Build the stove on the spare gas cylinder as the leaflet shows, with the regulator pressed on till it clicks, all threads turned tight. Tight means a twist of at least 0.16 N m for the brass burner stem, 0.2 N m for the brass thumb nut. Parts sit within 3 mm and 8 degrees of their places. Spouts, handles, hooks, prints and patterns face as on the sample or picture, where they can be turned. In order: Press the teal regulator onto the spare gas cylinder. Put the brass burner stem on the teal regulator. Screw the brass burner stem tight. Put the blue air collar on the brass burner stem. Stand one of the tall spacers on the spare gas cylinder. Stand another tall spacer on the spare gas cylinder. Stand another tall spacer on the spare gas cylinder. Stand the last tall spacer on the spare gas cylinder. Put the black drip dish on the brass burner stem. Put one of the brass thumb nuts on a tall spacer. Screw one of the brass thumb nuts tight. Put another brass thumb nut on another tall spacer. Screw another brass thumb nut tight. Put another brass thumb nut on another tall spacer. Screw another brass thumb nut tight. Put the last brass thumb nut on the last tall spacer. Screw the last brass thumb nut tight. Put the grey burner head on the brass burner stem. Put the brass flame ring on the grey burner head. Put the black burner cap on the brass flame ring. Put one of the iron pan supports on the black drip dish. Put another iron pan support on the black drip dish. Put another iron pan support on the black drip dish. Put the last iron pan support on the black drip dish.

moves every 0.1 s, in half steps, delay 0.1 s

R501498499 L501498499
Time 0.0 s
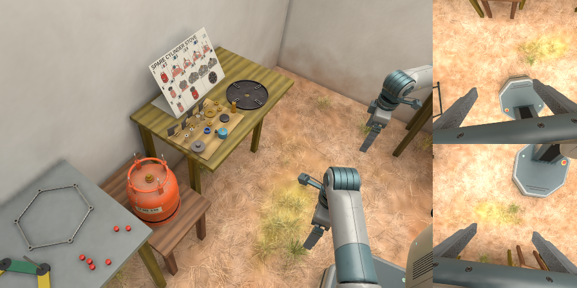C551 R645729441500600500456500410128e721681474 L576728350500600500545500589128e578677267

R501494499 L501494499
R501484499e497486500 L501484499e499488501
R500470497e497470500 L501470499e499472501
R501454496e497454500 L503454497e499458501
R501442496e496448499 L503442497e500450503
R503436497e496446499 L500436497e500448503
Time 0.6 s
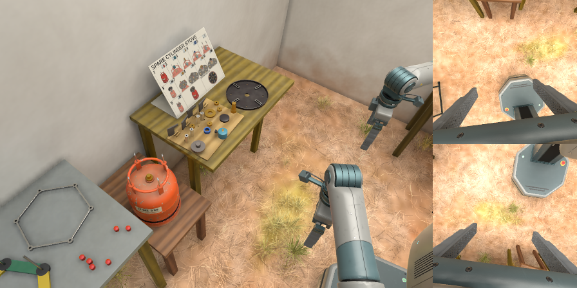C551 R645724441500600500456500410128e721674474 L576722350500600500545500589128e579670267

R501438499e496446499 L500438497e500448503
R501442499e494448500 L500444497e499450501
R501446499e494448500 L503448497e499450501
R501446499e496448501 L503448497e497450503
R501446499e497446500 L503446497e497448503
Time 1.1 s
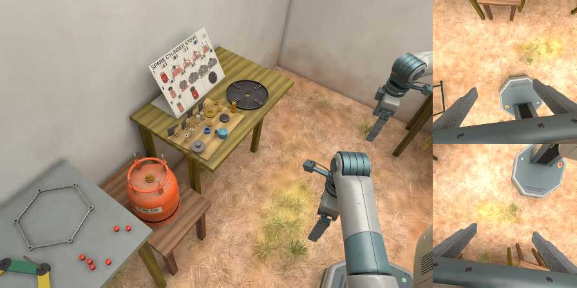C551 R645712441500600500456500410128e721665473 L576711350500600500545500589128e579661267

R501444496e497446500 L501444499e497448503
R501446496e497446500 L500446497e499448501
R501448496e496448501 L500448497e499450501
R501446499e496448501 L500448497e499450501
R501446499e496448501 L501448499e497450503
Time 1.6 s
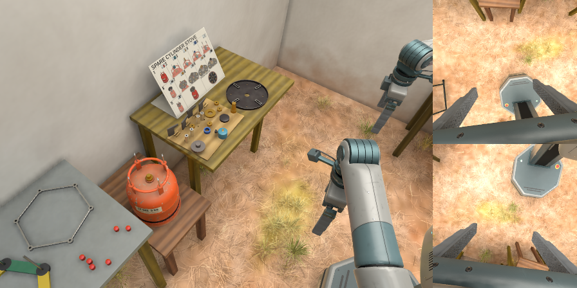C551 R645700441500600500456500410128e721652473 L576699350500600500545500589128e579648267

R501452499e497450503 L501452499e496450501
R501466499e497458503 L503466497e496460501
hold
hold
R500496497 L501496499
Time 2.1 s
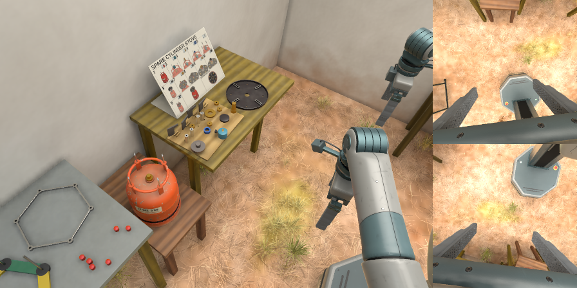C551 R645693441500600500456500410128e721644474 L576691350500600499545501589128e578640267

hold
hold
hold
hold
B501502500
B505507500
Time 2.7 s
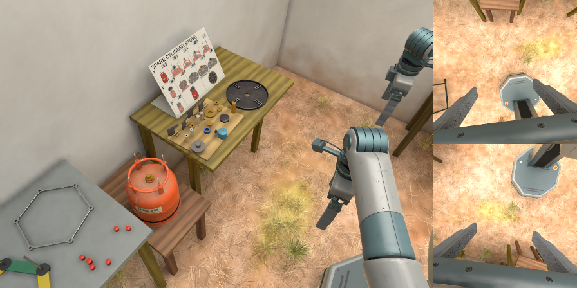C551 R645692441500600500456500410128e721644474 L576691350500600499545500589128e578640266

B510513500
B514520500
B519527500
B523533500
B527538500
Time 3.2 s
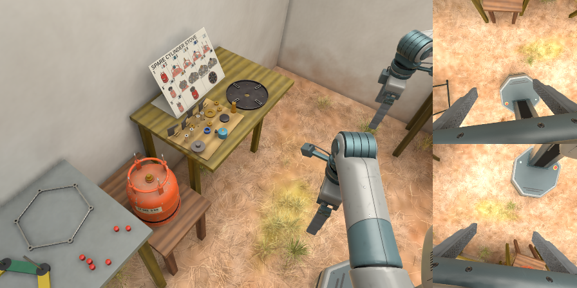C551 R634693435500600500456500410128e708644467 L566691344500600499545501589128e565640259

B530543500
R503498497 B533547500
B536550500
B538553500
B540556500
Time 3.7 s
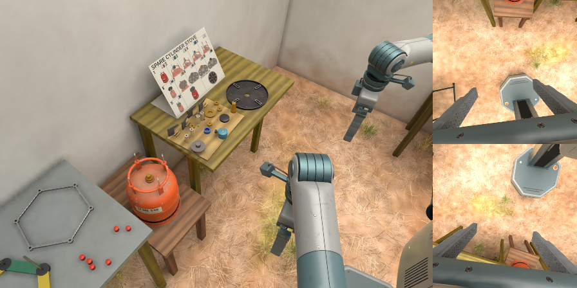C551 R611692423500600500456500410128e686644455 L542691331500600499545501589128e544640248

B540558501
B541558501
L501498496 B541558500
B540557500
B538555500
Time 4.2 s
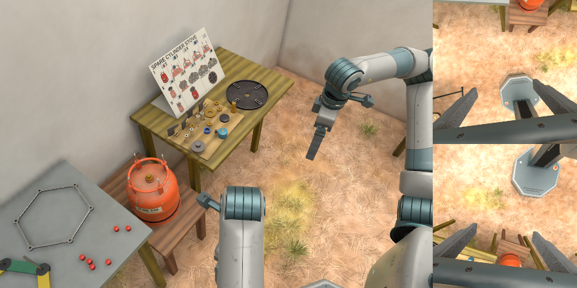C551 R573692402500600500456500410128e646644433 L505691311500600500545500589128e504640226

B537552500
B535549500
B532545500
B528540500
B525535500
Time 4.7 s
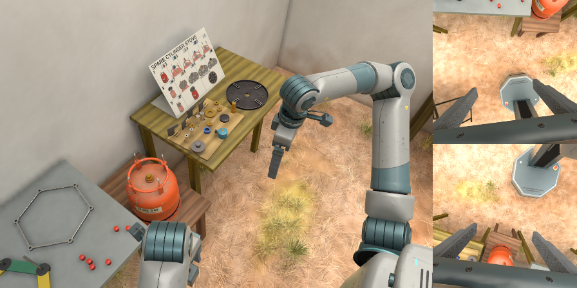C551 R544692386500600500456500410128e619644418 L476691295500600500545500589128e476640211

B521529500
B517523500
B512517500
B507510500
hold
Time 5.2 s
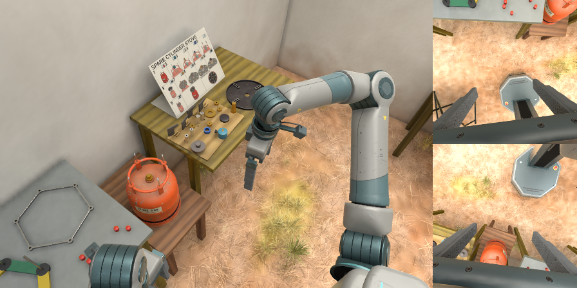C551 R530692379500600500456500410128e606644412 L461691287500600500545500589128e464640204

B505499500
B512496500
B520493500
B527491500
B535489500
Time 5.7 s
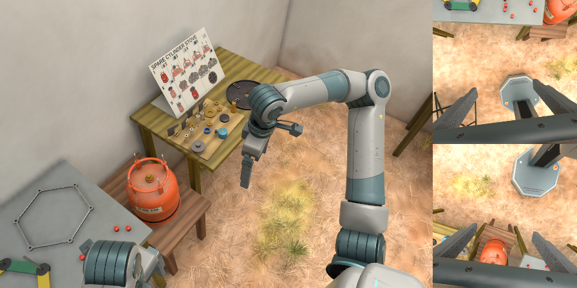C551 R526692383500600500456500410128e600644418 L457691292500600500545500589128e458640210

B542487499
B547485499
B551483499
B554482500
B557481500
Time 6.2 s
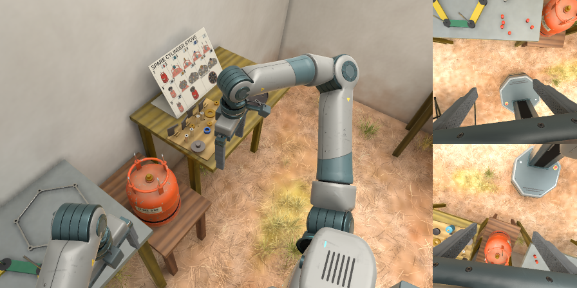C551 R509692399500600500456500410128e585644432 L441691308500600500545500589128e443640225

B559481499
B560480499
B560480499
B558481500
B555482499
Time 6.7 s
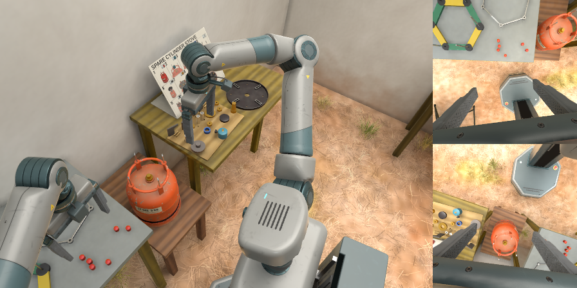C551 R483693426500600500455500411128e557644460 L414691335500600499545500589128e414640254

B551483499
B547484500
B542486500
B536489500
B529491499
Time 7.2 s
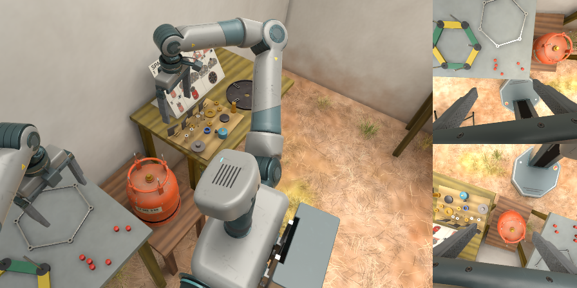C551 R464693445500600500455500411128e540644478 L395691354500600499545501589128e396640272

B521493500
B513495500
B506498500
hold
hold
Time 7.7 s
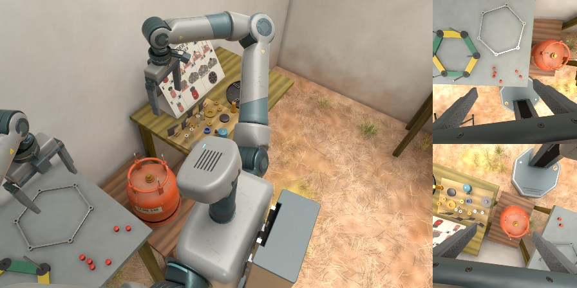C551 R458692451500600500455500411128e535644483 L389691360500600499545501589128e391640277

hold
hold
hold
hold
hold
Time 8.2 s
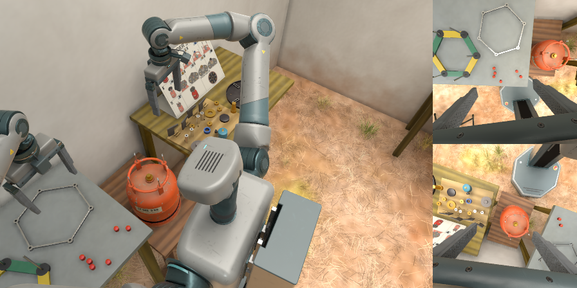C551 R458693451500600500455500411128e535644483 L389691360500600499545500589128e391640277

hold
R507508501500508500500
R514520509500516500494
R524534519500530500500e517538523
R532546524500538500496e524552530
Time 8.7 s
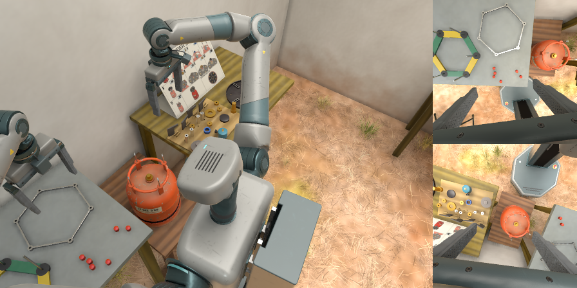C551 R459695452500600500450500413122e537647485 L389691360500600500545500589128e391640277

R538554530500546500500
R541556530500548500496
R541556530500550500500
R539556529500548500496e534564529
R539558529500548500500
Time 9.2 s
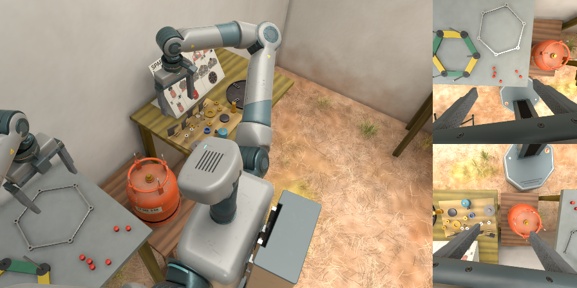C551 R466705458500600500426500432114e543656490 L389691360500600500545500589128e391640277

R538558530501548499496
R539558532501548499500e534570520
R541556530501548499496e535574519
R541558530500548500500
R539556529500550500496
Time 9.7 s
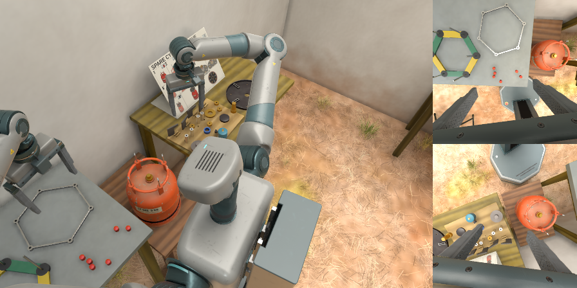C551 R475718465500600500407500463102e551672495 L389691360500600499545500589128e391640277

R539556529500550500500
R539556529501548499495
R538558530501548499500
R539558532501548499496
R541558530500548500500
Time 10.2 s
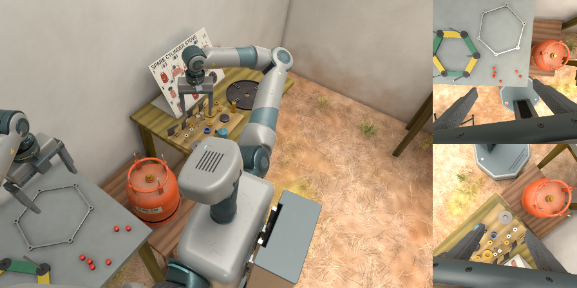C551 R483731472500600500400500499093e560687496 L389691360500600500545500589128e391640277

R539556529500548500496
R539556529500550500500
R539556529501550499496
R538558530501548499500
R538558530501548499496
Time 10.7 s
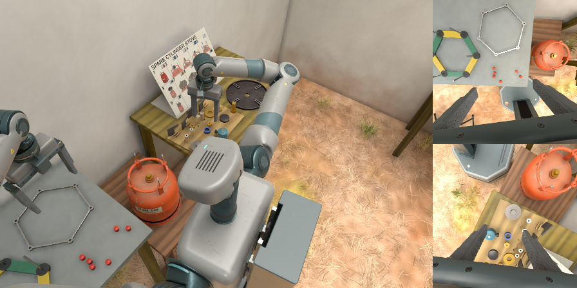C551 R492745480500600499408500538081e572706494 L389691360500600500545500589128e391640277

R539556532503548500500e543554478
R541556530503548500496e550548474
R541558530501548501500e551536469
R541558530500550500496
R541560530500550500500
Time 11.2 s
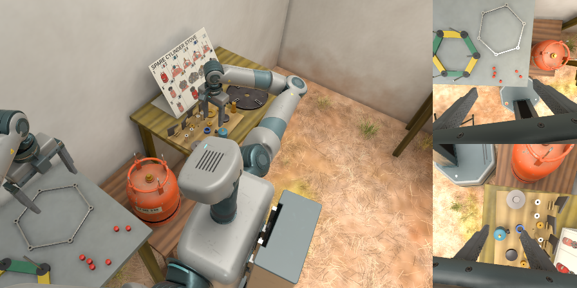C551 R500758487500600500427500568069e582716488 L389691360500600499545500589128e391640277

R538560530501548499496e544522471
R538564530501548499500e541518471
R536564529501546499500
R531558523501538499500
R521546516501526501500
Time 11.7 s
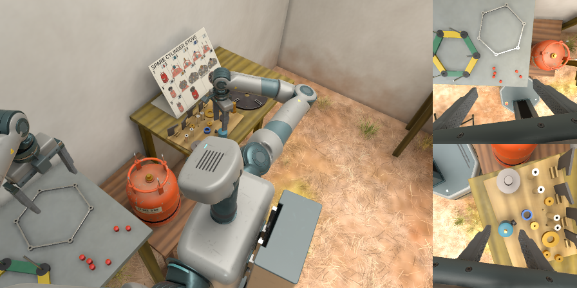C551 R508772494500600499456501590065e591721482 L389691360500600499545500589128e391640277

R513528507501514501500
hold
hold
hold
hold
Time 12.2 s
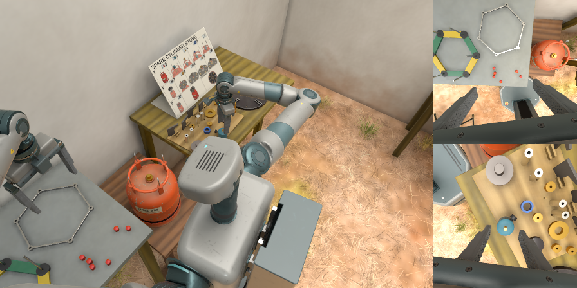C551 R510777495500600500464500593065e593722480 L389691360500600499545500589128e391640277

hold
hold
R500496497
R500494494
hold
R500496497
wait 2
R500512497
R500528497
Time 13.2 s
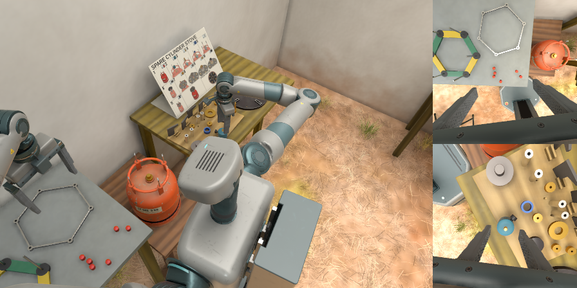C551 R510776495500600500464500593065e593722480 L389691360500600499545500589128e391640277

R501548499e503504497
R500558500e503508497
R501554499
R500542500
R501524499
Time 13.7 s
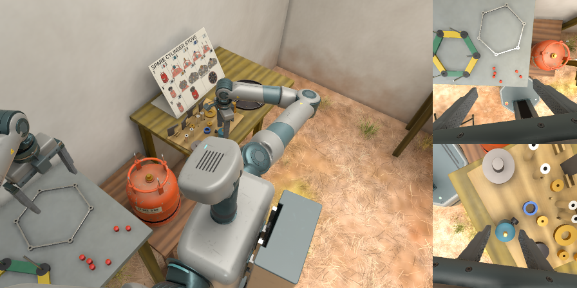C551 R510786495500600500464501593065e593723480 L389691360500600499545500589128e391640277

hold
hold
R500498497500500500460
R500498497500500500460
R500498497500500500460
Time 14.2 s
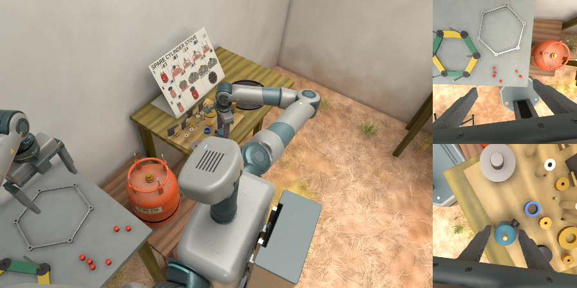C551 R510789495500600500464500593046e593723480 L389691360500600499545500589128e391640277

R500498497500500500490
R500498497500500500490
R500498497500500500490
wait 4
R496478496500498500500
R489458491500494500500
R468440478501482501500
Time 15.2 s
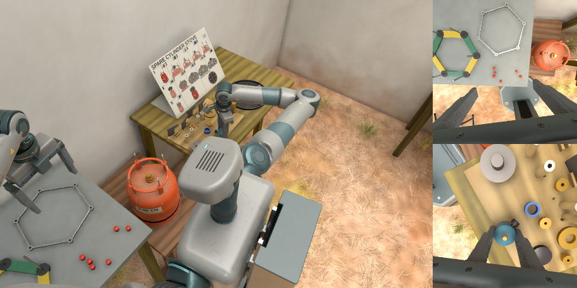C551 R509788495500600500463501593046e593723480 L389691360500600499545501589128e391640277

R449434465501470501500
R434440453500460500500
R426452450500456500500
R423464447500454500500
R423472447500452500500
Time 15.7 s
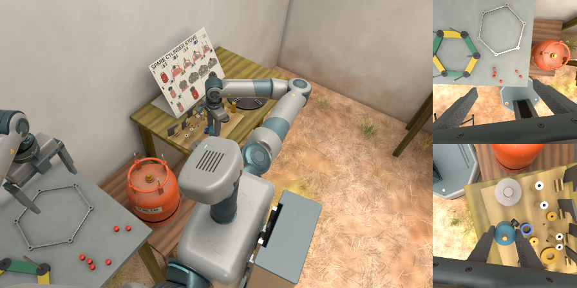C551 R497777488500600500442500581046e584715487 L389691360500600499545501589128e391640277

R423476447500452500500
R423480447499454501500
R423484447499454501500
R423486447499454501500e398440530
R423486447500454500500
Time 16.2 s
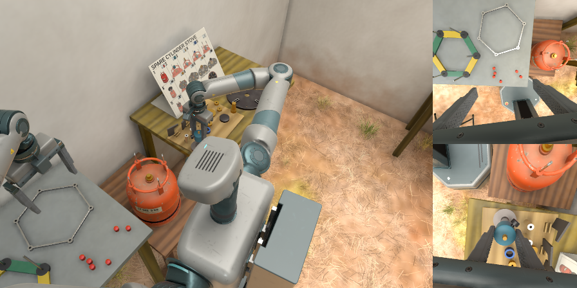C551 R479773476500600500415500553046e560701498 L389691360500600499545501589128e391640277

R423486447500454500500
R423488447499454501500
R423488447500452503500
R423488447500452503500e392454504
R423488447500454500500e388454500
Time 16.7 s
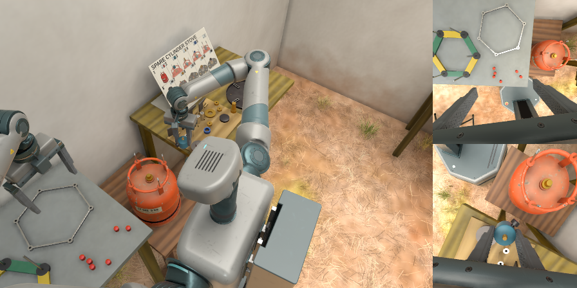C551 R462771465500600500402500521046e537690501 L389691360500600499545501589128e391640277

R423490447500454500500e390460496
R423492447500454500500e391468492
R423496447499454501500e391476486
R423498447499454501500e394478483
R421502448499454501500e397484480
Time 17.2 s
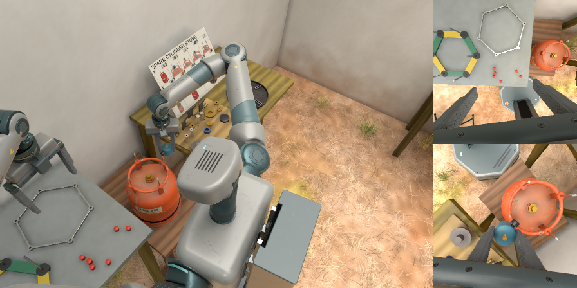C551 R445770454501600500401501487046e514682499 L389691360500600499545501589128e391640277

R423508447500452503500e394492475
R421518448501454501500e396496473
R426532450501456501500
R438562457500462500500
R455588468499472501500
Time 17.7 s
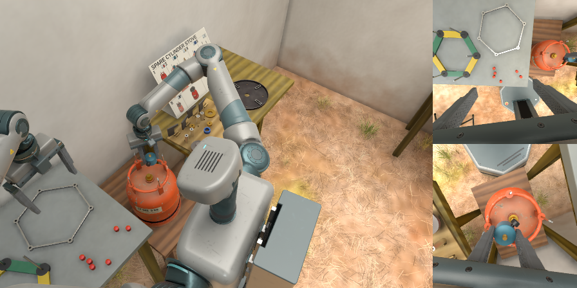C551 R429776443500600501411501455046e492683494 L389691360500600499545500589128e391640277

R476592481499484501500
R492576491e470542495
R500546497
hold
hold
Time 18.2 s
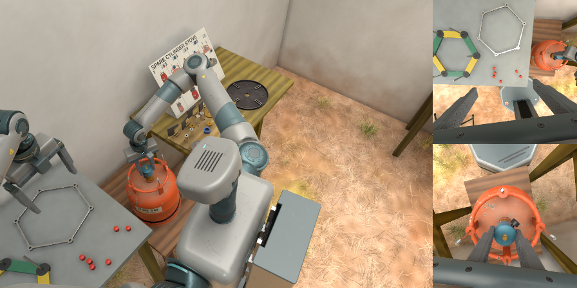C551 R426790441500600500414500449046e485690493 L389691360500600499545500589128e391640277

hold
hold
hold
hold
R503498500
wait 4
R500500497
R500506497
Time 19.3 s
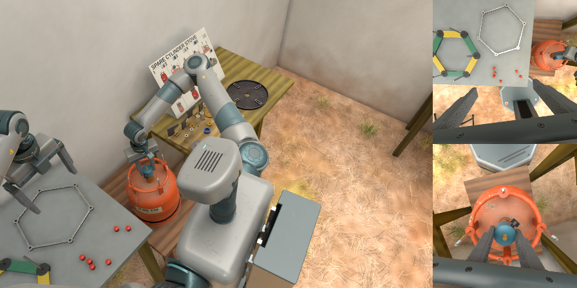C551 R426790441500600500414500449046e485691493 L389691360500600500545500589128e391640277

R501510496
R501512496
R501512496
R501512499
R501510499501498501500
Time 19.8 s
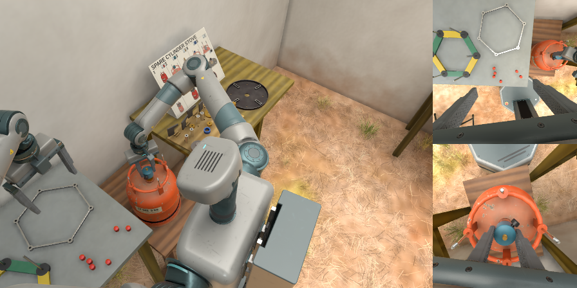C551 R426793441500600500414500449046e484692493 L389691360500600500545500589128e391640277

R501510499
R501510499
R501512499500500500500
R501512499
R501512499
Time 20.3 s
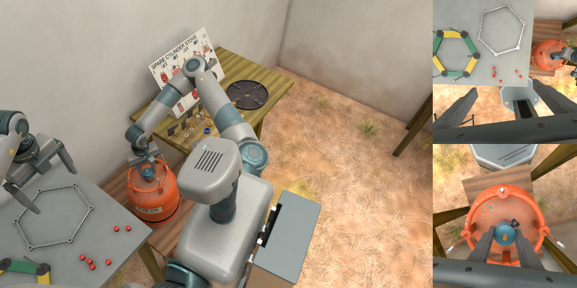C551 R426796441500600500415500448046e484694493 L389691360500600500545500589128e391640277

R501508499
hold
hold
R500504500
R500510500
R500516500
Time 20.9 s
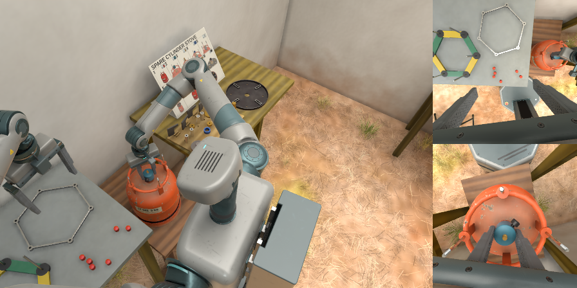C551 R426798441500600500415500448046e483695493 L389691360500600500545500589128e391640277

R500520500
R501524499
R503528500
R503526500 L499500501
hold
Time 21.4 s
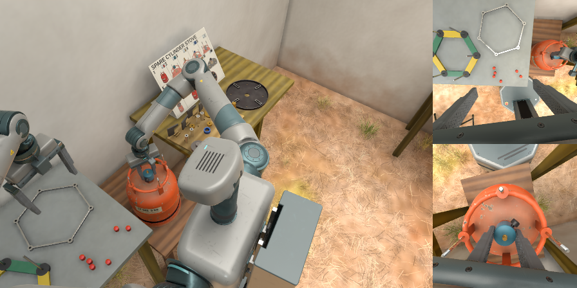C551 R425798441499600501415500448046e483696492 L389691360500600500545500589128e391640277

hold
R503526500
R503528500
R503530500
R503530500
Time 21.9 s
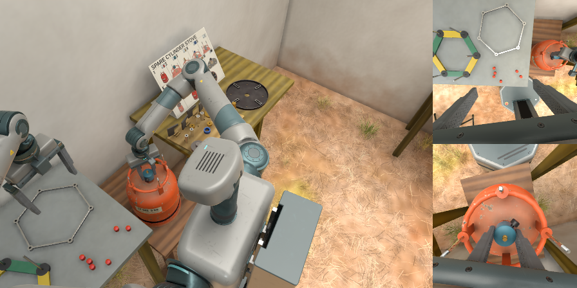C551 R425799441499600500415500448046e483696492 L389691360500600500545500589128e391640277

hold
hold
R503518500
R503508500
R503500500
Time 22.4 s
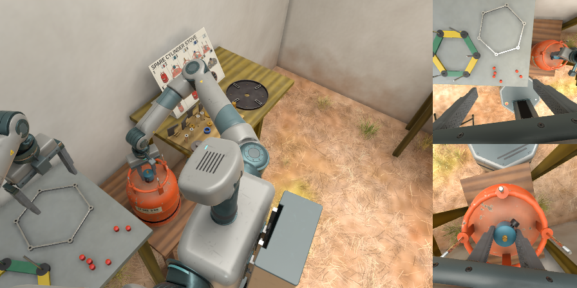C551 R426799441499600500414500448046e483696493 L389691360500600500545500589128e391640277

R503494500
hold
hold
hold
hold
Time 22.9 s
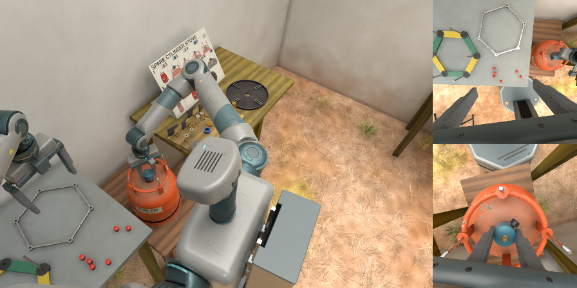C551 R426799441500600500414500448046e483696493 L389691360500600499545500589128e391640277

hold
R501496499500500500500
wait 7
R501498499500500500514
hold
hold
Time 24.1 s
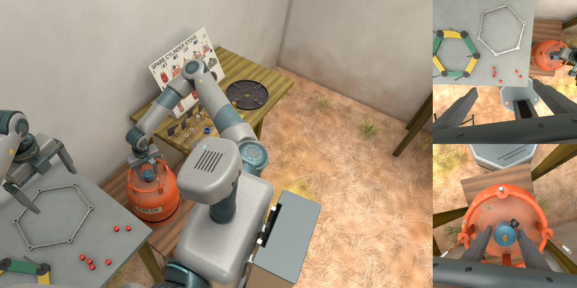C551 R426799441500600500414500448060e483696493 L389691360500600500545500589128e391640277

hold
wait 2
R501472499
R503442500
R503402503
R510380507500500500497e530436502
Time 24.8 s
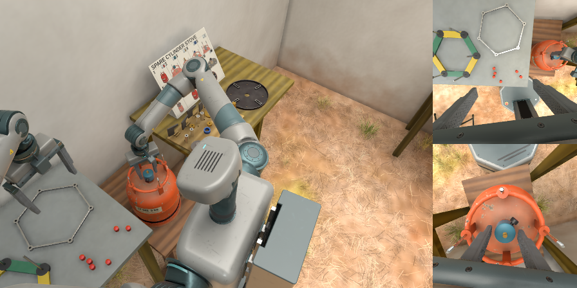C551 R426794441500600500414500448060e484694493 L389691360500600500545500589128e391640277

R532382527e559440512
R557400553e593452524
R581428574
R594450587
R601468594
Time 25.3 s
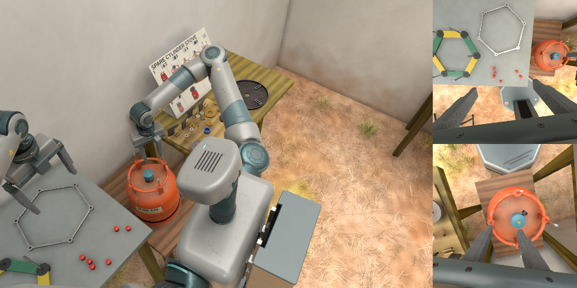C551 R437772452499600500414499448057e507684499 L389691360500600500545500589128e391640277

R604478597501500499496
R604486597e644530513
R604492597e641536504
R604496597e643542497
R606498597501500499496
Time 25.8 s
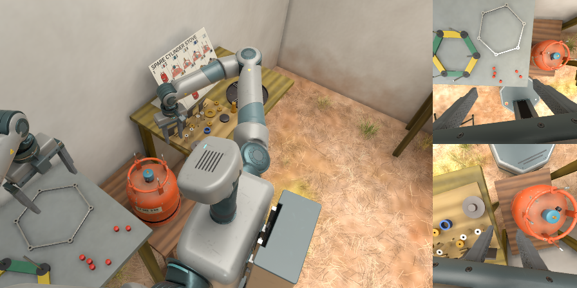C551 R459769474499600500414499448053e540691501 L389691360500600500545500589128e391640277

R605500599
R605500599
R602500599
R604500597501500499496
R605500599
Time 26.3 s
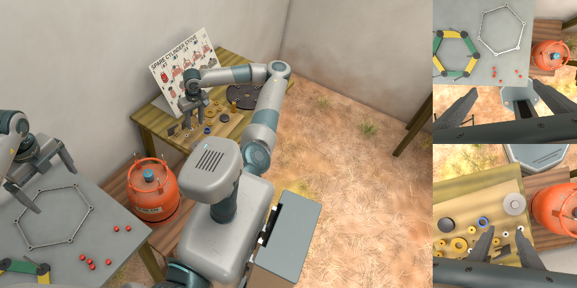C551 R481769495499600500415499448045e567704496 L389691360500600500545500589128e391640277

R605500599
R604502600e568548464
R604502600501500499497e557546467
R604504600e548542469
R604504600e538532474
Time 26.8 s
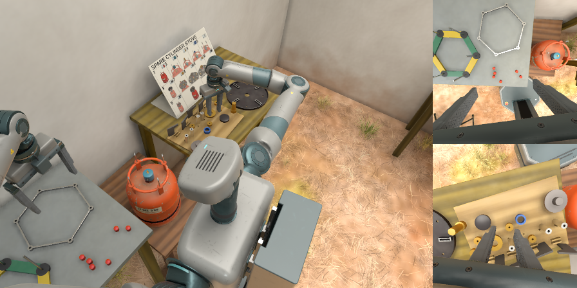C551 R501770514499600499415499448042e581713489 L389691360500600500545500589128e391640277

R604506600e533526476
R599508596504500499497e524518482
R584514580e514514489
R563516562
R535510536
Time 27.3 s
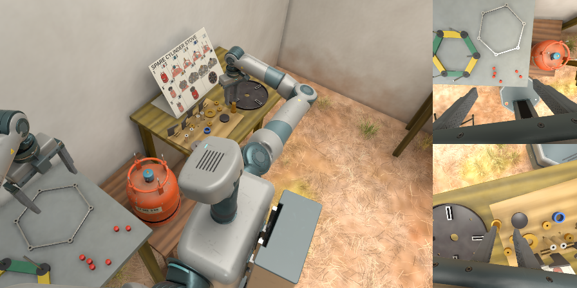C551 R523773535499600499415499448039e589720483 L389691360500600500545500589128e391640277

R517504517
hold
hold
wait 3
R499496496
R497496497
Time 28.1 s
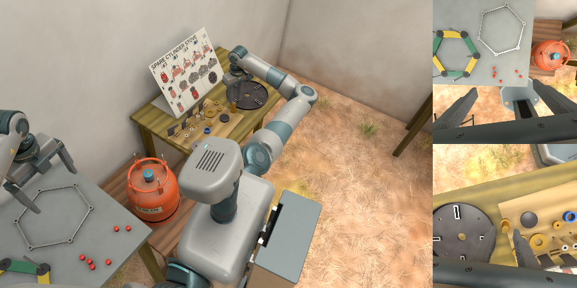C551 R525774537500600501415500448039e590720483 L389691360500600499545500589128e391640277

hold
hold
hold
R501512496
R501528496500502500500
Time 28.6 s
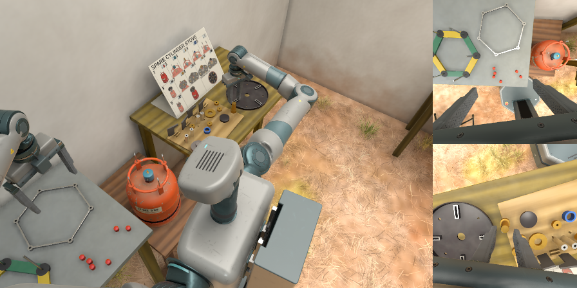C551 R524774537500600501415500448039e589720483 L389691360500600499545500589128e391640277

R501548496
R503558497
R503554497
R500542497500500500500e497508500
R500524497e494508503
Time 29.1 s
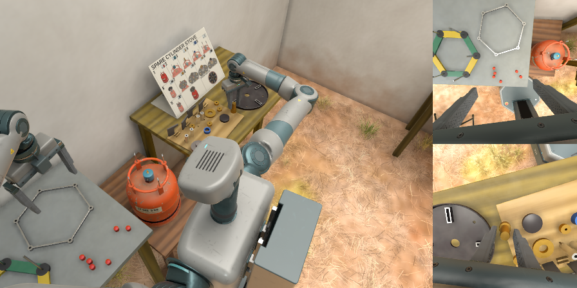C551 R525784537500600500414500449039e590720483 L389691360500600499545500589128e391640277

Re497500503
hold
R500498497500500500462
hold
hold
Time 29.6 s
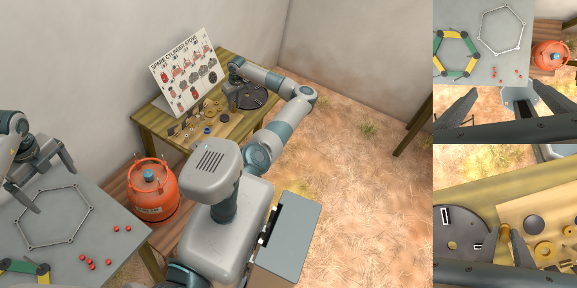C551 R525787537500600500414500449021e590720483 L389691360500600500545500589128e391641277

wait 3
R496478493500496500500
R486460483500494500500
R462444461500484500500
R440442439500476500500e480494514
R422448420500468500500
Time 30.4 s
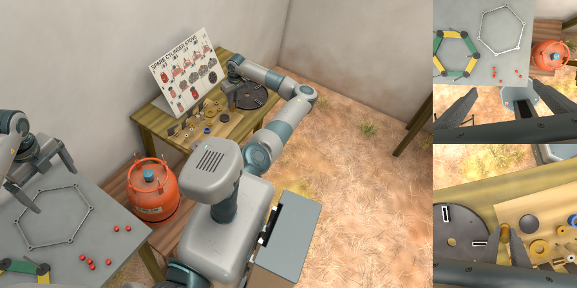C551 R521781534500600500417500444021e589719484 L389691360500600499545501589128e391640277

R410458411500464500500
R408468406499462501500
R406474404499460501500
R405478403499460501500
R405480403499462501500
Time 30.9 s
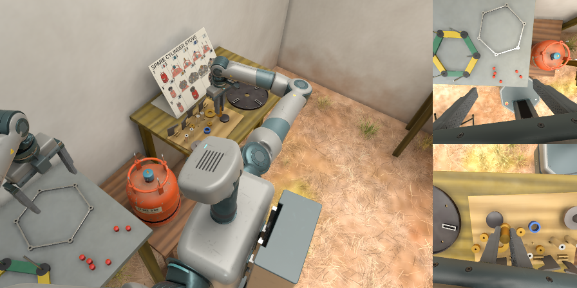C551 R502773515500600501435501424021e581713489 L389691360500600499545501589128e391640277

R404482401499462501500
R404484401499460501500
R404486401497460500500
R404488401497460500500e399438534
R404488401499460501500
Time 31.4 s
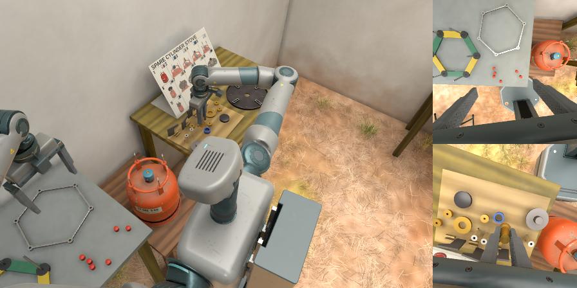C551 R481770495500600500460501408021e563703497 L389691360500600499545501589128e391640277

R405486403499460501500
R405486403499462501500
R404490401499462501500
R402492403499462501500
R402494403499460501500e356448498
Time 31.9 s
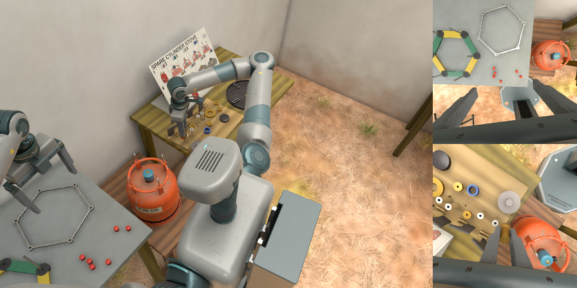C551 R462768476500600500485500401021e543692501 L389691360500600499545501589128e391640277

R402496403499460501500
R402498403499460501500
R405506403499460501500
R406516404499462501500e355482469
R410532408500464503500e362492465
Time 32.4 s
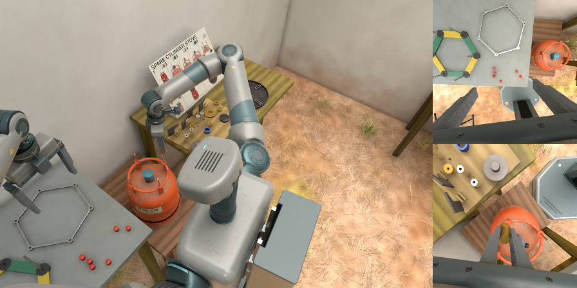C551 R441768456501600500514500401021e512683499 L389691360500600499545501589128e391640277

R419544420500468503500
R443554441500476500500
R466552466499486501500
R487536484
R499518496500498503500
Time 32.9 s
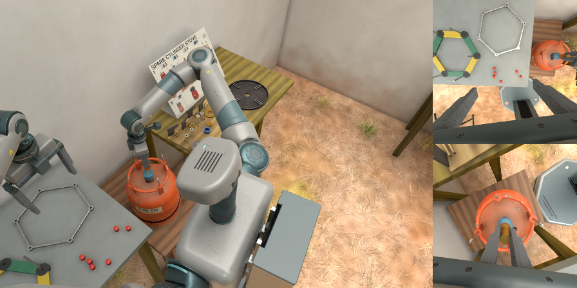C551 R426779441501600500535499406021e487685493 L389691360500600500545500589128e391640277

hold
R501498499
hold
hold
R500500500
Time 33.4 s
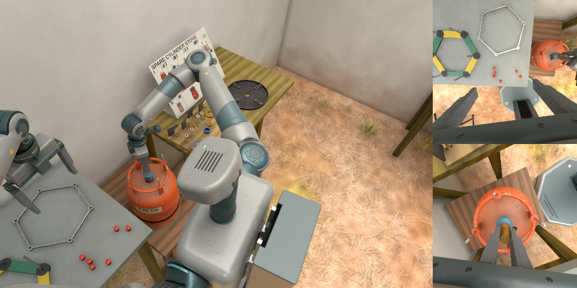C551 R426780440500600500536500407021e487686493 L389691360500600500545500589128e391640277

R500504500
R500510500
R501512499
R501512499
R501512499
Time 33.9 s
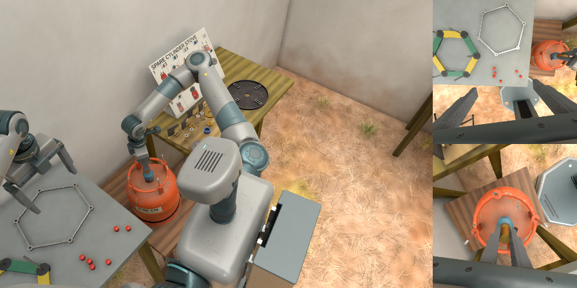C551 R425783441500600500536500407021e487687493 L389691360500600500545500589128e391640277

R501512499
R501510499
hold
hold
hold
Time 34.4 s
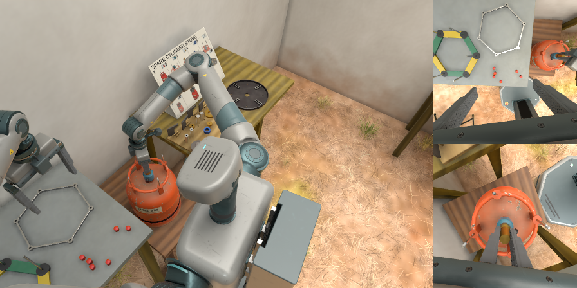C551 R426785441500600500536500407021e486689493 L389691360500600500545500589128e391640277

R500498500501544499500e494494497
R500500500501588499500
R500500500501620499500
R500500500500630500500e494500497
R500500500500634500500
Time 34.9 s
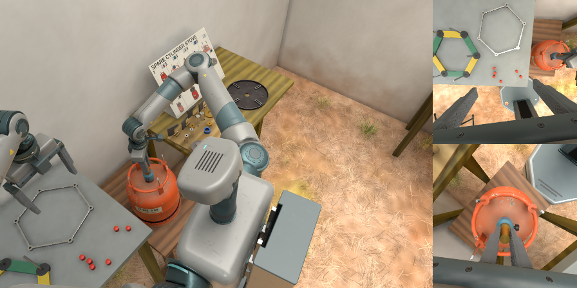C551 R426785441500600500479500402021e486688493 L389691360500600500545500589128e391640277

R500500500500634500500e493498496
R500500500500636500500
R500500500500636500500e493500496
R500500500500636500500
R500500500500634500500e494500497
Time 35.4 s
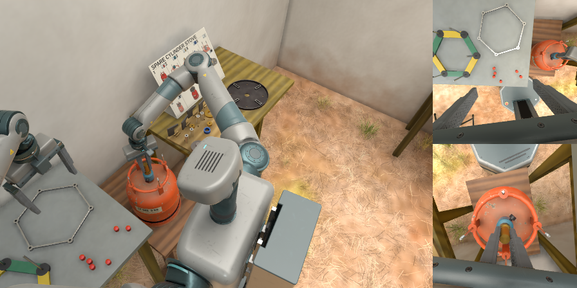C551 R426785441500600500411500455021e486688493 L389691360500600500545500589128e391640277

R500500500500634500500
R500500500500634500500e494498497
R500500500500634500500
R500500500500634500500e499494499
R500500500500636500500
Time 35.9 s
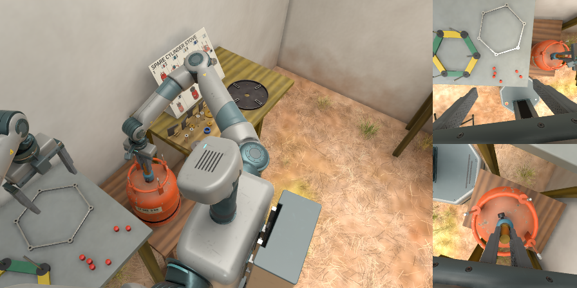C551 R426785441500600500413500549021e486687493 L389691360500600500545500589128e391640277

R500500500500636500500
R500500500500636500500e494502497
R500500500500634500500
R500500500500634500500e494498497
R500500500500634500500
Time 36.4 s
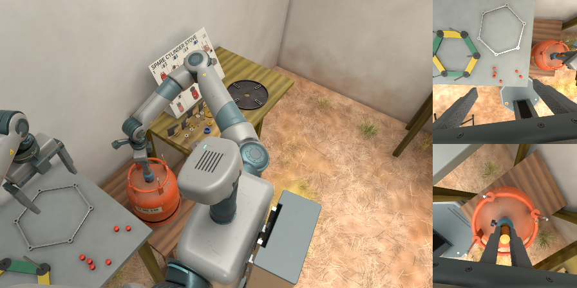C551 R426785441500600500503500600021e486687492 L389691360500600500545500589128e391640277

R500500500500636500500e493498496
R500500500500636500500
R500500500501636501500e493498496
R500500500501634501500
R500500500500634500500e497496497
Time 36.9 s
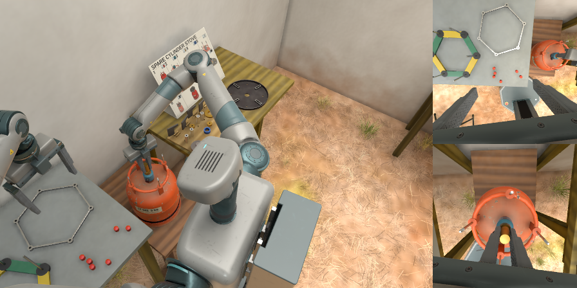C551 R426785441500600500585500552021e485686492 L389691360500600500545500589128e391640277

R500500500500634500500
R500500500500636500500
R500500500500628500500e494498497
R500500500500596500500
R500500500501556499510
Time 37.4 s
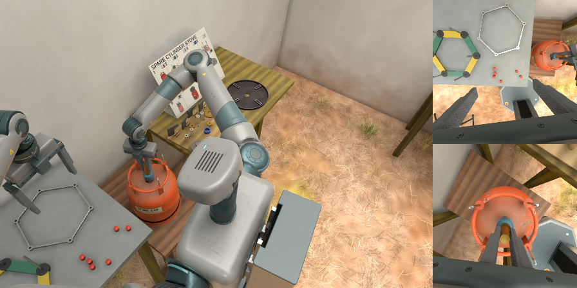C551 R426785441500600500593500464021e485685492 L389691360500600500545500589128e391640277

R500500500500524500508
hold
R503500497500502500500
R503498497500494500500
R503498497500456500500
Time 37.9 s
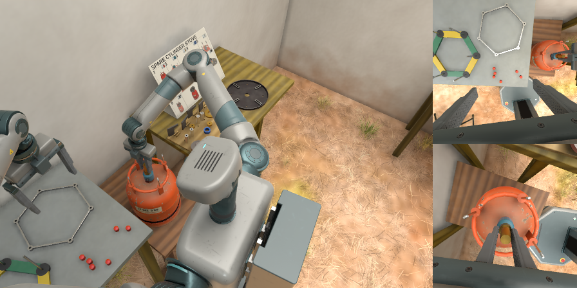C551 R425786441500600500589500455029e485685492 L389691360500600500545500589128e391640277

R501496499500414500500
R501496499500382500500e500500500
R501496499500370500500
R501496499500366500500
R501496499501366501500e497506500
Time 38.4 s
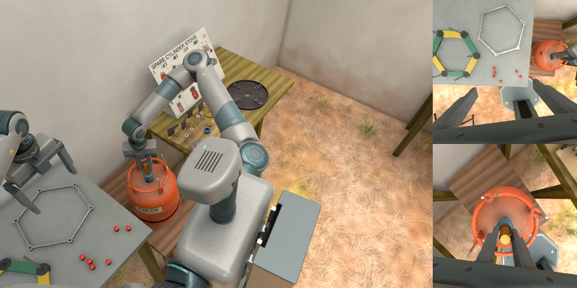C551 R425785441500600500595500531029e485686492 L389691360500600500545500589128e391640277

R500498500500366500500
R501498499500366500500e497502500
R501500499500366500500
R501498499499366501500e499504499
R501498499499366501500
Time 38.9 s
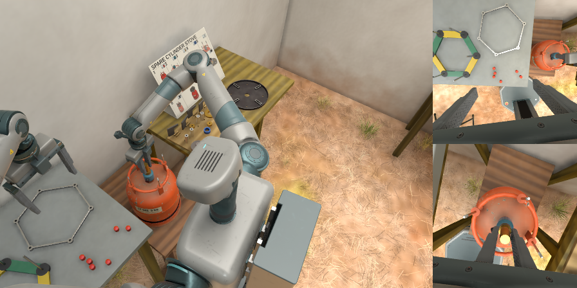C551 R425785441500600500526500596029e485686492 L389691360500600500545500589128e391640277

R501498499499366501500e500502500
R501498499500366500500
R501498499500366500500
R501498499500364500500e496506499
R501498499500364500500
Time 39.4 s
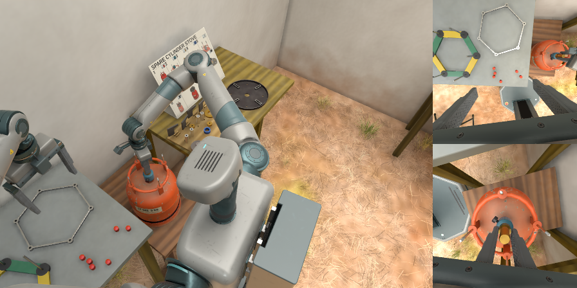C551 R425785441500600500434500575029e486687492 L389691360500600500545500589128e391640277

R501498499500366500500
R501498499500366500500e496504499
R501498499500366500500
R501498499500366500500e494502497
R501498499500366500500
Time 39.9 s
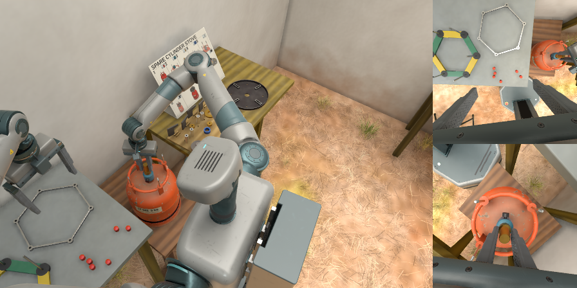C551 R425785441500600500401500485029e486688493 L389691360500600500545500589128e391640277

R501498499500364500500e496504499
R501498499500364500500
R501498499500372500500e494502497
R501500499500410500500
R501498499500452500500
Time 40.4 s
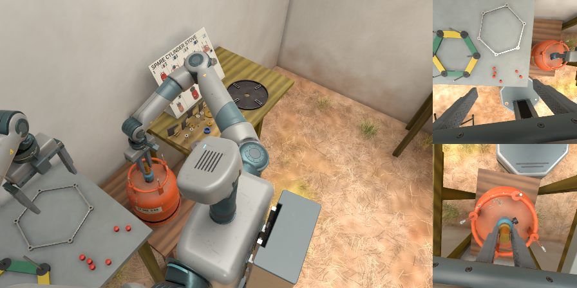C551 R425785440500600500453500412029e486688493 L389691360500600500545500589128e391640277

hold
R503498500500496500471
hold
hold
hold
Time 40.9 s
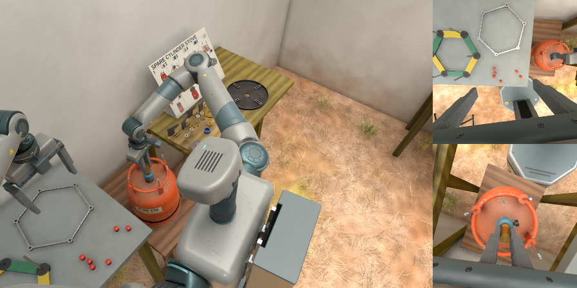C551 R425785441500600500460500409021e486688493 L389691360500600500545500589128e391640277

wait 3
R501498499500544500500
R501498499500588500500e493500496
R501500499500622500500
R501500499500630500500e493498496
R501500499500634500500
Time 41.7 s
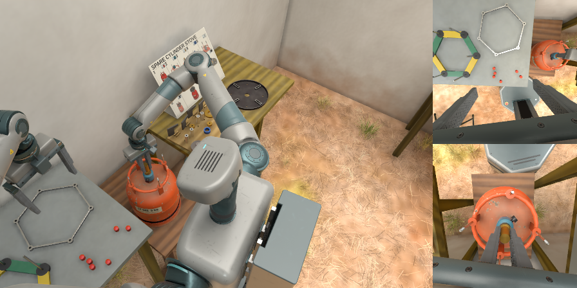C551 R426785441500600500415500447021e486688493 L389691360500600500545500589128e391640277

R501500499500634500500
R501500499500634500500e493500496
R500500497500634500500
R500500497500634500500e493494496
R500500497500634500500
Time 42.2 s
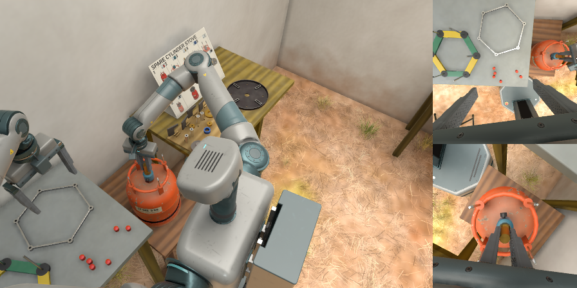C551 R426785441500600500405500532021e486687493 L389691360500600500545500589128e391640277

R499500499500634500500
R499500499500634500500e494498497
R499500499500634500500
R499500499500634500500
R499500499500634500500e494498497
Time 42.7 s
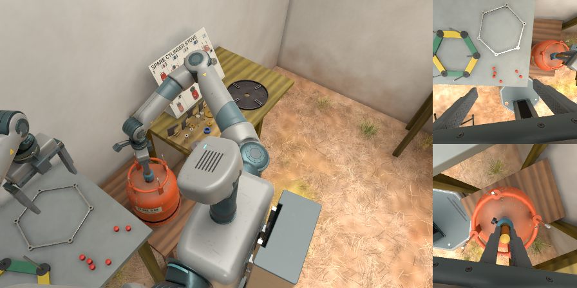C551 R426785441500600500485500599021e486687492 L389691360500600500545500589128e391640277

R499500499500634500500
R499500499500634500500
R500500500500634500500e493500496
R500500500500634500500
R500500500500634500500
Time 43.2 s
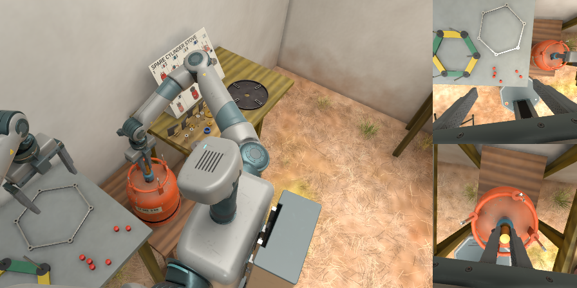C551 R426785440500600500567500574021e486686492 L389691360500600500545500589128e391640277

R500500500500634500500e493500496
R500498500500634500500
R500498500500634500500e493496496
R500498500500628500500
R500498500500594500500
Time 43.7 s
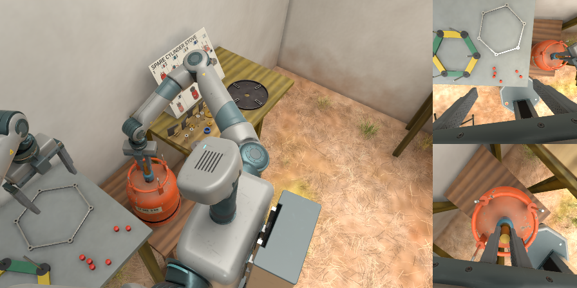C551 R426785440500600500597500476021e485685492 L389691360500600500545500589128e391640277

R500498500500554500510
R500498500500524500508
hold
hold
R501498499500492500500
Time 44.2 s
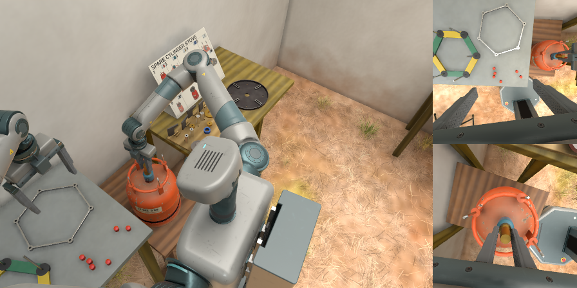C551 R425785441500600500588500453029e485686492 L389691360500600500545500589128e391640277

R501500499500454500500e499496499
R501500499500412500500
R501500499500382500500
R501498499500370500500e497504500
R501498499500368500500
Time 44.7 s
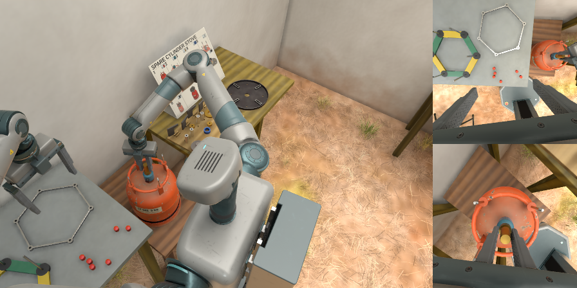C551 R425786441500600500600500501029e485686492 L389691360500600500545500589128e391640277

R501498499500366500500
R501498499500366500500e497504500
R501498499499366501500
R501498499499366501500
R501498499500366500500e501502501
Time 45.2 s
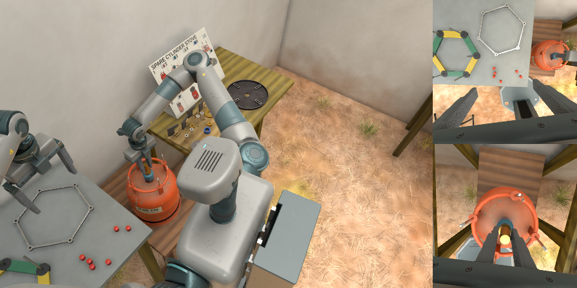C551 R425785441500600500546500589029e486687492 L389691360500600500545500589128e391640277

R501498499500366500500
R501498499500366500500e494500497
R501498499500366500500
R501498499500364500500
R501500499500364500500e497504500
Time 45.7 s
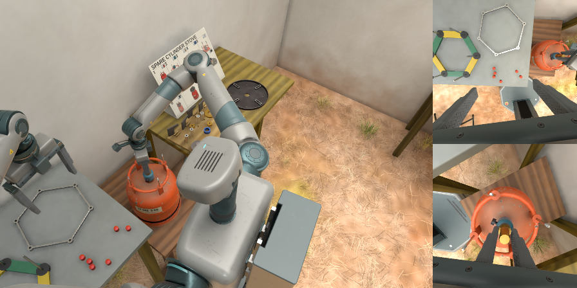C551 R425785441500600500450500587029e486687492 L389691360500600500545500589128e391640277

R501498499500366500500
R501498499499366501500
R501498499500366500500e501500501
R501498499500366500500
R501498499500366500500
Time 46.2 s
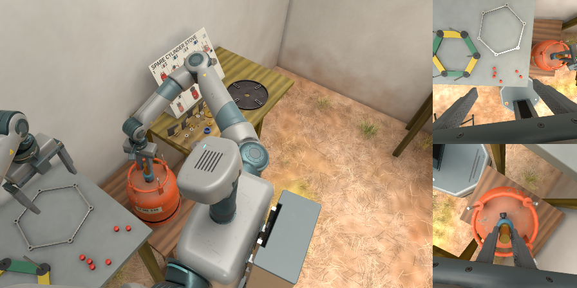C551 R426786441500600500401500516029e486688493 L389691360500600500545500589128e391640277

R501498499500366500500e496504499
R501498499500366500500
R501498499500364500500
R501498499500372500500e494504497
R501498499500410500500
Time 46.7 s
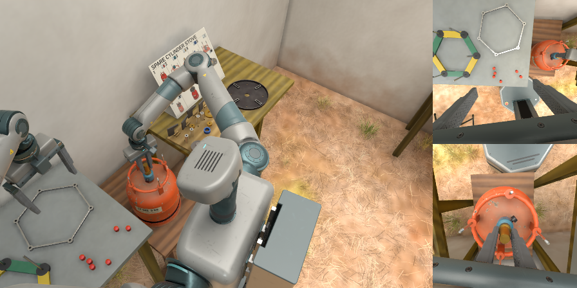C551 R426785441500600500440500420029e486688493 L389691360500600500545500589128e391640277

R501498499500452500500
hold
R501498499500496500471
hold
hold
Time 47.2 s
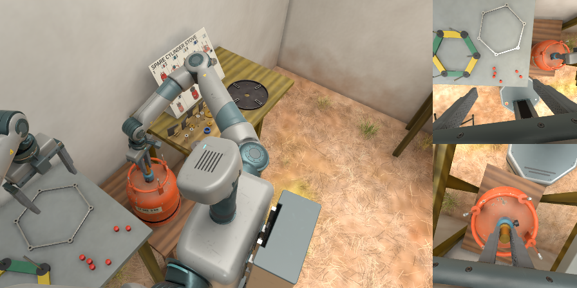C551 R426785441500600500458500409021e486688493 L389691360500600500545500589128e391640277

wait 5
R501500499
hold
hold
R503500500500544500500
R503500500500588500500e499500499
R501500499500620500500
R501500499501630499500
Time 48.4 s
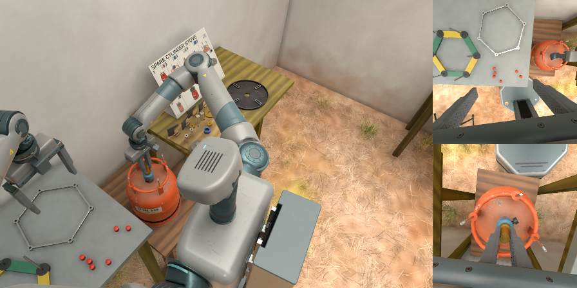C551 R426785441500600500427500432021e486688493 L389691360500600500545500589128e391640277

R501500499501634499500e496496499
R501500499500634500500
R501500499500634500500
R501500499500634500500e496500499
R501500499500634500500
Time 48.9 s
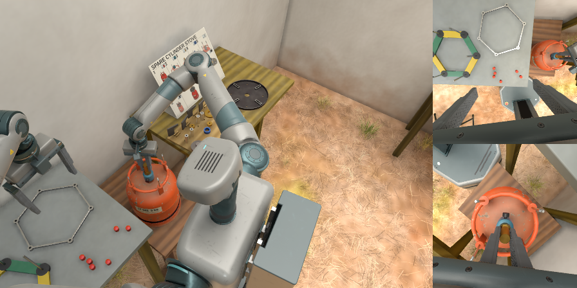C551 R426785441500600500401500514021e486688493 L389691360500600500545500589128e391640277

R501500499500634500500
R501500499500634500500e494498497
R501500499500632500500
R501500499500632500500
R501500499500632500500e494500497
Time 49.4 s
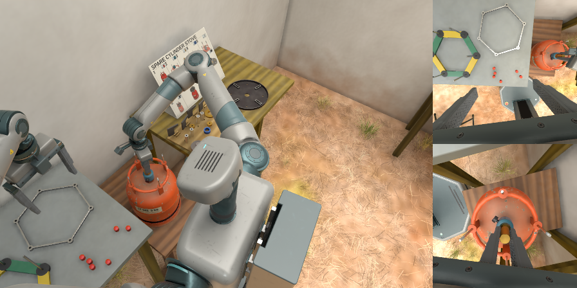C551 R426786441499600500466500594021e486687493 L389691360500600500545500589128e391640277

R501500499500634500500
R501500499500634500500e493498496
R500500500500634500500
R500500500500634500500e494498497
R500500500500634500500
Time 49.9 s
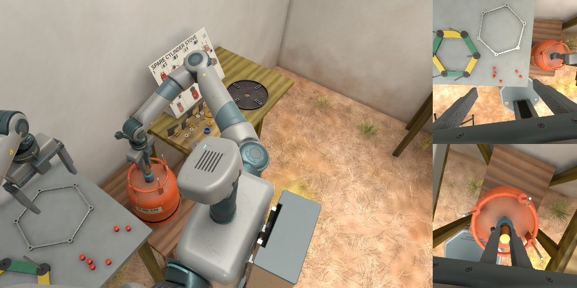C551 R426786441500600500551500586021e486687492 L389691360500600500545500589128e391640277

R500500500500634500500
R500500500500634500500e494500497
R500500500500634500500
R503500500500634500500e497494497
R503500500500628500500
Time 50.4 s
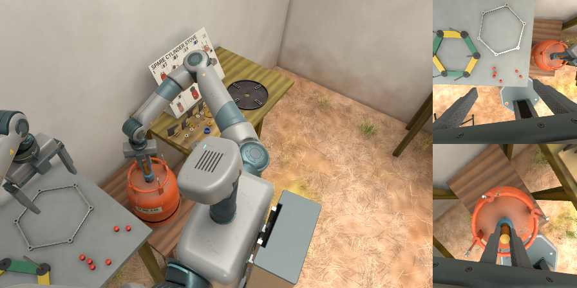C551 R426786441500600500600500504021e485686492 L389691360500600500545500589128e391640277

R503500500500594500500
R503500500500554500510
R503500500500522500508
R501500499500508500500
hold
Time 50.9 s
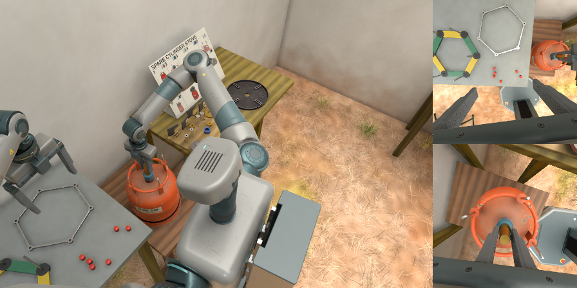C551 R426786441500600500588500453029e485686492 L389691360500600500545500589128e391640277

R500498497500494500500
R501498499500456500500
R501498499500412500500e496504499
R501498499500382500500
R501498499500370500500e496502499
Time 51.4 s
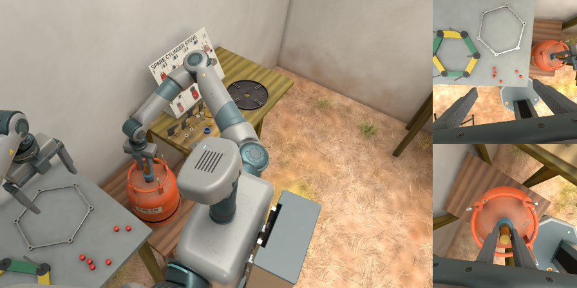C551 R426786441500600500600500491029e485686492 L389691360500600500545500589128e391640277

R501498499500366500500
R500498500500366500500e501498501
R501498499499366501500
R501498499499366501500
R501498499500366500500e497506500
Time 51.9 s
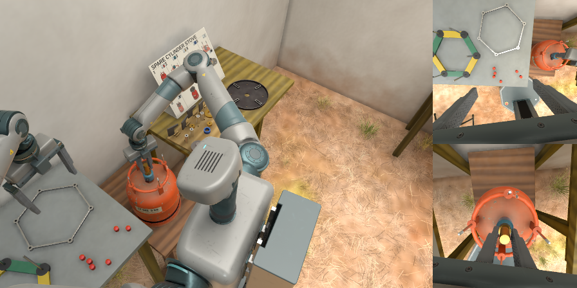C551 R426786441500600500562500578029e486687492 L389691360500600500545500589128e391640277

R501498499500366500500
R500498500500364500500e496500499
R501498499500364500500
R501498499500366500500e496500499
R501498499500366500500
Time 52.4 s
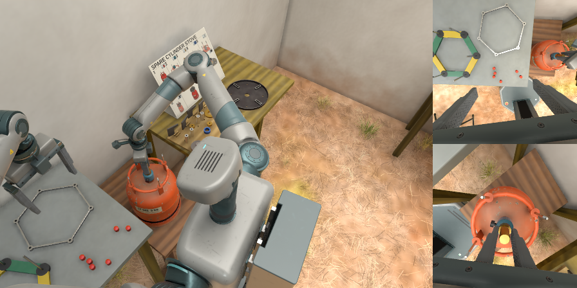C551 R426786441500600500468500595029e486687492 L389691360500600500545500589128e391640277

R501498499499366501500
R501498499499366501500e499504499
R501498499500366500500
R501498499500366500500
R501498499500366500500e494502497
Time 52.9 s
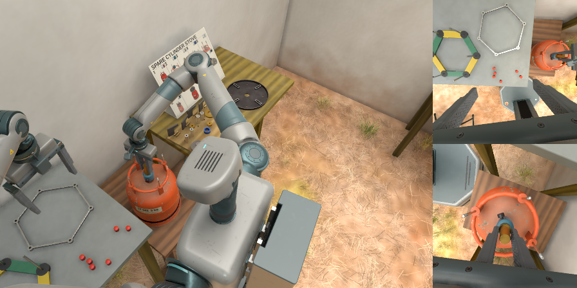C551 R426786441500600500403500525029e486688493 L389691360500600500545500589128e391640277

R501498499500366500500
R501498499500364500500
R501498499500364500500e496502499
R501498499500366500500
R501498499500374500500
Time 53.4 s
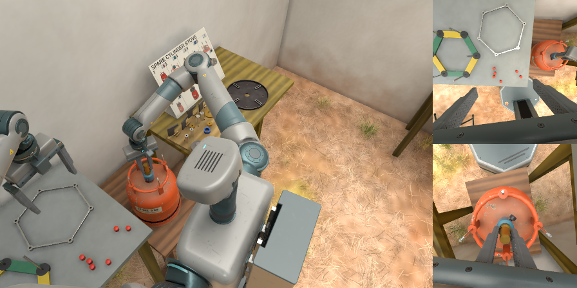C551 R426786441500600500420500440029e486688493 L389691360500600500545500589128e391640277

R501498499500410500500
R501498499500452500500
hold
R501498499500496500471
hold
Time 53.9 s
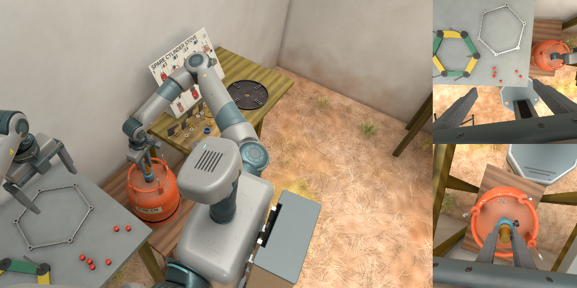C551 R426786441500600500458500409029e486689493 L389691360500600500545500589128e391640277

hold
hold
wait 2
R501500499500542500500e493498496
R501500499500584500500
R501500499500616500500e499494499
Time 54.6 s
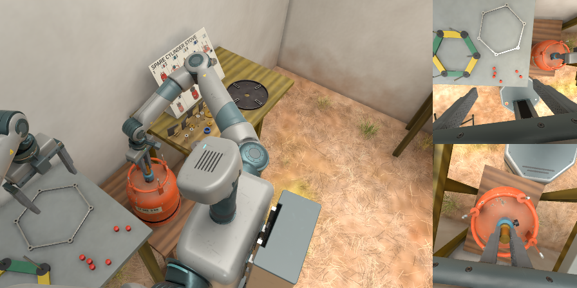C551 R426786441500600500441500419021e486688493 L389691360500600500545500589128e391640277

R501500499500626500500
R501500499500630500500
R501500499500630500500e494502497
R501500499500630500500
R501500499500630500500
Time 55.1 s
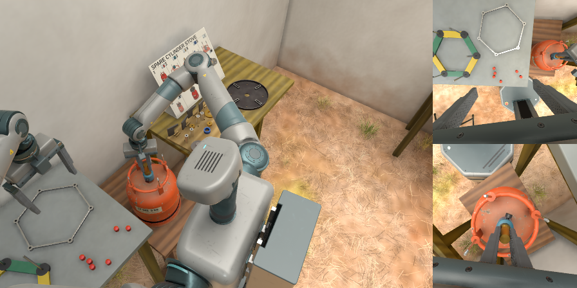C551 R426786441500600500400500500021e486688493 L389691360500600500545500589128e391640277

R501500499500630500500e494500497
R501500499500630500500
R501500499500628500500
R501500499500628500500e493500496
R501500499500630500500
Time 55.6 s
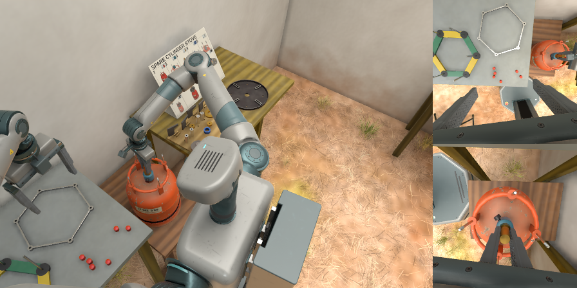C551 R426786441500600500435500576021e486688493 L389691360500600500545500589128e391640277

R501500499500630500500e493498496
R501500499500630500500
R501500499500626500500e494498497
R501500499500608500500
R501500499500588500500
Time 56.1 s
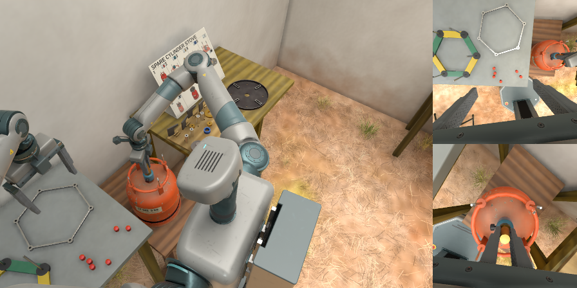C551 R426786441499600500523500597021e486687492 L389691360500600500545500589128e391640277

R501500499500574500500
R501500499500568500500e494502497
R501498499500566500500
R501498499500566500500
R501498499500566500500
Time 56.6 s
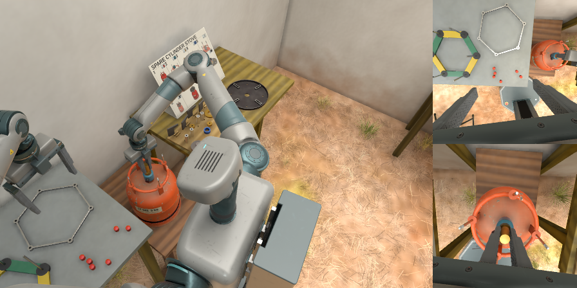C551 R426786441500600500574500568021e486687492 L389691360500600500545500589128e391640277

R501498499500566500500e494500497
R501498499500566500500
R501498499500564500500
R501498499500552500500
R501498499500484500500
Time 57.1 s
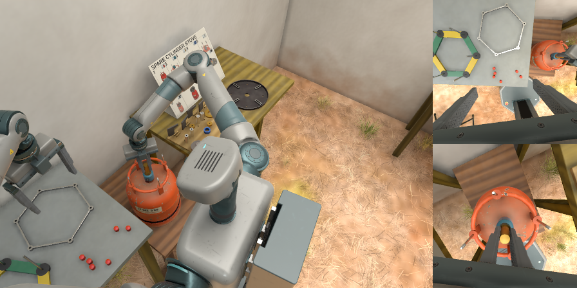C551 R426786441500600500596500528021e485687492 L389691360500600500545500589128e391640277

hold
hold
hold
hold
R501498499500496500510
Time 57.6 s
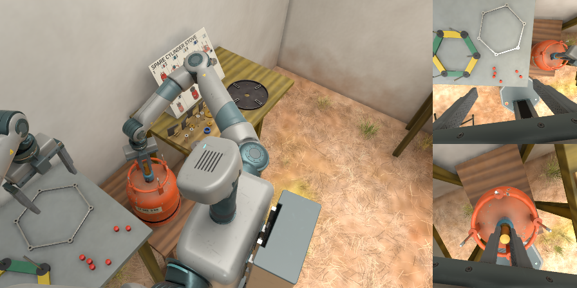C551 R426786441500600500591500541021e486688492 L389691360500600500545500589128e391640277

R501498499500498500508
hold
hold
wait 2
R501474499e499484496
R503446500e507470496
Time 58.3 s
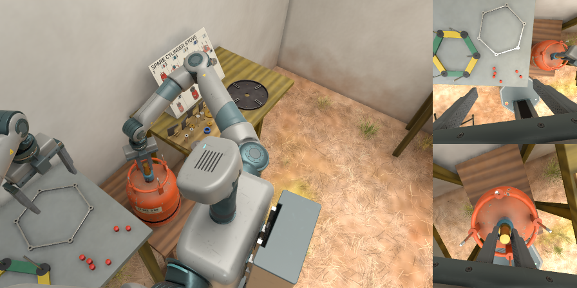C551 R426786441500600500591500542029e486688492 L389691360500600500545500589128e391640277

R507410504e524450499
R520392514500500500504e542448503
R545398537e578456516
R571424562500498500503e610478530
R591456582e630504535
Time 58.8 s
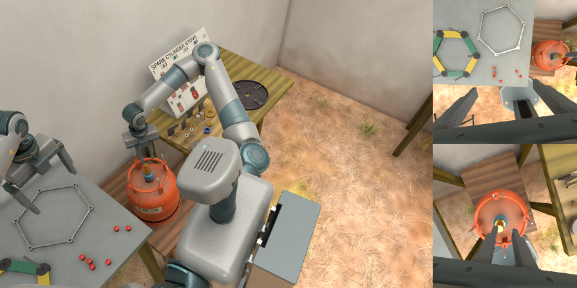C551 R430768444499600500591500542036e493678493 L389691360500600500545500589128e391640277

R601482592499498499503e637524534
R604502594e641538530
R604512594500500497503
R602516593
R602518593501500499503
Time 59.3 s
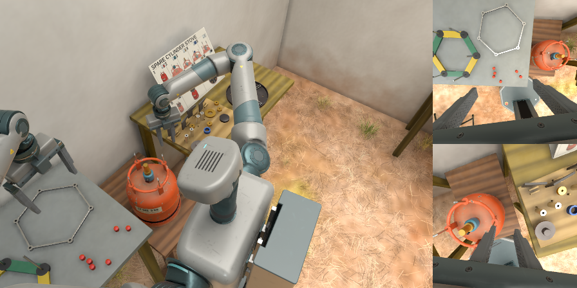C551 R451765465500600499590501543042e524683501 L389691360500600500545500589128e391640277

R602520593
R602522593
R602524593
R602524593501500499505
R601528592
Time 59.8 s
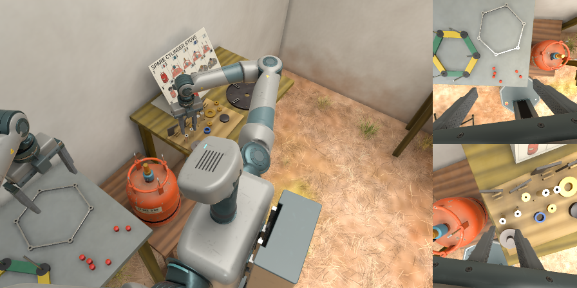C551 R475771487500600499590501543050e559700498 L389691360500600500545500589128e391640277

R597530587
R581532572
R559530552
R534520529
hold
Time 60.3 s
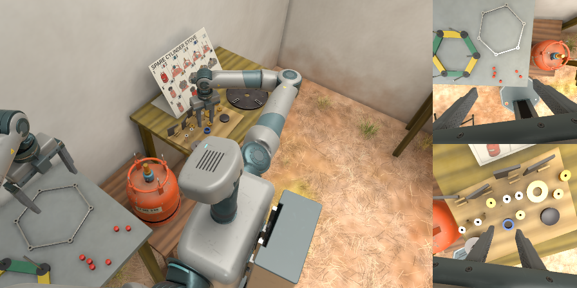C551 R490778502500600499590500543050e575709492 L389691360500600499545500589128e391640277

hold
hold
hold
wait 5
R500512497
R500530497
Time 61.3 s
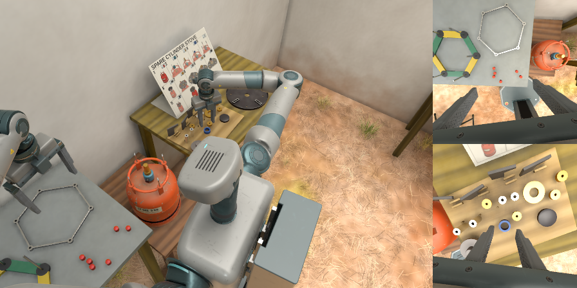C551 R491778502500600500590500543050e575709492 L389691360500600499545500589128e391640277

R500552497
R500562497501502501500
R500560497
R501546496
R500526497
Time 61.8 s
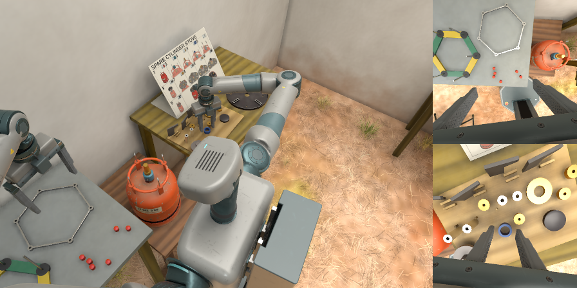C551 R490789502500600500591500542050e574709493 L389691360500600499545500589128e391640277

hold
hold
R501498499500500500460
R501498499500500500460
R501498499500500500460
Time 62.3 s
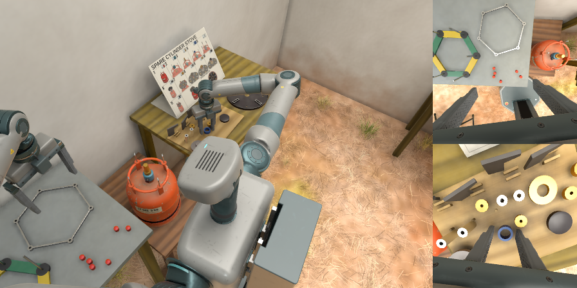C551 R490792502500600500591500542045e574709493 L389691360500600499545500589128e391640277

R500498497500500500490
R500498497500500500490
R500498497500500500490
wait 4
R500476497
R497454494
R482426479
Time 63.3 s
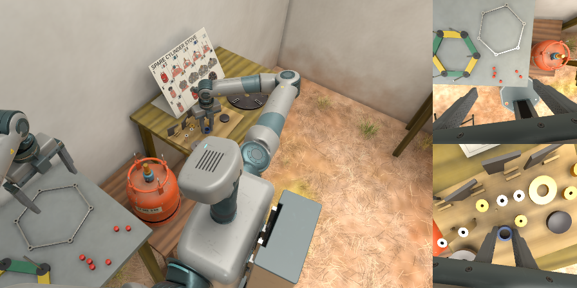C551 R490790502500600500591500542033e574709493 L389691360500600499545501589128e391640277

R461412460
R437418438
R423434424
R413454414e401446533
R409468410e391442531
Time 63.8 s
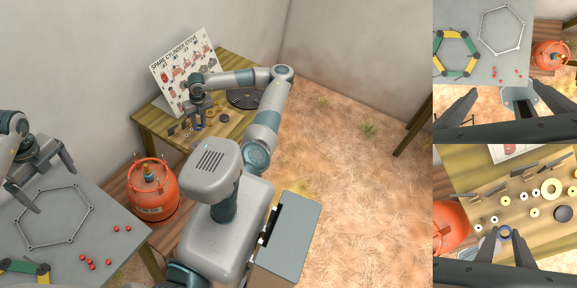C551 R477774490500600500591500542033e562703498 L389691360500600499545501589128e391640277

R408478408e377438526
R406484407
R406486407
R405488406
R405490406e357454497
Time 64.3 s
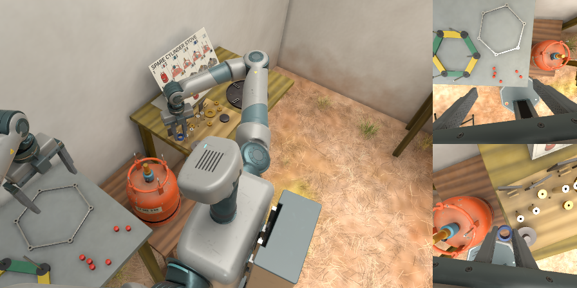C551 R457771471500600500591499542033e535691502 L389691360500600499545501589128e391640277

R405492406
R405492408
R406494407
R405498408e362474467
R409504410
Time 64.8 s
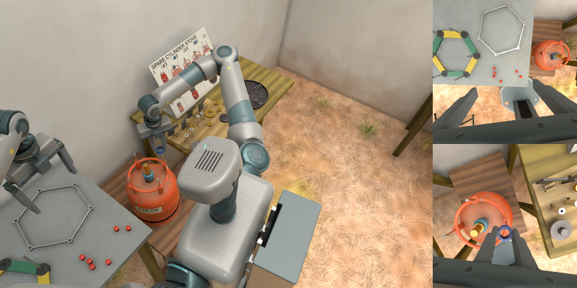C551 R436770451500600500591500542033e505683498 L389691360500600499545501589128e391640277

R426512427
R448518447
R472514471
R490508487
hold
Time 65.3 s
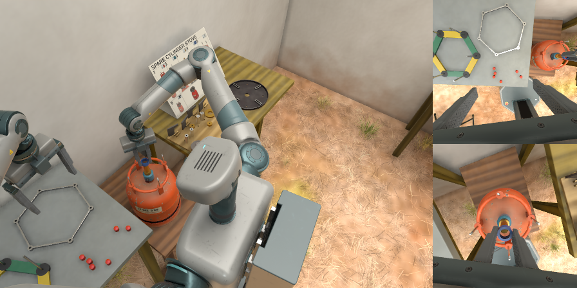C551 R425773440500600500591500542033e489683493 L389691360500600500545500589128e391640277

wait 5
R503498500
hold
hold
hold
R500510500
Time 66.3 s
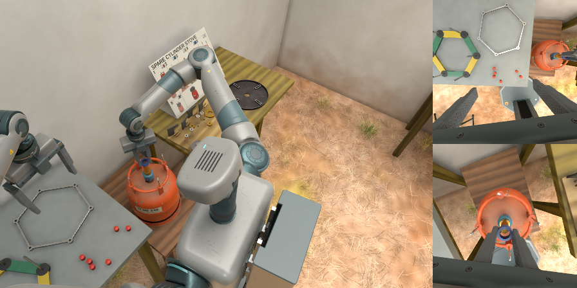C551 R426773441500600500591500542033e489683493 L389691360500600500545500589128e391640277

R500518500
R500522500
R501516499501500501500
R501508499
hold
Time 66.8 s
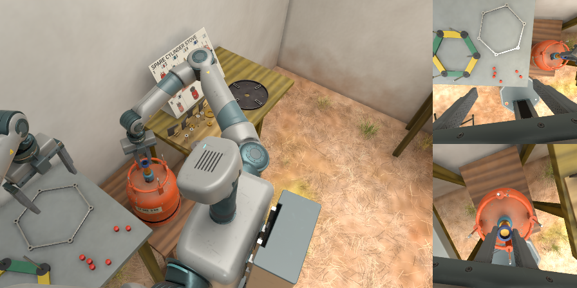C551 R425776441500600500591500542033e488685493 L389691360500600500545500589128e391640277

hold
hold
R501512499
R501524499
R501540499
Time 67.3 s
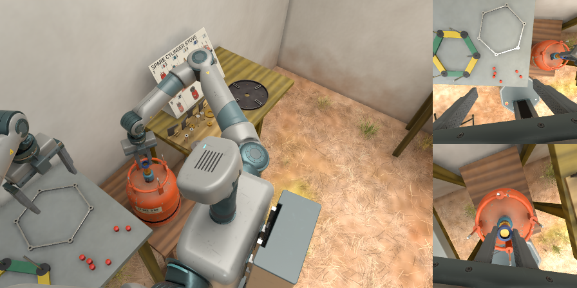C551 R426778441499600500591500542033e488685493 L389691360500600500545500589128e391640277

R501546499e482524496
R501542499
R501532499500500500515
R501518499
hold
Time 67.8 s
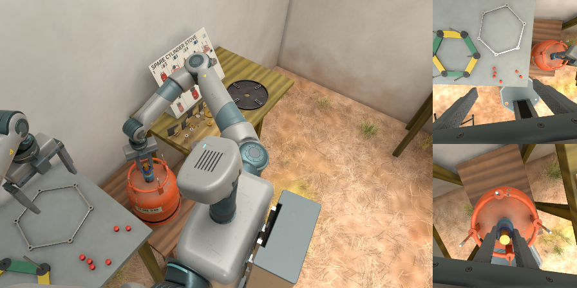C551 R425787441500600500591500542047e486690493 L389691360500600500545500589128e391640277

hold
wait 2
R501476499
R501450499
R504414501
R513394510500500500497e534442500
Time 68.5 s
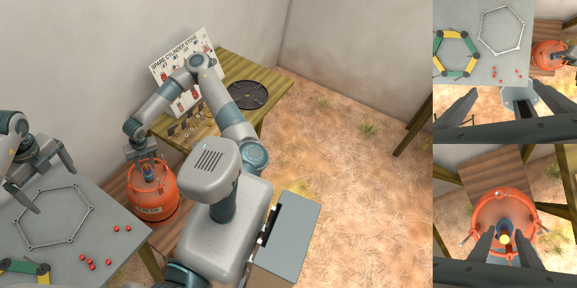C551 R426784441500600500591500542048e487689493 L389691360500600499545500589128e391640277

R536398534e565450512
R559418560500500500497
R578454580
R587484591
R592506594
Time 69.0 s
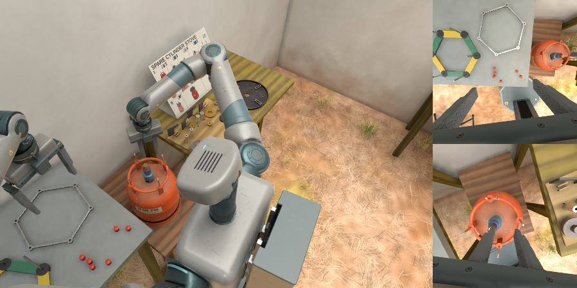C551 R435766452499600500591501542043e509682499 L389691360500600500545500589128e391640277

R591516596500500497495e626536523
R592522594e627536516
R592524594
R591528593
R588532590501500499497
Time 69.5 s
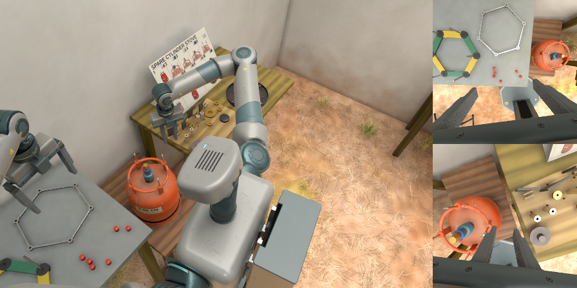C551 R455770473500600500591501542038e537691502 L389691360500600500545500589128e391640277

R570534571
R550532549
R527522527
hold
hold
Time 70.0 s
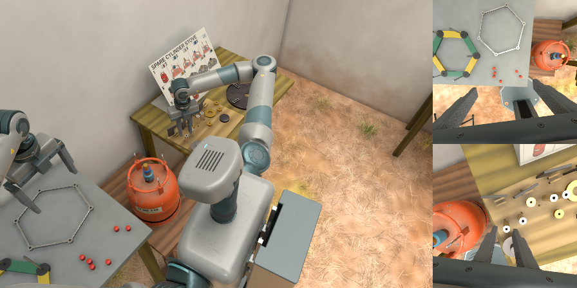C551 R466776485500600500591500542035e550698501 L389691360500600499545500589128e391640277

hold
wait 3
R501496496
R500496494
hold
hold
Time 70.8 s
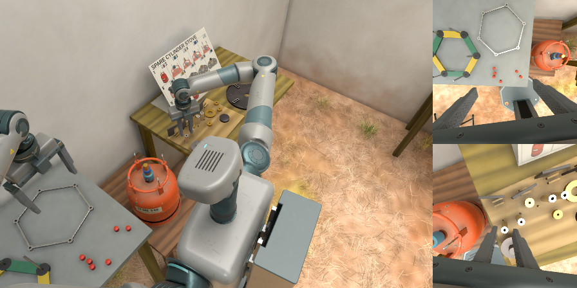C551 R467776485500600500591500542035e550698501 L389691360500600499545500589128e391640277

hold
R501510499
R501524499
R501540499
R500548497
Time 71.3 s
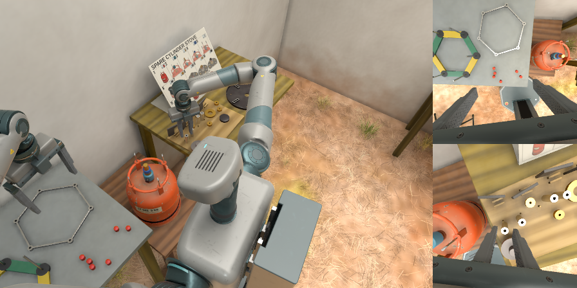C551 R467779485500600500591500542035e550698501 L389691360500600499545500589128e391640277

R500546497
R500536497
R501520499
hold
hold
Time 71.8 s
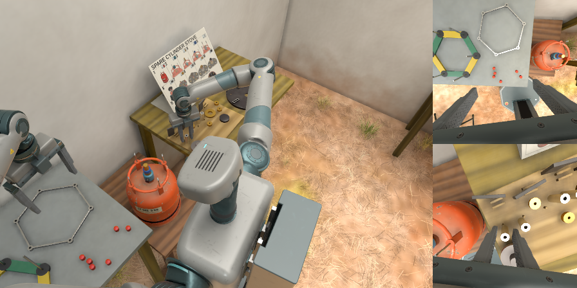C551 R467787485500600500591500542035e548700501 L389691360500600499545500589128e391640277

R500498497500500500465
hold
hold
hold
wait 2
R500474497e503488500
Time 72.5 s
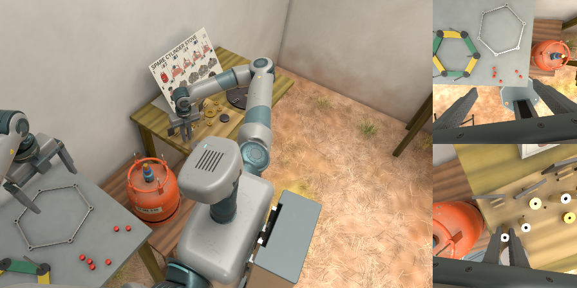C551 R467787485500600500591500542016e548700501 L389691360500600499545500589128e391640277

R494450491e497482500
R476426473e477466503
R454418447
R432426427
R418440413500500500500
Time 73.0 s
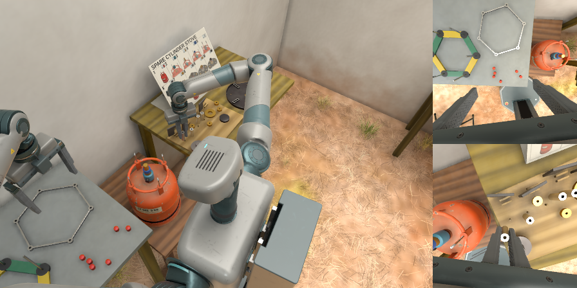C551 R460774478500600500591500542017e541694502 L389691360500600499545501589128e391640277

R411456406
R408468400e369450491
R406476399e359452481
R406480399e356458473
R406482399e362464467
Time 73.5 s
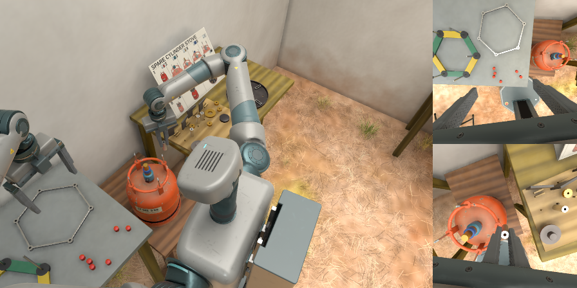C551 R440767458500600500591500542016e512683499 L389691360500600499545501589128e391640277

R406482399
R406484399
R405486400
R406496399e369484438
R411504403
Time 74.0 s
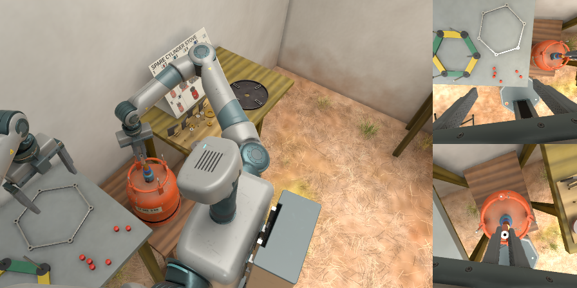C551 R420765437500600500591500542016e484678489 L389691360500600499545501589128e391640277

R429516421
R451526447
R475522471
hold
hold
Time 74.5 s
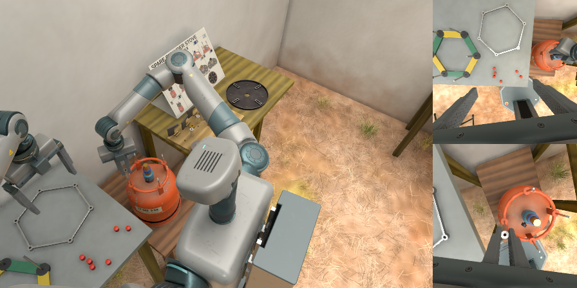C551 R409769426500600500591500542016e470678482 L389691360500600500545500589128e391640277

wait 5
R501500501
hold
hold
R503498500
hold
hold
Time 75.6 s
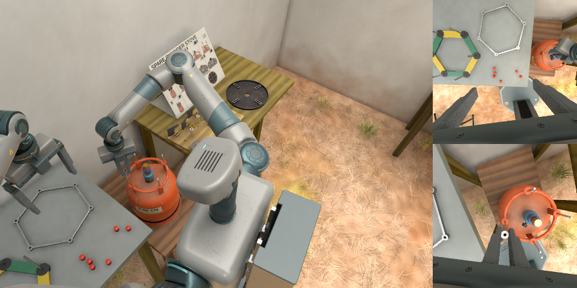C551 R409769426500600500591500542016e470679482 L389691360500600500545500589128e391640277

R501508499
R501520499
R501524499501500499500
R501518499
R501508499
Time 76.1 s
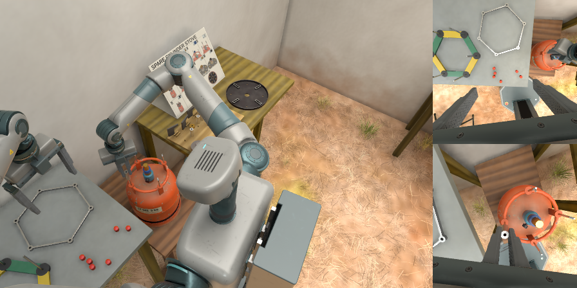C551 R409772426500600500591500542016e469681481 L389691360500600500545500589128e391640277

hold
R503506500
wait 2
R500502500
R500500500
R501500499
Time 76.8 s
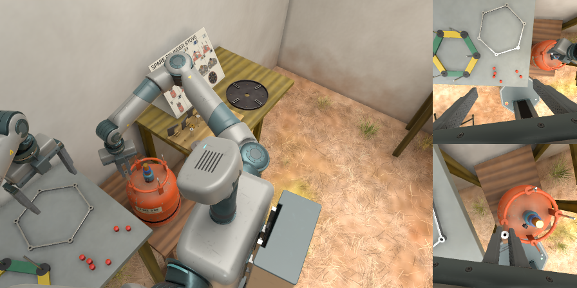C551 R409772426501600500591499542016e469681481 L389691360500600500545500589128e391640277

R504500496
R504500499
R503500503
R501498501
R500498497
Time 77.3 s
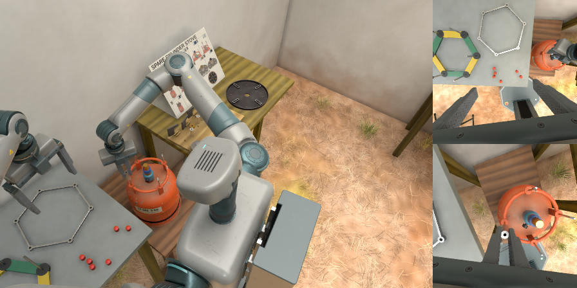C551 R409773426500600500591500543016e469681481 L389691360500600500545500589128e391640277

R503498497
R504498501
R501498501
R499498499
R501498499
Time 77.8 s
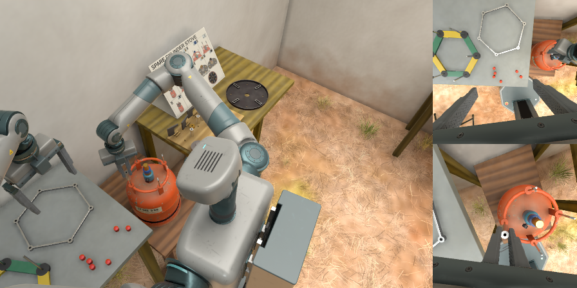C551 R409773426500600500591500542016e469681482 L389691360500600500545500589128e391640277

R504500499
R506502500
R503504500
hold
hold
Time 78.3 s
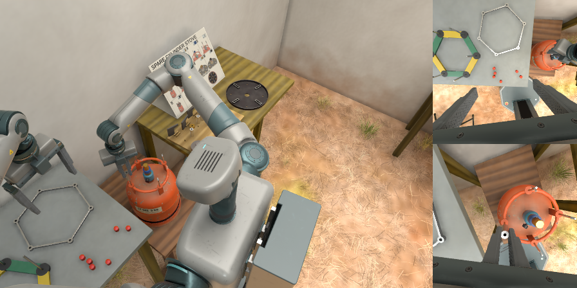C551 R410773426500600500591500542016e469681482 L389691360500600500545500589128e391640277

hold
hold
R501514499
R501528499
R501546499
R500552500
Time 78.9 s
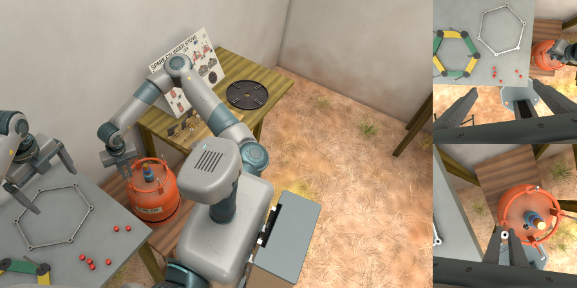C551 R409778426500600500591499542016e468684482 L389691360500600500545500589128e391640277

R501548499e489524497
R503538500501500501515
R501522499
hold
hold
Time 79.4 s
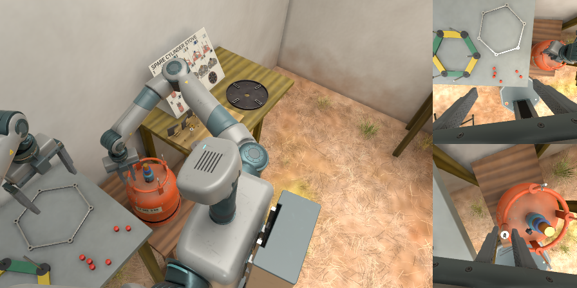C551 R409785426500600501591500542031e466687481 L389691360500600500545500589128e391640277

hold
hold
R503476500
R503452500
R506416503
R514396511
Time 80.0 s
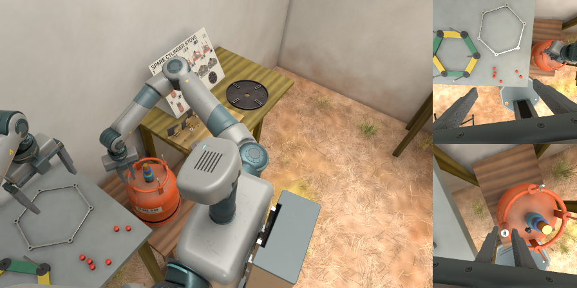C551 R410779426500600501591500542031e468684481 L389691360500600500545500589128e391640277

R535400536
R556420560497500500500
R577450581e605484553
R587474591e615496555
R591492596
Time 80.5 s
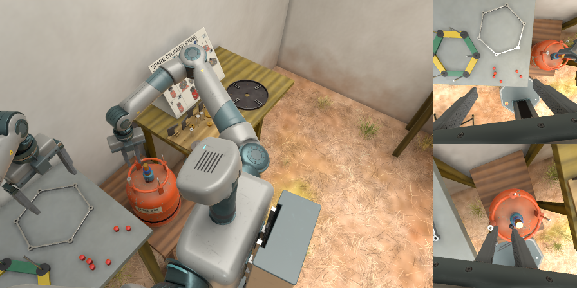C551 R419764437499600500591501542031e481677488 L389691360500600500545500589128e391640277

R591504596501500499503
R589510594
R589514594
R589516594e626536531
R591518596e626534523
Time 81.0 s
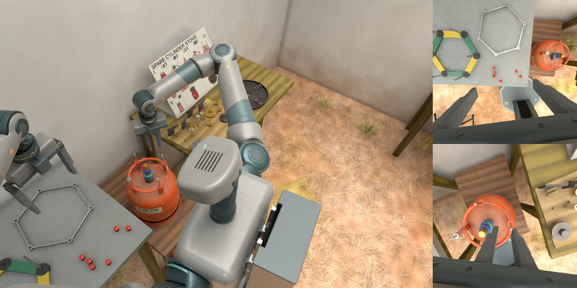C551 R440766460499600500591501542034e514683500 L389691360500600500545500589128e391640277

R591518596
R589518594
R588518593
R588520593
R588524593
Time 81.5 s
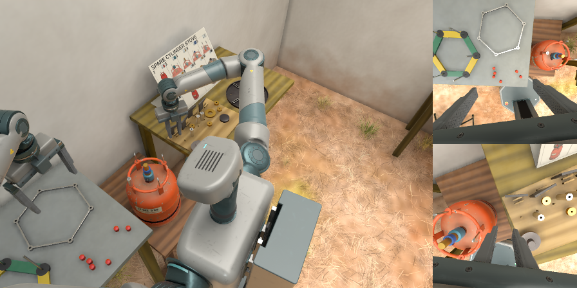C551 R457769478499600500591501542034e536691502 L389691360500600500545500589128e391640277

R584528589
R570528571
R549528550
R527518527
hold
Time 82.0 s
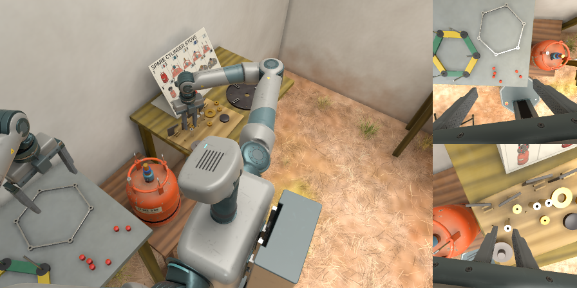C551 R472776495500600500591500542034e557701499 L389691360500600499545500589128e391640277

R504500501
R501498499500500500500
hold
hold
R500510497
R500522497
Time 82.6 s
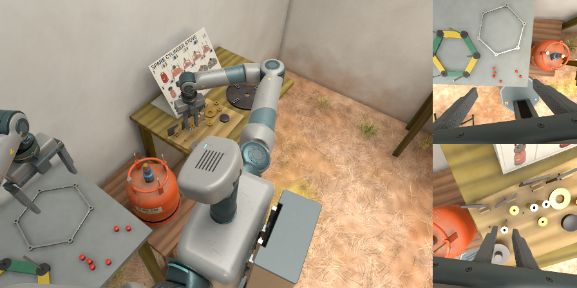C551 R473777496500600500591500542034e557701499 L389691360500600499545500589128e391640277

R501538496
R501546496
R500546497e489502503
R500536497e489500503
R500520497e493494501
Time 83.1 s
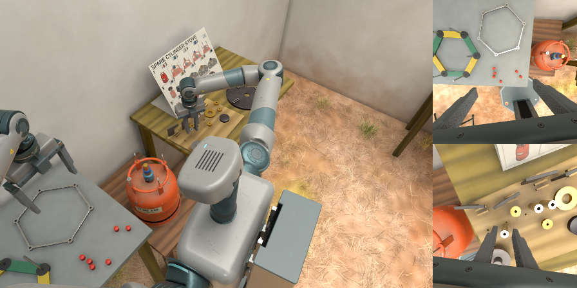C551 R472785495500600500591500542034e556702499 L389691360500600499545500589128e391640277

Re496496501
R501500499
R501498499500500500466
hold
hold
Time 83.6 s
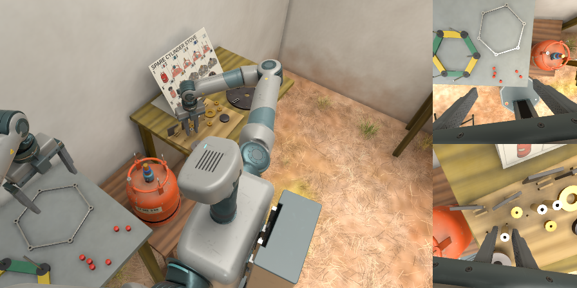C551 R473787495500600500591500542017e556702499 L389691360500600499545500589128e391640277

hold
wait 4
R499496496
hold
hold
hold
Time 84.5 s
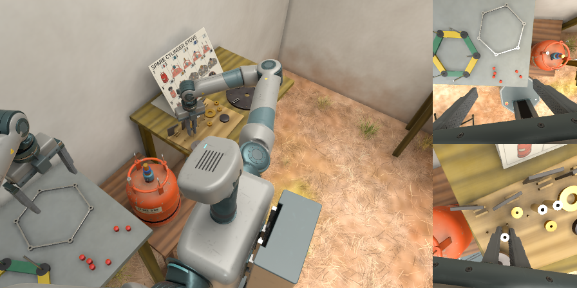C551 R472787495500600500591500542017e555702500 L389691360500600499545500589128e391640277

hold
R500474494
R496450484
R481432455
R466430419
R452442391
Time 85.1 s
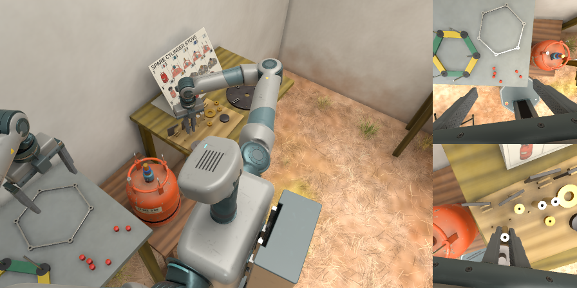C551 R469778489500600500591500542017e553699500 L389691360500600499545501589128e391640277

R446454376e409456513
R445466372e398450510
R445472369e384448504
R443476368e373450499
R442478366e363450491
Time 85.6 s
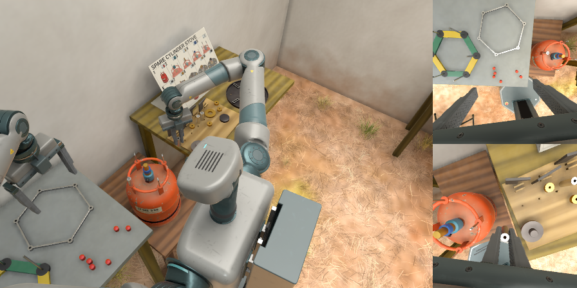C551 R457771463500600501591500542017e531689502 L389691360500600499545501589128e391640277

R442480366e357452483
R443482368e353454473
R443484368e348460462
R445488372e352466455
R453500392e375476455
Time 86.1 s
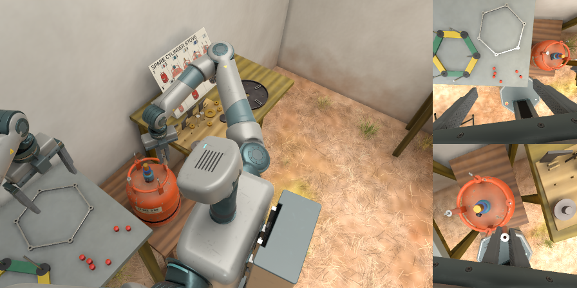C551 R446767437500600501591499542017e506680498 L389691360500600499545501589128e391640277

R466508419e406492464
R482510453
hold
hold
hold
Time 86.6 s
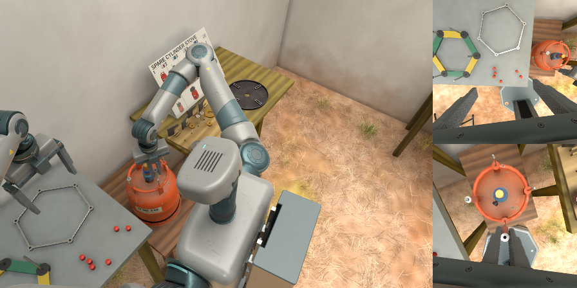C551 R440769424500600500591500542017e487678491 L389691360500600500545500589128e391640277

hold
hold
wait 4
R500512500
R500524500
R503534500
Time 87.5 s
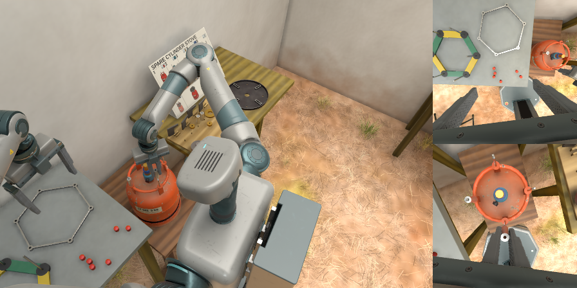C551 R440770424500600500591500542017e487679491 L389691360500600500545500589128e391640277

R503534500
R501528499
R501518499501500501500
hold
R501502499
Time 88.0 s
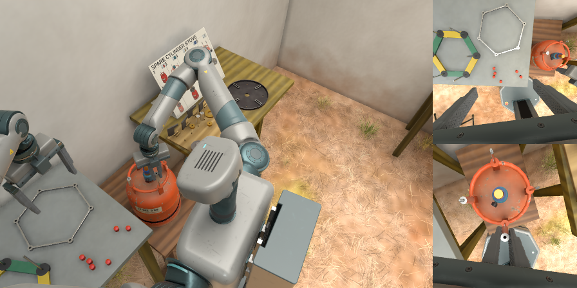C551 R440776425500600500591500542017e486682491 L389691360500600500545500589128e391640277

hold
hold
R501514499
R501528499
R501546499e486528500
R501552499e484530498
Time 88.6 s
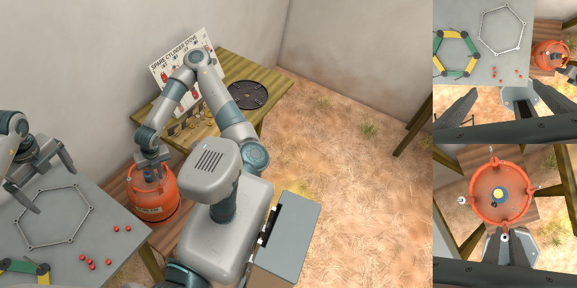C551 R440779424500600500591500542017e485684492 L389691360500600500545500589128e391640277

R501550499
R501538499500500500514
R501522499
hold
R501502499
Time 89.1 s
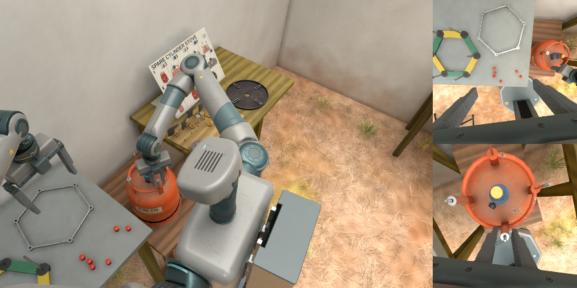C551 R440788424500600500591500542031e482690491 L389691360500600500545500589128e391640277

hold
hold
R501474499
R503446500
R504408504e528440500
R508386514500504500500
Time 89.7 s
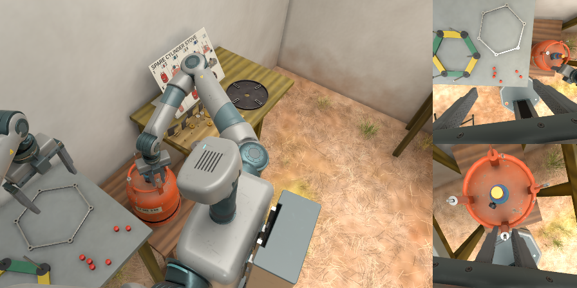C551 R440783425500600500591500542031e485686492 L389691360500600500545500589128e391640277

R521390544500512500500
R536412577500522500500
R548446607499530499500
R555472622499536499500e642518537
R558492628501538499500e644528533
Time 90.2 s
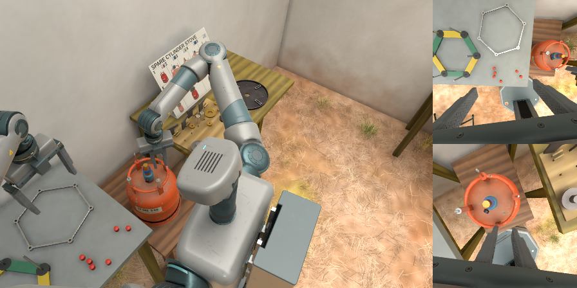C551 R446765438500600500595500530031e509680498 L389691360500600500545500589128e391640277

R557502629501538499503e638536524
R555508628501536499500e631544517
R557512629501536499500e620548508
R558516628503536500500e610548501
R558516628503538500500
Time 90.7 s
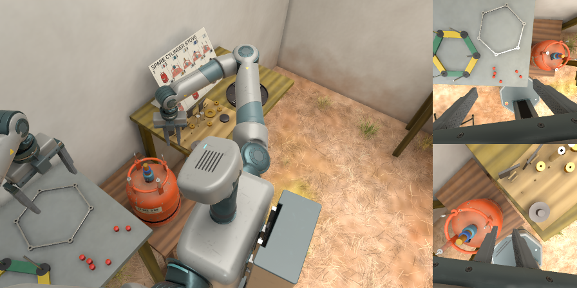C551 R458766466500600499600500503034e538689501 L389691360500600500545500589128e391640277

R557518629503538500500
R557518629501536499500
R555520628501536499500
R555520628503536500500
R554522626503536500500
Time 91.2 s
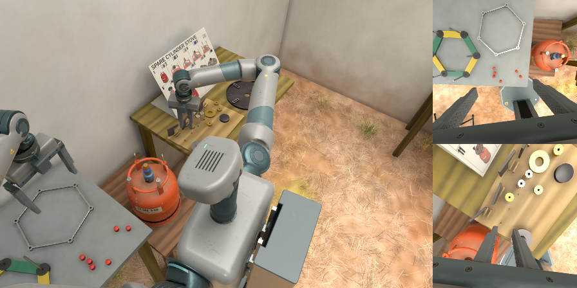C551 R470770494500600499597500476034e556699499 L389691360500600500545500589128e391640277

R552524619503534500500
R541526597504528499500
R529526567504520499500
R515518536
hold
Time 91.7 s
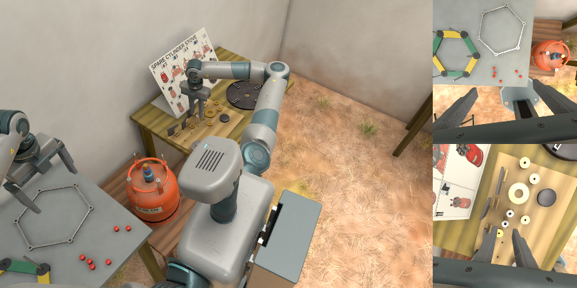C551 R479776516500600499590500456034e562703498 L389691360500600499545500589128e391640277

hold
hold
R501498499500500500500
hold
hold
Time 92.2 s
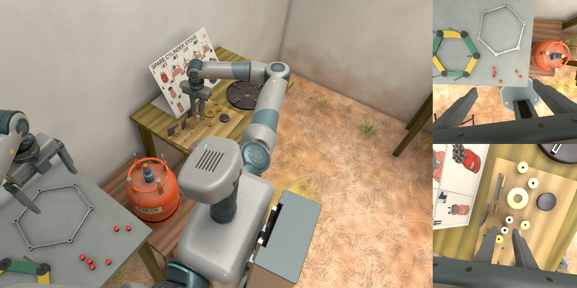C551 R480777517500600500589500455034e563703498 L389691360500600499545500589128e391640277

R500508497
R499522496
R500538497500502500500
R500546497
R500544497
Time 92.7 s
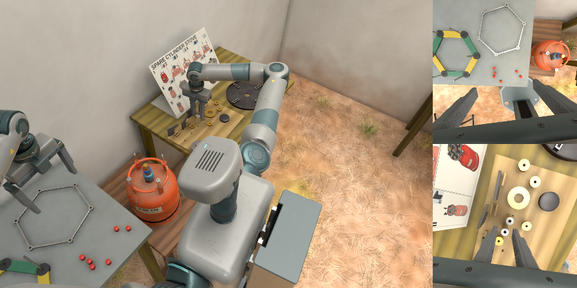C551 R479781517500600500589500455034e562703498 L389691360500600499545500589128e391640277

R500536497
R500520497
hold
hold
R500498497500500500466
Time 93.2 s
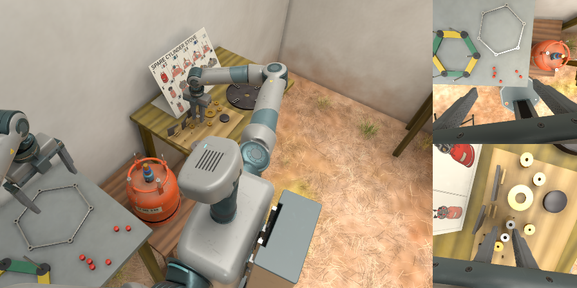C551 R479787517500600500589500454034e561704498 L389691360500600499545500589128e391640277

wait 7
R501496496
hold
hold
hold
R501472499
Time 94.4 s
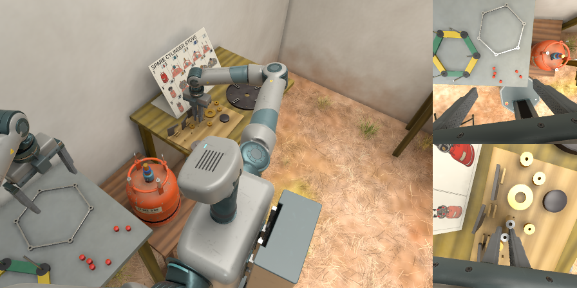C551 R479787516500600500589500454017e561704498 L389691360500600499545500589128e391640277

R500444497
R493408493
R483388483
R458392460e466464508
R433412437e439452515
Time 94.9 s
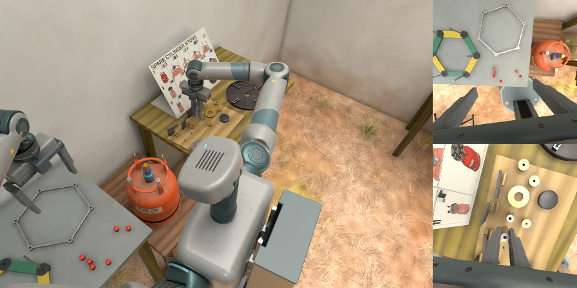C551 R478772515500600500589500454017e560702498 L389691360500600499545501589128e391640277

R409442418e419446517
R401464410500500500500
R396482406
R395492404
R394500403
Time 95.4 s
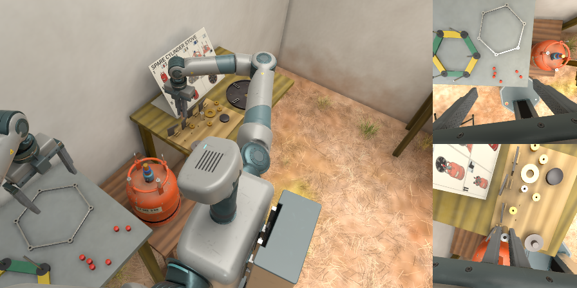C551 R460763500500600500589500454017e545693501 L389691360500600499545500589128e391640277

R392502404e373460499
R392504404e373462493
R395504404e369466486
R395506404
R395508404
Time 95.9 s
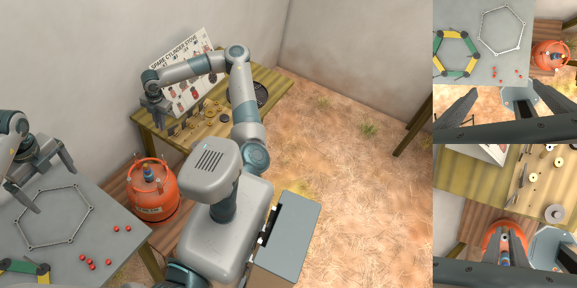C551 R435764478500600500589500454017e513683500 L389691360500600499545501589128e391640277

R395512404
R398514407
R416518423e390498462
R438522443e420502469
R465516467
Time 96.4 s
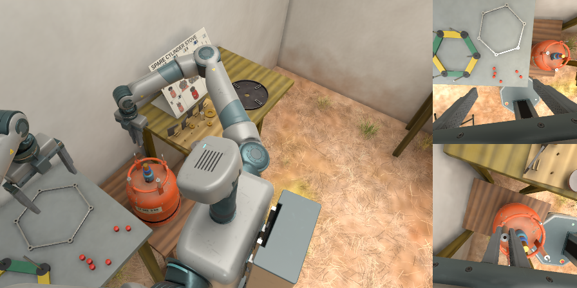C551 R414767459501600500589500454017e489682493 L389691360500600499545500589128e391640277

hold
hold
hold
hold
hold
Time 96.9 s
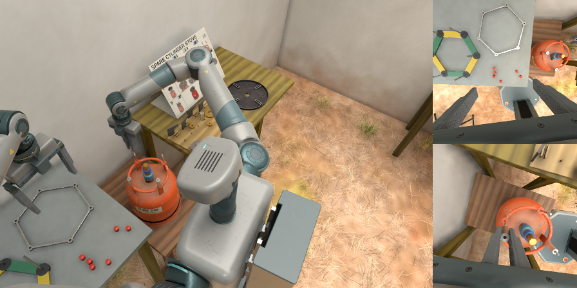C551 R411769457500600500589500454017e486682492 L389691360500600500545500589128e391640277

R503512500
R503524500
R503534500
R501532501501498499500
R500526500
R501516499
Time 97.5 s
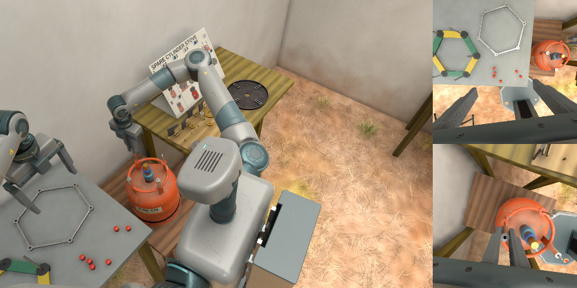C551 R411774457500600500589500455017e486685492 L389691360500600500545500589128e391640277

R501508499
hold
R501506499
hold
hold
R500502500
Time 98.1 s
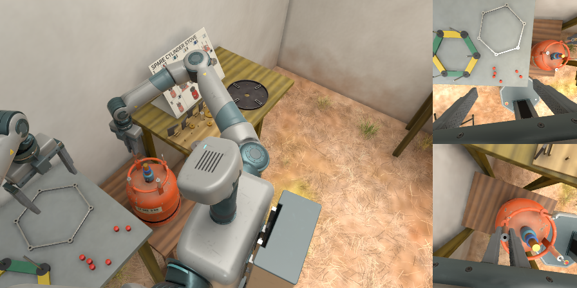C551 R411776457500600500589500455017e485686492 L389691360500600500545500589128e391640277

R499500499
R500498497
R504498496
R504498499
R501498501
R500498500
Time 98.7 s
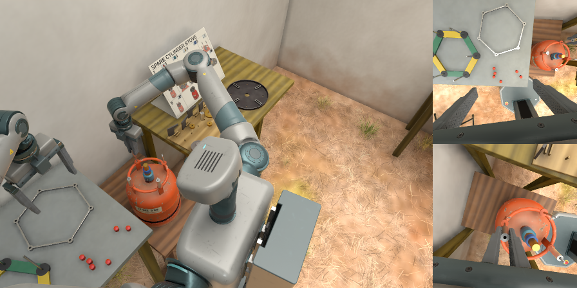C551 R411776457500600500589500455017e485686492 L389691360500600499545500589128e391640277

R500498494
R503498497
R504498501
R501498501
R497498497
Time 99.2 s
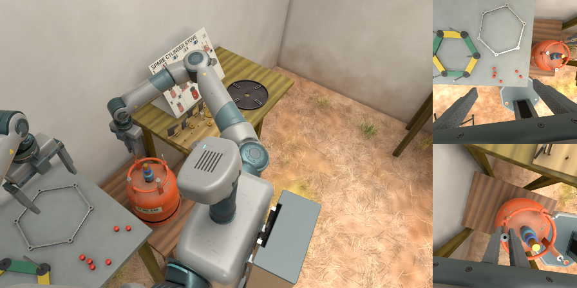C551 R411776457500600500589500455017e485686492 L389691360500600500545500589128e391640277

R500498497
R504500499
R504502499
R501504499
hold
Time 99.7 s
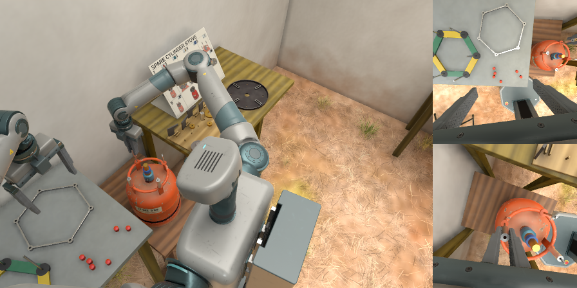C551 R411776457500600500589500455017e485686492 L389691360500600500545500589128e391640277

hold
hold
hold
R501512499
R501528499
R501546499
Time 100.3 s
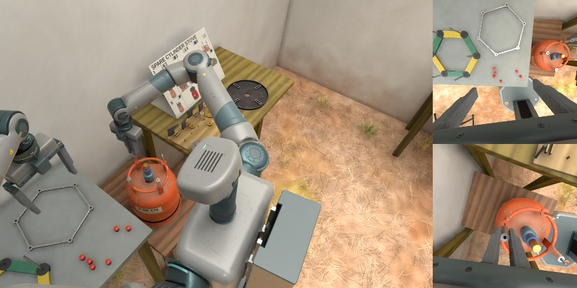C551 R411778457500600500589500455017e485688492 L389691360500600500545500589128e391640277

R501552499
R501548499e486520497
R501538499501500501514e490518498
R501522499e493510499
hold
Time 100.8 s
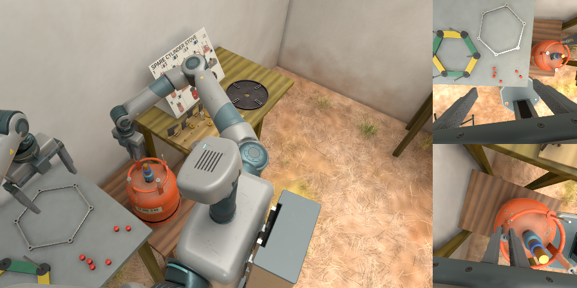C551 R411788457500600500589500455030e483692492 L389691360500600500545500589128e391640277

R501500499500500500500
hold
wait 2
R501474499
R503448500
R506412503
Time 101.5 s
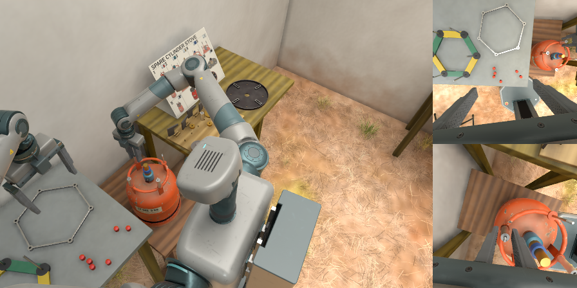C551 R411788457500600500589500455031e483692492 L389691360500600500545500589128e391640277

R514392509
R538394530
R564414554e586466525
R587446575e607484532
R599470585e616498532
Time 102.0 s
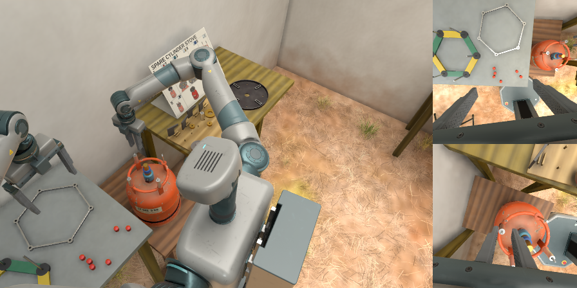C551 R416768461500600501589500455031e493683494 L389691360500600500545500589128e391640277

R604488589
R604498589500500500503
R604508589
R605512587
R605514587
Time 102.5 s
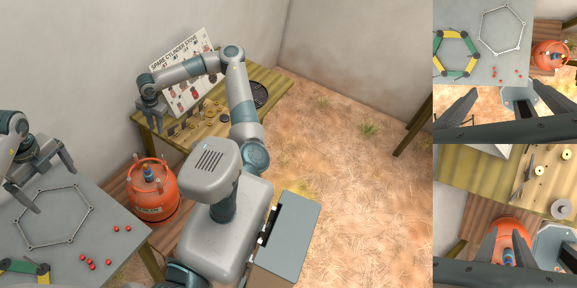C551 R439766482499600500589501455034e525688501 L389691360500600500545500589128e391640277

R604514589e607532501
R604514589
R604514589
R602516587
R602518587
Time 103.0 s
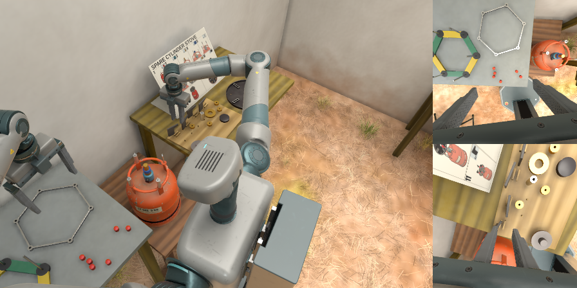C551 R461769502499600500589500455034e549696501 L389691360500600500545500589128e391640277

R602520587
R600524582
R583526567
R559526549
R532518527
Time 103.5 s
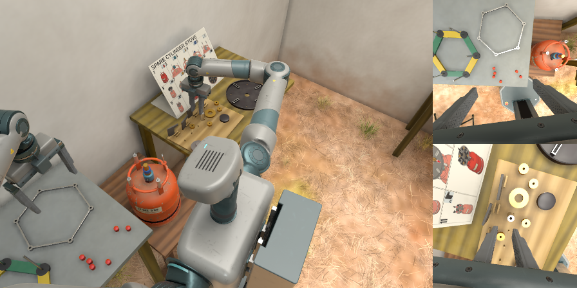C551 R482775520499600500589500455034e565704497 L389691360500600499545500589128e391640277

R514508511
hold
hold
hold
R500508497
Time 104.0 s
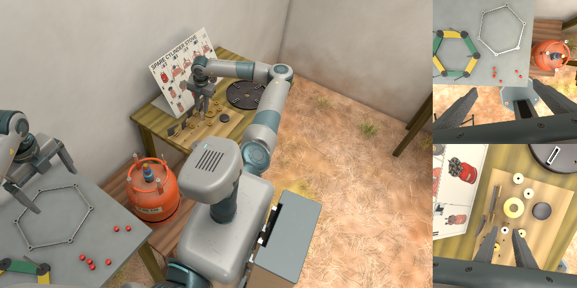C551 R484777522500600500589500455034e566705496 L389691360500600499545500589128e391640277

R500522497
R500538497499500499500
R501546496
R500544497500500500500
R503536497
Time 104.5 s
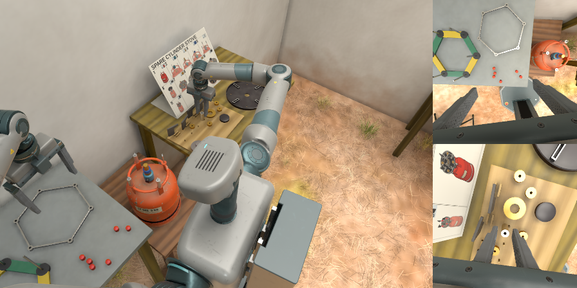C551 R484783522501600500589499455034e565705497 L389691360500600499545500589128e391640277

R501520499
hold
hold
R500498497500500500466
hold
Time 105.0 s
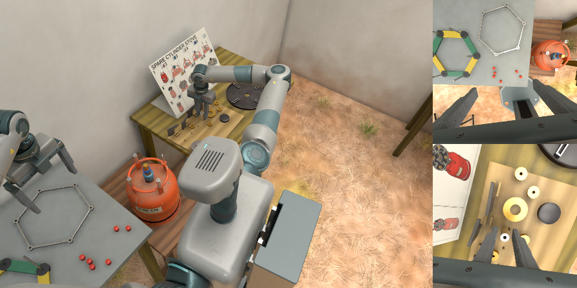C551 R484787522500600500589500455017e564705497 L389691360500600499545500589128e391640277

hold
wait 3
R500476497
R497456491
R482434470
R465426442
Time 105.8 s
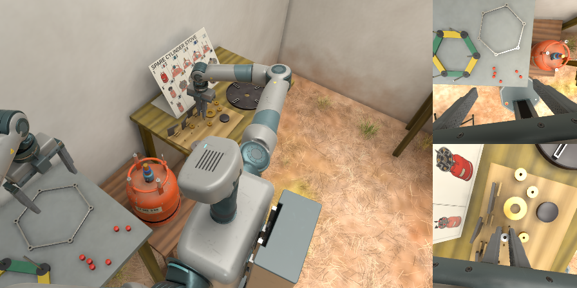C551 R484783522500600500589500455017e565705497 L389691360500600499545501589128e391640277

R449434416e465474510
R439448400e452468514
R435462393e445464515
R435472390
R433478389
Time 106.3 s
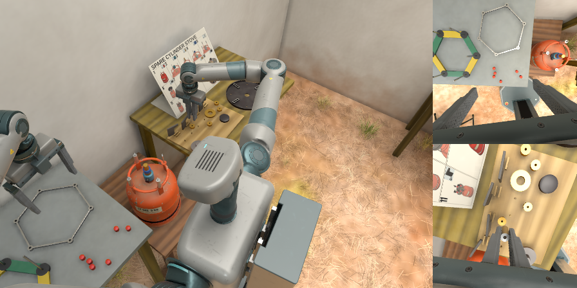C551 R471771501500600501589500455017e555699499 L389691360500600499545501589128e391640277

R433482389
R432484388
R432484388e405458509
R432484388e395456505
R433486389e390456499
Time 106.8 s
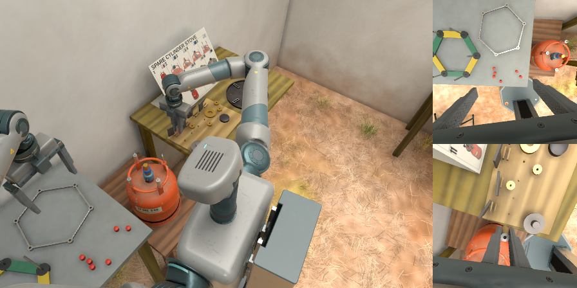C551 R457768480500600500589500455017e541693502 L389691360500600499545501589128e391640277

R433490389e381462493
R435496393e383466489
R447504412
R461510435
R481508463
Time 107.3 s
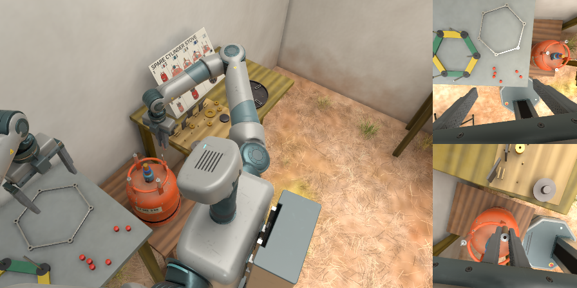C551 R443768457501600500589499455017e515684500 L389691360500600499545500589128e391640277

R492504483
hold
hold
hold
R500510500
R500524500
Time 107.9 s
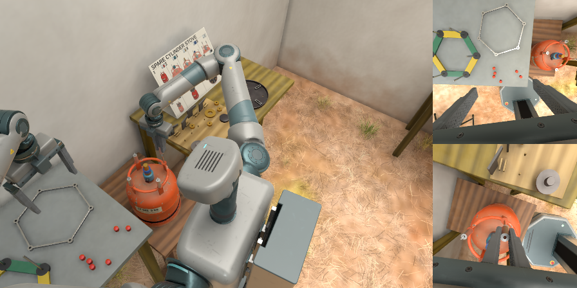C551 R442769455500600500589500455017e512684500 L389691360500600500545500589128e391640277

R503534500
R503532500501500501500
R501526499
R500516497
R500508497
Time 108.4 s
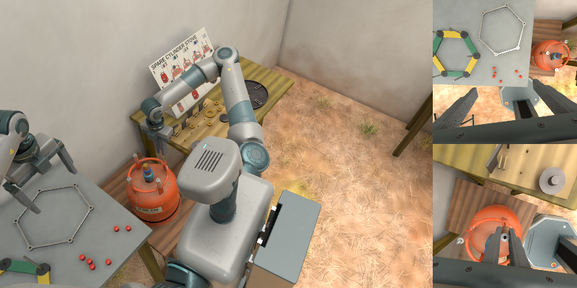C551 R442775456500600500589500455017e512687500 L389691360500600499545500589128e391640277

R501504499
hold
R501498499
hold
hold
R501512499
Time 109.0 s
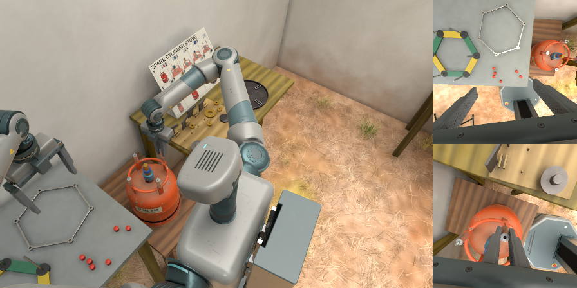C551 R442776456500600500589500455017e511688500 L389691360500600499545500589128e391640277

R501528499
R501546499
R501552499e483520500
R501548499
R501538499500500500515
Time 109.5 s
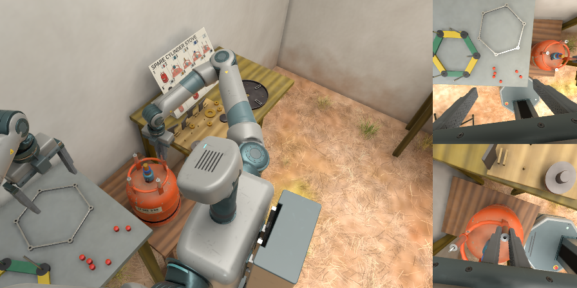C551 R442785456500600500589500455017e509691500 L389691360500600499545500589128e391640277

R501524499
hold
hold
R501498496
hold
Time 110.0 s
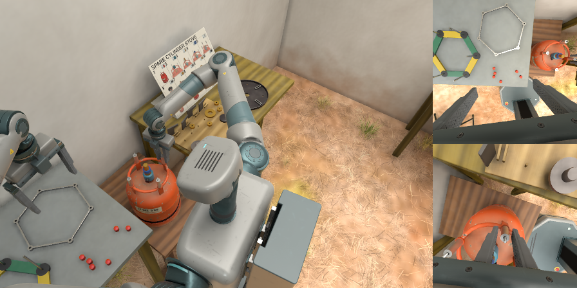C551 R442789456500600500589500455032e509693501 L389691360500600499545500589128e391640277

hold
hold
R501474499
R501448499
R503412503
R511390511500496500503e533452496
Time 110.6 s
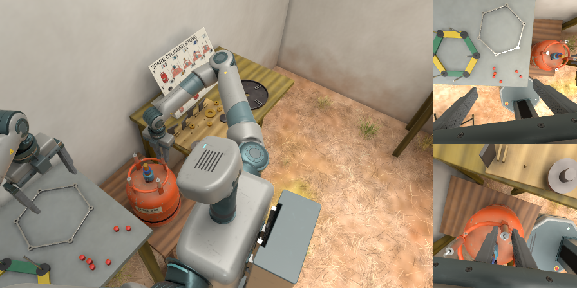C551 R442785456500600500589500455032e510692500 L389691360500600499545500589128e391640277

R534396537500488500500
R559420563500478500503
R578454586500470500500
R587478597501466499503
R591494601501464499500
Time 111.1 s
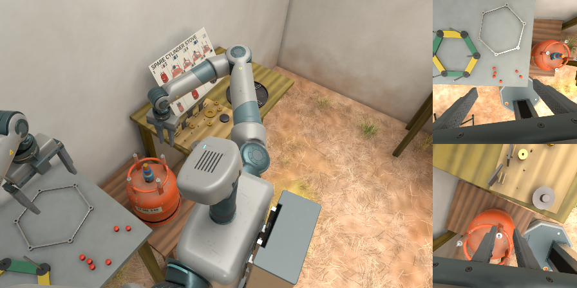C551 R450767465499600500594501465038e526687501 L389691360500600500545500589128e391640277

R591504601501464499504
R591510601501464499500e616544487
R591514601501466499503
R591518601501466499500
R591522601501464499504
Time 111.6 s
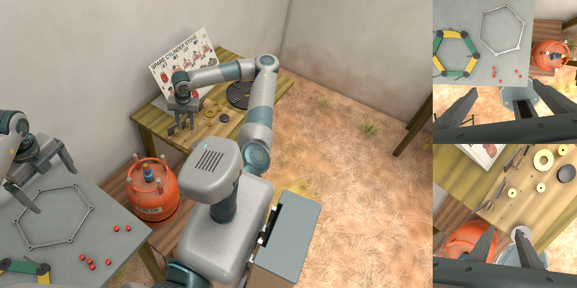C551 R471768490500600500600500493048e558699499 L389691360500600500545500589128e391640277

R589522600501464499500
R589522600503464500503
R589522600501466501500
R591522601501466501503
R591522601501464499500
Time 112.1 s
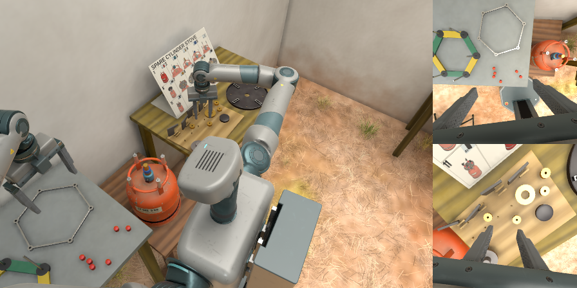C551 R490773512499600499598501519058e575709493 L389691360500600500545500589128e391640277

R589522603503464500503e537528478
R588524601503464500500
R588524601503466500504
R588524601503466500500
R589526600501466499503
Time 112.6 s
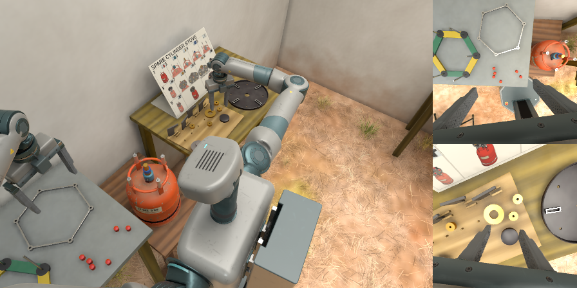C551 R509779534499600499590501543065e582713489 L389691360500600500545500589128e391640277

R587528597501466499500
R581530594503466500500e493498504
R564528574504472499500e489502506
R546526553504482499500
R524516527503490500500
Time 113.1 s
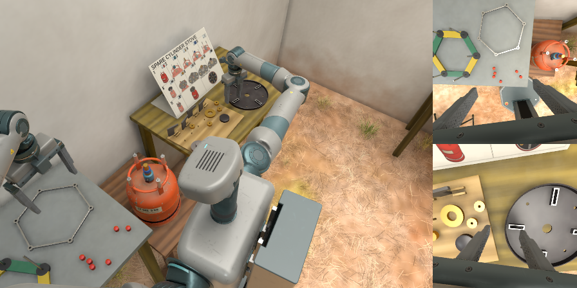C551 R526786553499600499578501563068e581713489 L389691360500600499545500589128e391640277

hold
R503500503
hold
R501496499501500499500
R500496497
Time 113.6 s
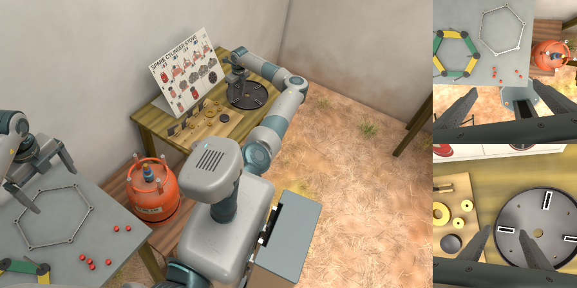C551 R528788556499600500576501565068e581713489 L389691360500600499545500589128e391640277

hold
R499504496
R499518496
R499528496
R500532497
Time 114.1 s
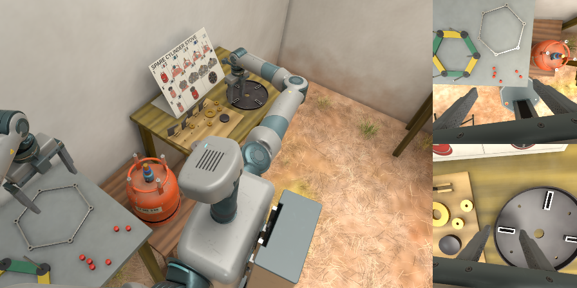C551 R528790556500600500576500565068e581713489 L389691360500600499545500589128e391640277

R500526497
R500514497
hold
hold
R500498497500500500460
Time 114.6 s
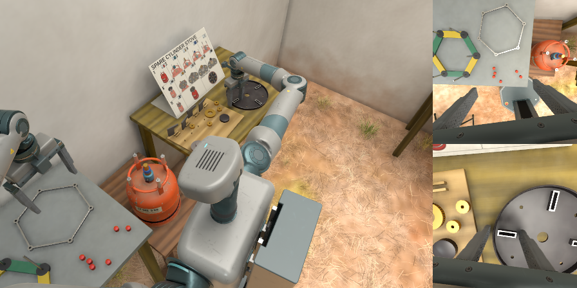C551 R527794556500600500576500565068e580713490 L389691360500600499545500589128e391640277

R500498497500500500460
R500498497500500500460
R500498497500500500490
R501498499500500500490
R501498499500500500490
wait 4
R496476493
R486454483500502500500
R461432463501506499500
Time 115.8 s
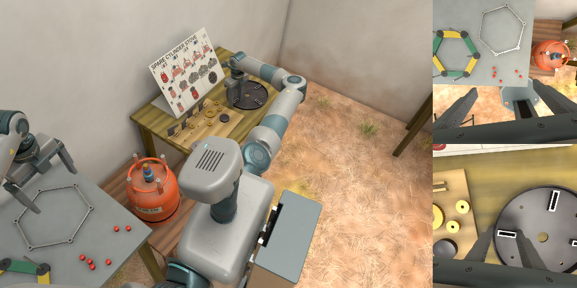C551 R527794555500600500576500565052e580713490 L389691360500600499545501589128e391640277

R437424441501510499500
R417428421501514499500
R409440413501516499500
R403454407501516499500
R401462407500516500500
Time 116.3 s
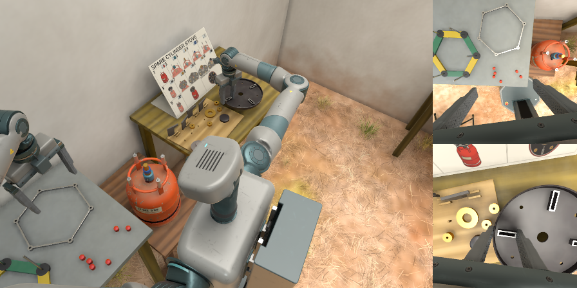C551 R512779542500600500582500558053e580711490 L389691360500600499545500589128e391640277

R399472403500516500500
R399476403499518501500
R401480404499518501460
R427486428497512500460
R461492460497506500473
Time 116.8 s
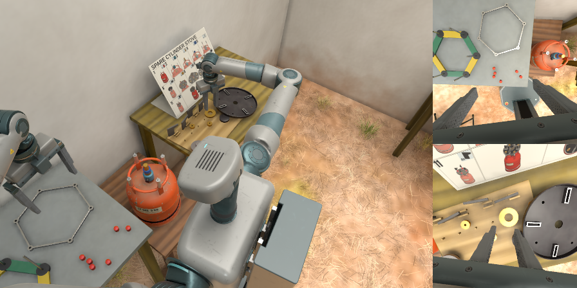C551 R491774522500600501588499547012e571706494 L389691360500600499545501589128e391640277

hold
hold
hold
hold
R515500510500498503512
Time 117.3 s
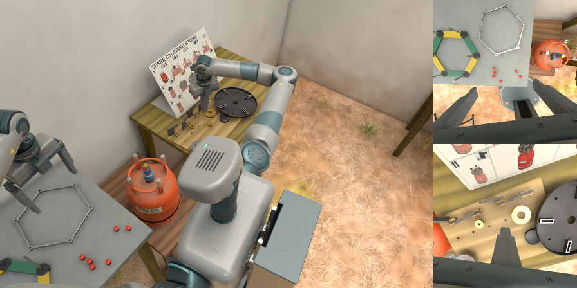C551 R488774519500600500589500546000e569706495 L389691360500600499545501589128e391640277

R532502527500496506538
R560506550498492510500
R580510567497488511532
R590512577497486514500
R588514576497488514506
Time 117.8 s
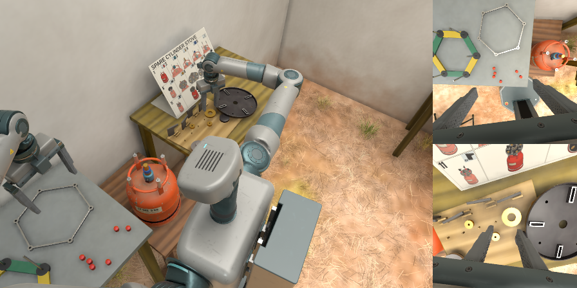C551 R498775528495600498586505550063e579709490 L389691360500600500545500589128e391640277

R570522560497490511500
R546530539499494507500
R524524519
Re503506497
hold
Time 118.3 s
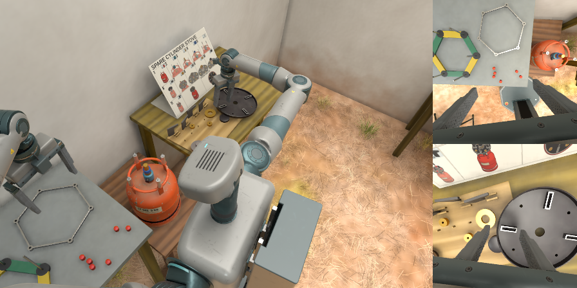C551 R509780539488599495583512555069e583711488 L389691360500600499545500589128e391640277

hold
hold
hold
R499512499
R497526497
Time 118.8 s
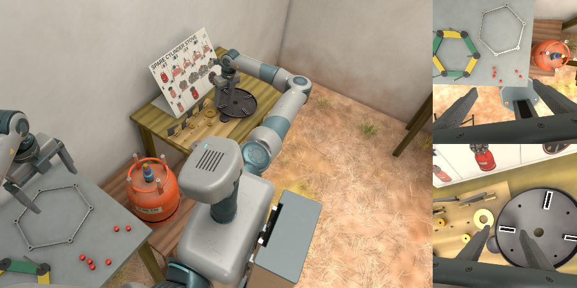C551 R510781539488599496583512555069e584712488 L389691360500600499545500589128e391640277

R497536497
R497534497
R497522497
hold
hold
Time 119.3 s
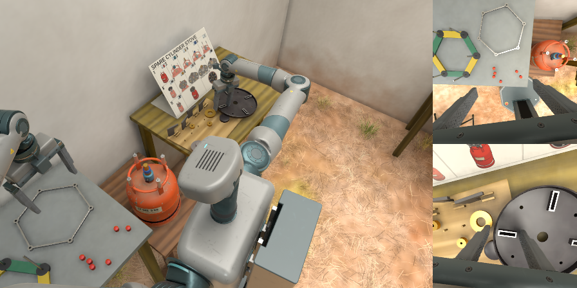C551 R509787539489599496583512555069e583712488 L389691360500600499545500589128e391640277

R501498499501500501460
R501498499501500501460
R501498499500500500460
R500498497500500500490
R500498497500500500490
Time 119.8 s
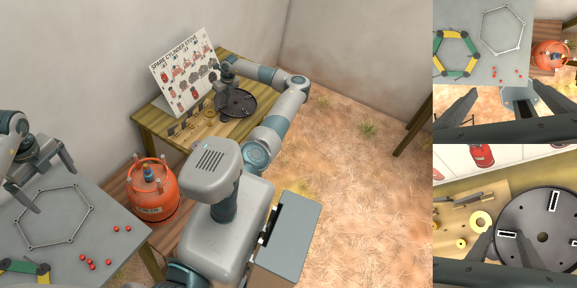C551 R509788539488599496583512555052e583712488 L389691360500600499545500589128e391640277

R500498497500498500490
hold
hold
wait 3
R501484499501500496500
R503470497503500492500
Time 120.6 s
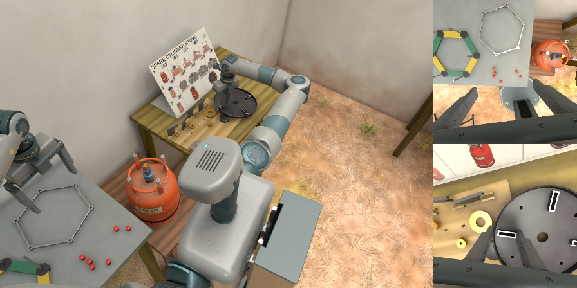C551 R509788539488599496583512555052e583712488 L389691360500600499545500589128e391640277

R504454499506500486500
R506444500507500485500
R504446499507500485500
R506450500506500486500
R504466499
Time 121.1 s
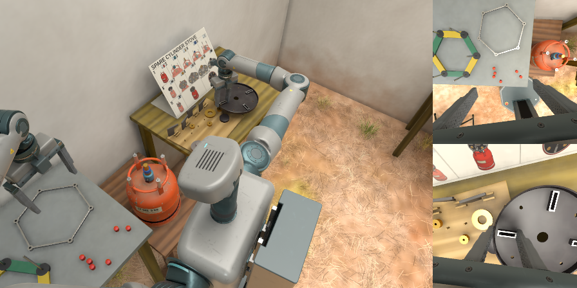C551 R509780539496600499583504555052e581710489 L389691360500600499545500589128e391640277

hold
hold
hold
R485486484503502497500
R468478467503506497500
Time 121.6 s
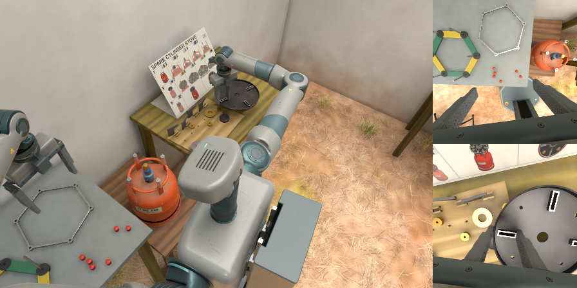C551 R509776539499600500584501555052e580710490 L389691360500600499545501589128e391640277

R437474441503510497500
R417476421501512496500
R403482407500514497500
R399486403501516499500
R396488403501516499500
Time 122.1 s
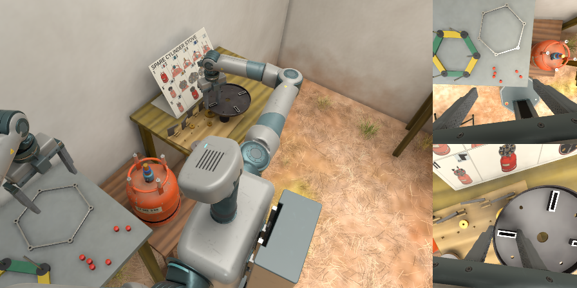C551 R492773523500600500589500546052e572706494 L389691360500600499545501589128e391640277

R398488401501518499500e423474527
R396488400501518499500e415466527
R396490400500518500500e409462527
R395490401501516499500
R395490401500516497500
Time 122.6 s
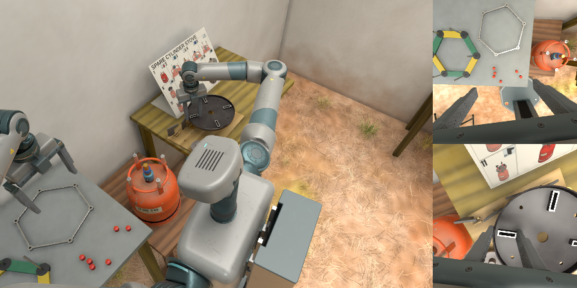C551 R472772505500600500594500535052e559702499 L389691360500600499545501589128e391640277

R395490401500516497500
R395492401501516499500e377464514
R398492401501516499500e370464507
R396492400501516499500e367466501
R396492400501516499500e363468494
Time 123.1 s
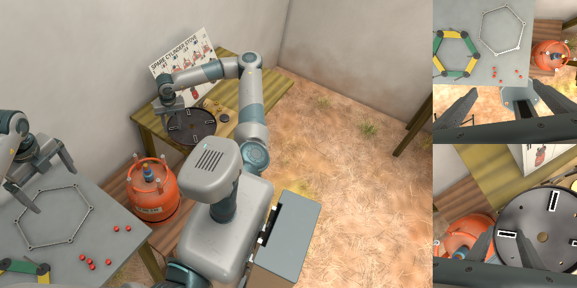C551 R447771482500600501598500521052e529693502 L389691360500600499545501589128e391640277

R395492401501516499500e362472487
R396492403501518499500e362472479
R395492401500518500500e359480470
R395494401501518499500e360482463
R395496401500516497500e360484455
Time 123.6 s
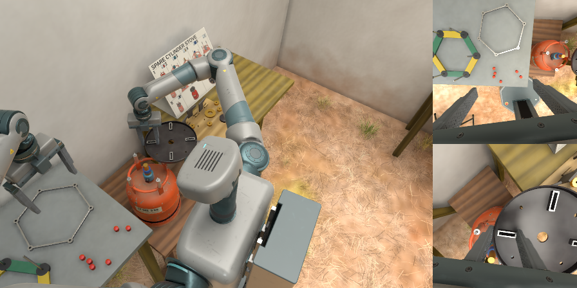C551 R424770461500600501600500507052e500688498 L389691360500600499545501589128e391640277

R396500403500516497500e366490449
R402502406501516499500e371494442
R420508421501512499500e399500451
R441512440500508500500e425504461
R468508467
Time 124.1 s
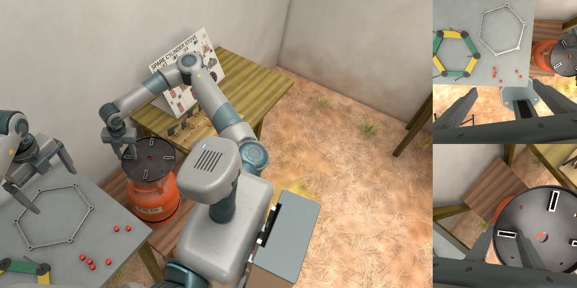C551 R405772443500600501600500497052e476687487 L389691360500600500545500589128e391640277

R486502486
R499498496500502497500
hold
hold
hold
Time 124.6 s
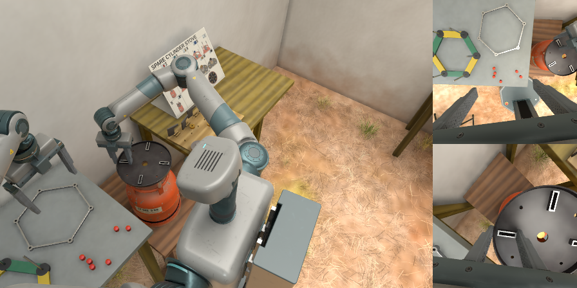C551 R403773441500600500600500495052e473687486 L389691360500600500545500589128e391640277

hold
R503494500
R504494501
R506496503
R504496501
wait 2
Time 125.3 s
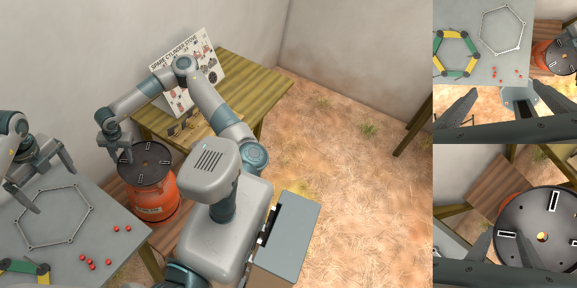C551 R403773442500600500600500495052e474687486 L389691360500600500545500589128e391640277

R503496497
R503500497
R503504497
R503508497
R503510497
R504510499
R504510499
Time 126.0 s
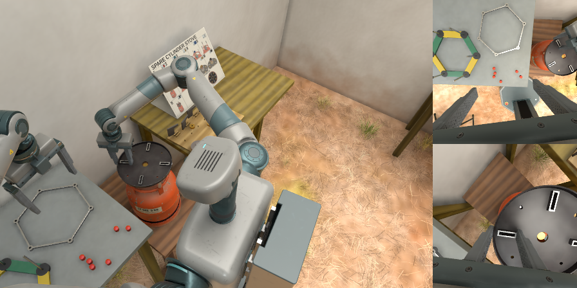C551 R403775442500600501600500495052e473688486 L389691360500600500545500589128e391640277

R504510499
R501510499
R501510499
R501510499
R501510499
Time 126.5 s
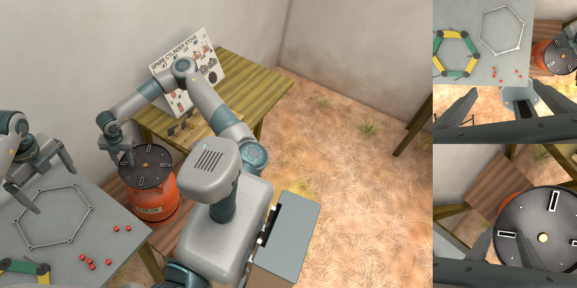C551 R403778442500600500600500495052e473690486 L389691360500600500545500589128e391640277

R504508499
hold
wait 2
R503500500500500500513
hold
hold
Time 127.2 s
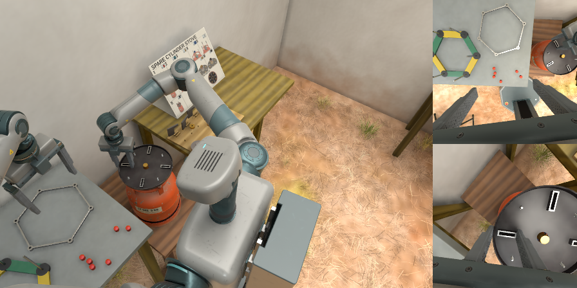C551 R403780442500600501600500495052e473691486 L389691360500600500545500589128e391640277

R501500499
hold
R501500499
hold
hold
R501474499
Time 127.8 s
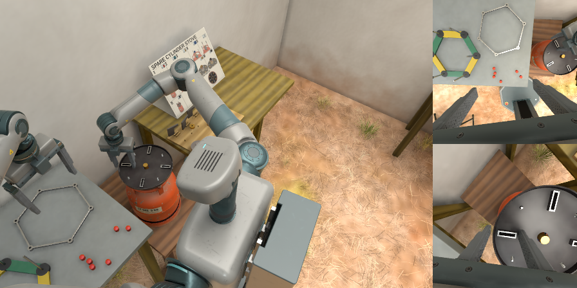C551 R403780442500600500600500495065e473691486 L389691360500600500545500589128e391640277

R506450503500498500500
R527428519500488500500
R553422540500476500496
R581438560499466499500e596474543
R598460575499458499500e611488548
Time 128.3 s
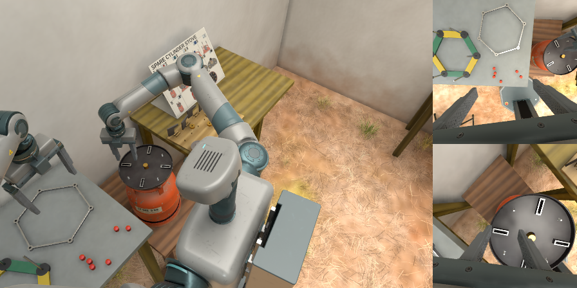C551 R410768447500600500600500507061e483685491 L389691360500600500545500589128e391640277

R607482580499454499500e620504548
R608496582500452500496e624516544
R608506582500452500500e627524538
R608510582501452499500e630526533
R609514580501454499500
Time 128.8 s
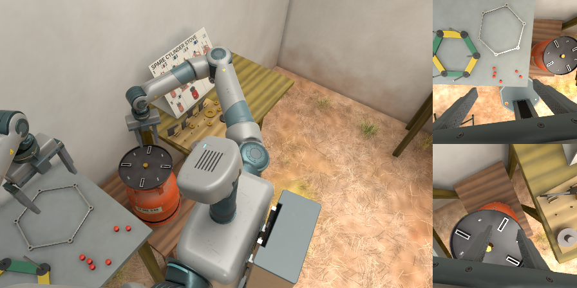C551 R431767463500600500593501537057e505687499 L389691360500600500545500589128e391640277

R609518580501454499496
R609520583501452499500
R609520583499452499500
R608518582500452500500
R609518580500452500495
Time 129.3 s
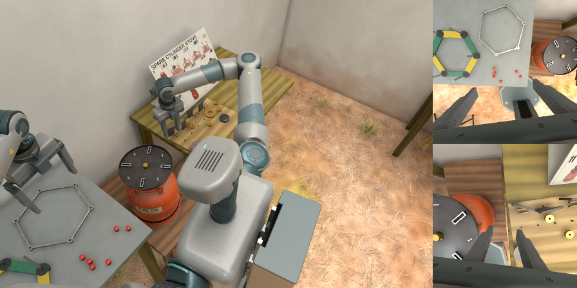C551 R456771483500600499572501569053e539696502 L389691360500600500545500589128e391640277

R608520579501452499500
R607522580501452499500
R607524580501452499500
R607528580501452499496
R604534578501454499500
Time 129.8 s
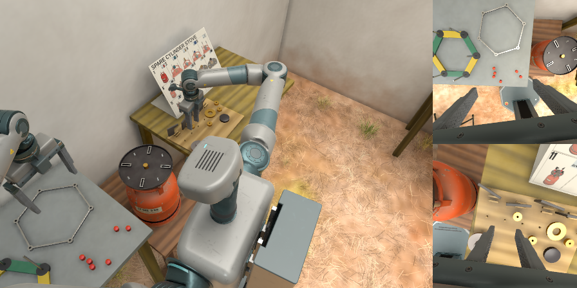C551 R479777501500600500543500590044e564705497 L389691360500600500545500589128e391640277

R595538572500458500500
R573540555501468501500
R549536536501478501500
R525524517
R510512507501496499500
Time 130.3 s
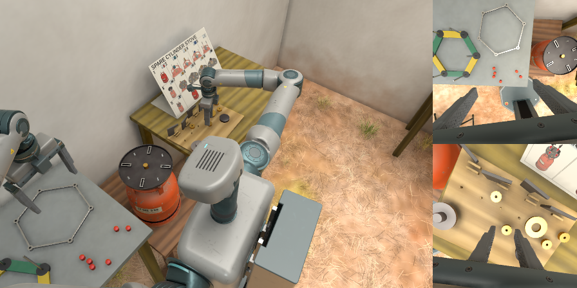C551 R493784512499600500523501597044e576708492 L389691360500600499545500589128e391640277

R503502500
hold
hold
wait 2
R499496496
hold
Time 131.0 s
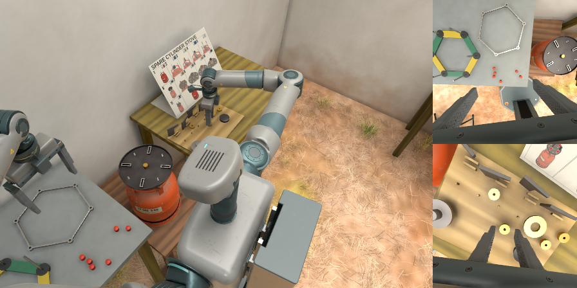C551 R494785513500600500522500598044e576708492 L389691360500600499545500589128e391640277

R499496496
hold
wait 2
R501508499
R501518499
R501526499
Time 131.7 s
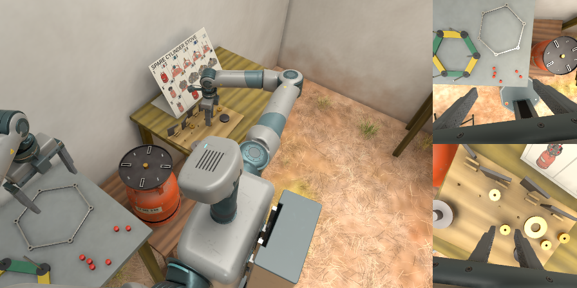C551 R494786513500600500522500598044e576708492 L389691360500600499545500589128e391640277

R500524497
R500516497
R500506497
hold
R503498497500500500460
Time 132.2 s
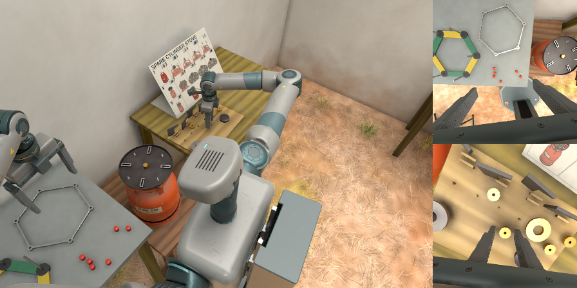C551 R493790513500600500522500598044e575708492 L389691360500600499545500589128e391640277

R501498499500500500460
R501498499500500500468
hold
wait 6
R494484491500496500500
R485468481500490500500
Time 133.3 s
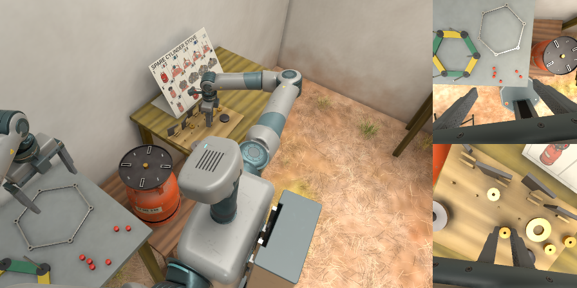C551 R494790513500600500522500598026e575708492 L389691360500600499545500589128e391640277

R462456459501480501500
R441452437501470501500
R426456421500462500500
R418460413500456500500e420474530 Le499500504
R415466410500454500500
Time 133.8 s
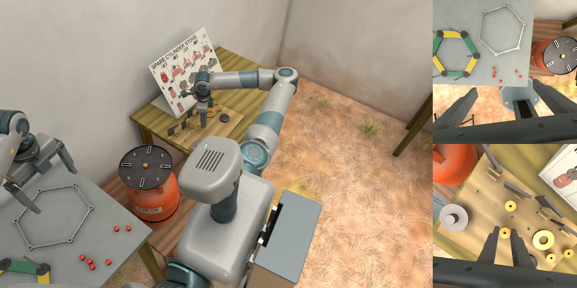C551 R483782502500600500503500600026e566706496 L389691360500600499545501589128e391640277

R413468409500454500500
R415472407500454500500
R415474407500454500500
R415476407500454500500e387466519
R413478406499454501500e380460511
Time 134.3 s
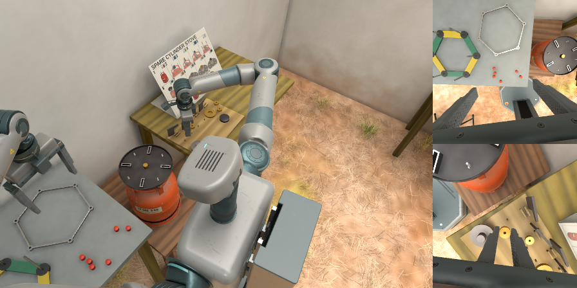C551 R466777485500600501473499596026e549700501 L389691360500600499545501589128e391640277

R413478406497456500500
R415478407499456501500
R415478407500454500500
R415480407500454500500
R413480409499454501500e370470479
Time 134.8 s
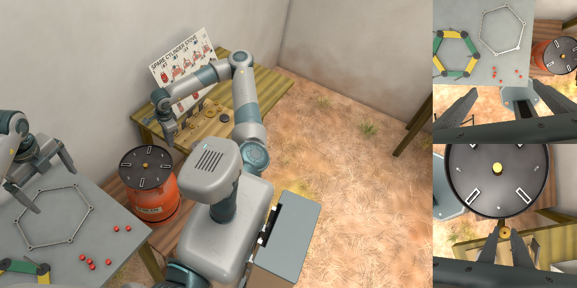C551 R448772465500600501442500582026e523692502 L389691360500600499545501589128e391640277

R413480409499454501500
R413482409499454501500
R415484407499454501500
R415486407499456501500
R413490409499456501500e379492448
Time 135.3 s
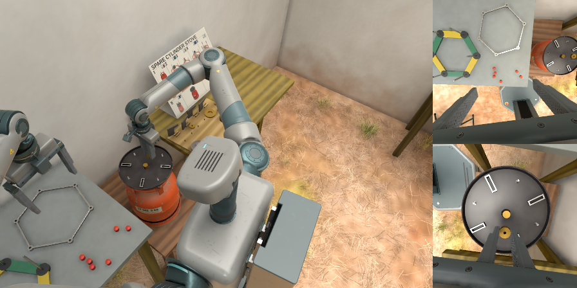C551 R427769444500600500416500555026e491687494 L389691360500600499545501589128e391640277

R416496411499456501500e386490444
R423506419500458500500e396500445
R443516436501468501500
R462522459500480503500
R482518479500490503500
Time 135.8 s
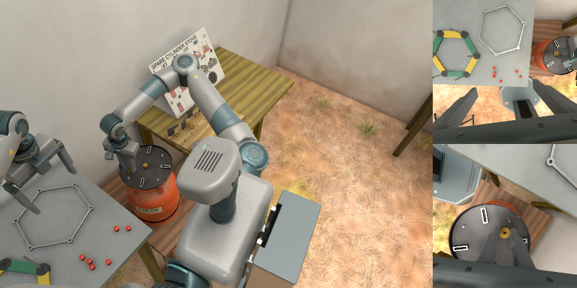C551 R412769428501600500404501530026e472686485 L389691360500600500545500589128e391640277

hold
hold
hold
hold
R501502499
R503506500
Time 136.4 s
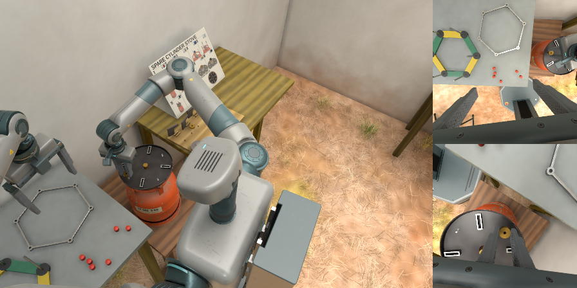C551 R409772425500600500403500525026e469688484 L389691360500600500545500589128e391640277

R503510500
R503512500
R501512499
R501512499
R501512499
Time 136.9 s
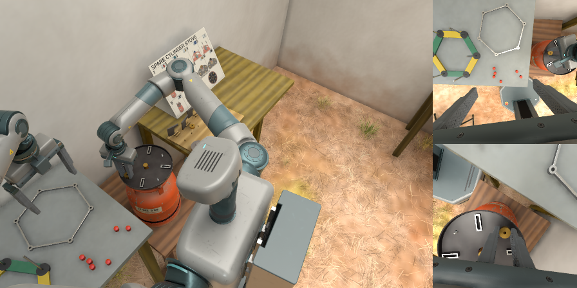C551 R409775426500600500403500525026e469689484 L389691360500600500545500589128e391640277

R501512499
R501510499
R503506500
hold
hold
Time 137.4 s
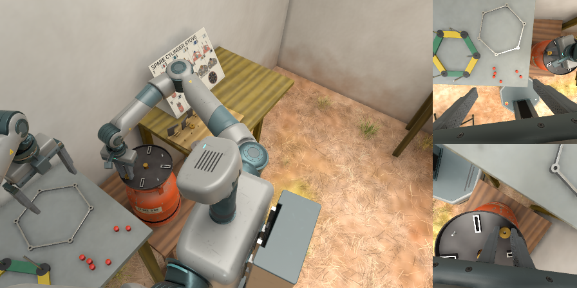C551 R409777426500600500403500525026e469690484 L389691360500600500545500589128e391640277

R501502499500546500500
R501502499500592500500e499494499
R501502499500626500500
R501502499500636500500
R501502499500638500500
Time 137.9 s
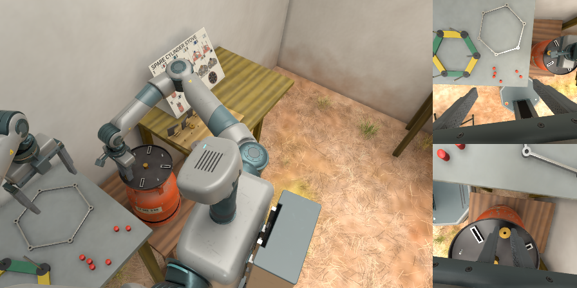C551 R409777426500600500435500576026e469689483 L389691360500600500545500589128e391640277

R501502499500638500500e496494496
R501502499500640500500
R501502499500640500500
R501502499500640500500e496492496
R501502499500640500500
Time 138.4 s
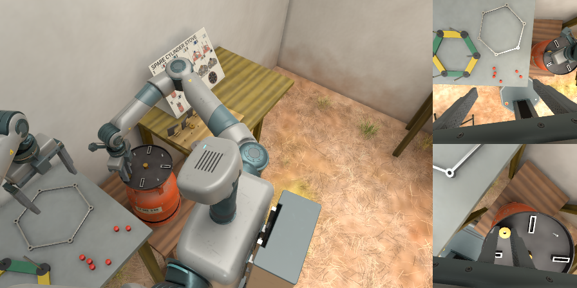C551 R409777426500600500521500598026e469688483 L389691360500600500545500589128e391640277

R501502499500640500500
R501502499500640500500
R501502499500640500500e492492491
R501502499500640500500
R501502499500638500500
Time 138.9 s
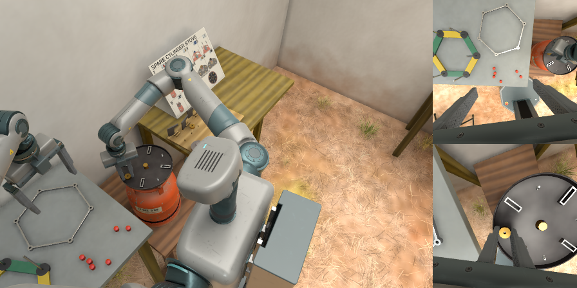C551 R409777426500600500597500523026e468685482 L389691360500600500545500589128e391640277

R501502499500632500500
R501502499500598500500e493492493
R501502499501558499510
R500502497501526499508
R500500497500502500500
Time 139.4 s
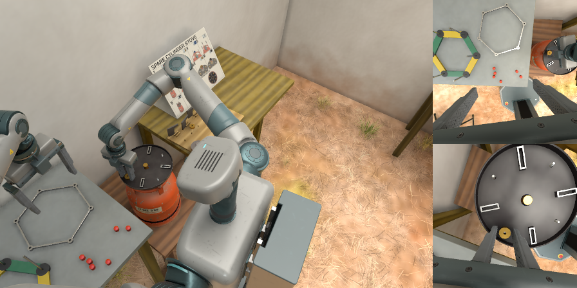C551 R409777426500600500592500461036e468684482 L389691360500600500545500589128e391640277

R501498499500456500500
R501496499499410501500
R503496500500378500500
R503496500500366500500e500512503
R501496499500362500500
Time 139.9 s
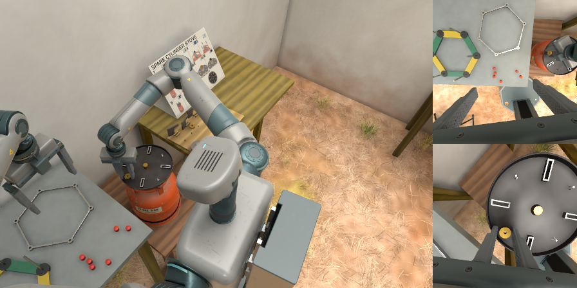C551 R409777426500600500600500509034e468685482 L389691360500600500545500589128e391640277

R501494499500362500500
R501496499500360500500e499512501
R501498499500360500500
R501498499500360500500
R501498499500362500500e499512501
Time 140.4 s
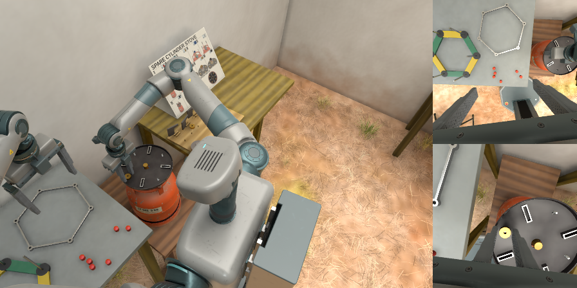C551 R409777426500600500534500594034e468688483 L389691360500600500545500589128e391640277

R503498500500362500500
R501500499500362500500e500510503
R501500499499360499500
R501498499499360499500e499510501
R501498499500360500500
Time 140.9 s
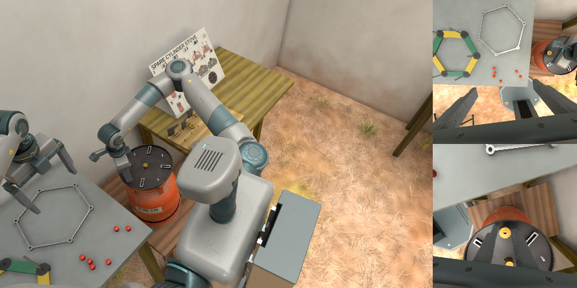C551 R409777425500600500437500578034e468690483 L389691360500600500545500589128e391639277

R501498499499360501500
R503498500500362500500e501506501
R503498500500362500500
R501498499500362500500
R501498499500360500500
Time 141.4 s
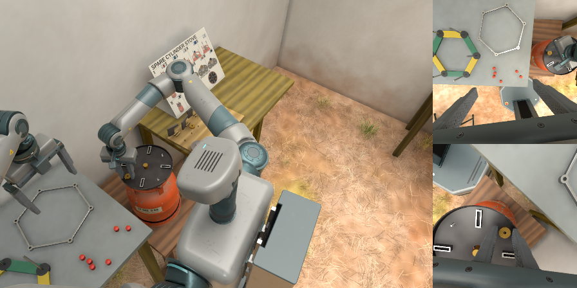C551 R409777425500600500401500487034e469691484 L389691360500600500545500589128e391640277

R501498499500360500500e497510500
R503498500500360500500
R503498500500360500500e499502499
R501500499500362500500
R501498499500362500500
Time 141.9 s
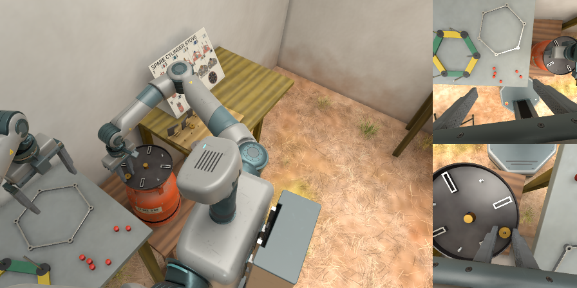C551 R409777426500600500451500413034e469693484 L389691360500600500545500589128e391640277

R501498499500362500500
R503498500500360500500e496506499
R503500500500368500500
R501498499500406500500
R501500499500450500500
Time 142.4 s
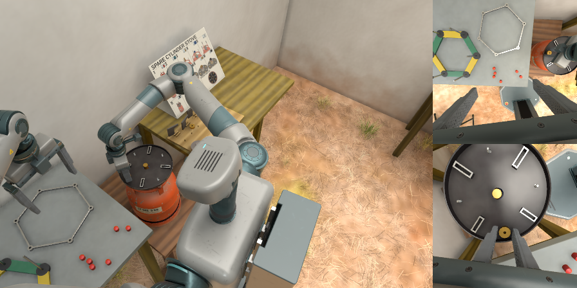C551 R410777426500600500547500412034e469694484 L389691360500600500545500589128e391640277

hold
R500498500500496500466
hold
hold
hold
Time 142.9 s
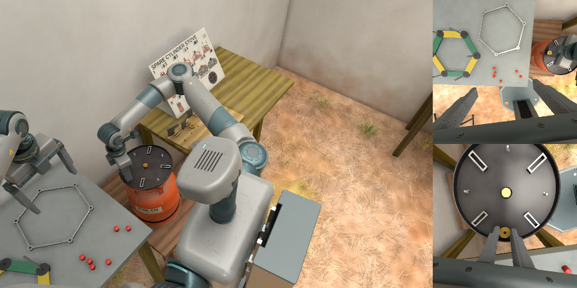C551 R409777426501600500559499419025e469694484 L389691360500600500545500589128e391640277

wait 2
R501498499501546501500
R501498499501592501500
R501498499501626501500e497494497
R501498499500634500500
R501498499500636500500
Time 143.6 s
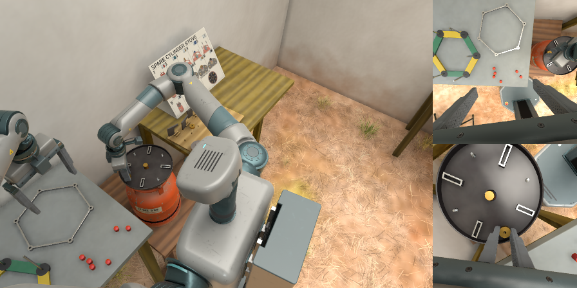C551 R409777426500600500501500400024e469693484 L389691360500600500545500589128e391640277

R503498497500638500500e497494497
R503498497500640500500
R503498497500638500500
R503498497500638500500e497494497
R503498497500638500500
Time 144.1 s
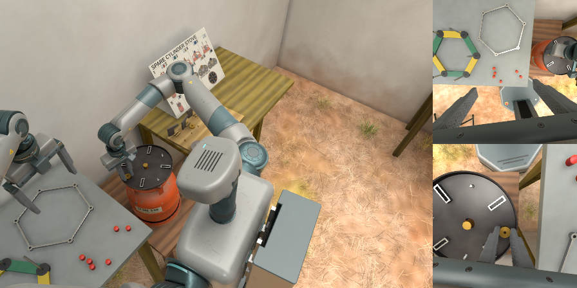C551 R409777426500600500421500438024e469692484 L389691360500600500545500589128e391640277

R503498497500638500500
R501498496500638500500e496492496
R500498497500640500500
R500498497500640500500
R500498497500640500500
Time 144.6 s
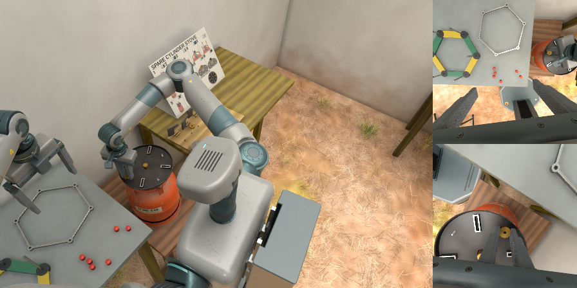C551 R409777426500600500410500545024e469690484 L389691360500600500545500589128e391640277

R500498497500638500500e496492496
R500498497500638500500
R500498497500638500500
R500498497500638500500e496490496
R500498497500638500500
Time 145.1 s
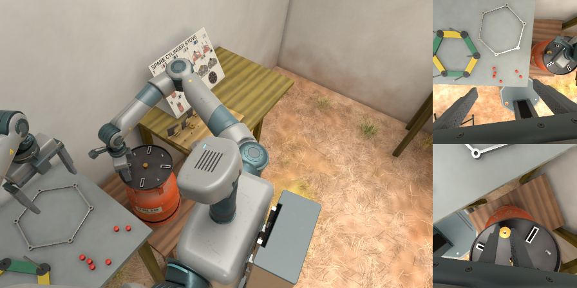C551 R410777426500600500491500600024e469689483 L389691360500600500545500589128e391640277

R500498497500638500500
R500498497500640500500
R500498497500640500500e493492493
R500498500500638500500
R500498500500638500500
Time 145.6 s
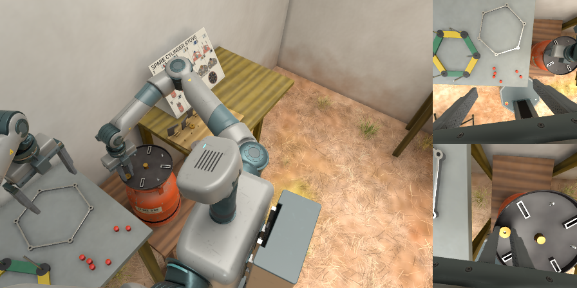C551 R410777426500600500581500559024e468686483 L389691360500600500545500589128e391640277

R500496500500638500500e496486493
R500498500500638500500
R501498499500632500500
R501496499500598500500
R501496499500558500510
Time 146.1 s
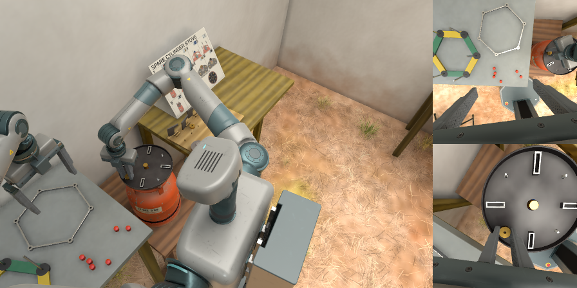C551 R409777425500600500595500468024e468684482 L389691360500600500545500589128e391640277

hold
hold
hold
R503500500500492500500
R503500500500454500500
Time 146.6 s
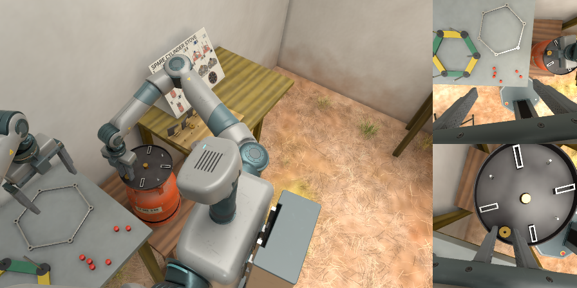C551 R409777425500600500591500459034e468684482 L389691360500600500545500589128e391640277

R503498500500410500500
R501498499500378500500e497508500
R501498499500366500500
R501498499500362500500
R501498499500362500500
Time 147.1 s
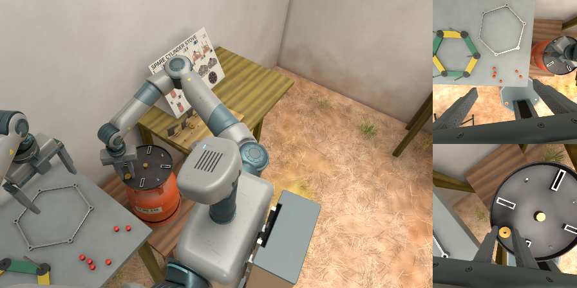C551 R409777425500600500596500529034e468685482 L389691360500600500545500589128e391640277

R500498500500362500500e501510504
R500498500499360501500
R501498499499360501500
R501498499500360500500e501510504
R501498499500362500500
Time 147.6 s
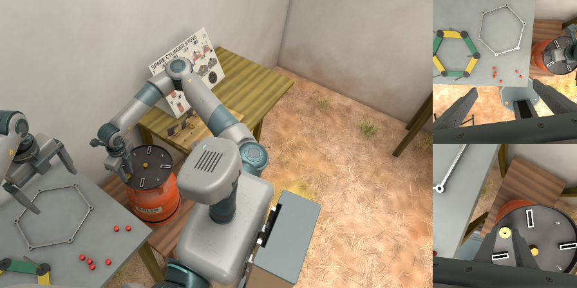C551 R409777426500600500525500597034e469688483 L389691360500600500545500589128e391640277

R501498499500362500500
R501500499500362500500e500512503
R501498499499360501500
R503498500499360501500
R503498500500360500500e497510500
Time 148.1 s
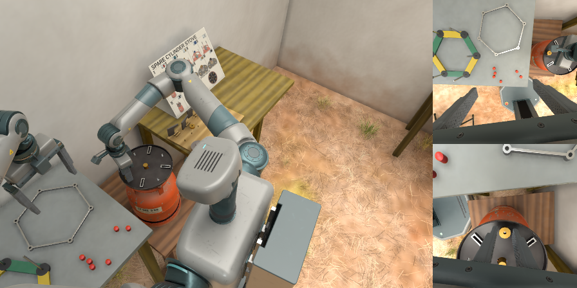C551 R409777425500600500430500571034e469690483 L389691360500600500545500589128e391640277

R503500500500360500500
R501498499500362500500
R501498499500362500500e496510499
R501498499500362500500
R501498499500360500500e500502500
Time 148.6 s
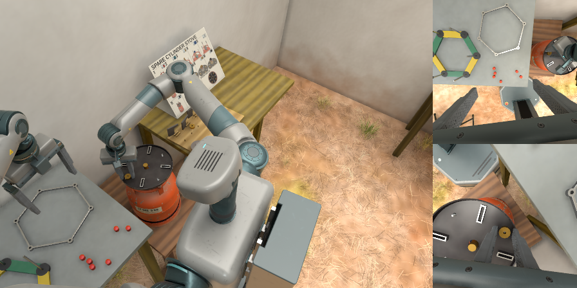C551 R409777425500600500406500467034e469692484 L389691360500600500545500589128e391639277

R501500499500360500500
R503498500500360500500
R503498500500360500500
R503498500500362500500e496508499
R501498499500362500500
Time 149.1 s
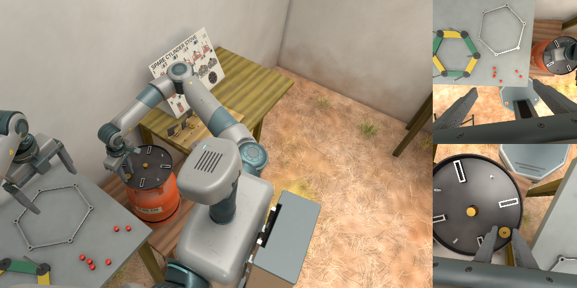C551 R409777426500600500480500402034e469694484 L389691360500600500545500589128e391640277

R501498499500362500500
R501500499500368500500e494508497
R500498500500406500500
R500498500500450500500
hold
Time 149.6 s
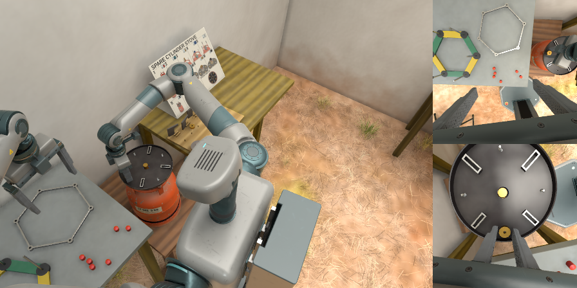C551 R409777426500600500555500416034e469694484 L389691360500600500545500589128e391639277

R501498499500496500466
hold
hold
hold
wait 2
R503498500501546501500
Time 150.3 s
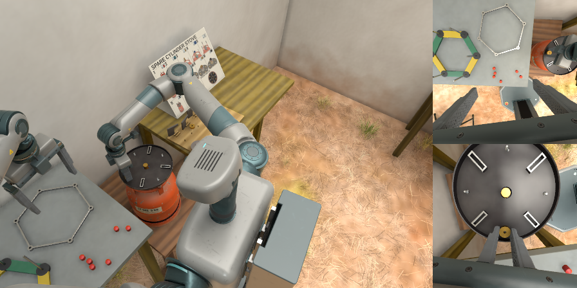C551 R409777426501600500558500419026e469694484 L389691360500600500545500589128e391639277

R503498500501590501500e497498497
R501498499500624500500
R501498499500634500500e496496496
R503498497500638500500
R503498497500638500500e496494496
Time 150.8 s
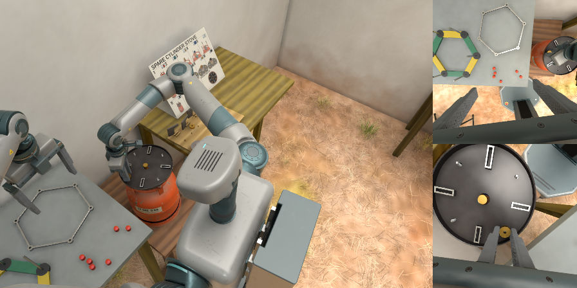C551 R409777426500600500491500400025e469694484 L389691360500600500545500589128e391639277

R503498497500638500500
R503498497500638500500
R503498497500638500500e497494497
R503498497500638500500
R503498497500640500500
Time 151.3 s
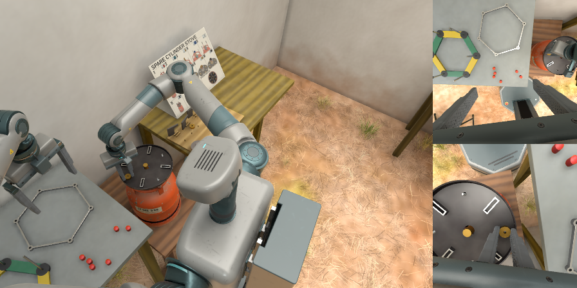C551 R409777426500600500410500455025e469692484 L389691360500600500545500589128e391639277

R501498499500640500500e494494494
R501498499500638500500
R501498499500638500500
R501498499500638500500e496492496
R501498499500638500500
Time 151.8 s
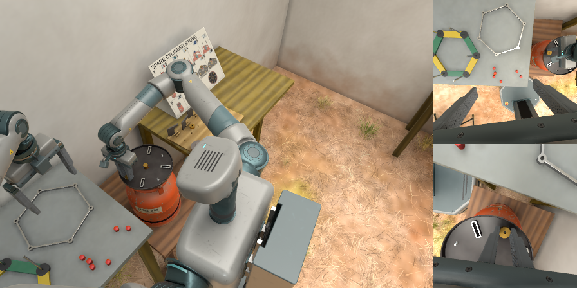C551 R409777426500600500421500562024e469690484 L389691360500600500545500589128e391640277

R501498499500638500500
R501498499500638500500e494494494
R501498499500638500500
R501498499500638500500
R501498499500640500500e493492493
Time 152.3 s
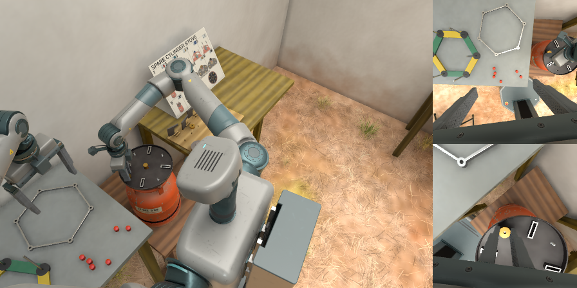C551 R409777426500600500501500600024e469689483 L389691360500600500545500589128e391640277

R501498499500640500500
R501498499500638500500
R501498499500638500500e493492493
R501498499500638500500
R501498499500638500500
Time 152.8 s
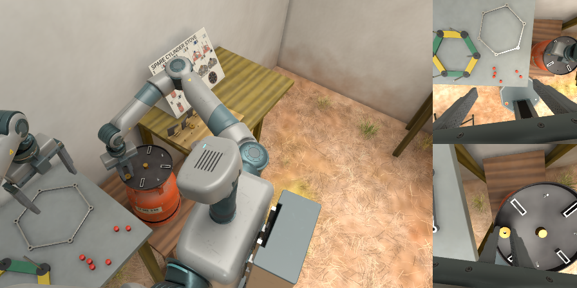C551 R409777426500600500591500542024e468686483 L389691360500600500545500589128e391639277

R501498499500638500500e496486493
R501498499500632500500
R501498499500598500500
R501498499500558500510
hold
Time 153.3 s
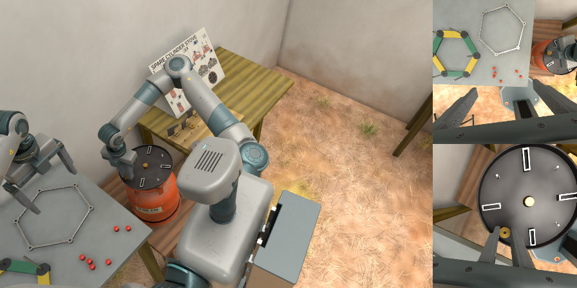C551 R409777426500600500592500462030e468684482 L389691360500600500545500589128e391640277

hold
R501498499
R501498499500492500500
R501498499500454500500
R501498499500410500500
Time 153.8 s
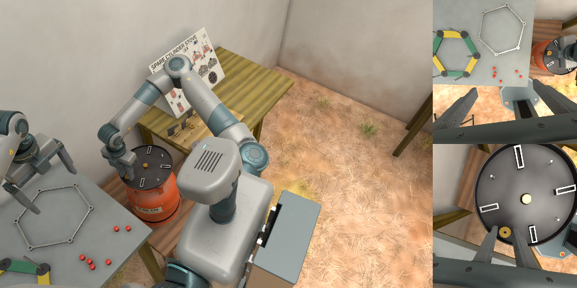C551 R409777425500600500594500466034e468684482 L389691360500600500545500589128e391640277

R503498500500378500500e499510501
R503498500500366500500
R501498499500362500500
R501498499500362500500
R501498499500360500500e501510504
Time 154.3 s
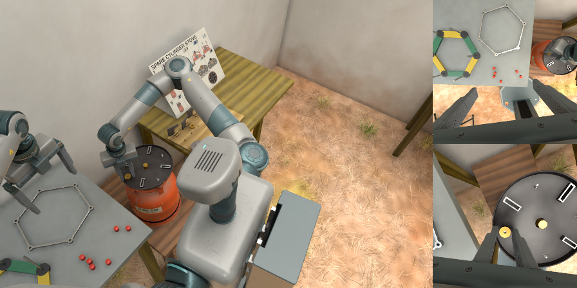C551 R409777425500600500583500557034e468687482 L389691360500600500545500589128e391640277

R501498499500360500500
R501498499500360500500
R501498499500362500500
R503498500500362500500e500514503
R503498500499362501500
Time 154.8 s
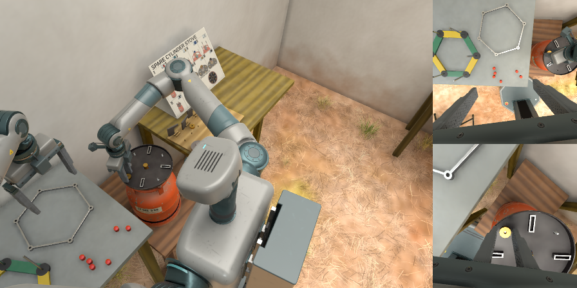C551 R409777426500600500494500600034e468689483 L389691360500600500545500589128e391640277

R501498499499360501500e503506503
R501498499500360500500
R501498499500360500500
R501498499500360500500
R500500500500362500500e499510501
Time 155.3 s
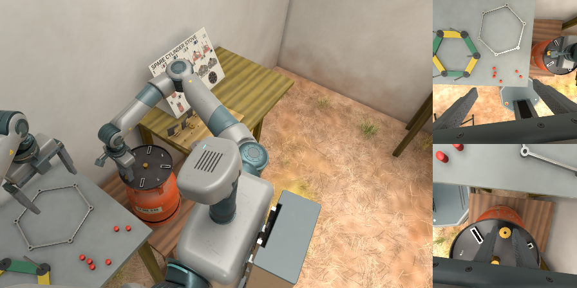C551 R409777425500600500417500555034e469690484 L389691360500600500545500589128e391640277

R501500501500362500500
R501498499500362500500
R501498499500360500500e496510499
R501498499500360500500
R503498500500360500500
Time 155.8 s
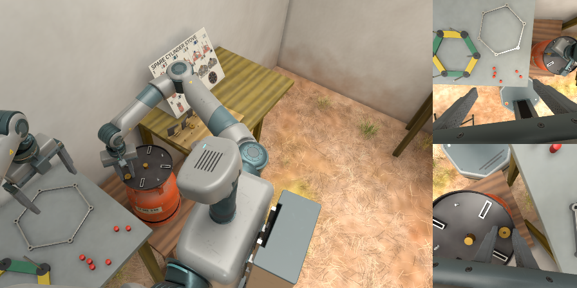C551 R409777425500600500415500448034e469692484 L389691360500600500545500589128e391639277

R503498500500362500500e499504499
R503498500500362500500
R501498499500360500500
R501498499500360500500
R501500499500360500500e496506499
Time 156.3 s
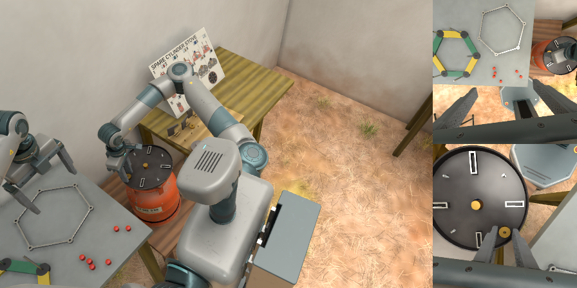C551 R409777426500600500501500400034e469694484 L389691360500600500545500589128e391640277

R501500499500368500500
R501498499500406500500
hold
hold
R503498500501496501466
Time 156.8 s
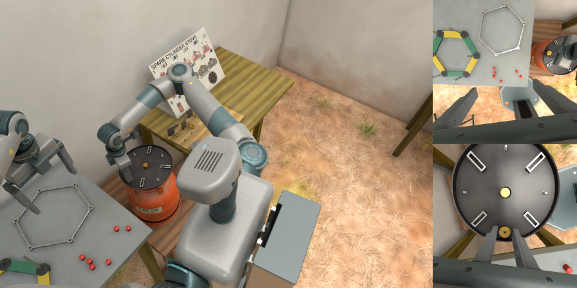C551 R409777425501600500558499419034e469694484 L389691360500600500545500589128e391640277

hold
hold
hold
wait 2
R501498499500546500500
R501498499500592500500
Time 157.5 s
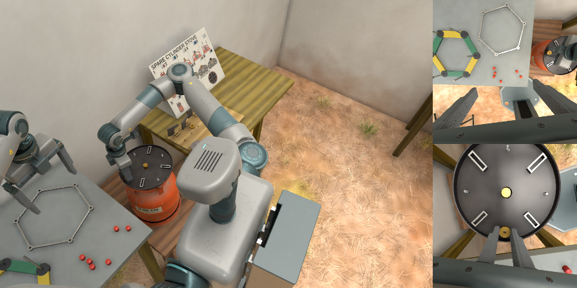C551 R409777426500600500554500416026e469694484 L389691360500600500545500589128e391640277

R501498499500626500500e499494499
R501498499500634500500
R501498499500638500500
R501498499500638500500
R503498497500638500500e497494497
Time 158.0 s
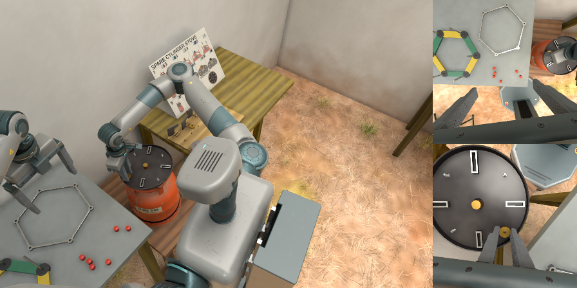C551 R409777426500600500471500404026e469693484 L389691360500600500545500589128e391640277

R503498497500638500500
R503498497500638500500
R503498497500638500500e497492497
R503498497500638500500
R503498497500638500500
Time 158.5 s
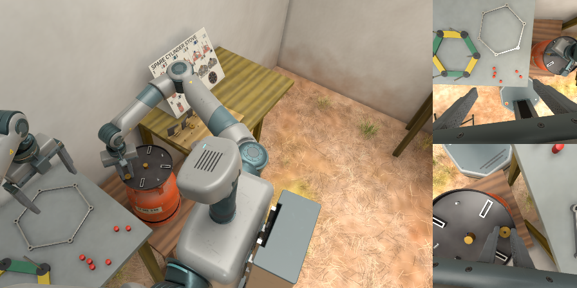C551 R409777426500600500401500484026e469691484 L389691360500600500545500589128e391640277

R501498496499640499500
R500498497499640499500e497492497
R500498497500638500500
R500498497500638500500
R500498497500638500500
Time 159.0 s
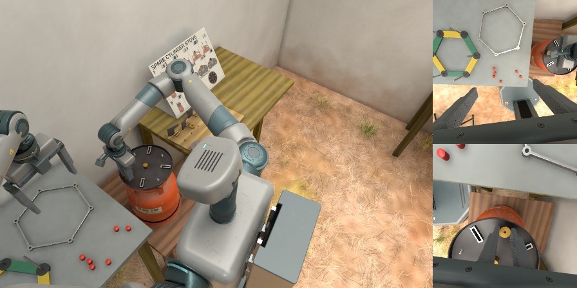C551 R409777426500600500435500576026e469690483 L389691360500600500545500589128e391640277

R500498497500638500500e497494497
R500498497501638501500
R500498497501638501500
R501498499501640501500e497492497
R501498499501638501500
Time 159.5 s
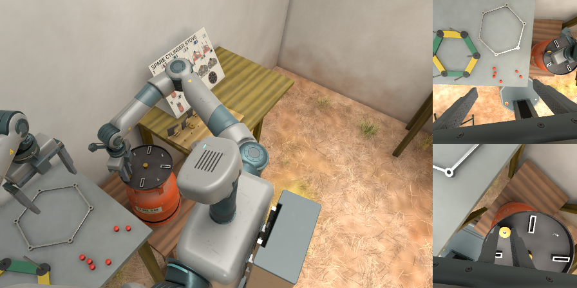C551 R409777426500600500531500595026e468688483 L389691360500600500545500589128e391640277

R501498499501638501500
R501498499500638500500e494492494
R501498499500640500500
R501498499500640500500
R501498499500638500500e496488493
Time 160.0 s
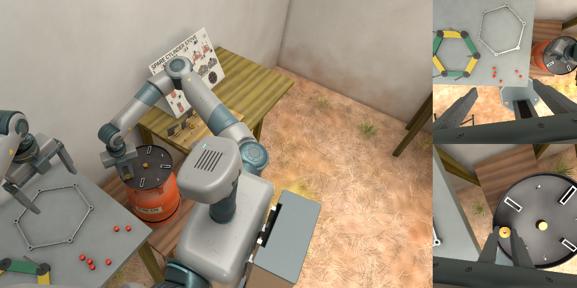C551 R409777426500600500597500522025e468686483 L389691360500600500545500589128e391639277

R501498499500632500500
R501498499500596500500
R501498499500556500510
R501498499500524500509
hold
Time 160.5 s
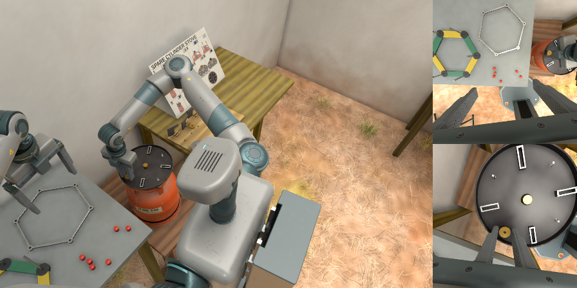C551 R409777425500600500592500461036e468684482 L389691360500600500545500589128e391640277

hold
R501498499500492500500
R501498499500454500500
R501496499500410500500
R503498500500378500500e499510501
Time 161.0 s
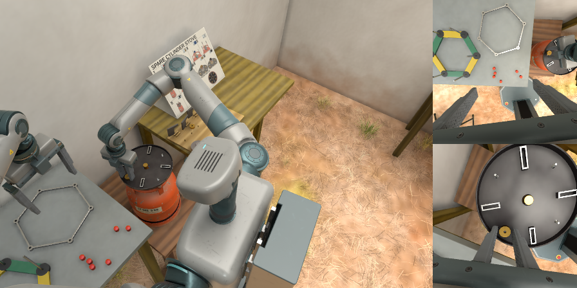C551 R409777425500600500598500480034e468685482 L389691360500600500545500589128e391640277

R501498501500366500500
R501498501500362500500
R501498499500362500500
R501498499500360500500e500508503
R501498499499360501500
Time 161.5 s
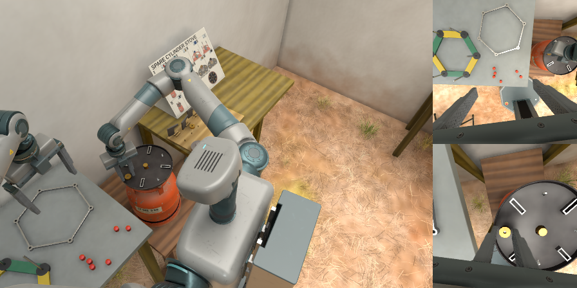C551 R409777426500600500569500572034e468687483 L389691360500600500545500589128e391640277

R501498499499360501500
R501498499500360500500
R501498499500362500500e499510501
R501498499500362500500
R501498499499362501500
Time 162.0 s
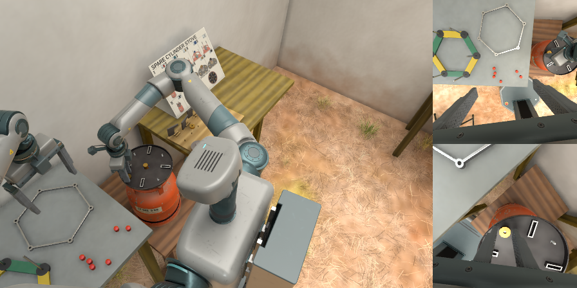C551 R409777426500600500474500597034e468689483 L389691360500600500545500589128e391640277

R501498499499360501500e499512501
R503498500500360500500
R503498500500360500500
R503500500500362500500e500506500
R501498499500362500500
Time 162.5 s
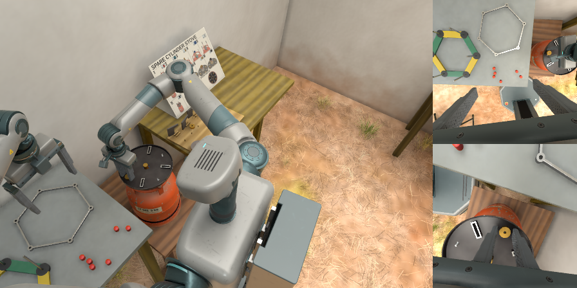C551 R409777426500600500407500537034e469691484 L389691360500600500545500589128e391639277

R501498499500362500500
R501496499500360500500
R501498499500360500500e499508501
R503500500500360500500
R501500499500360500500
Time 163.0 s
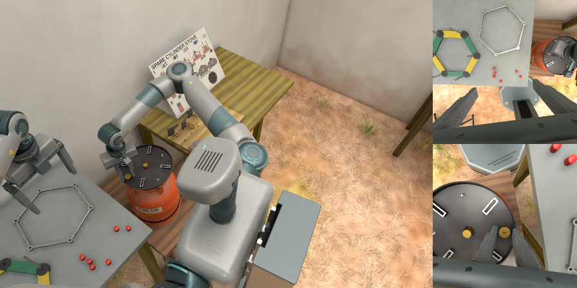C551 R409777425500600500427500432034e469692484 L389691360500600500545500589128e391639277

R501500499500362500500e496510499
R500498500500362500500
R501498501500362500500
R503498500500360500500e500504500
R501500499500368500500
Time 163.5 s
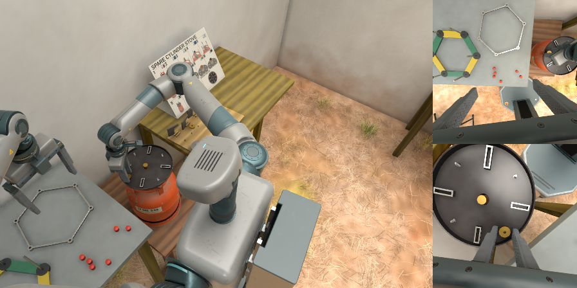C551 R409777426500600500521500402034e469694484 L389691360500600500545500589128e391639277

R501500499500406500500
R501498499500450500500
hold
R501498499500496500466
hold
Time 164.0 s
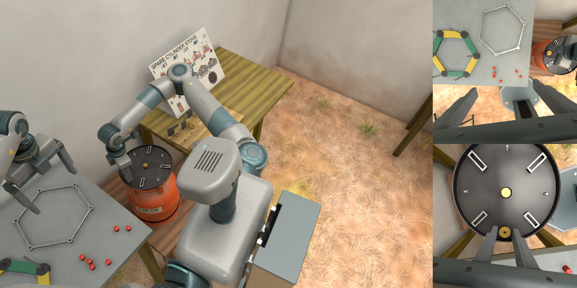C551 R409777426500600500559500419034e469695484 L389691360500600500545500589128e391640277

hold
hold
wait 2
R501498499500544500500
R501498499500588500500
R501498499500622500500e499494499
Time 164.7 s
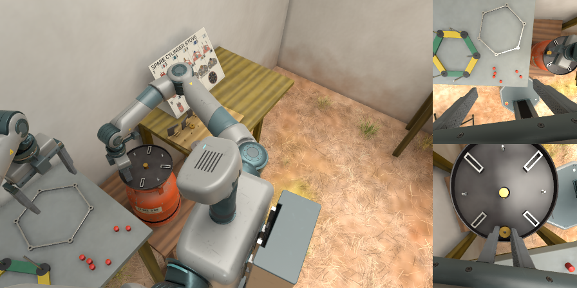C551 R409777426500600500540500408026e469695484 L389691360500600500545500589128e391640277

R501498499500632500500
R501498499500634500500
R501498499500634500500
R501498499500634500500e497494497
R503498497501634499500
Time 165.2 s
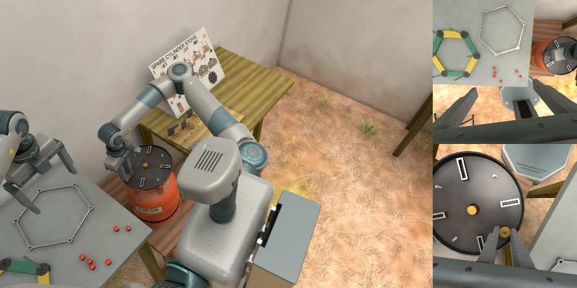C551 R409777426500600499447499416026e469693484 L389691360500600500545500589128e391640277

R503498497501634499500
R503498497501634499500
R503498497500634500500e496494496
R503498497500634500500
R501498499500636500500
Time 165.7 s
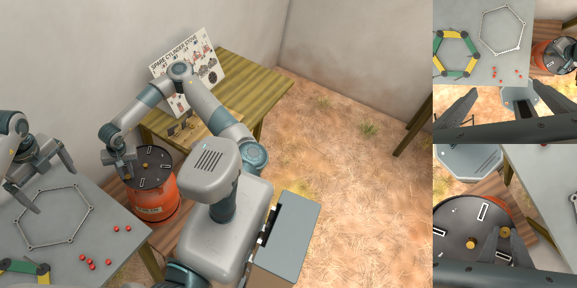C551 R409777426500600500400500498026e469692484 L389691360500600500545500589128e391640277

R500498497500636500500e497492497
R500498497500636500500
R500498497500634500500
R500498497500634500500
R500498497500634500500e497492497
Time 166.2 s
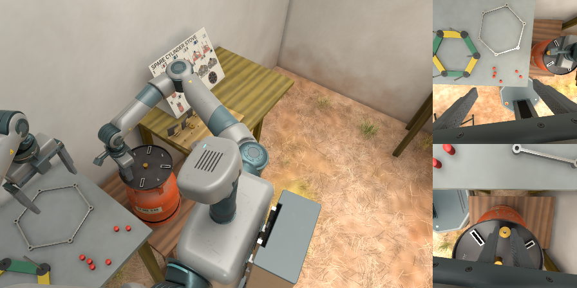C551 R409777426500600500444500583026e469690484 L389691360500600500545500589128e391640277

R500498497500634500500
R500498497500634500500
R500498497501634501500
R500498497501632501500e497492497
R500498497501614501500
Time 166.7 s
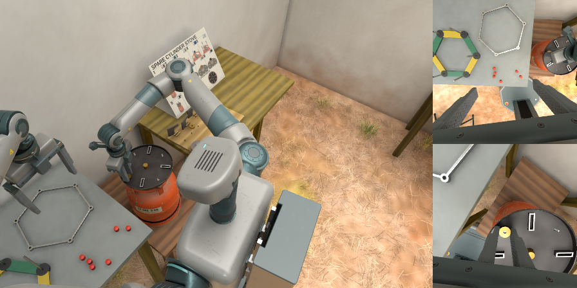C551 R410777426500600500539500592026e468689483 L389691360500600500545500589128e391640277

R501498499501592501500
R501498499500576500500
R501498499500570500500
R501498499500570500500
R501498499500570500500e494494494
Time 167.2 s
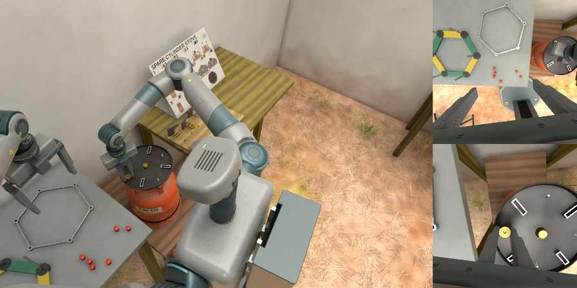C551 R409777426500600500585500553026e468688483 L389691360500600500545500589128e391640277

R501498499500570500500
R501498499500566500500
R501498499500554500500
R501498499500492500500
hold
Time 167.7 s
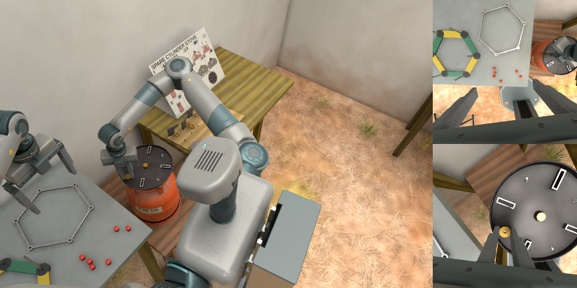C551 R409777425500600500599500516026e468687483 L389691360500600500545500589128e391640277

hold
hold
hold
R501498499500512500500
R501498499500522500500
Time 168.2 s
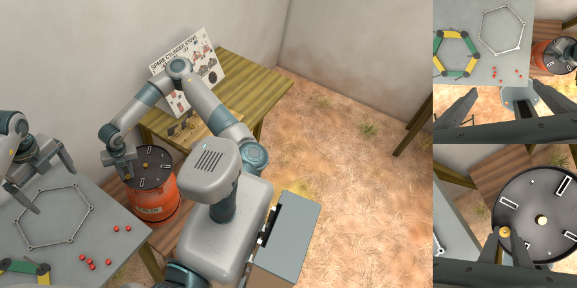C551 R409777425500600500596500528026e468687483 L389691360500600500545500589128e391640277

R501498499500524500500
hold
hold
hold
hold
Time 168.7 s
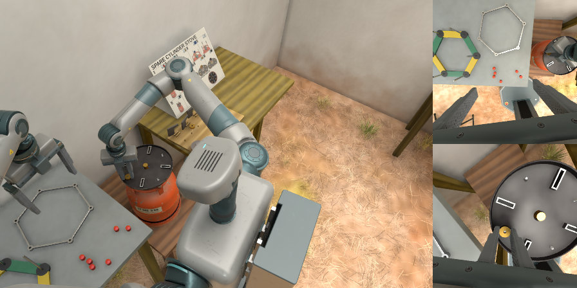C551 R409777425500600499598500518025e469687483 L389691360500600500545500589128e391640277

R503498500500514500500
R503498500500524500500
R503498500500524500500
hold
hold
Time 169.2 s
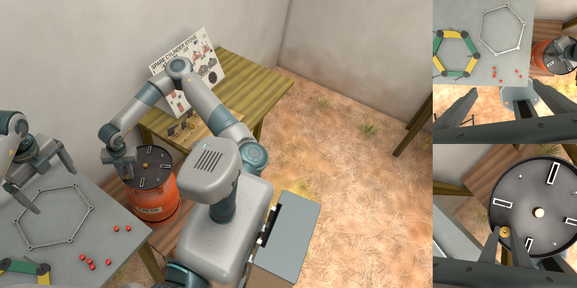C551 R409777425500600499600500506025e469687483 L389691360500600500545500589128e391640277

hold
hold
R503498500500512500500
R503498500500524500500e496494496
R503498500500524500500
hold
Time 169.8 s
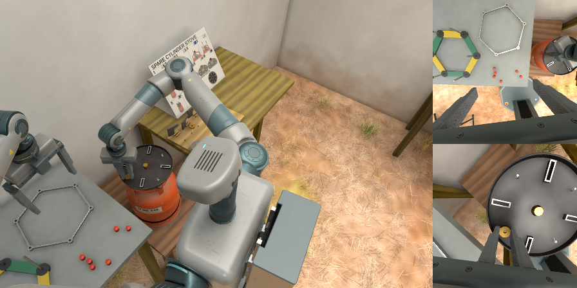C551 R409777425500600499600500498024e469686483 L389691360500600500545500589128e391639277

hold
hold
hold
R503498500501502499510
hold
hold
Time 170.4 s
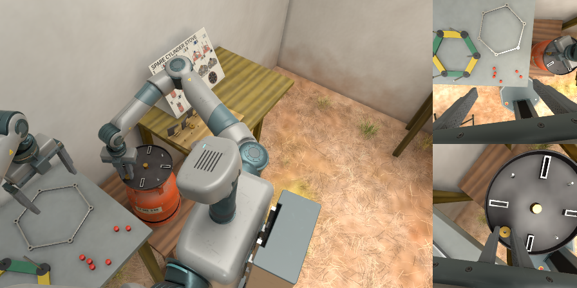C551 R410777426500600499600500494034e468686483 L389691360500600500545500589128e391639277

hold
hold
hold
R504480504
R511460511501496501500
R531446537501486501500
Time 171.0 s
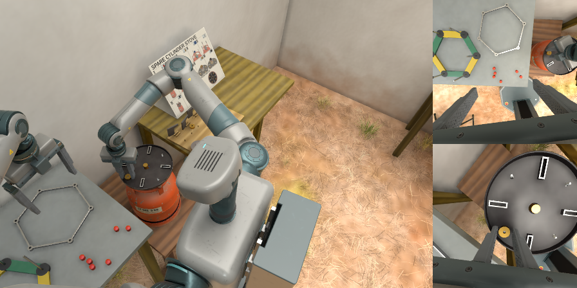C551 R410776426500600500600500494034e469686483 L389691360500600500545500589128e391639277

R550448563500476500503
R568460587500468500500
R577474598500464500500
R581488603500462500500e618510552
R581496603500462500500e617516545
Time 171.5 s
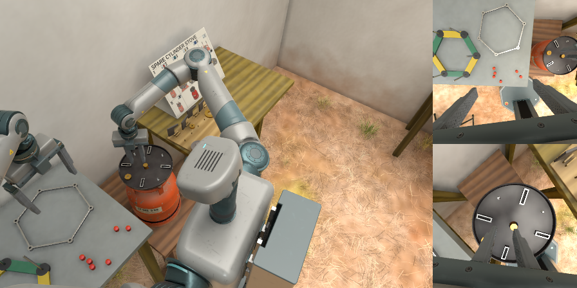C551 R421767441499600500599501514037e485683491 L389691360500600500545500589128e391639277

R581502603501462499500e617520539
R582506604501462499500e621526535
R582508604501462499503e620528528
R581508603500462500500e619530521
R581508603500462500500e614530514
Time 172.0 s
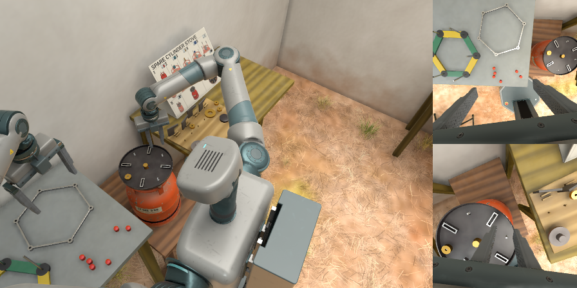C551 R440768466499600500590501543040e517688501 L389691360500600500545500589128e391640277

R581510603501462499500
R581510603501462499500
R579510601501460499500
R581510603501460499500
R579512601501462501503
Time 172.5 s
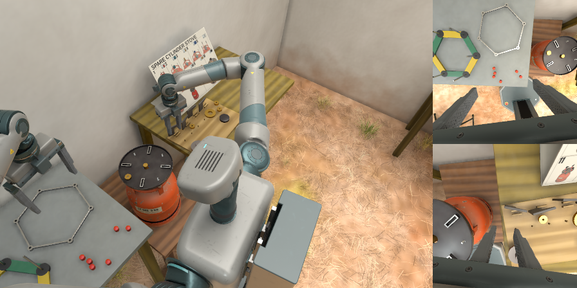C551 R455771487500600500576501565040e537694502 L389691360500600500545500589128e391640277

R580516598501464501500
R573520591500466500500
R557522573501472499500
R539520549501480499500
R521514524
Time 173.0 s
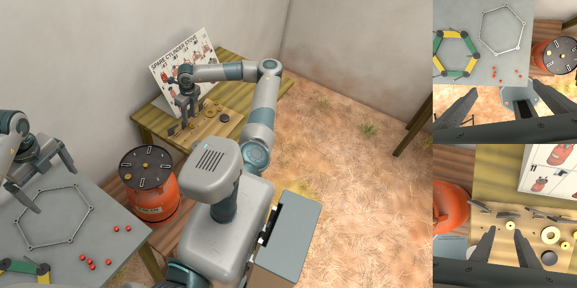C551 R471775507500600499557501582043e556702499 L389691360500600499545500589128e391640277

hold
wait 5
R500496497
hold
hold
R500512497
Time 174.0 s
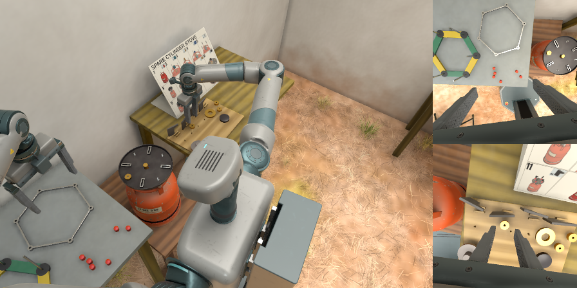C551 R472776508500600500555500583043e557702499 L389691360500600499545500589128e391640277

R499530496e490496501
R499550496
R500560497
R503558497
R503546497
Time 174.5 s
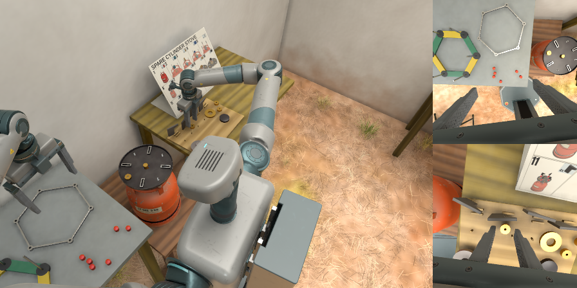C551 R472787508500600500555500583043e555703500 L389691360500600499545500589128e391640277

R500526497
R500510497
hold
R501498499503500500460
R501496499503500500460
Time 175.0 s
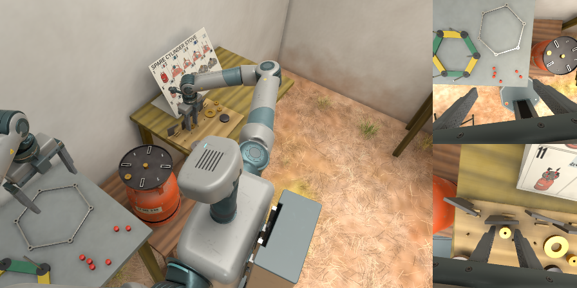C551 R472790508500600500555500583026e555703500 L389691360500600499545500589128e391640277

R500496497500500500474
hold
hold
hold
R503472497
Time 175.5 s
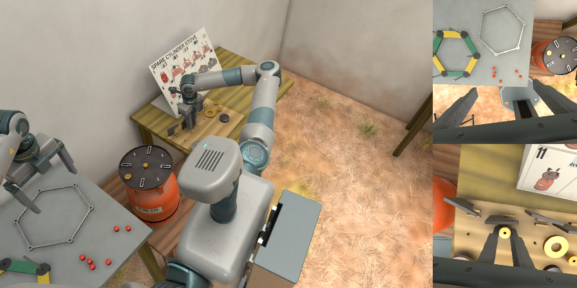C551 R472790508500600500555500583026e555703500 L389691360500600499545500589128e391640277

R501444496
R500408494501496501500
R497386489500492500500
R490390470501480499500
R482412450501466499500
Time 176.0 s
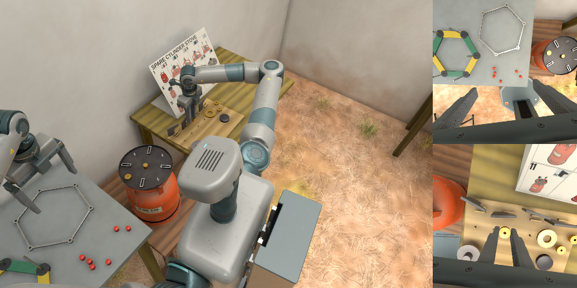C551 R471775507499600500553500585026e557702499 L389691360500600499545501589128e391640277

R478440438501456499500e472478505
R475460432499454499500e470478507
R477474430499452499500e467480507
R477484430497452500500e466478505
R477490430499452501500e466484505
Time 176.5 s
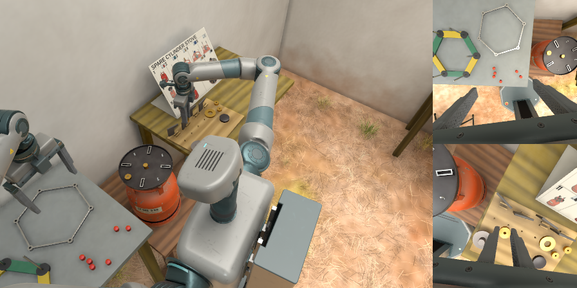C551 R466764493500600501520499598026e551697500 L389691360500600499545501589128e391639277

R475492429499452501500e463484505
R475496429500452500500
R475498429500452500500
R475500429500452500500
R475500429500452500500
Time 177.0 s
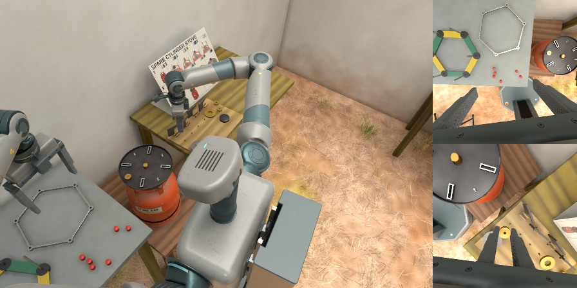C551 R461764480500600501488499599026e545694501 L389691360500600499545501589128e391640277

R477502430500452500500
R477502430499452501500
R477504430497452500500e442484501
R477504430497452500500e436482498
R475502429500452500500e434480498
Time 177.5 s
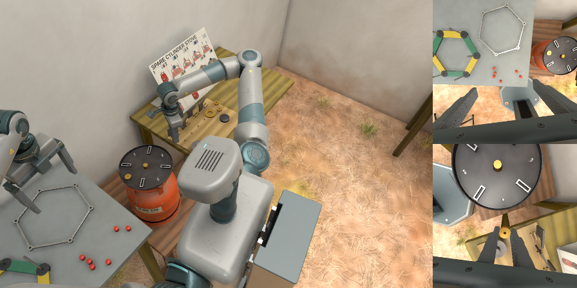C551 R455765464500600500451500587026e531691502 L389691360500600499545501589128e391640277

R474502430500452500500e434484498
R477502430500450500500e431486495
R475504432500450500500e429488494
R477504430499452501500e429490491
R475504429499452501500e428490489
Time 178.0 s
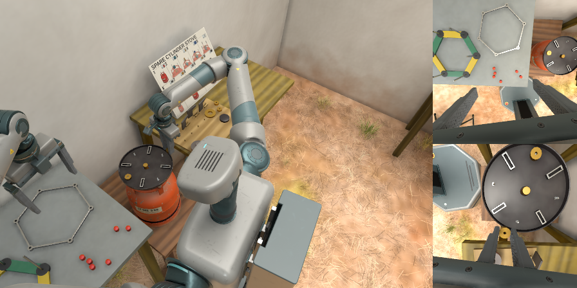C551 R450766451500600500425500566026e519688501 L389691360500600499545501589128e391640277

R475504429499452501500
R475506429500452500500
R477508430500452500500
R475508432500452500500
R475510432500452500500
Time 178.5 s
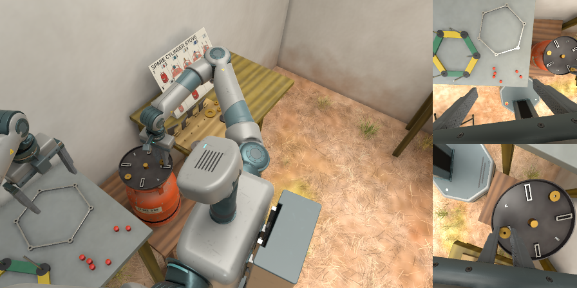C551 R444768435500600500405500532026e500686497 L389691360500600499545500589128e391640277

R478512435499454501500e425496472
R482516445499462501500e438500477
R489518460500472500500
R493512476
hold
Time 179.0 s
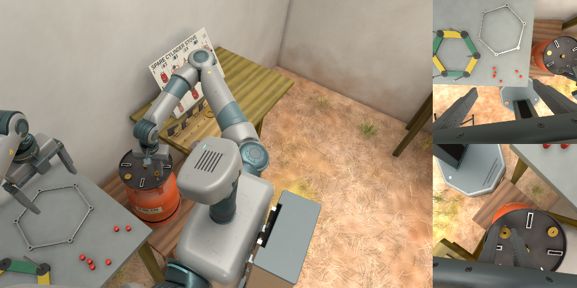C551 R440771424500600500400500507026e487686493 L389691360500600500545500589128e391640277

R500500497499498501500
hold
hold
R501498499
hold
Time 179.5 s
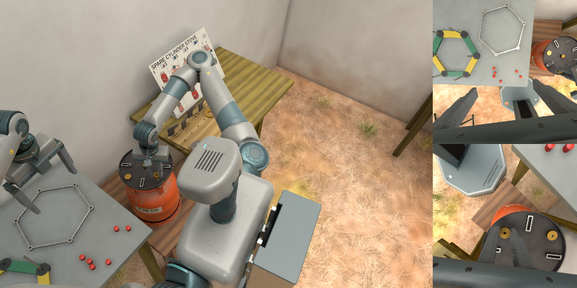C551 R440772424499600499400499506026e487686493 L389691360500600500545500589128e391640277

hold
R503500500
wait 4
R500502500501502499500
R500508500
R501512499
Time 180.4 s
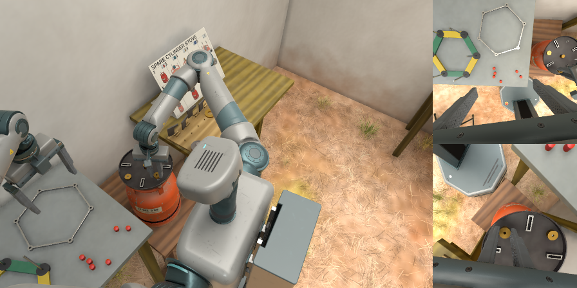C551 R440772424500600500400500506026e487687493 L389691360500600500545500589128e391640277

R501512499
R501512499
R501512499
R501514499
R501512499
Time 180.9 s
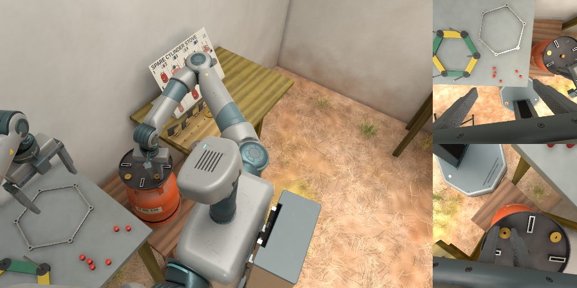C551 R440776424500600500400500507026e486689493 L389691360500600500545500589128e391640277

R501508499
hold
hold
R501500499500544500500
R501502499500590500500e499500499
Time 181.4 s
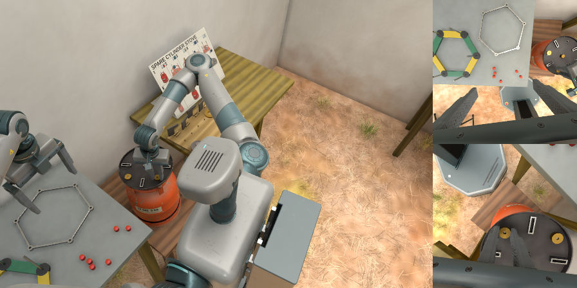C551 R440777424500600500401500512026e486690493 L389691360500600500545500589128e391640277

R501502499500624500500
R501502499500634500500
R501502499500638500500e499504501
R501502499500638500500
R501502499500638500500
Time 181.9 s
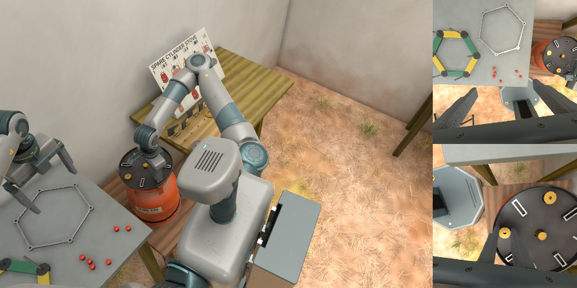C551 R440777424500600500452500588026e486690493 L389691360500600500545500589128e391639277

R501502499500638500500e499502499
R501502499500638500500
R501502499500638500500
R503502497500638500500e497500497
R503502497500638500500
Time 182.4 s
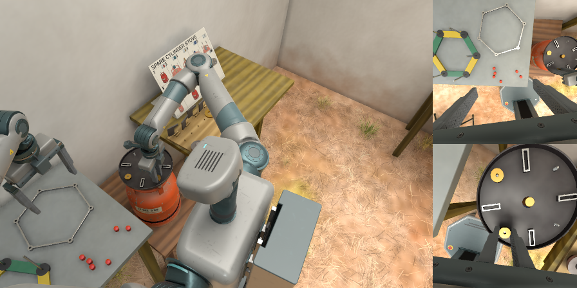C551 R440777424500600500541500591026e486690493 L389691360500600500545500589128e391640277

R503502497500638500500
R501502496500638500500e496502499
R501502496500638500500
R501502496500632500500
R501502496500596500500
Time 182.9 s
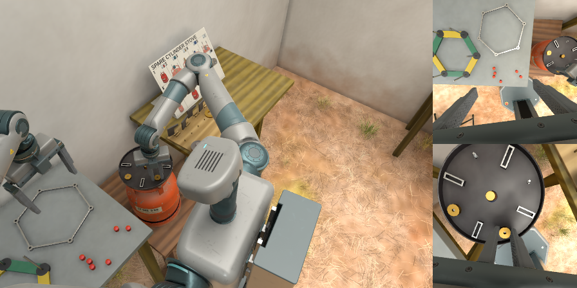C551 R440777424499600500599501514026e486690493 L389691360500600500545500589128e391640277

R500502497499556499510
R500502497499524499509
hold
hold
R503498497501492501500
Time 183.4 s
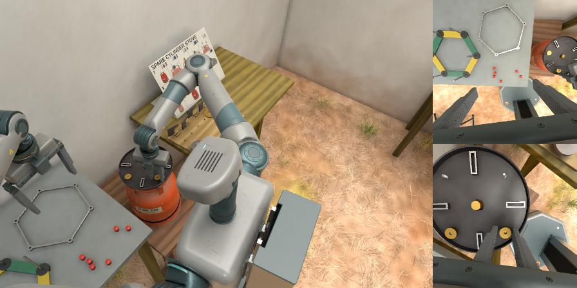C551 R440777424500600500598500479035e486691493 L389691360500600500545500589128e391640277

R501496499501454501500e497492497
R501496499500410500500
R501496499500378500500
R501496499500366500500e500496500
R501496499500362500500
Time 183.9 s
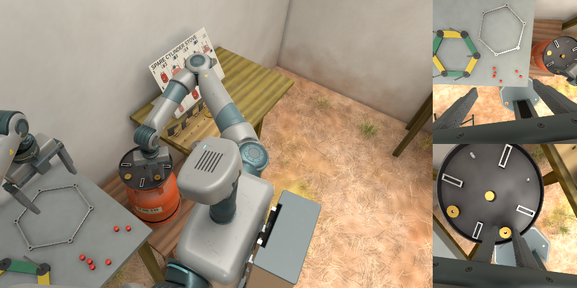C551 R440777424500600500592500539035e486690493 L389691360500600500545500589128e391640277

R501496499500362500500
R501498499500360500500e500502500
R501498499500360500500
R501498499500360500500e499496499
R501498499500362500500
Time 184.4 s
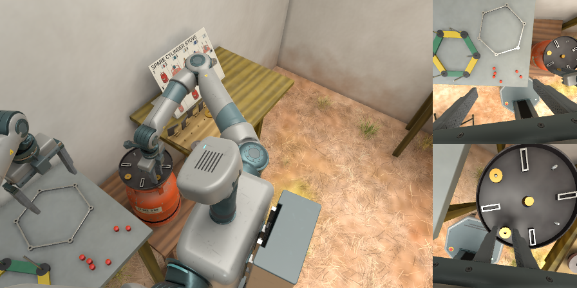C551 R440777424500600500513500599035e486690493 L389691360500600500545500589128e391640277

R501498499500362500500
R501498499499362499500e499504501
R501498499499360499500
R501498499500360500500e499496499
R501500499500360500500
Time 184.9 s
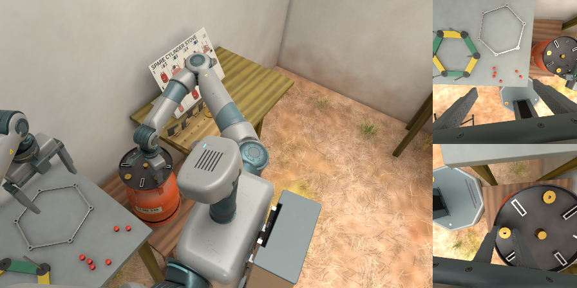C551 R440777424500600500422500563035e486690493 L389691360500600500545500589128e391639277

R501498499500360500500
R501498499500362500500e500500500
R501498499500362500500
R501498499500362500500
R501498499500360500500e499504501
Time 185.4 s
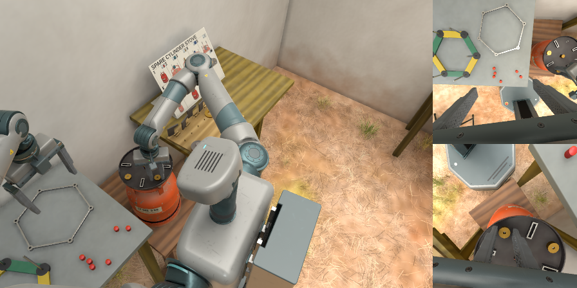C551 R440777424500600500406500466035e486690493 L389691360500600500545500589128e391640277

R501498499500360500500
R501498499500360500500e500496500
R501500499500362500500
R501498499500362500500
R501498499500360500500e499498499
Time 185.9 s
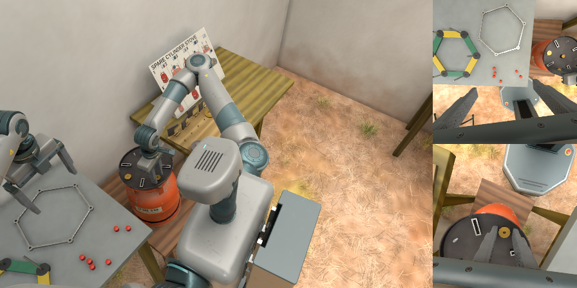C551 R440777424500600500481500402035e486690493 L389691360500600500545500589128e391640277

R503498500500360500500
R501498499500360500500
R501500499500368500500e497504500
R501500499500406500500
hold
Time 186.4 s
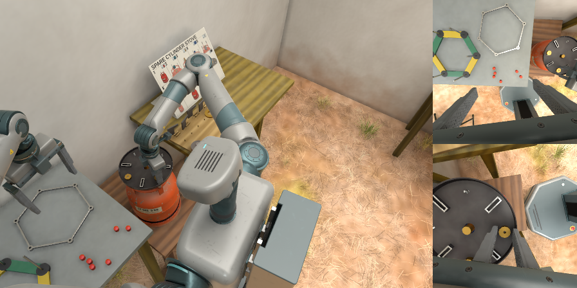C551 R440777424500600500569500428035e486690493 L389691360500600500545500589128e391639277

hold
R501498499500496500466
hold
hold
hold
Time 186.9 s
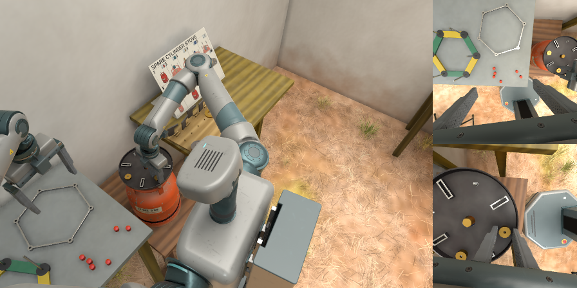C551 R440777424500600500575500433035e486690493 L389691360500600500545500589128e391639277

hold
R501498499
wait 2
R501498499501546501500
R501498499501592501500e497498497
R501498499500626500500
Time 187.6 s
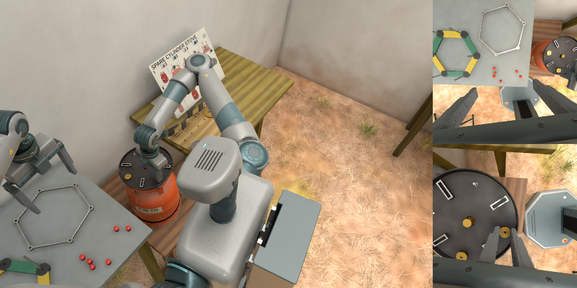C551 R440777424500600500571500429024e486690493 L389691360500600500545500589128e391639277

R501498499501634499500
R501498499501638499500e496498499
R501498499500638500500
R501498499500638500500
R503498497500638500500e497496497
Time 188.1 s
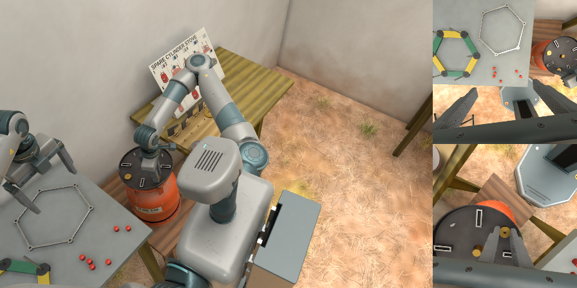C551 R440777424500600500482500402024e486690493 L389691360500600500545500589128e391640277

R503498497500640500500
R503498497500640500500
R501498496500638500500
R501498496500638500500e496502499
R501498496500638500500
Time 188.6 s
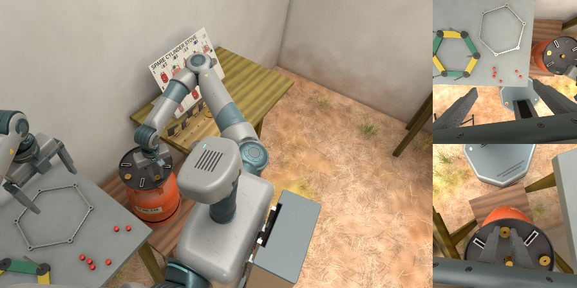C551 R440777425500600500403500474024e486690493 L389691360500600499545500589128e391640277

R501498496500638500500e497494497
R501498496500638500500
R500498497500640500500
R500498497500640500500e497502500
R500498497500640500500
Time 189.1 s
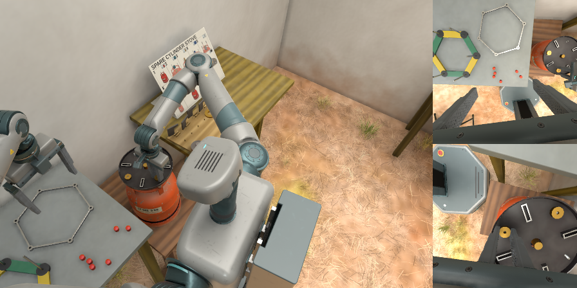C551 R441777424500600500428500569024e486690493 L389691360500600499545500589128e391640277

R500498497500638500500e499496499
R500498497500638500500
R500498497500638500500
R499498499500638500500
R499498499501638501500e497500500
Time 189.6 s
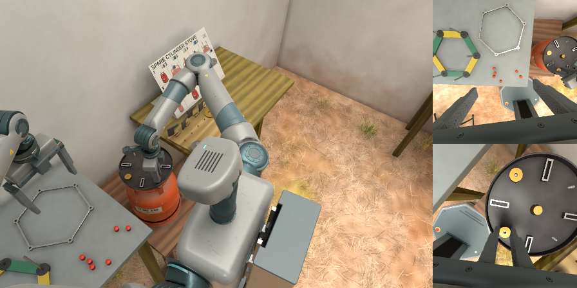C551 R441777424500600500521500598024e486690493 L389691360500600500545500589128e391640277

R499498499501640501500
R499498499501640501500e496496499
R499496499500640500500
R499496499500638500500
R500496500500632500500e500496497
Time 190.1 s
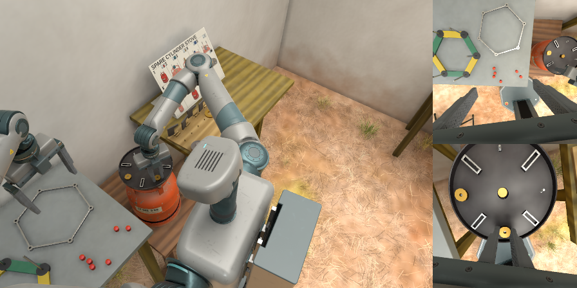C551 R441777424500600500591500542024e486690493 L389691360500600500545500589128e391639277

R500496500500596500500
R500496500501556499510
R500496500501524499500
R501498499
hold
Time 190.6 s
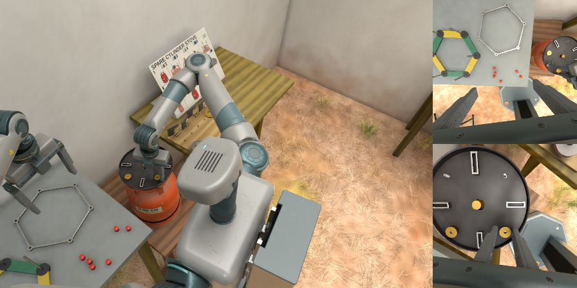C551 R440777424500600500598500479034e486689493 L389691360500600500545500589128e391640277

R501500499501492501500
R501498499500454500500
R501498499500410500500
R501498499500378500500e500504503
R501498499499366501500
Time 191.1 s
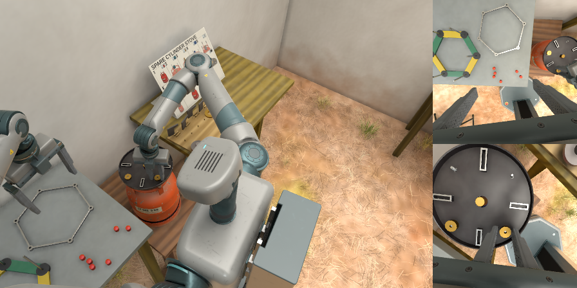C551 R440777424500600500599500510034e486690493 L389691360500600500545500589128e391640277

R501498499499362501500e500500500
R503498497500362500500
R501498499500360500500e499496499
R501498499500360500500
R501498499500360500500
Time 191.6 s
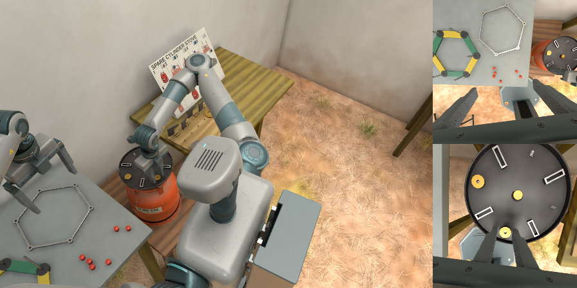C551 R440777424500600500544500590034e486690493 L389691360500600500545500589128e391640277

R501498499500362500500e499504501
R503500500500362500500
R501498499500362500500e499498499
R501498499500360500500
R501498499500360500500e500498500
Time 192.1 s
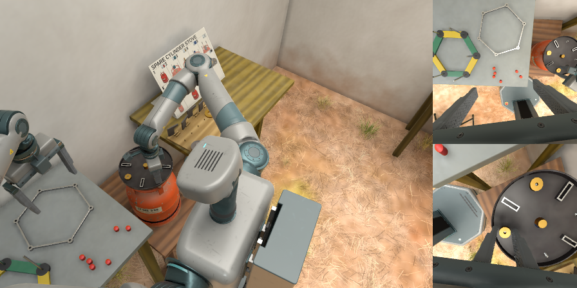C551 R440777424500600500446500584034e486690493 L389691360500600500545500589128e391640277

R501498499500360500500
R501498499499362499500e499500501
R501500499499362499500
R501498499500362500500e500498500
R501498499500360500500
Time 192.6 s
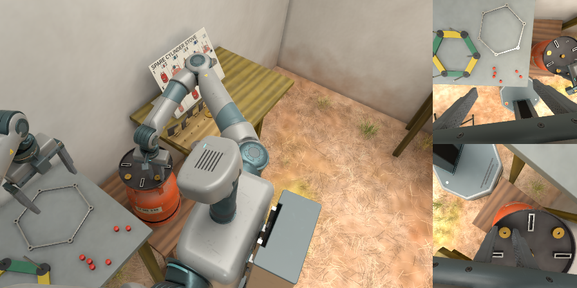C551 R440777424500600500400500497034e486690493 L389691360500600500545500589128e391639277

R501498499500360500500e499496499
R501498499500360500500
R501498499500360500500
R501498499500360500500e499504501
R501498499500362500500
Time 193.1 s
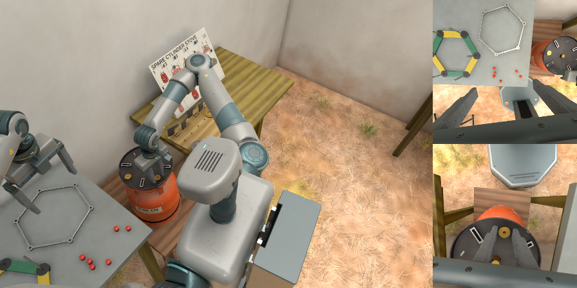C551 R440777424500600500451500413034e486690493 L389691360500600500545500589128e391640277

R501498499500362500500e499496499
R501500499500362500500
R501498499500360500500
R501498499500368500500e499498499
R501498499500406500500
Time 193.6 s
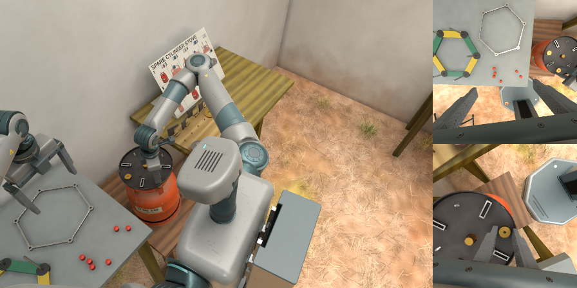C551 R440777424500600500550500413034e486690493 L389691360500600500545500589128e391640277

hold
hold
R501500499500496500466
hold
hold
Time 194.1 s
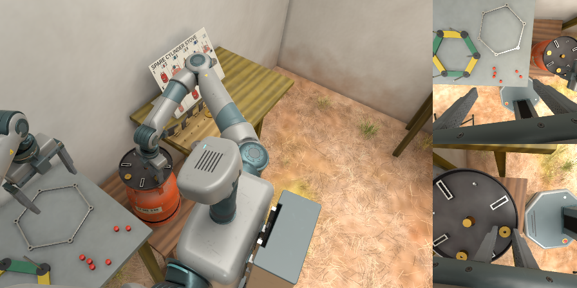C551 R440777424500600500574500433032e486689493 L389691360500600500545500589128e391640277

hold
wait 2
R501498499500546500500
R501498499500590500500
R503498500500624500500e499502499
R503498500500634500500
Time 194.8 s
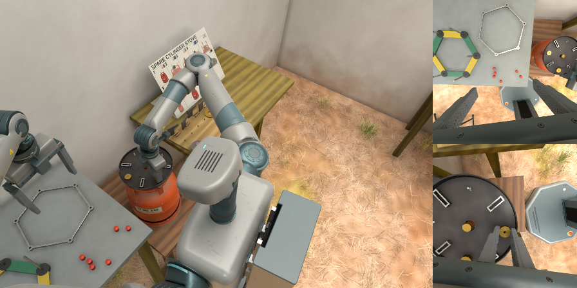C551 R440777424500600500558500418024e486690493 L389691360500600500545500589128e391640277

R501498499500638500500
R501498499500638500500e497498497
R503498497500638500500
R503498497500638500500
R503498497500640500500e497500497
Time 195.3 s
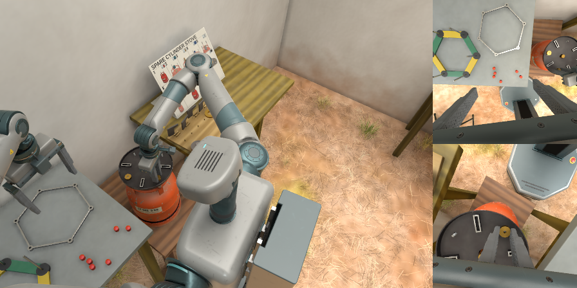C551 R440777424500600500453500412024e486690493 L389691360500600499545500589128e391640277

R503498497500640500500
R501498496500638500500
R501498496500638500500e496502499
R501498496500638500500
R501498496500638500500e496498499
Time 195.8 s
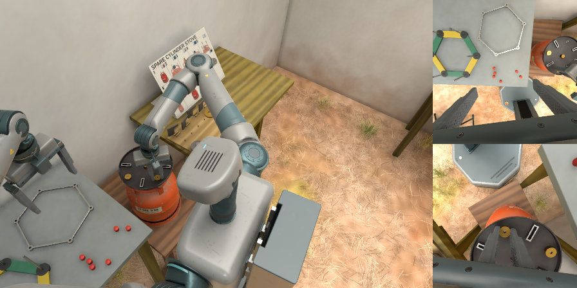C551 R440777425500600500400500494024e486690493 L389691360500600499546500589128e391640277

R501498496500638500500
R500498494500638500500e496500499
R499498496500638500500
R499498496500638500500e497502500
R499498496500638500500
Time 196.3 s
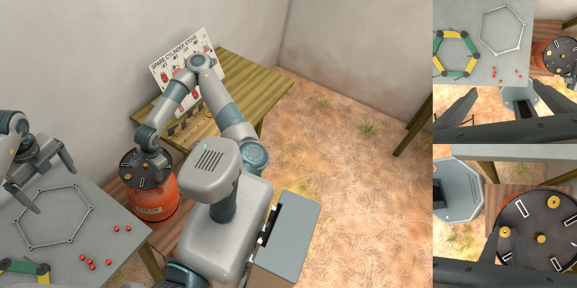C551 R441777425500600500443500582024e486690493 L389691360500600499545500589128e391640277

R499498496499638501500e501500501
R497498497499638501500
R497498497501640501500e497500500
R499498499501640501500e499498499
R499498499501640501500
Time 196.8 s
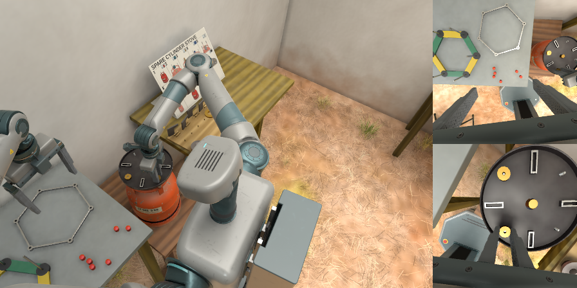C551 R441777424501600500531500595024e486690493 L389691360500600500545500589128e391639277

R499498499501638501500
R499498499501638501500e499498499
R499498499501638501500
R500498500503632500500
R500498500501596499500
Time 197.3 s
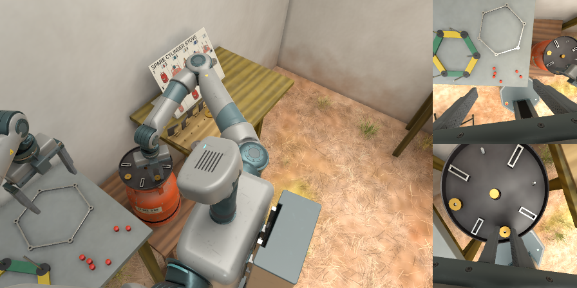C551 R441777424500600499597500523024e486690493 L389691360500600499545500589128e391640277

R500498500500556500510
R500498500500524500500
hold
hold
R501498499500492500500
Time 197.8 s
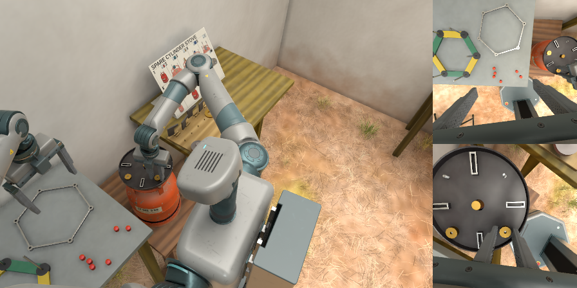C551 R440777424500600500598500479034e486691493 L389691360500600500545500589128e391640277

R501498499500454500500e497492497
R501498499500410500500
R501498499500378500500
R501498499500366500500e497500500
R501498499500362500500
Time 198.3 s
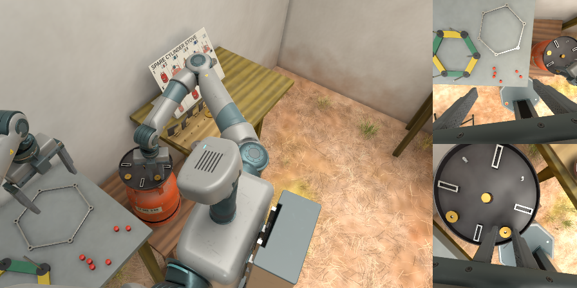C551 R440777424500600500595500530034e486690493 L389691360500600500545500589128e391640277

R501498499500362500500
R503500497500360500500e497504500
R501498499499360501500
R501498499499360501500e501494499
R501498499499362501500
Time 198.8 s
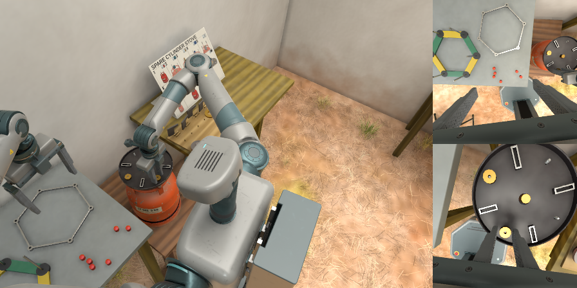C551 R440777424500600500524500597034e486690493 L389691360500600500545500589128e391640277

R501498499500362500500
R501498499500362500500e497502500
R501498499500360500500
R501498499500360500500e497502500
R501500499500360500500
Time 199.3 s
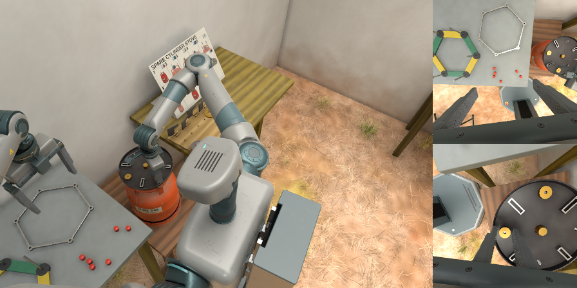C551 R440777424500600500429500571034e486690493 L389691360500600500545500589128e391640277

R501498499500362500500e500496500
R501498499500362500500
R501498499500362500500
R501498499500360500500e499502501
R501498499500360500500
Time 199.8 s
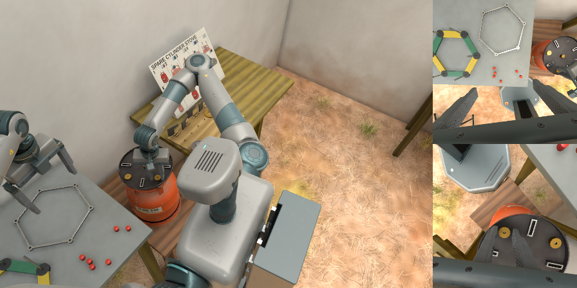C551 R440777424500600500401500486034e486690493 L389691360500600500545500589128e391640277

R501498499500360500500e499496499
R501500499500360500500
R501498499500360500500
R501498499500362500500e500498500
R503498500500362500500
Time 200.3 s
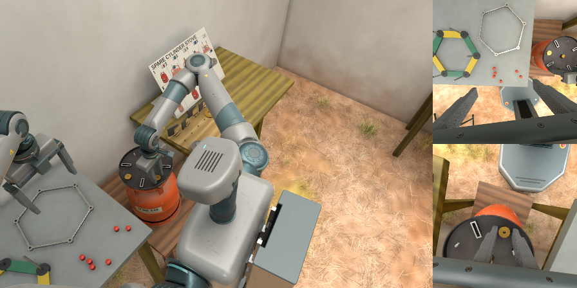C551 R440777424500600500461500408034e486690493 L389691360500600500545500589128e391640277

R501498499500362500500
R501500499500360500500e497504500
R501500499500368500500
R500498500500406500500
hold
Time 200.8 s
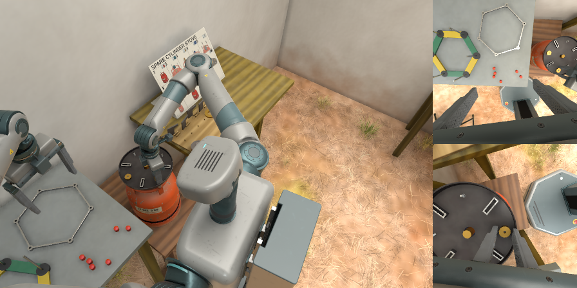C551 R440777424500600500565500424034e486690493 L389691360500600500545500589128e391639277

R501498499
R501498499500496500466
hold
hold
hold
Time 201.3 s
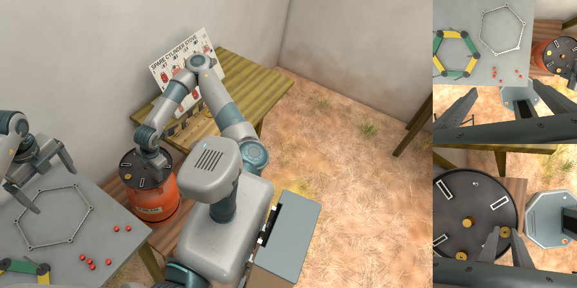C551 R440777424500600500574500433026e486690493 L389691360500600500545500589128e391639277

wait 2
R501498499500546500500e497498497
R501498499501590501500
R501498499501624501500e497498497
R501498499500634500500
R501498499500638500500e499498499
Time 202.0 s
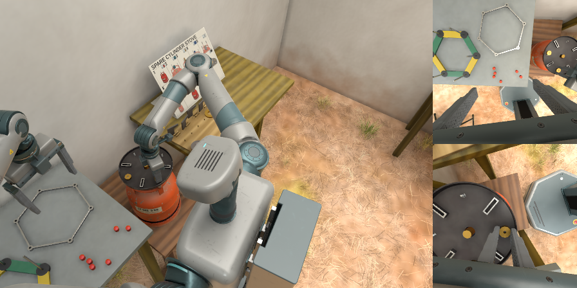C551 R440777424500600500532500405026e486690493 L389691360500600499545500589128e391640277

R501498499500638500500
R501498499500638500500
R503498497500638500500e499498499
R503498497500640500500
R501498496500640500500
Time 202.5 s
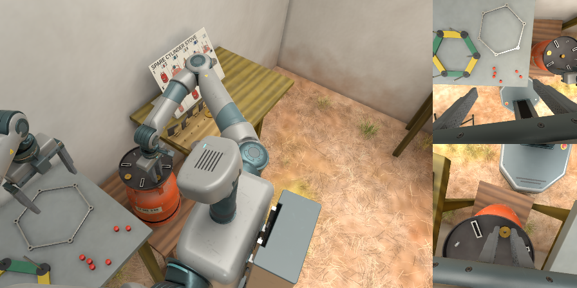C551 R440777424500600500436500423026e486690493 L389691360500600499545500589128e391640277

R501498496500638500500e496502499
R501498496500638500500
R501498496500638500500e496502499
R500498497500638500500
R500498497500638500500e499498499
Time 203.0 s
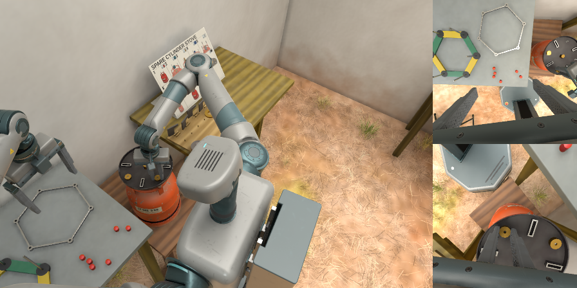C551 R440777425500600500400500504026e486690493 L389691360500600499545500589128e391639277

R500498497500638500500
R500498497500640500500
R500498497500640500500e500498500
R500498497499638501500
R500498497499638501500
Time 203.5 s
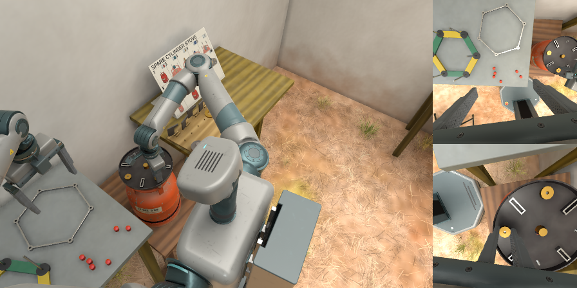C551 R441777424501600500461500592025e486690493 L389691360500600499545500589128e391640277

R500498497500638500500e499504501
R501498499500638500500
R500498497500638500500e497500500
R500498497500638500500
R500498497500640500500e497498497
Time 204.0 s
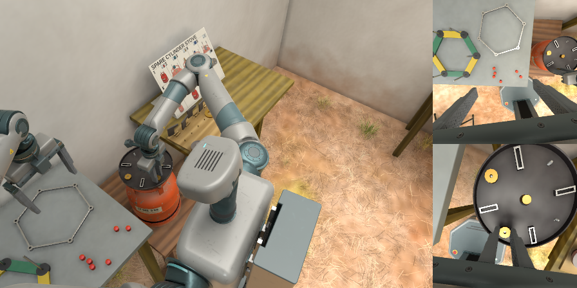C551 R440777424500600500558500582024e486690493 L389691360500600500545500589128e391639277

R500498497500640500500
R500498497500638500500
R500498497500632500500e497496497
R500498497500596500500
R500498497501556499510
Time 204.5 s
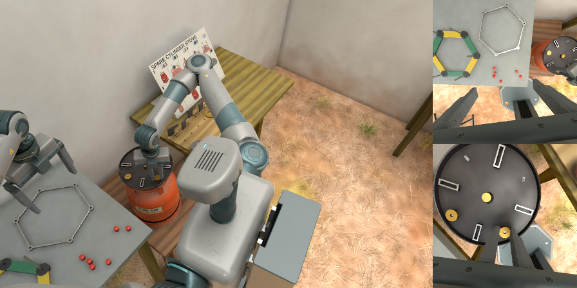C551 R440777424500600500600500504024e486691493 L389691360500600499545500589128e391640277

R500498497501524499500
hold
R501498499500502500500
R503498500500492500500
R503498500500454500500
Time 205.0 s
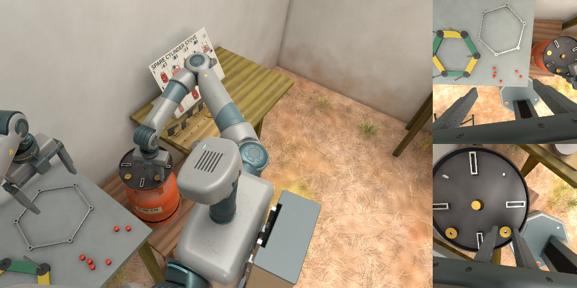C551 R440777424500600500598500479034e486690493 L389691360500600500545500589128e391640277

R501498499500410500500
R501498499500378500500e499504501
R501496499500366500500
R501496499499362501500e501496499
R501498499499362501500
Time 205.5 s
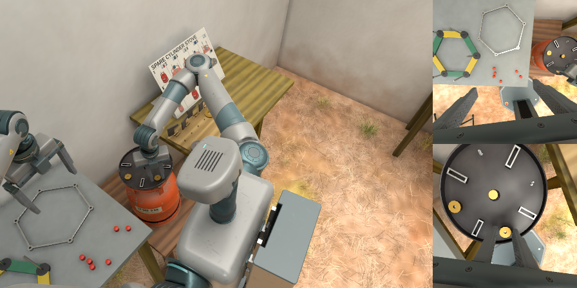C551 R440777424500600500588500548034e486690493 L389691360500600500545500589128e391639277

R501498499499360501500
R501498499500360500500e497504500
R501498499500360500500
R501498499500362500500e496500499
R501500499500362500500
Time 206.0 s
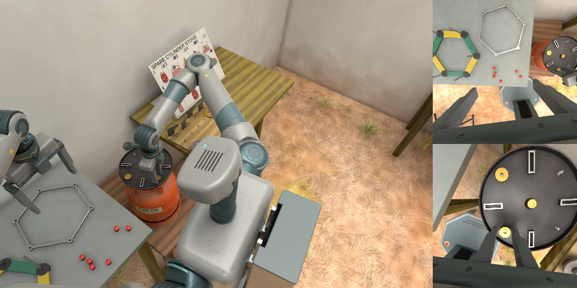C551 R440777424500600500504500600034e486690493 L389691360500600500545500589128e391639277

R501498499500362500500e499496499
R501498499500360500500
R501498499500360500500e499498499
R501498499500360500500
R501498499500360500500e499498499
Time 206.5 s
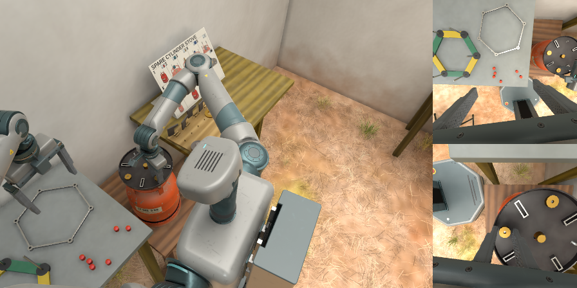C551 R440777424500600500416500555034e486690493 L389691360500600500545500589128e391640277

R501498499500362500500
R501498499500362500500
R501498499500362500500e499504501
R501500499499360499500
R501498499500360500500e499494499
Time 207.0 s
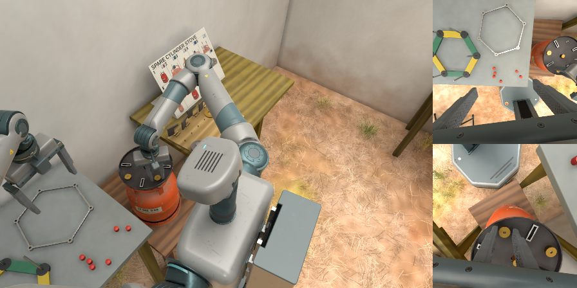C551 R440777424500600500410500457034e486690493 L389691360500600500545500589128e391639277

R501500499500360500500
R501498499500360500500
R501498499500360500500e499498499
R501498499500362500500
R501498499500362500500
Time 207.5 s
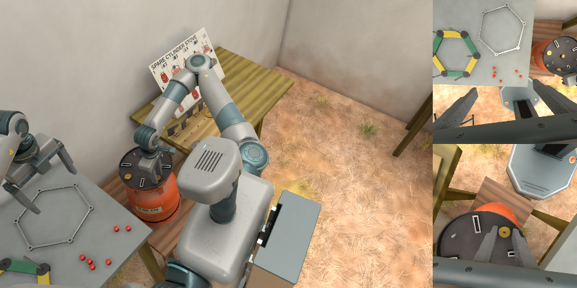C551 R440777424500600500481500402034e486690493 L389691360500600500545500589128e391640277

R501500499500362500500e497504500
R501500499500368500500
R501500499500406500500
R501500499500450500500
hold
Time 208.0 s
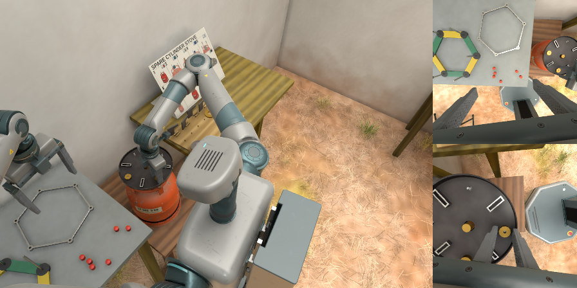C551 R440777424500600500571500430034e486691493 L389691360500600500545500589128e391639277

R500498500501496501466
hold
R501498499
hold
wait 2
R501498499500544500500e500498500
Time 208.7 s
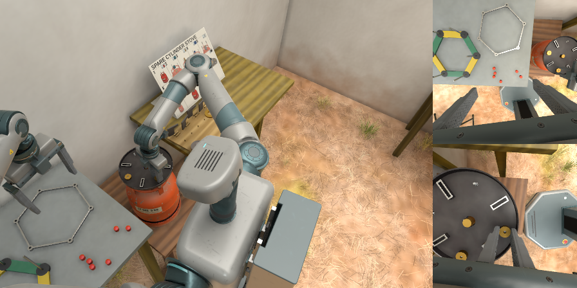C551 R440777424500600500574500433026e486691493 L389691360500600500545500589128e391639277

R501498499500590500500
R501498499500622500500e500500500
R501498499500632500500
R501498499500634500500e499498499
R501498499500634500500
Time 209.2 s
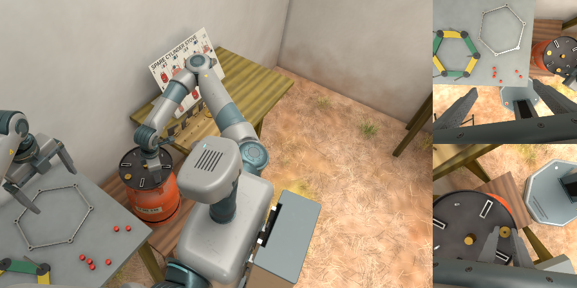C551 R440777424500600500514500401026e486691493 L389691360500600500545500589128e391639277

R501498499500634500500
R503498497500636500500e499500499
R503498497500636500500
R503498497500636500500
R503498497500634500500e497500497
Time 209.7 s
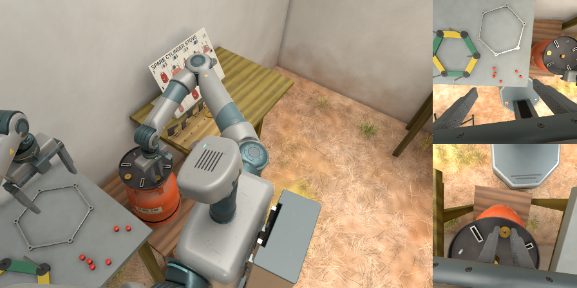C551 R440777424500600500424500435026e486691493 L389691360500600499545500589128e391639277

R501498496500634500500
R501498496500634500500
R501498496500636500500e496502499
R501498496500636500500
R500498497500636500500e499496499
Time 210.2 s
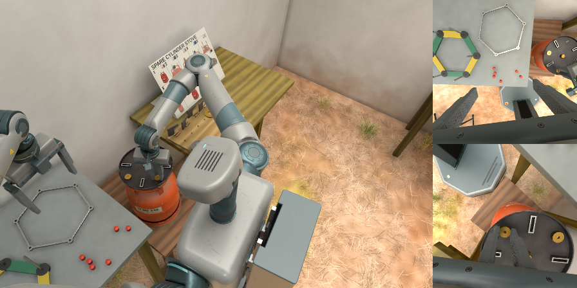C551 R441777425500600500404500528026e486691493 L389691360500600499545500589128e391639277

R500498497500634500500
R500498497500634500500
R500498497500634500500e499504501
R500498497499636501500
R499498496499636501500e500500500
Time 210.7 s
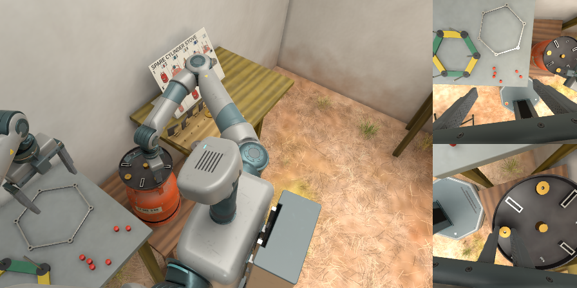C551 R441777424501600500471500596026e486691493 L389691360500600500545500589128e391639277

R500498497501632501500
R499498499500614500500
R499498499500592500500
R499498499501576501500e499496499
R499498499501570501500
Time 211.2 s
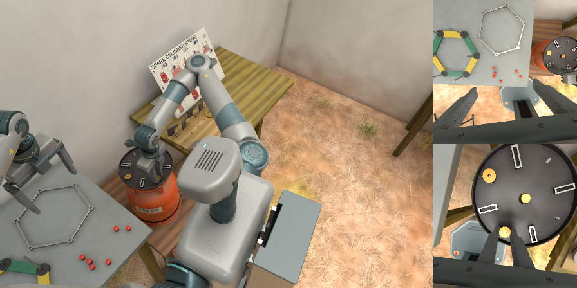C551 R441777424501600500548500588026e486691493 L389691360500600500545500589128e391639277

R499498499501568501500
R499498499501568501500
R499498499501566501500
R499498499500566500500
R500498497500566500500e497500500
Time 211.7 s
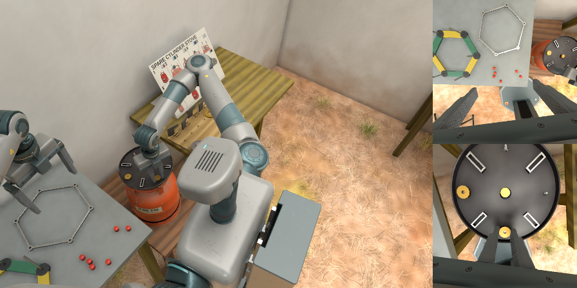C551 R440777424500600500587500549025e486691493 L389691360500600499545500589128e391640277

R500498497500568500500
R500498497500568500500
R500498497500568500500e499496499
R500498497500568500500
R500498497500564500500
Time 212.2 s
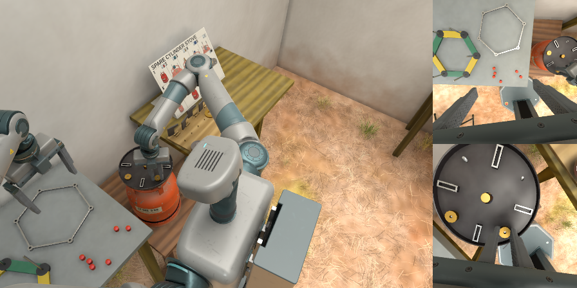C551 R440777424500600500600500506024e486691493 L389691360500600500545500589128e391639277

R500498497500548500500
R501498499500484500500
hold
hold
hold
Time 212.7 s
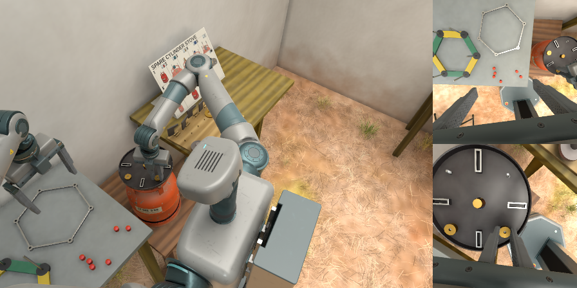C551 R440777424500600500600500491024e486691493 L389691360500600500545500589128e391640277

hold
R501498499500496500510
hold
hold
hold
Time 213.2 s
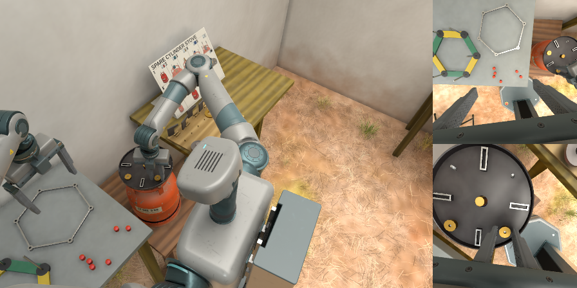C551 R440777424500600500600500494034e486691493 L389691360500600500545500589128e391640277

R501498499500480500500
R501496499500440500500e499496499
R501496499500422500500
R501496499500438500500
hold
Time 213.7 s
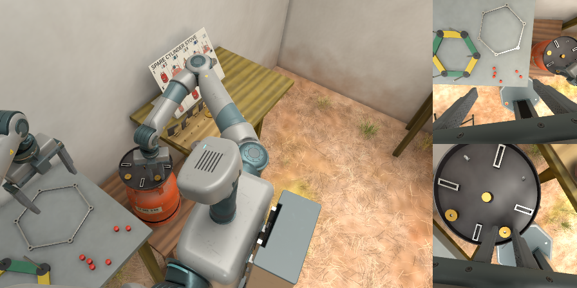C551 R440777424500600500597500525034e486691493 L389691360500600500545500589128e391640277

hold
hold
hold
R501498499501474501500
R501498499500446500500e497500500
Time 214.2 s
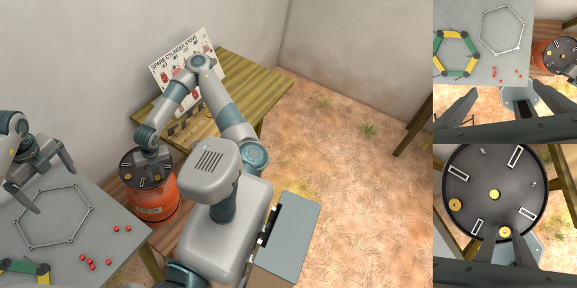C551 R440777424500600500594500534034e486691493 L389691360500600500545500589128e391640277

R501498499500424500500
R501500499500422500500
R501506499500444500500
R501508499500470500500
R501508499
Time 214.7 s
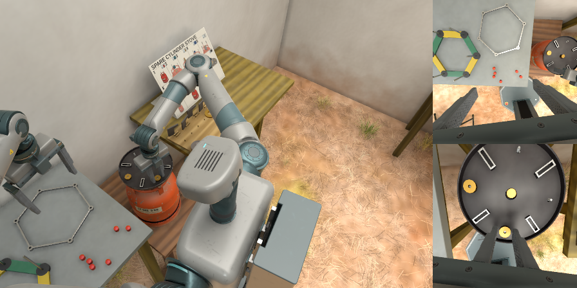C551 R440777424500600500569500573034e486692493 L389691360500600500545500589128e391639277

hold
hold
R501498499499500501466
Re501496499
hold
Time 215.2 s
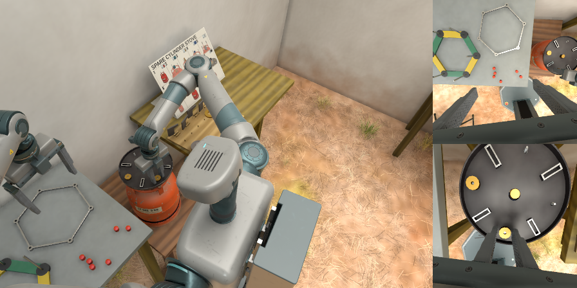C551 R441778424500600500567500574025e486692493 L389691360500600500545500589128e391639277

hold
hold
hold
R500498500500510500500
R500498500500522500500
R501498499500530500500
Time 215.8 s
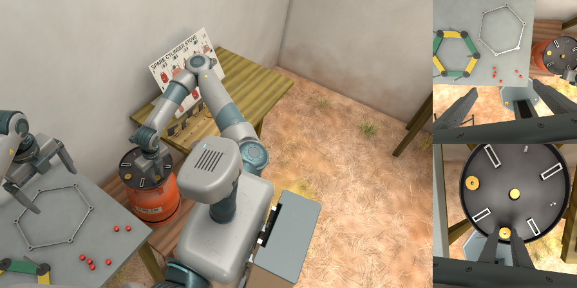C551 R440778424500600500569500572025e486692493 L389691360500600500545500589128e391639277

R501498499501532501500
R501498499501532501500
R501498499500496500500
hold
hold
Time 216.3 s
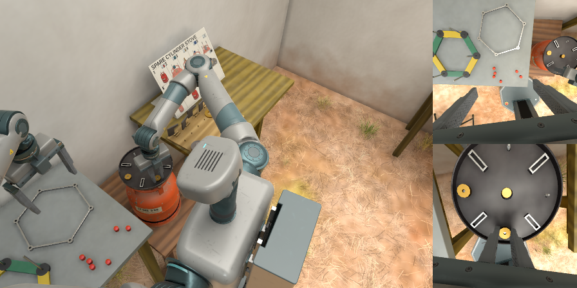C551 R440778424500600500579500562024e486692494 L389691360500600500545500589128e391639277

hold
hold
R501498499500496500510
hold
hold
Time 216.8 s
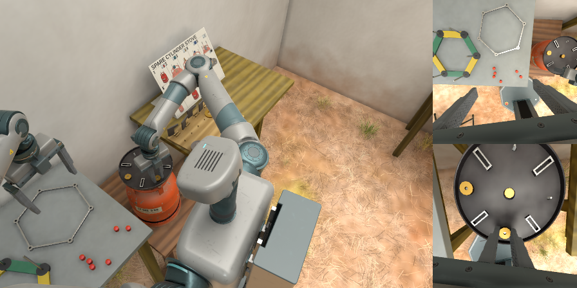C551 R440778424500600500576500565026e486692494 L389691360500600500545500589128e391639277

hold
hold
hold
R499482499500496500500
R496468499500488500500
R487464498500476500500
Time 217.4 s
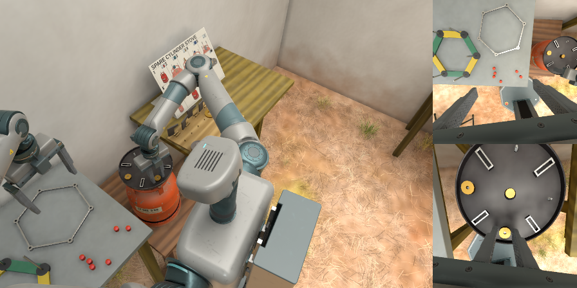C551 R440776424500600500574500568034e486691493 L389691360500600500545500589128e391639277

R483470500500464500500e493478493
R477480500501456501500
R475486500501452501500
R475490500500452500500
R475492500500452500500
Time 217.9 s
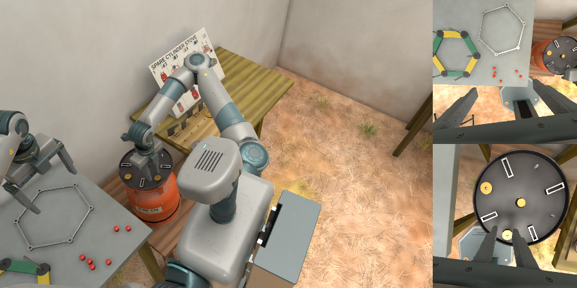C551 R435772425500600500550500587034e484688492 L389691360500600500545500589128e391640277

R476494501500452500500
R475496500500452500500
R475496500500452500500
R475498500499452501500e485502493
R475498500499450501500e485502493
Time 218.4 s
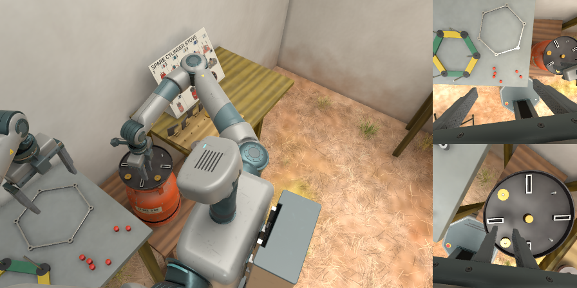C551 R429771425500600500516500599034e481689491 L389691360500600500545500589128e391639277

R475498500499450501500e485502493
R477498500500452500500e483504491
R475498500501452501500e483502491
R475498500501452501500
R475498500501452501500
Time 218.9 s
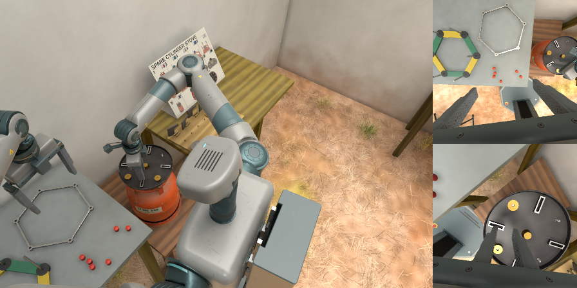C551 R424771425500600500483500599034e478689489 L389691360500600500545500589128e391639277

R476498501500452500500
R476498501500452500500
R475498500500452500500
R475500500500452500500
R475502500500452500500
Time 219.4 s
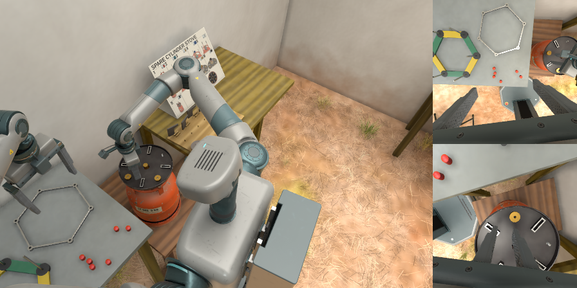C551 R419771425500600500449500586034e475690488 L389691360500600500545500589128e391639277

R476502501500452500500
R476502501499452501500e485504490
R475502500499452501500
R475506500499452501500
R477510500501452501500
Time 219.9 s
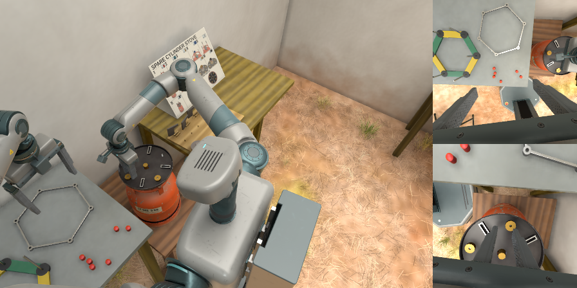C551 R412772425500600499420501560034e471691486 L389691360500600500545500589128e391640277

R482516501501460501500
R486518500500470500500
R493514499500484500500
hold
hold
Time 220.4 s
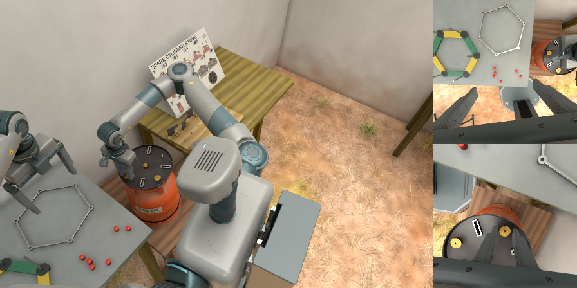C551 R409776426501600500410501543034e469694484 L389691360500600500545500589128e391640277

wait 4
R503498500
hold
hold
hold
R500498500500528500500
R500498500500558500500
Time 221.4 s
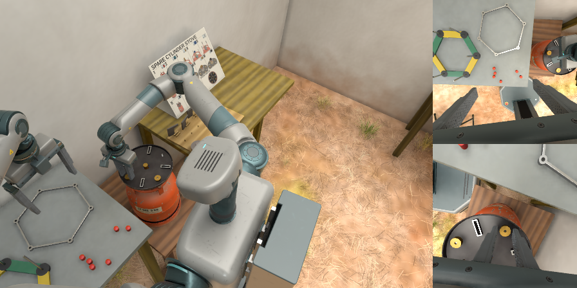C551 R410776426500600500410500543034e469694485 L389691360500600500545500589128e391640277

R501498499500580500500e499494499
R503500500500582500500
R501508499500560500500
R501518499
R501516499
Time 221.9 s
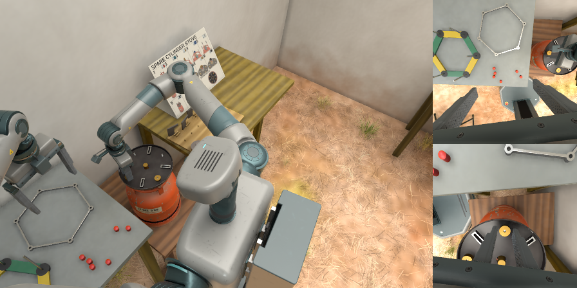C551 R409776426500600499441501581034e469693484 L389691360500600500545500589128e391639277

hold
hold
R503498500501500501466
hold
hold
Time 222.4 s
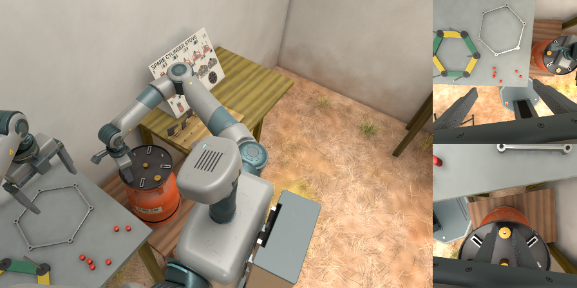C551 R410778426500600500443500582026e469694484 L389691360500600500545500589128e391640277

hold
hold
R500498500500500500500
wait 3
R500498500500510500500
R500498500500520500500
R500498500500528500500
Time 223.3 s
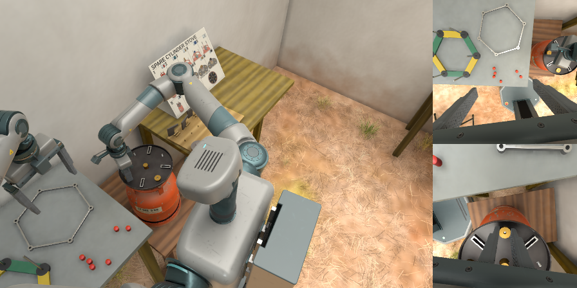C551 R410778426500600500446500584025e469694484 L389691360500600500545500589128e391640277

R500498500500530500500
R500498500500526500500
R500498500500520500500
R501498499500494500500
hold
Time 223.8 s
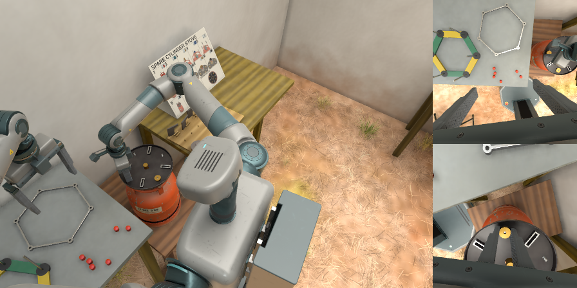C551 R410778426500600500458500591025e469694484 L389691360500600500545500589128e391640277

hold
hold
hold
R503498500500500500510
hold
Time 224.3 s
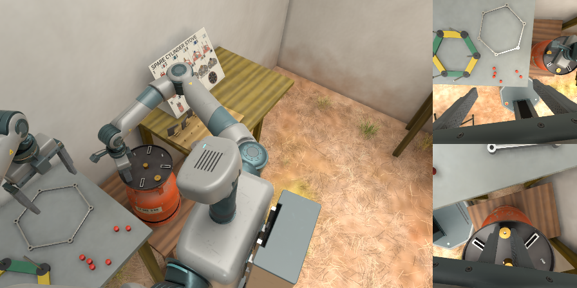C551 R409778426500600500453500588035e469694484 L389691360500600500545500589128e391639277

hold
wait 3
R506476503
R513456513501496501500
R535442539501486501500
R559444566500476500500
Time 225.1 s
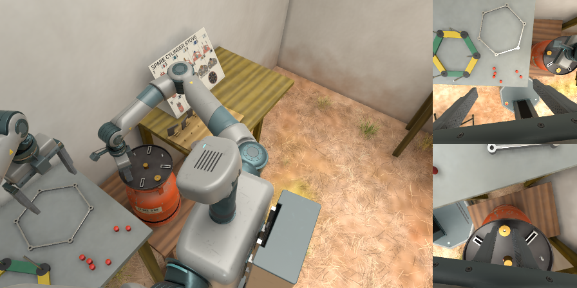C551 R411774427500600500452500588035e472691486 L389691360500600500545500589128e391639277

R580456590500470500500e611484556
R589468600499466501503e624494555
R594482604500464500500e632502552
R594490604500464500500e634512545
R594496604501464499500e631518537
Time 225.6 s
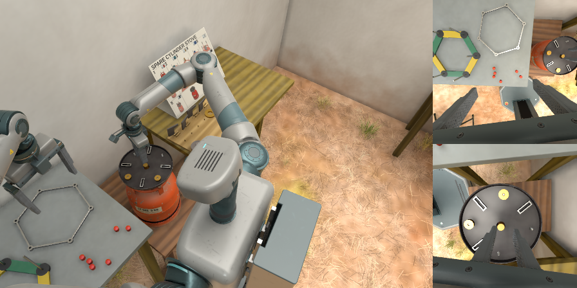C551 R427766447499600500433499574038e499690498 L389691360500600500545500589128e391640277

R594500604501464499500e633520530
R594502604501464499500
R594504604501464499500
R594506604500464500500
R594506604501464499503
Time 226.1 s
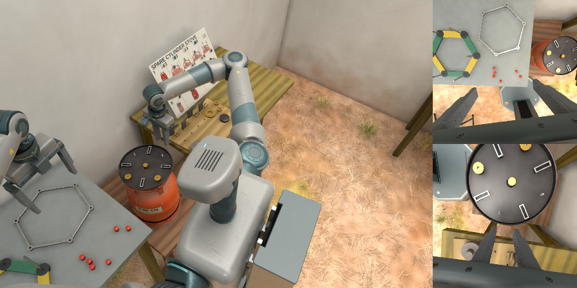C551 R445767467499600500417499556038e523694502 L389691360500600500545500589128e391639277

R594506604501464499500
R594506604501464499500
R594508604501464499500
R594508604501464499500
R594508604501464499500
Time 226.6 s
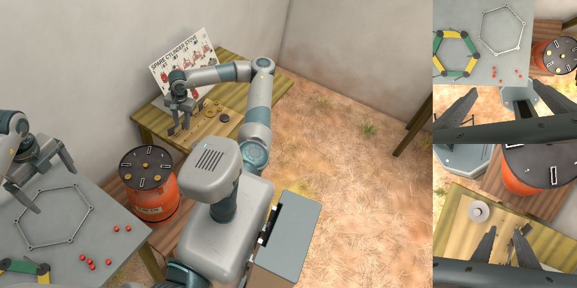C551 R465769490499600499405499532041e550701501 L389691360500600500545500589128e391640277

R594508604501464499500
R591508604500464500500
R591508604500462500503
R594510604503462500500
R594512604503464500500
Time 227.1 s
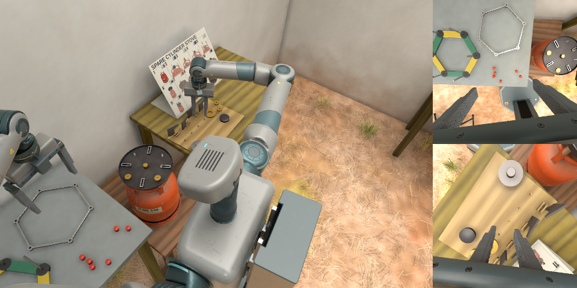C551 R486771516500600499400500503044e571705494 L389691360500600500545500589128e390640277

R591514601503464500500e538512482
R585516596501466499500e526512486
R570518577501472499500e516510490
R549518556503480500500e507506493
R527512530e501502496
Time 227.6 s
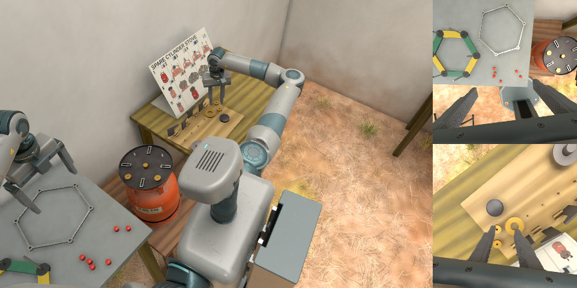C551 R503775535500600499402499480044e577707492 L389691360500600499545500589128e391640277

Re501500499
hold
hold
hold
hold
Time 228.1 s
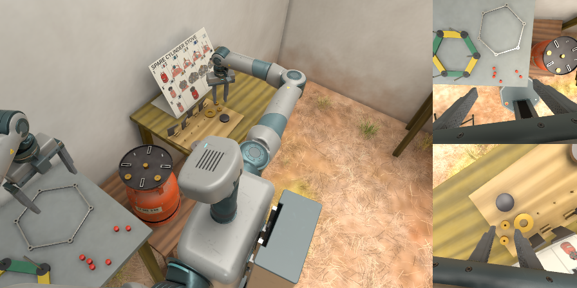C551 R506777539500600500403500476044e578708491 L389691360500600499545500589128e391640277

hold
hold
R499496496
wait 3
R501512496
R503530497
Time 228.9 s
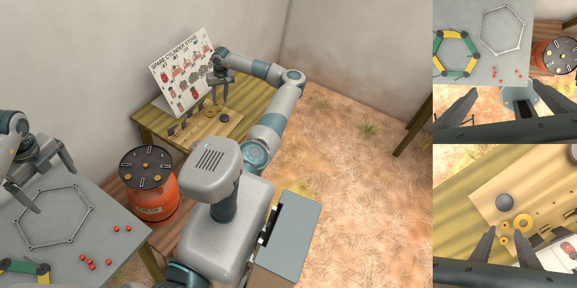C551 R506776538500600500403500476044e578708491 L389691360500600499545500589128e391640277

R501550499
R501560499
R500558497
R500546497500500500500
R500526497
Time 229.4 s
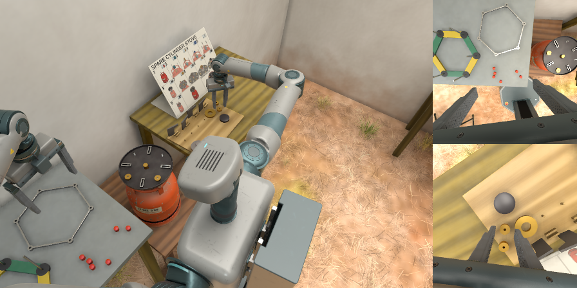C551 R506787538500600500403500476044e577708492 L389691360500600499545500589128e391640277

hold
hold
R501498499500500500460
R501496499500500500460
R501496499500500500460
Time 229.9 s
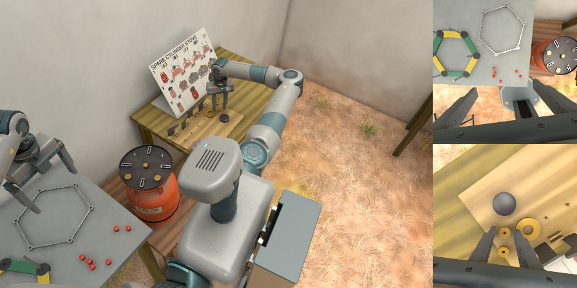C551 R506790538500600499403500476028e576708492 L389691360500600499545500589128e391640277

hold
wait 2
R497478494500498500500
R489458489500494500500
R466440469501486499500
R444434448501476499500
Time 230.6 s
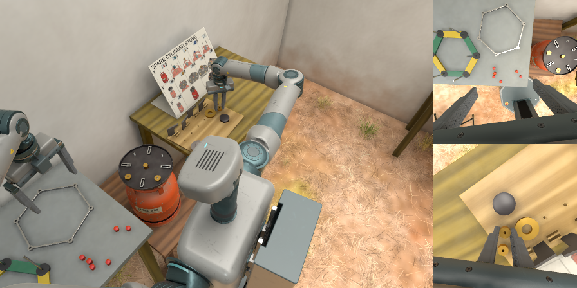C551 R505786538500600499404500474026e576707492 L389691360500600499545501589128e391640277

R420440430500466500500
R409450421500462500500
R403460415500460500500
R403468413500458500500
R402474411499458501500e428480526 Le500500503
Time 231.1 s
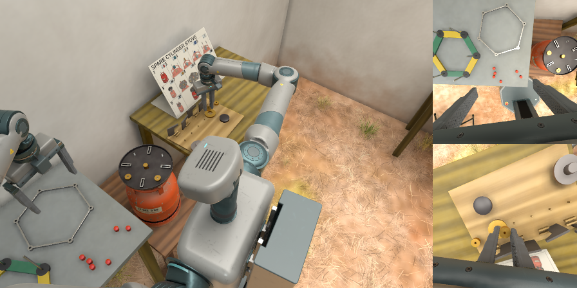C551 R488776523501600501413501450026e567705496 L389691360500600499545501589128e391640277

R402478411499458501500
R401480413499458501500
R401482413500458500500
R399484411500458500500
R401486410499458501500
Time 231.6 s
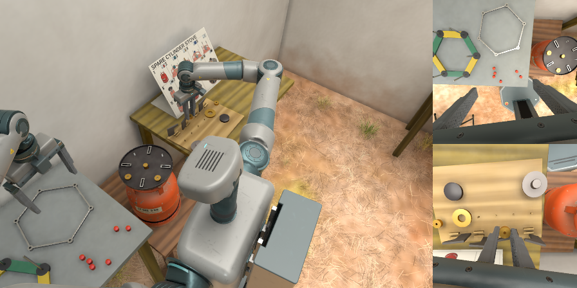C551 R468772506500600500431501428026e553701500 L389691360500600499545501589128e391640277

R401486410499458501500e388474511
R402486411499456501500
R399484411500456500500
R399484411500458500500
R399488411500458500500
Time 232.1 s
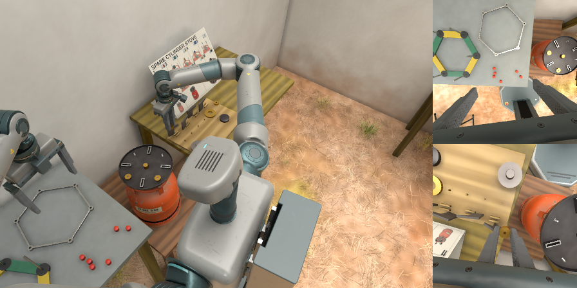C551 R444769486501600500460500408026e525695503 L389691360500600499545501589128e391640277

R401490413499458501500
R401492410499458501500e376484479
R402494411499458501500e374484472
R403500413501458501500
R410508420501462501500
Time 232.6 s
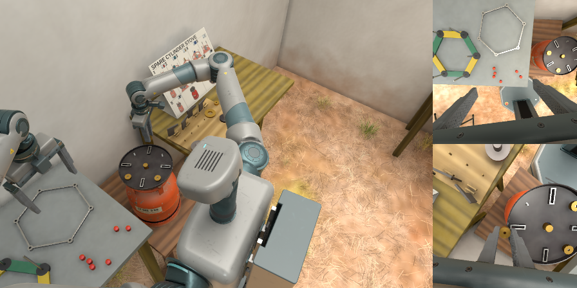C551 R423768467501600500490500401026e498692498 L389691360500600499545501589128e391639277

R431516438500470503500
R455522460499480501500
R479518479
hold
hold
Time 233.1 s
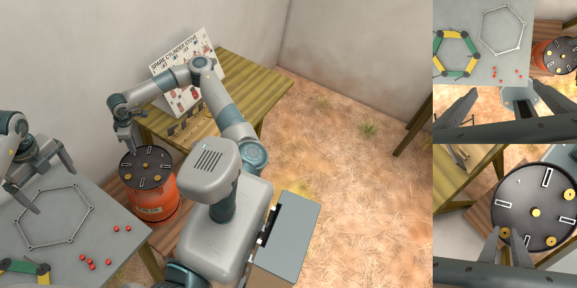C551 R411772457500600500508500400026e487694494 L389691360500600500545500589128e391639277

hold
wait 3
R503498500
hold
hold
hold
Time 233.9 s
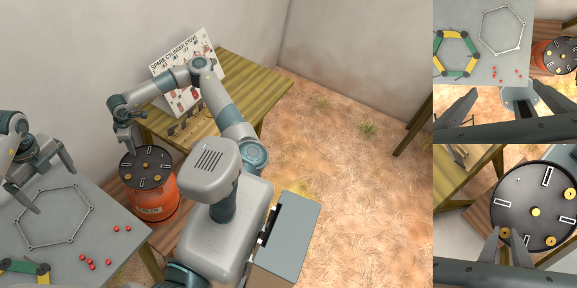C551 R411772457500600500508500400026e487694494 L389691360500600500545500589128e391639277

hold
R501502499
R500506500
R500512500
R500512500
R501512499501500501500
R501512499
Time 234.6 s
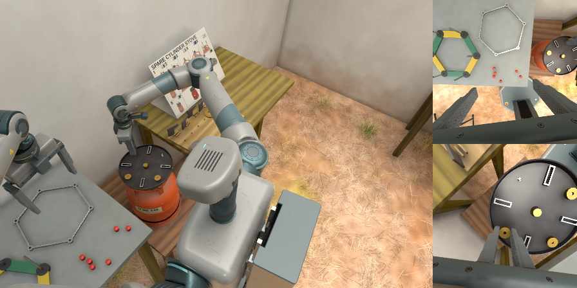C551 R411774457500600500508500400026e487696494 L389691360500600500545500589128e391639277

R501512499
R501512499
R501508499
hold
hold
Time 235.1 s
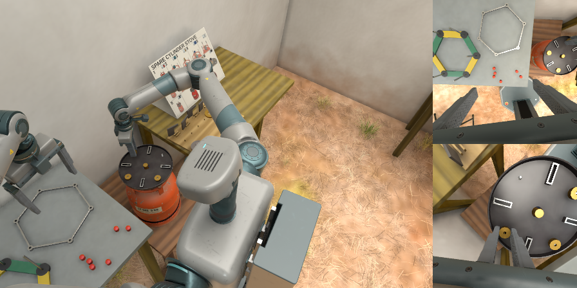C551 R411777457500600500508500400026e487697494 L389691360500600500545500589128e391639277

R503500500500544500500e494496497
R503502500500588500500
R503502500501620499500
R503502500501630499500
R503502500500632500500e494496497
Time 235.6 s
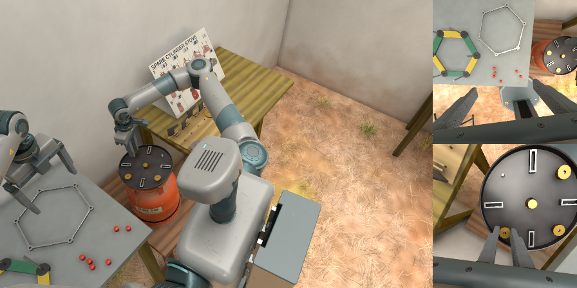C551 R411777457500600500460500408026e486696494 L389691360500600500545500589128e391639277

R503502500500632500500
R503502500500632500500
R503502500501634499500
R503502500500634500500e494498497
R503502500500634500500
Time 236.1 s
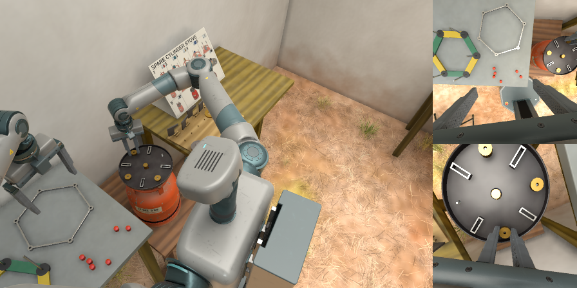C551 R411777457500600500402500482026e486695494 L389691360500600500545500589128e391639277

R503502500500634500500
R503502500500634500500e493492496
R503502500500634500500
R503502500500632500500
R503502500501632499500
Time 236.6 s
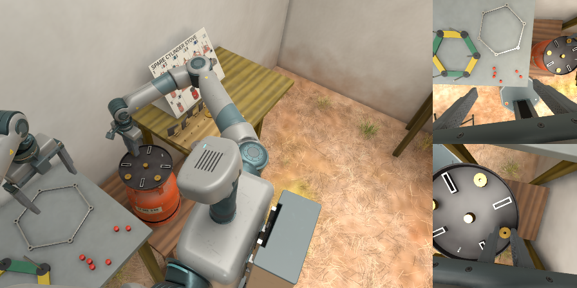C551 R411777457500600499431500572026e486693494 L389691360500600500545500589128e391639277

R503502500501632499500
R503502500500634500500e494496497
R503500500500634500500
R503500500500634500500
R503500500500634500500e493494496
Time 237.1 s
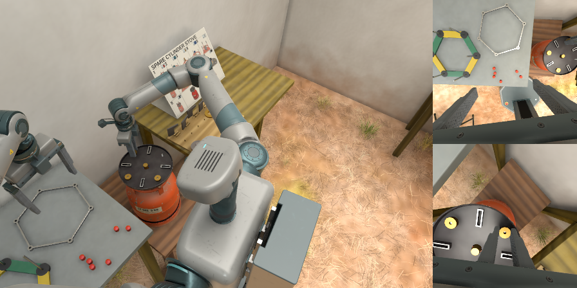C551 R411777457500600500511501599026e486693494 L389691360500600500545500589128e391639277

R501500499500634500500
R501500499501632499500
R503500500501632499500
R503500500500632500500e493492496
R503500500500632500500
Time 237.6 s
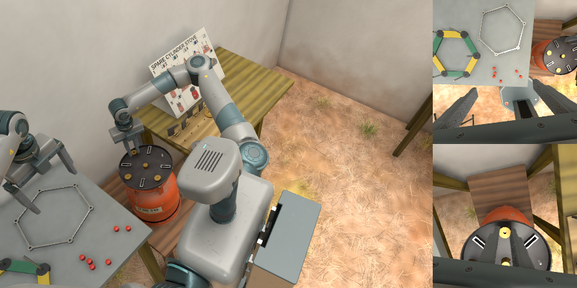C551 R411777457499600500593501537024e486691493 L389691360500600500545500589128e391639277

R503500500501634499500
R503500500501634499500
R503500500500626500500e493494496
R503500500500592500500
R503500500500554500510
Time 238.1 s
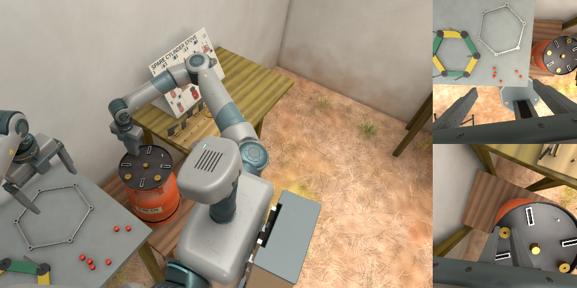C551 R411777457499600500588501452024e486690493 L389691360500600500545500589128e391639277

hold
R501500499500508500500
R501498499
R501498499500494500500
R501498499500454500500
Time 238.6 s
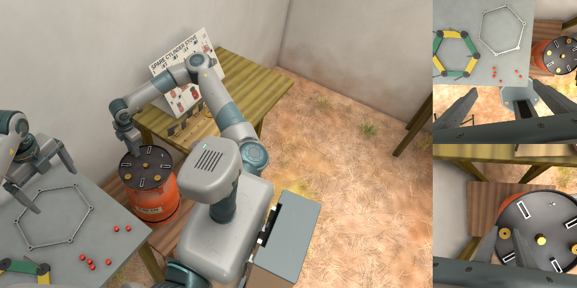C551 R411777457499600500574501432034e486689493 L389691360500600500545500589128e391639277

R501496499500412500500
R501496499500380500500e497506500
R500494497500368500500
R500494497500364500500
R500496497500362500500
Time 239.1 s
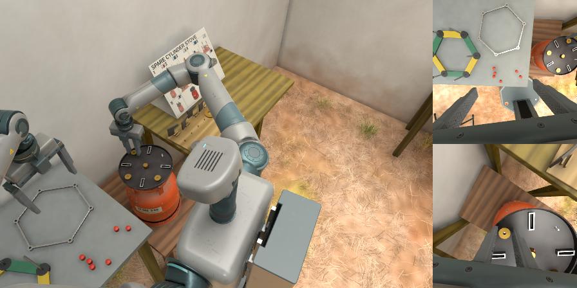C551 R411777457500600500600500496034e486690493 L389691360500600500545500589128e391639277

R501498499500362500500e497508500
R501498499500362500500
R501496499500362500500
R501496499500362500500
R501498499499362501500e501506501
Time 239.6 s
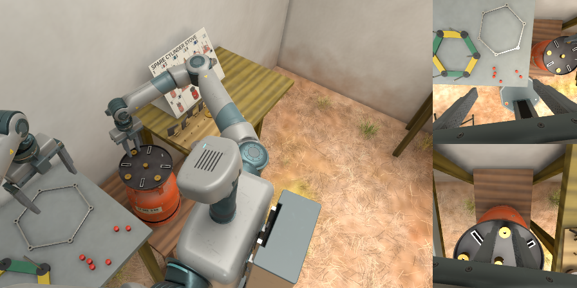C551 R411777457500600500555500583034e486692493 L389691360500600500545500589128e391639277

R501498499499362501500
R501498499499362501500
R501498499500364500500
R501498499500364500500e497508500
R501498499500364500500
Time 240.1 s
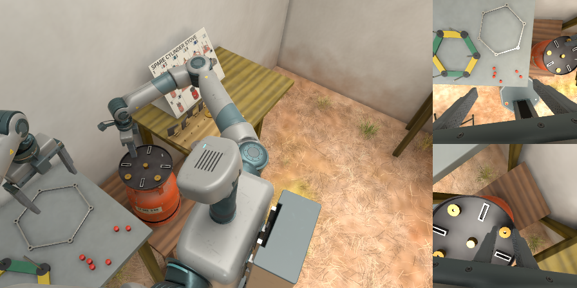C551 R411777457500600499468501595034e486693494 L389691360500600500545500589128e391639277

R501498499500362500500
R501498499500362500500e496504499
R501498499500362500500
R501498499500362500500
R501498499500362500500
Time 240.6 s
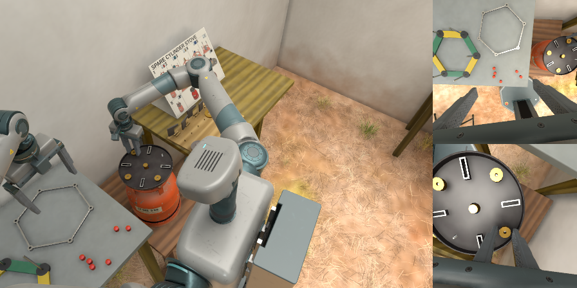C551 R411777457501600500401501513034e486695494 L389691360500600500545500589128e391639277

R503498500500362500500e496504499
R503498500500362500500
R501498499500362500500
R501498499500364500500
R501498499500370500500e496504499
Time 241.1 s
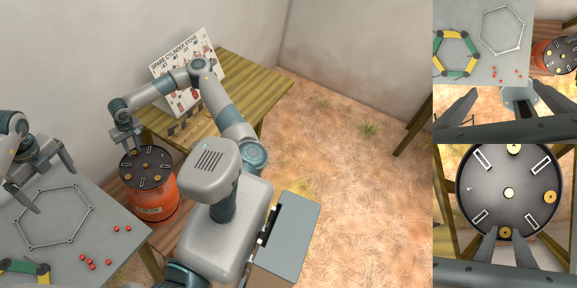C551 R411777457500600500437501422034e486696494 L389691360500600500545500589128e391639277

R501498499500408500500
R501498499500450500500
hold
R500498497500496500466
hold
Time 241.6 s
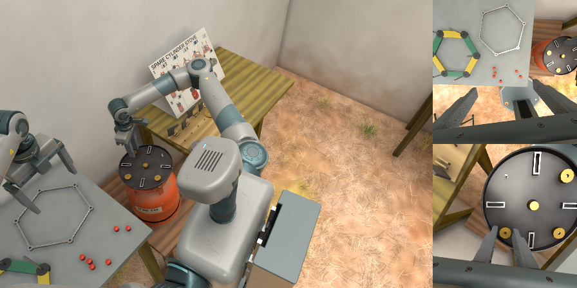C551 R411777457500600500484500401030e486696494 L389691360500600500545500589128e391639277

hold
hold
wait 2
R501498499500546500500
R501498499500590500500
R501498499500624500500e494496497
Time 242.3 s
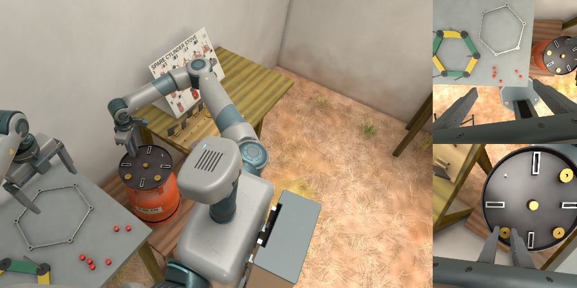C551 R411777457500600500471500404026e486696494 L389691360500600500545500589128e391639277

R501498499500634500500
R501498499500636500500
R503498500500636500500
R503498500500636500500e494496497
R503498500501636499500
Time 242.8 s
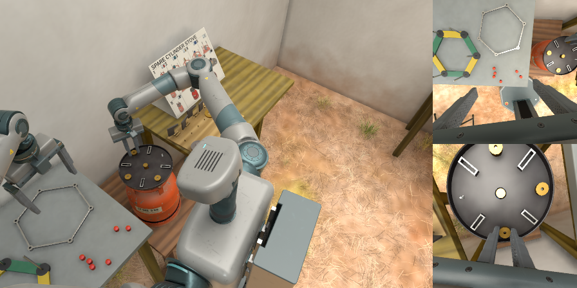C551 R411777457500600499404500471026e486695494 L389691360500600500545500589128e391639277

R503498500501636499500
R503498500501638499500
R503498500501638499500e493490496
R503498500501638499500
R503498500501636499500
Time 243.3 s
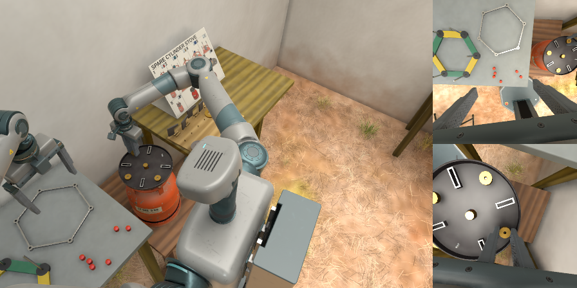C551 R411777457500600500425500566026e486694494 L389691360500600500545500589128e391639277

R503498500500636500500
R503498500500636500500e499494499
R503498500500638500500
R503498500500638500500
R503498500500636500500
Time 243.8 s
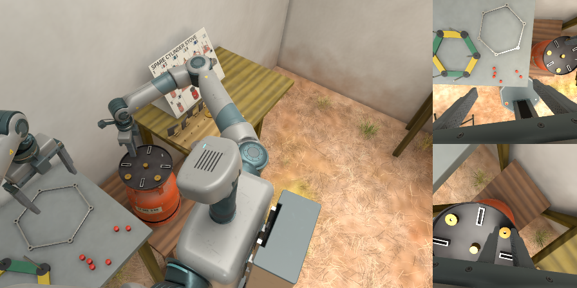C551 R411777457500600500516500599026e486692494 L389691360500600500545500589128e391639277

R503498500500636500500e493492496
R503498500500636500500
R501498499500638500500
R501498499500638500500
R501498499500636500500e493492496
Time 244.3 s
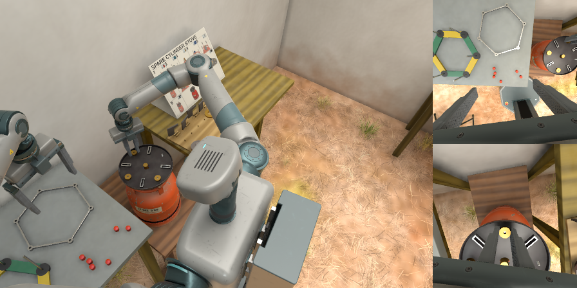C551 R411777457499600500592501539026e486691493 L389691360500600500545500589128e391639277

R501498499500636500500
R501498499500636500500
R501498499500630500500e493492496
R501498499500596500500
R501498499500556500510
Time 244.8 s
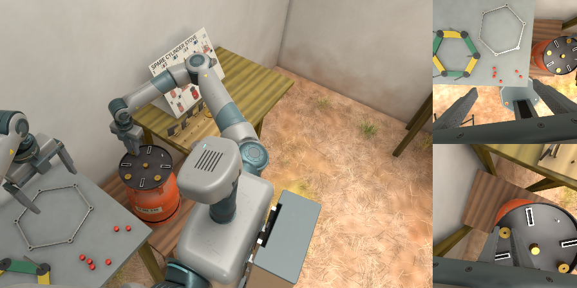C551 R411777457499600500588501453026e486690493 L389691360500600500545500589128e391639277

R501498499500524500509
hold
hold
R501496499500492500500
R501496499500454500500
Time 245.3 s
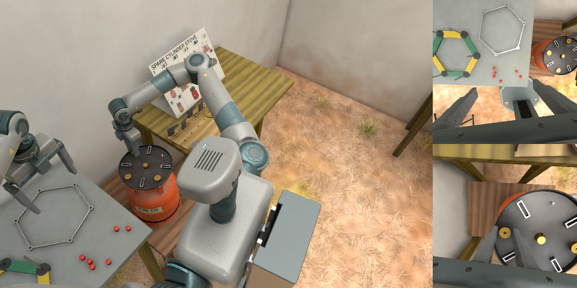C551 R411777457500600500574500432035e486689493 L389691360500600500545500589128e391639277

R501498499500412500500
R501498499500380500500e497508500
R501498499500368500500
R501498499500364500500
R501498499500362500500
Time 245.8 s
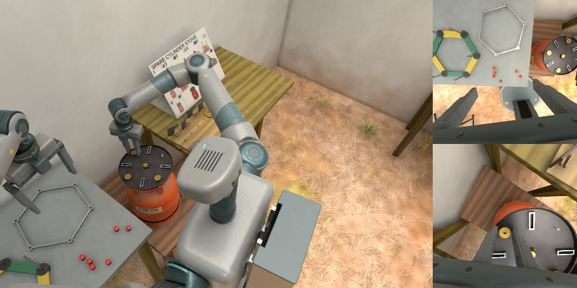C551 R411777457500600500600500496035e486690493 L389691360500600500545500589128e391639277

R501498499500362500500e497508500
R501498499500362500500
R501498499499362501500
R501498499499362501500e497508500
R501498499499364501500
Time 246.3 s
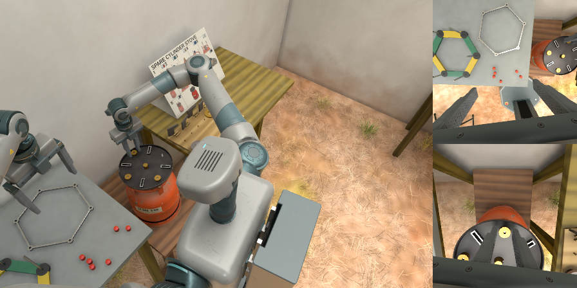C551 R411777457500600500555500583035e486692494 L389691360500600500545500589128e391639277

R501498499500364500500
R503498497500362500500
R501498499500362500500e496504499
R501498499500362500500
R501498499500362500500
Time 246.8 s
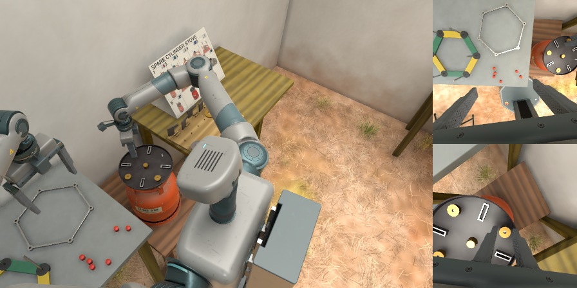C551 R411777457500600500468501595035e486693494 L389691360500600500545500589128e391639277

R501498499500362500500
R501498499500362500500e497508500
R501498499499364501500
R501498499500364500500
R501498499500362500500e496504499
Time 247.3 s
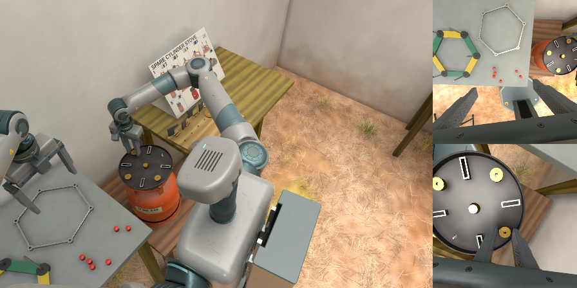C551 R411777457500600500401500513035e486695494 L389691360500600500545500589128e391639277

R501498499500362500500
R501498499500362500500
R501498499500362500500
R501498499500362500500e496504499
R501498499500370500500
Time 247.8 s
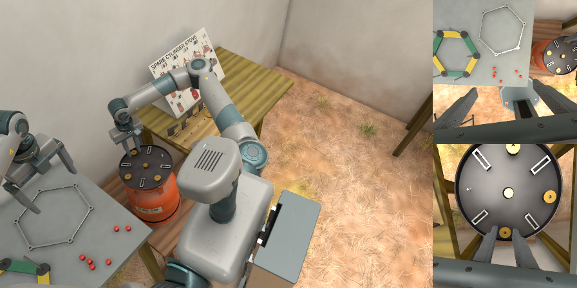C551 R411777457500600500437500422035e486696494 L389691360500600500545500589128e391639277

R501498499500408500500
hold
R501498499500484500500
R501498499500496500466
hold
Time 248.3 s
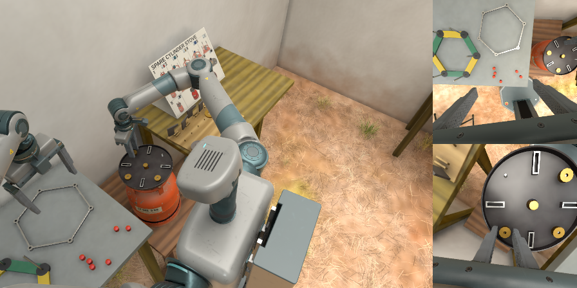C551 R411777457500600500483500401032e486696494 L389691360500600500545500589128e391639277

hold
hold
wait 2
R501498499500544500500
R501498499500590500500
R501498499500624500500e494496497
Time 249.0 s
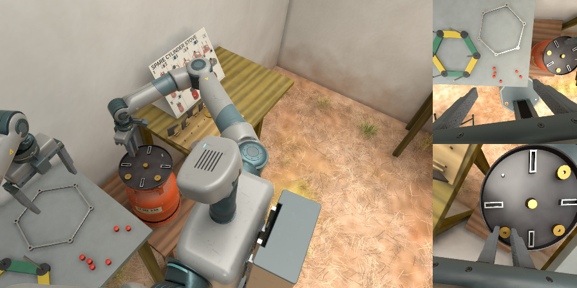C551 R411777457500600500471500404026e486696494 L389691360500600500545500589128e391639277

R501498499500634500500
R501498499500636500500
R503498500501636499500e494496497
R503498500501636499500
R503498500501636499500
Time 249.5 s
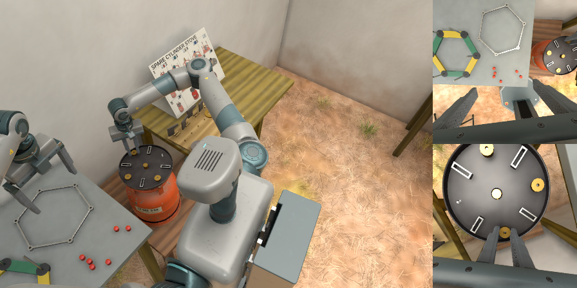C551 R411777457500600500404500471026e486696494 L389691360500600500545500589128e391639277

R503498500501638499500e494496497
R501498499501638499500
R501498499501636499500e493490496
R501498499501636499500
R501498499500636500500
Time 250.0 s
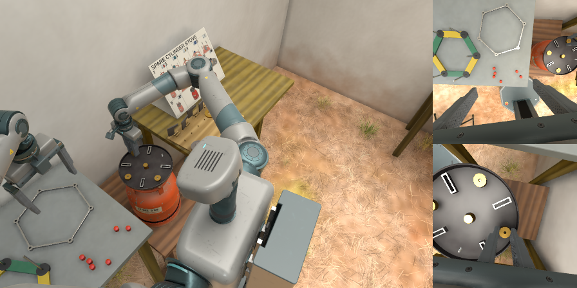C551 R411777457500600500431500573026e486694494 L389691360500600500545500589128e391639277

R503498500500638500500e494496497
R503498500500638500500
R503498500500636500500
R503498500500636500500e499492499
R501498499500636500500
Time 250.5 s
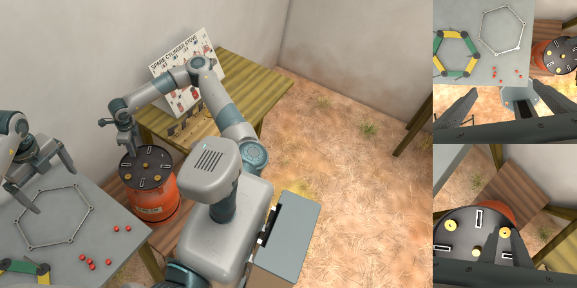C551 R411777457500600500515500599026e486693494 L389691360500600500545500589128e391639277

R501498499500638500500
R501498499500638500500
R501498499500636500500e493492496
R501498499500636500500
R503498500500636500500
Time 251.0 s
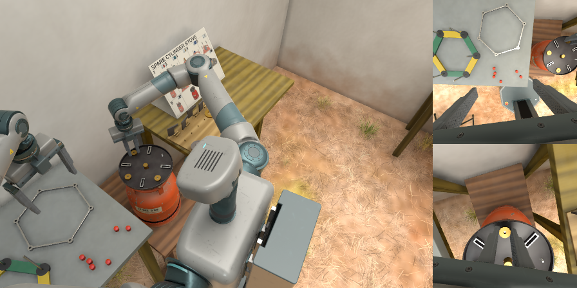C551 R411777457500600500592500540026e486692493 L389691360500600500545500589128e391639277

R503498500500638500500
R503498500500636500500e497490497
R501498499500630500500
R501498499500596500500
R501498499501556499510
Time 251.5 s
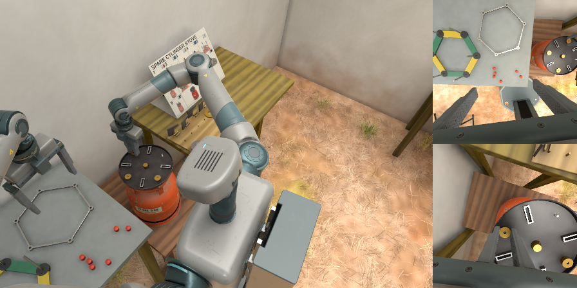C551 R411777457499600500584500445026e486690493 L389691360500600500545500589128e391639277

R501498499501524499509
hold
hold
R501498499500492500500
R501496499500454500500
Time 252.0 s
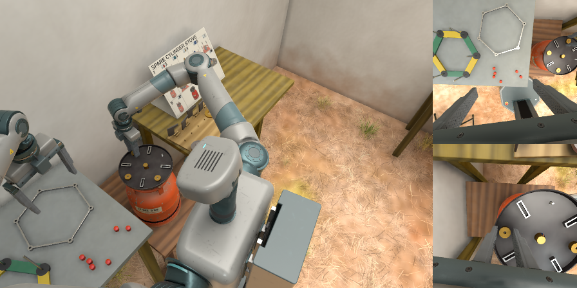C551 R411777457500600500574500433035e485689493 L389691360500600500545500589128e391639277

R501496499499412501500
R501496499499380501500e503508503
R501498499500366500500
R501498499500362500500
R501498499500362500500e497508500
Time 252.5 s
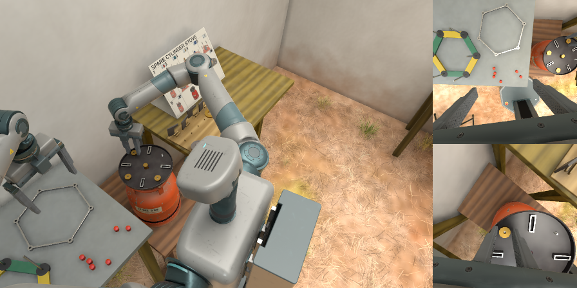C551 R411777457500600500600500497035e486690493 L389691360500600500545500589128e391639277

R501498499500364500500
R501498499499364501500
R501498499499362501500e497510500
R501498499499362501500
R501498499500362500500
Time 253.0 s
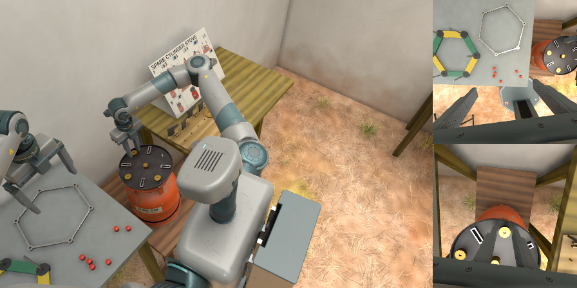C551 R411777457500600499547501588035e486692494 L389691360500600500545500589128e391639277

R501498499500364500500e497508500
R501498499500364500500
R501498499500362500500
R501498499500362500500e497508500
R501498499499362501500
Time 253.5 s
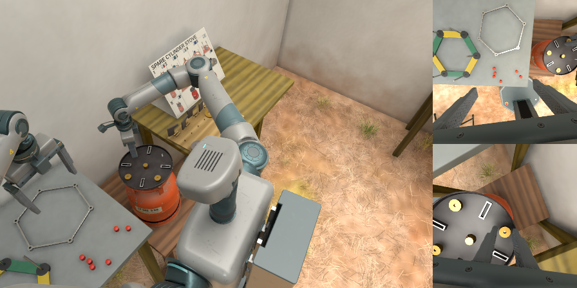C551 R411777457501600500450501586035e486694494 L389691360500600500545500589128e391639277

R501498499499362501500e496504499
R501498499500362500500
R501498499500362500500
R501498499500362500500
R501498499500364500500e496506499
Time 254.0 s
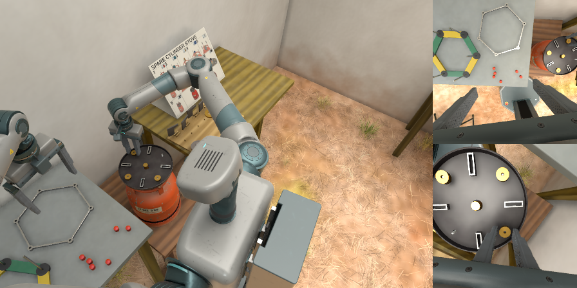C551 R411777457500600500401500512035e486695494 L389691360500600500545500589128e391639277

R501498499500364500500
R501498499500362500500
R501498499500362500500e496504499
R501498499500362500500
R501498499500370500500
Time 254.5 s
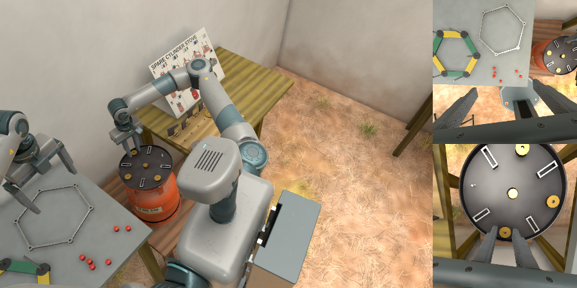C551 R411777457500600500445500416035e486696494 L389691360500600500545500589128e391639277

R501498499500408500500
R501500499500452500500
hold
R501498499500496500466
hold
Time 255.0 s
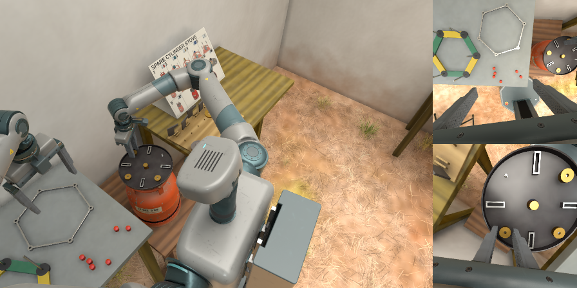C551 R411777457500600500483500401035e486697494 L389691360500600500545500589128e391639277

hold
hold
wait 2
R501498499500544500500e494494497
R501498499500590500500
R501498499500624500500
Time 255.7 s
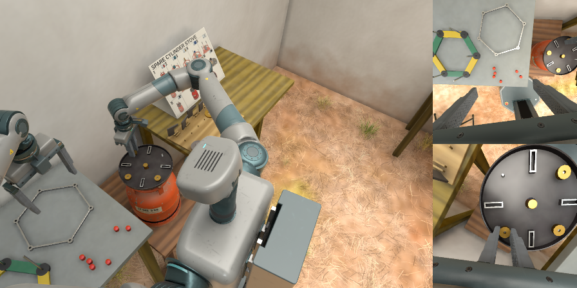C551 R411777457500600500471500404024e486697494 L389691360500600500545500589128e391639277

R503498500500634500500
R503498500500636500500e493492496
R503498500501636499500
R503498500501636499500
R503498500501636499500
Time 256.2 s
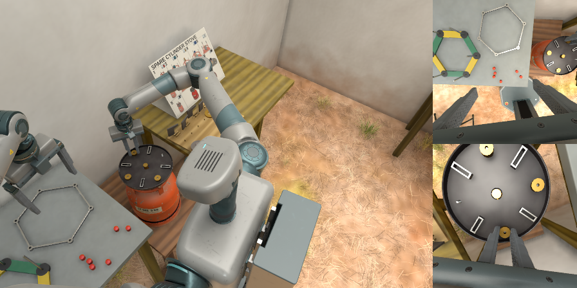C551 R411777457500600500402500481024e486695494 L389691360500600500545500589128e391639277

R503498500501636499500
R503498500501638499500e494496497
R503498500501638499500
R501498499501638499500
R501498499500636500500e494494497
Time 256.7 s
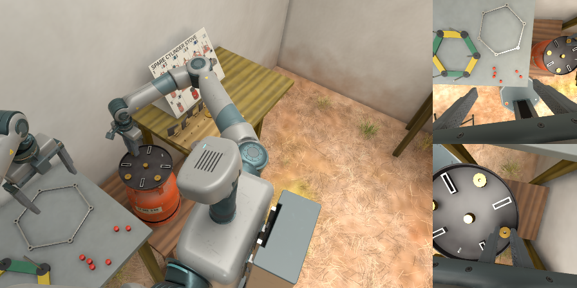C551 R411777457500600500425500566024e486694494 L389691360500600500545500589128e391639277

R501498499500636500500
R501498499500636500500
R503498500500636500500e499494499
R503498500500636500500
R503498500500636500500
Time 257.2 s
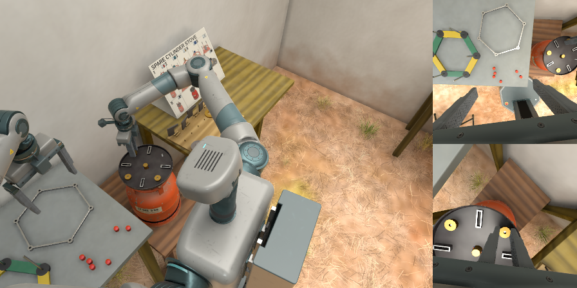C551 R411777457500600500525500597024e486693494 L389691360500600500545500589128e391639277

R501498499500638500500e494494497
R501498499500638500500
R501498499500636500500
R501498499500636500500e493494496
R501498499500636500500
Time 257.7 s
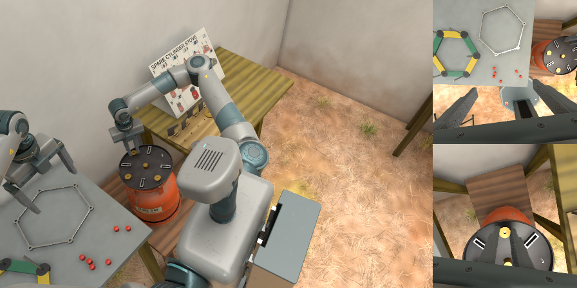C551 R411777457500600500595500530024e486691493 L389691360500600500545500589128e391639277

R501498499500638500500
R503498500500638500500e493492496
R503498500500630500500
R501496499500596500500
R501496499500556500510
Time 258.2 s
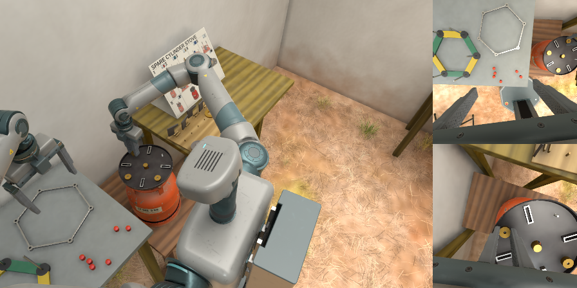C551 R411777457500600500584500445024e486690493 L389691360500600500545500589128e391639277

hold
hold
R501498499
R501498499500492500500
R501498499500456500500
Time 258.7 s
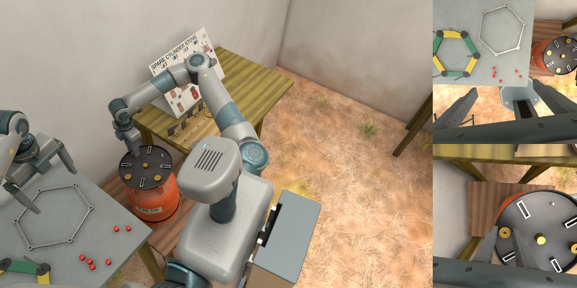C551 R411777457500600500574500433034e486689493 L389691360500600500545500589128e391639277

R501498499500412500500
R501498499500380500500e497508500
R501498499500366500500
R501496499500364500500
R501496499500362500500e497508500
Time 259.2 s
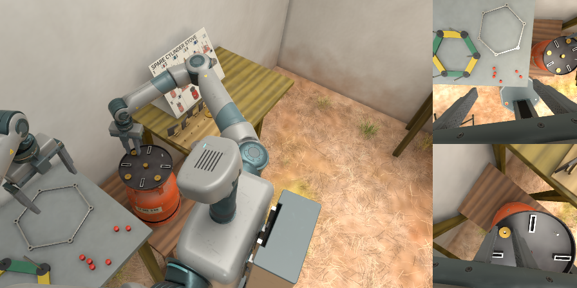C551 R411777457500600500600500507034e486691493 L389691360500600500545500589128e391639277

R501496499500362500500
R501498499500362500500
R501498499499362501500e496504499
R501500499499364501500
R501498499499364501500
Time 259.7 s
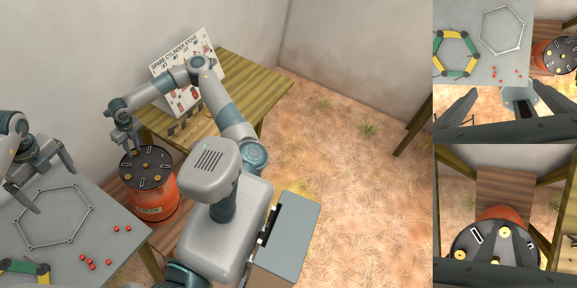C551 R411777457500600499547500588034e486692493 L389691360500600500545500589128e391639277

R503498497500362500500
R501498499500362500500
R501498499500362500500e496504499
R501498499500364500500
R501498499500362500500
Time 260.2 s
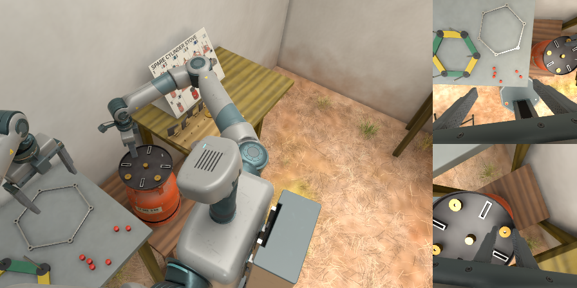C551 R411777457501600500450501586034e486694494 L389691360500600499545500589128e391639277

R501498499500362500500
R501498499499362501500e496504499
R501498499499364501500
R501498499500364500500
R501498499500362500500
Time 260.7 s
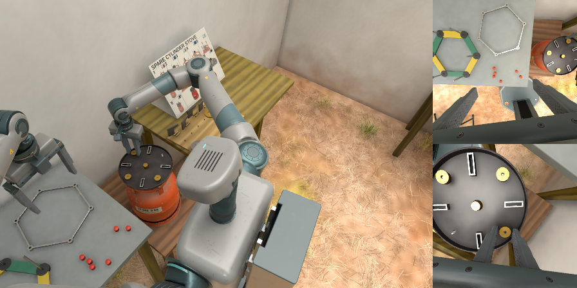C551 R411777457500600500400500503034e486695494 L389691360500600500545500589128e391639277

R501498499500362500500
R501498499500362500500e496504499
R501498499500362500500
R501498499500362500500
R501498499500370500500
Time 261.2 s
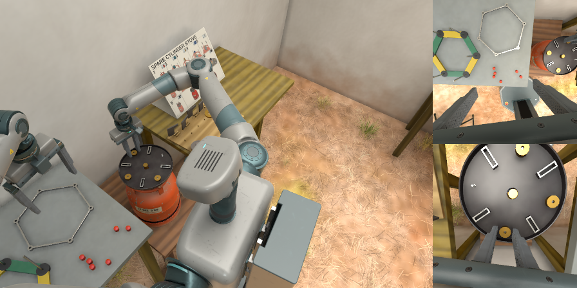C551 R411777457500600500445500416034e486696494 L389691360500600500545500589128e391639277

R501500499500408500500
R501500499
hold
R501498499500496500466
hold
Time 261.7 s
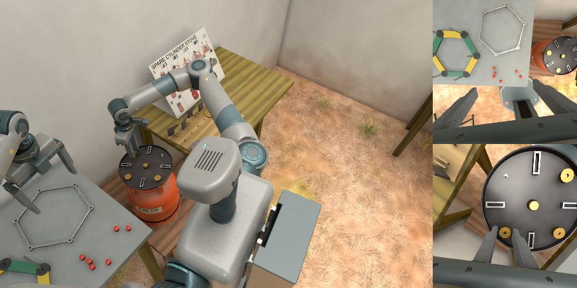C551 R411777457500600500483500401026e486697494 L389691360500600500545500589128e391639277

hold
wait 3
R501498499500544500500e494494497
R501498499501588501500
R501498499501622501500
R501498499500630500500
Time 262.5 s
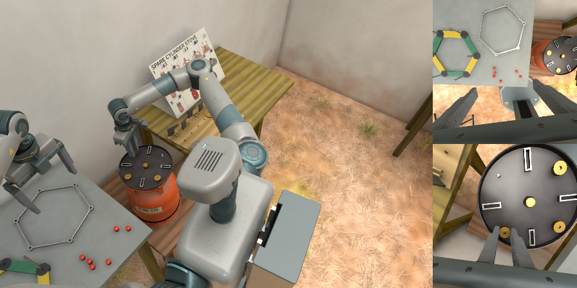C551 R411777457500600500455500411026e486696494 L389691360500600500545500589128e391639277

R501498499500634500500e494496497
R503498500500634500500
R503498500501634499500
R503498500501634499500e494494497
R503498500500634500500
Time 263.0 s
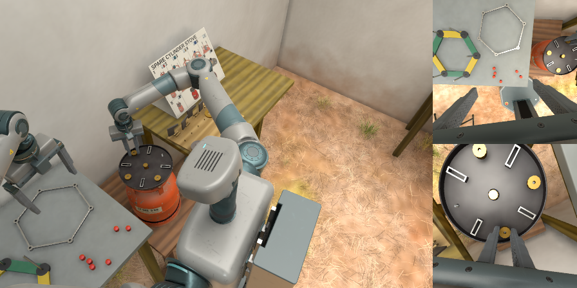C551 R411777457500600500401500488026e486695494 L389691360500600500545500589128e391639277

R503498500500634500500
R503498500500636500500e493492496
R503498500501636499500
R503498500501634499500
R503498500500634500500
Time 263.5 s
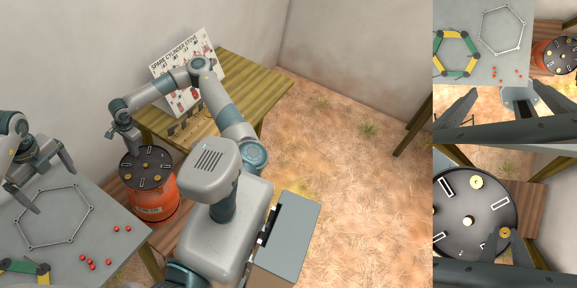C551 R411777457500600500436500577026e486694494 L389691360500600500545500589128e391639277

R503498500500634500500
R503498500500634500500e494496497
R503498500499634499500
R503498500499632499500
R503498500500612500500e493492496
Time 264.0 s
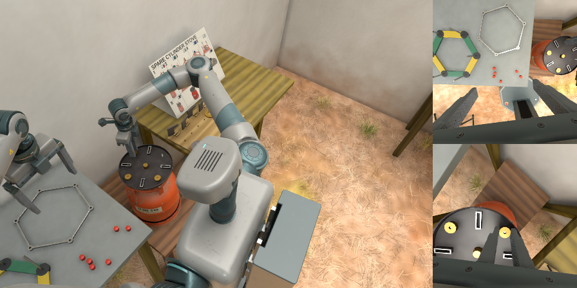C551 R411777457500600500520500598026e486693494 L389691360500600500545500589128e391639277

R503498500500590500500
R501498499500574500500
R501498499500568500500
R501498499500566500500
R501498499500566500500
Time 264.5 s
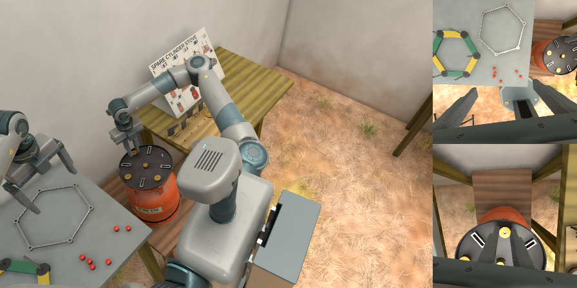C551 R411777457500600500581500559026e486692493 L389691360500600500545500589128e391639277

R503498500500566500500
R503498500500566500500
R501498499500566500500e493492496
R501498499500564500500
R501498499501552499500
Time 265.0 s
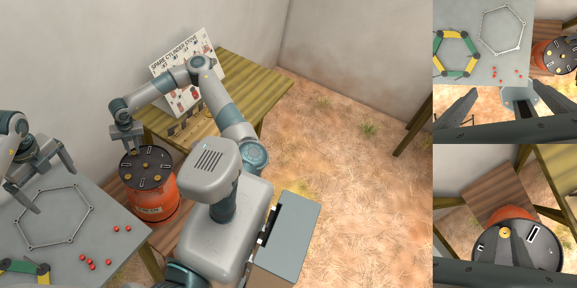C551 R411777457500600499598501520026e486692494 L389691360500600500545500589128e391639277

R501498499500486500500
hold
hold
hold
hold
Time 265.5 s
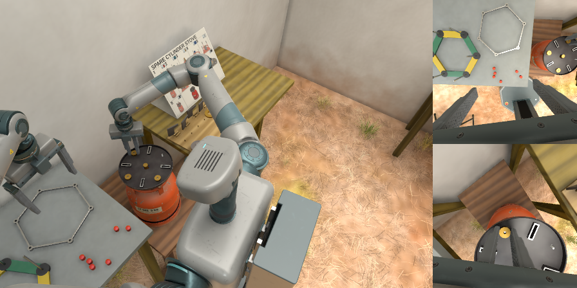C551 R411777457500600499599500516025e486691493 L389691360500600500545500589128e391639277

R501498499500512500500
R501498499500524500500
R501498499500526500500
hold
hold
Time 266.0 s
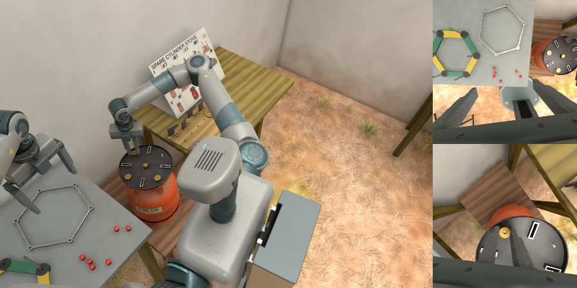C551 R411777457500600499600500509025e486691493 L389691360500600500545500589128e391639277

hold
hold
R501498499500504500510
R501498499501504501509
hold
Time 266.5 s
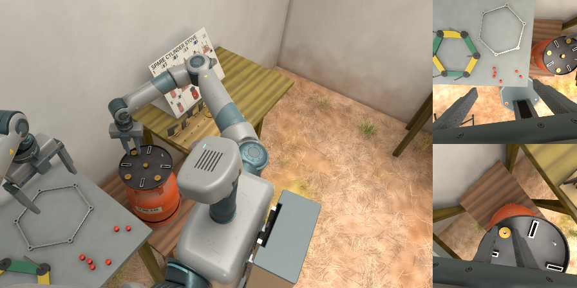C551 R411777457500600500600500506034e486691493 L389691360500600500545500589128e391639277

hold
hold
hold
R506478503500498500500
R513458510500494500500
R535442533500484500500
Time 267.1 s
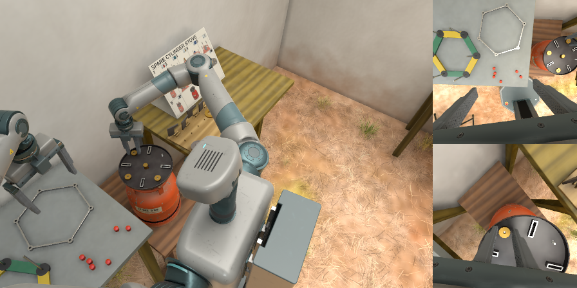C551 R411775458499600500600501506034e487690494 L389691360500600500545500589128e391639277

R560442556500474500503
R581454577500464500500
R592468589500458500500
R597482593501456499500e613508527
R597490596501454499500e610512521
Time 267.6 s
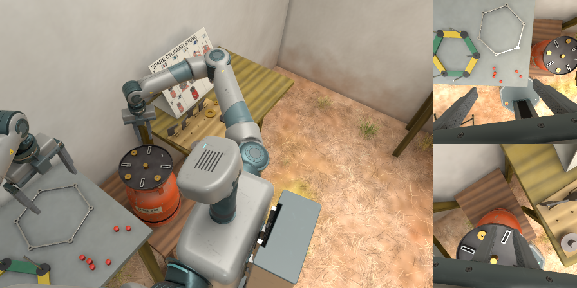C551 R427766473499600500595501531037e508689500 L389691360500600500545500589128e391639277

R598496594500454497500e612518517
R598502594499454499500e609520511
R598504594500454500500
R598508594500454500503
R597508593501454499500
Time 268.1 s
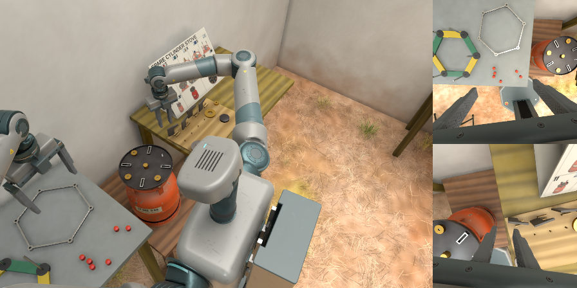C551 R448766494499600499579501561039e533694502 L389691360500600500545500589128e391639277

R595508594501454499500
R595508594501454499500
R598510594501454501500
R598510594503454500500
R598510594503454500500
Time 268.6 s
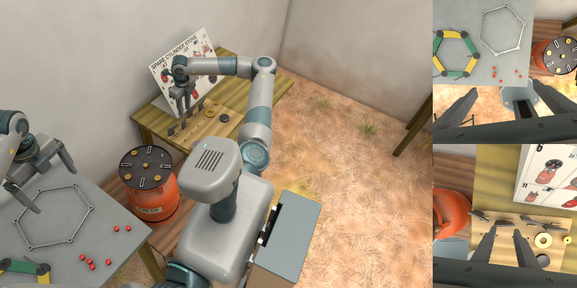C551 R468769515499600499554501584040e553700500 L389691360500600500545500589128e391640277

R595508594501454499500
R598510594501454499503
R598512594500454500500
R597514593500454500500
R594516590501456499500
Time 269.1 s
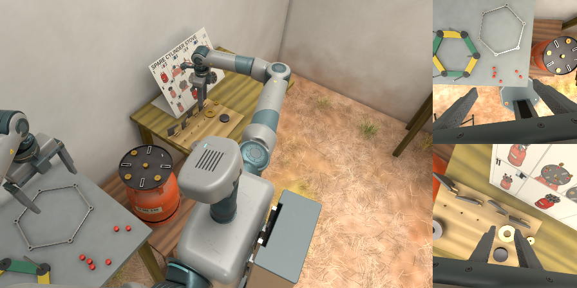C551 R489772536499600499523501597043e565704497 L389691360500600500545500589128e391640277

R587518583503458500500
R569520564503466500500
R548518546503476500500
R525512523
hold
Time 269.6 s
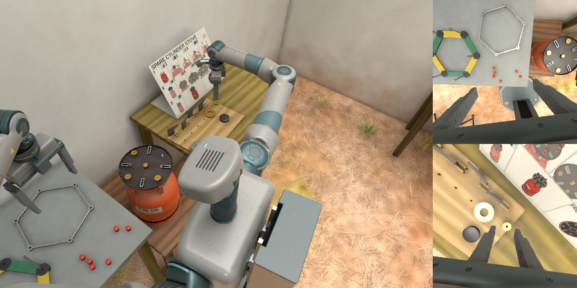C551 R502776549500600499500501600043e568706495 L389691360500600499545500589128e391640277

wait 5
R500496497
hold
hold
R497512497
R497528497500498500500
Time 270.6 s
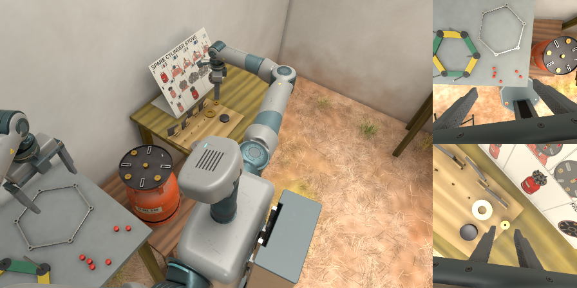C551 R502777550500600500500500600043e568706495 L389691360500600499545500589128e391640277

R499550499
R500560497500498500500
R501558499
R500544497
R500524497
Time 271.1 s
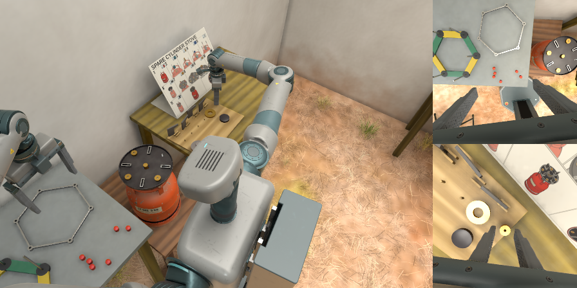C551 R502788550500600500499500600043e567707496 L389691360500600499545500589128e391640277

hold
R500500497
R500498497500500500460
R500498497500500500460
R500498497500500500469
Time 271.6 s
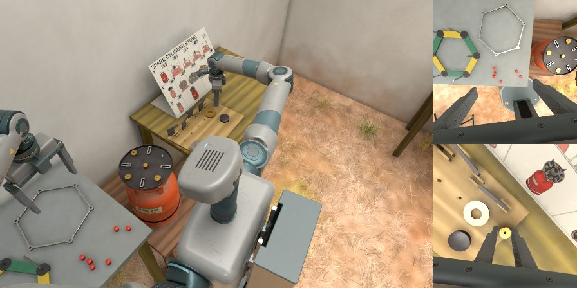C551 R502790550500600499499501600026e567707496 L389691360500600499545500589128e391640277

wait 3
R493484487500496500500
R483470472500490500500
R465460444501478501500
R450456417500468500500
R438460396500462500500
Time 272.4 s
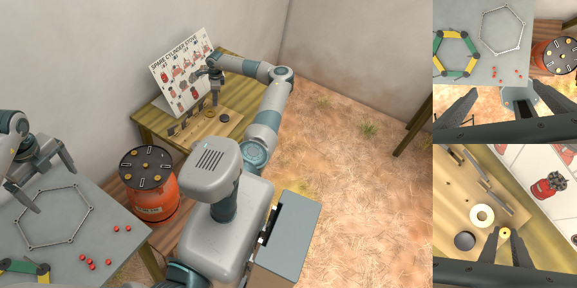C551 R498786544500600500491500600026e568706496 L389691360500600499545501589128e391640277

R431464386500458500500
R428470383500456500500
R429472382497456500500
R428474380497456500500
R426476379497456500500
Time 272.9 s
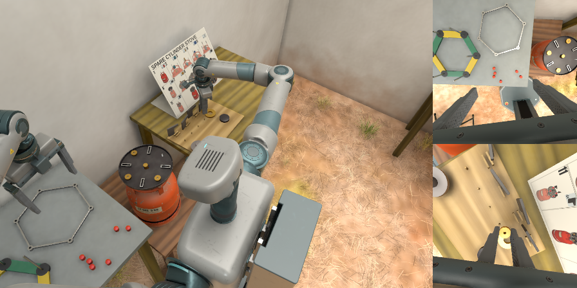C551 R485780523500600501464499593026e566706496 L389691360500600499545501589128e391640277

R425476380500454500500e440486516
R425478380500454500500e433484518
R426478382499454501500e423482519
R428478380497456500500e414478517
R428476380497456500500e404476516
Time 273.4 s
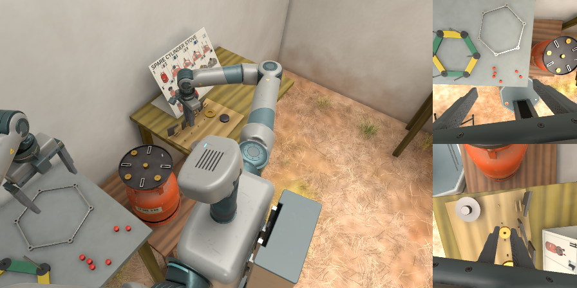C551 R467775495500600501432500574026e550702501 L389691360500600499545501589128e391639277

R428478380500456500500e399478514
R426480382500456500500
R425482380499456501500
R428486383497456500500
R433490389499458501500
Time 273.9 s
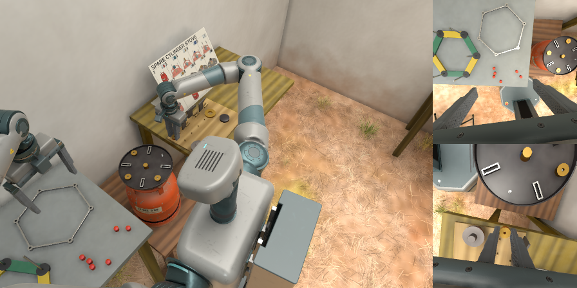C551 R451771470500600501412500548026e527698503 L389691360500600499545501589128e391639277

R447498412500466500500e404486493
R464504437500478500500
R481506466499488501500
hold
hold
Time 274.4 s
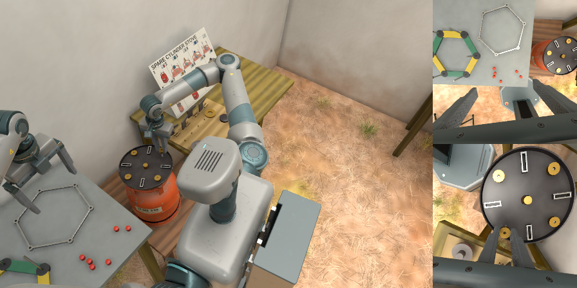C551 R442771455500600500405500530026e513696502 L389691360500600499545500589128e391639277

R501498499500500500500
hold
hold
R501500499
R501504499
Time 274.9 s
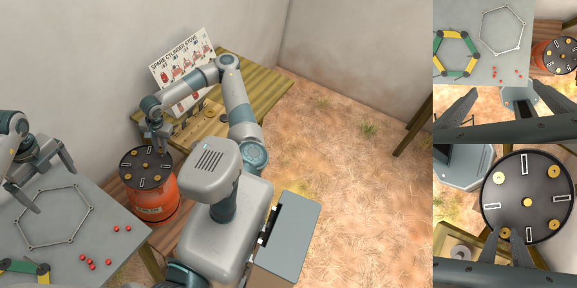C551 R442772455500600500404500530026e513696502 L389691360500600500545500589128e391639277

R501508499
R501512499
R501512499
R501512499
R501512499
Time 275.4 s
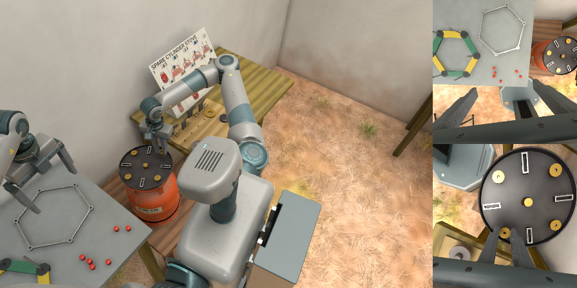C551 R442774455500600500404500530026e512698502 L389691360500600499545500589128e391639277

R501512499
R501510499
R501506499
hold
hold
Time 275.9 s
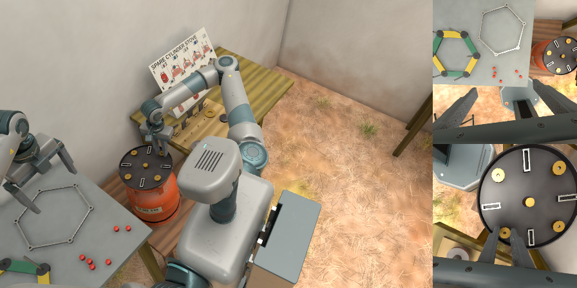C551 R442777455500600500404500530025e512699502 L389691360500600499545500589128e391639277

hold
R500500497501542499500
R500500497501584499500
R501500499500616500500e496498499
R501500499500626500500
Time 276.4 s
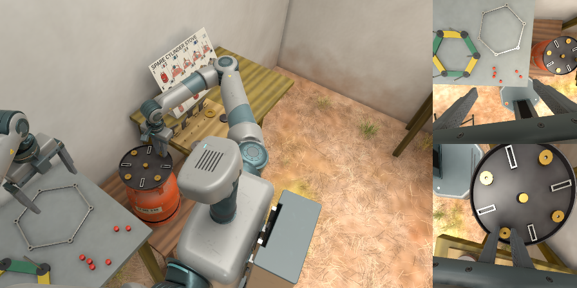C551 R442777455500600500422500563024e512699502 L389691360500600500545500589128e391639277

R501500499500628500500
R501500499500630500500
R503500497500630500500e500500500
R503500497500628500500
R503500497501628499500
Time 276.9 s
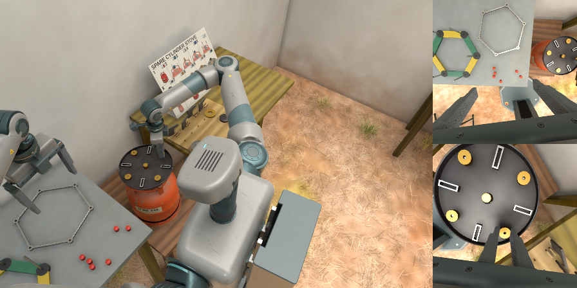C551 R442777456500600500506500600024e512699502 L389691360500600499545500589128e391640277

R503500497500628500500
R501500496500628500500e497500500
R501500496500628500500
R501500496500630500500
R501500496500630500500e497500500
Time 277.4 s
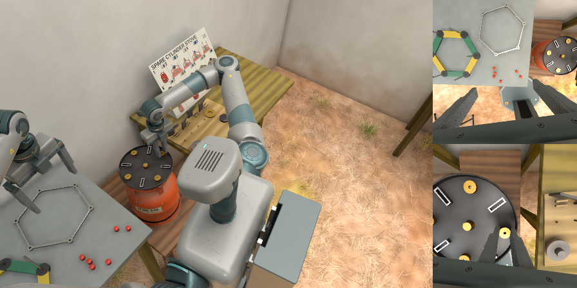C551 R442777456500600500585500553024e513699502 L389691360500600499545500589128e391639277

R501500496500630500500
R501500496500628500500
R500500494500628500500e493500499
R500500494499622499500
R500500494499590499500
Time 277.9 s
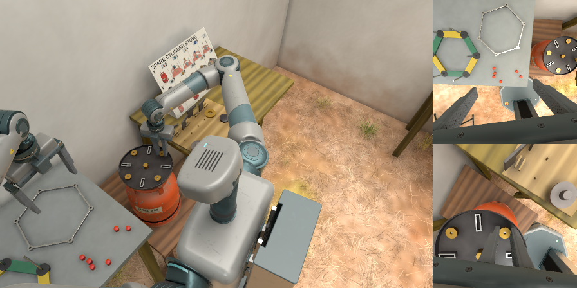C551 R442777456499600500593500462024e513699502 L389691360500600499545500589128e391639277

R500500494500552500510
R500500494500522500500
hold
hold
hold
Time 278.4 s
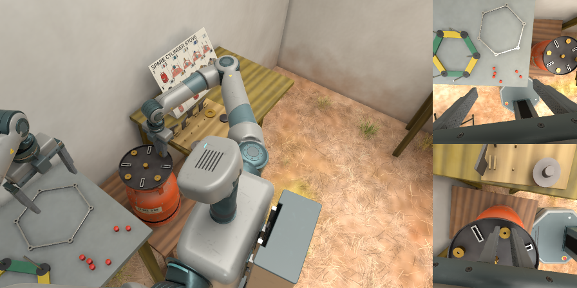C551 R442777456499600500581501442024e513699502 L389691360500600499545500589128e391639277

hold
R500498497500492500500
R501496499500454500500
R501496499500410500500e496494499
R501496499500378500500
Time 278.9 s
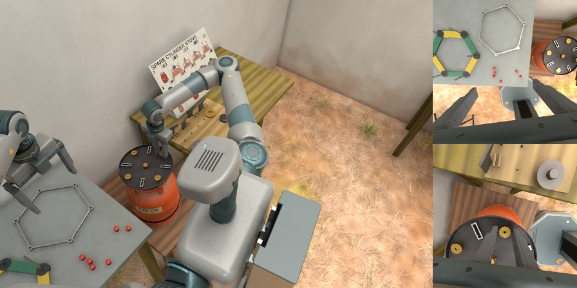C551 R442777455500600500592500461034e513699502 L389691360500600499545500589128e391639277

R500496497500366500500
R501496499500362500500
R501496499500362500500e497496500
R501498499500360500500
R501498499500360500500
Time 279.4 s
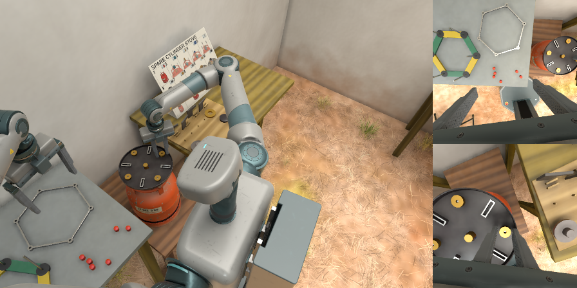C551 R442777455500600500588500548034e512699502 L389691360500600499545500589128e391640277

R500498497500360500500
R501498499500362500500e497498500
R501498499500362500500
R501498499500362500500
R500498497500360500500
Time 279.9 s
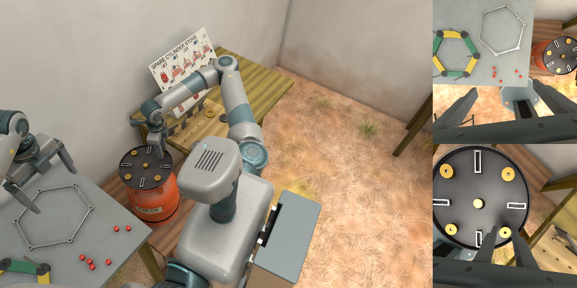C551 R442777455501600500494500600034e512699502 L389691360500600499545500589128e391639277

R500498497500360500500e497498500
R501498499500360500500
R501498499500360500500
R501496499499362499500
R501498499499362499500e497500500
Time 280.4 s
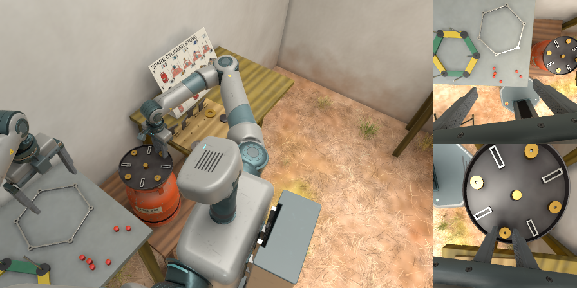C551 R442777455500600501416500554034e512699502 L389691360500600499545500589128e391640277

R501498499500362500500
R501498499500360500500
R500498497500360500500e497496500
R501498499500360500500
R501498499500362500500
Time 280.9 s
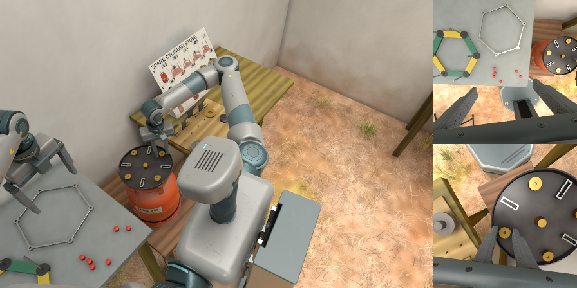C551 R442777455500600500410500456034e512699502 L389691360500600499545500589128e391640277

R501498499500362500500
R500498497500360500500e497500500
R500498497500360500500
R500498497500360500500
R500498497500368500500e497498500
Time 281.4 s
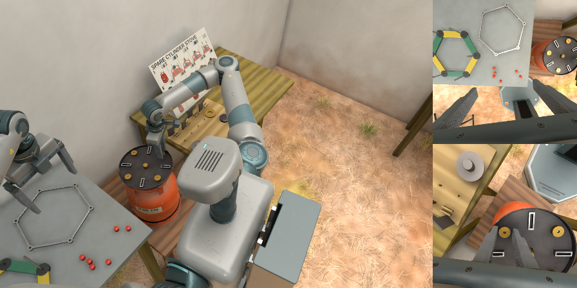C551 R442776455500600500501500400034e513699502 L389691360500600499545500589128e391640277

R501498499500406500500
hold
hold
R501498499500496500466
hold
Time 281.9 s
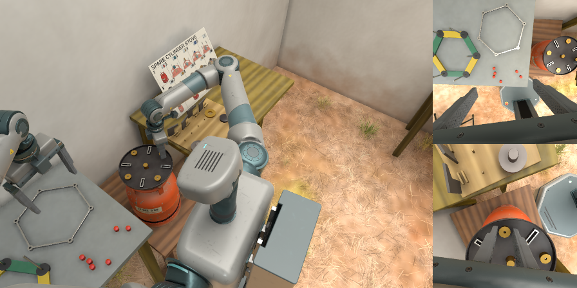C551 R442777455500600500541500409034e513699502 L389691360500600499545500589128e391640277

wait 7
R503500497
hold
hold
R503500497500546500500
R503500497500592500500
R503500497500626500500e497502500
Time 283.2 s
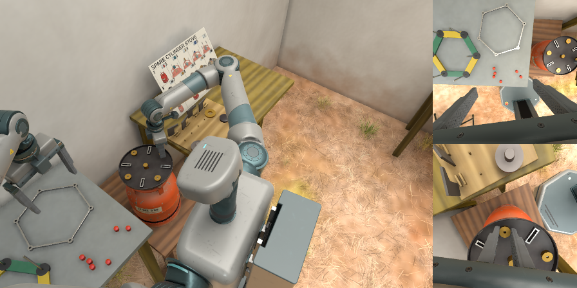C551 R442777455499600500521500402026e513699502 L389691360500600499545500589128e391640277

R503500497501636499500
R503500497501638499500
R503500497501640499500e494498500
R503500497500640500500
R503500497500640500500
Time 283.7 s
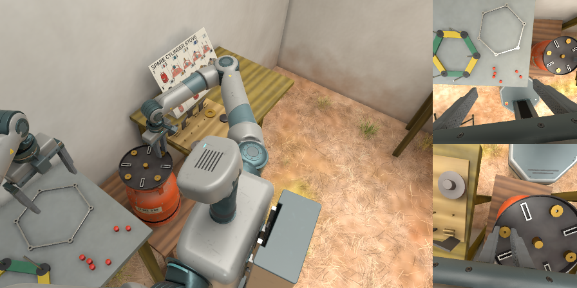C551 R442777456500600500436500423026e513699502 L389691360500600499545500589128e391639277

R503500497500640500500e497500500
R503500497500640500500
R501500496500640500500
R501500496500640500500e494502500
R501500496500638500500
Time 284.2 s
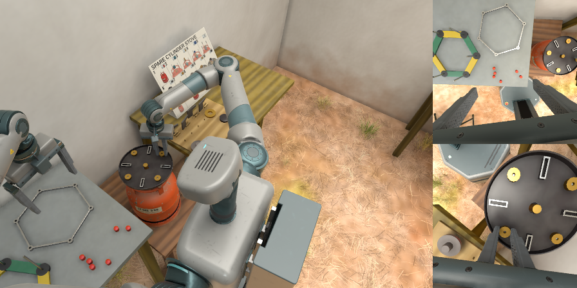C551 R442777456500600501403500525026e512699502 L389691360500600499545500589128e391640277

R501500496500638500500
R501500496500638500500e497498500
R501500496500640500500
R501500496500640500500
R501500496500640500500
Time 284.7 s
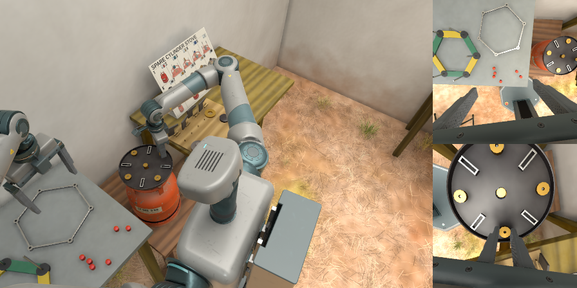C551 R442777456501600501461500592026e512699502 L389691360500600499545500589128e391640277

R501500496499640501500e499498499
R500500497499638501500
R500500497500638500500
R500500497500638500500
R500500497500640500500e497502500
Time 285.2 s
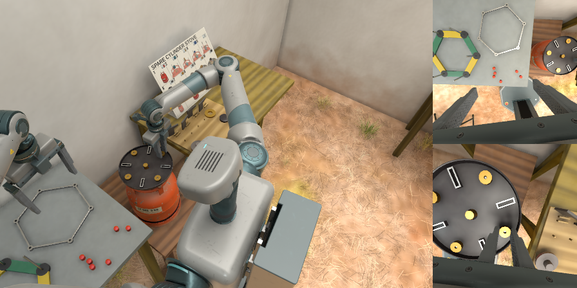C551 R442777455501600500566500575026e512699502 L389691360500600500545500589128e391640277

R500500497500640500500
R500500497500638500500
R500500497500638500500e496500499
R501500499500638500500
R501500499500632500500
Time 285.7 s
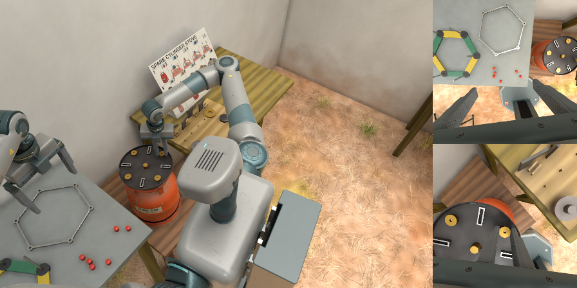C551 R442777455500600499598500483026e513699502 L389691360500600499545500589128e391639277

R501500499500598500500
R501498499501558499510
R501498499501524499509
hold
hold
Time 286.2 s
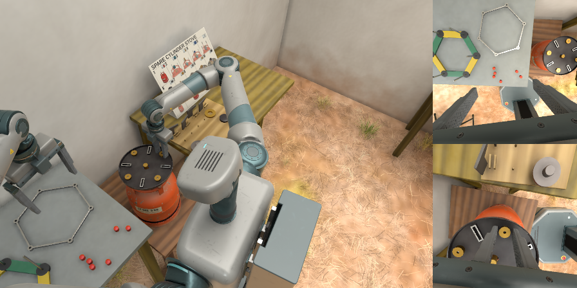C551 R442777455500600500581500441035e513700502 L389691360500600499545500589128e391639277

R501498499500492500500
R501498499500454500500e496494499
R501500499500410500500
R500498497499378501500
R500498497499366501500e496498499
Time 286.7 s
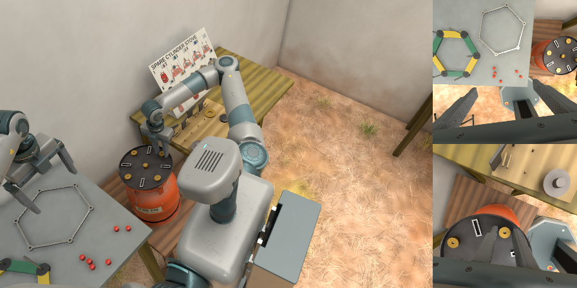C551 R442777455500600500598500479035e513699502 L389691360500600499545500589128e391640277

R501498499500362500500
R501498499500362500500
R501498499500360500500
R501498499499360501500e500500500
R503498497499360501500
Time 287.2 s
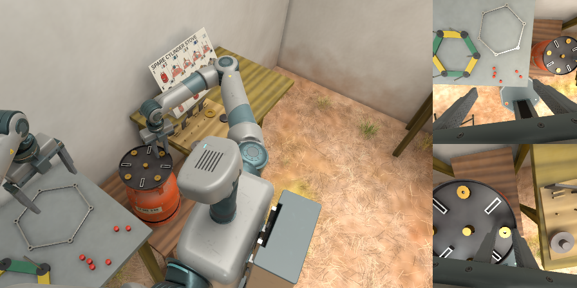C551 R442777455501600499569500573035e512699502 L389691360500600499545500589128e391640277

R503498497500362500500
R500498497501362501500e493496499
R500498497500362500500
R501498499500360500500
R501498499500360500500
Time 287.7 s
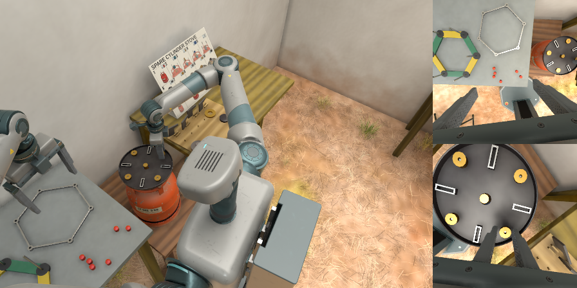C551 R442777455501600500474500596035e512699502 L389691360500600500545500589128e391640277

R501498499499360501500e500502500
R501498499500362500500
R501498499500362500500
R501498499500362500500e496500499
R500498497500360500500
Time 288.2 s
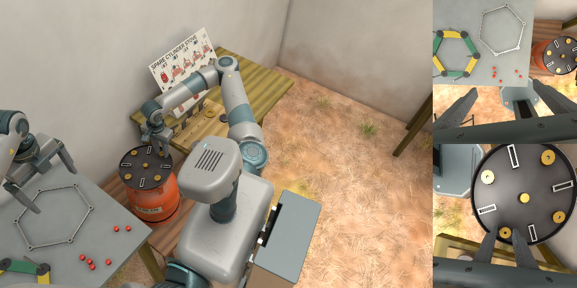C551 R442777455500600500407500537035e512699502 L389691360500600500545500589128e391639277

R501498499500360500500
R500498497500360500500e497500500
R501498499500360500500
R501498499500360500500
R501498499500362500500e500498500
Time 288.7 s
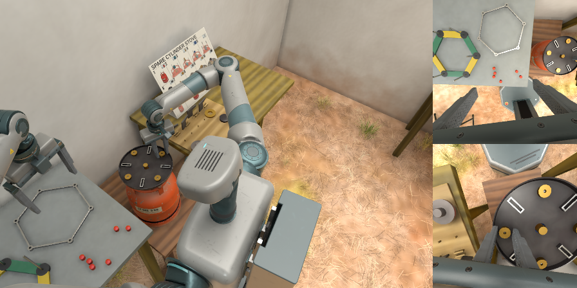C551 R442777455500600500427500431035e513699502 L389691360500600500545500589128e391639277

R501498499500362500500
R500496497500362500500
R500496497500360500500e497498500
R500498497500368500500
R501498499500406500500
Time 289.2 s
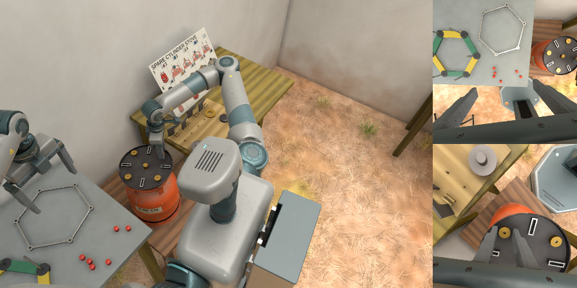C551 R442777455500600500511500401035e513699502 L389691360500600499545500589128e391640277

R501498499500450500500
R501498499
R501498499501496501466
hold
hold
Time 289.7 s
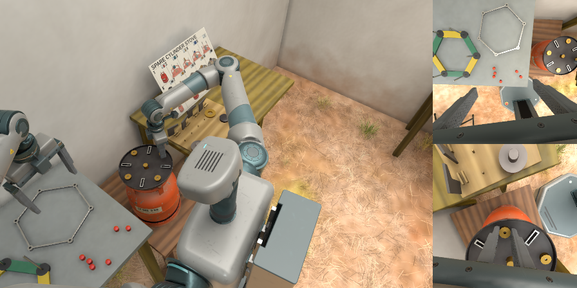C551 R442777456499600500541500409026e513699502 L389691360500600499545500589128e391640277

hold
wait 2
R500498497500546500500
R500498497501592499500e492500500
R500498497501624499500
R500498497500634500500e493498499
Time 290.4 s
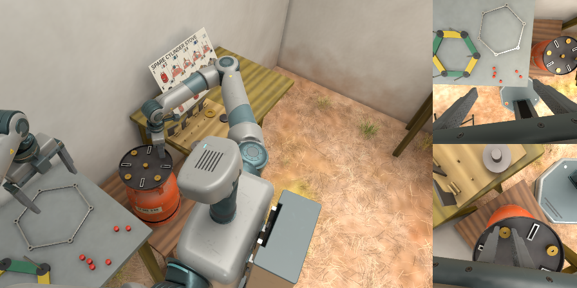C551 R442777455500600500501500400026e513699502 L389691360500600500545500589128e391639277

R501498499500638500500
R501498499500638500500e496498499
R501498499500638500500
R501498499500638500500
R501498499500638500500e496498499
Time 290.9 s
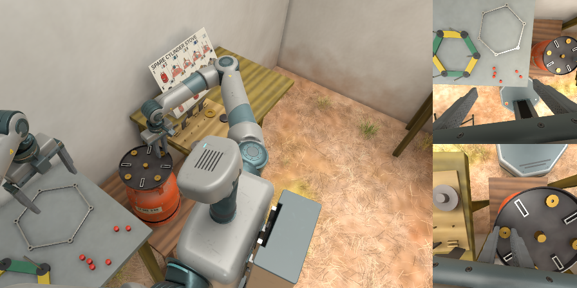C551 R442777455500600500422500438026e513699502 L389691360500600500545500589128e391639277

R503498497501640499500
R503498497501640499500
R503498497500638500500e496498499
R503498497500638500500
R503498497500638500500
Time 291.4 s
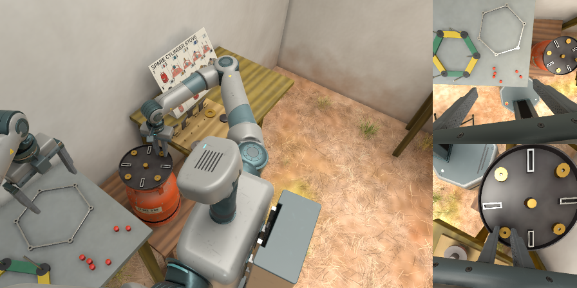C551 R442777455500600500410500544026e512699502 L389691360500600499545500589128e391640277

R503498497500638500500
R503498497500638500500e497500500
R503498497500638500500
R503498497500640500500
R503498497500640500500e496500499
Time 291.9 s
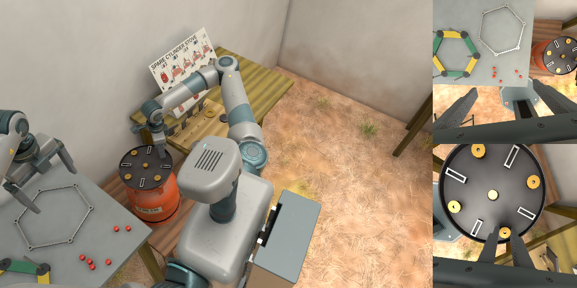C551 R442777456500600500480500598026e512699502 L389691360500600500545500589128e391639277

R503498497499638499500
R501498496499638499500
R501498496499638499500e497500500
R501498496500638500500
R501498496500638500500
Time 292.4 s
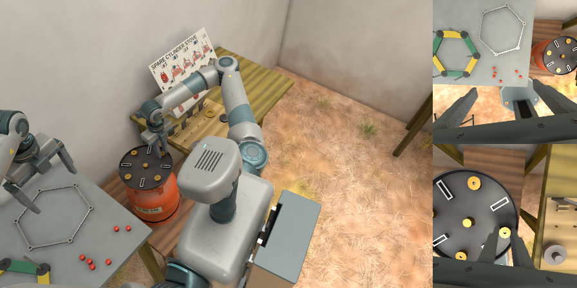C551 R442777456500600500580500560026e513699502 L389691360500600499545500589128e391639277

R501498496500638500500e496496499
R501498496500640500500
R501498496500638500500
R501498496500632500500
R501498496500596500500
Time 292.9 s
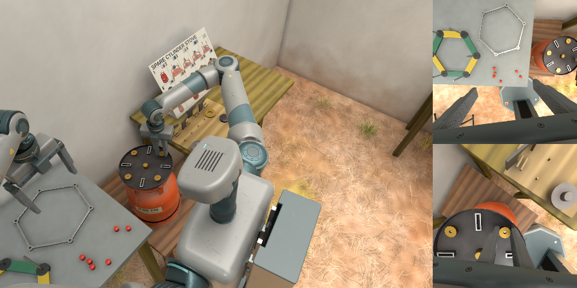C551 R442777456500600500593500464026e513699502 L389691360500600499545500589128e391640277

R501498496500556500510
R501498496500524500509
R501498499500500500500
R501496499500456500500e496492499
R501496499500412500500
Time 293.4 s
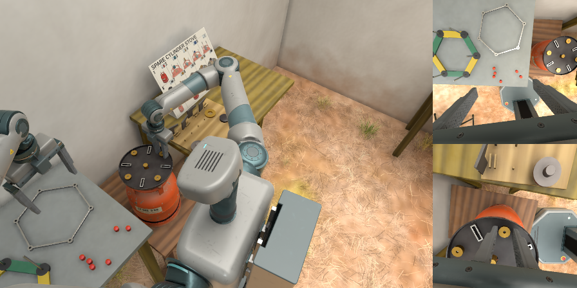C551 R442777455500600500585500448035e513700502 L389691360500600500545500589128e391639277

R501496499500378500500
R501498499500366500500
R501498499500362500500e497500500
R501498499500362500500
R500498497500360500500
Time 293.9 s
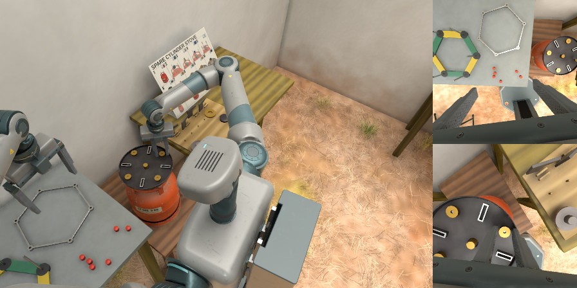C551 R442777455500600500592500539035e513699502 L389691360500600499545500589128e391639277

R500498497500360500500e493500499
R500498497500360500500
R501498499500360500500
R501498499499362501500e499496499
R501498499500362500500
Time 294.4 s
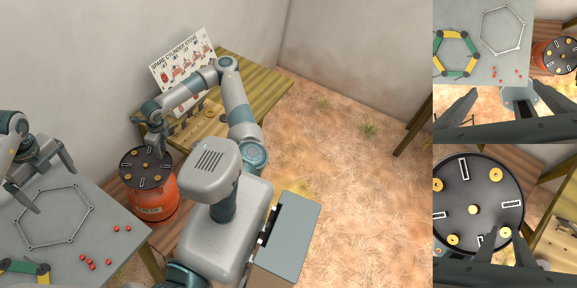C551 R442777455500600500514500599035e512699502 L389691360500600499545500589128e391640277

R501498499500362500500
R501496499500360500500
R501498499500360500500e496498499
R501498499500360500500
R501498499500362500500
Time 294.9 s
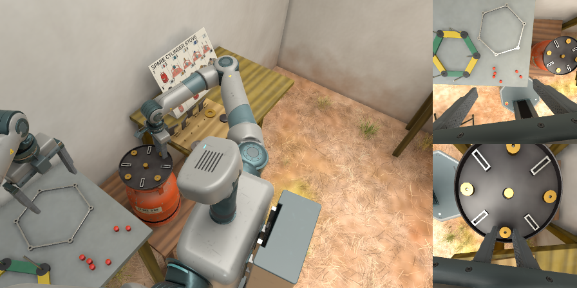C551 R442777455500600501422500563035e512699502 L389691360500600499545500589128e391640277

R500498497500362500500
R501498499500362500500e496498499
R501498499500360500500
R501498499500360500500
R500498497500360500500
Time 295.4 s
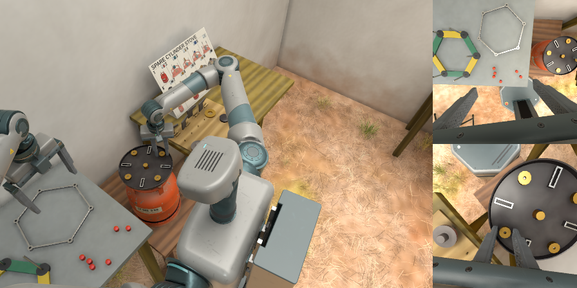C551 R442777455500600500403500476035e512699502 L389691360500600500545500589128e391639277

R500498497500360500500e497502500
R501498499500360500500
R501498499500362500500
R501498499500362500500e496498499
R500498497500362500500
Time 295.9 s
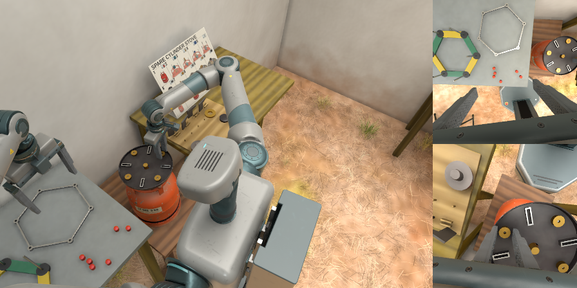C551 R442777455499600500471500404035e513700502 L389691360500600500545500589128e391639277

R500498497500368500500
R500498497500406500500
R501498499501450501500
hold
R501498499500496500466
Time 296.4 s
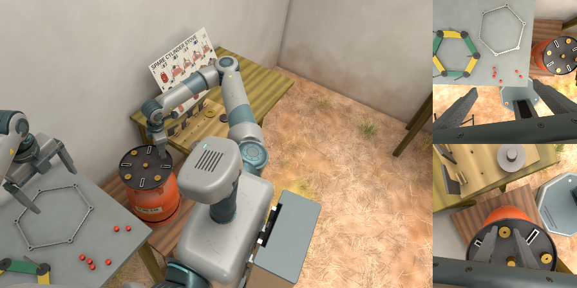C551 R442777455499600500541500409035e513700502 L389691360500600499545500589128e391640277

hold
hold
hold
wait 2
R501498496500546500500e497494500
R501498496500590500500
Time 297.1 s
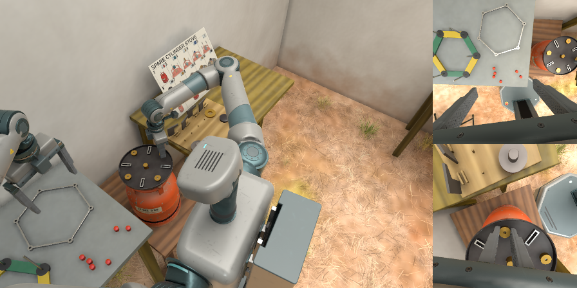C551 R442777455499600500536500407024e513699502 L389691360500600499545500589128e391639277

R501498496500624500500
R501498499500636500500e496498499
R501498499500638500500
R501498499500638500500
R503498497500638500500
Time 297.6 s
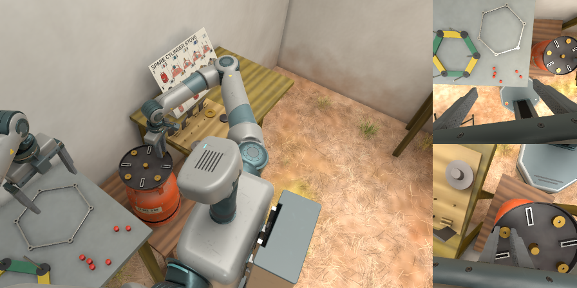C551 R442777456499600500444500417024e513699502 L389691360500600499545500589128e391640277

R503498497500638500500e493502499
R503498497500638500500
R503498497500638500500e492494497
R503498497500640500500
R503498497500640500500
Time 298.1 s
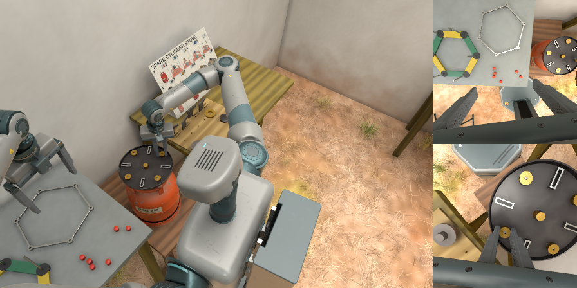C551 R442777456500600501400500504024e512699502 L389691360500600499545500589128e391640277

R503498497500640500500
R503498497499638499500e497500500
R503498497499638499500
R503498497500638500500
R503498497500638500500e497500500
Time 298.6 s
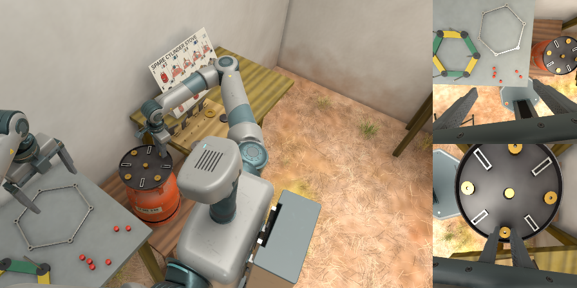C551 R442777456500600500452500588024e512699502 L389691360500600499545500589128e391639277

R503498497500638500500
R501498496500638500500
R501498496500640500500e497502500
R501498496500640500500
R501498496500638500500e496494499
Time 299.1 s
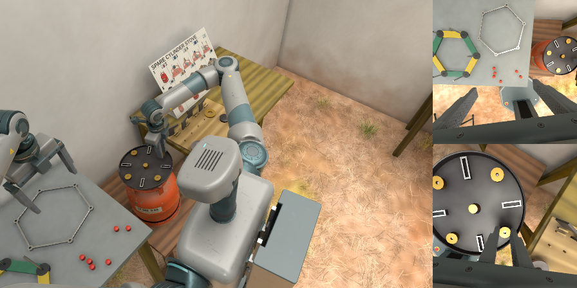C551 R442777456500600500541500591024e512700502 L389691360500600499545500589128e391639277

R501498496500638500500
R501498496500638500500
R503498497500638500500
R501498496500638500500e497500500
R501498496500638500500
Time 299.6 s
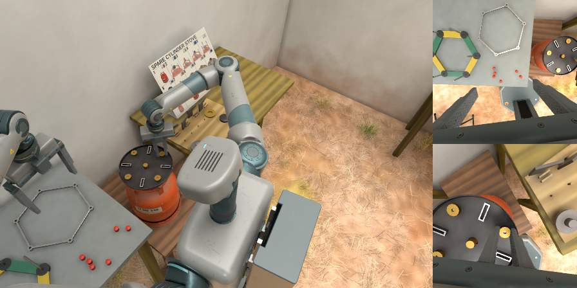C551 R442777456500600500600500503024e513700502 L389691360500600499545500589128e391640277

R501498496500632500500
R501498496500598500500
R501498496500558500510
hold
hold
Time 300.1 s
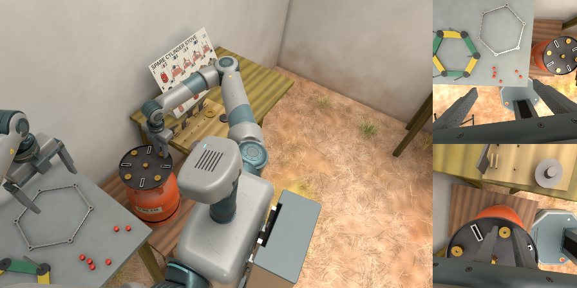C551 R442777455500600500582500442034e513700502 L389691360500600499545500589128e391640277

hold
R500498500500492500500
R501496499500454500500e496492499
R501496499500410500500
R501496499500378500500
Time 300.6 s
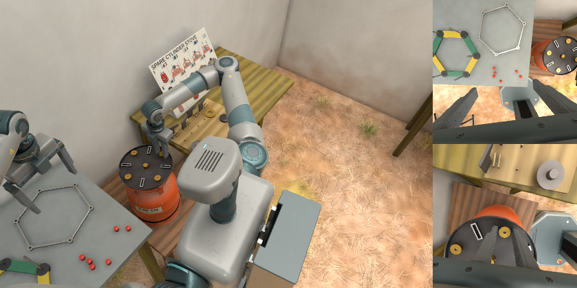C551 R442777455500600500589500454034e513700502 L389691360500600499545500589128e391640277

R501498499500366500500
R501498499500362500500e497500500
R501498499500362500500
R501498499500360500500
R500498497500360500500e493498499
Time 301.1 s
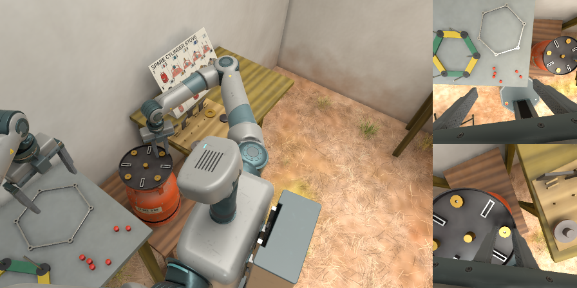C551 R442777455500600500582500557034e512699502 L389691360500600499545500589128e391640277

R501498499500360500500
R501498499500362500500
R501498499500362500500e497500500
R501498499500362500500
R501498499500360500500
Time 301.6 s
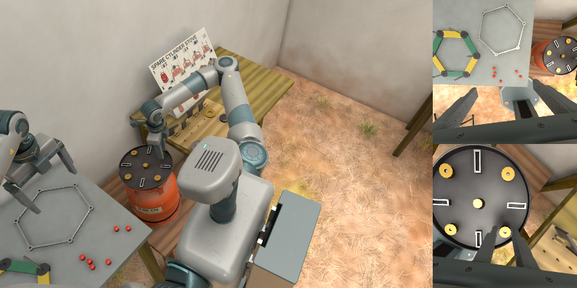C551 R442777455500600500504500600034e512699502 L389691360500600500545500589128e391639277

R500498497499360499500e499496501
R501498499499360499500
R500496497500362500500
R500498497500362500500
R501498499500362500500e501498501
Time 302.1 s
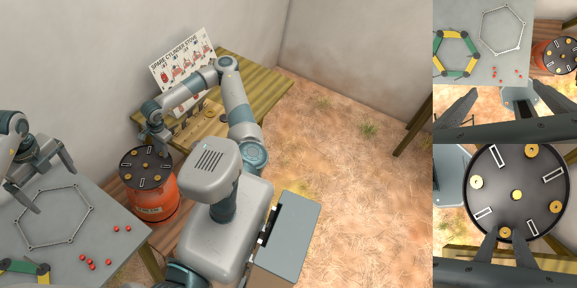C551 R442777455500600501411500546034e512699502 L389691360500600499545500589128e391639277

R501498499500360500500
R501498499500360500500
R500498497500360500500
R501498499500362500500e496502499
R501498499500362500500
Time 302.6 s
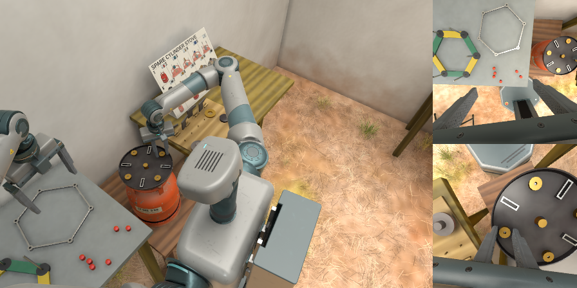C551 R442777455500600501415500448034e512700502 L389691360500600500545500589128e391639277

R501498499500360500500e500496500
R501498499500360500500
R500498497500360500500
R500498497500362500500e497496500
R500500497500368500500
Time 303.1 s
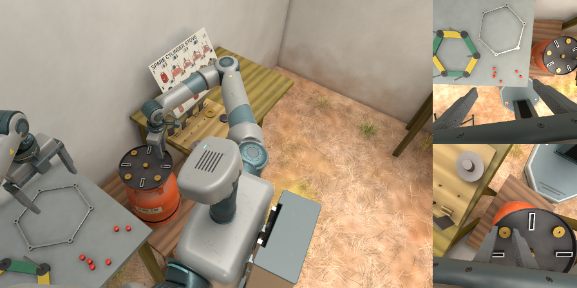C551 R442777455499600500501500400034e513699502 L389691360500600499545500589128e391640277

R501500499500406500500
hold
R501498499
R501498499500496500466
hold
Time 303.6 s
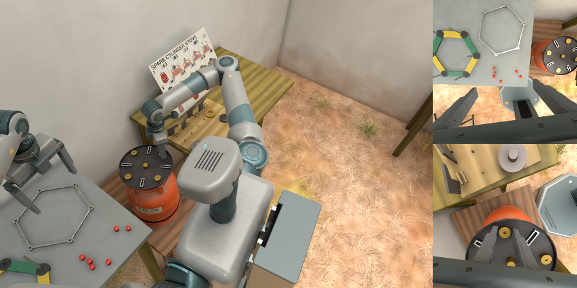C551 R442777455500600500541500409034e513699502 L389691360500600499545500589128e391639277

hold
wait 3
R500498497500542500500
R500498497500586500500
R500498497500618500500e497500500
R501498499500626500500
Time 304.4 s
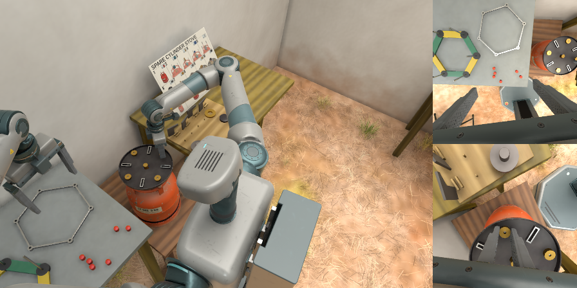C551 R442777455500600500513500401026e513700502 L389691360500600499545500589128e391639277

R503498497501628499500
R503498497501630499500e494500500
R503498497501630499500
R501498499500630500500
R500498497500630500500e493500499
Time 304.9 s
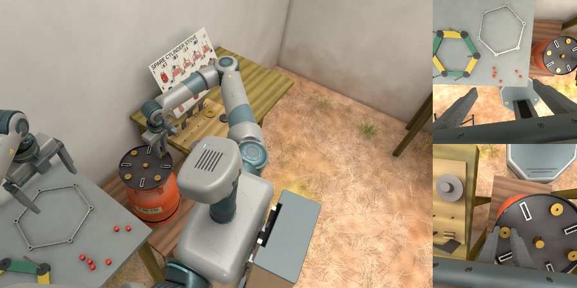C551 R442777456500600500427500432026e513700502 L389691360500600499545500589128e391639277

R501498499500630500500
R503498497500630500500
R503498497500630500500e496500499
R503498497501630499500
R503498497501630499500
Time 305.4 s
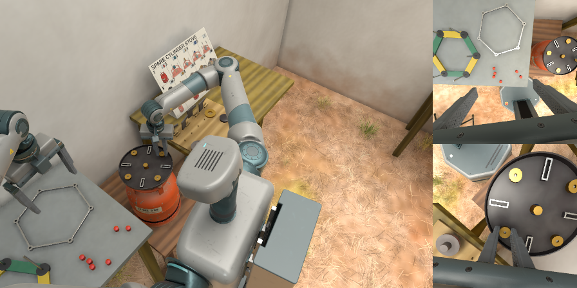C551 R442777455500600500401500511025e513700502 L389691360500600500545500589128e391639277

R503498497500628500500e496498499
R503498497500628500500
R503498497500630500500
R503498497500630500500
R503498497500630500500e496498499
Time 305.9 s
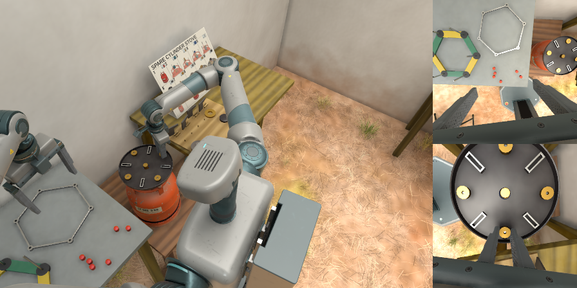C551 R442777455500600500460500592025e512700502 L389691360500600499545500589128e391639277

R503498497500630500500
R503498497500630500500
R503498497499626499500
R501498496499610499500e497496500
R500496497500590500500
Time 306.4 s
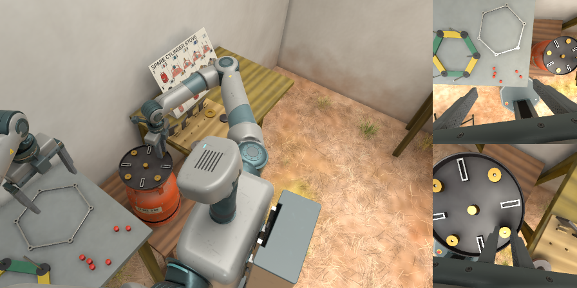C551 R442777455500600500543500590025e513700502 L389691360500600499545500589128e391639277

R500496497500574500500
R500496497500568500500
R501496499500568500500
R501496499500568500500
R501496499500566500500
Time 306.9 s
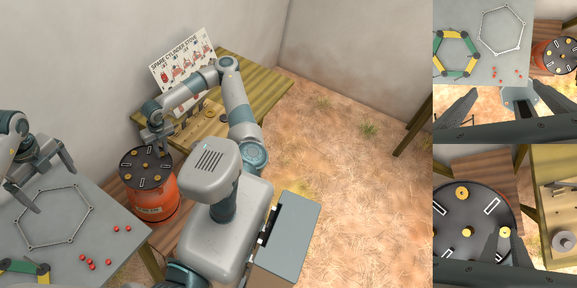C551 R442777455500600499589500546024e513700502 L389691360500600499545500589128e391640277

R501496499500566500500
R501496499500566500500e496494499
R501496499500566500500
R501496499500568500500
R501496499500566500500
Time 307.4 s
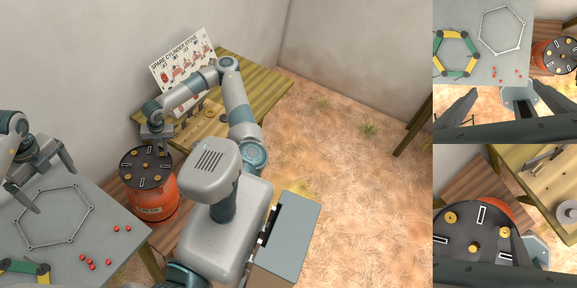C551 R442777455500600499600500504024e513699502 L389691360500600499545500589128e391640277

R501498499500488500500
hold
hold
hold
hold
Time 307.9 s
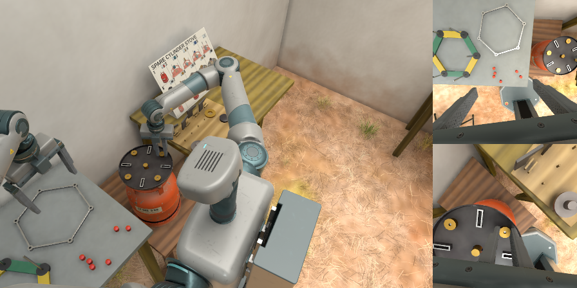C551 R442777455500600499600500498024e513700502 L389691360500600500545500589128e391640277

R501498496500496500510
hold
R503498497
hold
hold
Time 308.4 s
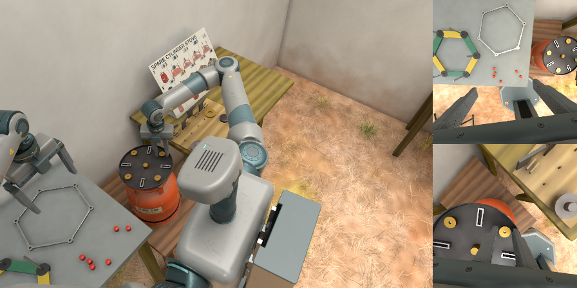C551 R442777455500600499600500500034e513700502 L389691360500600500545500589128e391640277

hold
R506482500
R513466504503500500500
R539456517e542478503
R569462533503500500503
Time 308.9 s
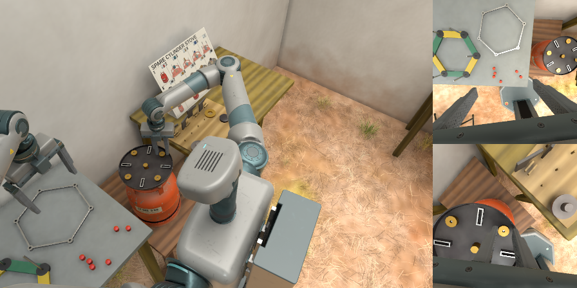C551 R443774456500600500600500500034e514699502 L389691360500600499545500589128e391640277

R593478543
R606496548500500500503
R608510551
R608518551
R606522548
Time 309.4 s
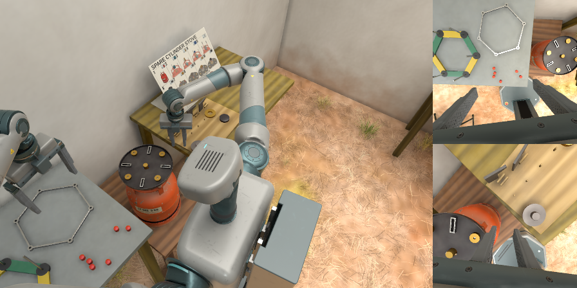C551 R465772467499600500600501500039e543701502 L389691360500600500545500589128e391640277

R598526546501498499500
R579528535
R553530523501498499503
R527520510
hold
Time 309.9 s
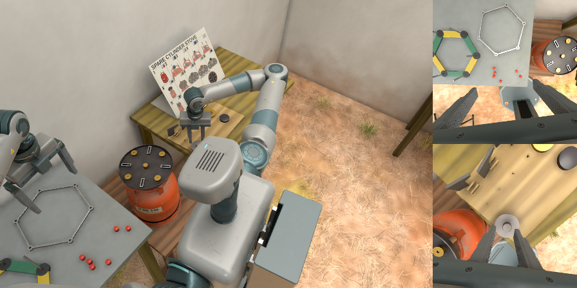C551 R480778474499600500600501501042e561705498 L389691360500600500545500589128e391640277

R503500500500500500500
hold
hold
hold
hold
hold
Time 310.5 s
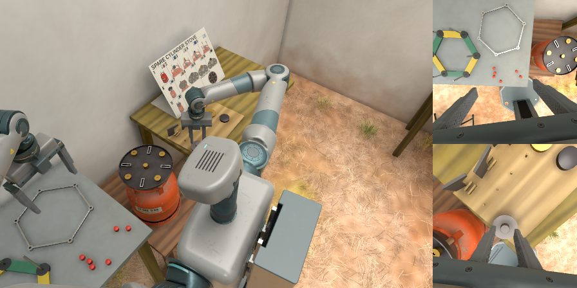C551 R481779475500600500600500501042e563706498 L389691360500600499545500589128e391640277

hold
hold
R500498497
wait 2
R500514500500502500500
R500528500499502499500
R500538500
R500538497
R501526499
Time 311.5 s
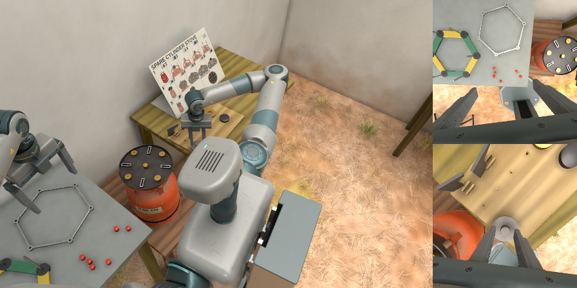C551 R480783475500600500600500500042e562706498 L389691360500600499545500589128e391640277

hold
hold
R500498497501500501460
R500498497501500501460
R500498497500500500460
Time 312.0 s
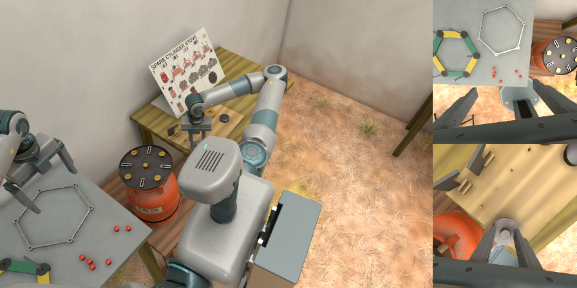C551 R480786475500600500600500500025e561707498 L389691360500600499545500589128e391640277

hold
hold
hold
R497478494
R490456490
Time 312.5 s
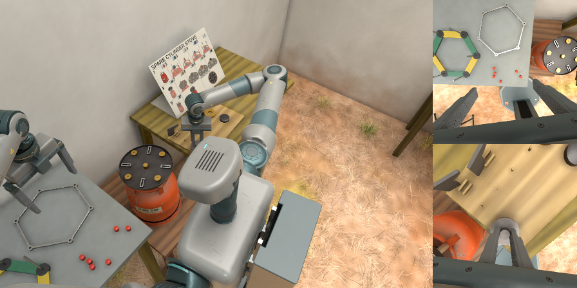C551 R480786475500600500600500500023e561707498 L389691360500600499545500589128e391640277

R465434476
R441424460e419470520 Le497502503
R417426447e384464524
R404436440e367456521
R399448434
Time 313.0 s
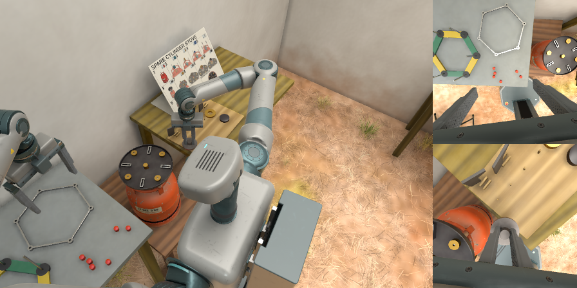C551 R467772467500600500600500500025e545701502 L389691360500600499545501589128e391640277

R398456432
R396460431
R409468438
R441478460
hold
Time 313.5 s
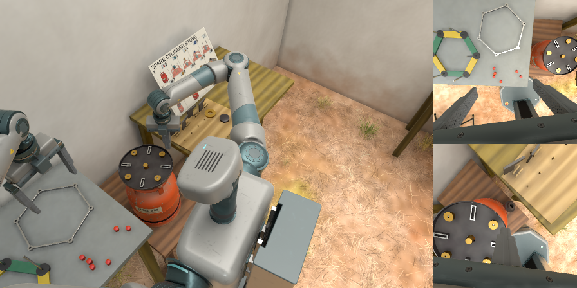C551 R447764454501600500600499500000e517694502 L389691360500600499545500589128e391640277

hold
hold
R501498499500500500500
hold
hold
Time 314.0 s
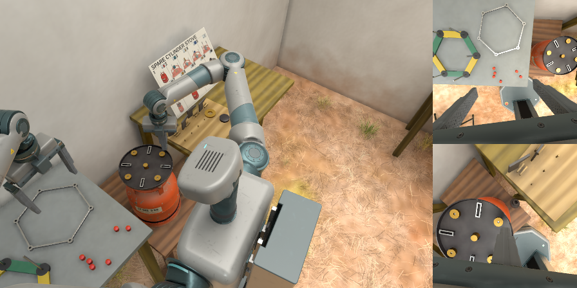C551 R447764454500600500600500500000e517694502 L389691360500600500545500589128e391640277

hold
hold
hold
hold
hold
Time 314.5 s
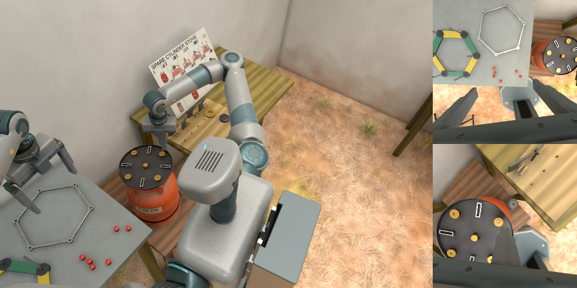C551 R447764454501600500600499500000e516694502 L389691360500600499545500589128e391640277

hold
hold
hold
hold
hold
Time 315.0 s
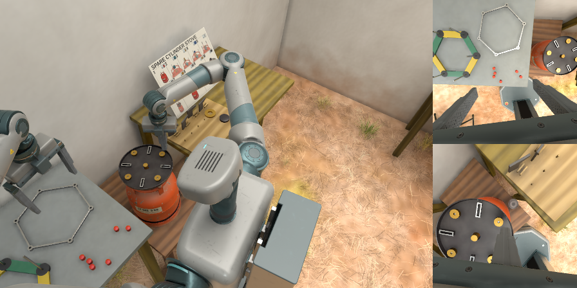C551 R447764454501600500600499500000e516694502 L389691360500600499545500589128e391640277

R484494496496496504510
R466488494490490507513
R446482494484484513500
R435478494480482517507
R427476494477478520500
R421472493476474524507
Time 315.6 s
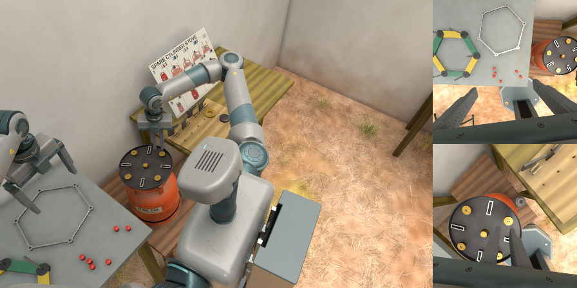C551 R437762453494599490599507509020e515695502 L389691360500600500545500589128e391640277

R419472495476470527500
R421472496478470529507
R426474496481470532500
R429476496484470532506
R435478496485470534500e494516500
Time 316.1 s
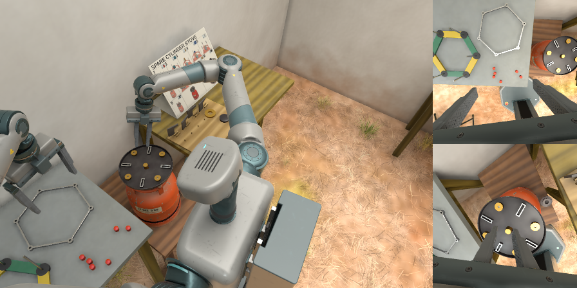C551 R421756452479593471592529527041e514699502 L389691360500600500545500589128e391640277

R439482495487470535507
R443484494488470537500
R448488492490472538507
R453490492493474538500
R458492491494476540500
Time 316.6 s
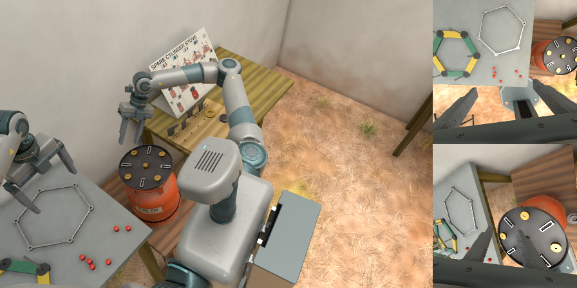C551 R408753451465583456573553542054e514704502 L389691360500600500545500589128e391640277

R462494490497478542500
R465494490498480544500
R469496491499482545500
R472498491501486547500
R476500493504490547500
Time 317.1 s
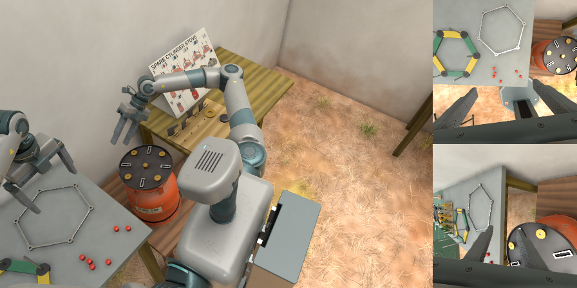C551 R400752450449568448546573551054e518712502 L389691360500600500545500589128e391640277

R482500496504494547500
R487498501507496547500
R494498503509500547500
R501496507512504547500
R508498506514506545500
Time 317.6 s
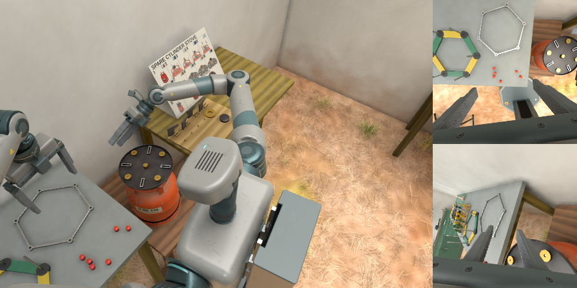C551 R396753450430550448517581556054e528719502 L389691360500600500545500589128e391640277

R517498509515506544500
R525498512517508543500
R534498512519510543500
R541500510521512541500
R549500508522512540500
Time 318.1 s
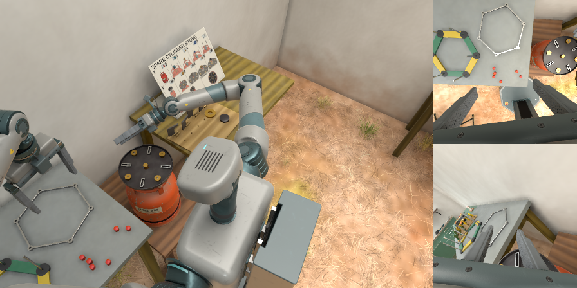C551 R400753453416532457496577564054e539722501 L389691360500600500545500589128e391640277

R559498503524510538500e572504488
R569498499526510538500e574506484
R578500494528510537500
R586500488529510536500
R595498480531508534500
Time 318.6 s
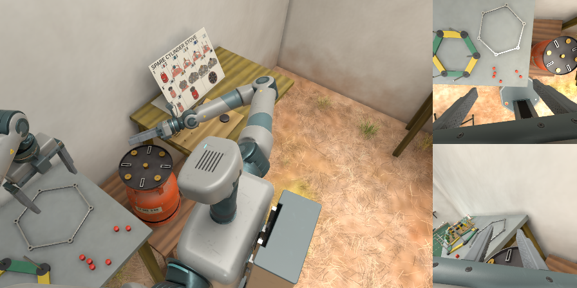C551 R413754454406513468482560578054e555722499 L389691360500600499545500589128e391640277

R605500470532506533500
R614502462532504533500
R619504456534502531500
R622506450532502527500
R624508446531500526500
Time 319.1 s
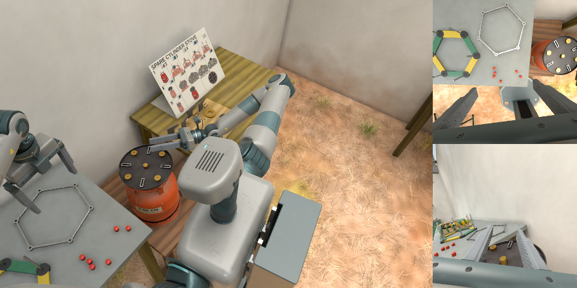C551 R436754449403497474475535590054e569714495 L389691360500600500545500589128e391640277

R622512445528500523500
R617516445527500519500
R608518447524502516500
R587518454518502513500
R563516467513500507500
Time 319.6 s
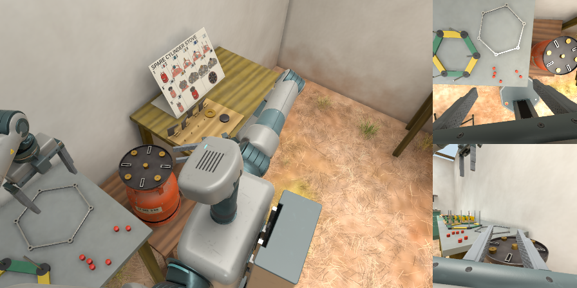C551 R463757437404486474473509596054e576708492 L389691360500600499545500589128e391640277

R536510479507498504500
hold
hold
R501500496500500500500
hold
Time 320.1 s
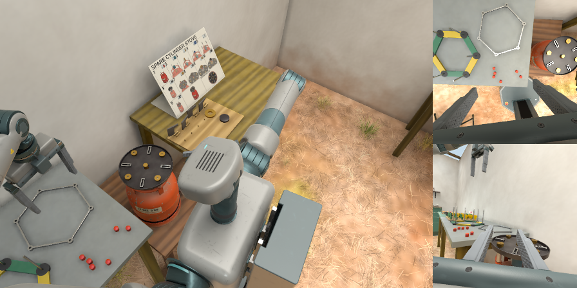C551 R469759434405485473473504596054e576708492 L389691360500600499545500589128e391640277

hold
hold
R514506492504500501500
R531514483506502503500
R554530472510504504500
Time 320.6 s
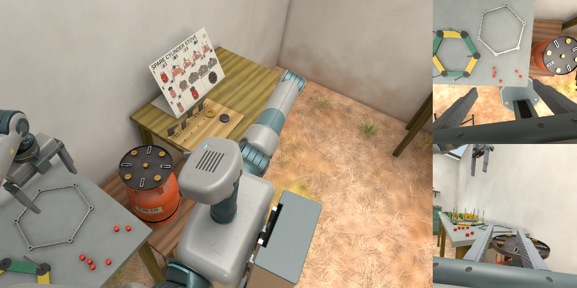C551 R471760433405485474473503596054e576709492 L389691360500600499545500589128e391640277

R571542464513506504500
R578560463513508502500
R577574464511512500500
R564590471509514497500
R548602478507518496500
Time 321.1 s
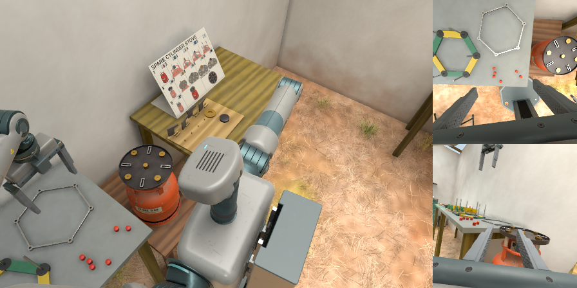C551 R486774427403486480480495598054e576720491 L389691360500600500545500589128e391640277

R530612485504520493500
R516616490503522492500
R501620496500524489500e478616471
R490620501500526489500
R479618507499528487500
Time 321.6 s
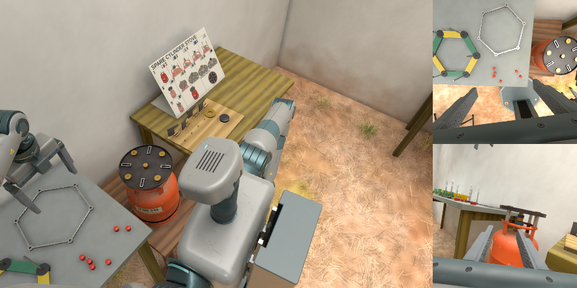C551 R490796425401491494494494600054e573740487 L389691360500600500545500589128e391640277

R473616512497530486500
R469614517497532486500
R464614521496534484500
R461612529495538483500e469588452
R459610535493538484500
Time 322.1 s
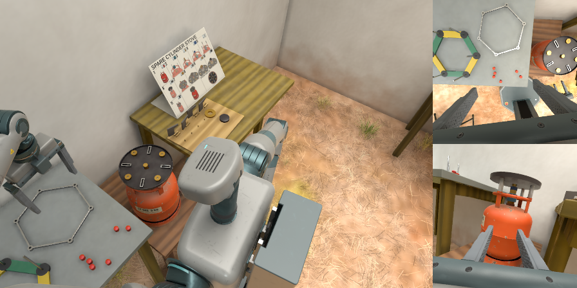C551 R483824429402501519519495598054e567766476 L389691360500600499545500589128e391640277

R460606542492540483500
R463604551490540482500
R468600562487542481500
R472594572487540481500
R479584576486536483500e470528484
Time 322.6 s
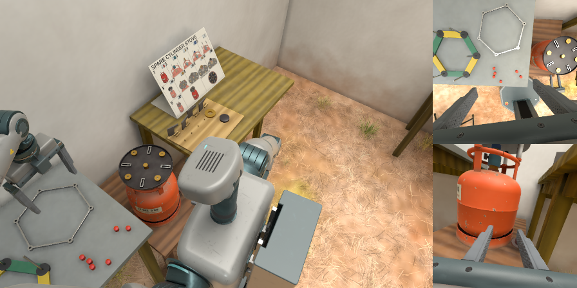C551 R475846441413514546547498588054e561780467 L389691360500600500545500589128e391640277

R485570579487530484500
R492550569490522487500
R498532555493514490500
R501516533494508494500
R501506516
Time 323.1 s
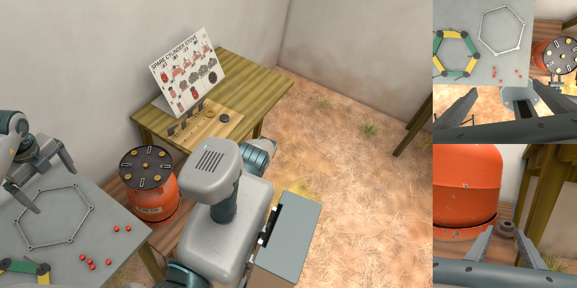C551 R473857455422525558560500580054e558781467 L389691360500600499545500589128e391640277

hold
hold
hold
R493500504500500500497
R486502511
R476504518
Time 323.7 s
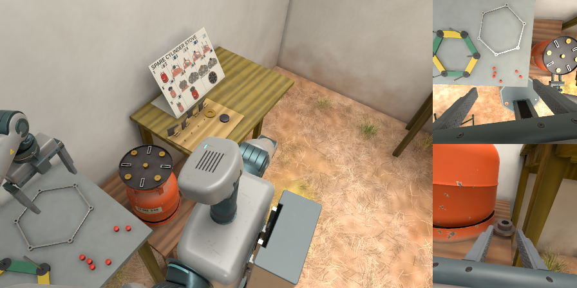C551 R472858456423526558560500580051e557781467 L389691360500600500545500589128e391640277

R470504524
R467504524
R466506525
R466506525
R466504525
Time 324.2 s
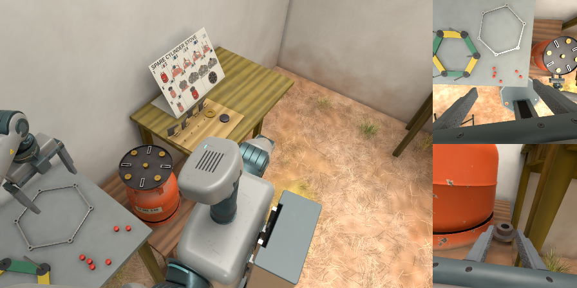C551 R465859461423526558560500580051e554781468 L389691360500600499545500589128e391640277

R466504525
R467504524
R471504522
R479504518
R486502511
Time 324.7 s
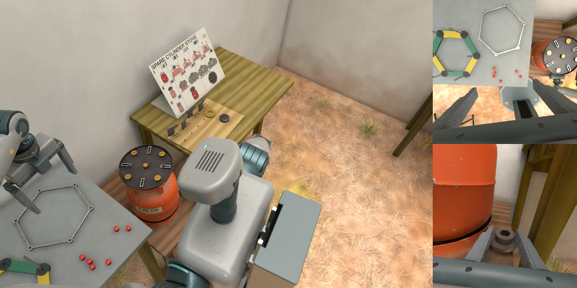C551 R459860466423526558560500580051e551781469 L389691360500600499545500589128e391640277

Re489498506
hold
R500498500500500500460
R501498499500500500460
R501498499500500500460
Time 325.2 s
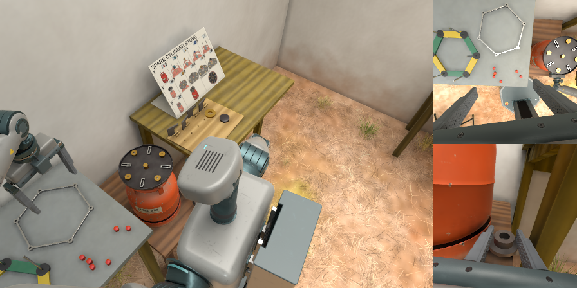C551 R457861467423526558560500580043e549781470 L389691360500600499545500589128e391640277

R501498499500500500490
R501498499500500500490
R501498499500500500490
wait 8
R509488494
R517480489
R536472474
R553472460
R573474443
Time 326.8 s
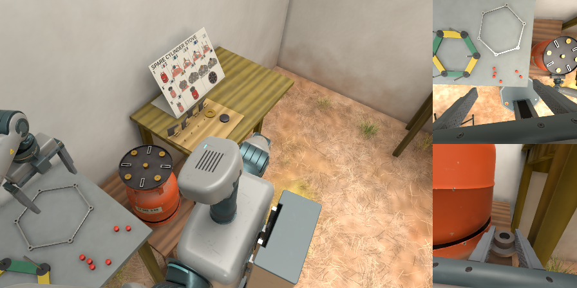C551 R459859466423526558560500580044e551780470 L389691360500600499545500589128e391640277

R581472434
R567456437491494508500
R544436443481490513500e534464520
R528420442473482518500
R525414434469478519500
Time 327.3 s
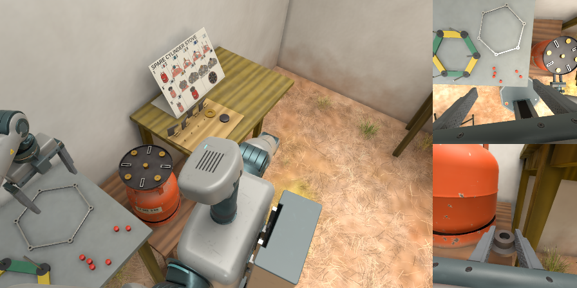C551 R474849452420527553557508582044e561774472 L389691360500600500545500589128e391640277

R530412428469472519500
R536410425469470519500
R542406428467470518500
R546402433467470518500
R549396441466472517500
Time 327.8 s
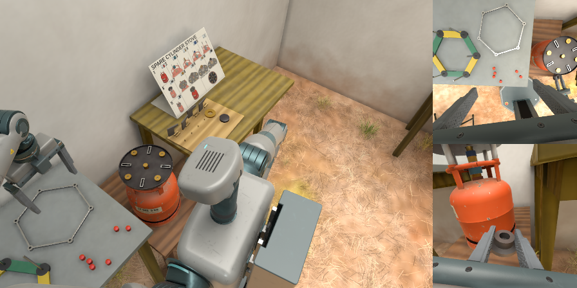C551 R480832439409526532540532586044e568762478 L389691360500600499545500589128e391640277

R547392448467472518500
R546386458466474517500
R543382469464476518500
R537378483464478518500
R528376495464478518500
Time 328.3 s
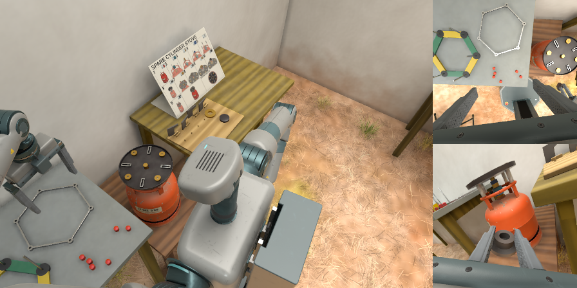C551 R491807428402519505516560578043e576737487 L389691360500600499545501589128e391640277

R520376509464482518500
R510376518463484517500
R497378531463486517500
R484382541463488517500
R468388548463490517500
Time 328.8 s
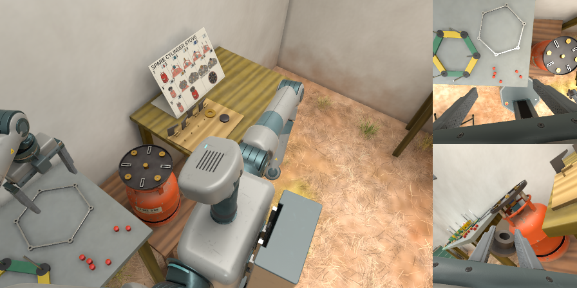C551 R494781432401506489499580560043e578709491 L389691360500600499545501589128e391640277

R456396555463492514500e504402496
R441406557463494511500e506420492
R431416559463494508500e509436489
R420428559465498504500
R410438557465498501500
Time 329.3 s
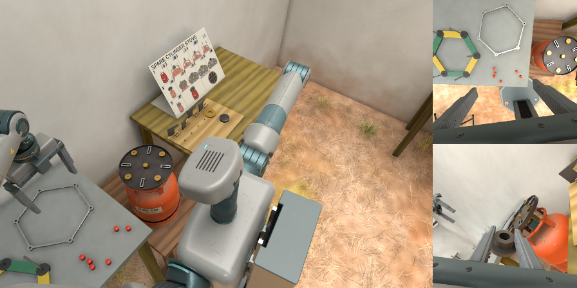C551 R482761444402494482488593536043e579692490 L389691360500600499545501589128e391640277

R402452554463500497500
R396464548462502493500
R393476543461502488500
R391488534459502484500
R394498526458500480500
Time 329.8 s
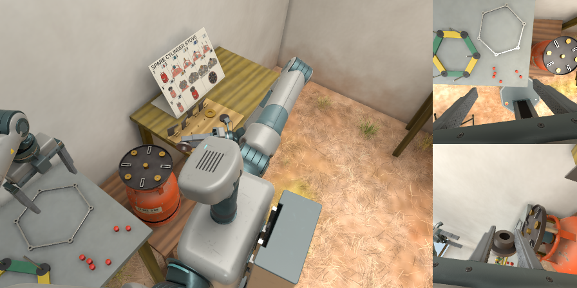C551 R461753455402494484492599510043e578694490 L389691360500600499545501589128e391640277

R398508516458500477500
R407514505461498474500
R414516495462494473500 L501500499500500500489
R421516485462492473500 L507508510504500499500
R427516479461490471500 L514518526509500497484
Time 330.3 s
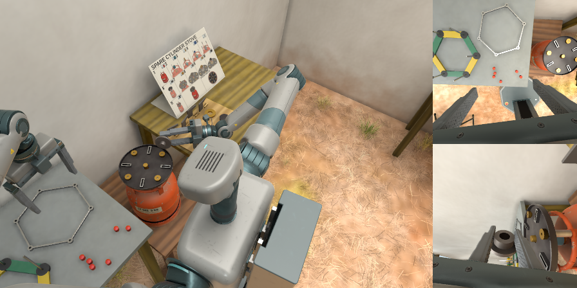C551 R440755458402507481510598481043e573706493 L389691361500600499545501589117e391640277

R435512474462488470500 L526534550514500494500
R440508470464486471500 L535546570518500493489e480522525
R447500468465486473500 L543556584523500492500e477526531
R451494470465486473500 L544558591527500490489e476530532
R458484468465486473500 L547562594528500489500e474534536
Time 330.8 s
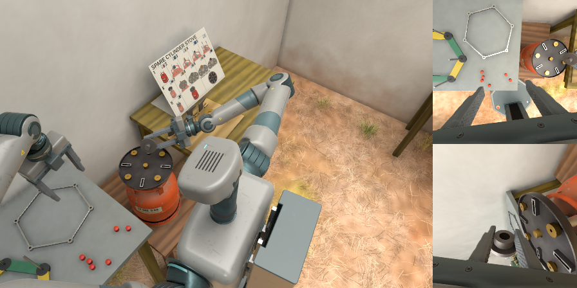C551 R426757453407521469533584458043e565717496 L395700374504599511545488588085e387644283

R462476470465486473500 L547562594528500489489e474538539
R469470474464490471500 L547560597528500489500e474540542
R476464479462494473500 L548560595528500489489e474542545
R489466480464498474500 L547560597528500489500e474544548
R502470476465502476500 L548560595528500489489e475546549
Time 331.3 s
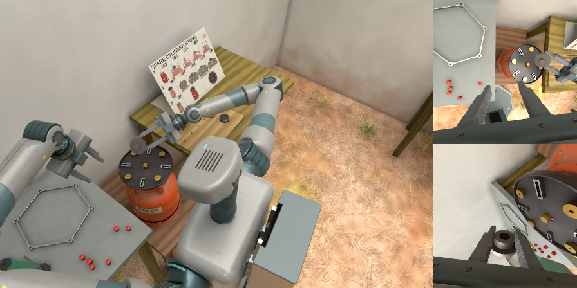C551 R419752448415529455552561441043e557721498 L405714395512595530544468584063e382652292

R513480470469504480500 L546560595528500489500e477550553
R520490466476504484500 L547560594528500489489e480550556
R523496466482502490500 L546558595528500489500
R519500471487500493500 L546558595528500489500
R513500479 L544556591527500490500
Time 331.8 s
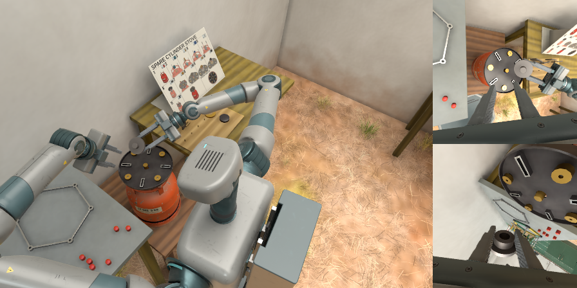C551 R422750442418530451558542430043e558719498 L414727416519586548540449576041e378662303

L540552584526500492500
L533542568521500493500e497538551
R501496496500500500500 L526530550517498495500
L515516527
hold
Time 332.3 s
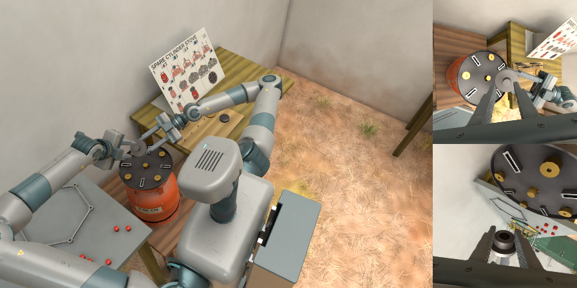C551 R423750441419531450559539429043e558719498 L421736431523577560537436568041e377669312

hold
hold
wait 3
R500496494 L501498496
hold
hold
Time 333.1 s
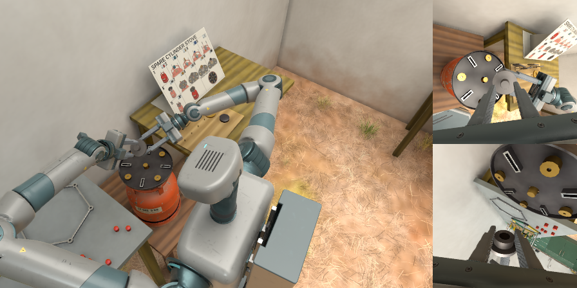C551 R423750441419531450558539429043e558719498 L422737433523576561536435567041e377669313

hold
L503504503
L507512510
L510522518
L510528521
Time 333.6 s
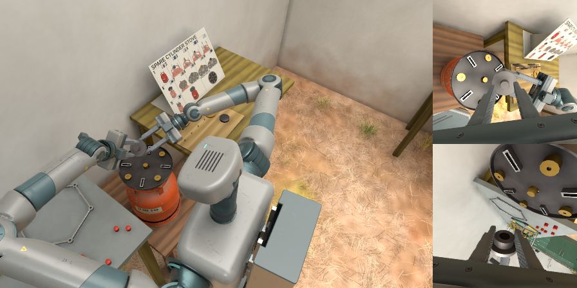C551 R423750440419531450558539429043e558719498 L423739434523576561537435567041e377670315

L510526518
L510520516500500500500
L506512509
hold
L501500499
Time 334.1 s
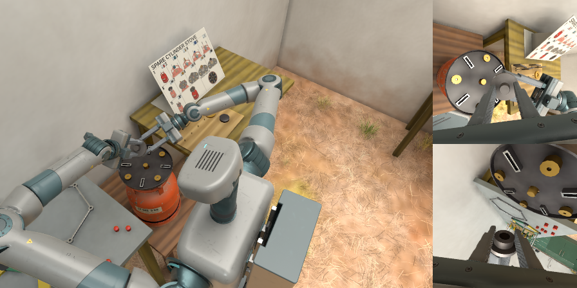C551 R423750440419531450559539429043e558719498 L424743438523576561536435567041e377672320

L501498499500500500460
hold
hold
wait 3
R500498497500500500513
hold
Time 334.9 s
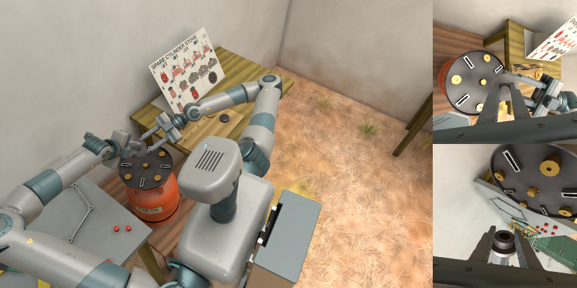C551 R423750440419531450558539429043e558719498 L424743438523576561536435567023e377672320

hold
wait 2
L501496496
hold
hold
R511494503
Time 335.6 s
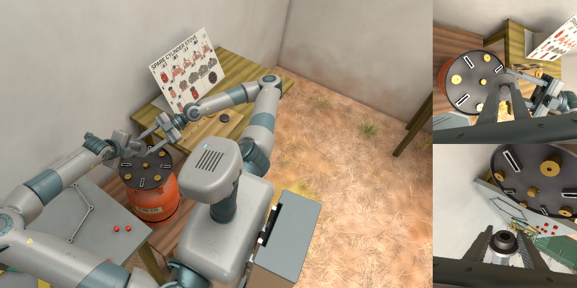C551 R423750441419531450559539429056e558719498 L424744438523576561536435567023e377672320

R525490512501500499505
R546484530
R562484543504498499500
R570486557513490493500
R571490562521482488504
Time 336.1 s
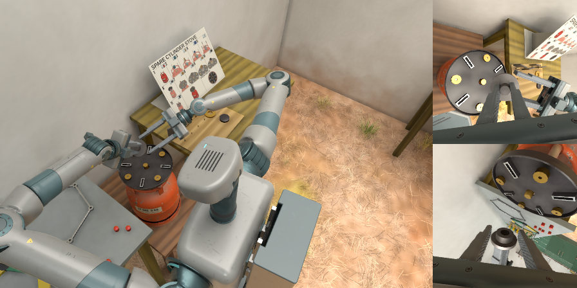C551 R432748448420533450560540431061e568710495 L424743438523576561536435567023e377672320

R571496567528478483500 L501504499494500503500
R571500570533476482503 L500512500486500506500
R571506576533474482500 L503522503476500510500
R571508579534474481500 L503530503466500514500
R570512580534474481500 L506536503460500517500
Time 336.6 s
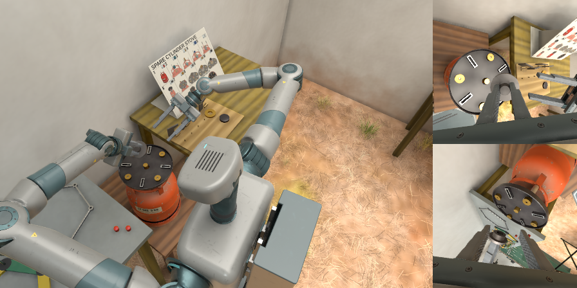C551 R445748462433552447574544450068e574701493 L424746438520582553539443573023e379671324

R568512581534474481505 L506538503457500517500
R567514583534474481500 L506540503456500518500
R566516584534474481500 L503540503456500518500e565494604
R566516584534474481500 L504542504456500518500e571502604
R566518584534474481500 L504542504457500517500e572512603
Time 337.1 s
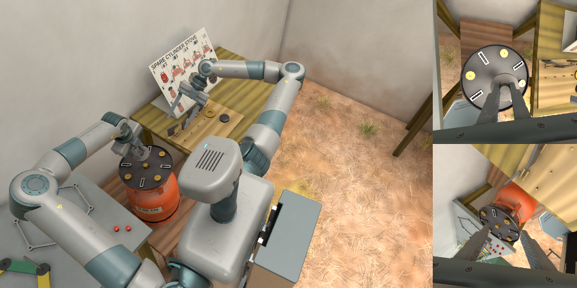C551 R461752482454575452589542480073e575699492 L425756440508598520544478587023e393668348

R564520586534476481500 L506542503463500514500
R563520587536476479503 L504540501470500512500
R563522587536474479500 L503540497482500510500
R561524586536474479500 L501540496
R560526587534474481500 L501528496499500501500
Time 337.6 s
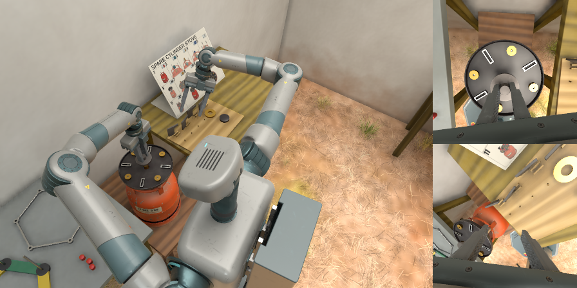C551 R473756499472589465595532504076e573701493 L426765441500600500545500589023e403672361

R560528587534474481500
R558530588534474481500
R558534588537474481500
R554540584536476482500
R551542578534476481500 L500496497
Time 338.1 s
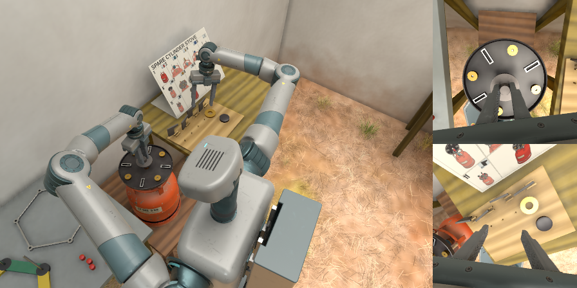C551 R487764520491599487595512530076e571703494 L426768441500600500545500589023e403674362

R543546567527482485500
R533548554520486489500
R522544537513492493500
R514538520
R507522507
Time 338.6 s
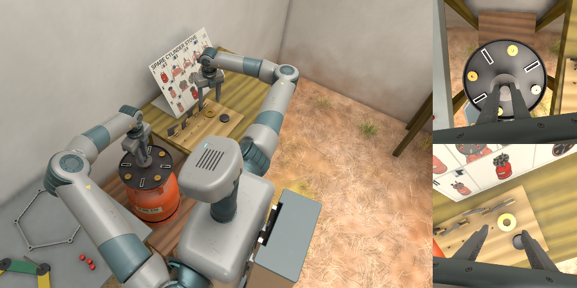C551 R494774532500600500592500540076e571704494 L426768441500600500545500589023e403674362

R503510500
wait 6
L503496497
hold
hold
L500498497
L500502497
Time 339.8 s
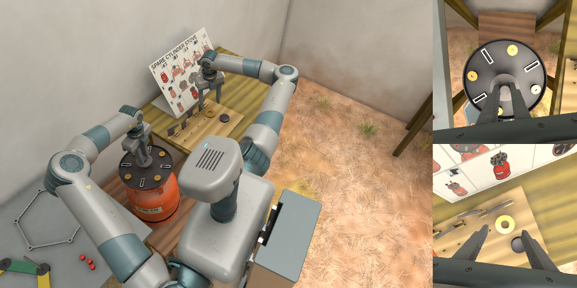C551 R494776532500600500592500540076e571704494 L426768441500600500545500589023e403674362

L500508497
L500510497
L501512499
L501512499
L500512497
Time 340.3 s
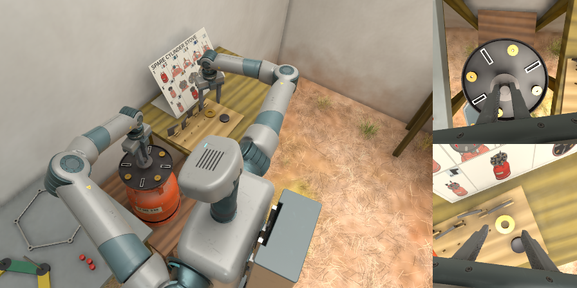C551 R494776532500600500592500540076e571704494 L426770441500600500545500589023e403676363

L501512496
L501512496
L501512496
hold
hold
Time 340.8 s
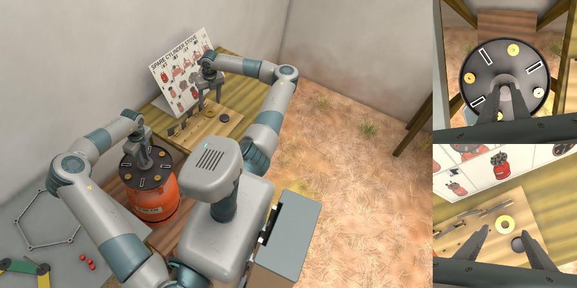C551 R494776532500600500592500540076e571704494 L426774441500600500545500589023e402677363

hold
L501498499500500500514
hold
hold
L500498497
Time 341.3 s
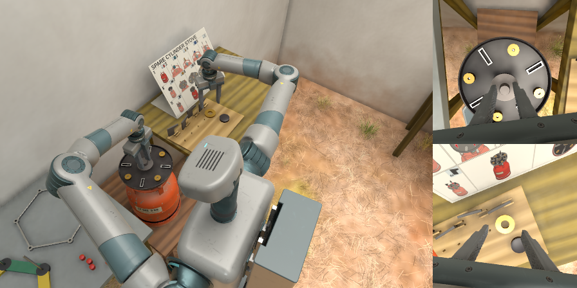C551 R494776532500600500592500540076e571704494 L426774441500600500545500589037e402678363

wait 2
L501476496
L501450496
L497416489e506450483
L492398477500500500503
L479398450
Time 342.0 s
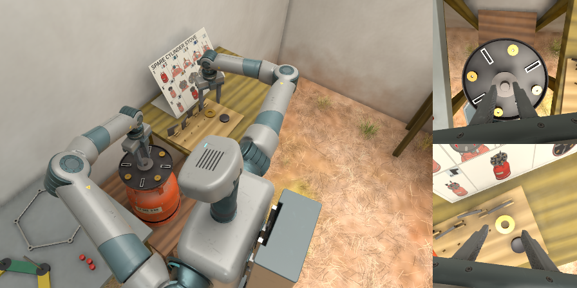C551 R494776532500600500592500540076e571704494 L426767440500600500545500589037e403674362

L467412423499500501503
L456430401
L452442391
L450450386500500500500e453458395
L450452386500500500505e457462393
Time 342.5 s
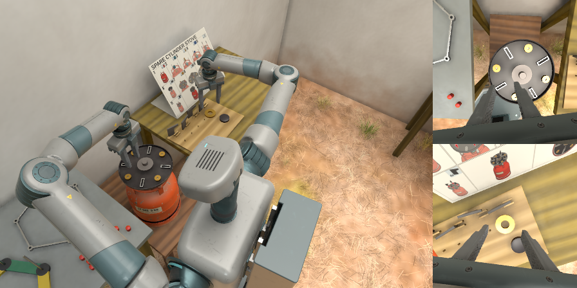C551 R494776532500600500592500540076e571704494 L417748423499600500545500589043e393658340

L450452386e463464391
L450452386499500499503e466472391
L450452386e469476388
L450452386e473480387
L450452386e480482385
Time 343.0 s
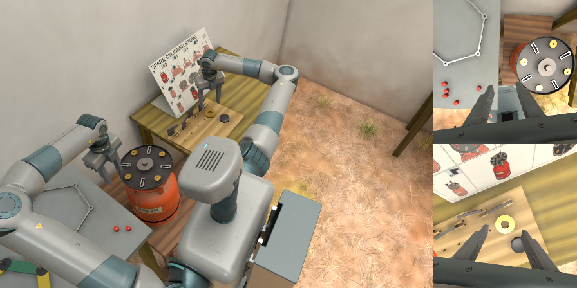C551 R494776532500600500592500540076e571704494 L406738399500600501545500589051e386651315

L450452386499500501505
L452452388
L450452386499500501503e493494384
L450454386e497498385
L452454391499500499500e501500390
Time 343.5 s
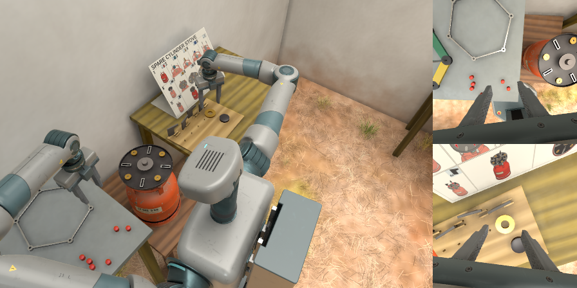C551 R494776532500600500592500540076e571704494 L397729378499600501545500589059e384649294

L460462408e504504410
L470470429
L483482457
hold
L499496493
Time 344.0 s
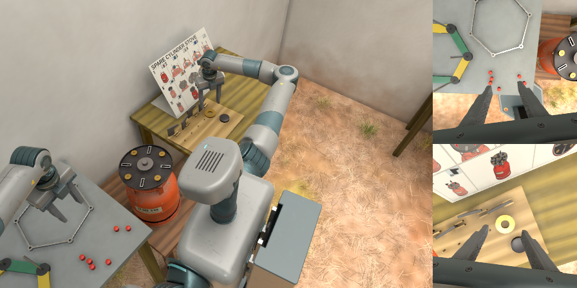C551 R494776532500600500592500540076e571705494 L388722359500600500545500589059e384650274

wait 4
L500500497
hold
hold
R501516499
R501538499
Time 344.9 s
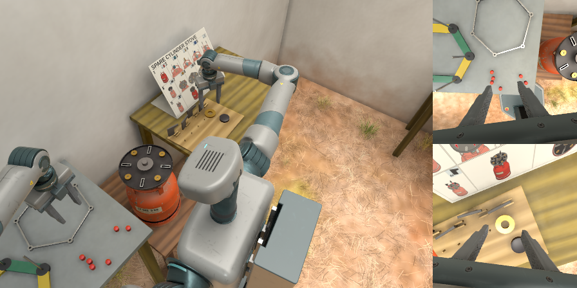C551 R494776532500600500592500540076e571705494 L388722359500600500545500589059e384650274

R501562499
R501574499499500501500
R501570499
R501556499
R500532497501500501500
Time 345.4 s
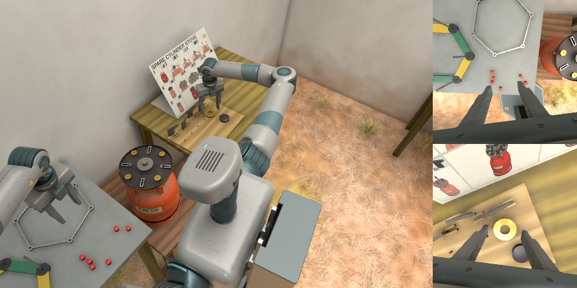C551 R494789532500600499592500540076e569707495 L388722359500600500545500589059e384650274

hold
hold
R501498499500500500460
R501498499500500500460
R501498499500500500460
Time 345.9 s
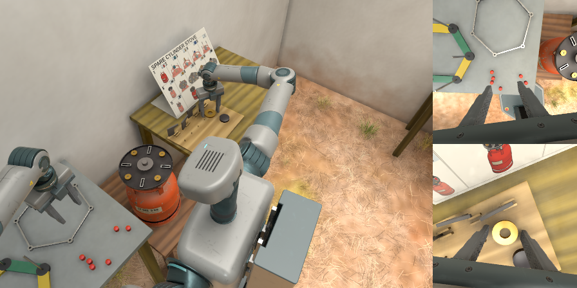C551 R494792532499600500592501540054e569708495 L388722359500600500545500589059e384650274

R500498497500500500490
R500496497500500500490
R500496497500500500490
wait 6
R501496499
hold
hold
R503472497
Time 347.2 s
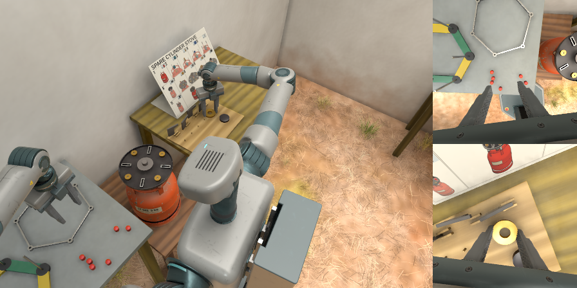C551 R494792532500600500592501540053e569708495 L388722359500600500545500589059e384650274

R503444497
R500404494
R492380486
R472382460
R451400430
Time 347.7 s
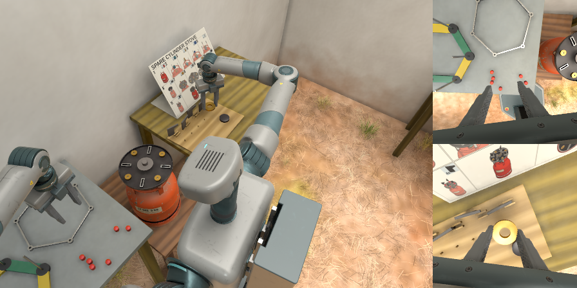C551 R492774530499600500592501540053e571704494 L388722359500600500545500589059e384650274

R433430406
R425452395e445548521 L500500497
R418470387500500500500e432554522
R416480383
R415486382
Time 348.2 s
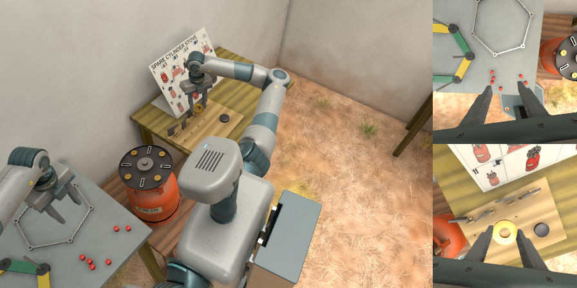C551 R477764508500600501592500540053e560714498 L388722359500600500545500589059e384650274

R415492382e398556519
R416494383e392538516
R416496383e391514514
R415496382e390496513
R415498382e387482510
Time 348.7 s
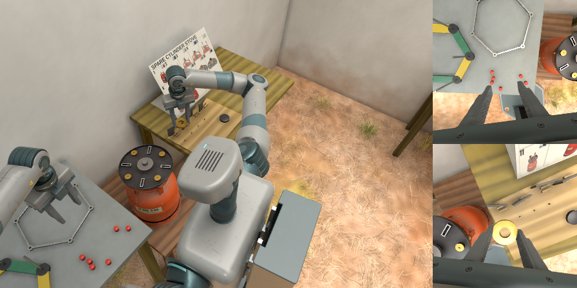C551 R458763484500600500592500540053e537720502 L388722359500600500545500589059e384649274

R416498383e381482504
R416498383e374480497
R416500383e371478492
R416502383e366476483
R416504383e362488473
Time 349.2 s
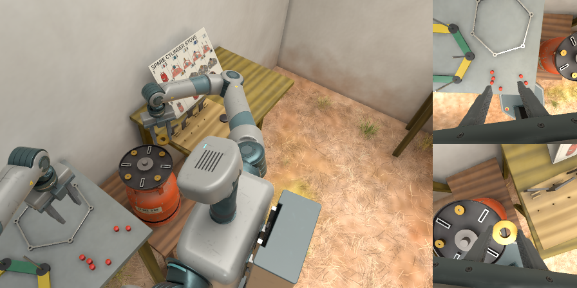C551 R440764459500600500592500540053e511716501 L388722359500600500545500589059e384650274

R419506386e367488467
R433512403e390488468
R450516429e422488475
R474514459
hold
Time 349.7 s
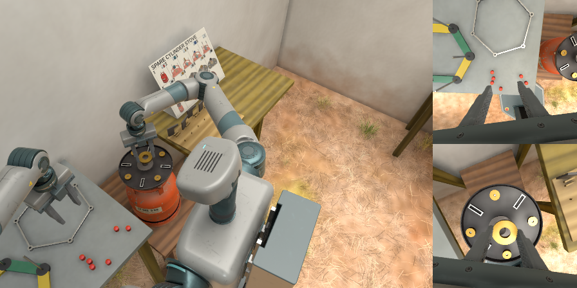C551 R427767441500600500592500540053e491714496 L388722359500600500545500589059e384649274

hold
hold
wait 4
R501498501
hold
hold
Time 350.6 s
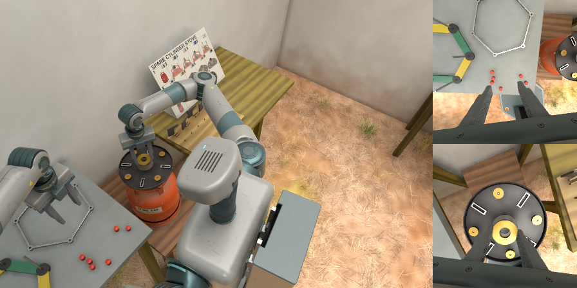C551 R426767440500600500592500540053e489714495 L388722359500600500545500589059e385650274

R501498499
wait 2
R501500499
R500504497
R500510497
R500512497
R501512499
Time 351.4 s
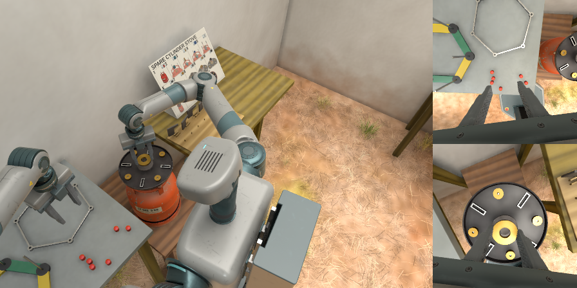C551 R426769440500600500592500540053e489715495 L388722359500600500545500589059e385650274

R500512500
R501512499
R501512499501500499500
R501512499
R501512499
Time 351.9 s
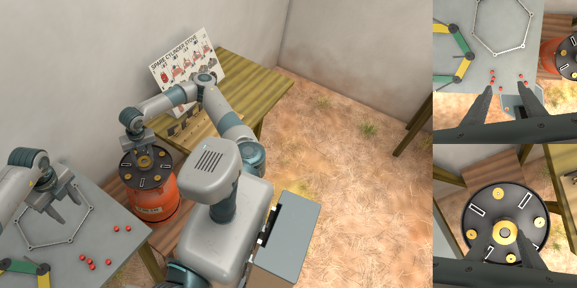C551 R426772440500600500592500540053e489716495 L388722359500600500545500589059e385650274

R501512499
hold
hold
hold
hold
R501500499500500500518
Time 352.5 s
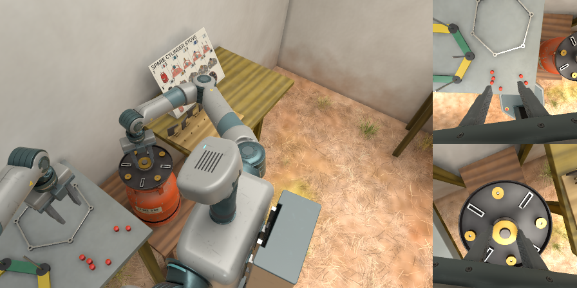C551 R426774440500600500592500540053e489717495 L388722359500600500545500589059e384650274

hold
hold
hold
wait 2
R503474500
R507448504
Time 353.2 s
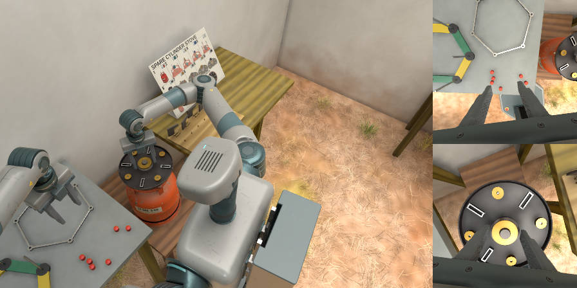C551 R426774440500600500592500540071e489717495 L388722359500600500545500589059e384650274

R527428524
R552424547
R577444570
R592468586
R602494593
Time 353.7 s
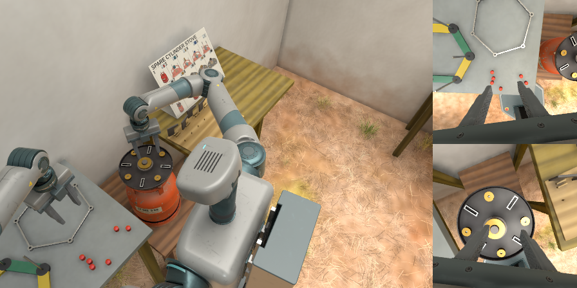C551 R434761449500600500592500540071e504710500 L388722359500600500545500589059e384650274

R604508594e647496521
R604518594e650496513
R601522594500500500500e648492503
R602526593
R602528593
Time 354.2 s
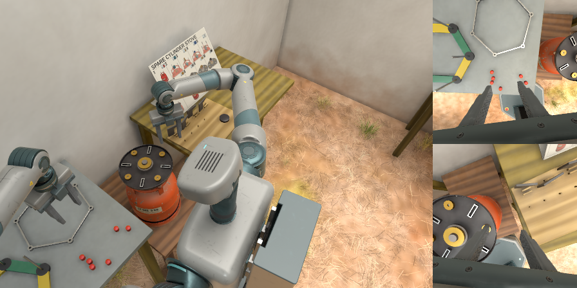C551 R456764470500600500592500540071e537709503 L388722359500600500545500589059e385650274

R602530593
R601530594
R599528593
R599528593
R599530593
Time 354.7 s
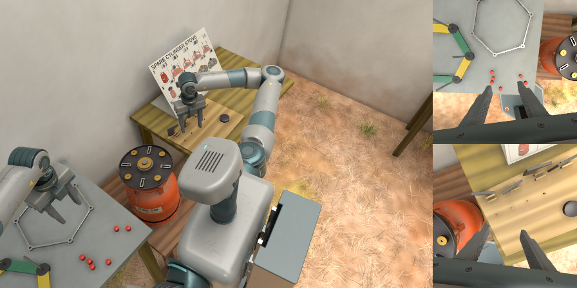C551 R477771490500600499592501540071e565707497 L388722359500600500545500589059e385650274

R601530594
R601532594
R601532592501500499497
R599536590501500499497
R595538589
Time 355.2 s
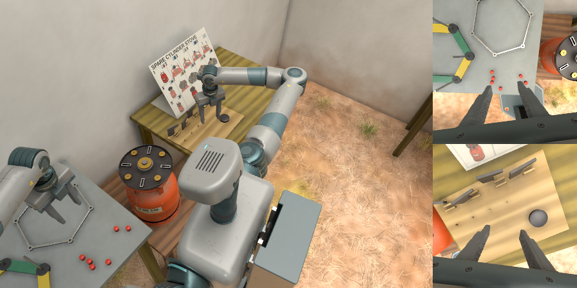C551 R497777509500600499592500540068e580703490 L388722359500600500545500589059e384650274

R580538573
R559534552
R534520529
hold
R504500501
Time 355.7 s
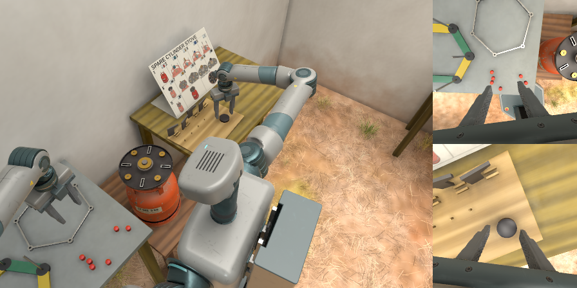C551 R512786523500600499592500540068e587701486 L388722359500600500545500589059e384650274

R501498499
hold
hold
R500512497
R499524496501500501500
R499534496
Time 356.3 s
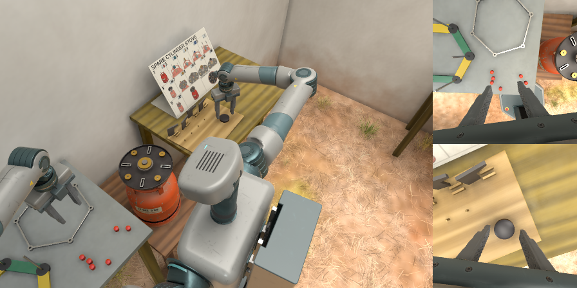C551 R513787524500600500592500540068e587700486 L388722359500600500545500589059e384650274

R500532497
R500522497
hold
hold
R501498499500500500460
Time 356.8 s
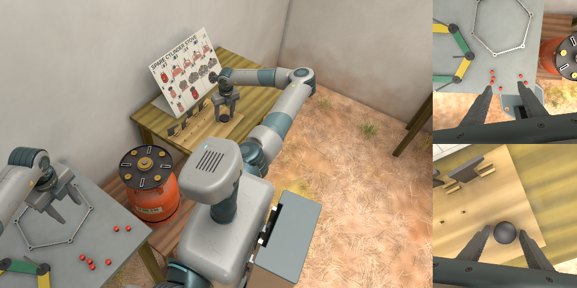C551 R512792524500600500592500540068e586701486 L388722359500600500545500589059e384650274

R501498499500500500460
R501498499500500500460
R500498497500500500490
R500498497500500500490
R500498497500500500490
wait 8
R487486484
R473474470
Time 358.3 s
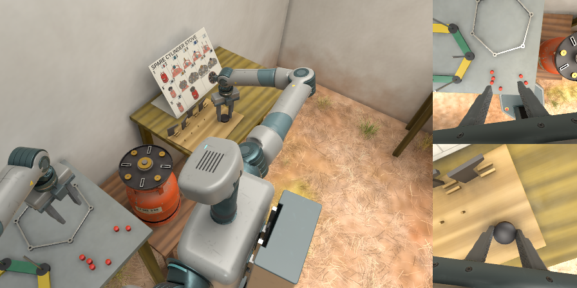C551 R512792523500600500592500540051e586701486 L388722359500600500545500589059e384650274

R448462447
R429458430
R415460416
R409464410
R408466408
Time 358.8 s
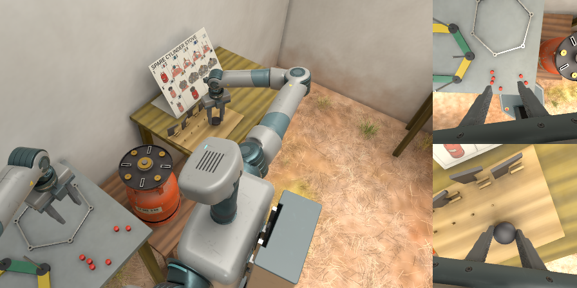C551 R497785509500600501592500540051e579703490 L388722359500600500545500589059e384650274

R408468408
R408468408
R408470408e406524539
R408470408e396520537
R408470408e389518533
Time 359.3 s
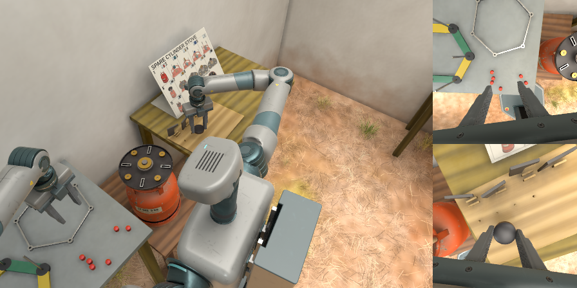C551 R477779490500600500592500540051e562709498 L388722359500600500545500589059e384649274

R408470408e379520528
R408470408e372518524
R406472407e364512518
R406472407
R408472406
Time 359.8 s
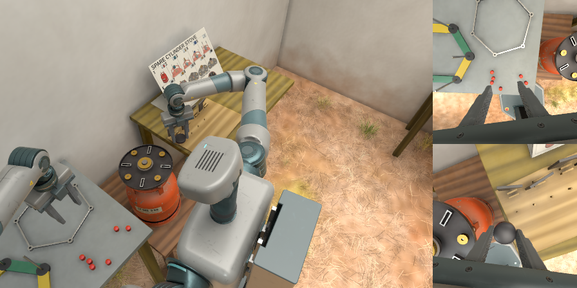C551 R457773471500600500592500540051e535712503 L388722359500600500545500589059e384650274

R408472408
R406472407
R408474408
R408478406e359498473
R410482411e367496467
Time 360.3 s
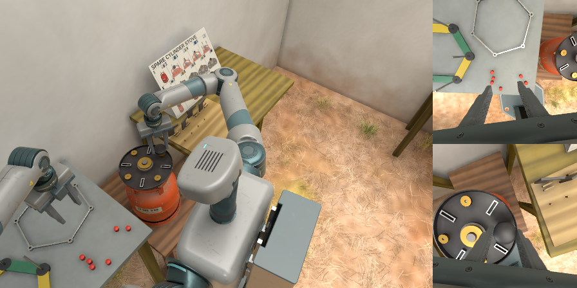C551 R439768453500600500592500540051e511713501 L388722359500600500545500589059e384649274

R426492424e389500466
R445500444e420502472
R469502469
hold
R499500496
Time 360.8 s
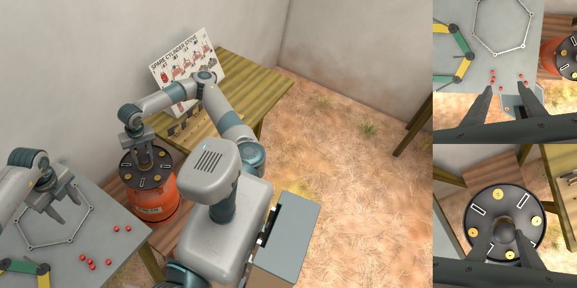C551 R426767440500600500592500540051e489713496 L388722359500600500545500589059e385650274

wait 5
R503498500
hold
hold
hold
hold
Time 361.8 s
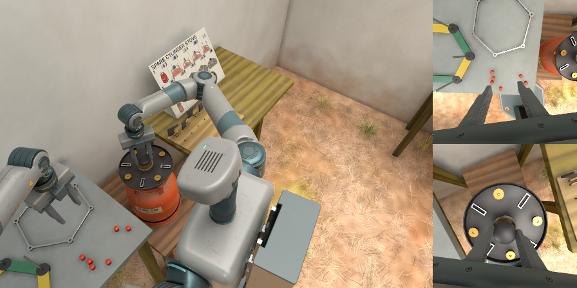C551 R426768440500600500592500540051e489713495 L388722359500600500545500589059e385650274

R501502499
R501506499
R501510499
R500512500
R501512499
R501512499
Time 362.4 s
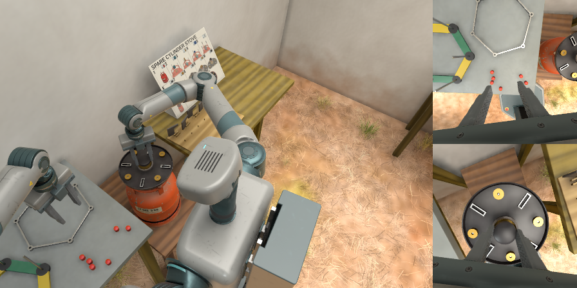C551 R426770440500600500592500540051e489714495 L388722359500600500545500589059e385650274

R501510499
hold
hold
R501498499
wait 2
R501498499500502500515
hold
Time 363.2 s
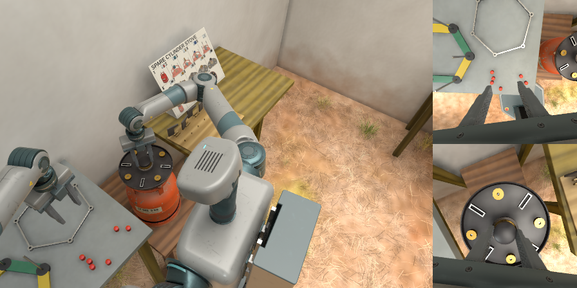C551 R426772441500600500592500540051e490715495 L388722359500600500545500589059e385650274

hold
hold
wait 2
R503478500
R506458506500502500495
R518440530500510500500
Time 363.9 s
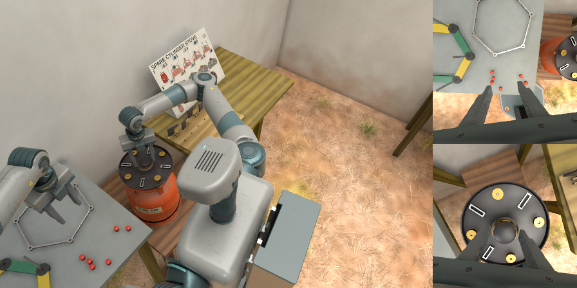C551 R426770441500600500592500539065e490715495 L388722359500600500545500589059e385650274

R535442558501522499494
R549458587500532500500
R560480604500538500494
R562498612500540500500
R562510612501542499494
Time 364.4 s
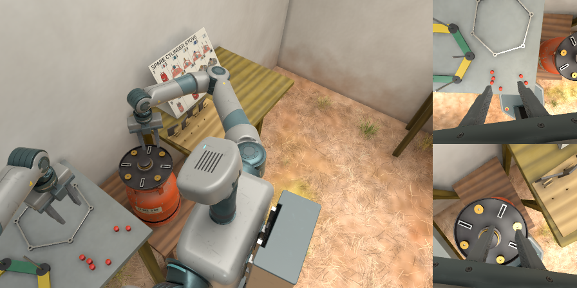C551 R435762458500600500598500518049e507710501 L388722359500600500545500589059e385650274

R562516612501542499500
R564520611501542499494e605500510
R564520611500540500500e603496505
R562522610500540500494
R562524610503540500500
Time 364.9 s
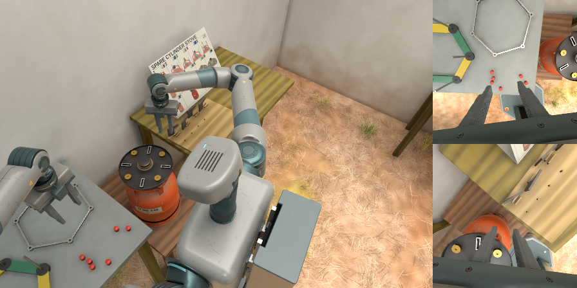C551 R448766483500600499599500487031e530710503 L388722359500600500545500589059e384649274

R560524610503540500494
R558526605503540500500
R556528597500536500500
R543528575500528500500
R531526551501520499500
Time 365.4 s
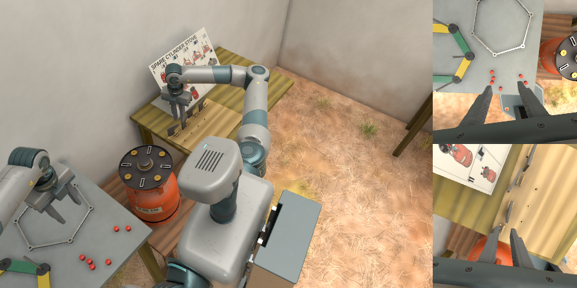C551 R460772505500600499592500461025e545710502 L388722359500600500545500589059e384650274

R515518524503510500500
hold
hold
R501498499
hold
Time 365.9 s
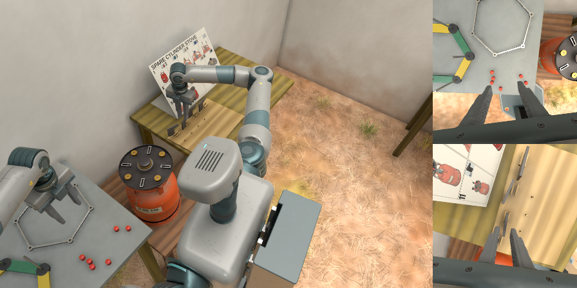C551 R462775508500600500590500457025e547711501 L388722359500600500545500589059e384650274

hold
R500510497
R500524497
R500542497
R500550497
R500548497
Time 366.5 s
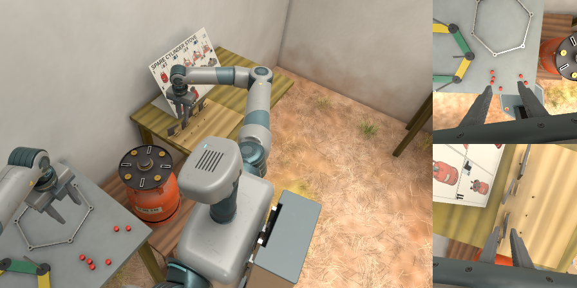C551 R462780508500600500590500457025e547712501 L388722359500600500545500589059e384650274

R500538497
hold
R501508499
hold
R500498497500502500476
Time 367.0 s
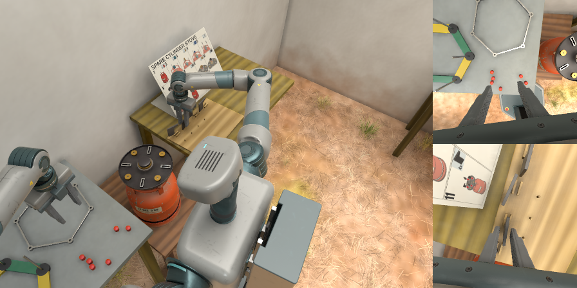C551 R462786508500600500590500457025e547714501 L388722359500600500545500589059e384650274

hold
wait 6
R500496497
hold
hold
R500472497
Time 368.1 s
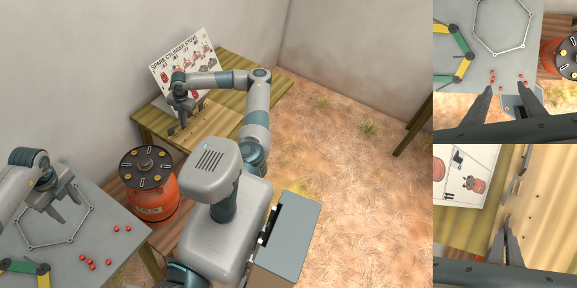C551 R462786508500600500590500456005e547714501 L388722359500600500545500589059e384650274

R500444497
R500406497
R499382490500498500500e490468504
R489374466500494500500
R475384437500492500500
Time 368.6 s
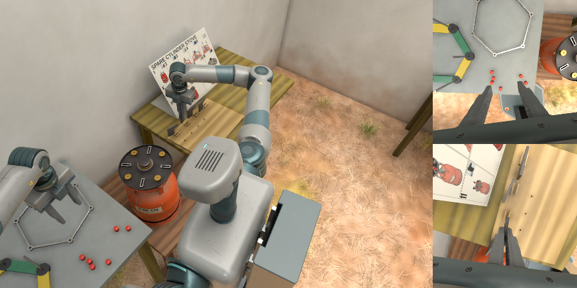C551 R462771507500600500590500457005e547711501 L388722359500600500545500589059e384650274

R463406408500488500500
R455428391500486500500
R450448378499484499500
R449460374499484499500
R448470369499482499500
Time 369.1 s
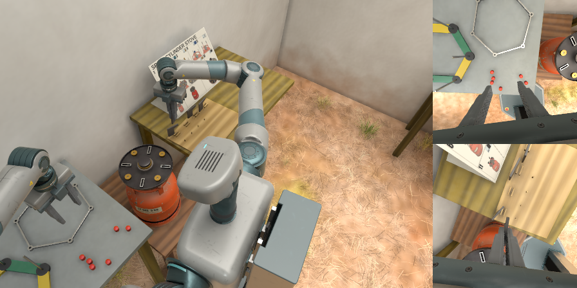C551 R452753484500600500594500466005e532706503 L388722359500600500545500589059e384650274

R449476368500482500500e398488496
R448478366500482500500
R446480368499484501500e388472486
R448482366497484500500e381468479
R446484368499482501500e383468475
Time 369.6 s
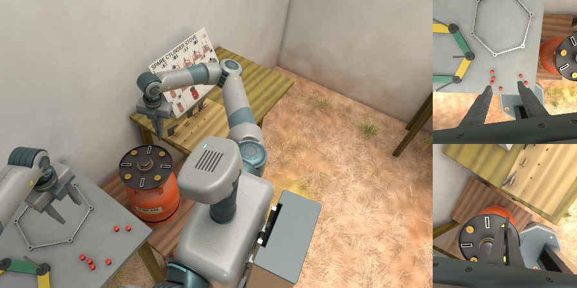C551 R440749457500600500598500479005e509702501 L388722359500600500545500589059e384650274

R448488366499482501500e379458465
R448496366500482500500e379456459
R448510369500484500500e377470452
R450528378500484500500
R460562402499488501500
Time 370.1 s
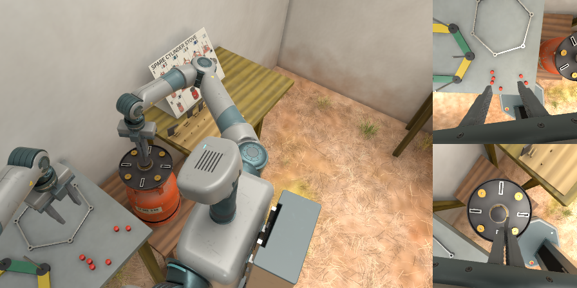C551 R428750429500600501600500492005e483695492 L388722359500600500545500589059e384649274

R472590429499490501500
R486594460
R497580483499498501500
R501548496
hold
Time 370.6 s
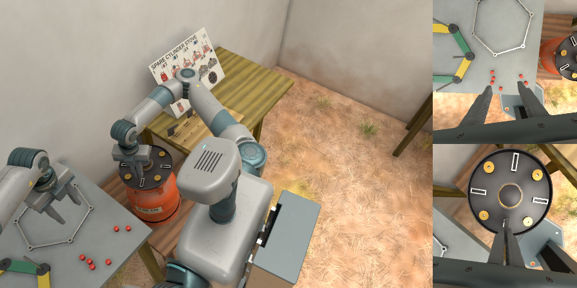C551 R425766420500600500600500496005e474703488 L388722359500600500545500589059e384649274

hold
R501500499
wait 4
R503498500
hold
hold
R503500500
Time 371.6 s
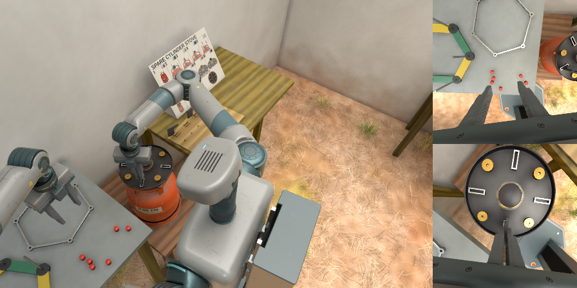C551 R425768420500600500600500496005e474706488 L388722359500600500545500589059e384649274

R503504500
R503510500
R503512500
R503512500
R503512500
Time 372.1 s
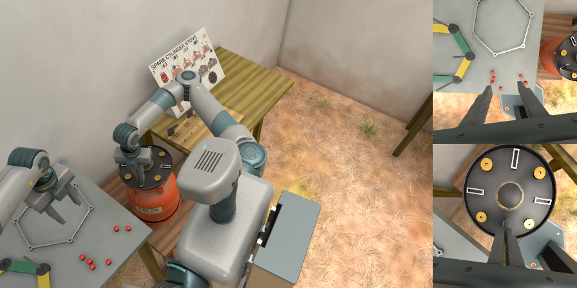C551 R425770420500600500600500496005e475707489 L388722359500600500545500589059e384649274

R501512499
R501512499
R501512499
R501512499
R501510499
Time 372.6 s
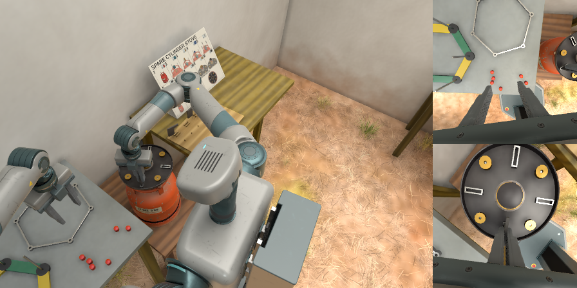C551 R425773420500600500600500496005e475709489 L388722359500600500545500589059e384649274

hold
hold
R501500499500500500514
hold
hold
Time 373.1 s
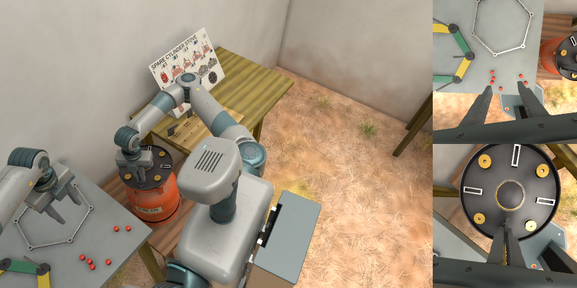C551 R425774420500600500600500496019e475710489 L388722359500600500545500589059e384649274

hold
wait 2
R503474500
R501448501500498500500
R503418509500492500500e506446503
R507404518500484500500
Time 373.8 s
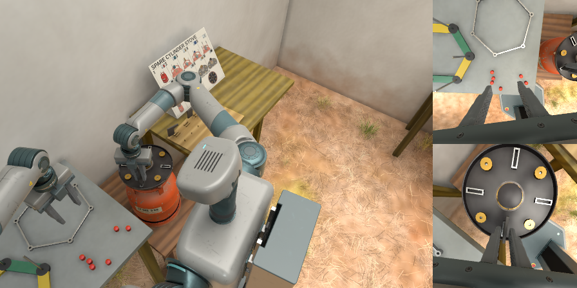C551 R425767420500600500600500497019e475705489 L388722359500600500545500589059e384649274

R512416533500472500500
R516440545500462500500
R518468553500456500500
R518484555500454500500
R518494555501452499500
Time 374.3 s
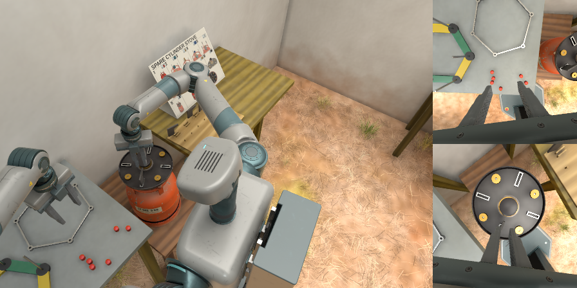C551 R428755429500600500597500524019e483699493 L388722359500600500545500589059e384649274

R518498555501452499500
R518502555500452500500
R518504555500452500500
R518508555500454500500
R519510554500454500500
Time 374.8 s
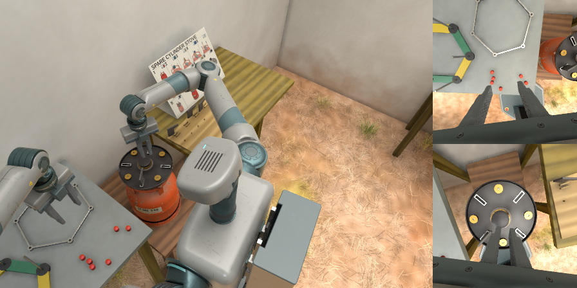C551 R431756442500600500583500556019e494702497 L388722359500600500545500589059e384649274

R519512554500452500500
R519512554501452501500
R518512555501452501500
R516514554501452501503
R518514555500452500500
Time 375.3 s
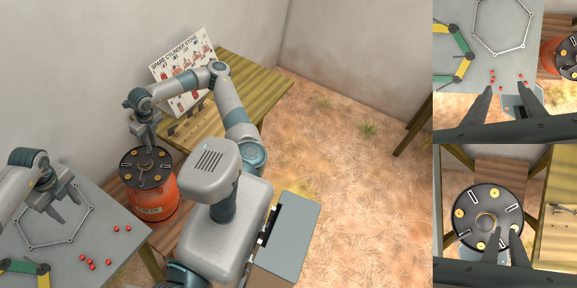C551 R435759454500600500558500581022e505705500 L388722359500600500545500589059e384649274

R518514555500452500500e542508509
R518514555500452500500e541506508
R518514555500454500500e540504506
R518514553501454501500
R518512553501452501500
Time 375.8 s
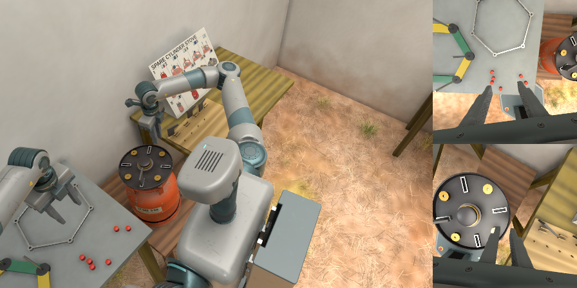C551 R438763466500600499527501596022e515706502 L388722359500600500545500589059e384650274

R518514553501452501500
R516514554501452499500
R518514555501452499500
R516514554500452500500
R518516555500452500500
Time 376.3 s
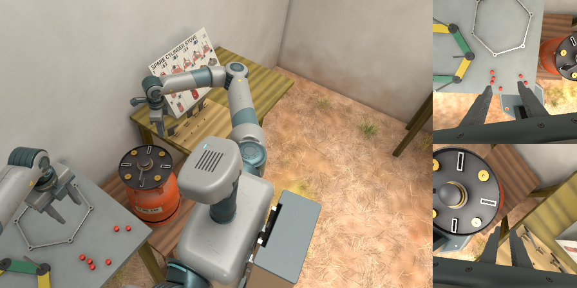C551 R442766477500600500495500600022e521707503 L388722359500600500545500589059e384650274

R518516555501454501500
R516516554501454501500
R516518554501454501500
R518520553500452500500
R519522551500454500500
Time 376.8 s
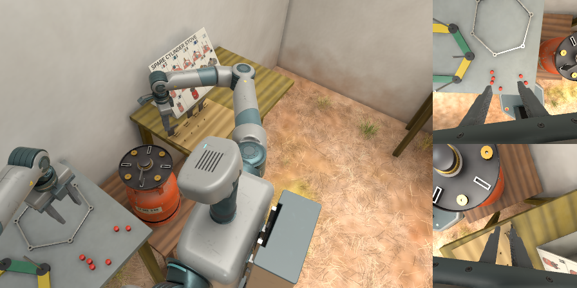C551 R445771490500600500458500591022e530709503 L388722359500600500545500589059e384650274

R515524541500462500500
R510522530501472501500
R505516517
R503506506
hold
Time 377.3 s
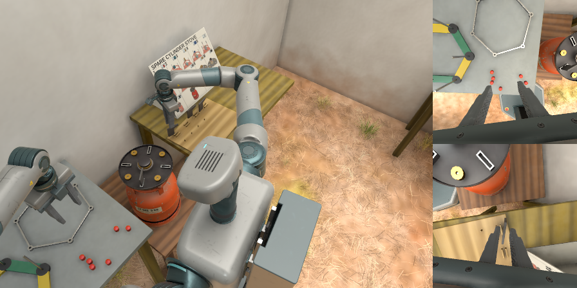C551 R447775497500600500441500581022e533711503 L388722359500600500545500589059e384650274

hold
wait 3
R499496496
hold
hold
hold
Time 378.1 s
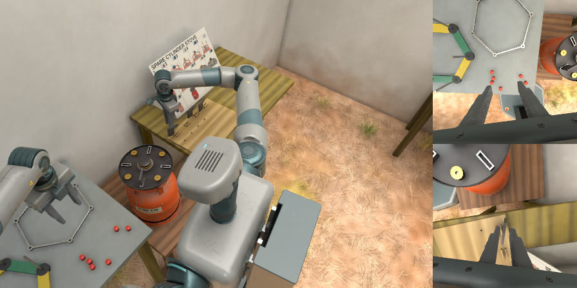C551 R447775496499600500441500581022e533711503 L388722359500600500545500589059e384650274

hold
R501510496
R501524496501498499500
R501542496e492508500
R501550499
R501548499
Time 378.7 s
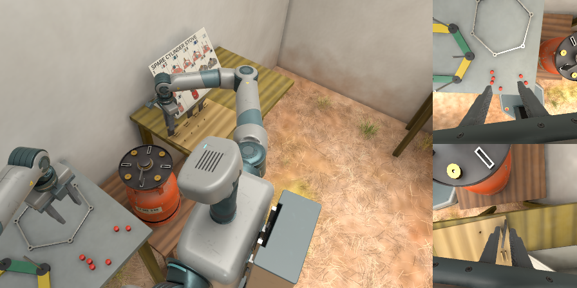C551 R447781496500600500441500580022e532712503 L388722359500600500545500589059e384650274

R503538497
R501522496
R501510499500500500500
hold
R501498499500500500478
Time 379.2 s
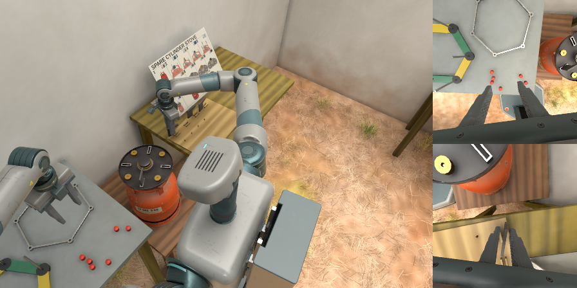C551 R447786496500600500441500580022e532714503 L388722359500600500545500589059e384650274

hold
hold
hold
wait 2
R499476496
R494452491500502500500
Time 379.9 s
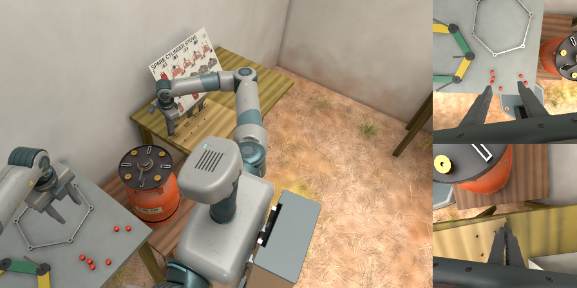C551 R447786496500600500440500580005e532713503 L388722359500600500545500589059e384650274

R482424473500510500500
R464412452500516500500
R447414429500524500500
R434424413500528500500
R429436404501532499500e398476493
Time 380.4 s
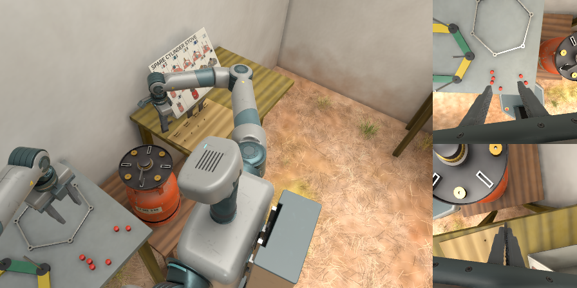C551 R439770486500600500451500587005e522709503 L388722359500600500545500589059e384650274

R425444400500534500500
R425450397500536500500
R425452397500536500500
R423456396500536500500
R422458397500536500500
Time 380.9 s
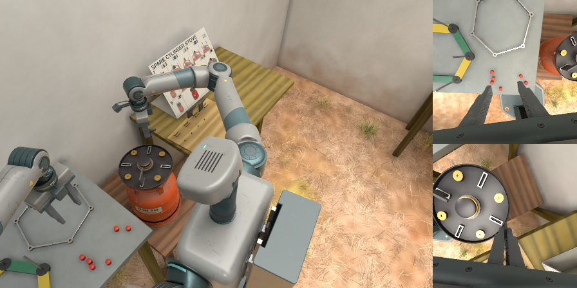C551 R425760467501600500473500596005e504706500 L388722359500600500545500589059e385650274

R422468394500538500500
R423482396499536501500e390482454
R432518407500532503500e403504455
R443550424500526503500e427522462
R465570450500518500500
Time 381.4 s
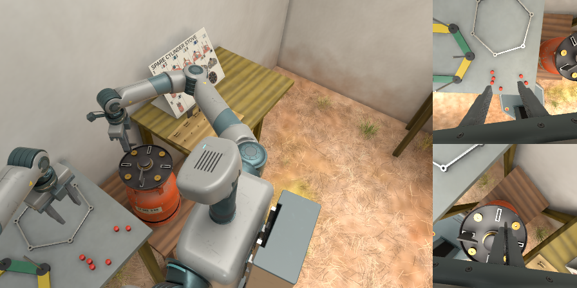C551 R407759444501600500500500600005e477703490 L388722359500600500545500589059e384649274

R485564476
R497540491
R501518499
hold
hold
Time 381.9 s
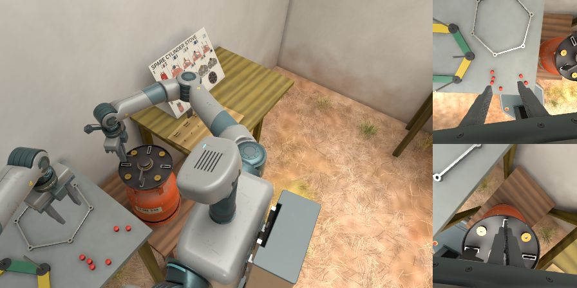C551 R405768441501600500504500600005e475708489 L388722359500600500545500589059e384649274

hold
hold
hold
R503498500
R504498501
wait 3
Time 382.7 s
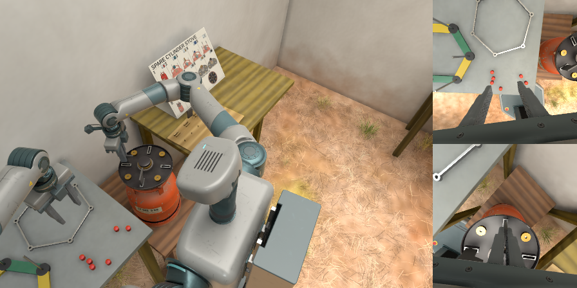C551 R405768442501600500504500600005e475708489 L388722359500600500545500589059e384649274

hold
R500502497500500503500
R499506496
R500510497
R500512497
R501512499
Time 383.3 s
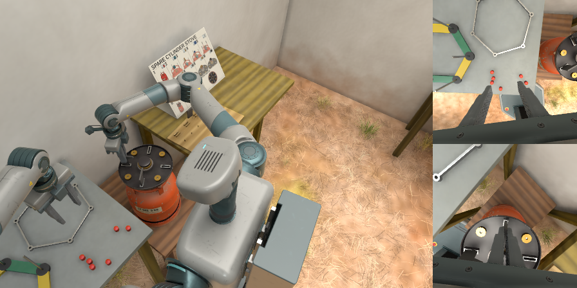C551 R405770441500600500504500600005e475709489 L388722359500600500545500589059e384649274

R501512499
R501512499
R501512499
R501512499
R501510499
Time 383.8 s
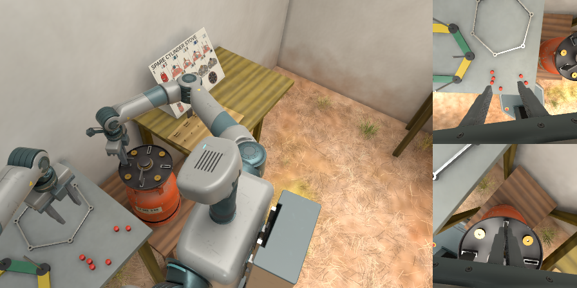C551 R405773441500600500504500600005e475711489 L388722359500600500545500589059e384649274

hold
hold
hold
R501500499500500500514
hold
hold
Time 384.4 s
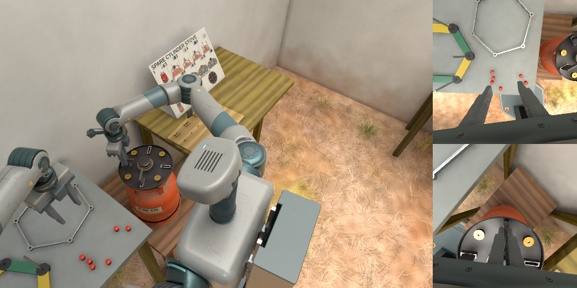C551 R405774441500600500504500600019e475712489 L388722359500600500545500589059e384649274

hold
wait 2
R501474499
R503448500
R506414506500498500500
R515396516500494500500
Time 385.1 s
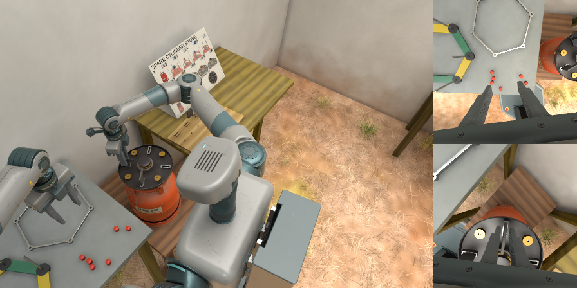C551 R405771441500600500504500600019e475710489 L388722359500600500545500589059e384649274

R535404544500486500500
R556428571500478500500
R573464594500474500500
R579486604500470500500
R584504606501468499500e608506539
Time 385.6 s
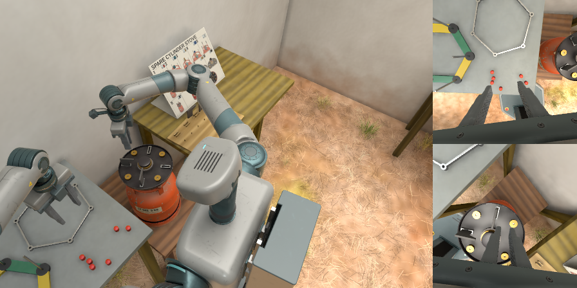C551 R412754452499600500493500600019e485702494 L388722359500600500545500589059e384649274

R584512606501468499503e613510535
R582518604501468499500e609508528
R581524606500468500500
R581526606500468500500
R581528606500468500500
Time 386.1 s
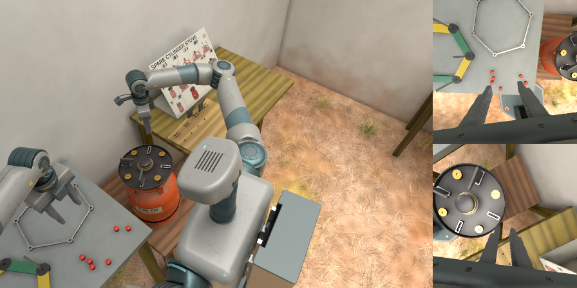C551 R431758477499600500468500595022e515705502 L388722359500600500545500589059e385650274

R582528604501468499500
R582526604501468499500
R581526603501468499500
R579528604500468500500
R579528604500470500500
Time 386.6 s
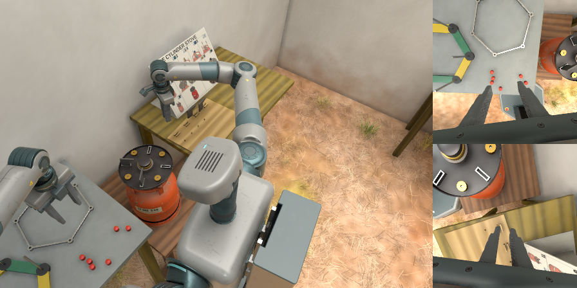C551 R449764500500600499446500584022e535707503 L388722359500600500545500589059e385650274

R579530604501470501500
R578532600503470500500
R574536593503470500500
R559534574501476499500
R540530553501484499500e520498497
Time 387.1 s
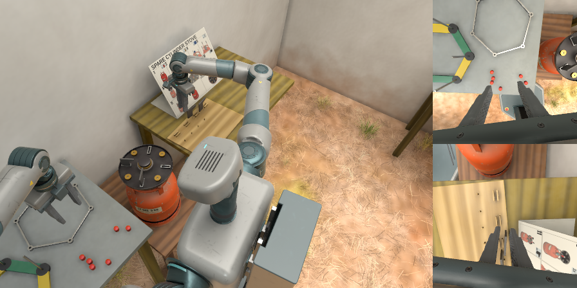C551 R465771522500600499429500570022e548709501 L388722359500600500545500589059e384650274

R522518529
R510508510501496501500
hold
hold
hold
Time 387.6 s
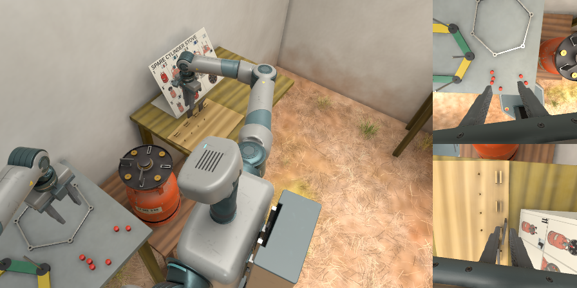C551 R469775527500600499425500566022e550708501 L388722359500600500545500589059e384650274

hold
hold
R500496497
R499496496
hold
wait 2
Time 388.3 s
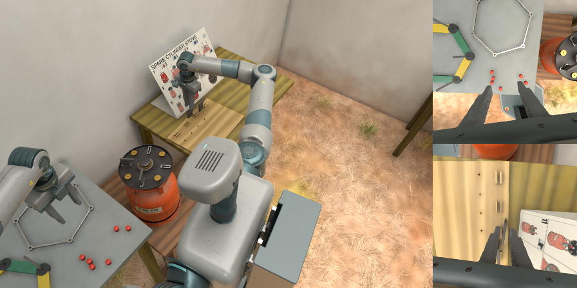C551 R468775527499600500425500566022e550708501 L388722359500600500545500589059e384650274

R500510497
R501524499501500499500
R501540499
R501548499
R501546499
R503538497500502500500
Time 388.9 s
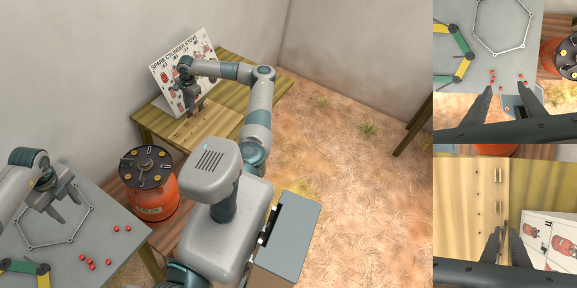C551 R468782527500600500425500566022e550710501 L388722359500600500545500589059e384650274

R500522497
hold
hold
R501498499500500500478
hold
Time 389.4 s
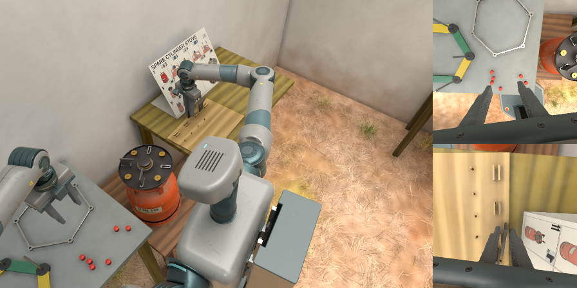C551 R468786527500600500426500567022e549711501 L388722359500600500545500589059e384650274

hold
hold
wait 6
R503476497500498500500
R500454492500494500500
R495436474501482501500
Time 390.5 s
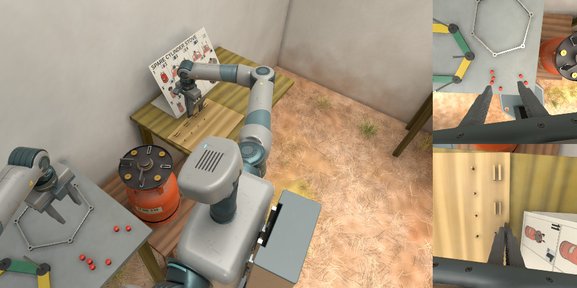C551 R469785527500600500425500566005e550711501 L388722359500600500545500589059e384650274

R491432456500470500500
R488440442500460500500
R487452438500456500500
R485464436500454500500
R485468436500454500500
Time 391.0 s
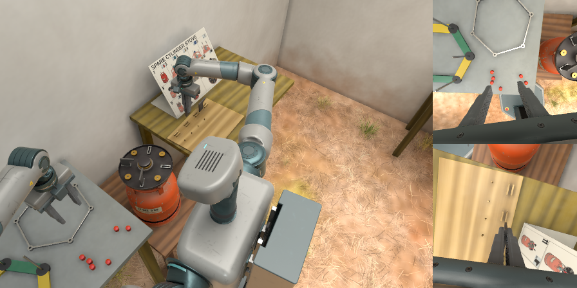C551 R466773517500600500411500546005e550708501 L388722359500600500545500589059e384650274

R484472435500452500500
R485476433500452500500
R485478433499452499500
R485478433499454499500
R487478435499454499500
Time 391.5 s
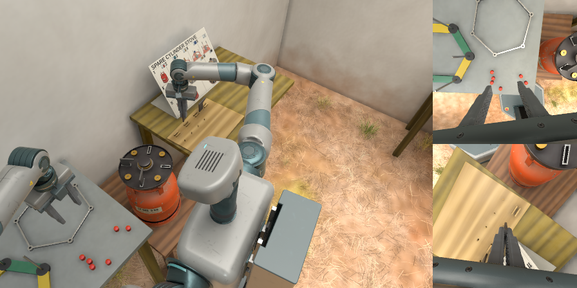C551 R463768503500600500400500509005e547708501 L388722359500600500545500589059e384650274

R487480435500454500500e477492505
R487482435500454500500
R485482433500454500500
R485484433500452500500
R485484433499452501500
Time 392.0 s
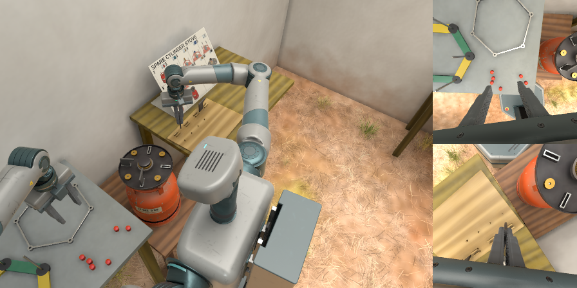C551 R460764490500600501402500479005e544707502 L388722359500600500545500589059e384650274

R485484436500452500500
R485482436499454499500
R485482436499454499500
R485482433500454500500
R485484433500454500500
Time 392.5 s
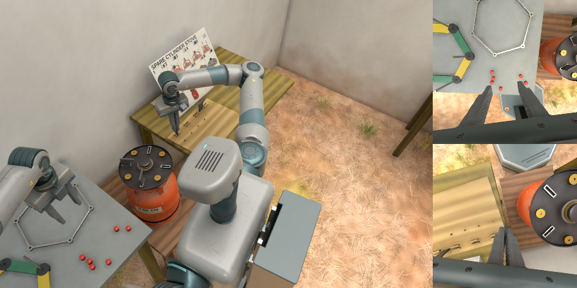C551 R456761476500600500418500443005e535706503 L388722359500600500545500589059e384650274

R485484433500452500500e456492501 Le499502501
R487486435500452500500e453490501
R487486435499454501500
R487490435499454499500
R485490436499454499500
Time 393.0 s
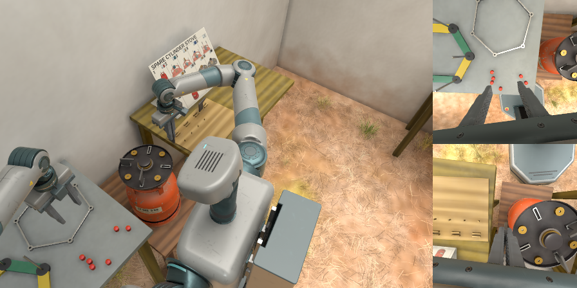C551 R453759462500600500442500418005e526705503 L388722359500600500545500589059e384649274

R484494435500452500500
R485496433499454501500
R485500433499454501500
R487506435500454500500
R485520436500454500500
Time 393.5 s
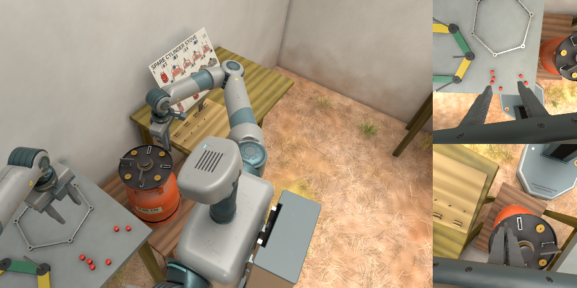C551 R450759450500600500470500405005e516705502 L388722359500600500545500589059e384649274

R487532440500456500500e442516489
R492544455500468500500e458522491
R495546472500480500500e475522494
R499534484
R500516494499496501500
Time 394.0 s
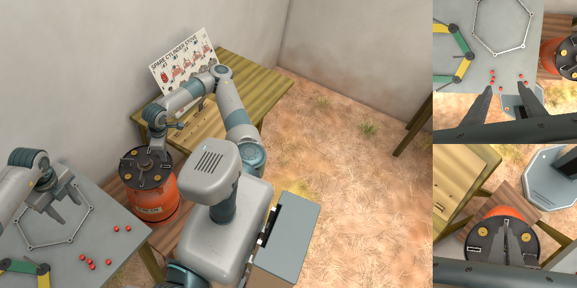C551 R447767440500600500495500400005e506709501 L388722359500600500545500589059e385650274

hold
hold
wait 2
R501502499
R501506499501502499500
R500510497
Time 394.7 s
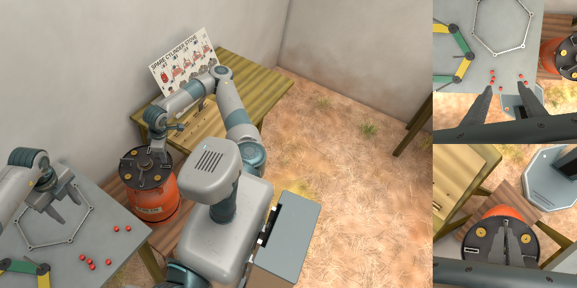C551 R447768440500600500496500400005e506710501 L388722359500600500545500589059e385650274

R500512497
R500512497
R501512499
R501512499
R501512499
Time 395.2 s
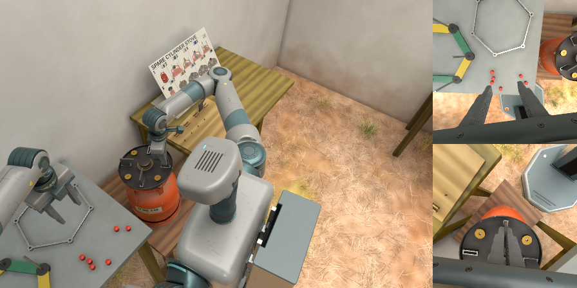C551 R447771440500600500495500400005e505712500 L388722359500600500545500589059e385650274

R501512499
R501510499
hold
hold
hold
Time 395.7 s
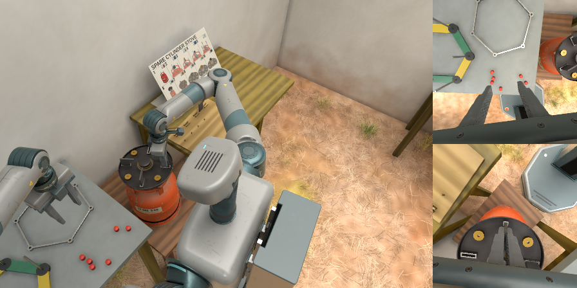C551 R447774440500600500495500400005e505713500 L388722359500600500545500589059e385650274

hold
hold
R501498499500500500514
hold
hold
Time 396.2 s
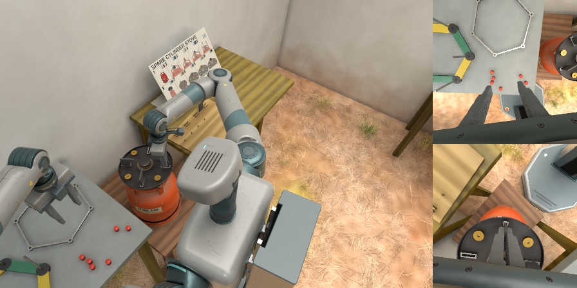C551 R447774440500600500495500400020e506713500 L388722359500600500545500589059e385650274

hold
hold
hold
R501476499
R503450500
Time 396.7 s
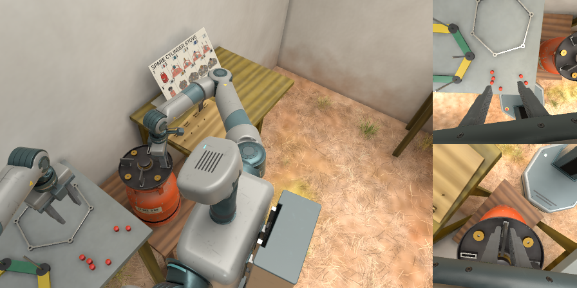C551 R447774440500600500495500400019e506713500 L388722359500600500545500589059e385650274

R504414507500504500500
R507396516501510501500
R515406538500524500500e534450506
R523434555500536500500e556464509
R528462571500544500500e576480512
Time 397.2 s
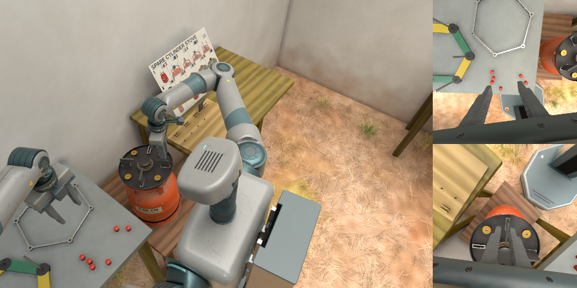C551 R448758443500600500490500401019e508705501 L388722359500600500545500589059e385649274

R530482577500546500500
R529492578500546500500
R529500578501546499500
R530504577501546499500
R530508577501548499500
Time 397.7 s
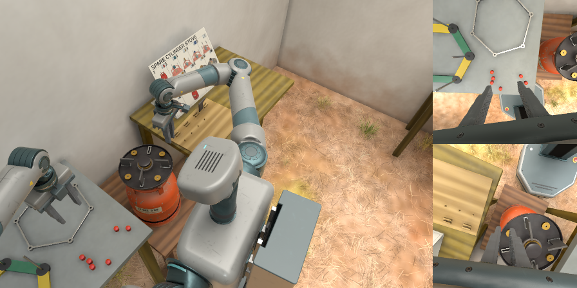C551 R454754459500600500458500409019e524703503 L388722359500600500545500589059e385650274

R530510577501548501500
R529512578501548501500
R529514578501546501500
R529516578501546499503
R529516575501548499500
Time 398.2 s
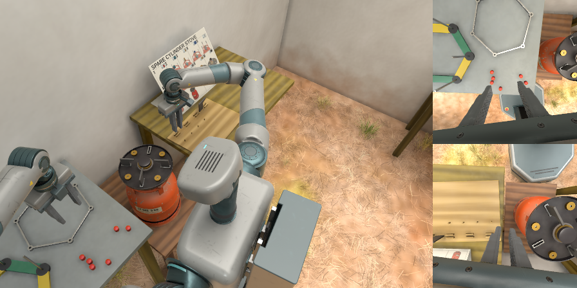C551 R460757478500600500426500432019e542705502 L388722359500600500545500589059e385650274

R529516575501548499500
R527516577501548501500
R529516578501546501500
R529516578501546501500
R530516577501546499500
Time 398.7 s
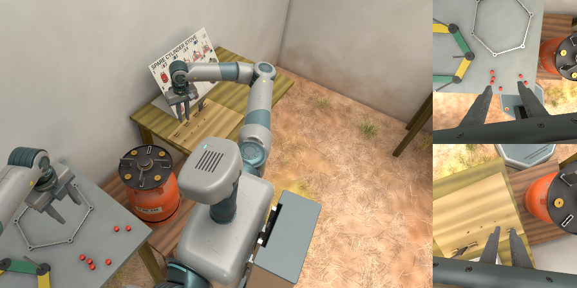C551 R466760493500600499409500459022e549706501 L388722359500600500545500589059e385650274

R529516575501548499500
R527516577503548500500
R527516577503548500500
R530516577501546501500e517498497
R530518577500546500500e514498497
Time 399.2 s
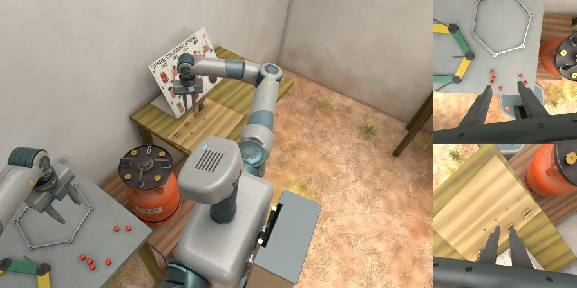C551 R472765512500600500400500496022e556707499 L388722359500600500545500589059e385650274

R530518577500546500500e510498499
R527520577503546500500e503502500
R529520578503548500500e500504500
R529522575503546500500e499504501
R528524571503544500500e493504501
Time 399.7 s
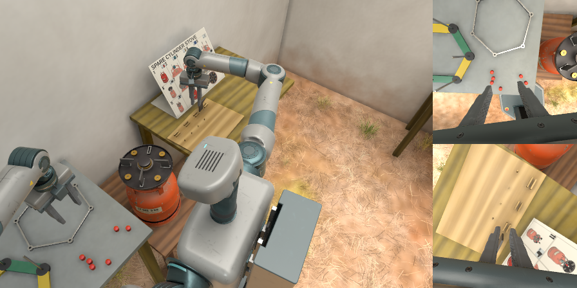C551 R478769527500600499404500527022e558707499 L388722359500600500545500589059e384650274

R523526558501536499500
R515524541501526499500
R508516523
R504506507501506501500
hold
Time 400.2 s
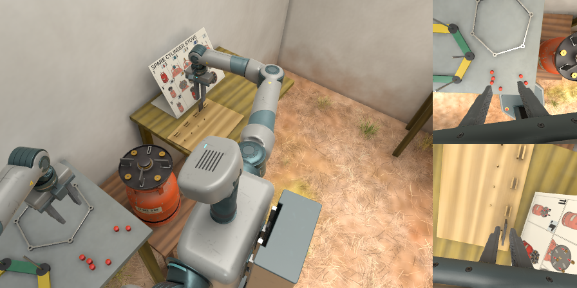C551 R482775539501600499413501550022e557708499 L388722359500600500545500589059e384649274

hold
hold
hold
R500510500
R500524500
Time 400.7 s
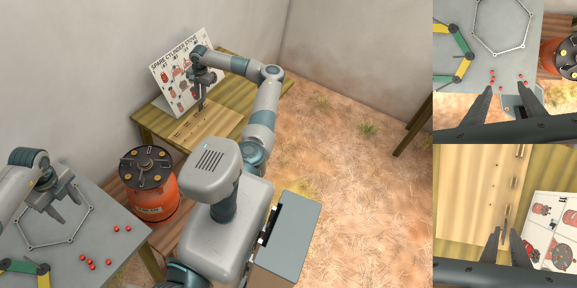C551 R482775539500600500414500551022e558708499 L388722359500600500545500589059e384649274

R501540499
R501550499501502499500
R500546497
R500538497
R500520497
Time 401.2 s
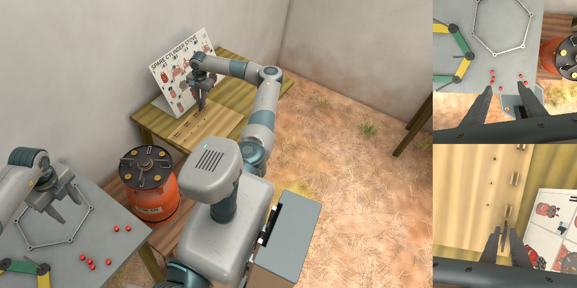C551 R482785540501600500414501551022e557709499 L388722359500600500545500589059e384649274

hold
hold
R500498497500500500478
hold
hold
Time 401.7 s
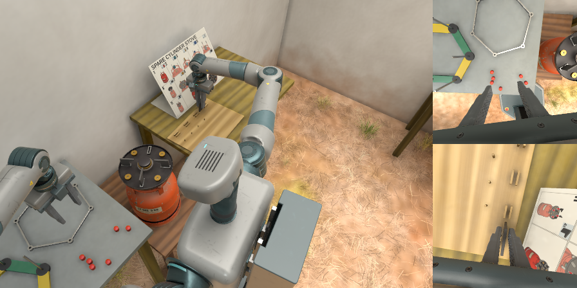C551 R482786540501600500414501552005e557710499 L388722359500600500545500589059e384649274

hold
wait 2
R500476494501502501500
R497456491501506501500
R488442479501518501500
R478442466500532500500
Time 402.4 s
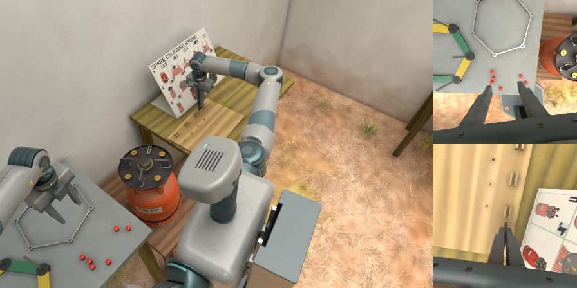C551 R481781538500600501416500555005e557709499 L388722359500600500545500589059e384649274

R469452454500542500500
R467462449500546500500
R465472447500548500500
R465476447499548501500
R467480449499548501500
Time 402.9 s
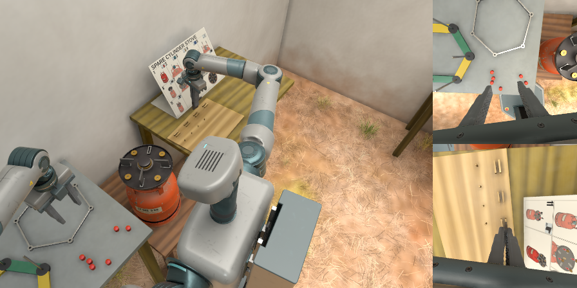C551 R474774528500600501439500579005e555708500 L388722359500600500545500589059e384649274

R467482449499548501500
R467484449500548500500e473496507
R465484447500548500500e472494508
R467486449500548500500
R467486449500548500500
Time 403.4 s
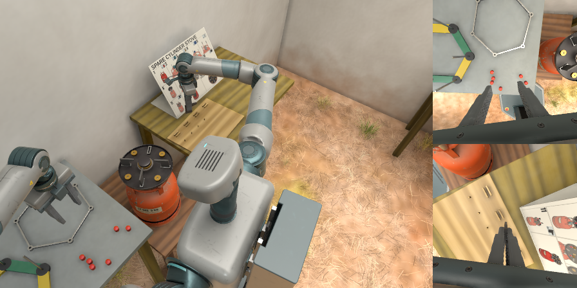C551 R467771519500600500467500594005e551708501 L388722359500600500545500589059e384649274

R467488449500548500500
R465488447500548500500
R467490449500548500500
R464488449500548500500
R467490449499548501500
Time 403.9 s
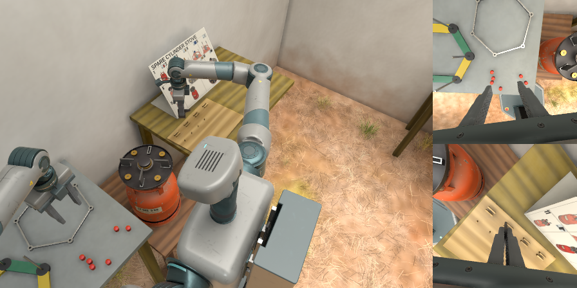C551 R459769507500600500506500600005e544708502 L388722359500600500545500589059e384649274

R467488449499548501500
R467490449500548500500
R465490447500548500500
R465490447500548500500
R465490447500548500500e456494504
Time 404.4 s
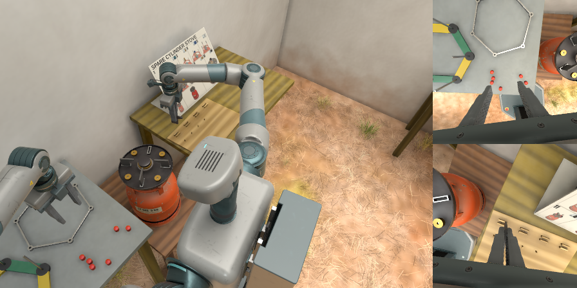C551 R452767497500600500540500591005e536708503 L388722359500600500545500589059e384649274

R467490449500548500500
R467490449500548500500
R465488447500548500500
R467490449500548500500
R467490449500548500500
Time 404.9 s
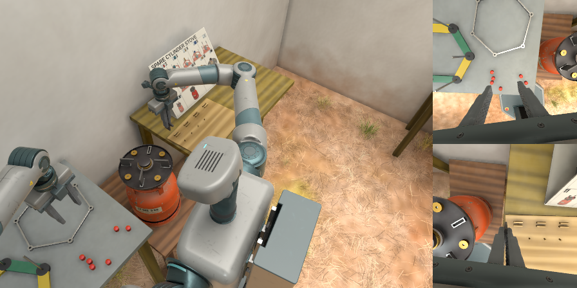C551 R444766486500600500570500572005e527707503 L388722359500600500545500589059e384649274

R467492449500548500500
R465492447500548500500
R465492447500548500500
R467492449500548500500
R467494449500548500500
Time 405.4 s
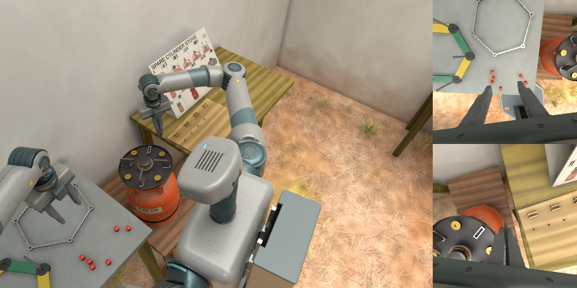C551 R437765476500600500591500543005e517707502 L388722359500600500545500589059e385649274

R467496449500548500500
R467498449500548500500e448494492
R464500449500548500500
R467504452500546500500
R474512459500538500500
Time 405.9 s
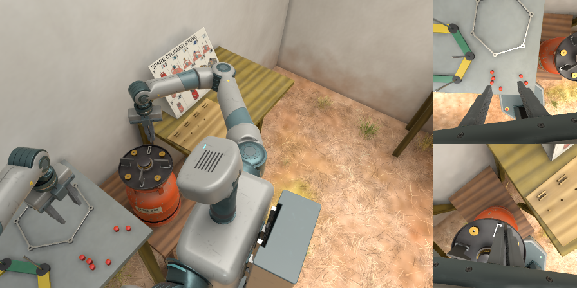C551 R430765466501600500599500512005e508707501 L388722359500600500545500589059e385649274

R482518470500526500500
R492514483499514501500
hold
R500500497
hold
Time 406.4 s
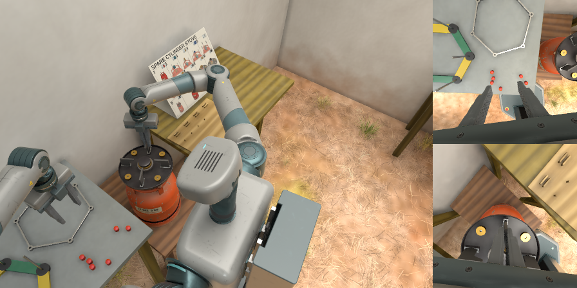C551 R427768461500600499600500496005e502708500 L388722359500600500545500589059e385649274

hold
R501500499503500500500
R501504499503502500500
R501508499
R501512499
R501512499
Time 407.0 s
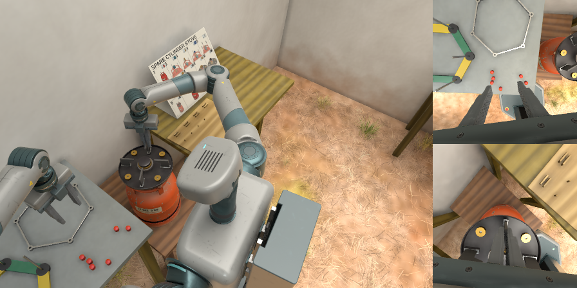C551 R427769462500600500600500496005e502709500 L388722359500600500545500589059e385649274

R501512499
R501512499
R501512499
R501512499
R501512499
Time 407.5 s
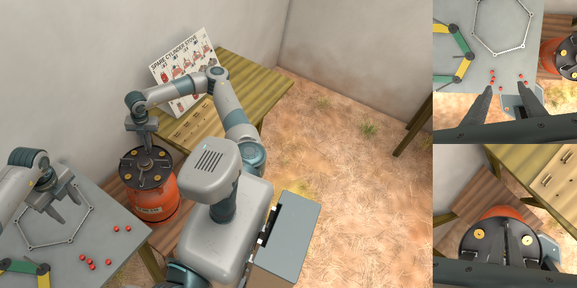C551 R427773462500600500600500496005e502710500 L388722359500600500545500589059e385649274

R501508499
hold
hold
R501500499500500500514
hold
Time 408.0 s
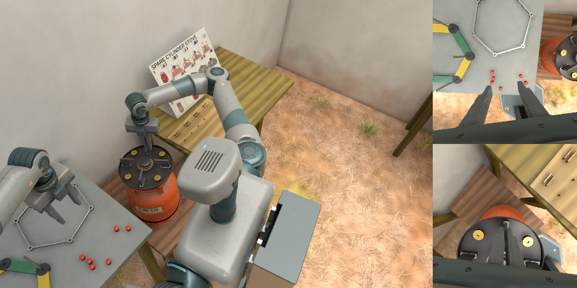C551 R427774462500600500600500496005e503711500 L388722359500600500545500589059e385649274

hold
hold
hold
hold
R501474499
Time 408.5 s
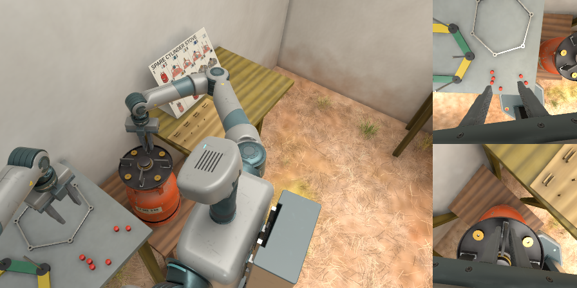C551 R427774462500600500600500496019e503711500 L388722359500600500545500589059e385649274

R501448499500500500506
R506414494
R514392489503500500526
R531382478
R547382468500500500522
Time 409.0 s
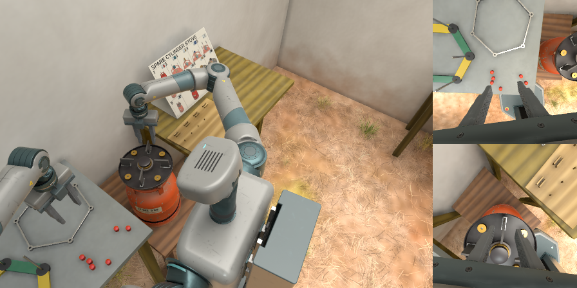C551 R429757460500600501600500496047e502704500 L388722359500600500545500589059e385649274

R558386462e516438499
R561392460499500499511e524424499
R554410464e518428496
R543430472
R526460483
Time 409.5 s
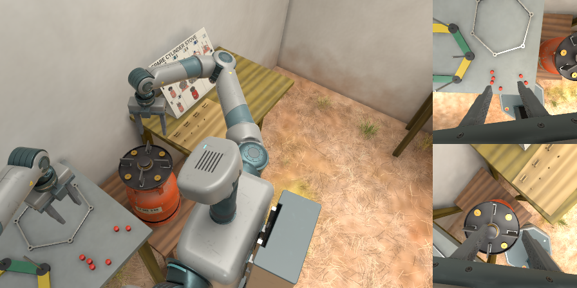C551 R440736453500600501600500495080e507690500 L388722359500600500545500589059e385649274

R511480492
R504494496
hold
hold
hold
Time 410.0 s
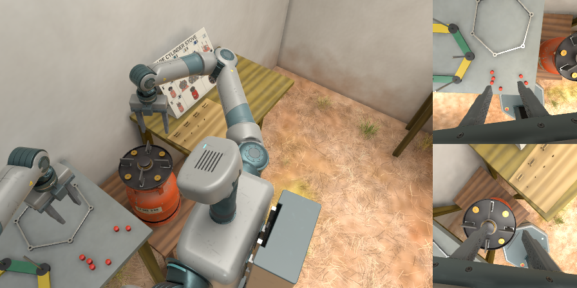C551 R441734452500600500600500495080e508689500 L388722359500600500545500589059e384649274

hold
hold
hold
hold
hold
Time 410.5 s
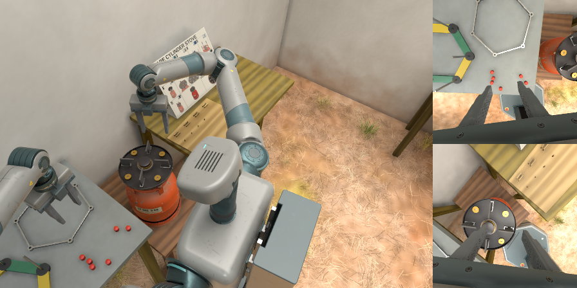C551 R441734452500600500600500495080e508689500 L388722359500600500545500589059e384649274

done
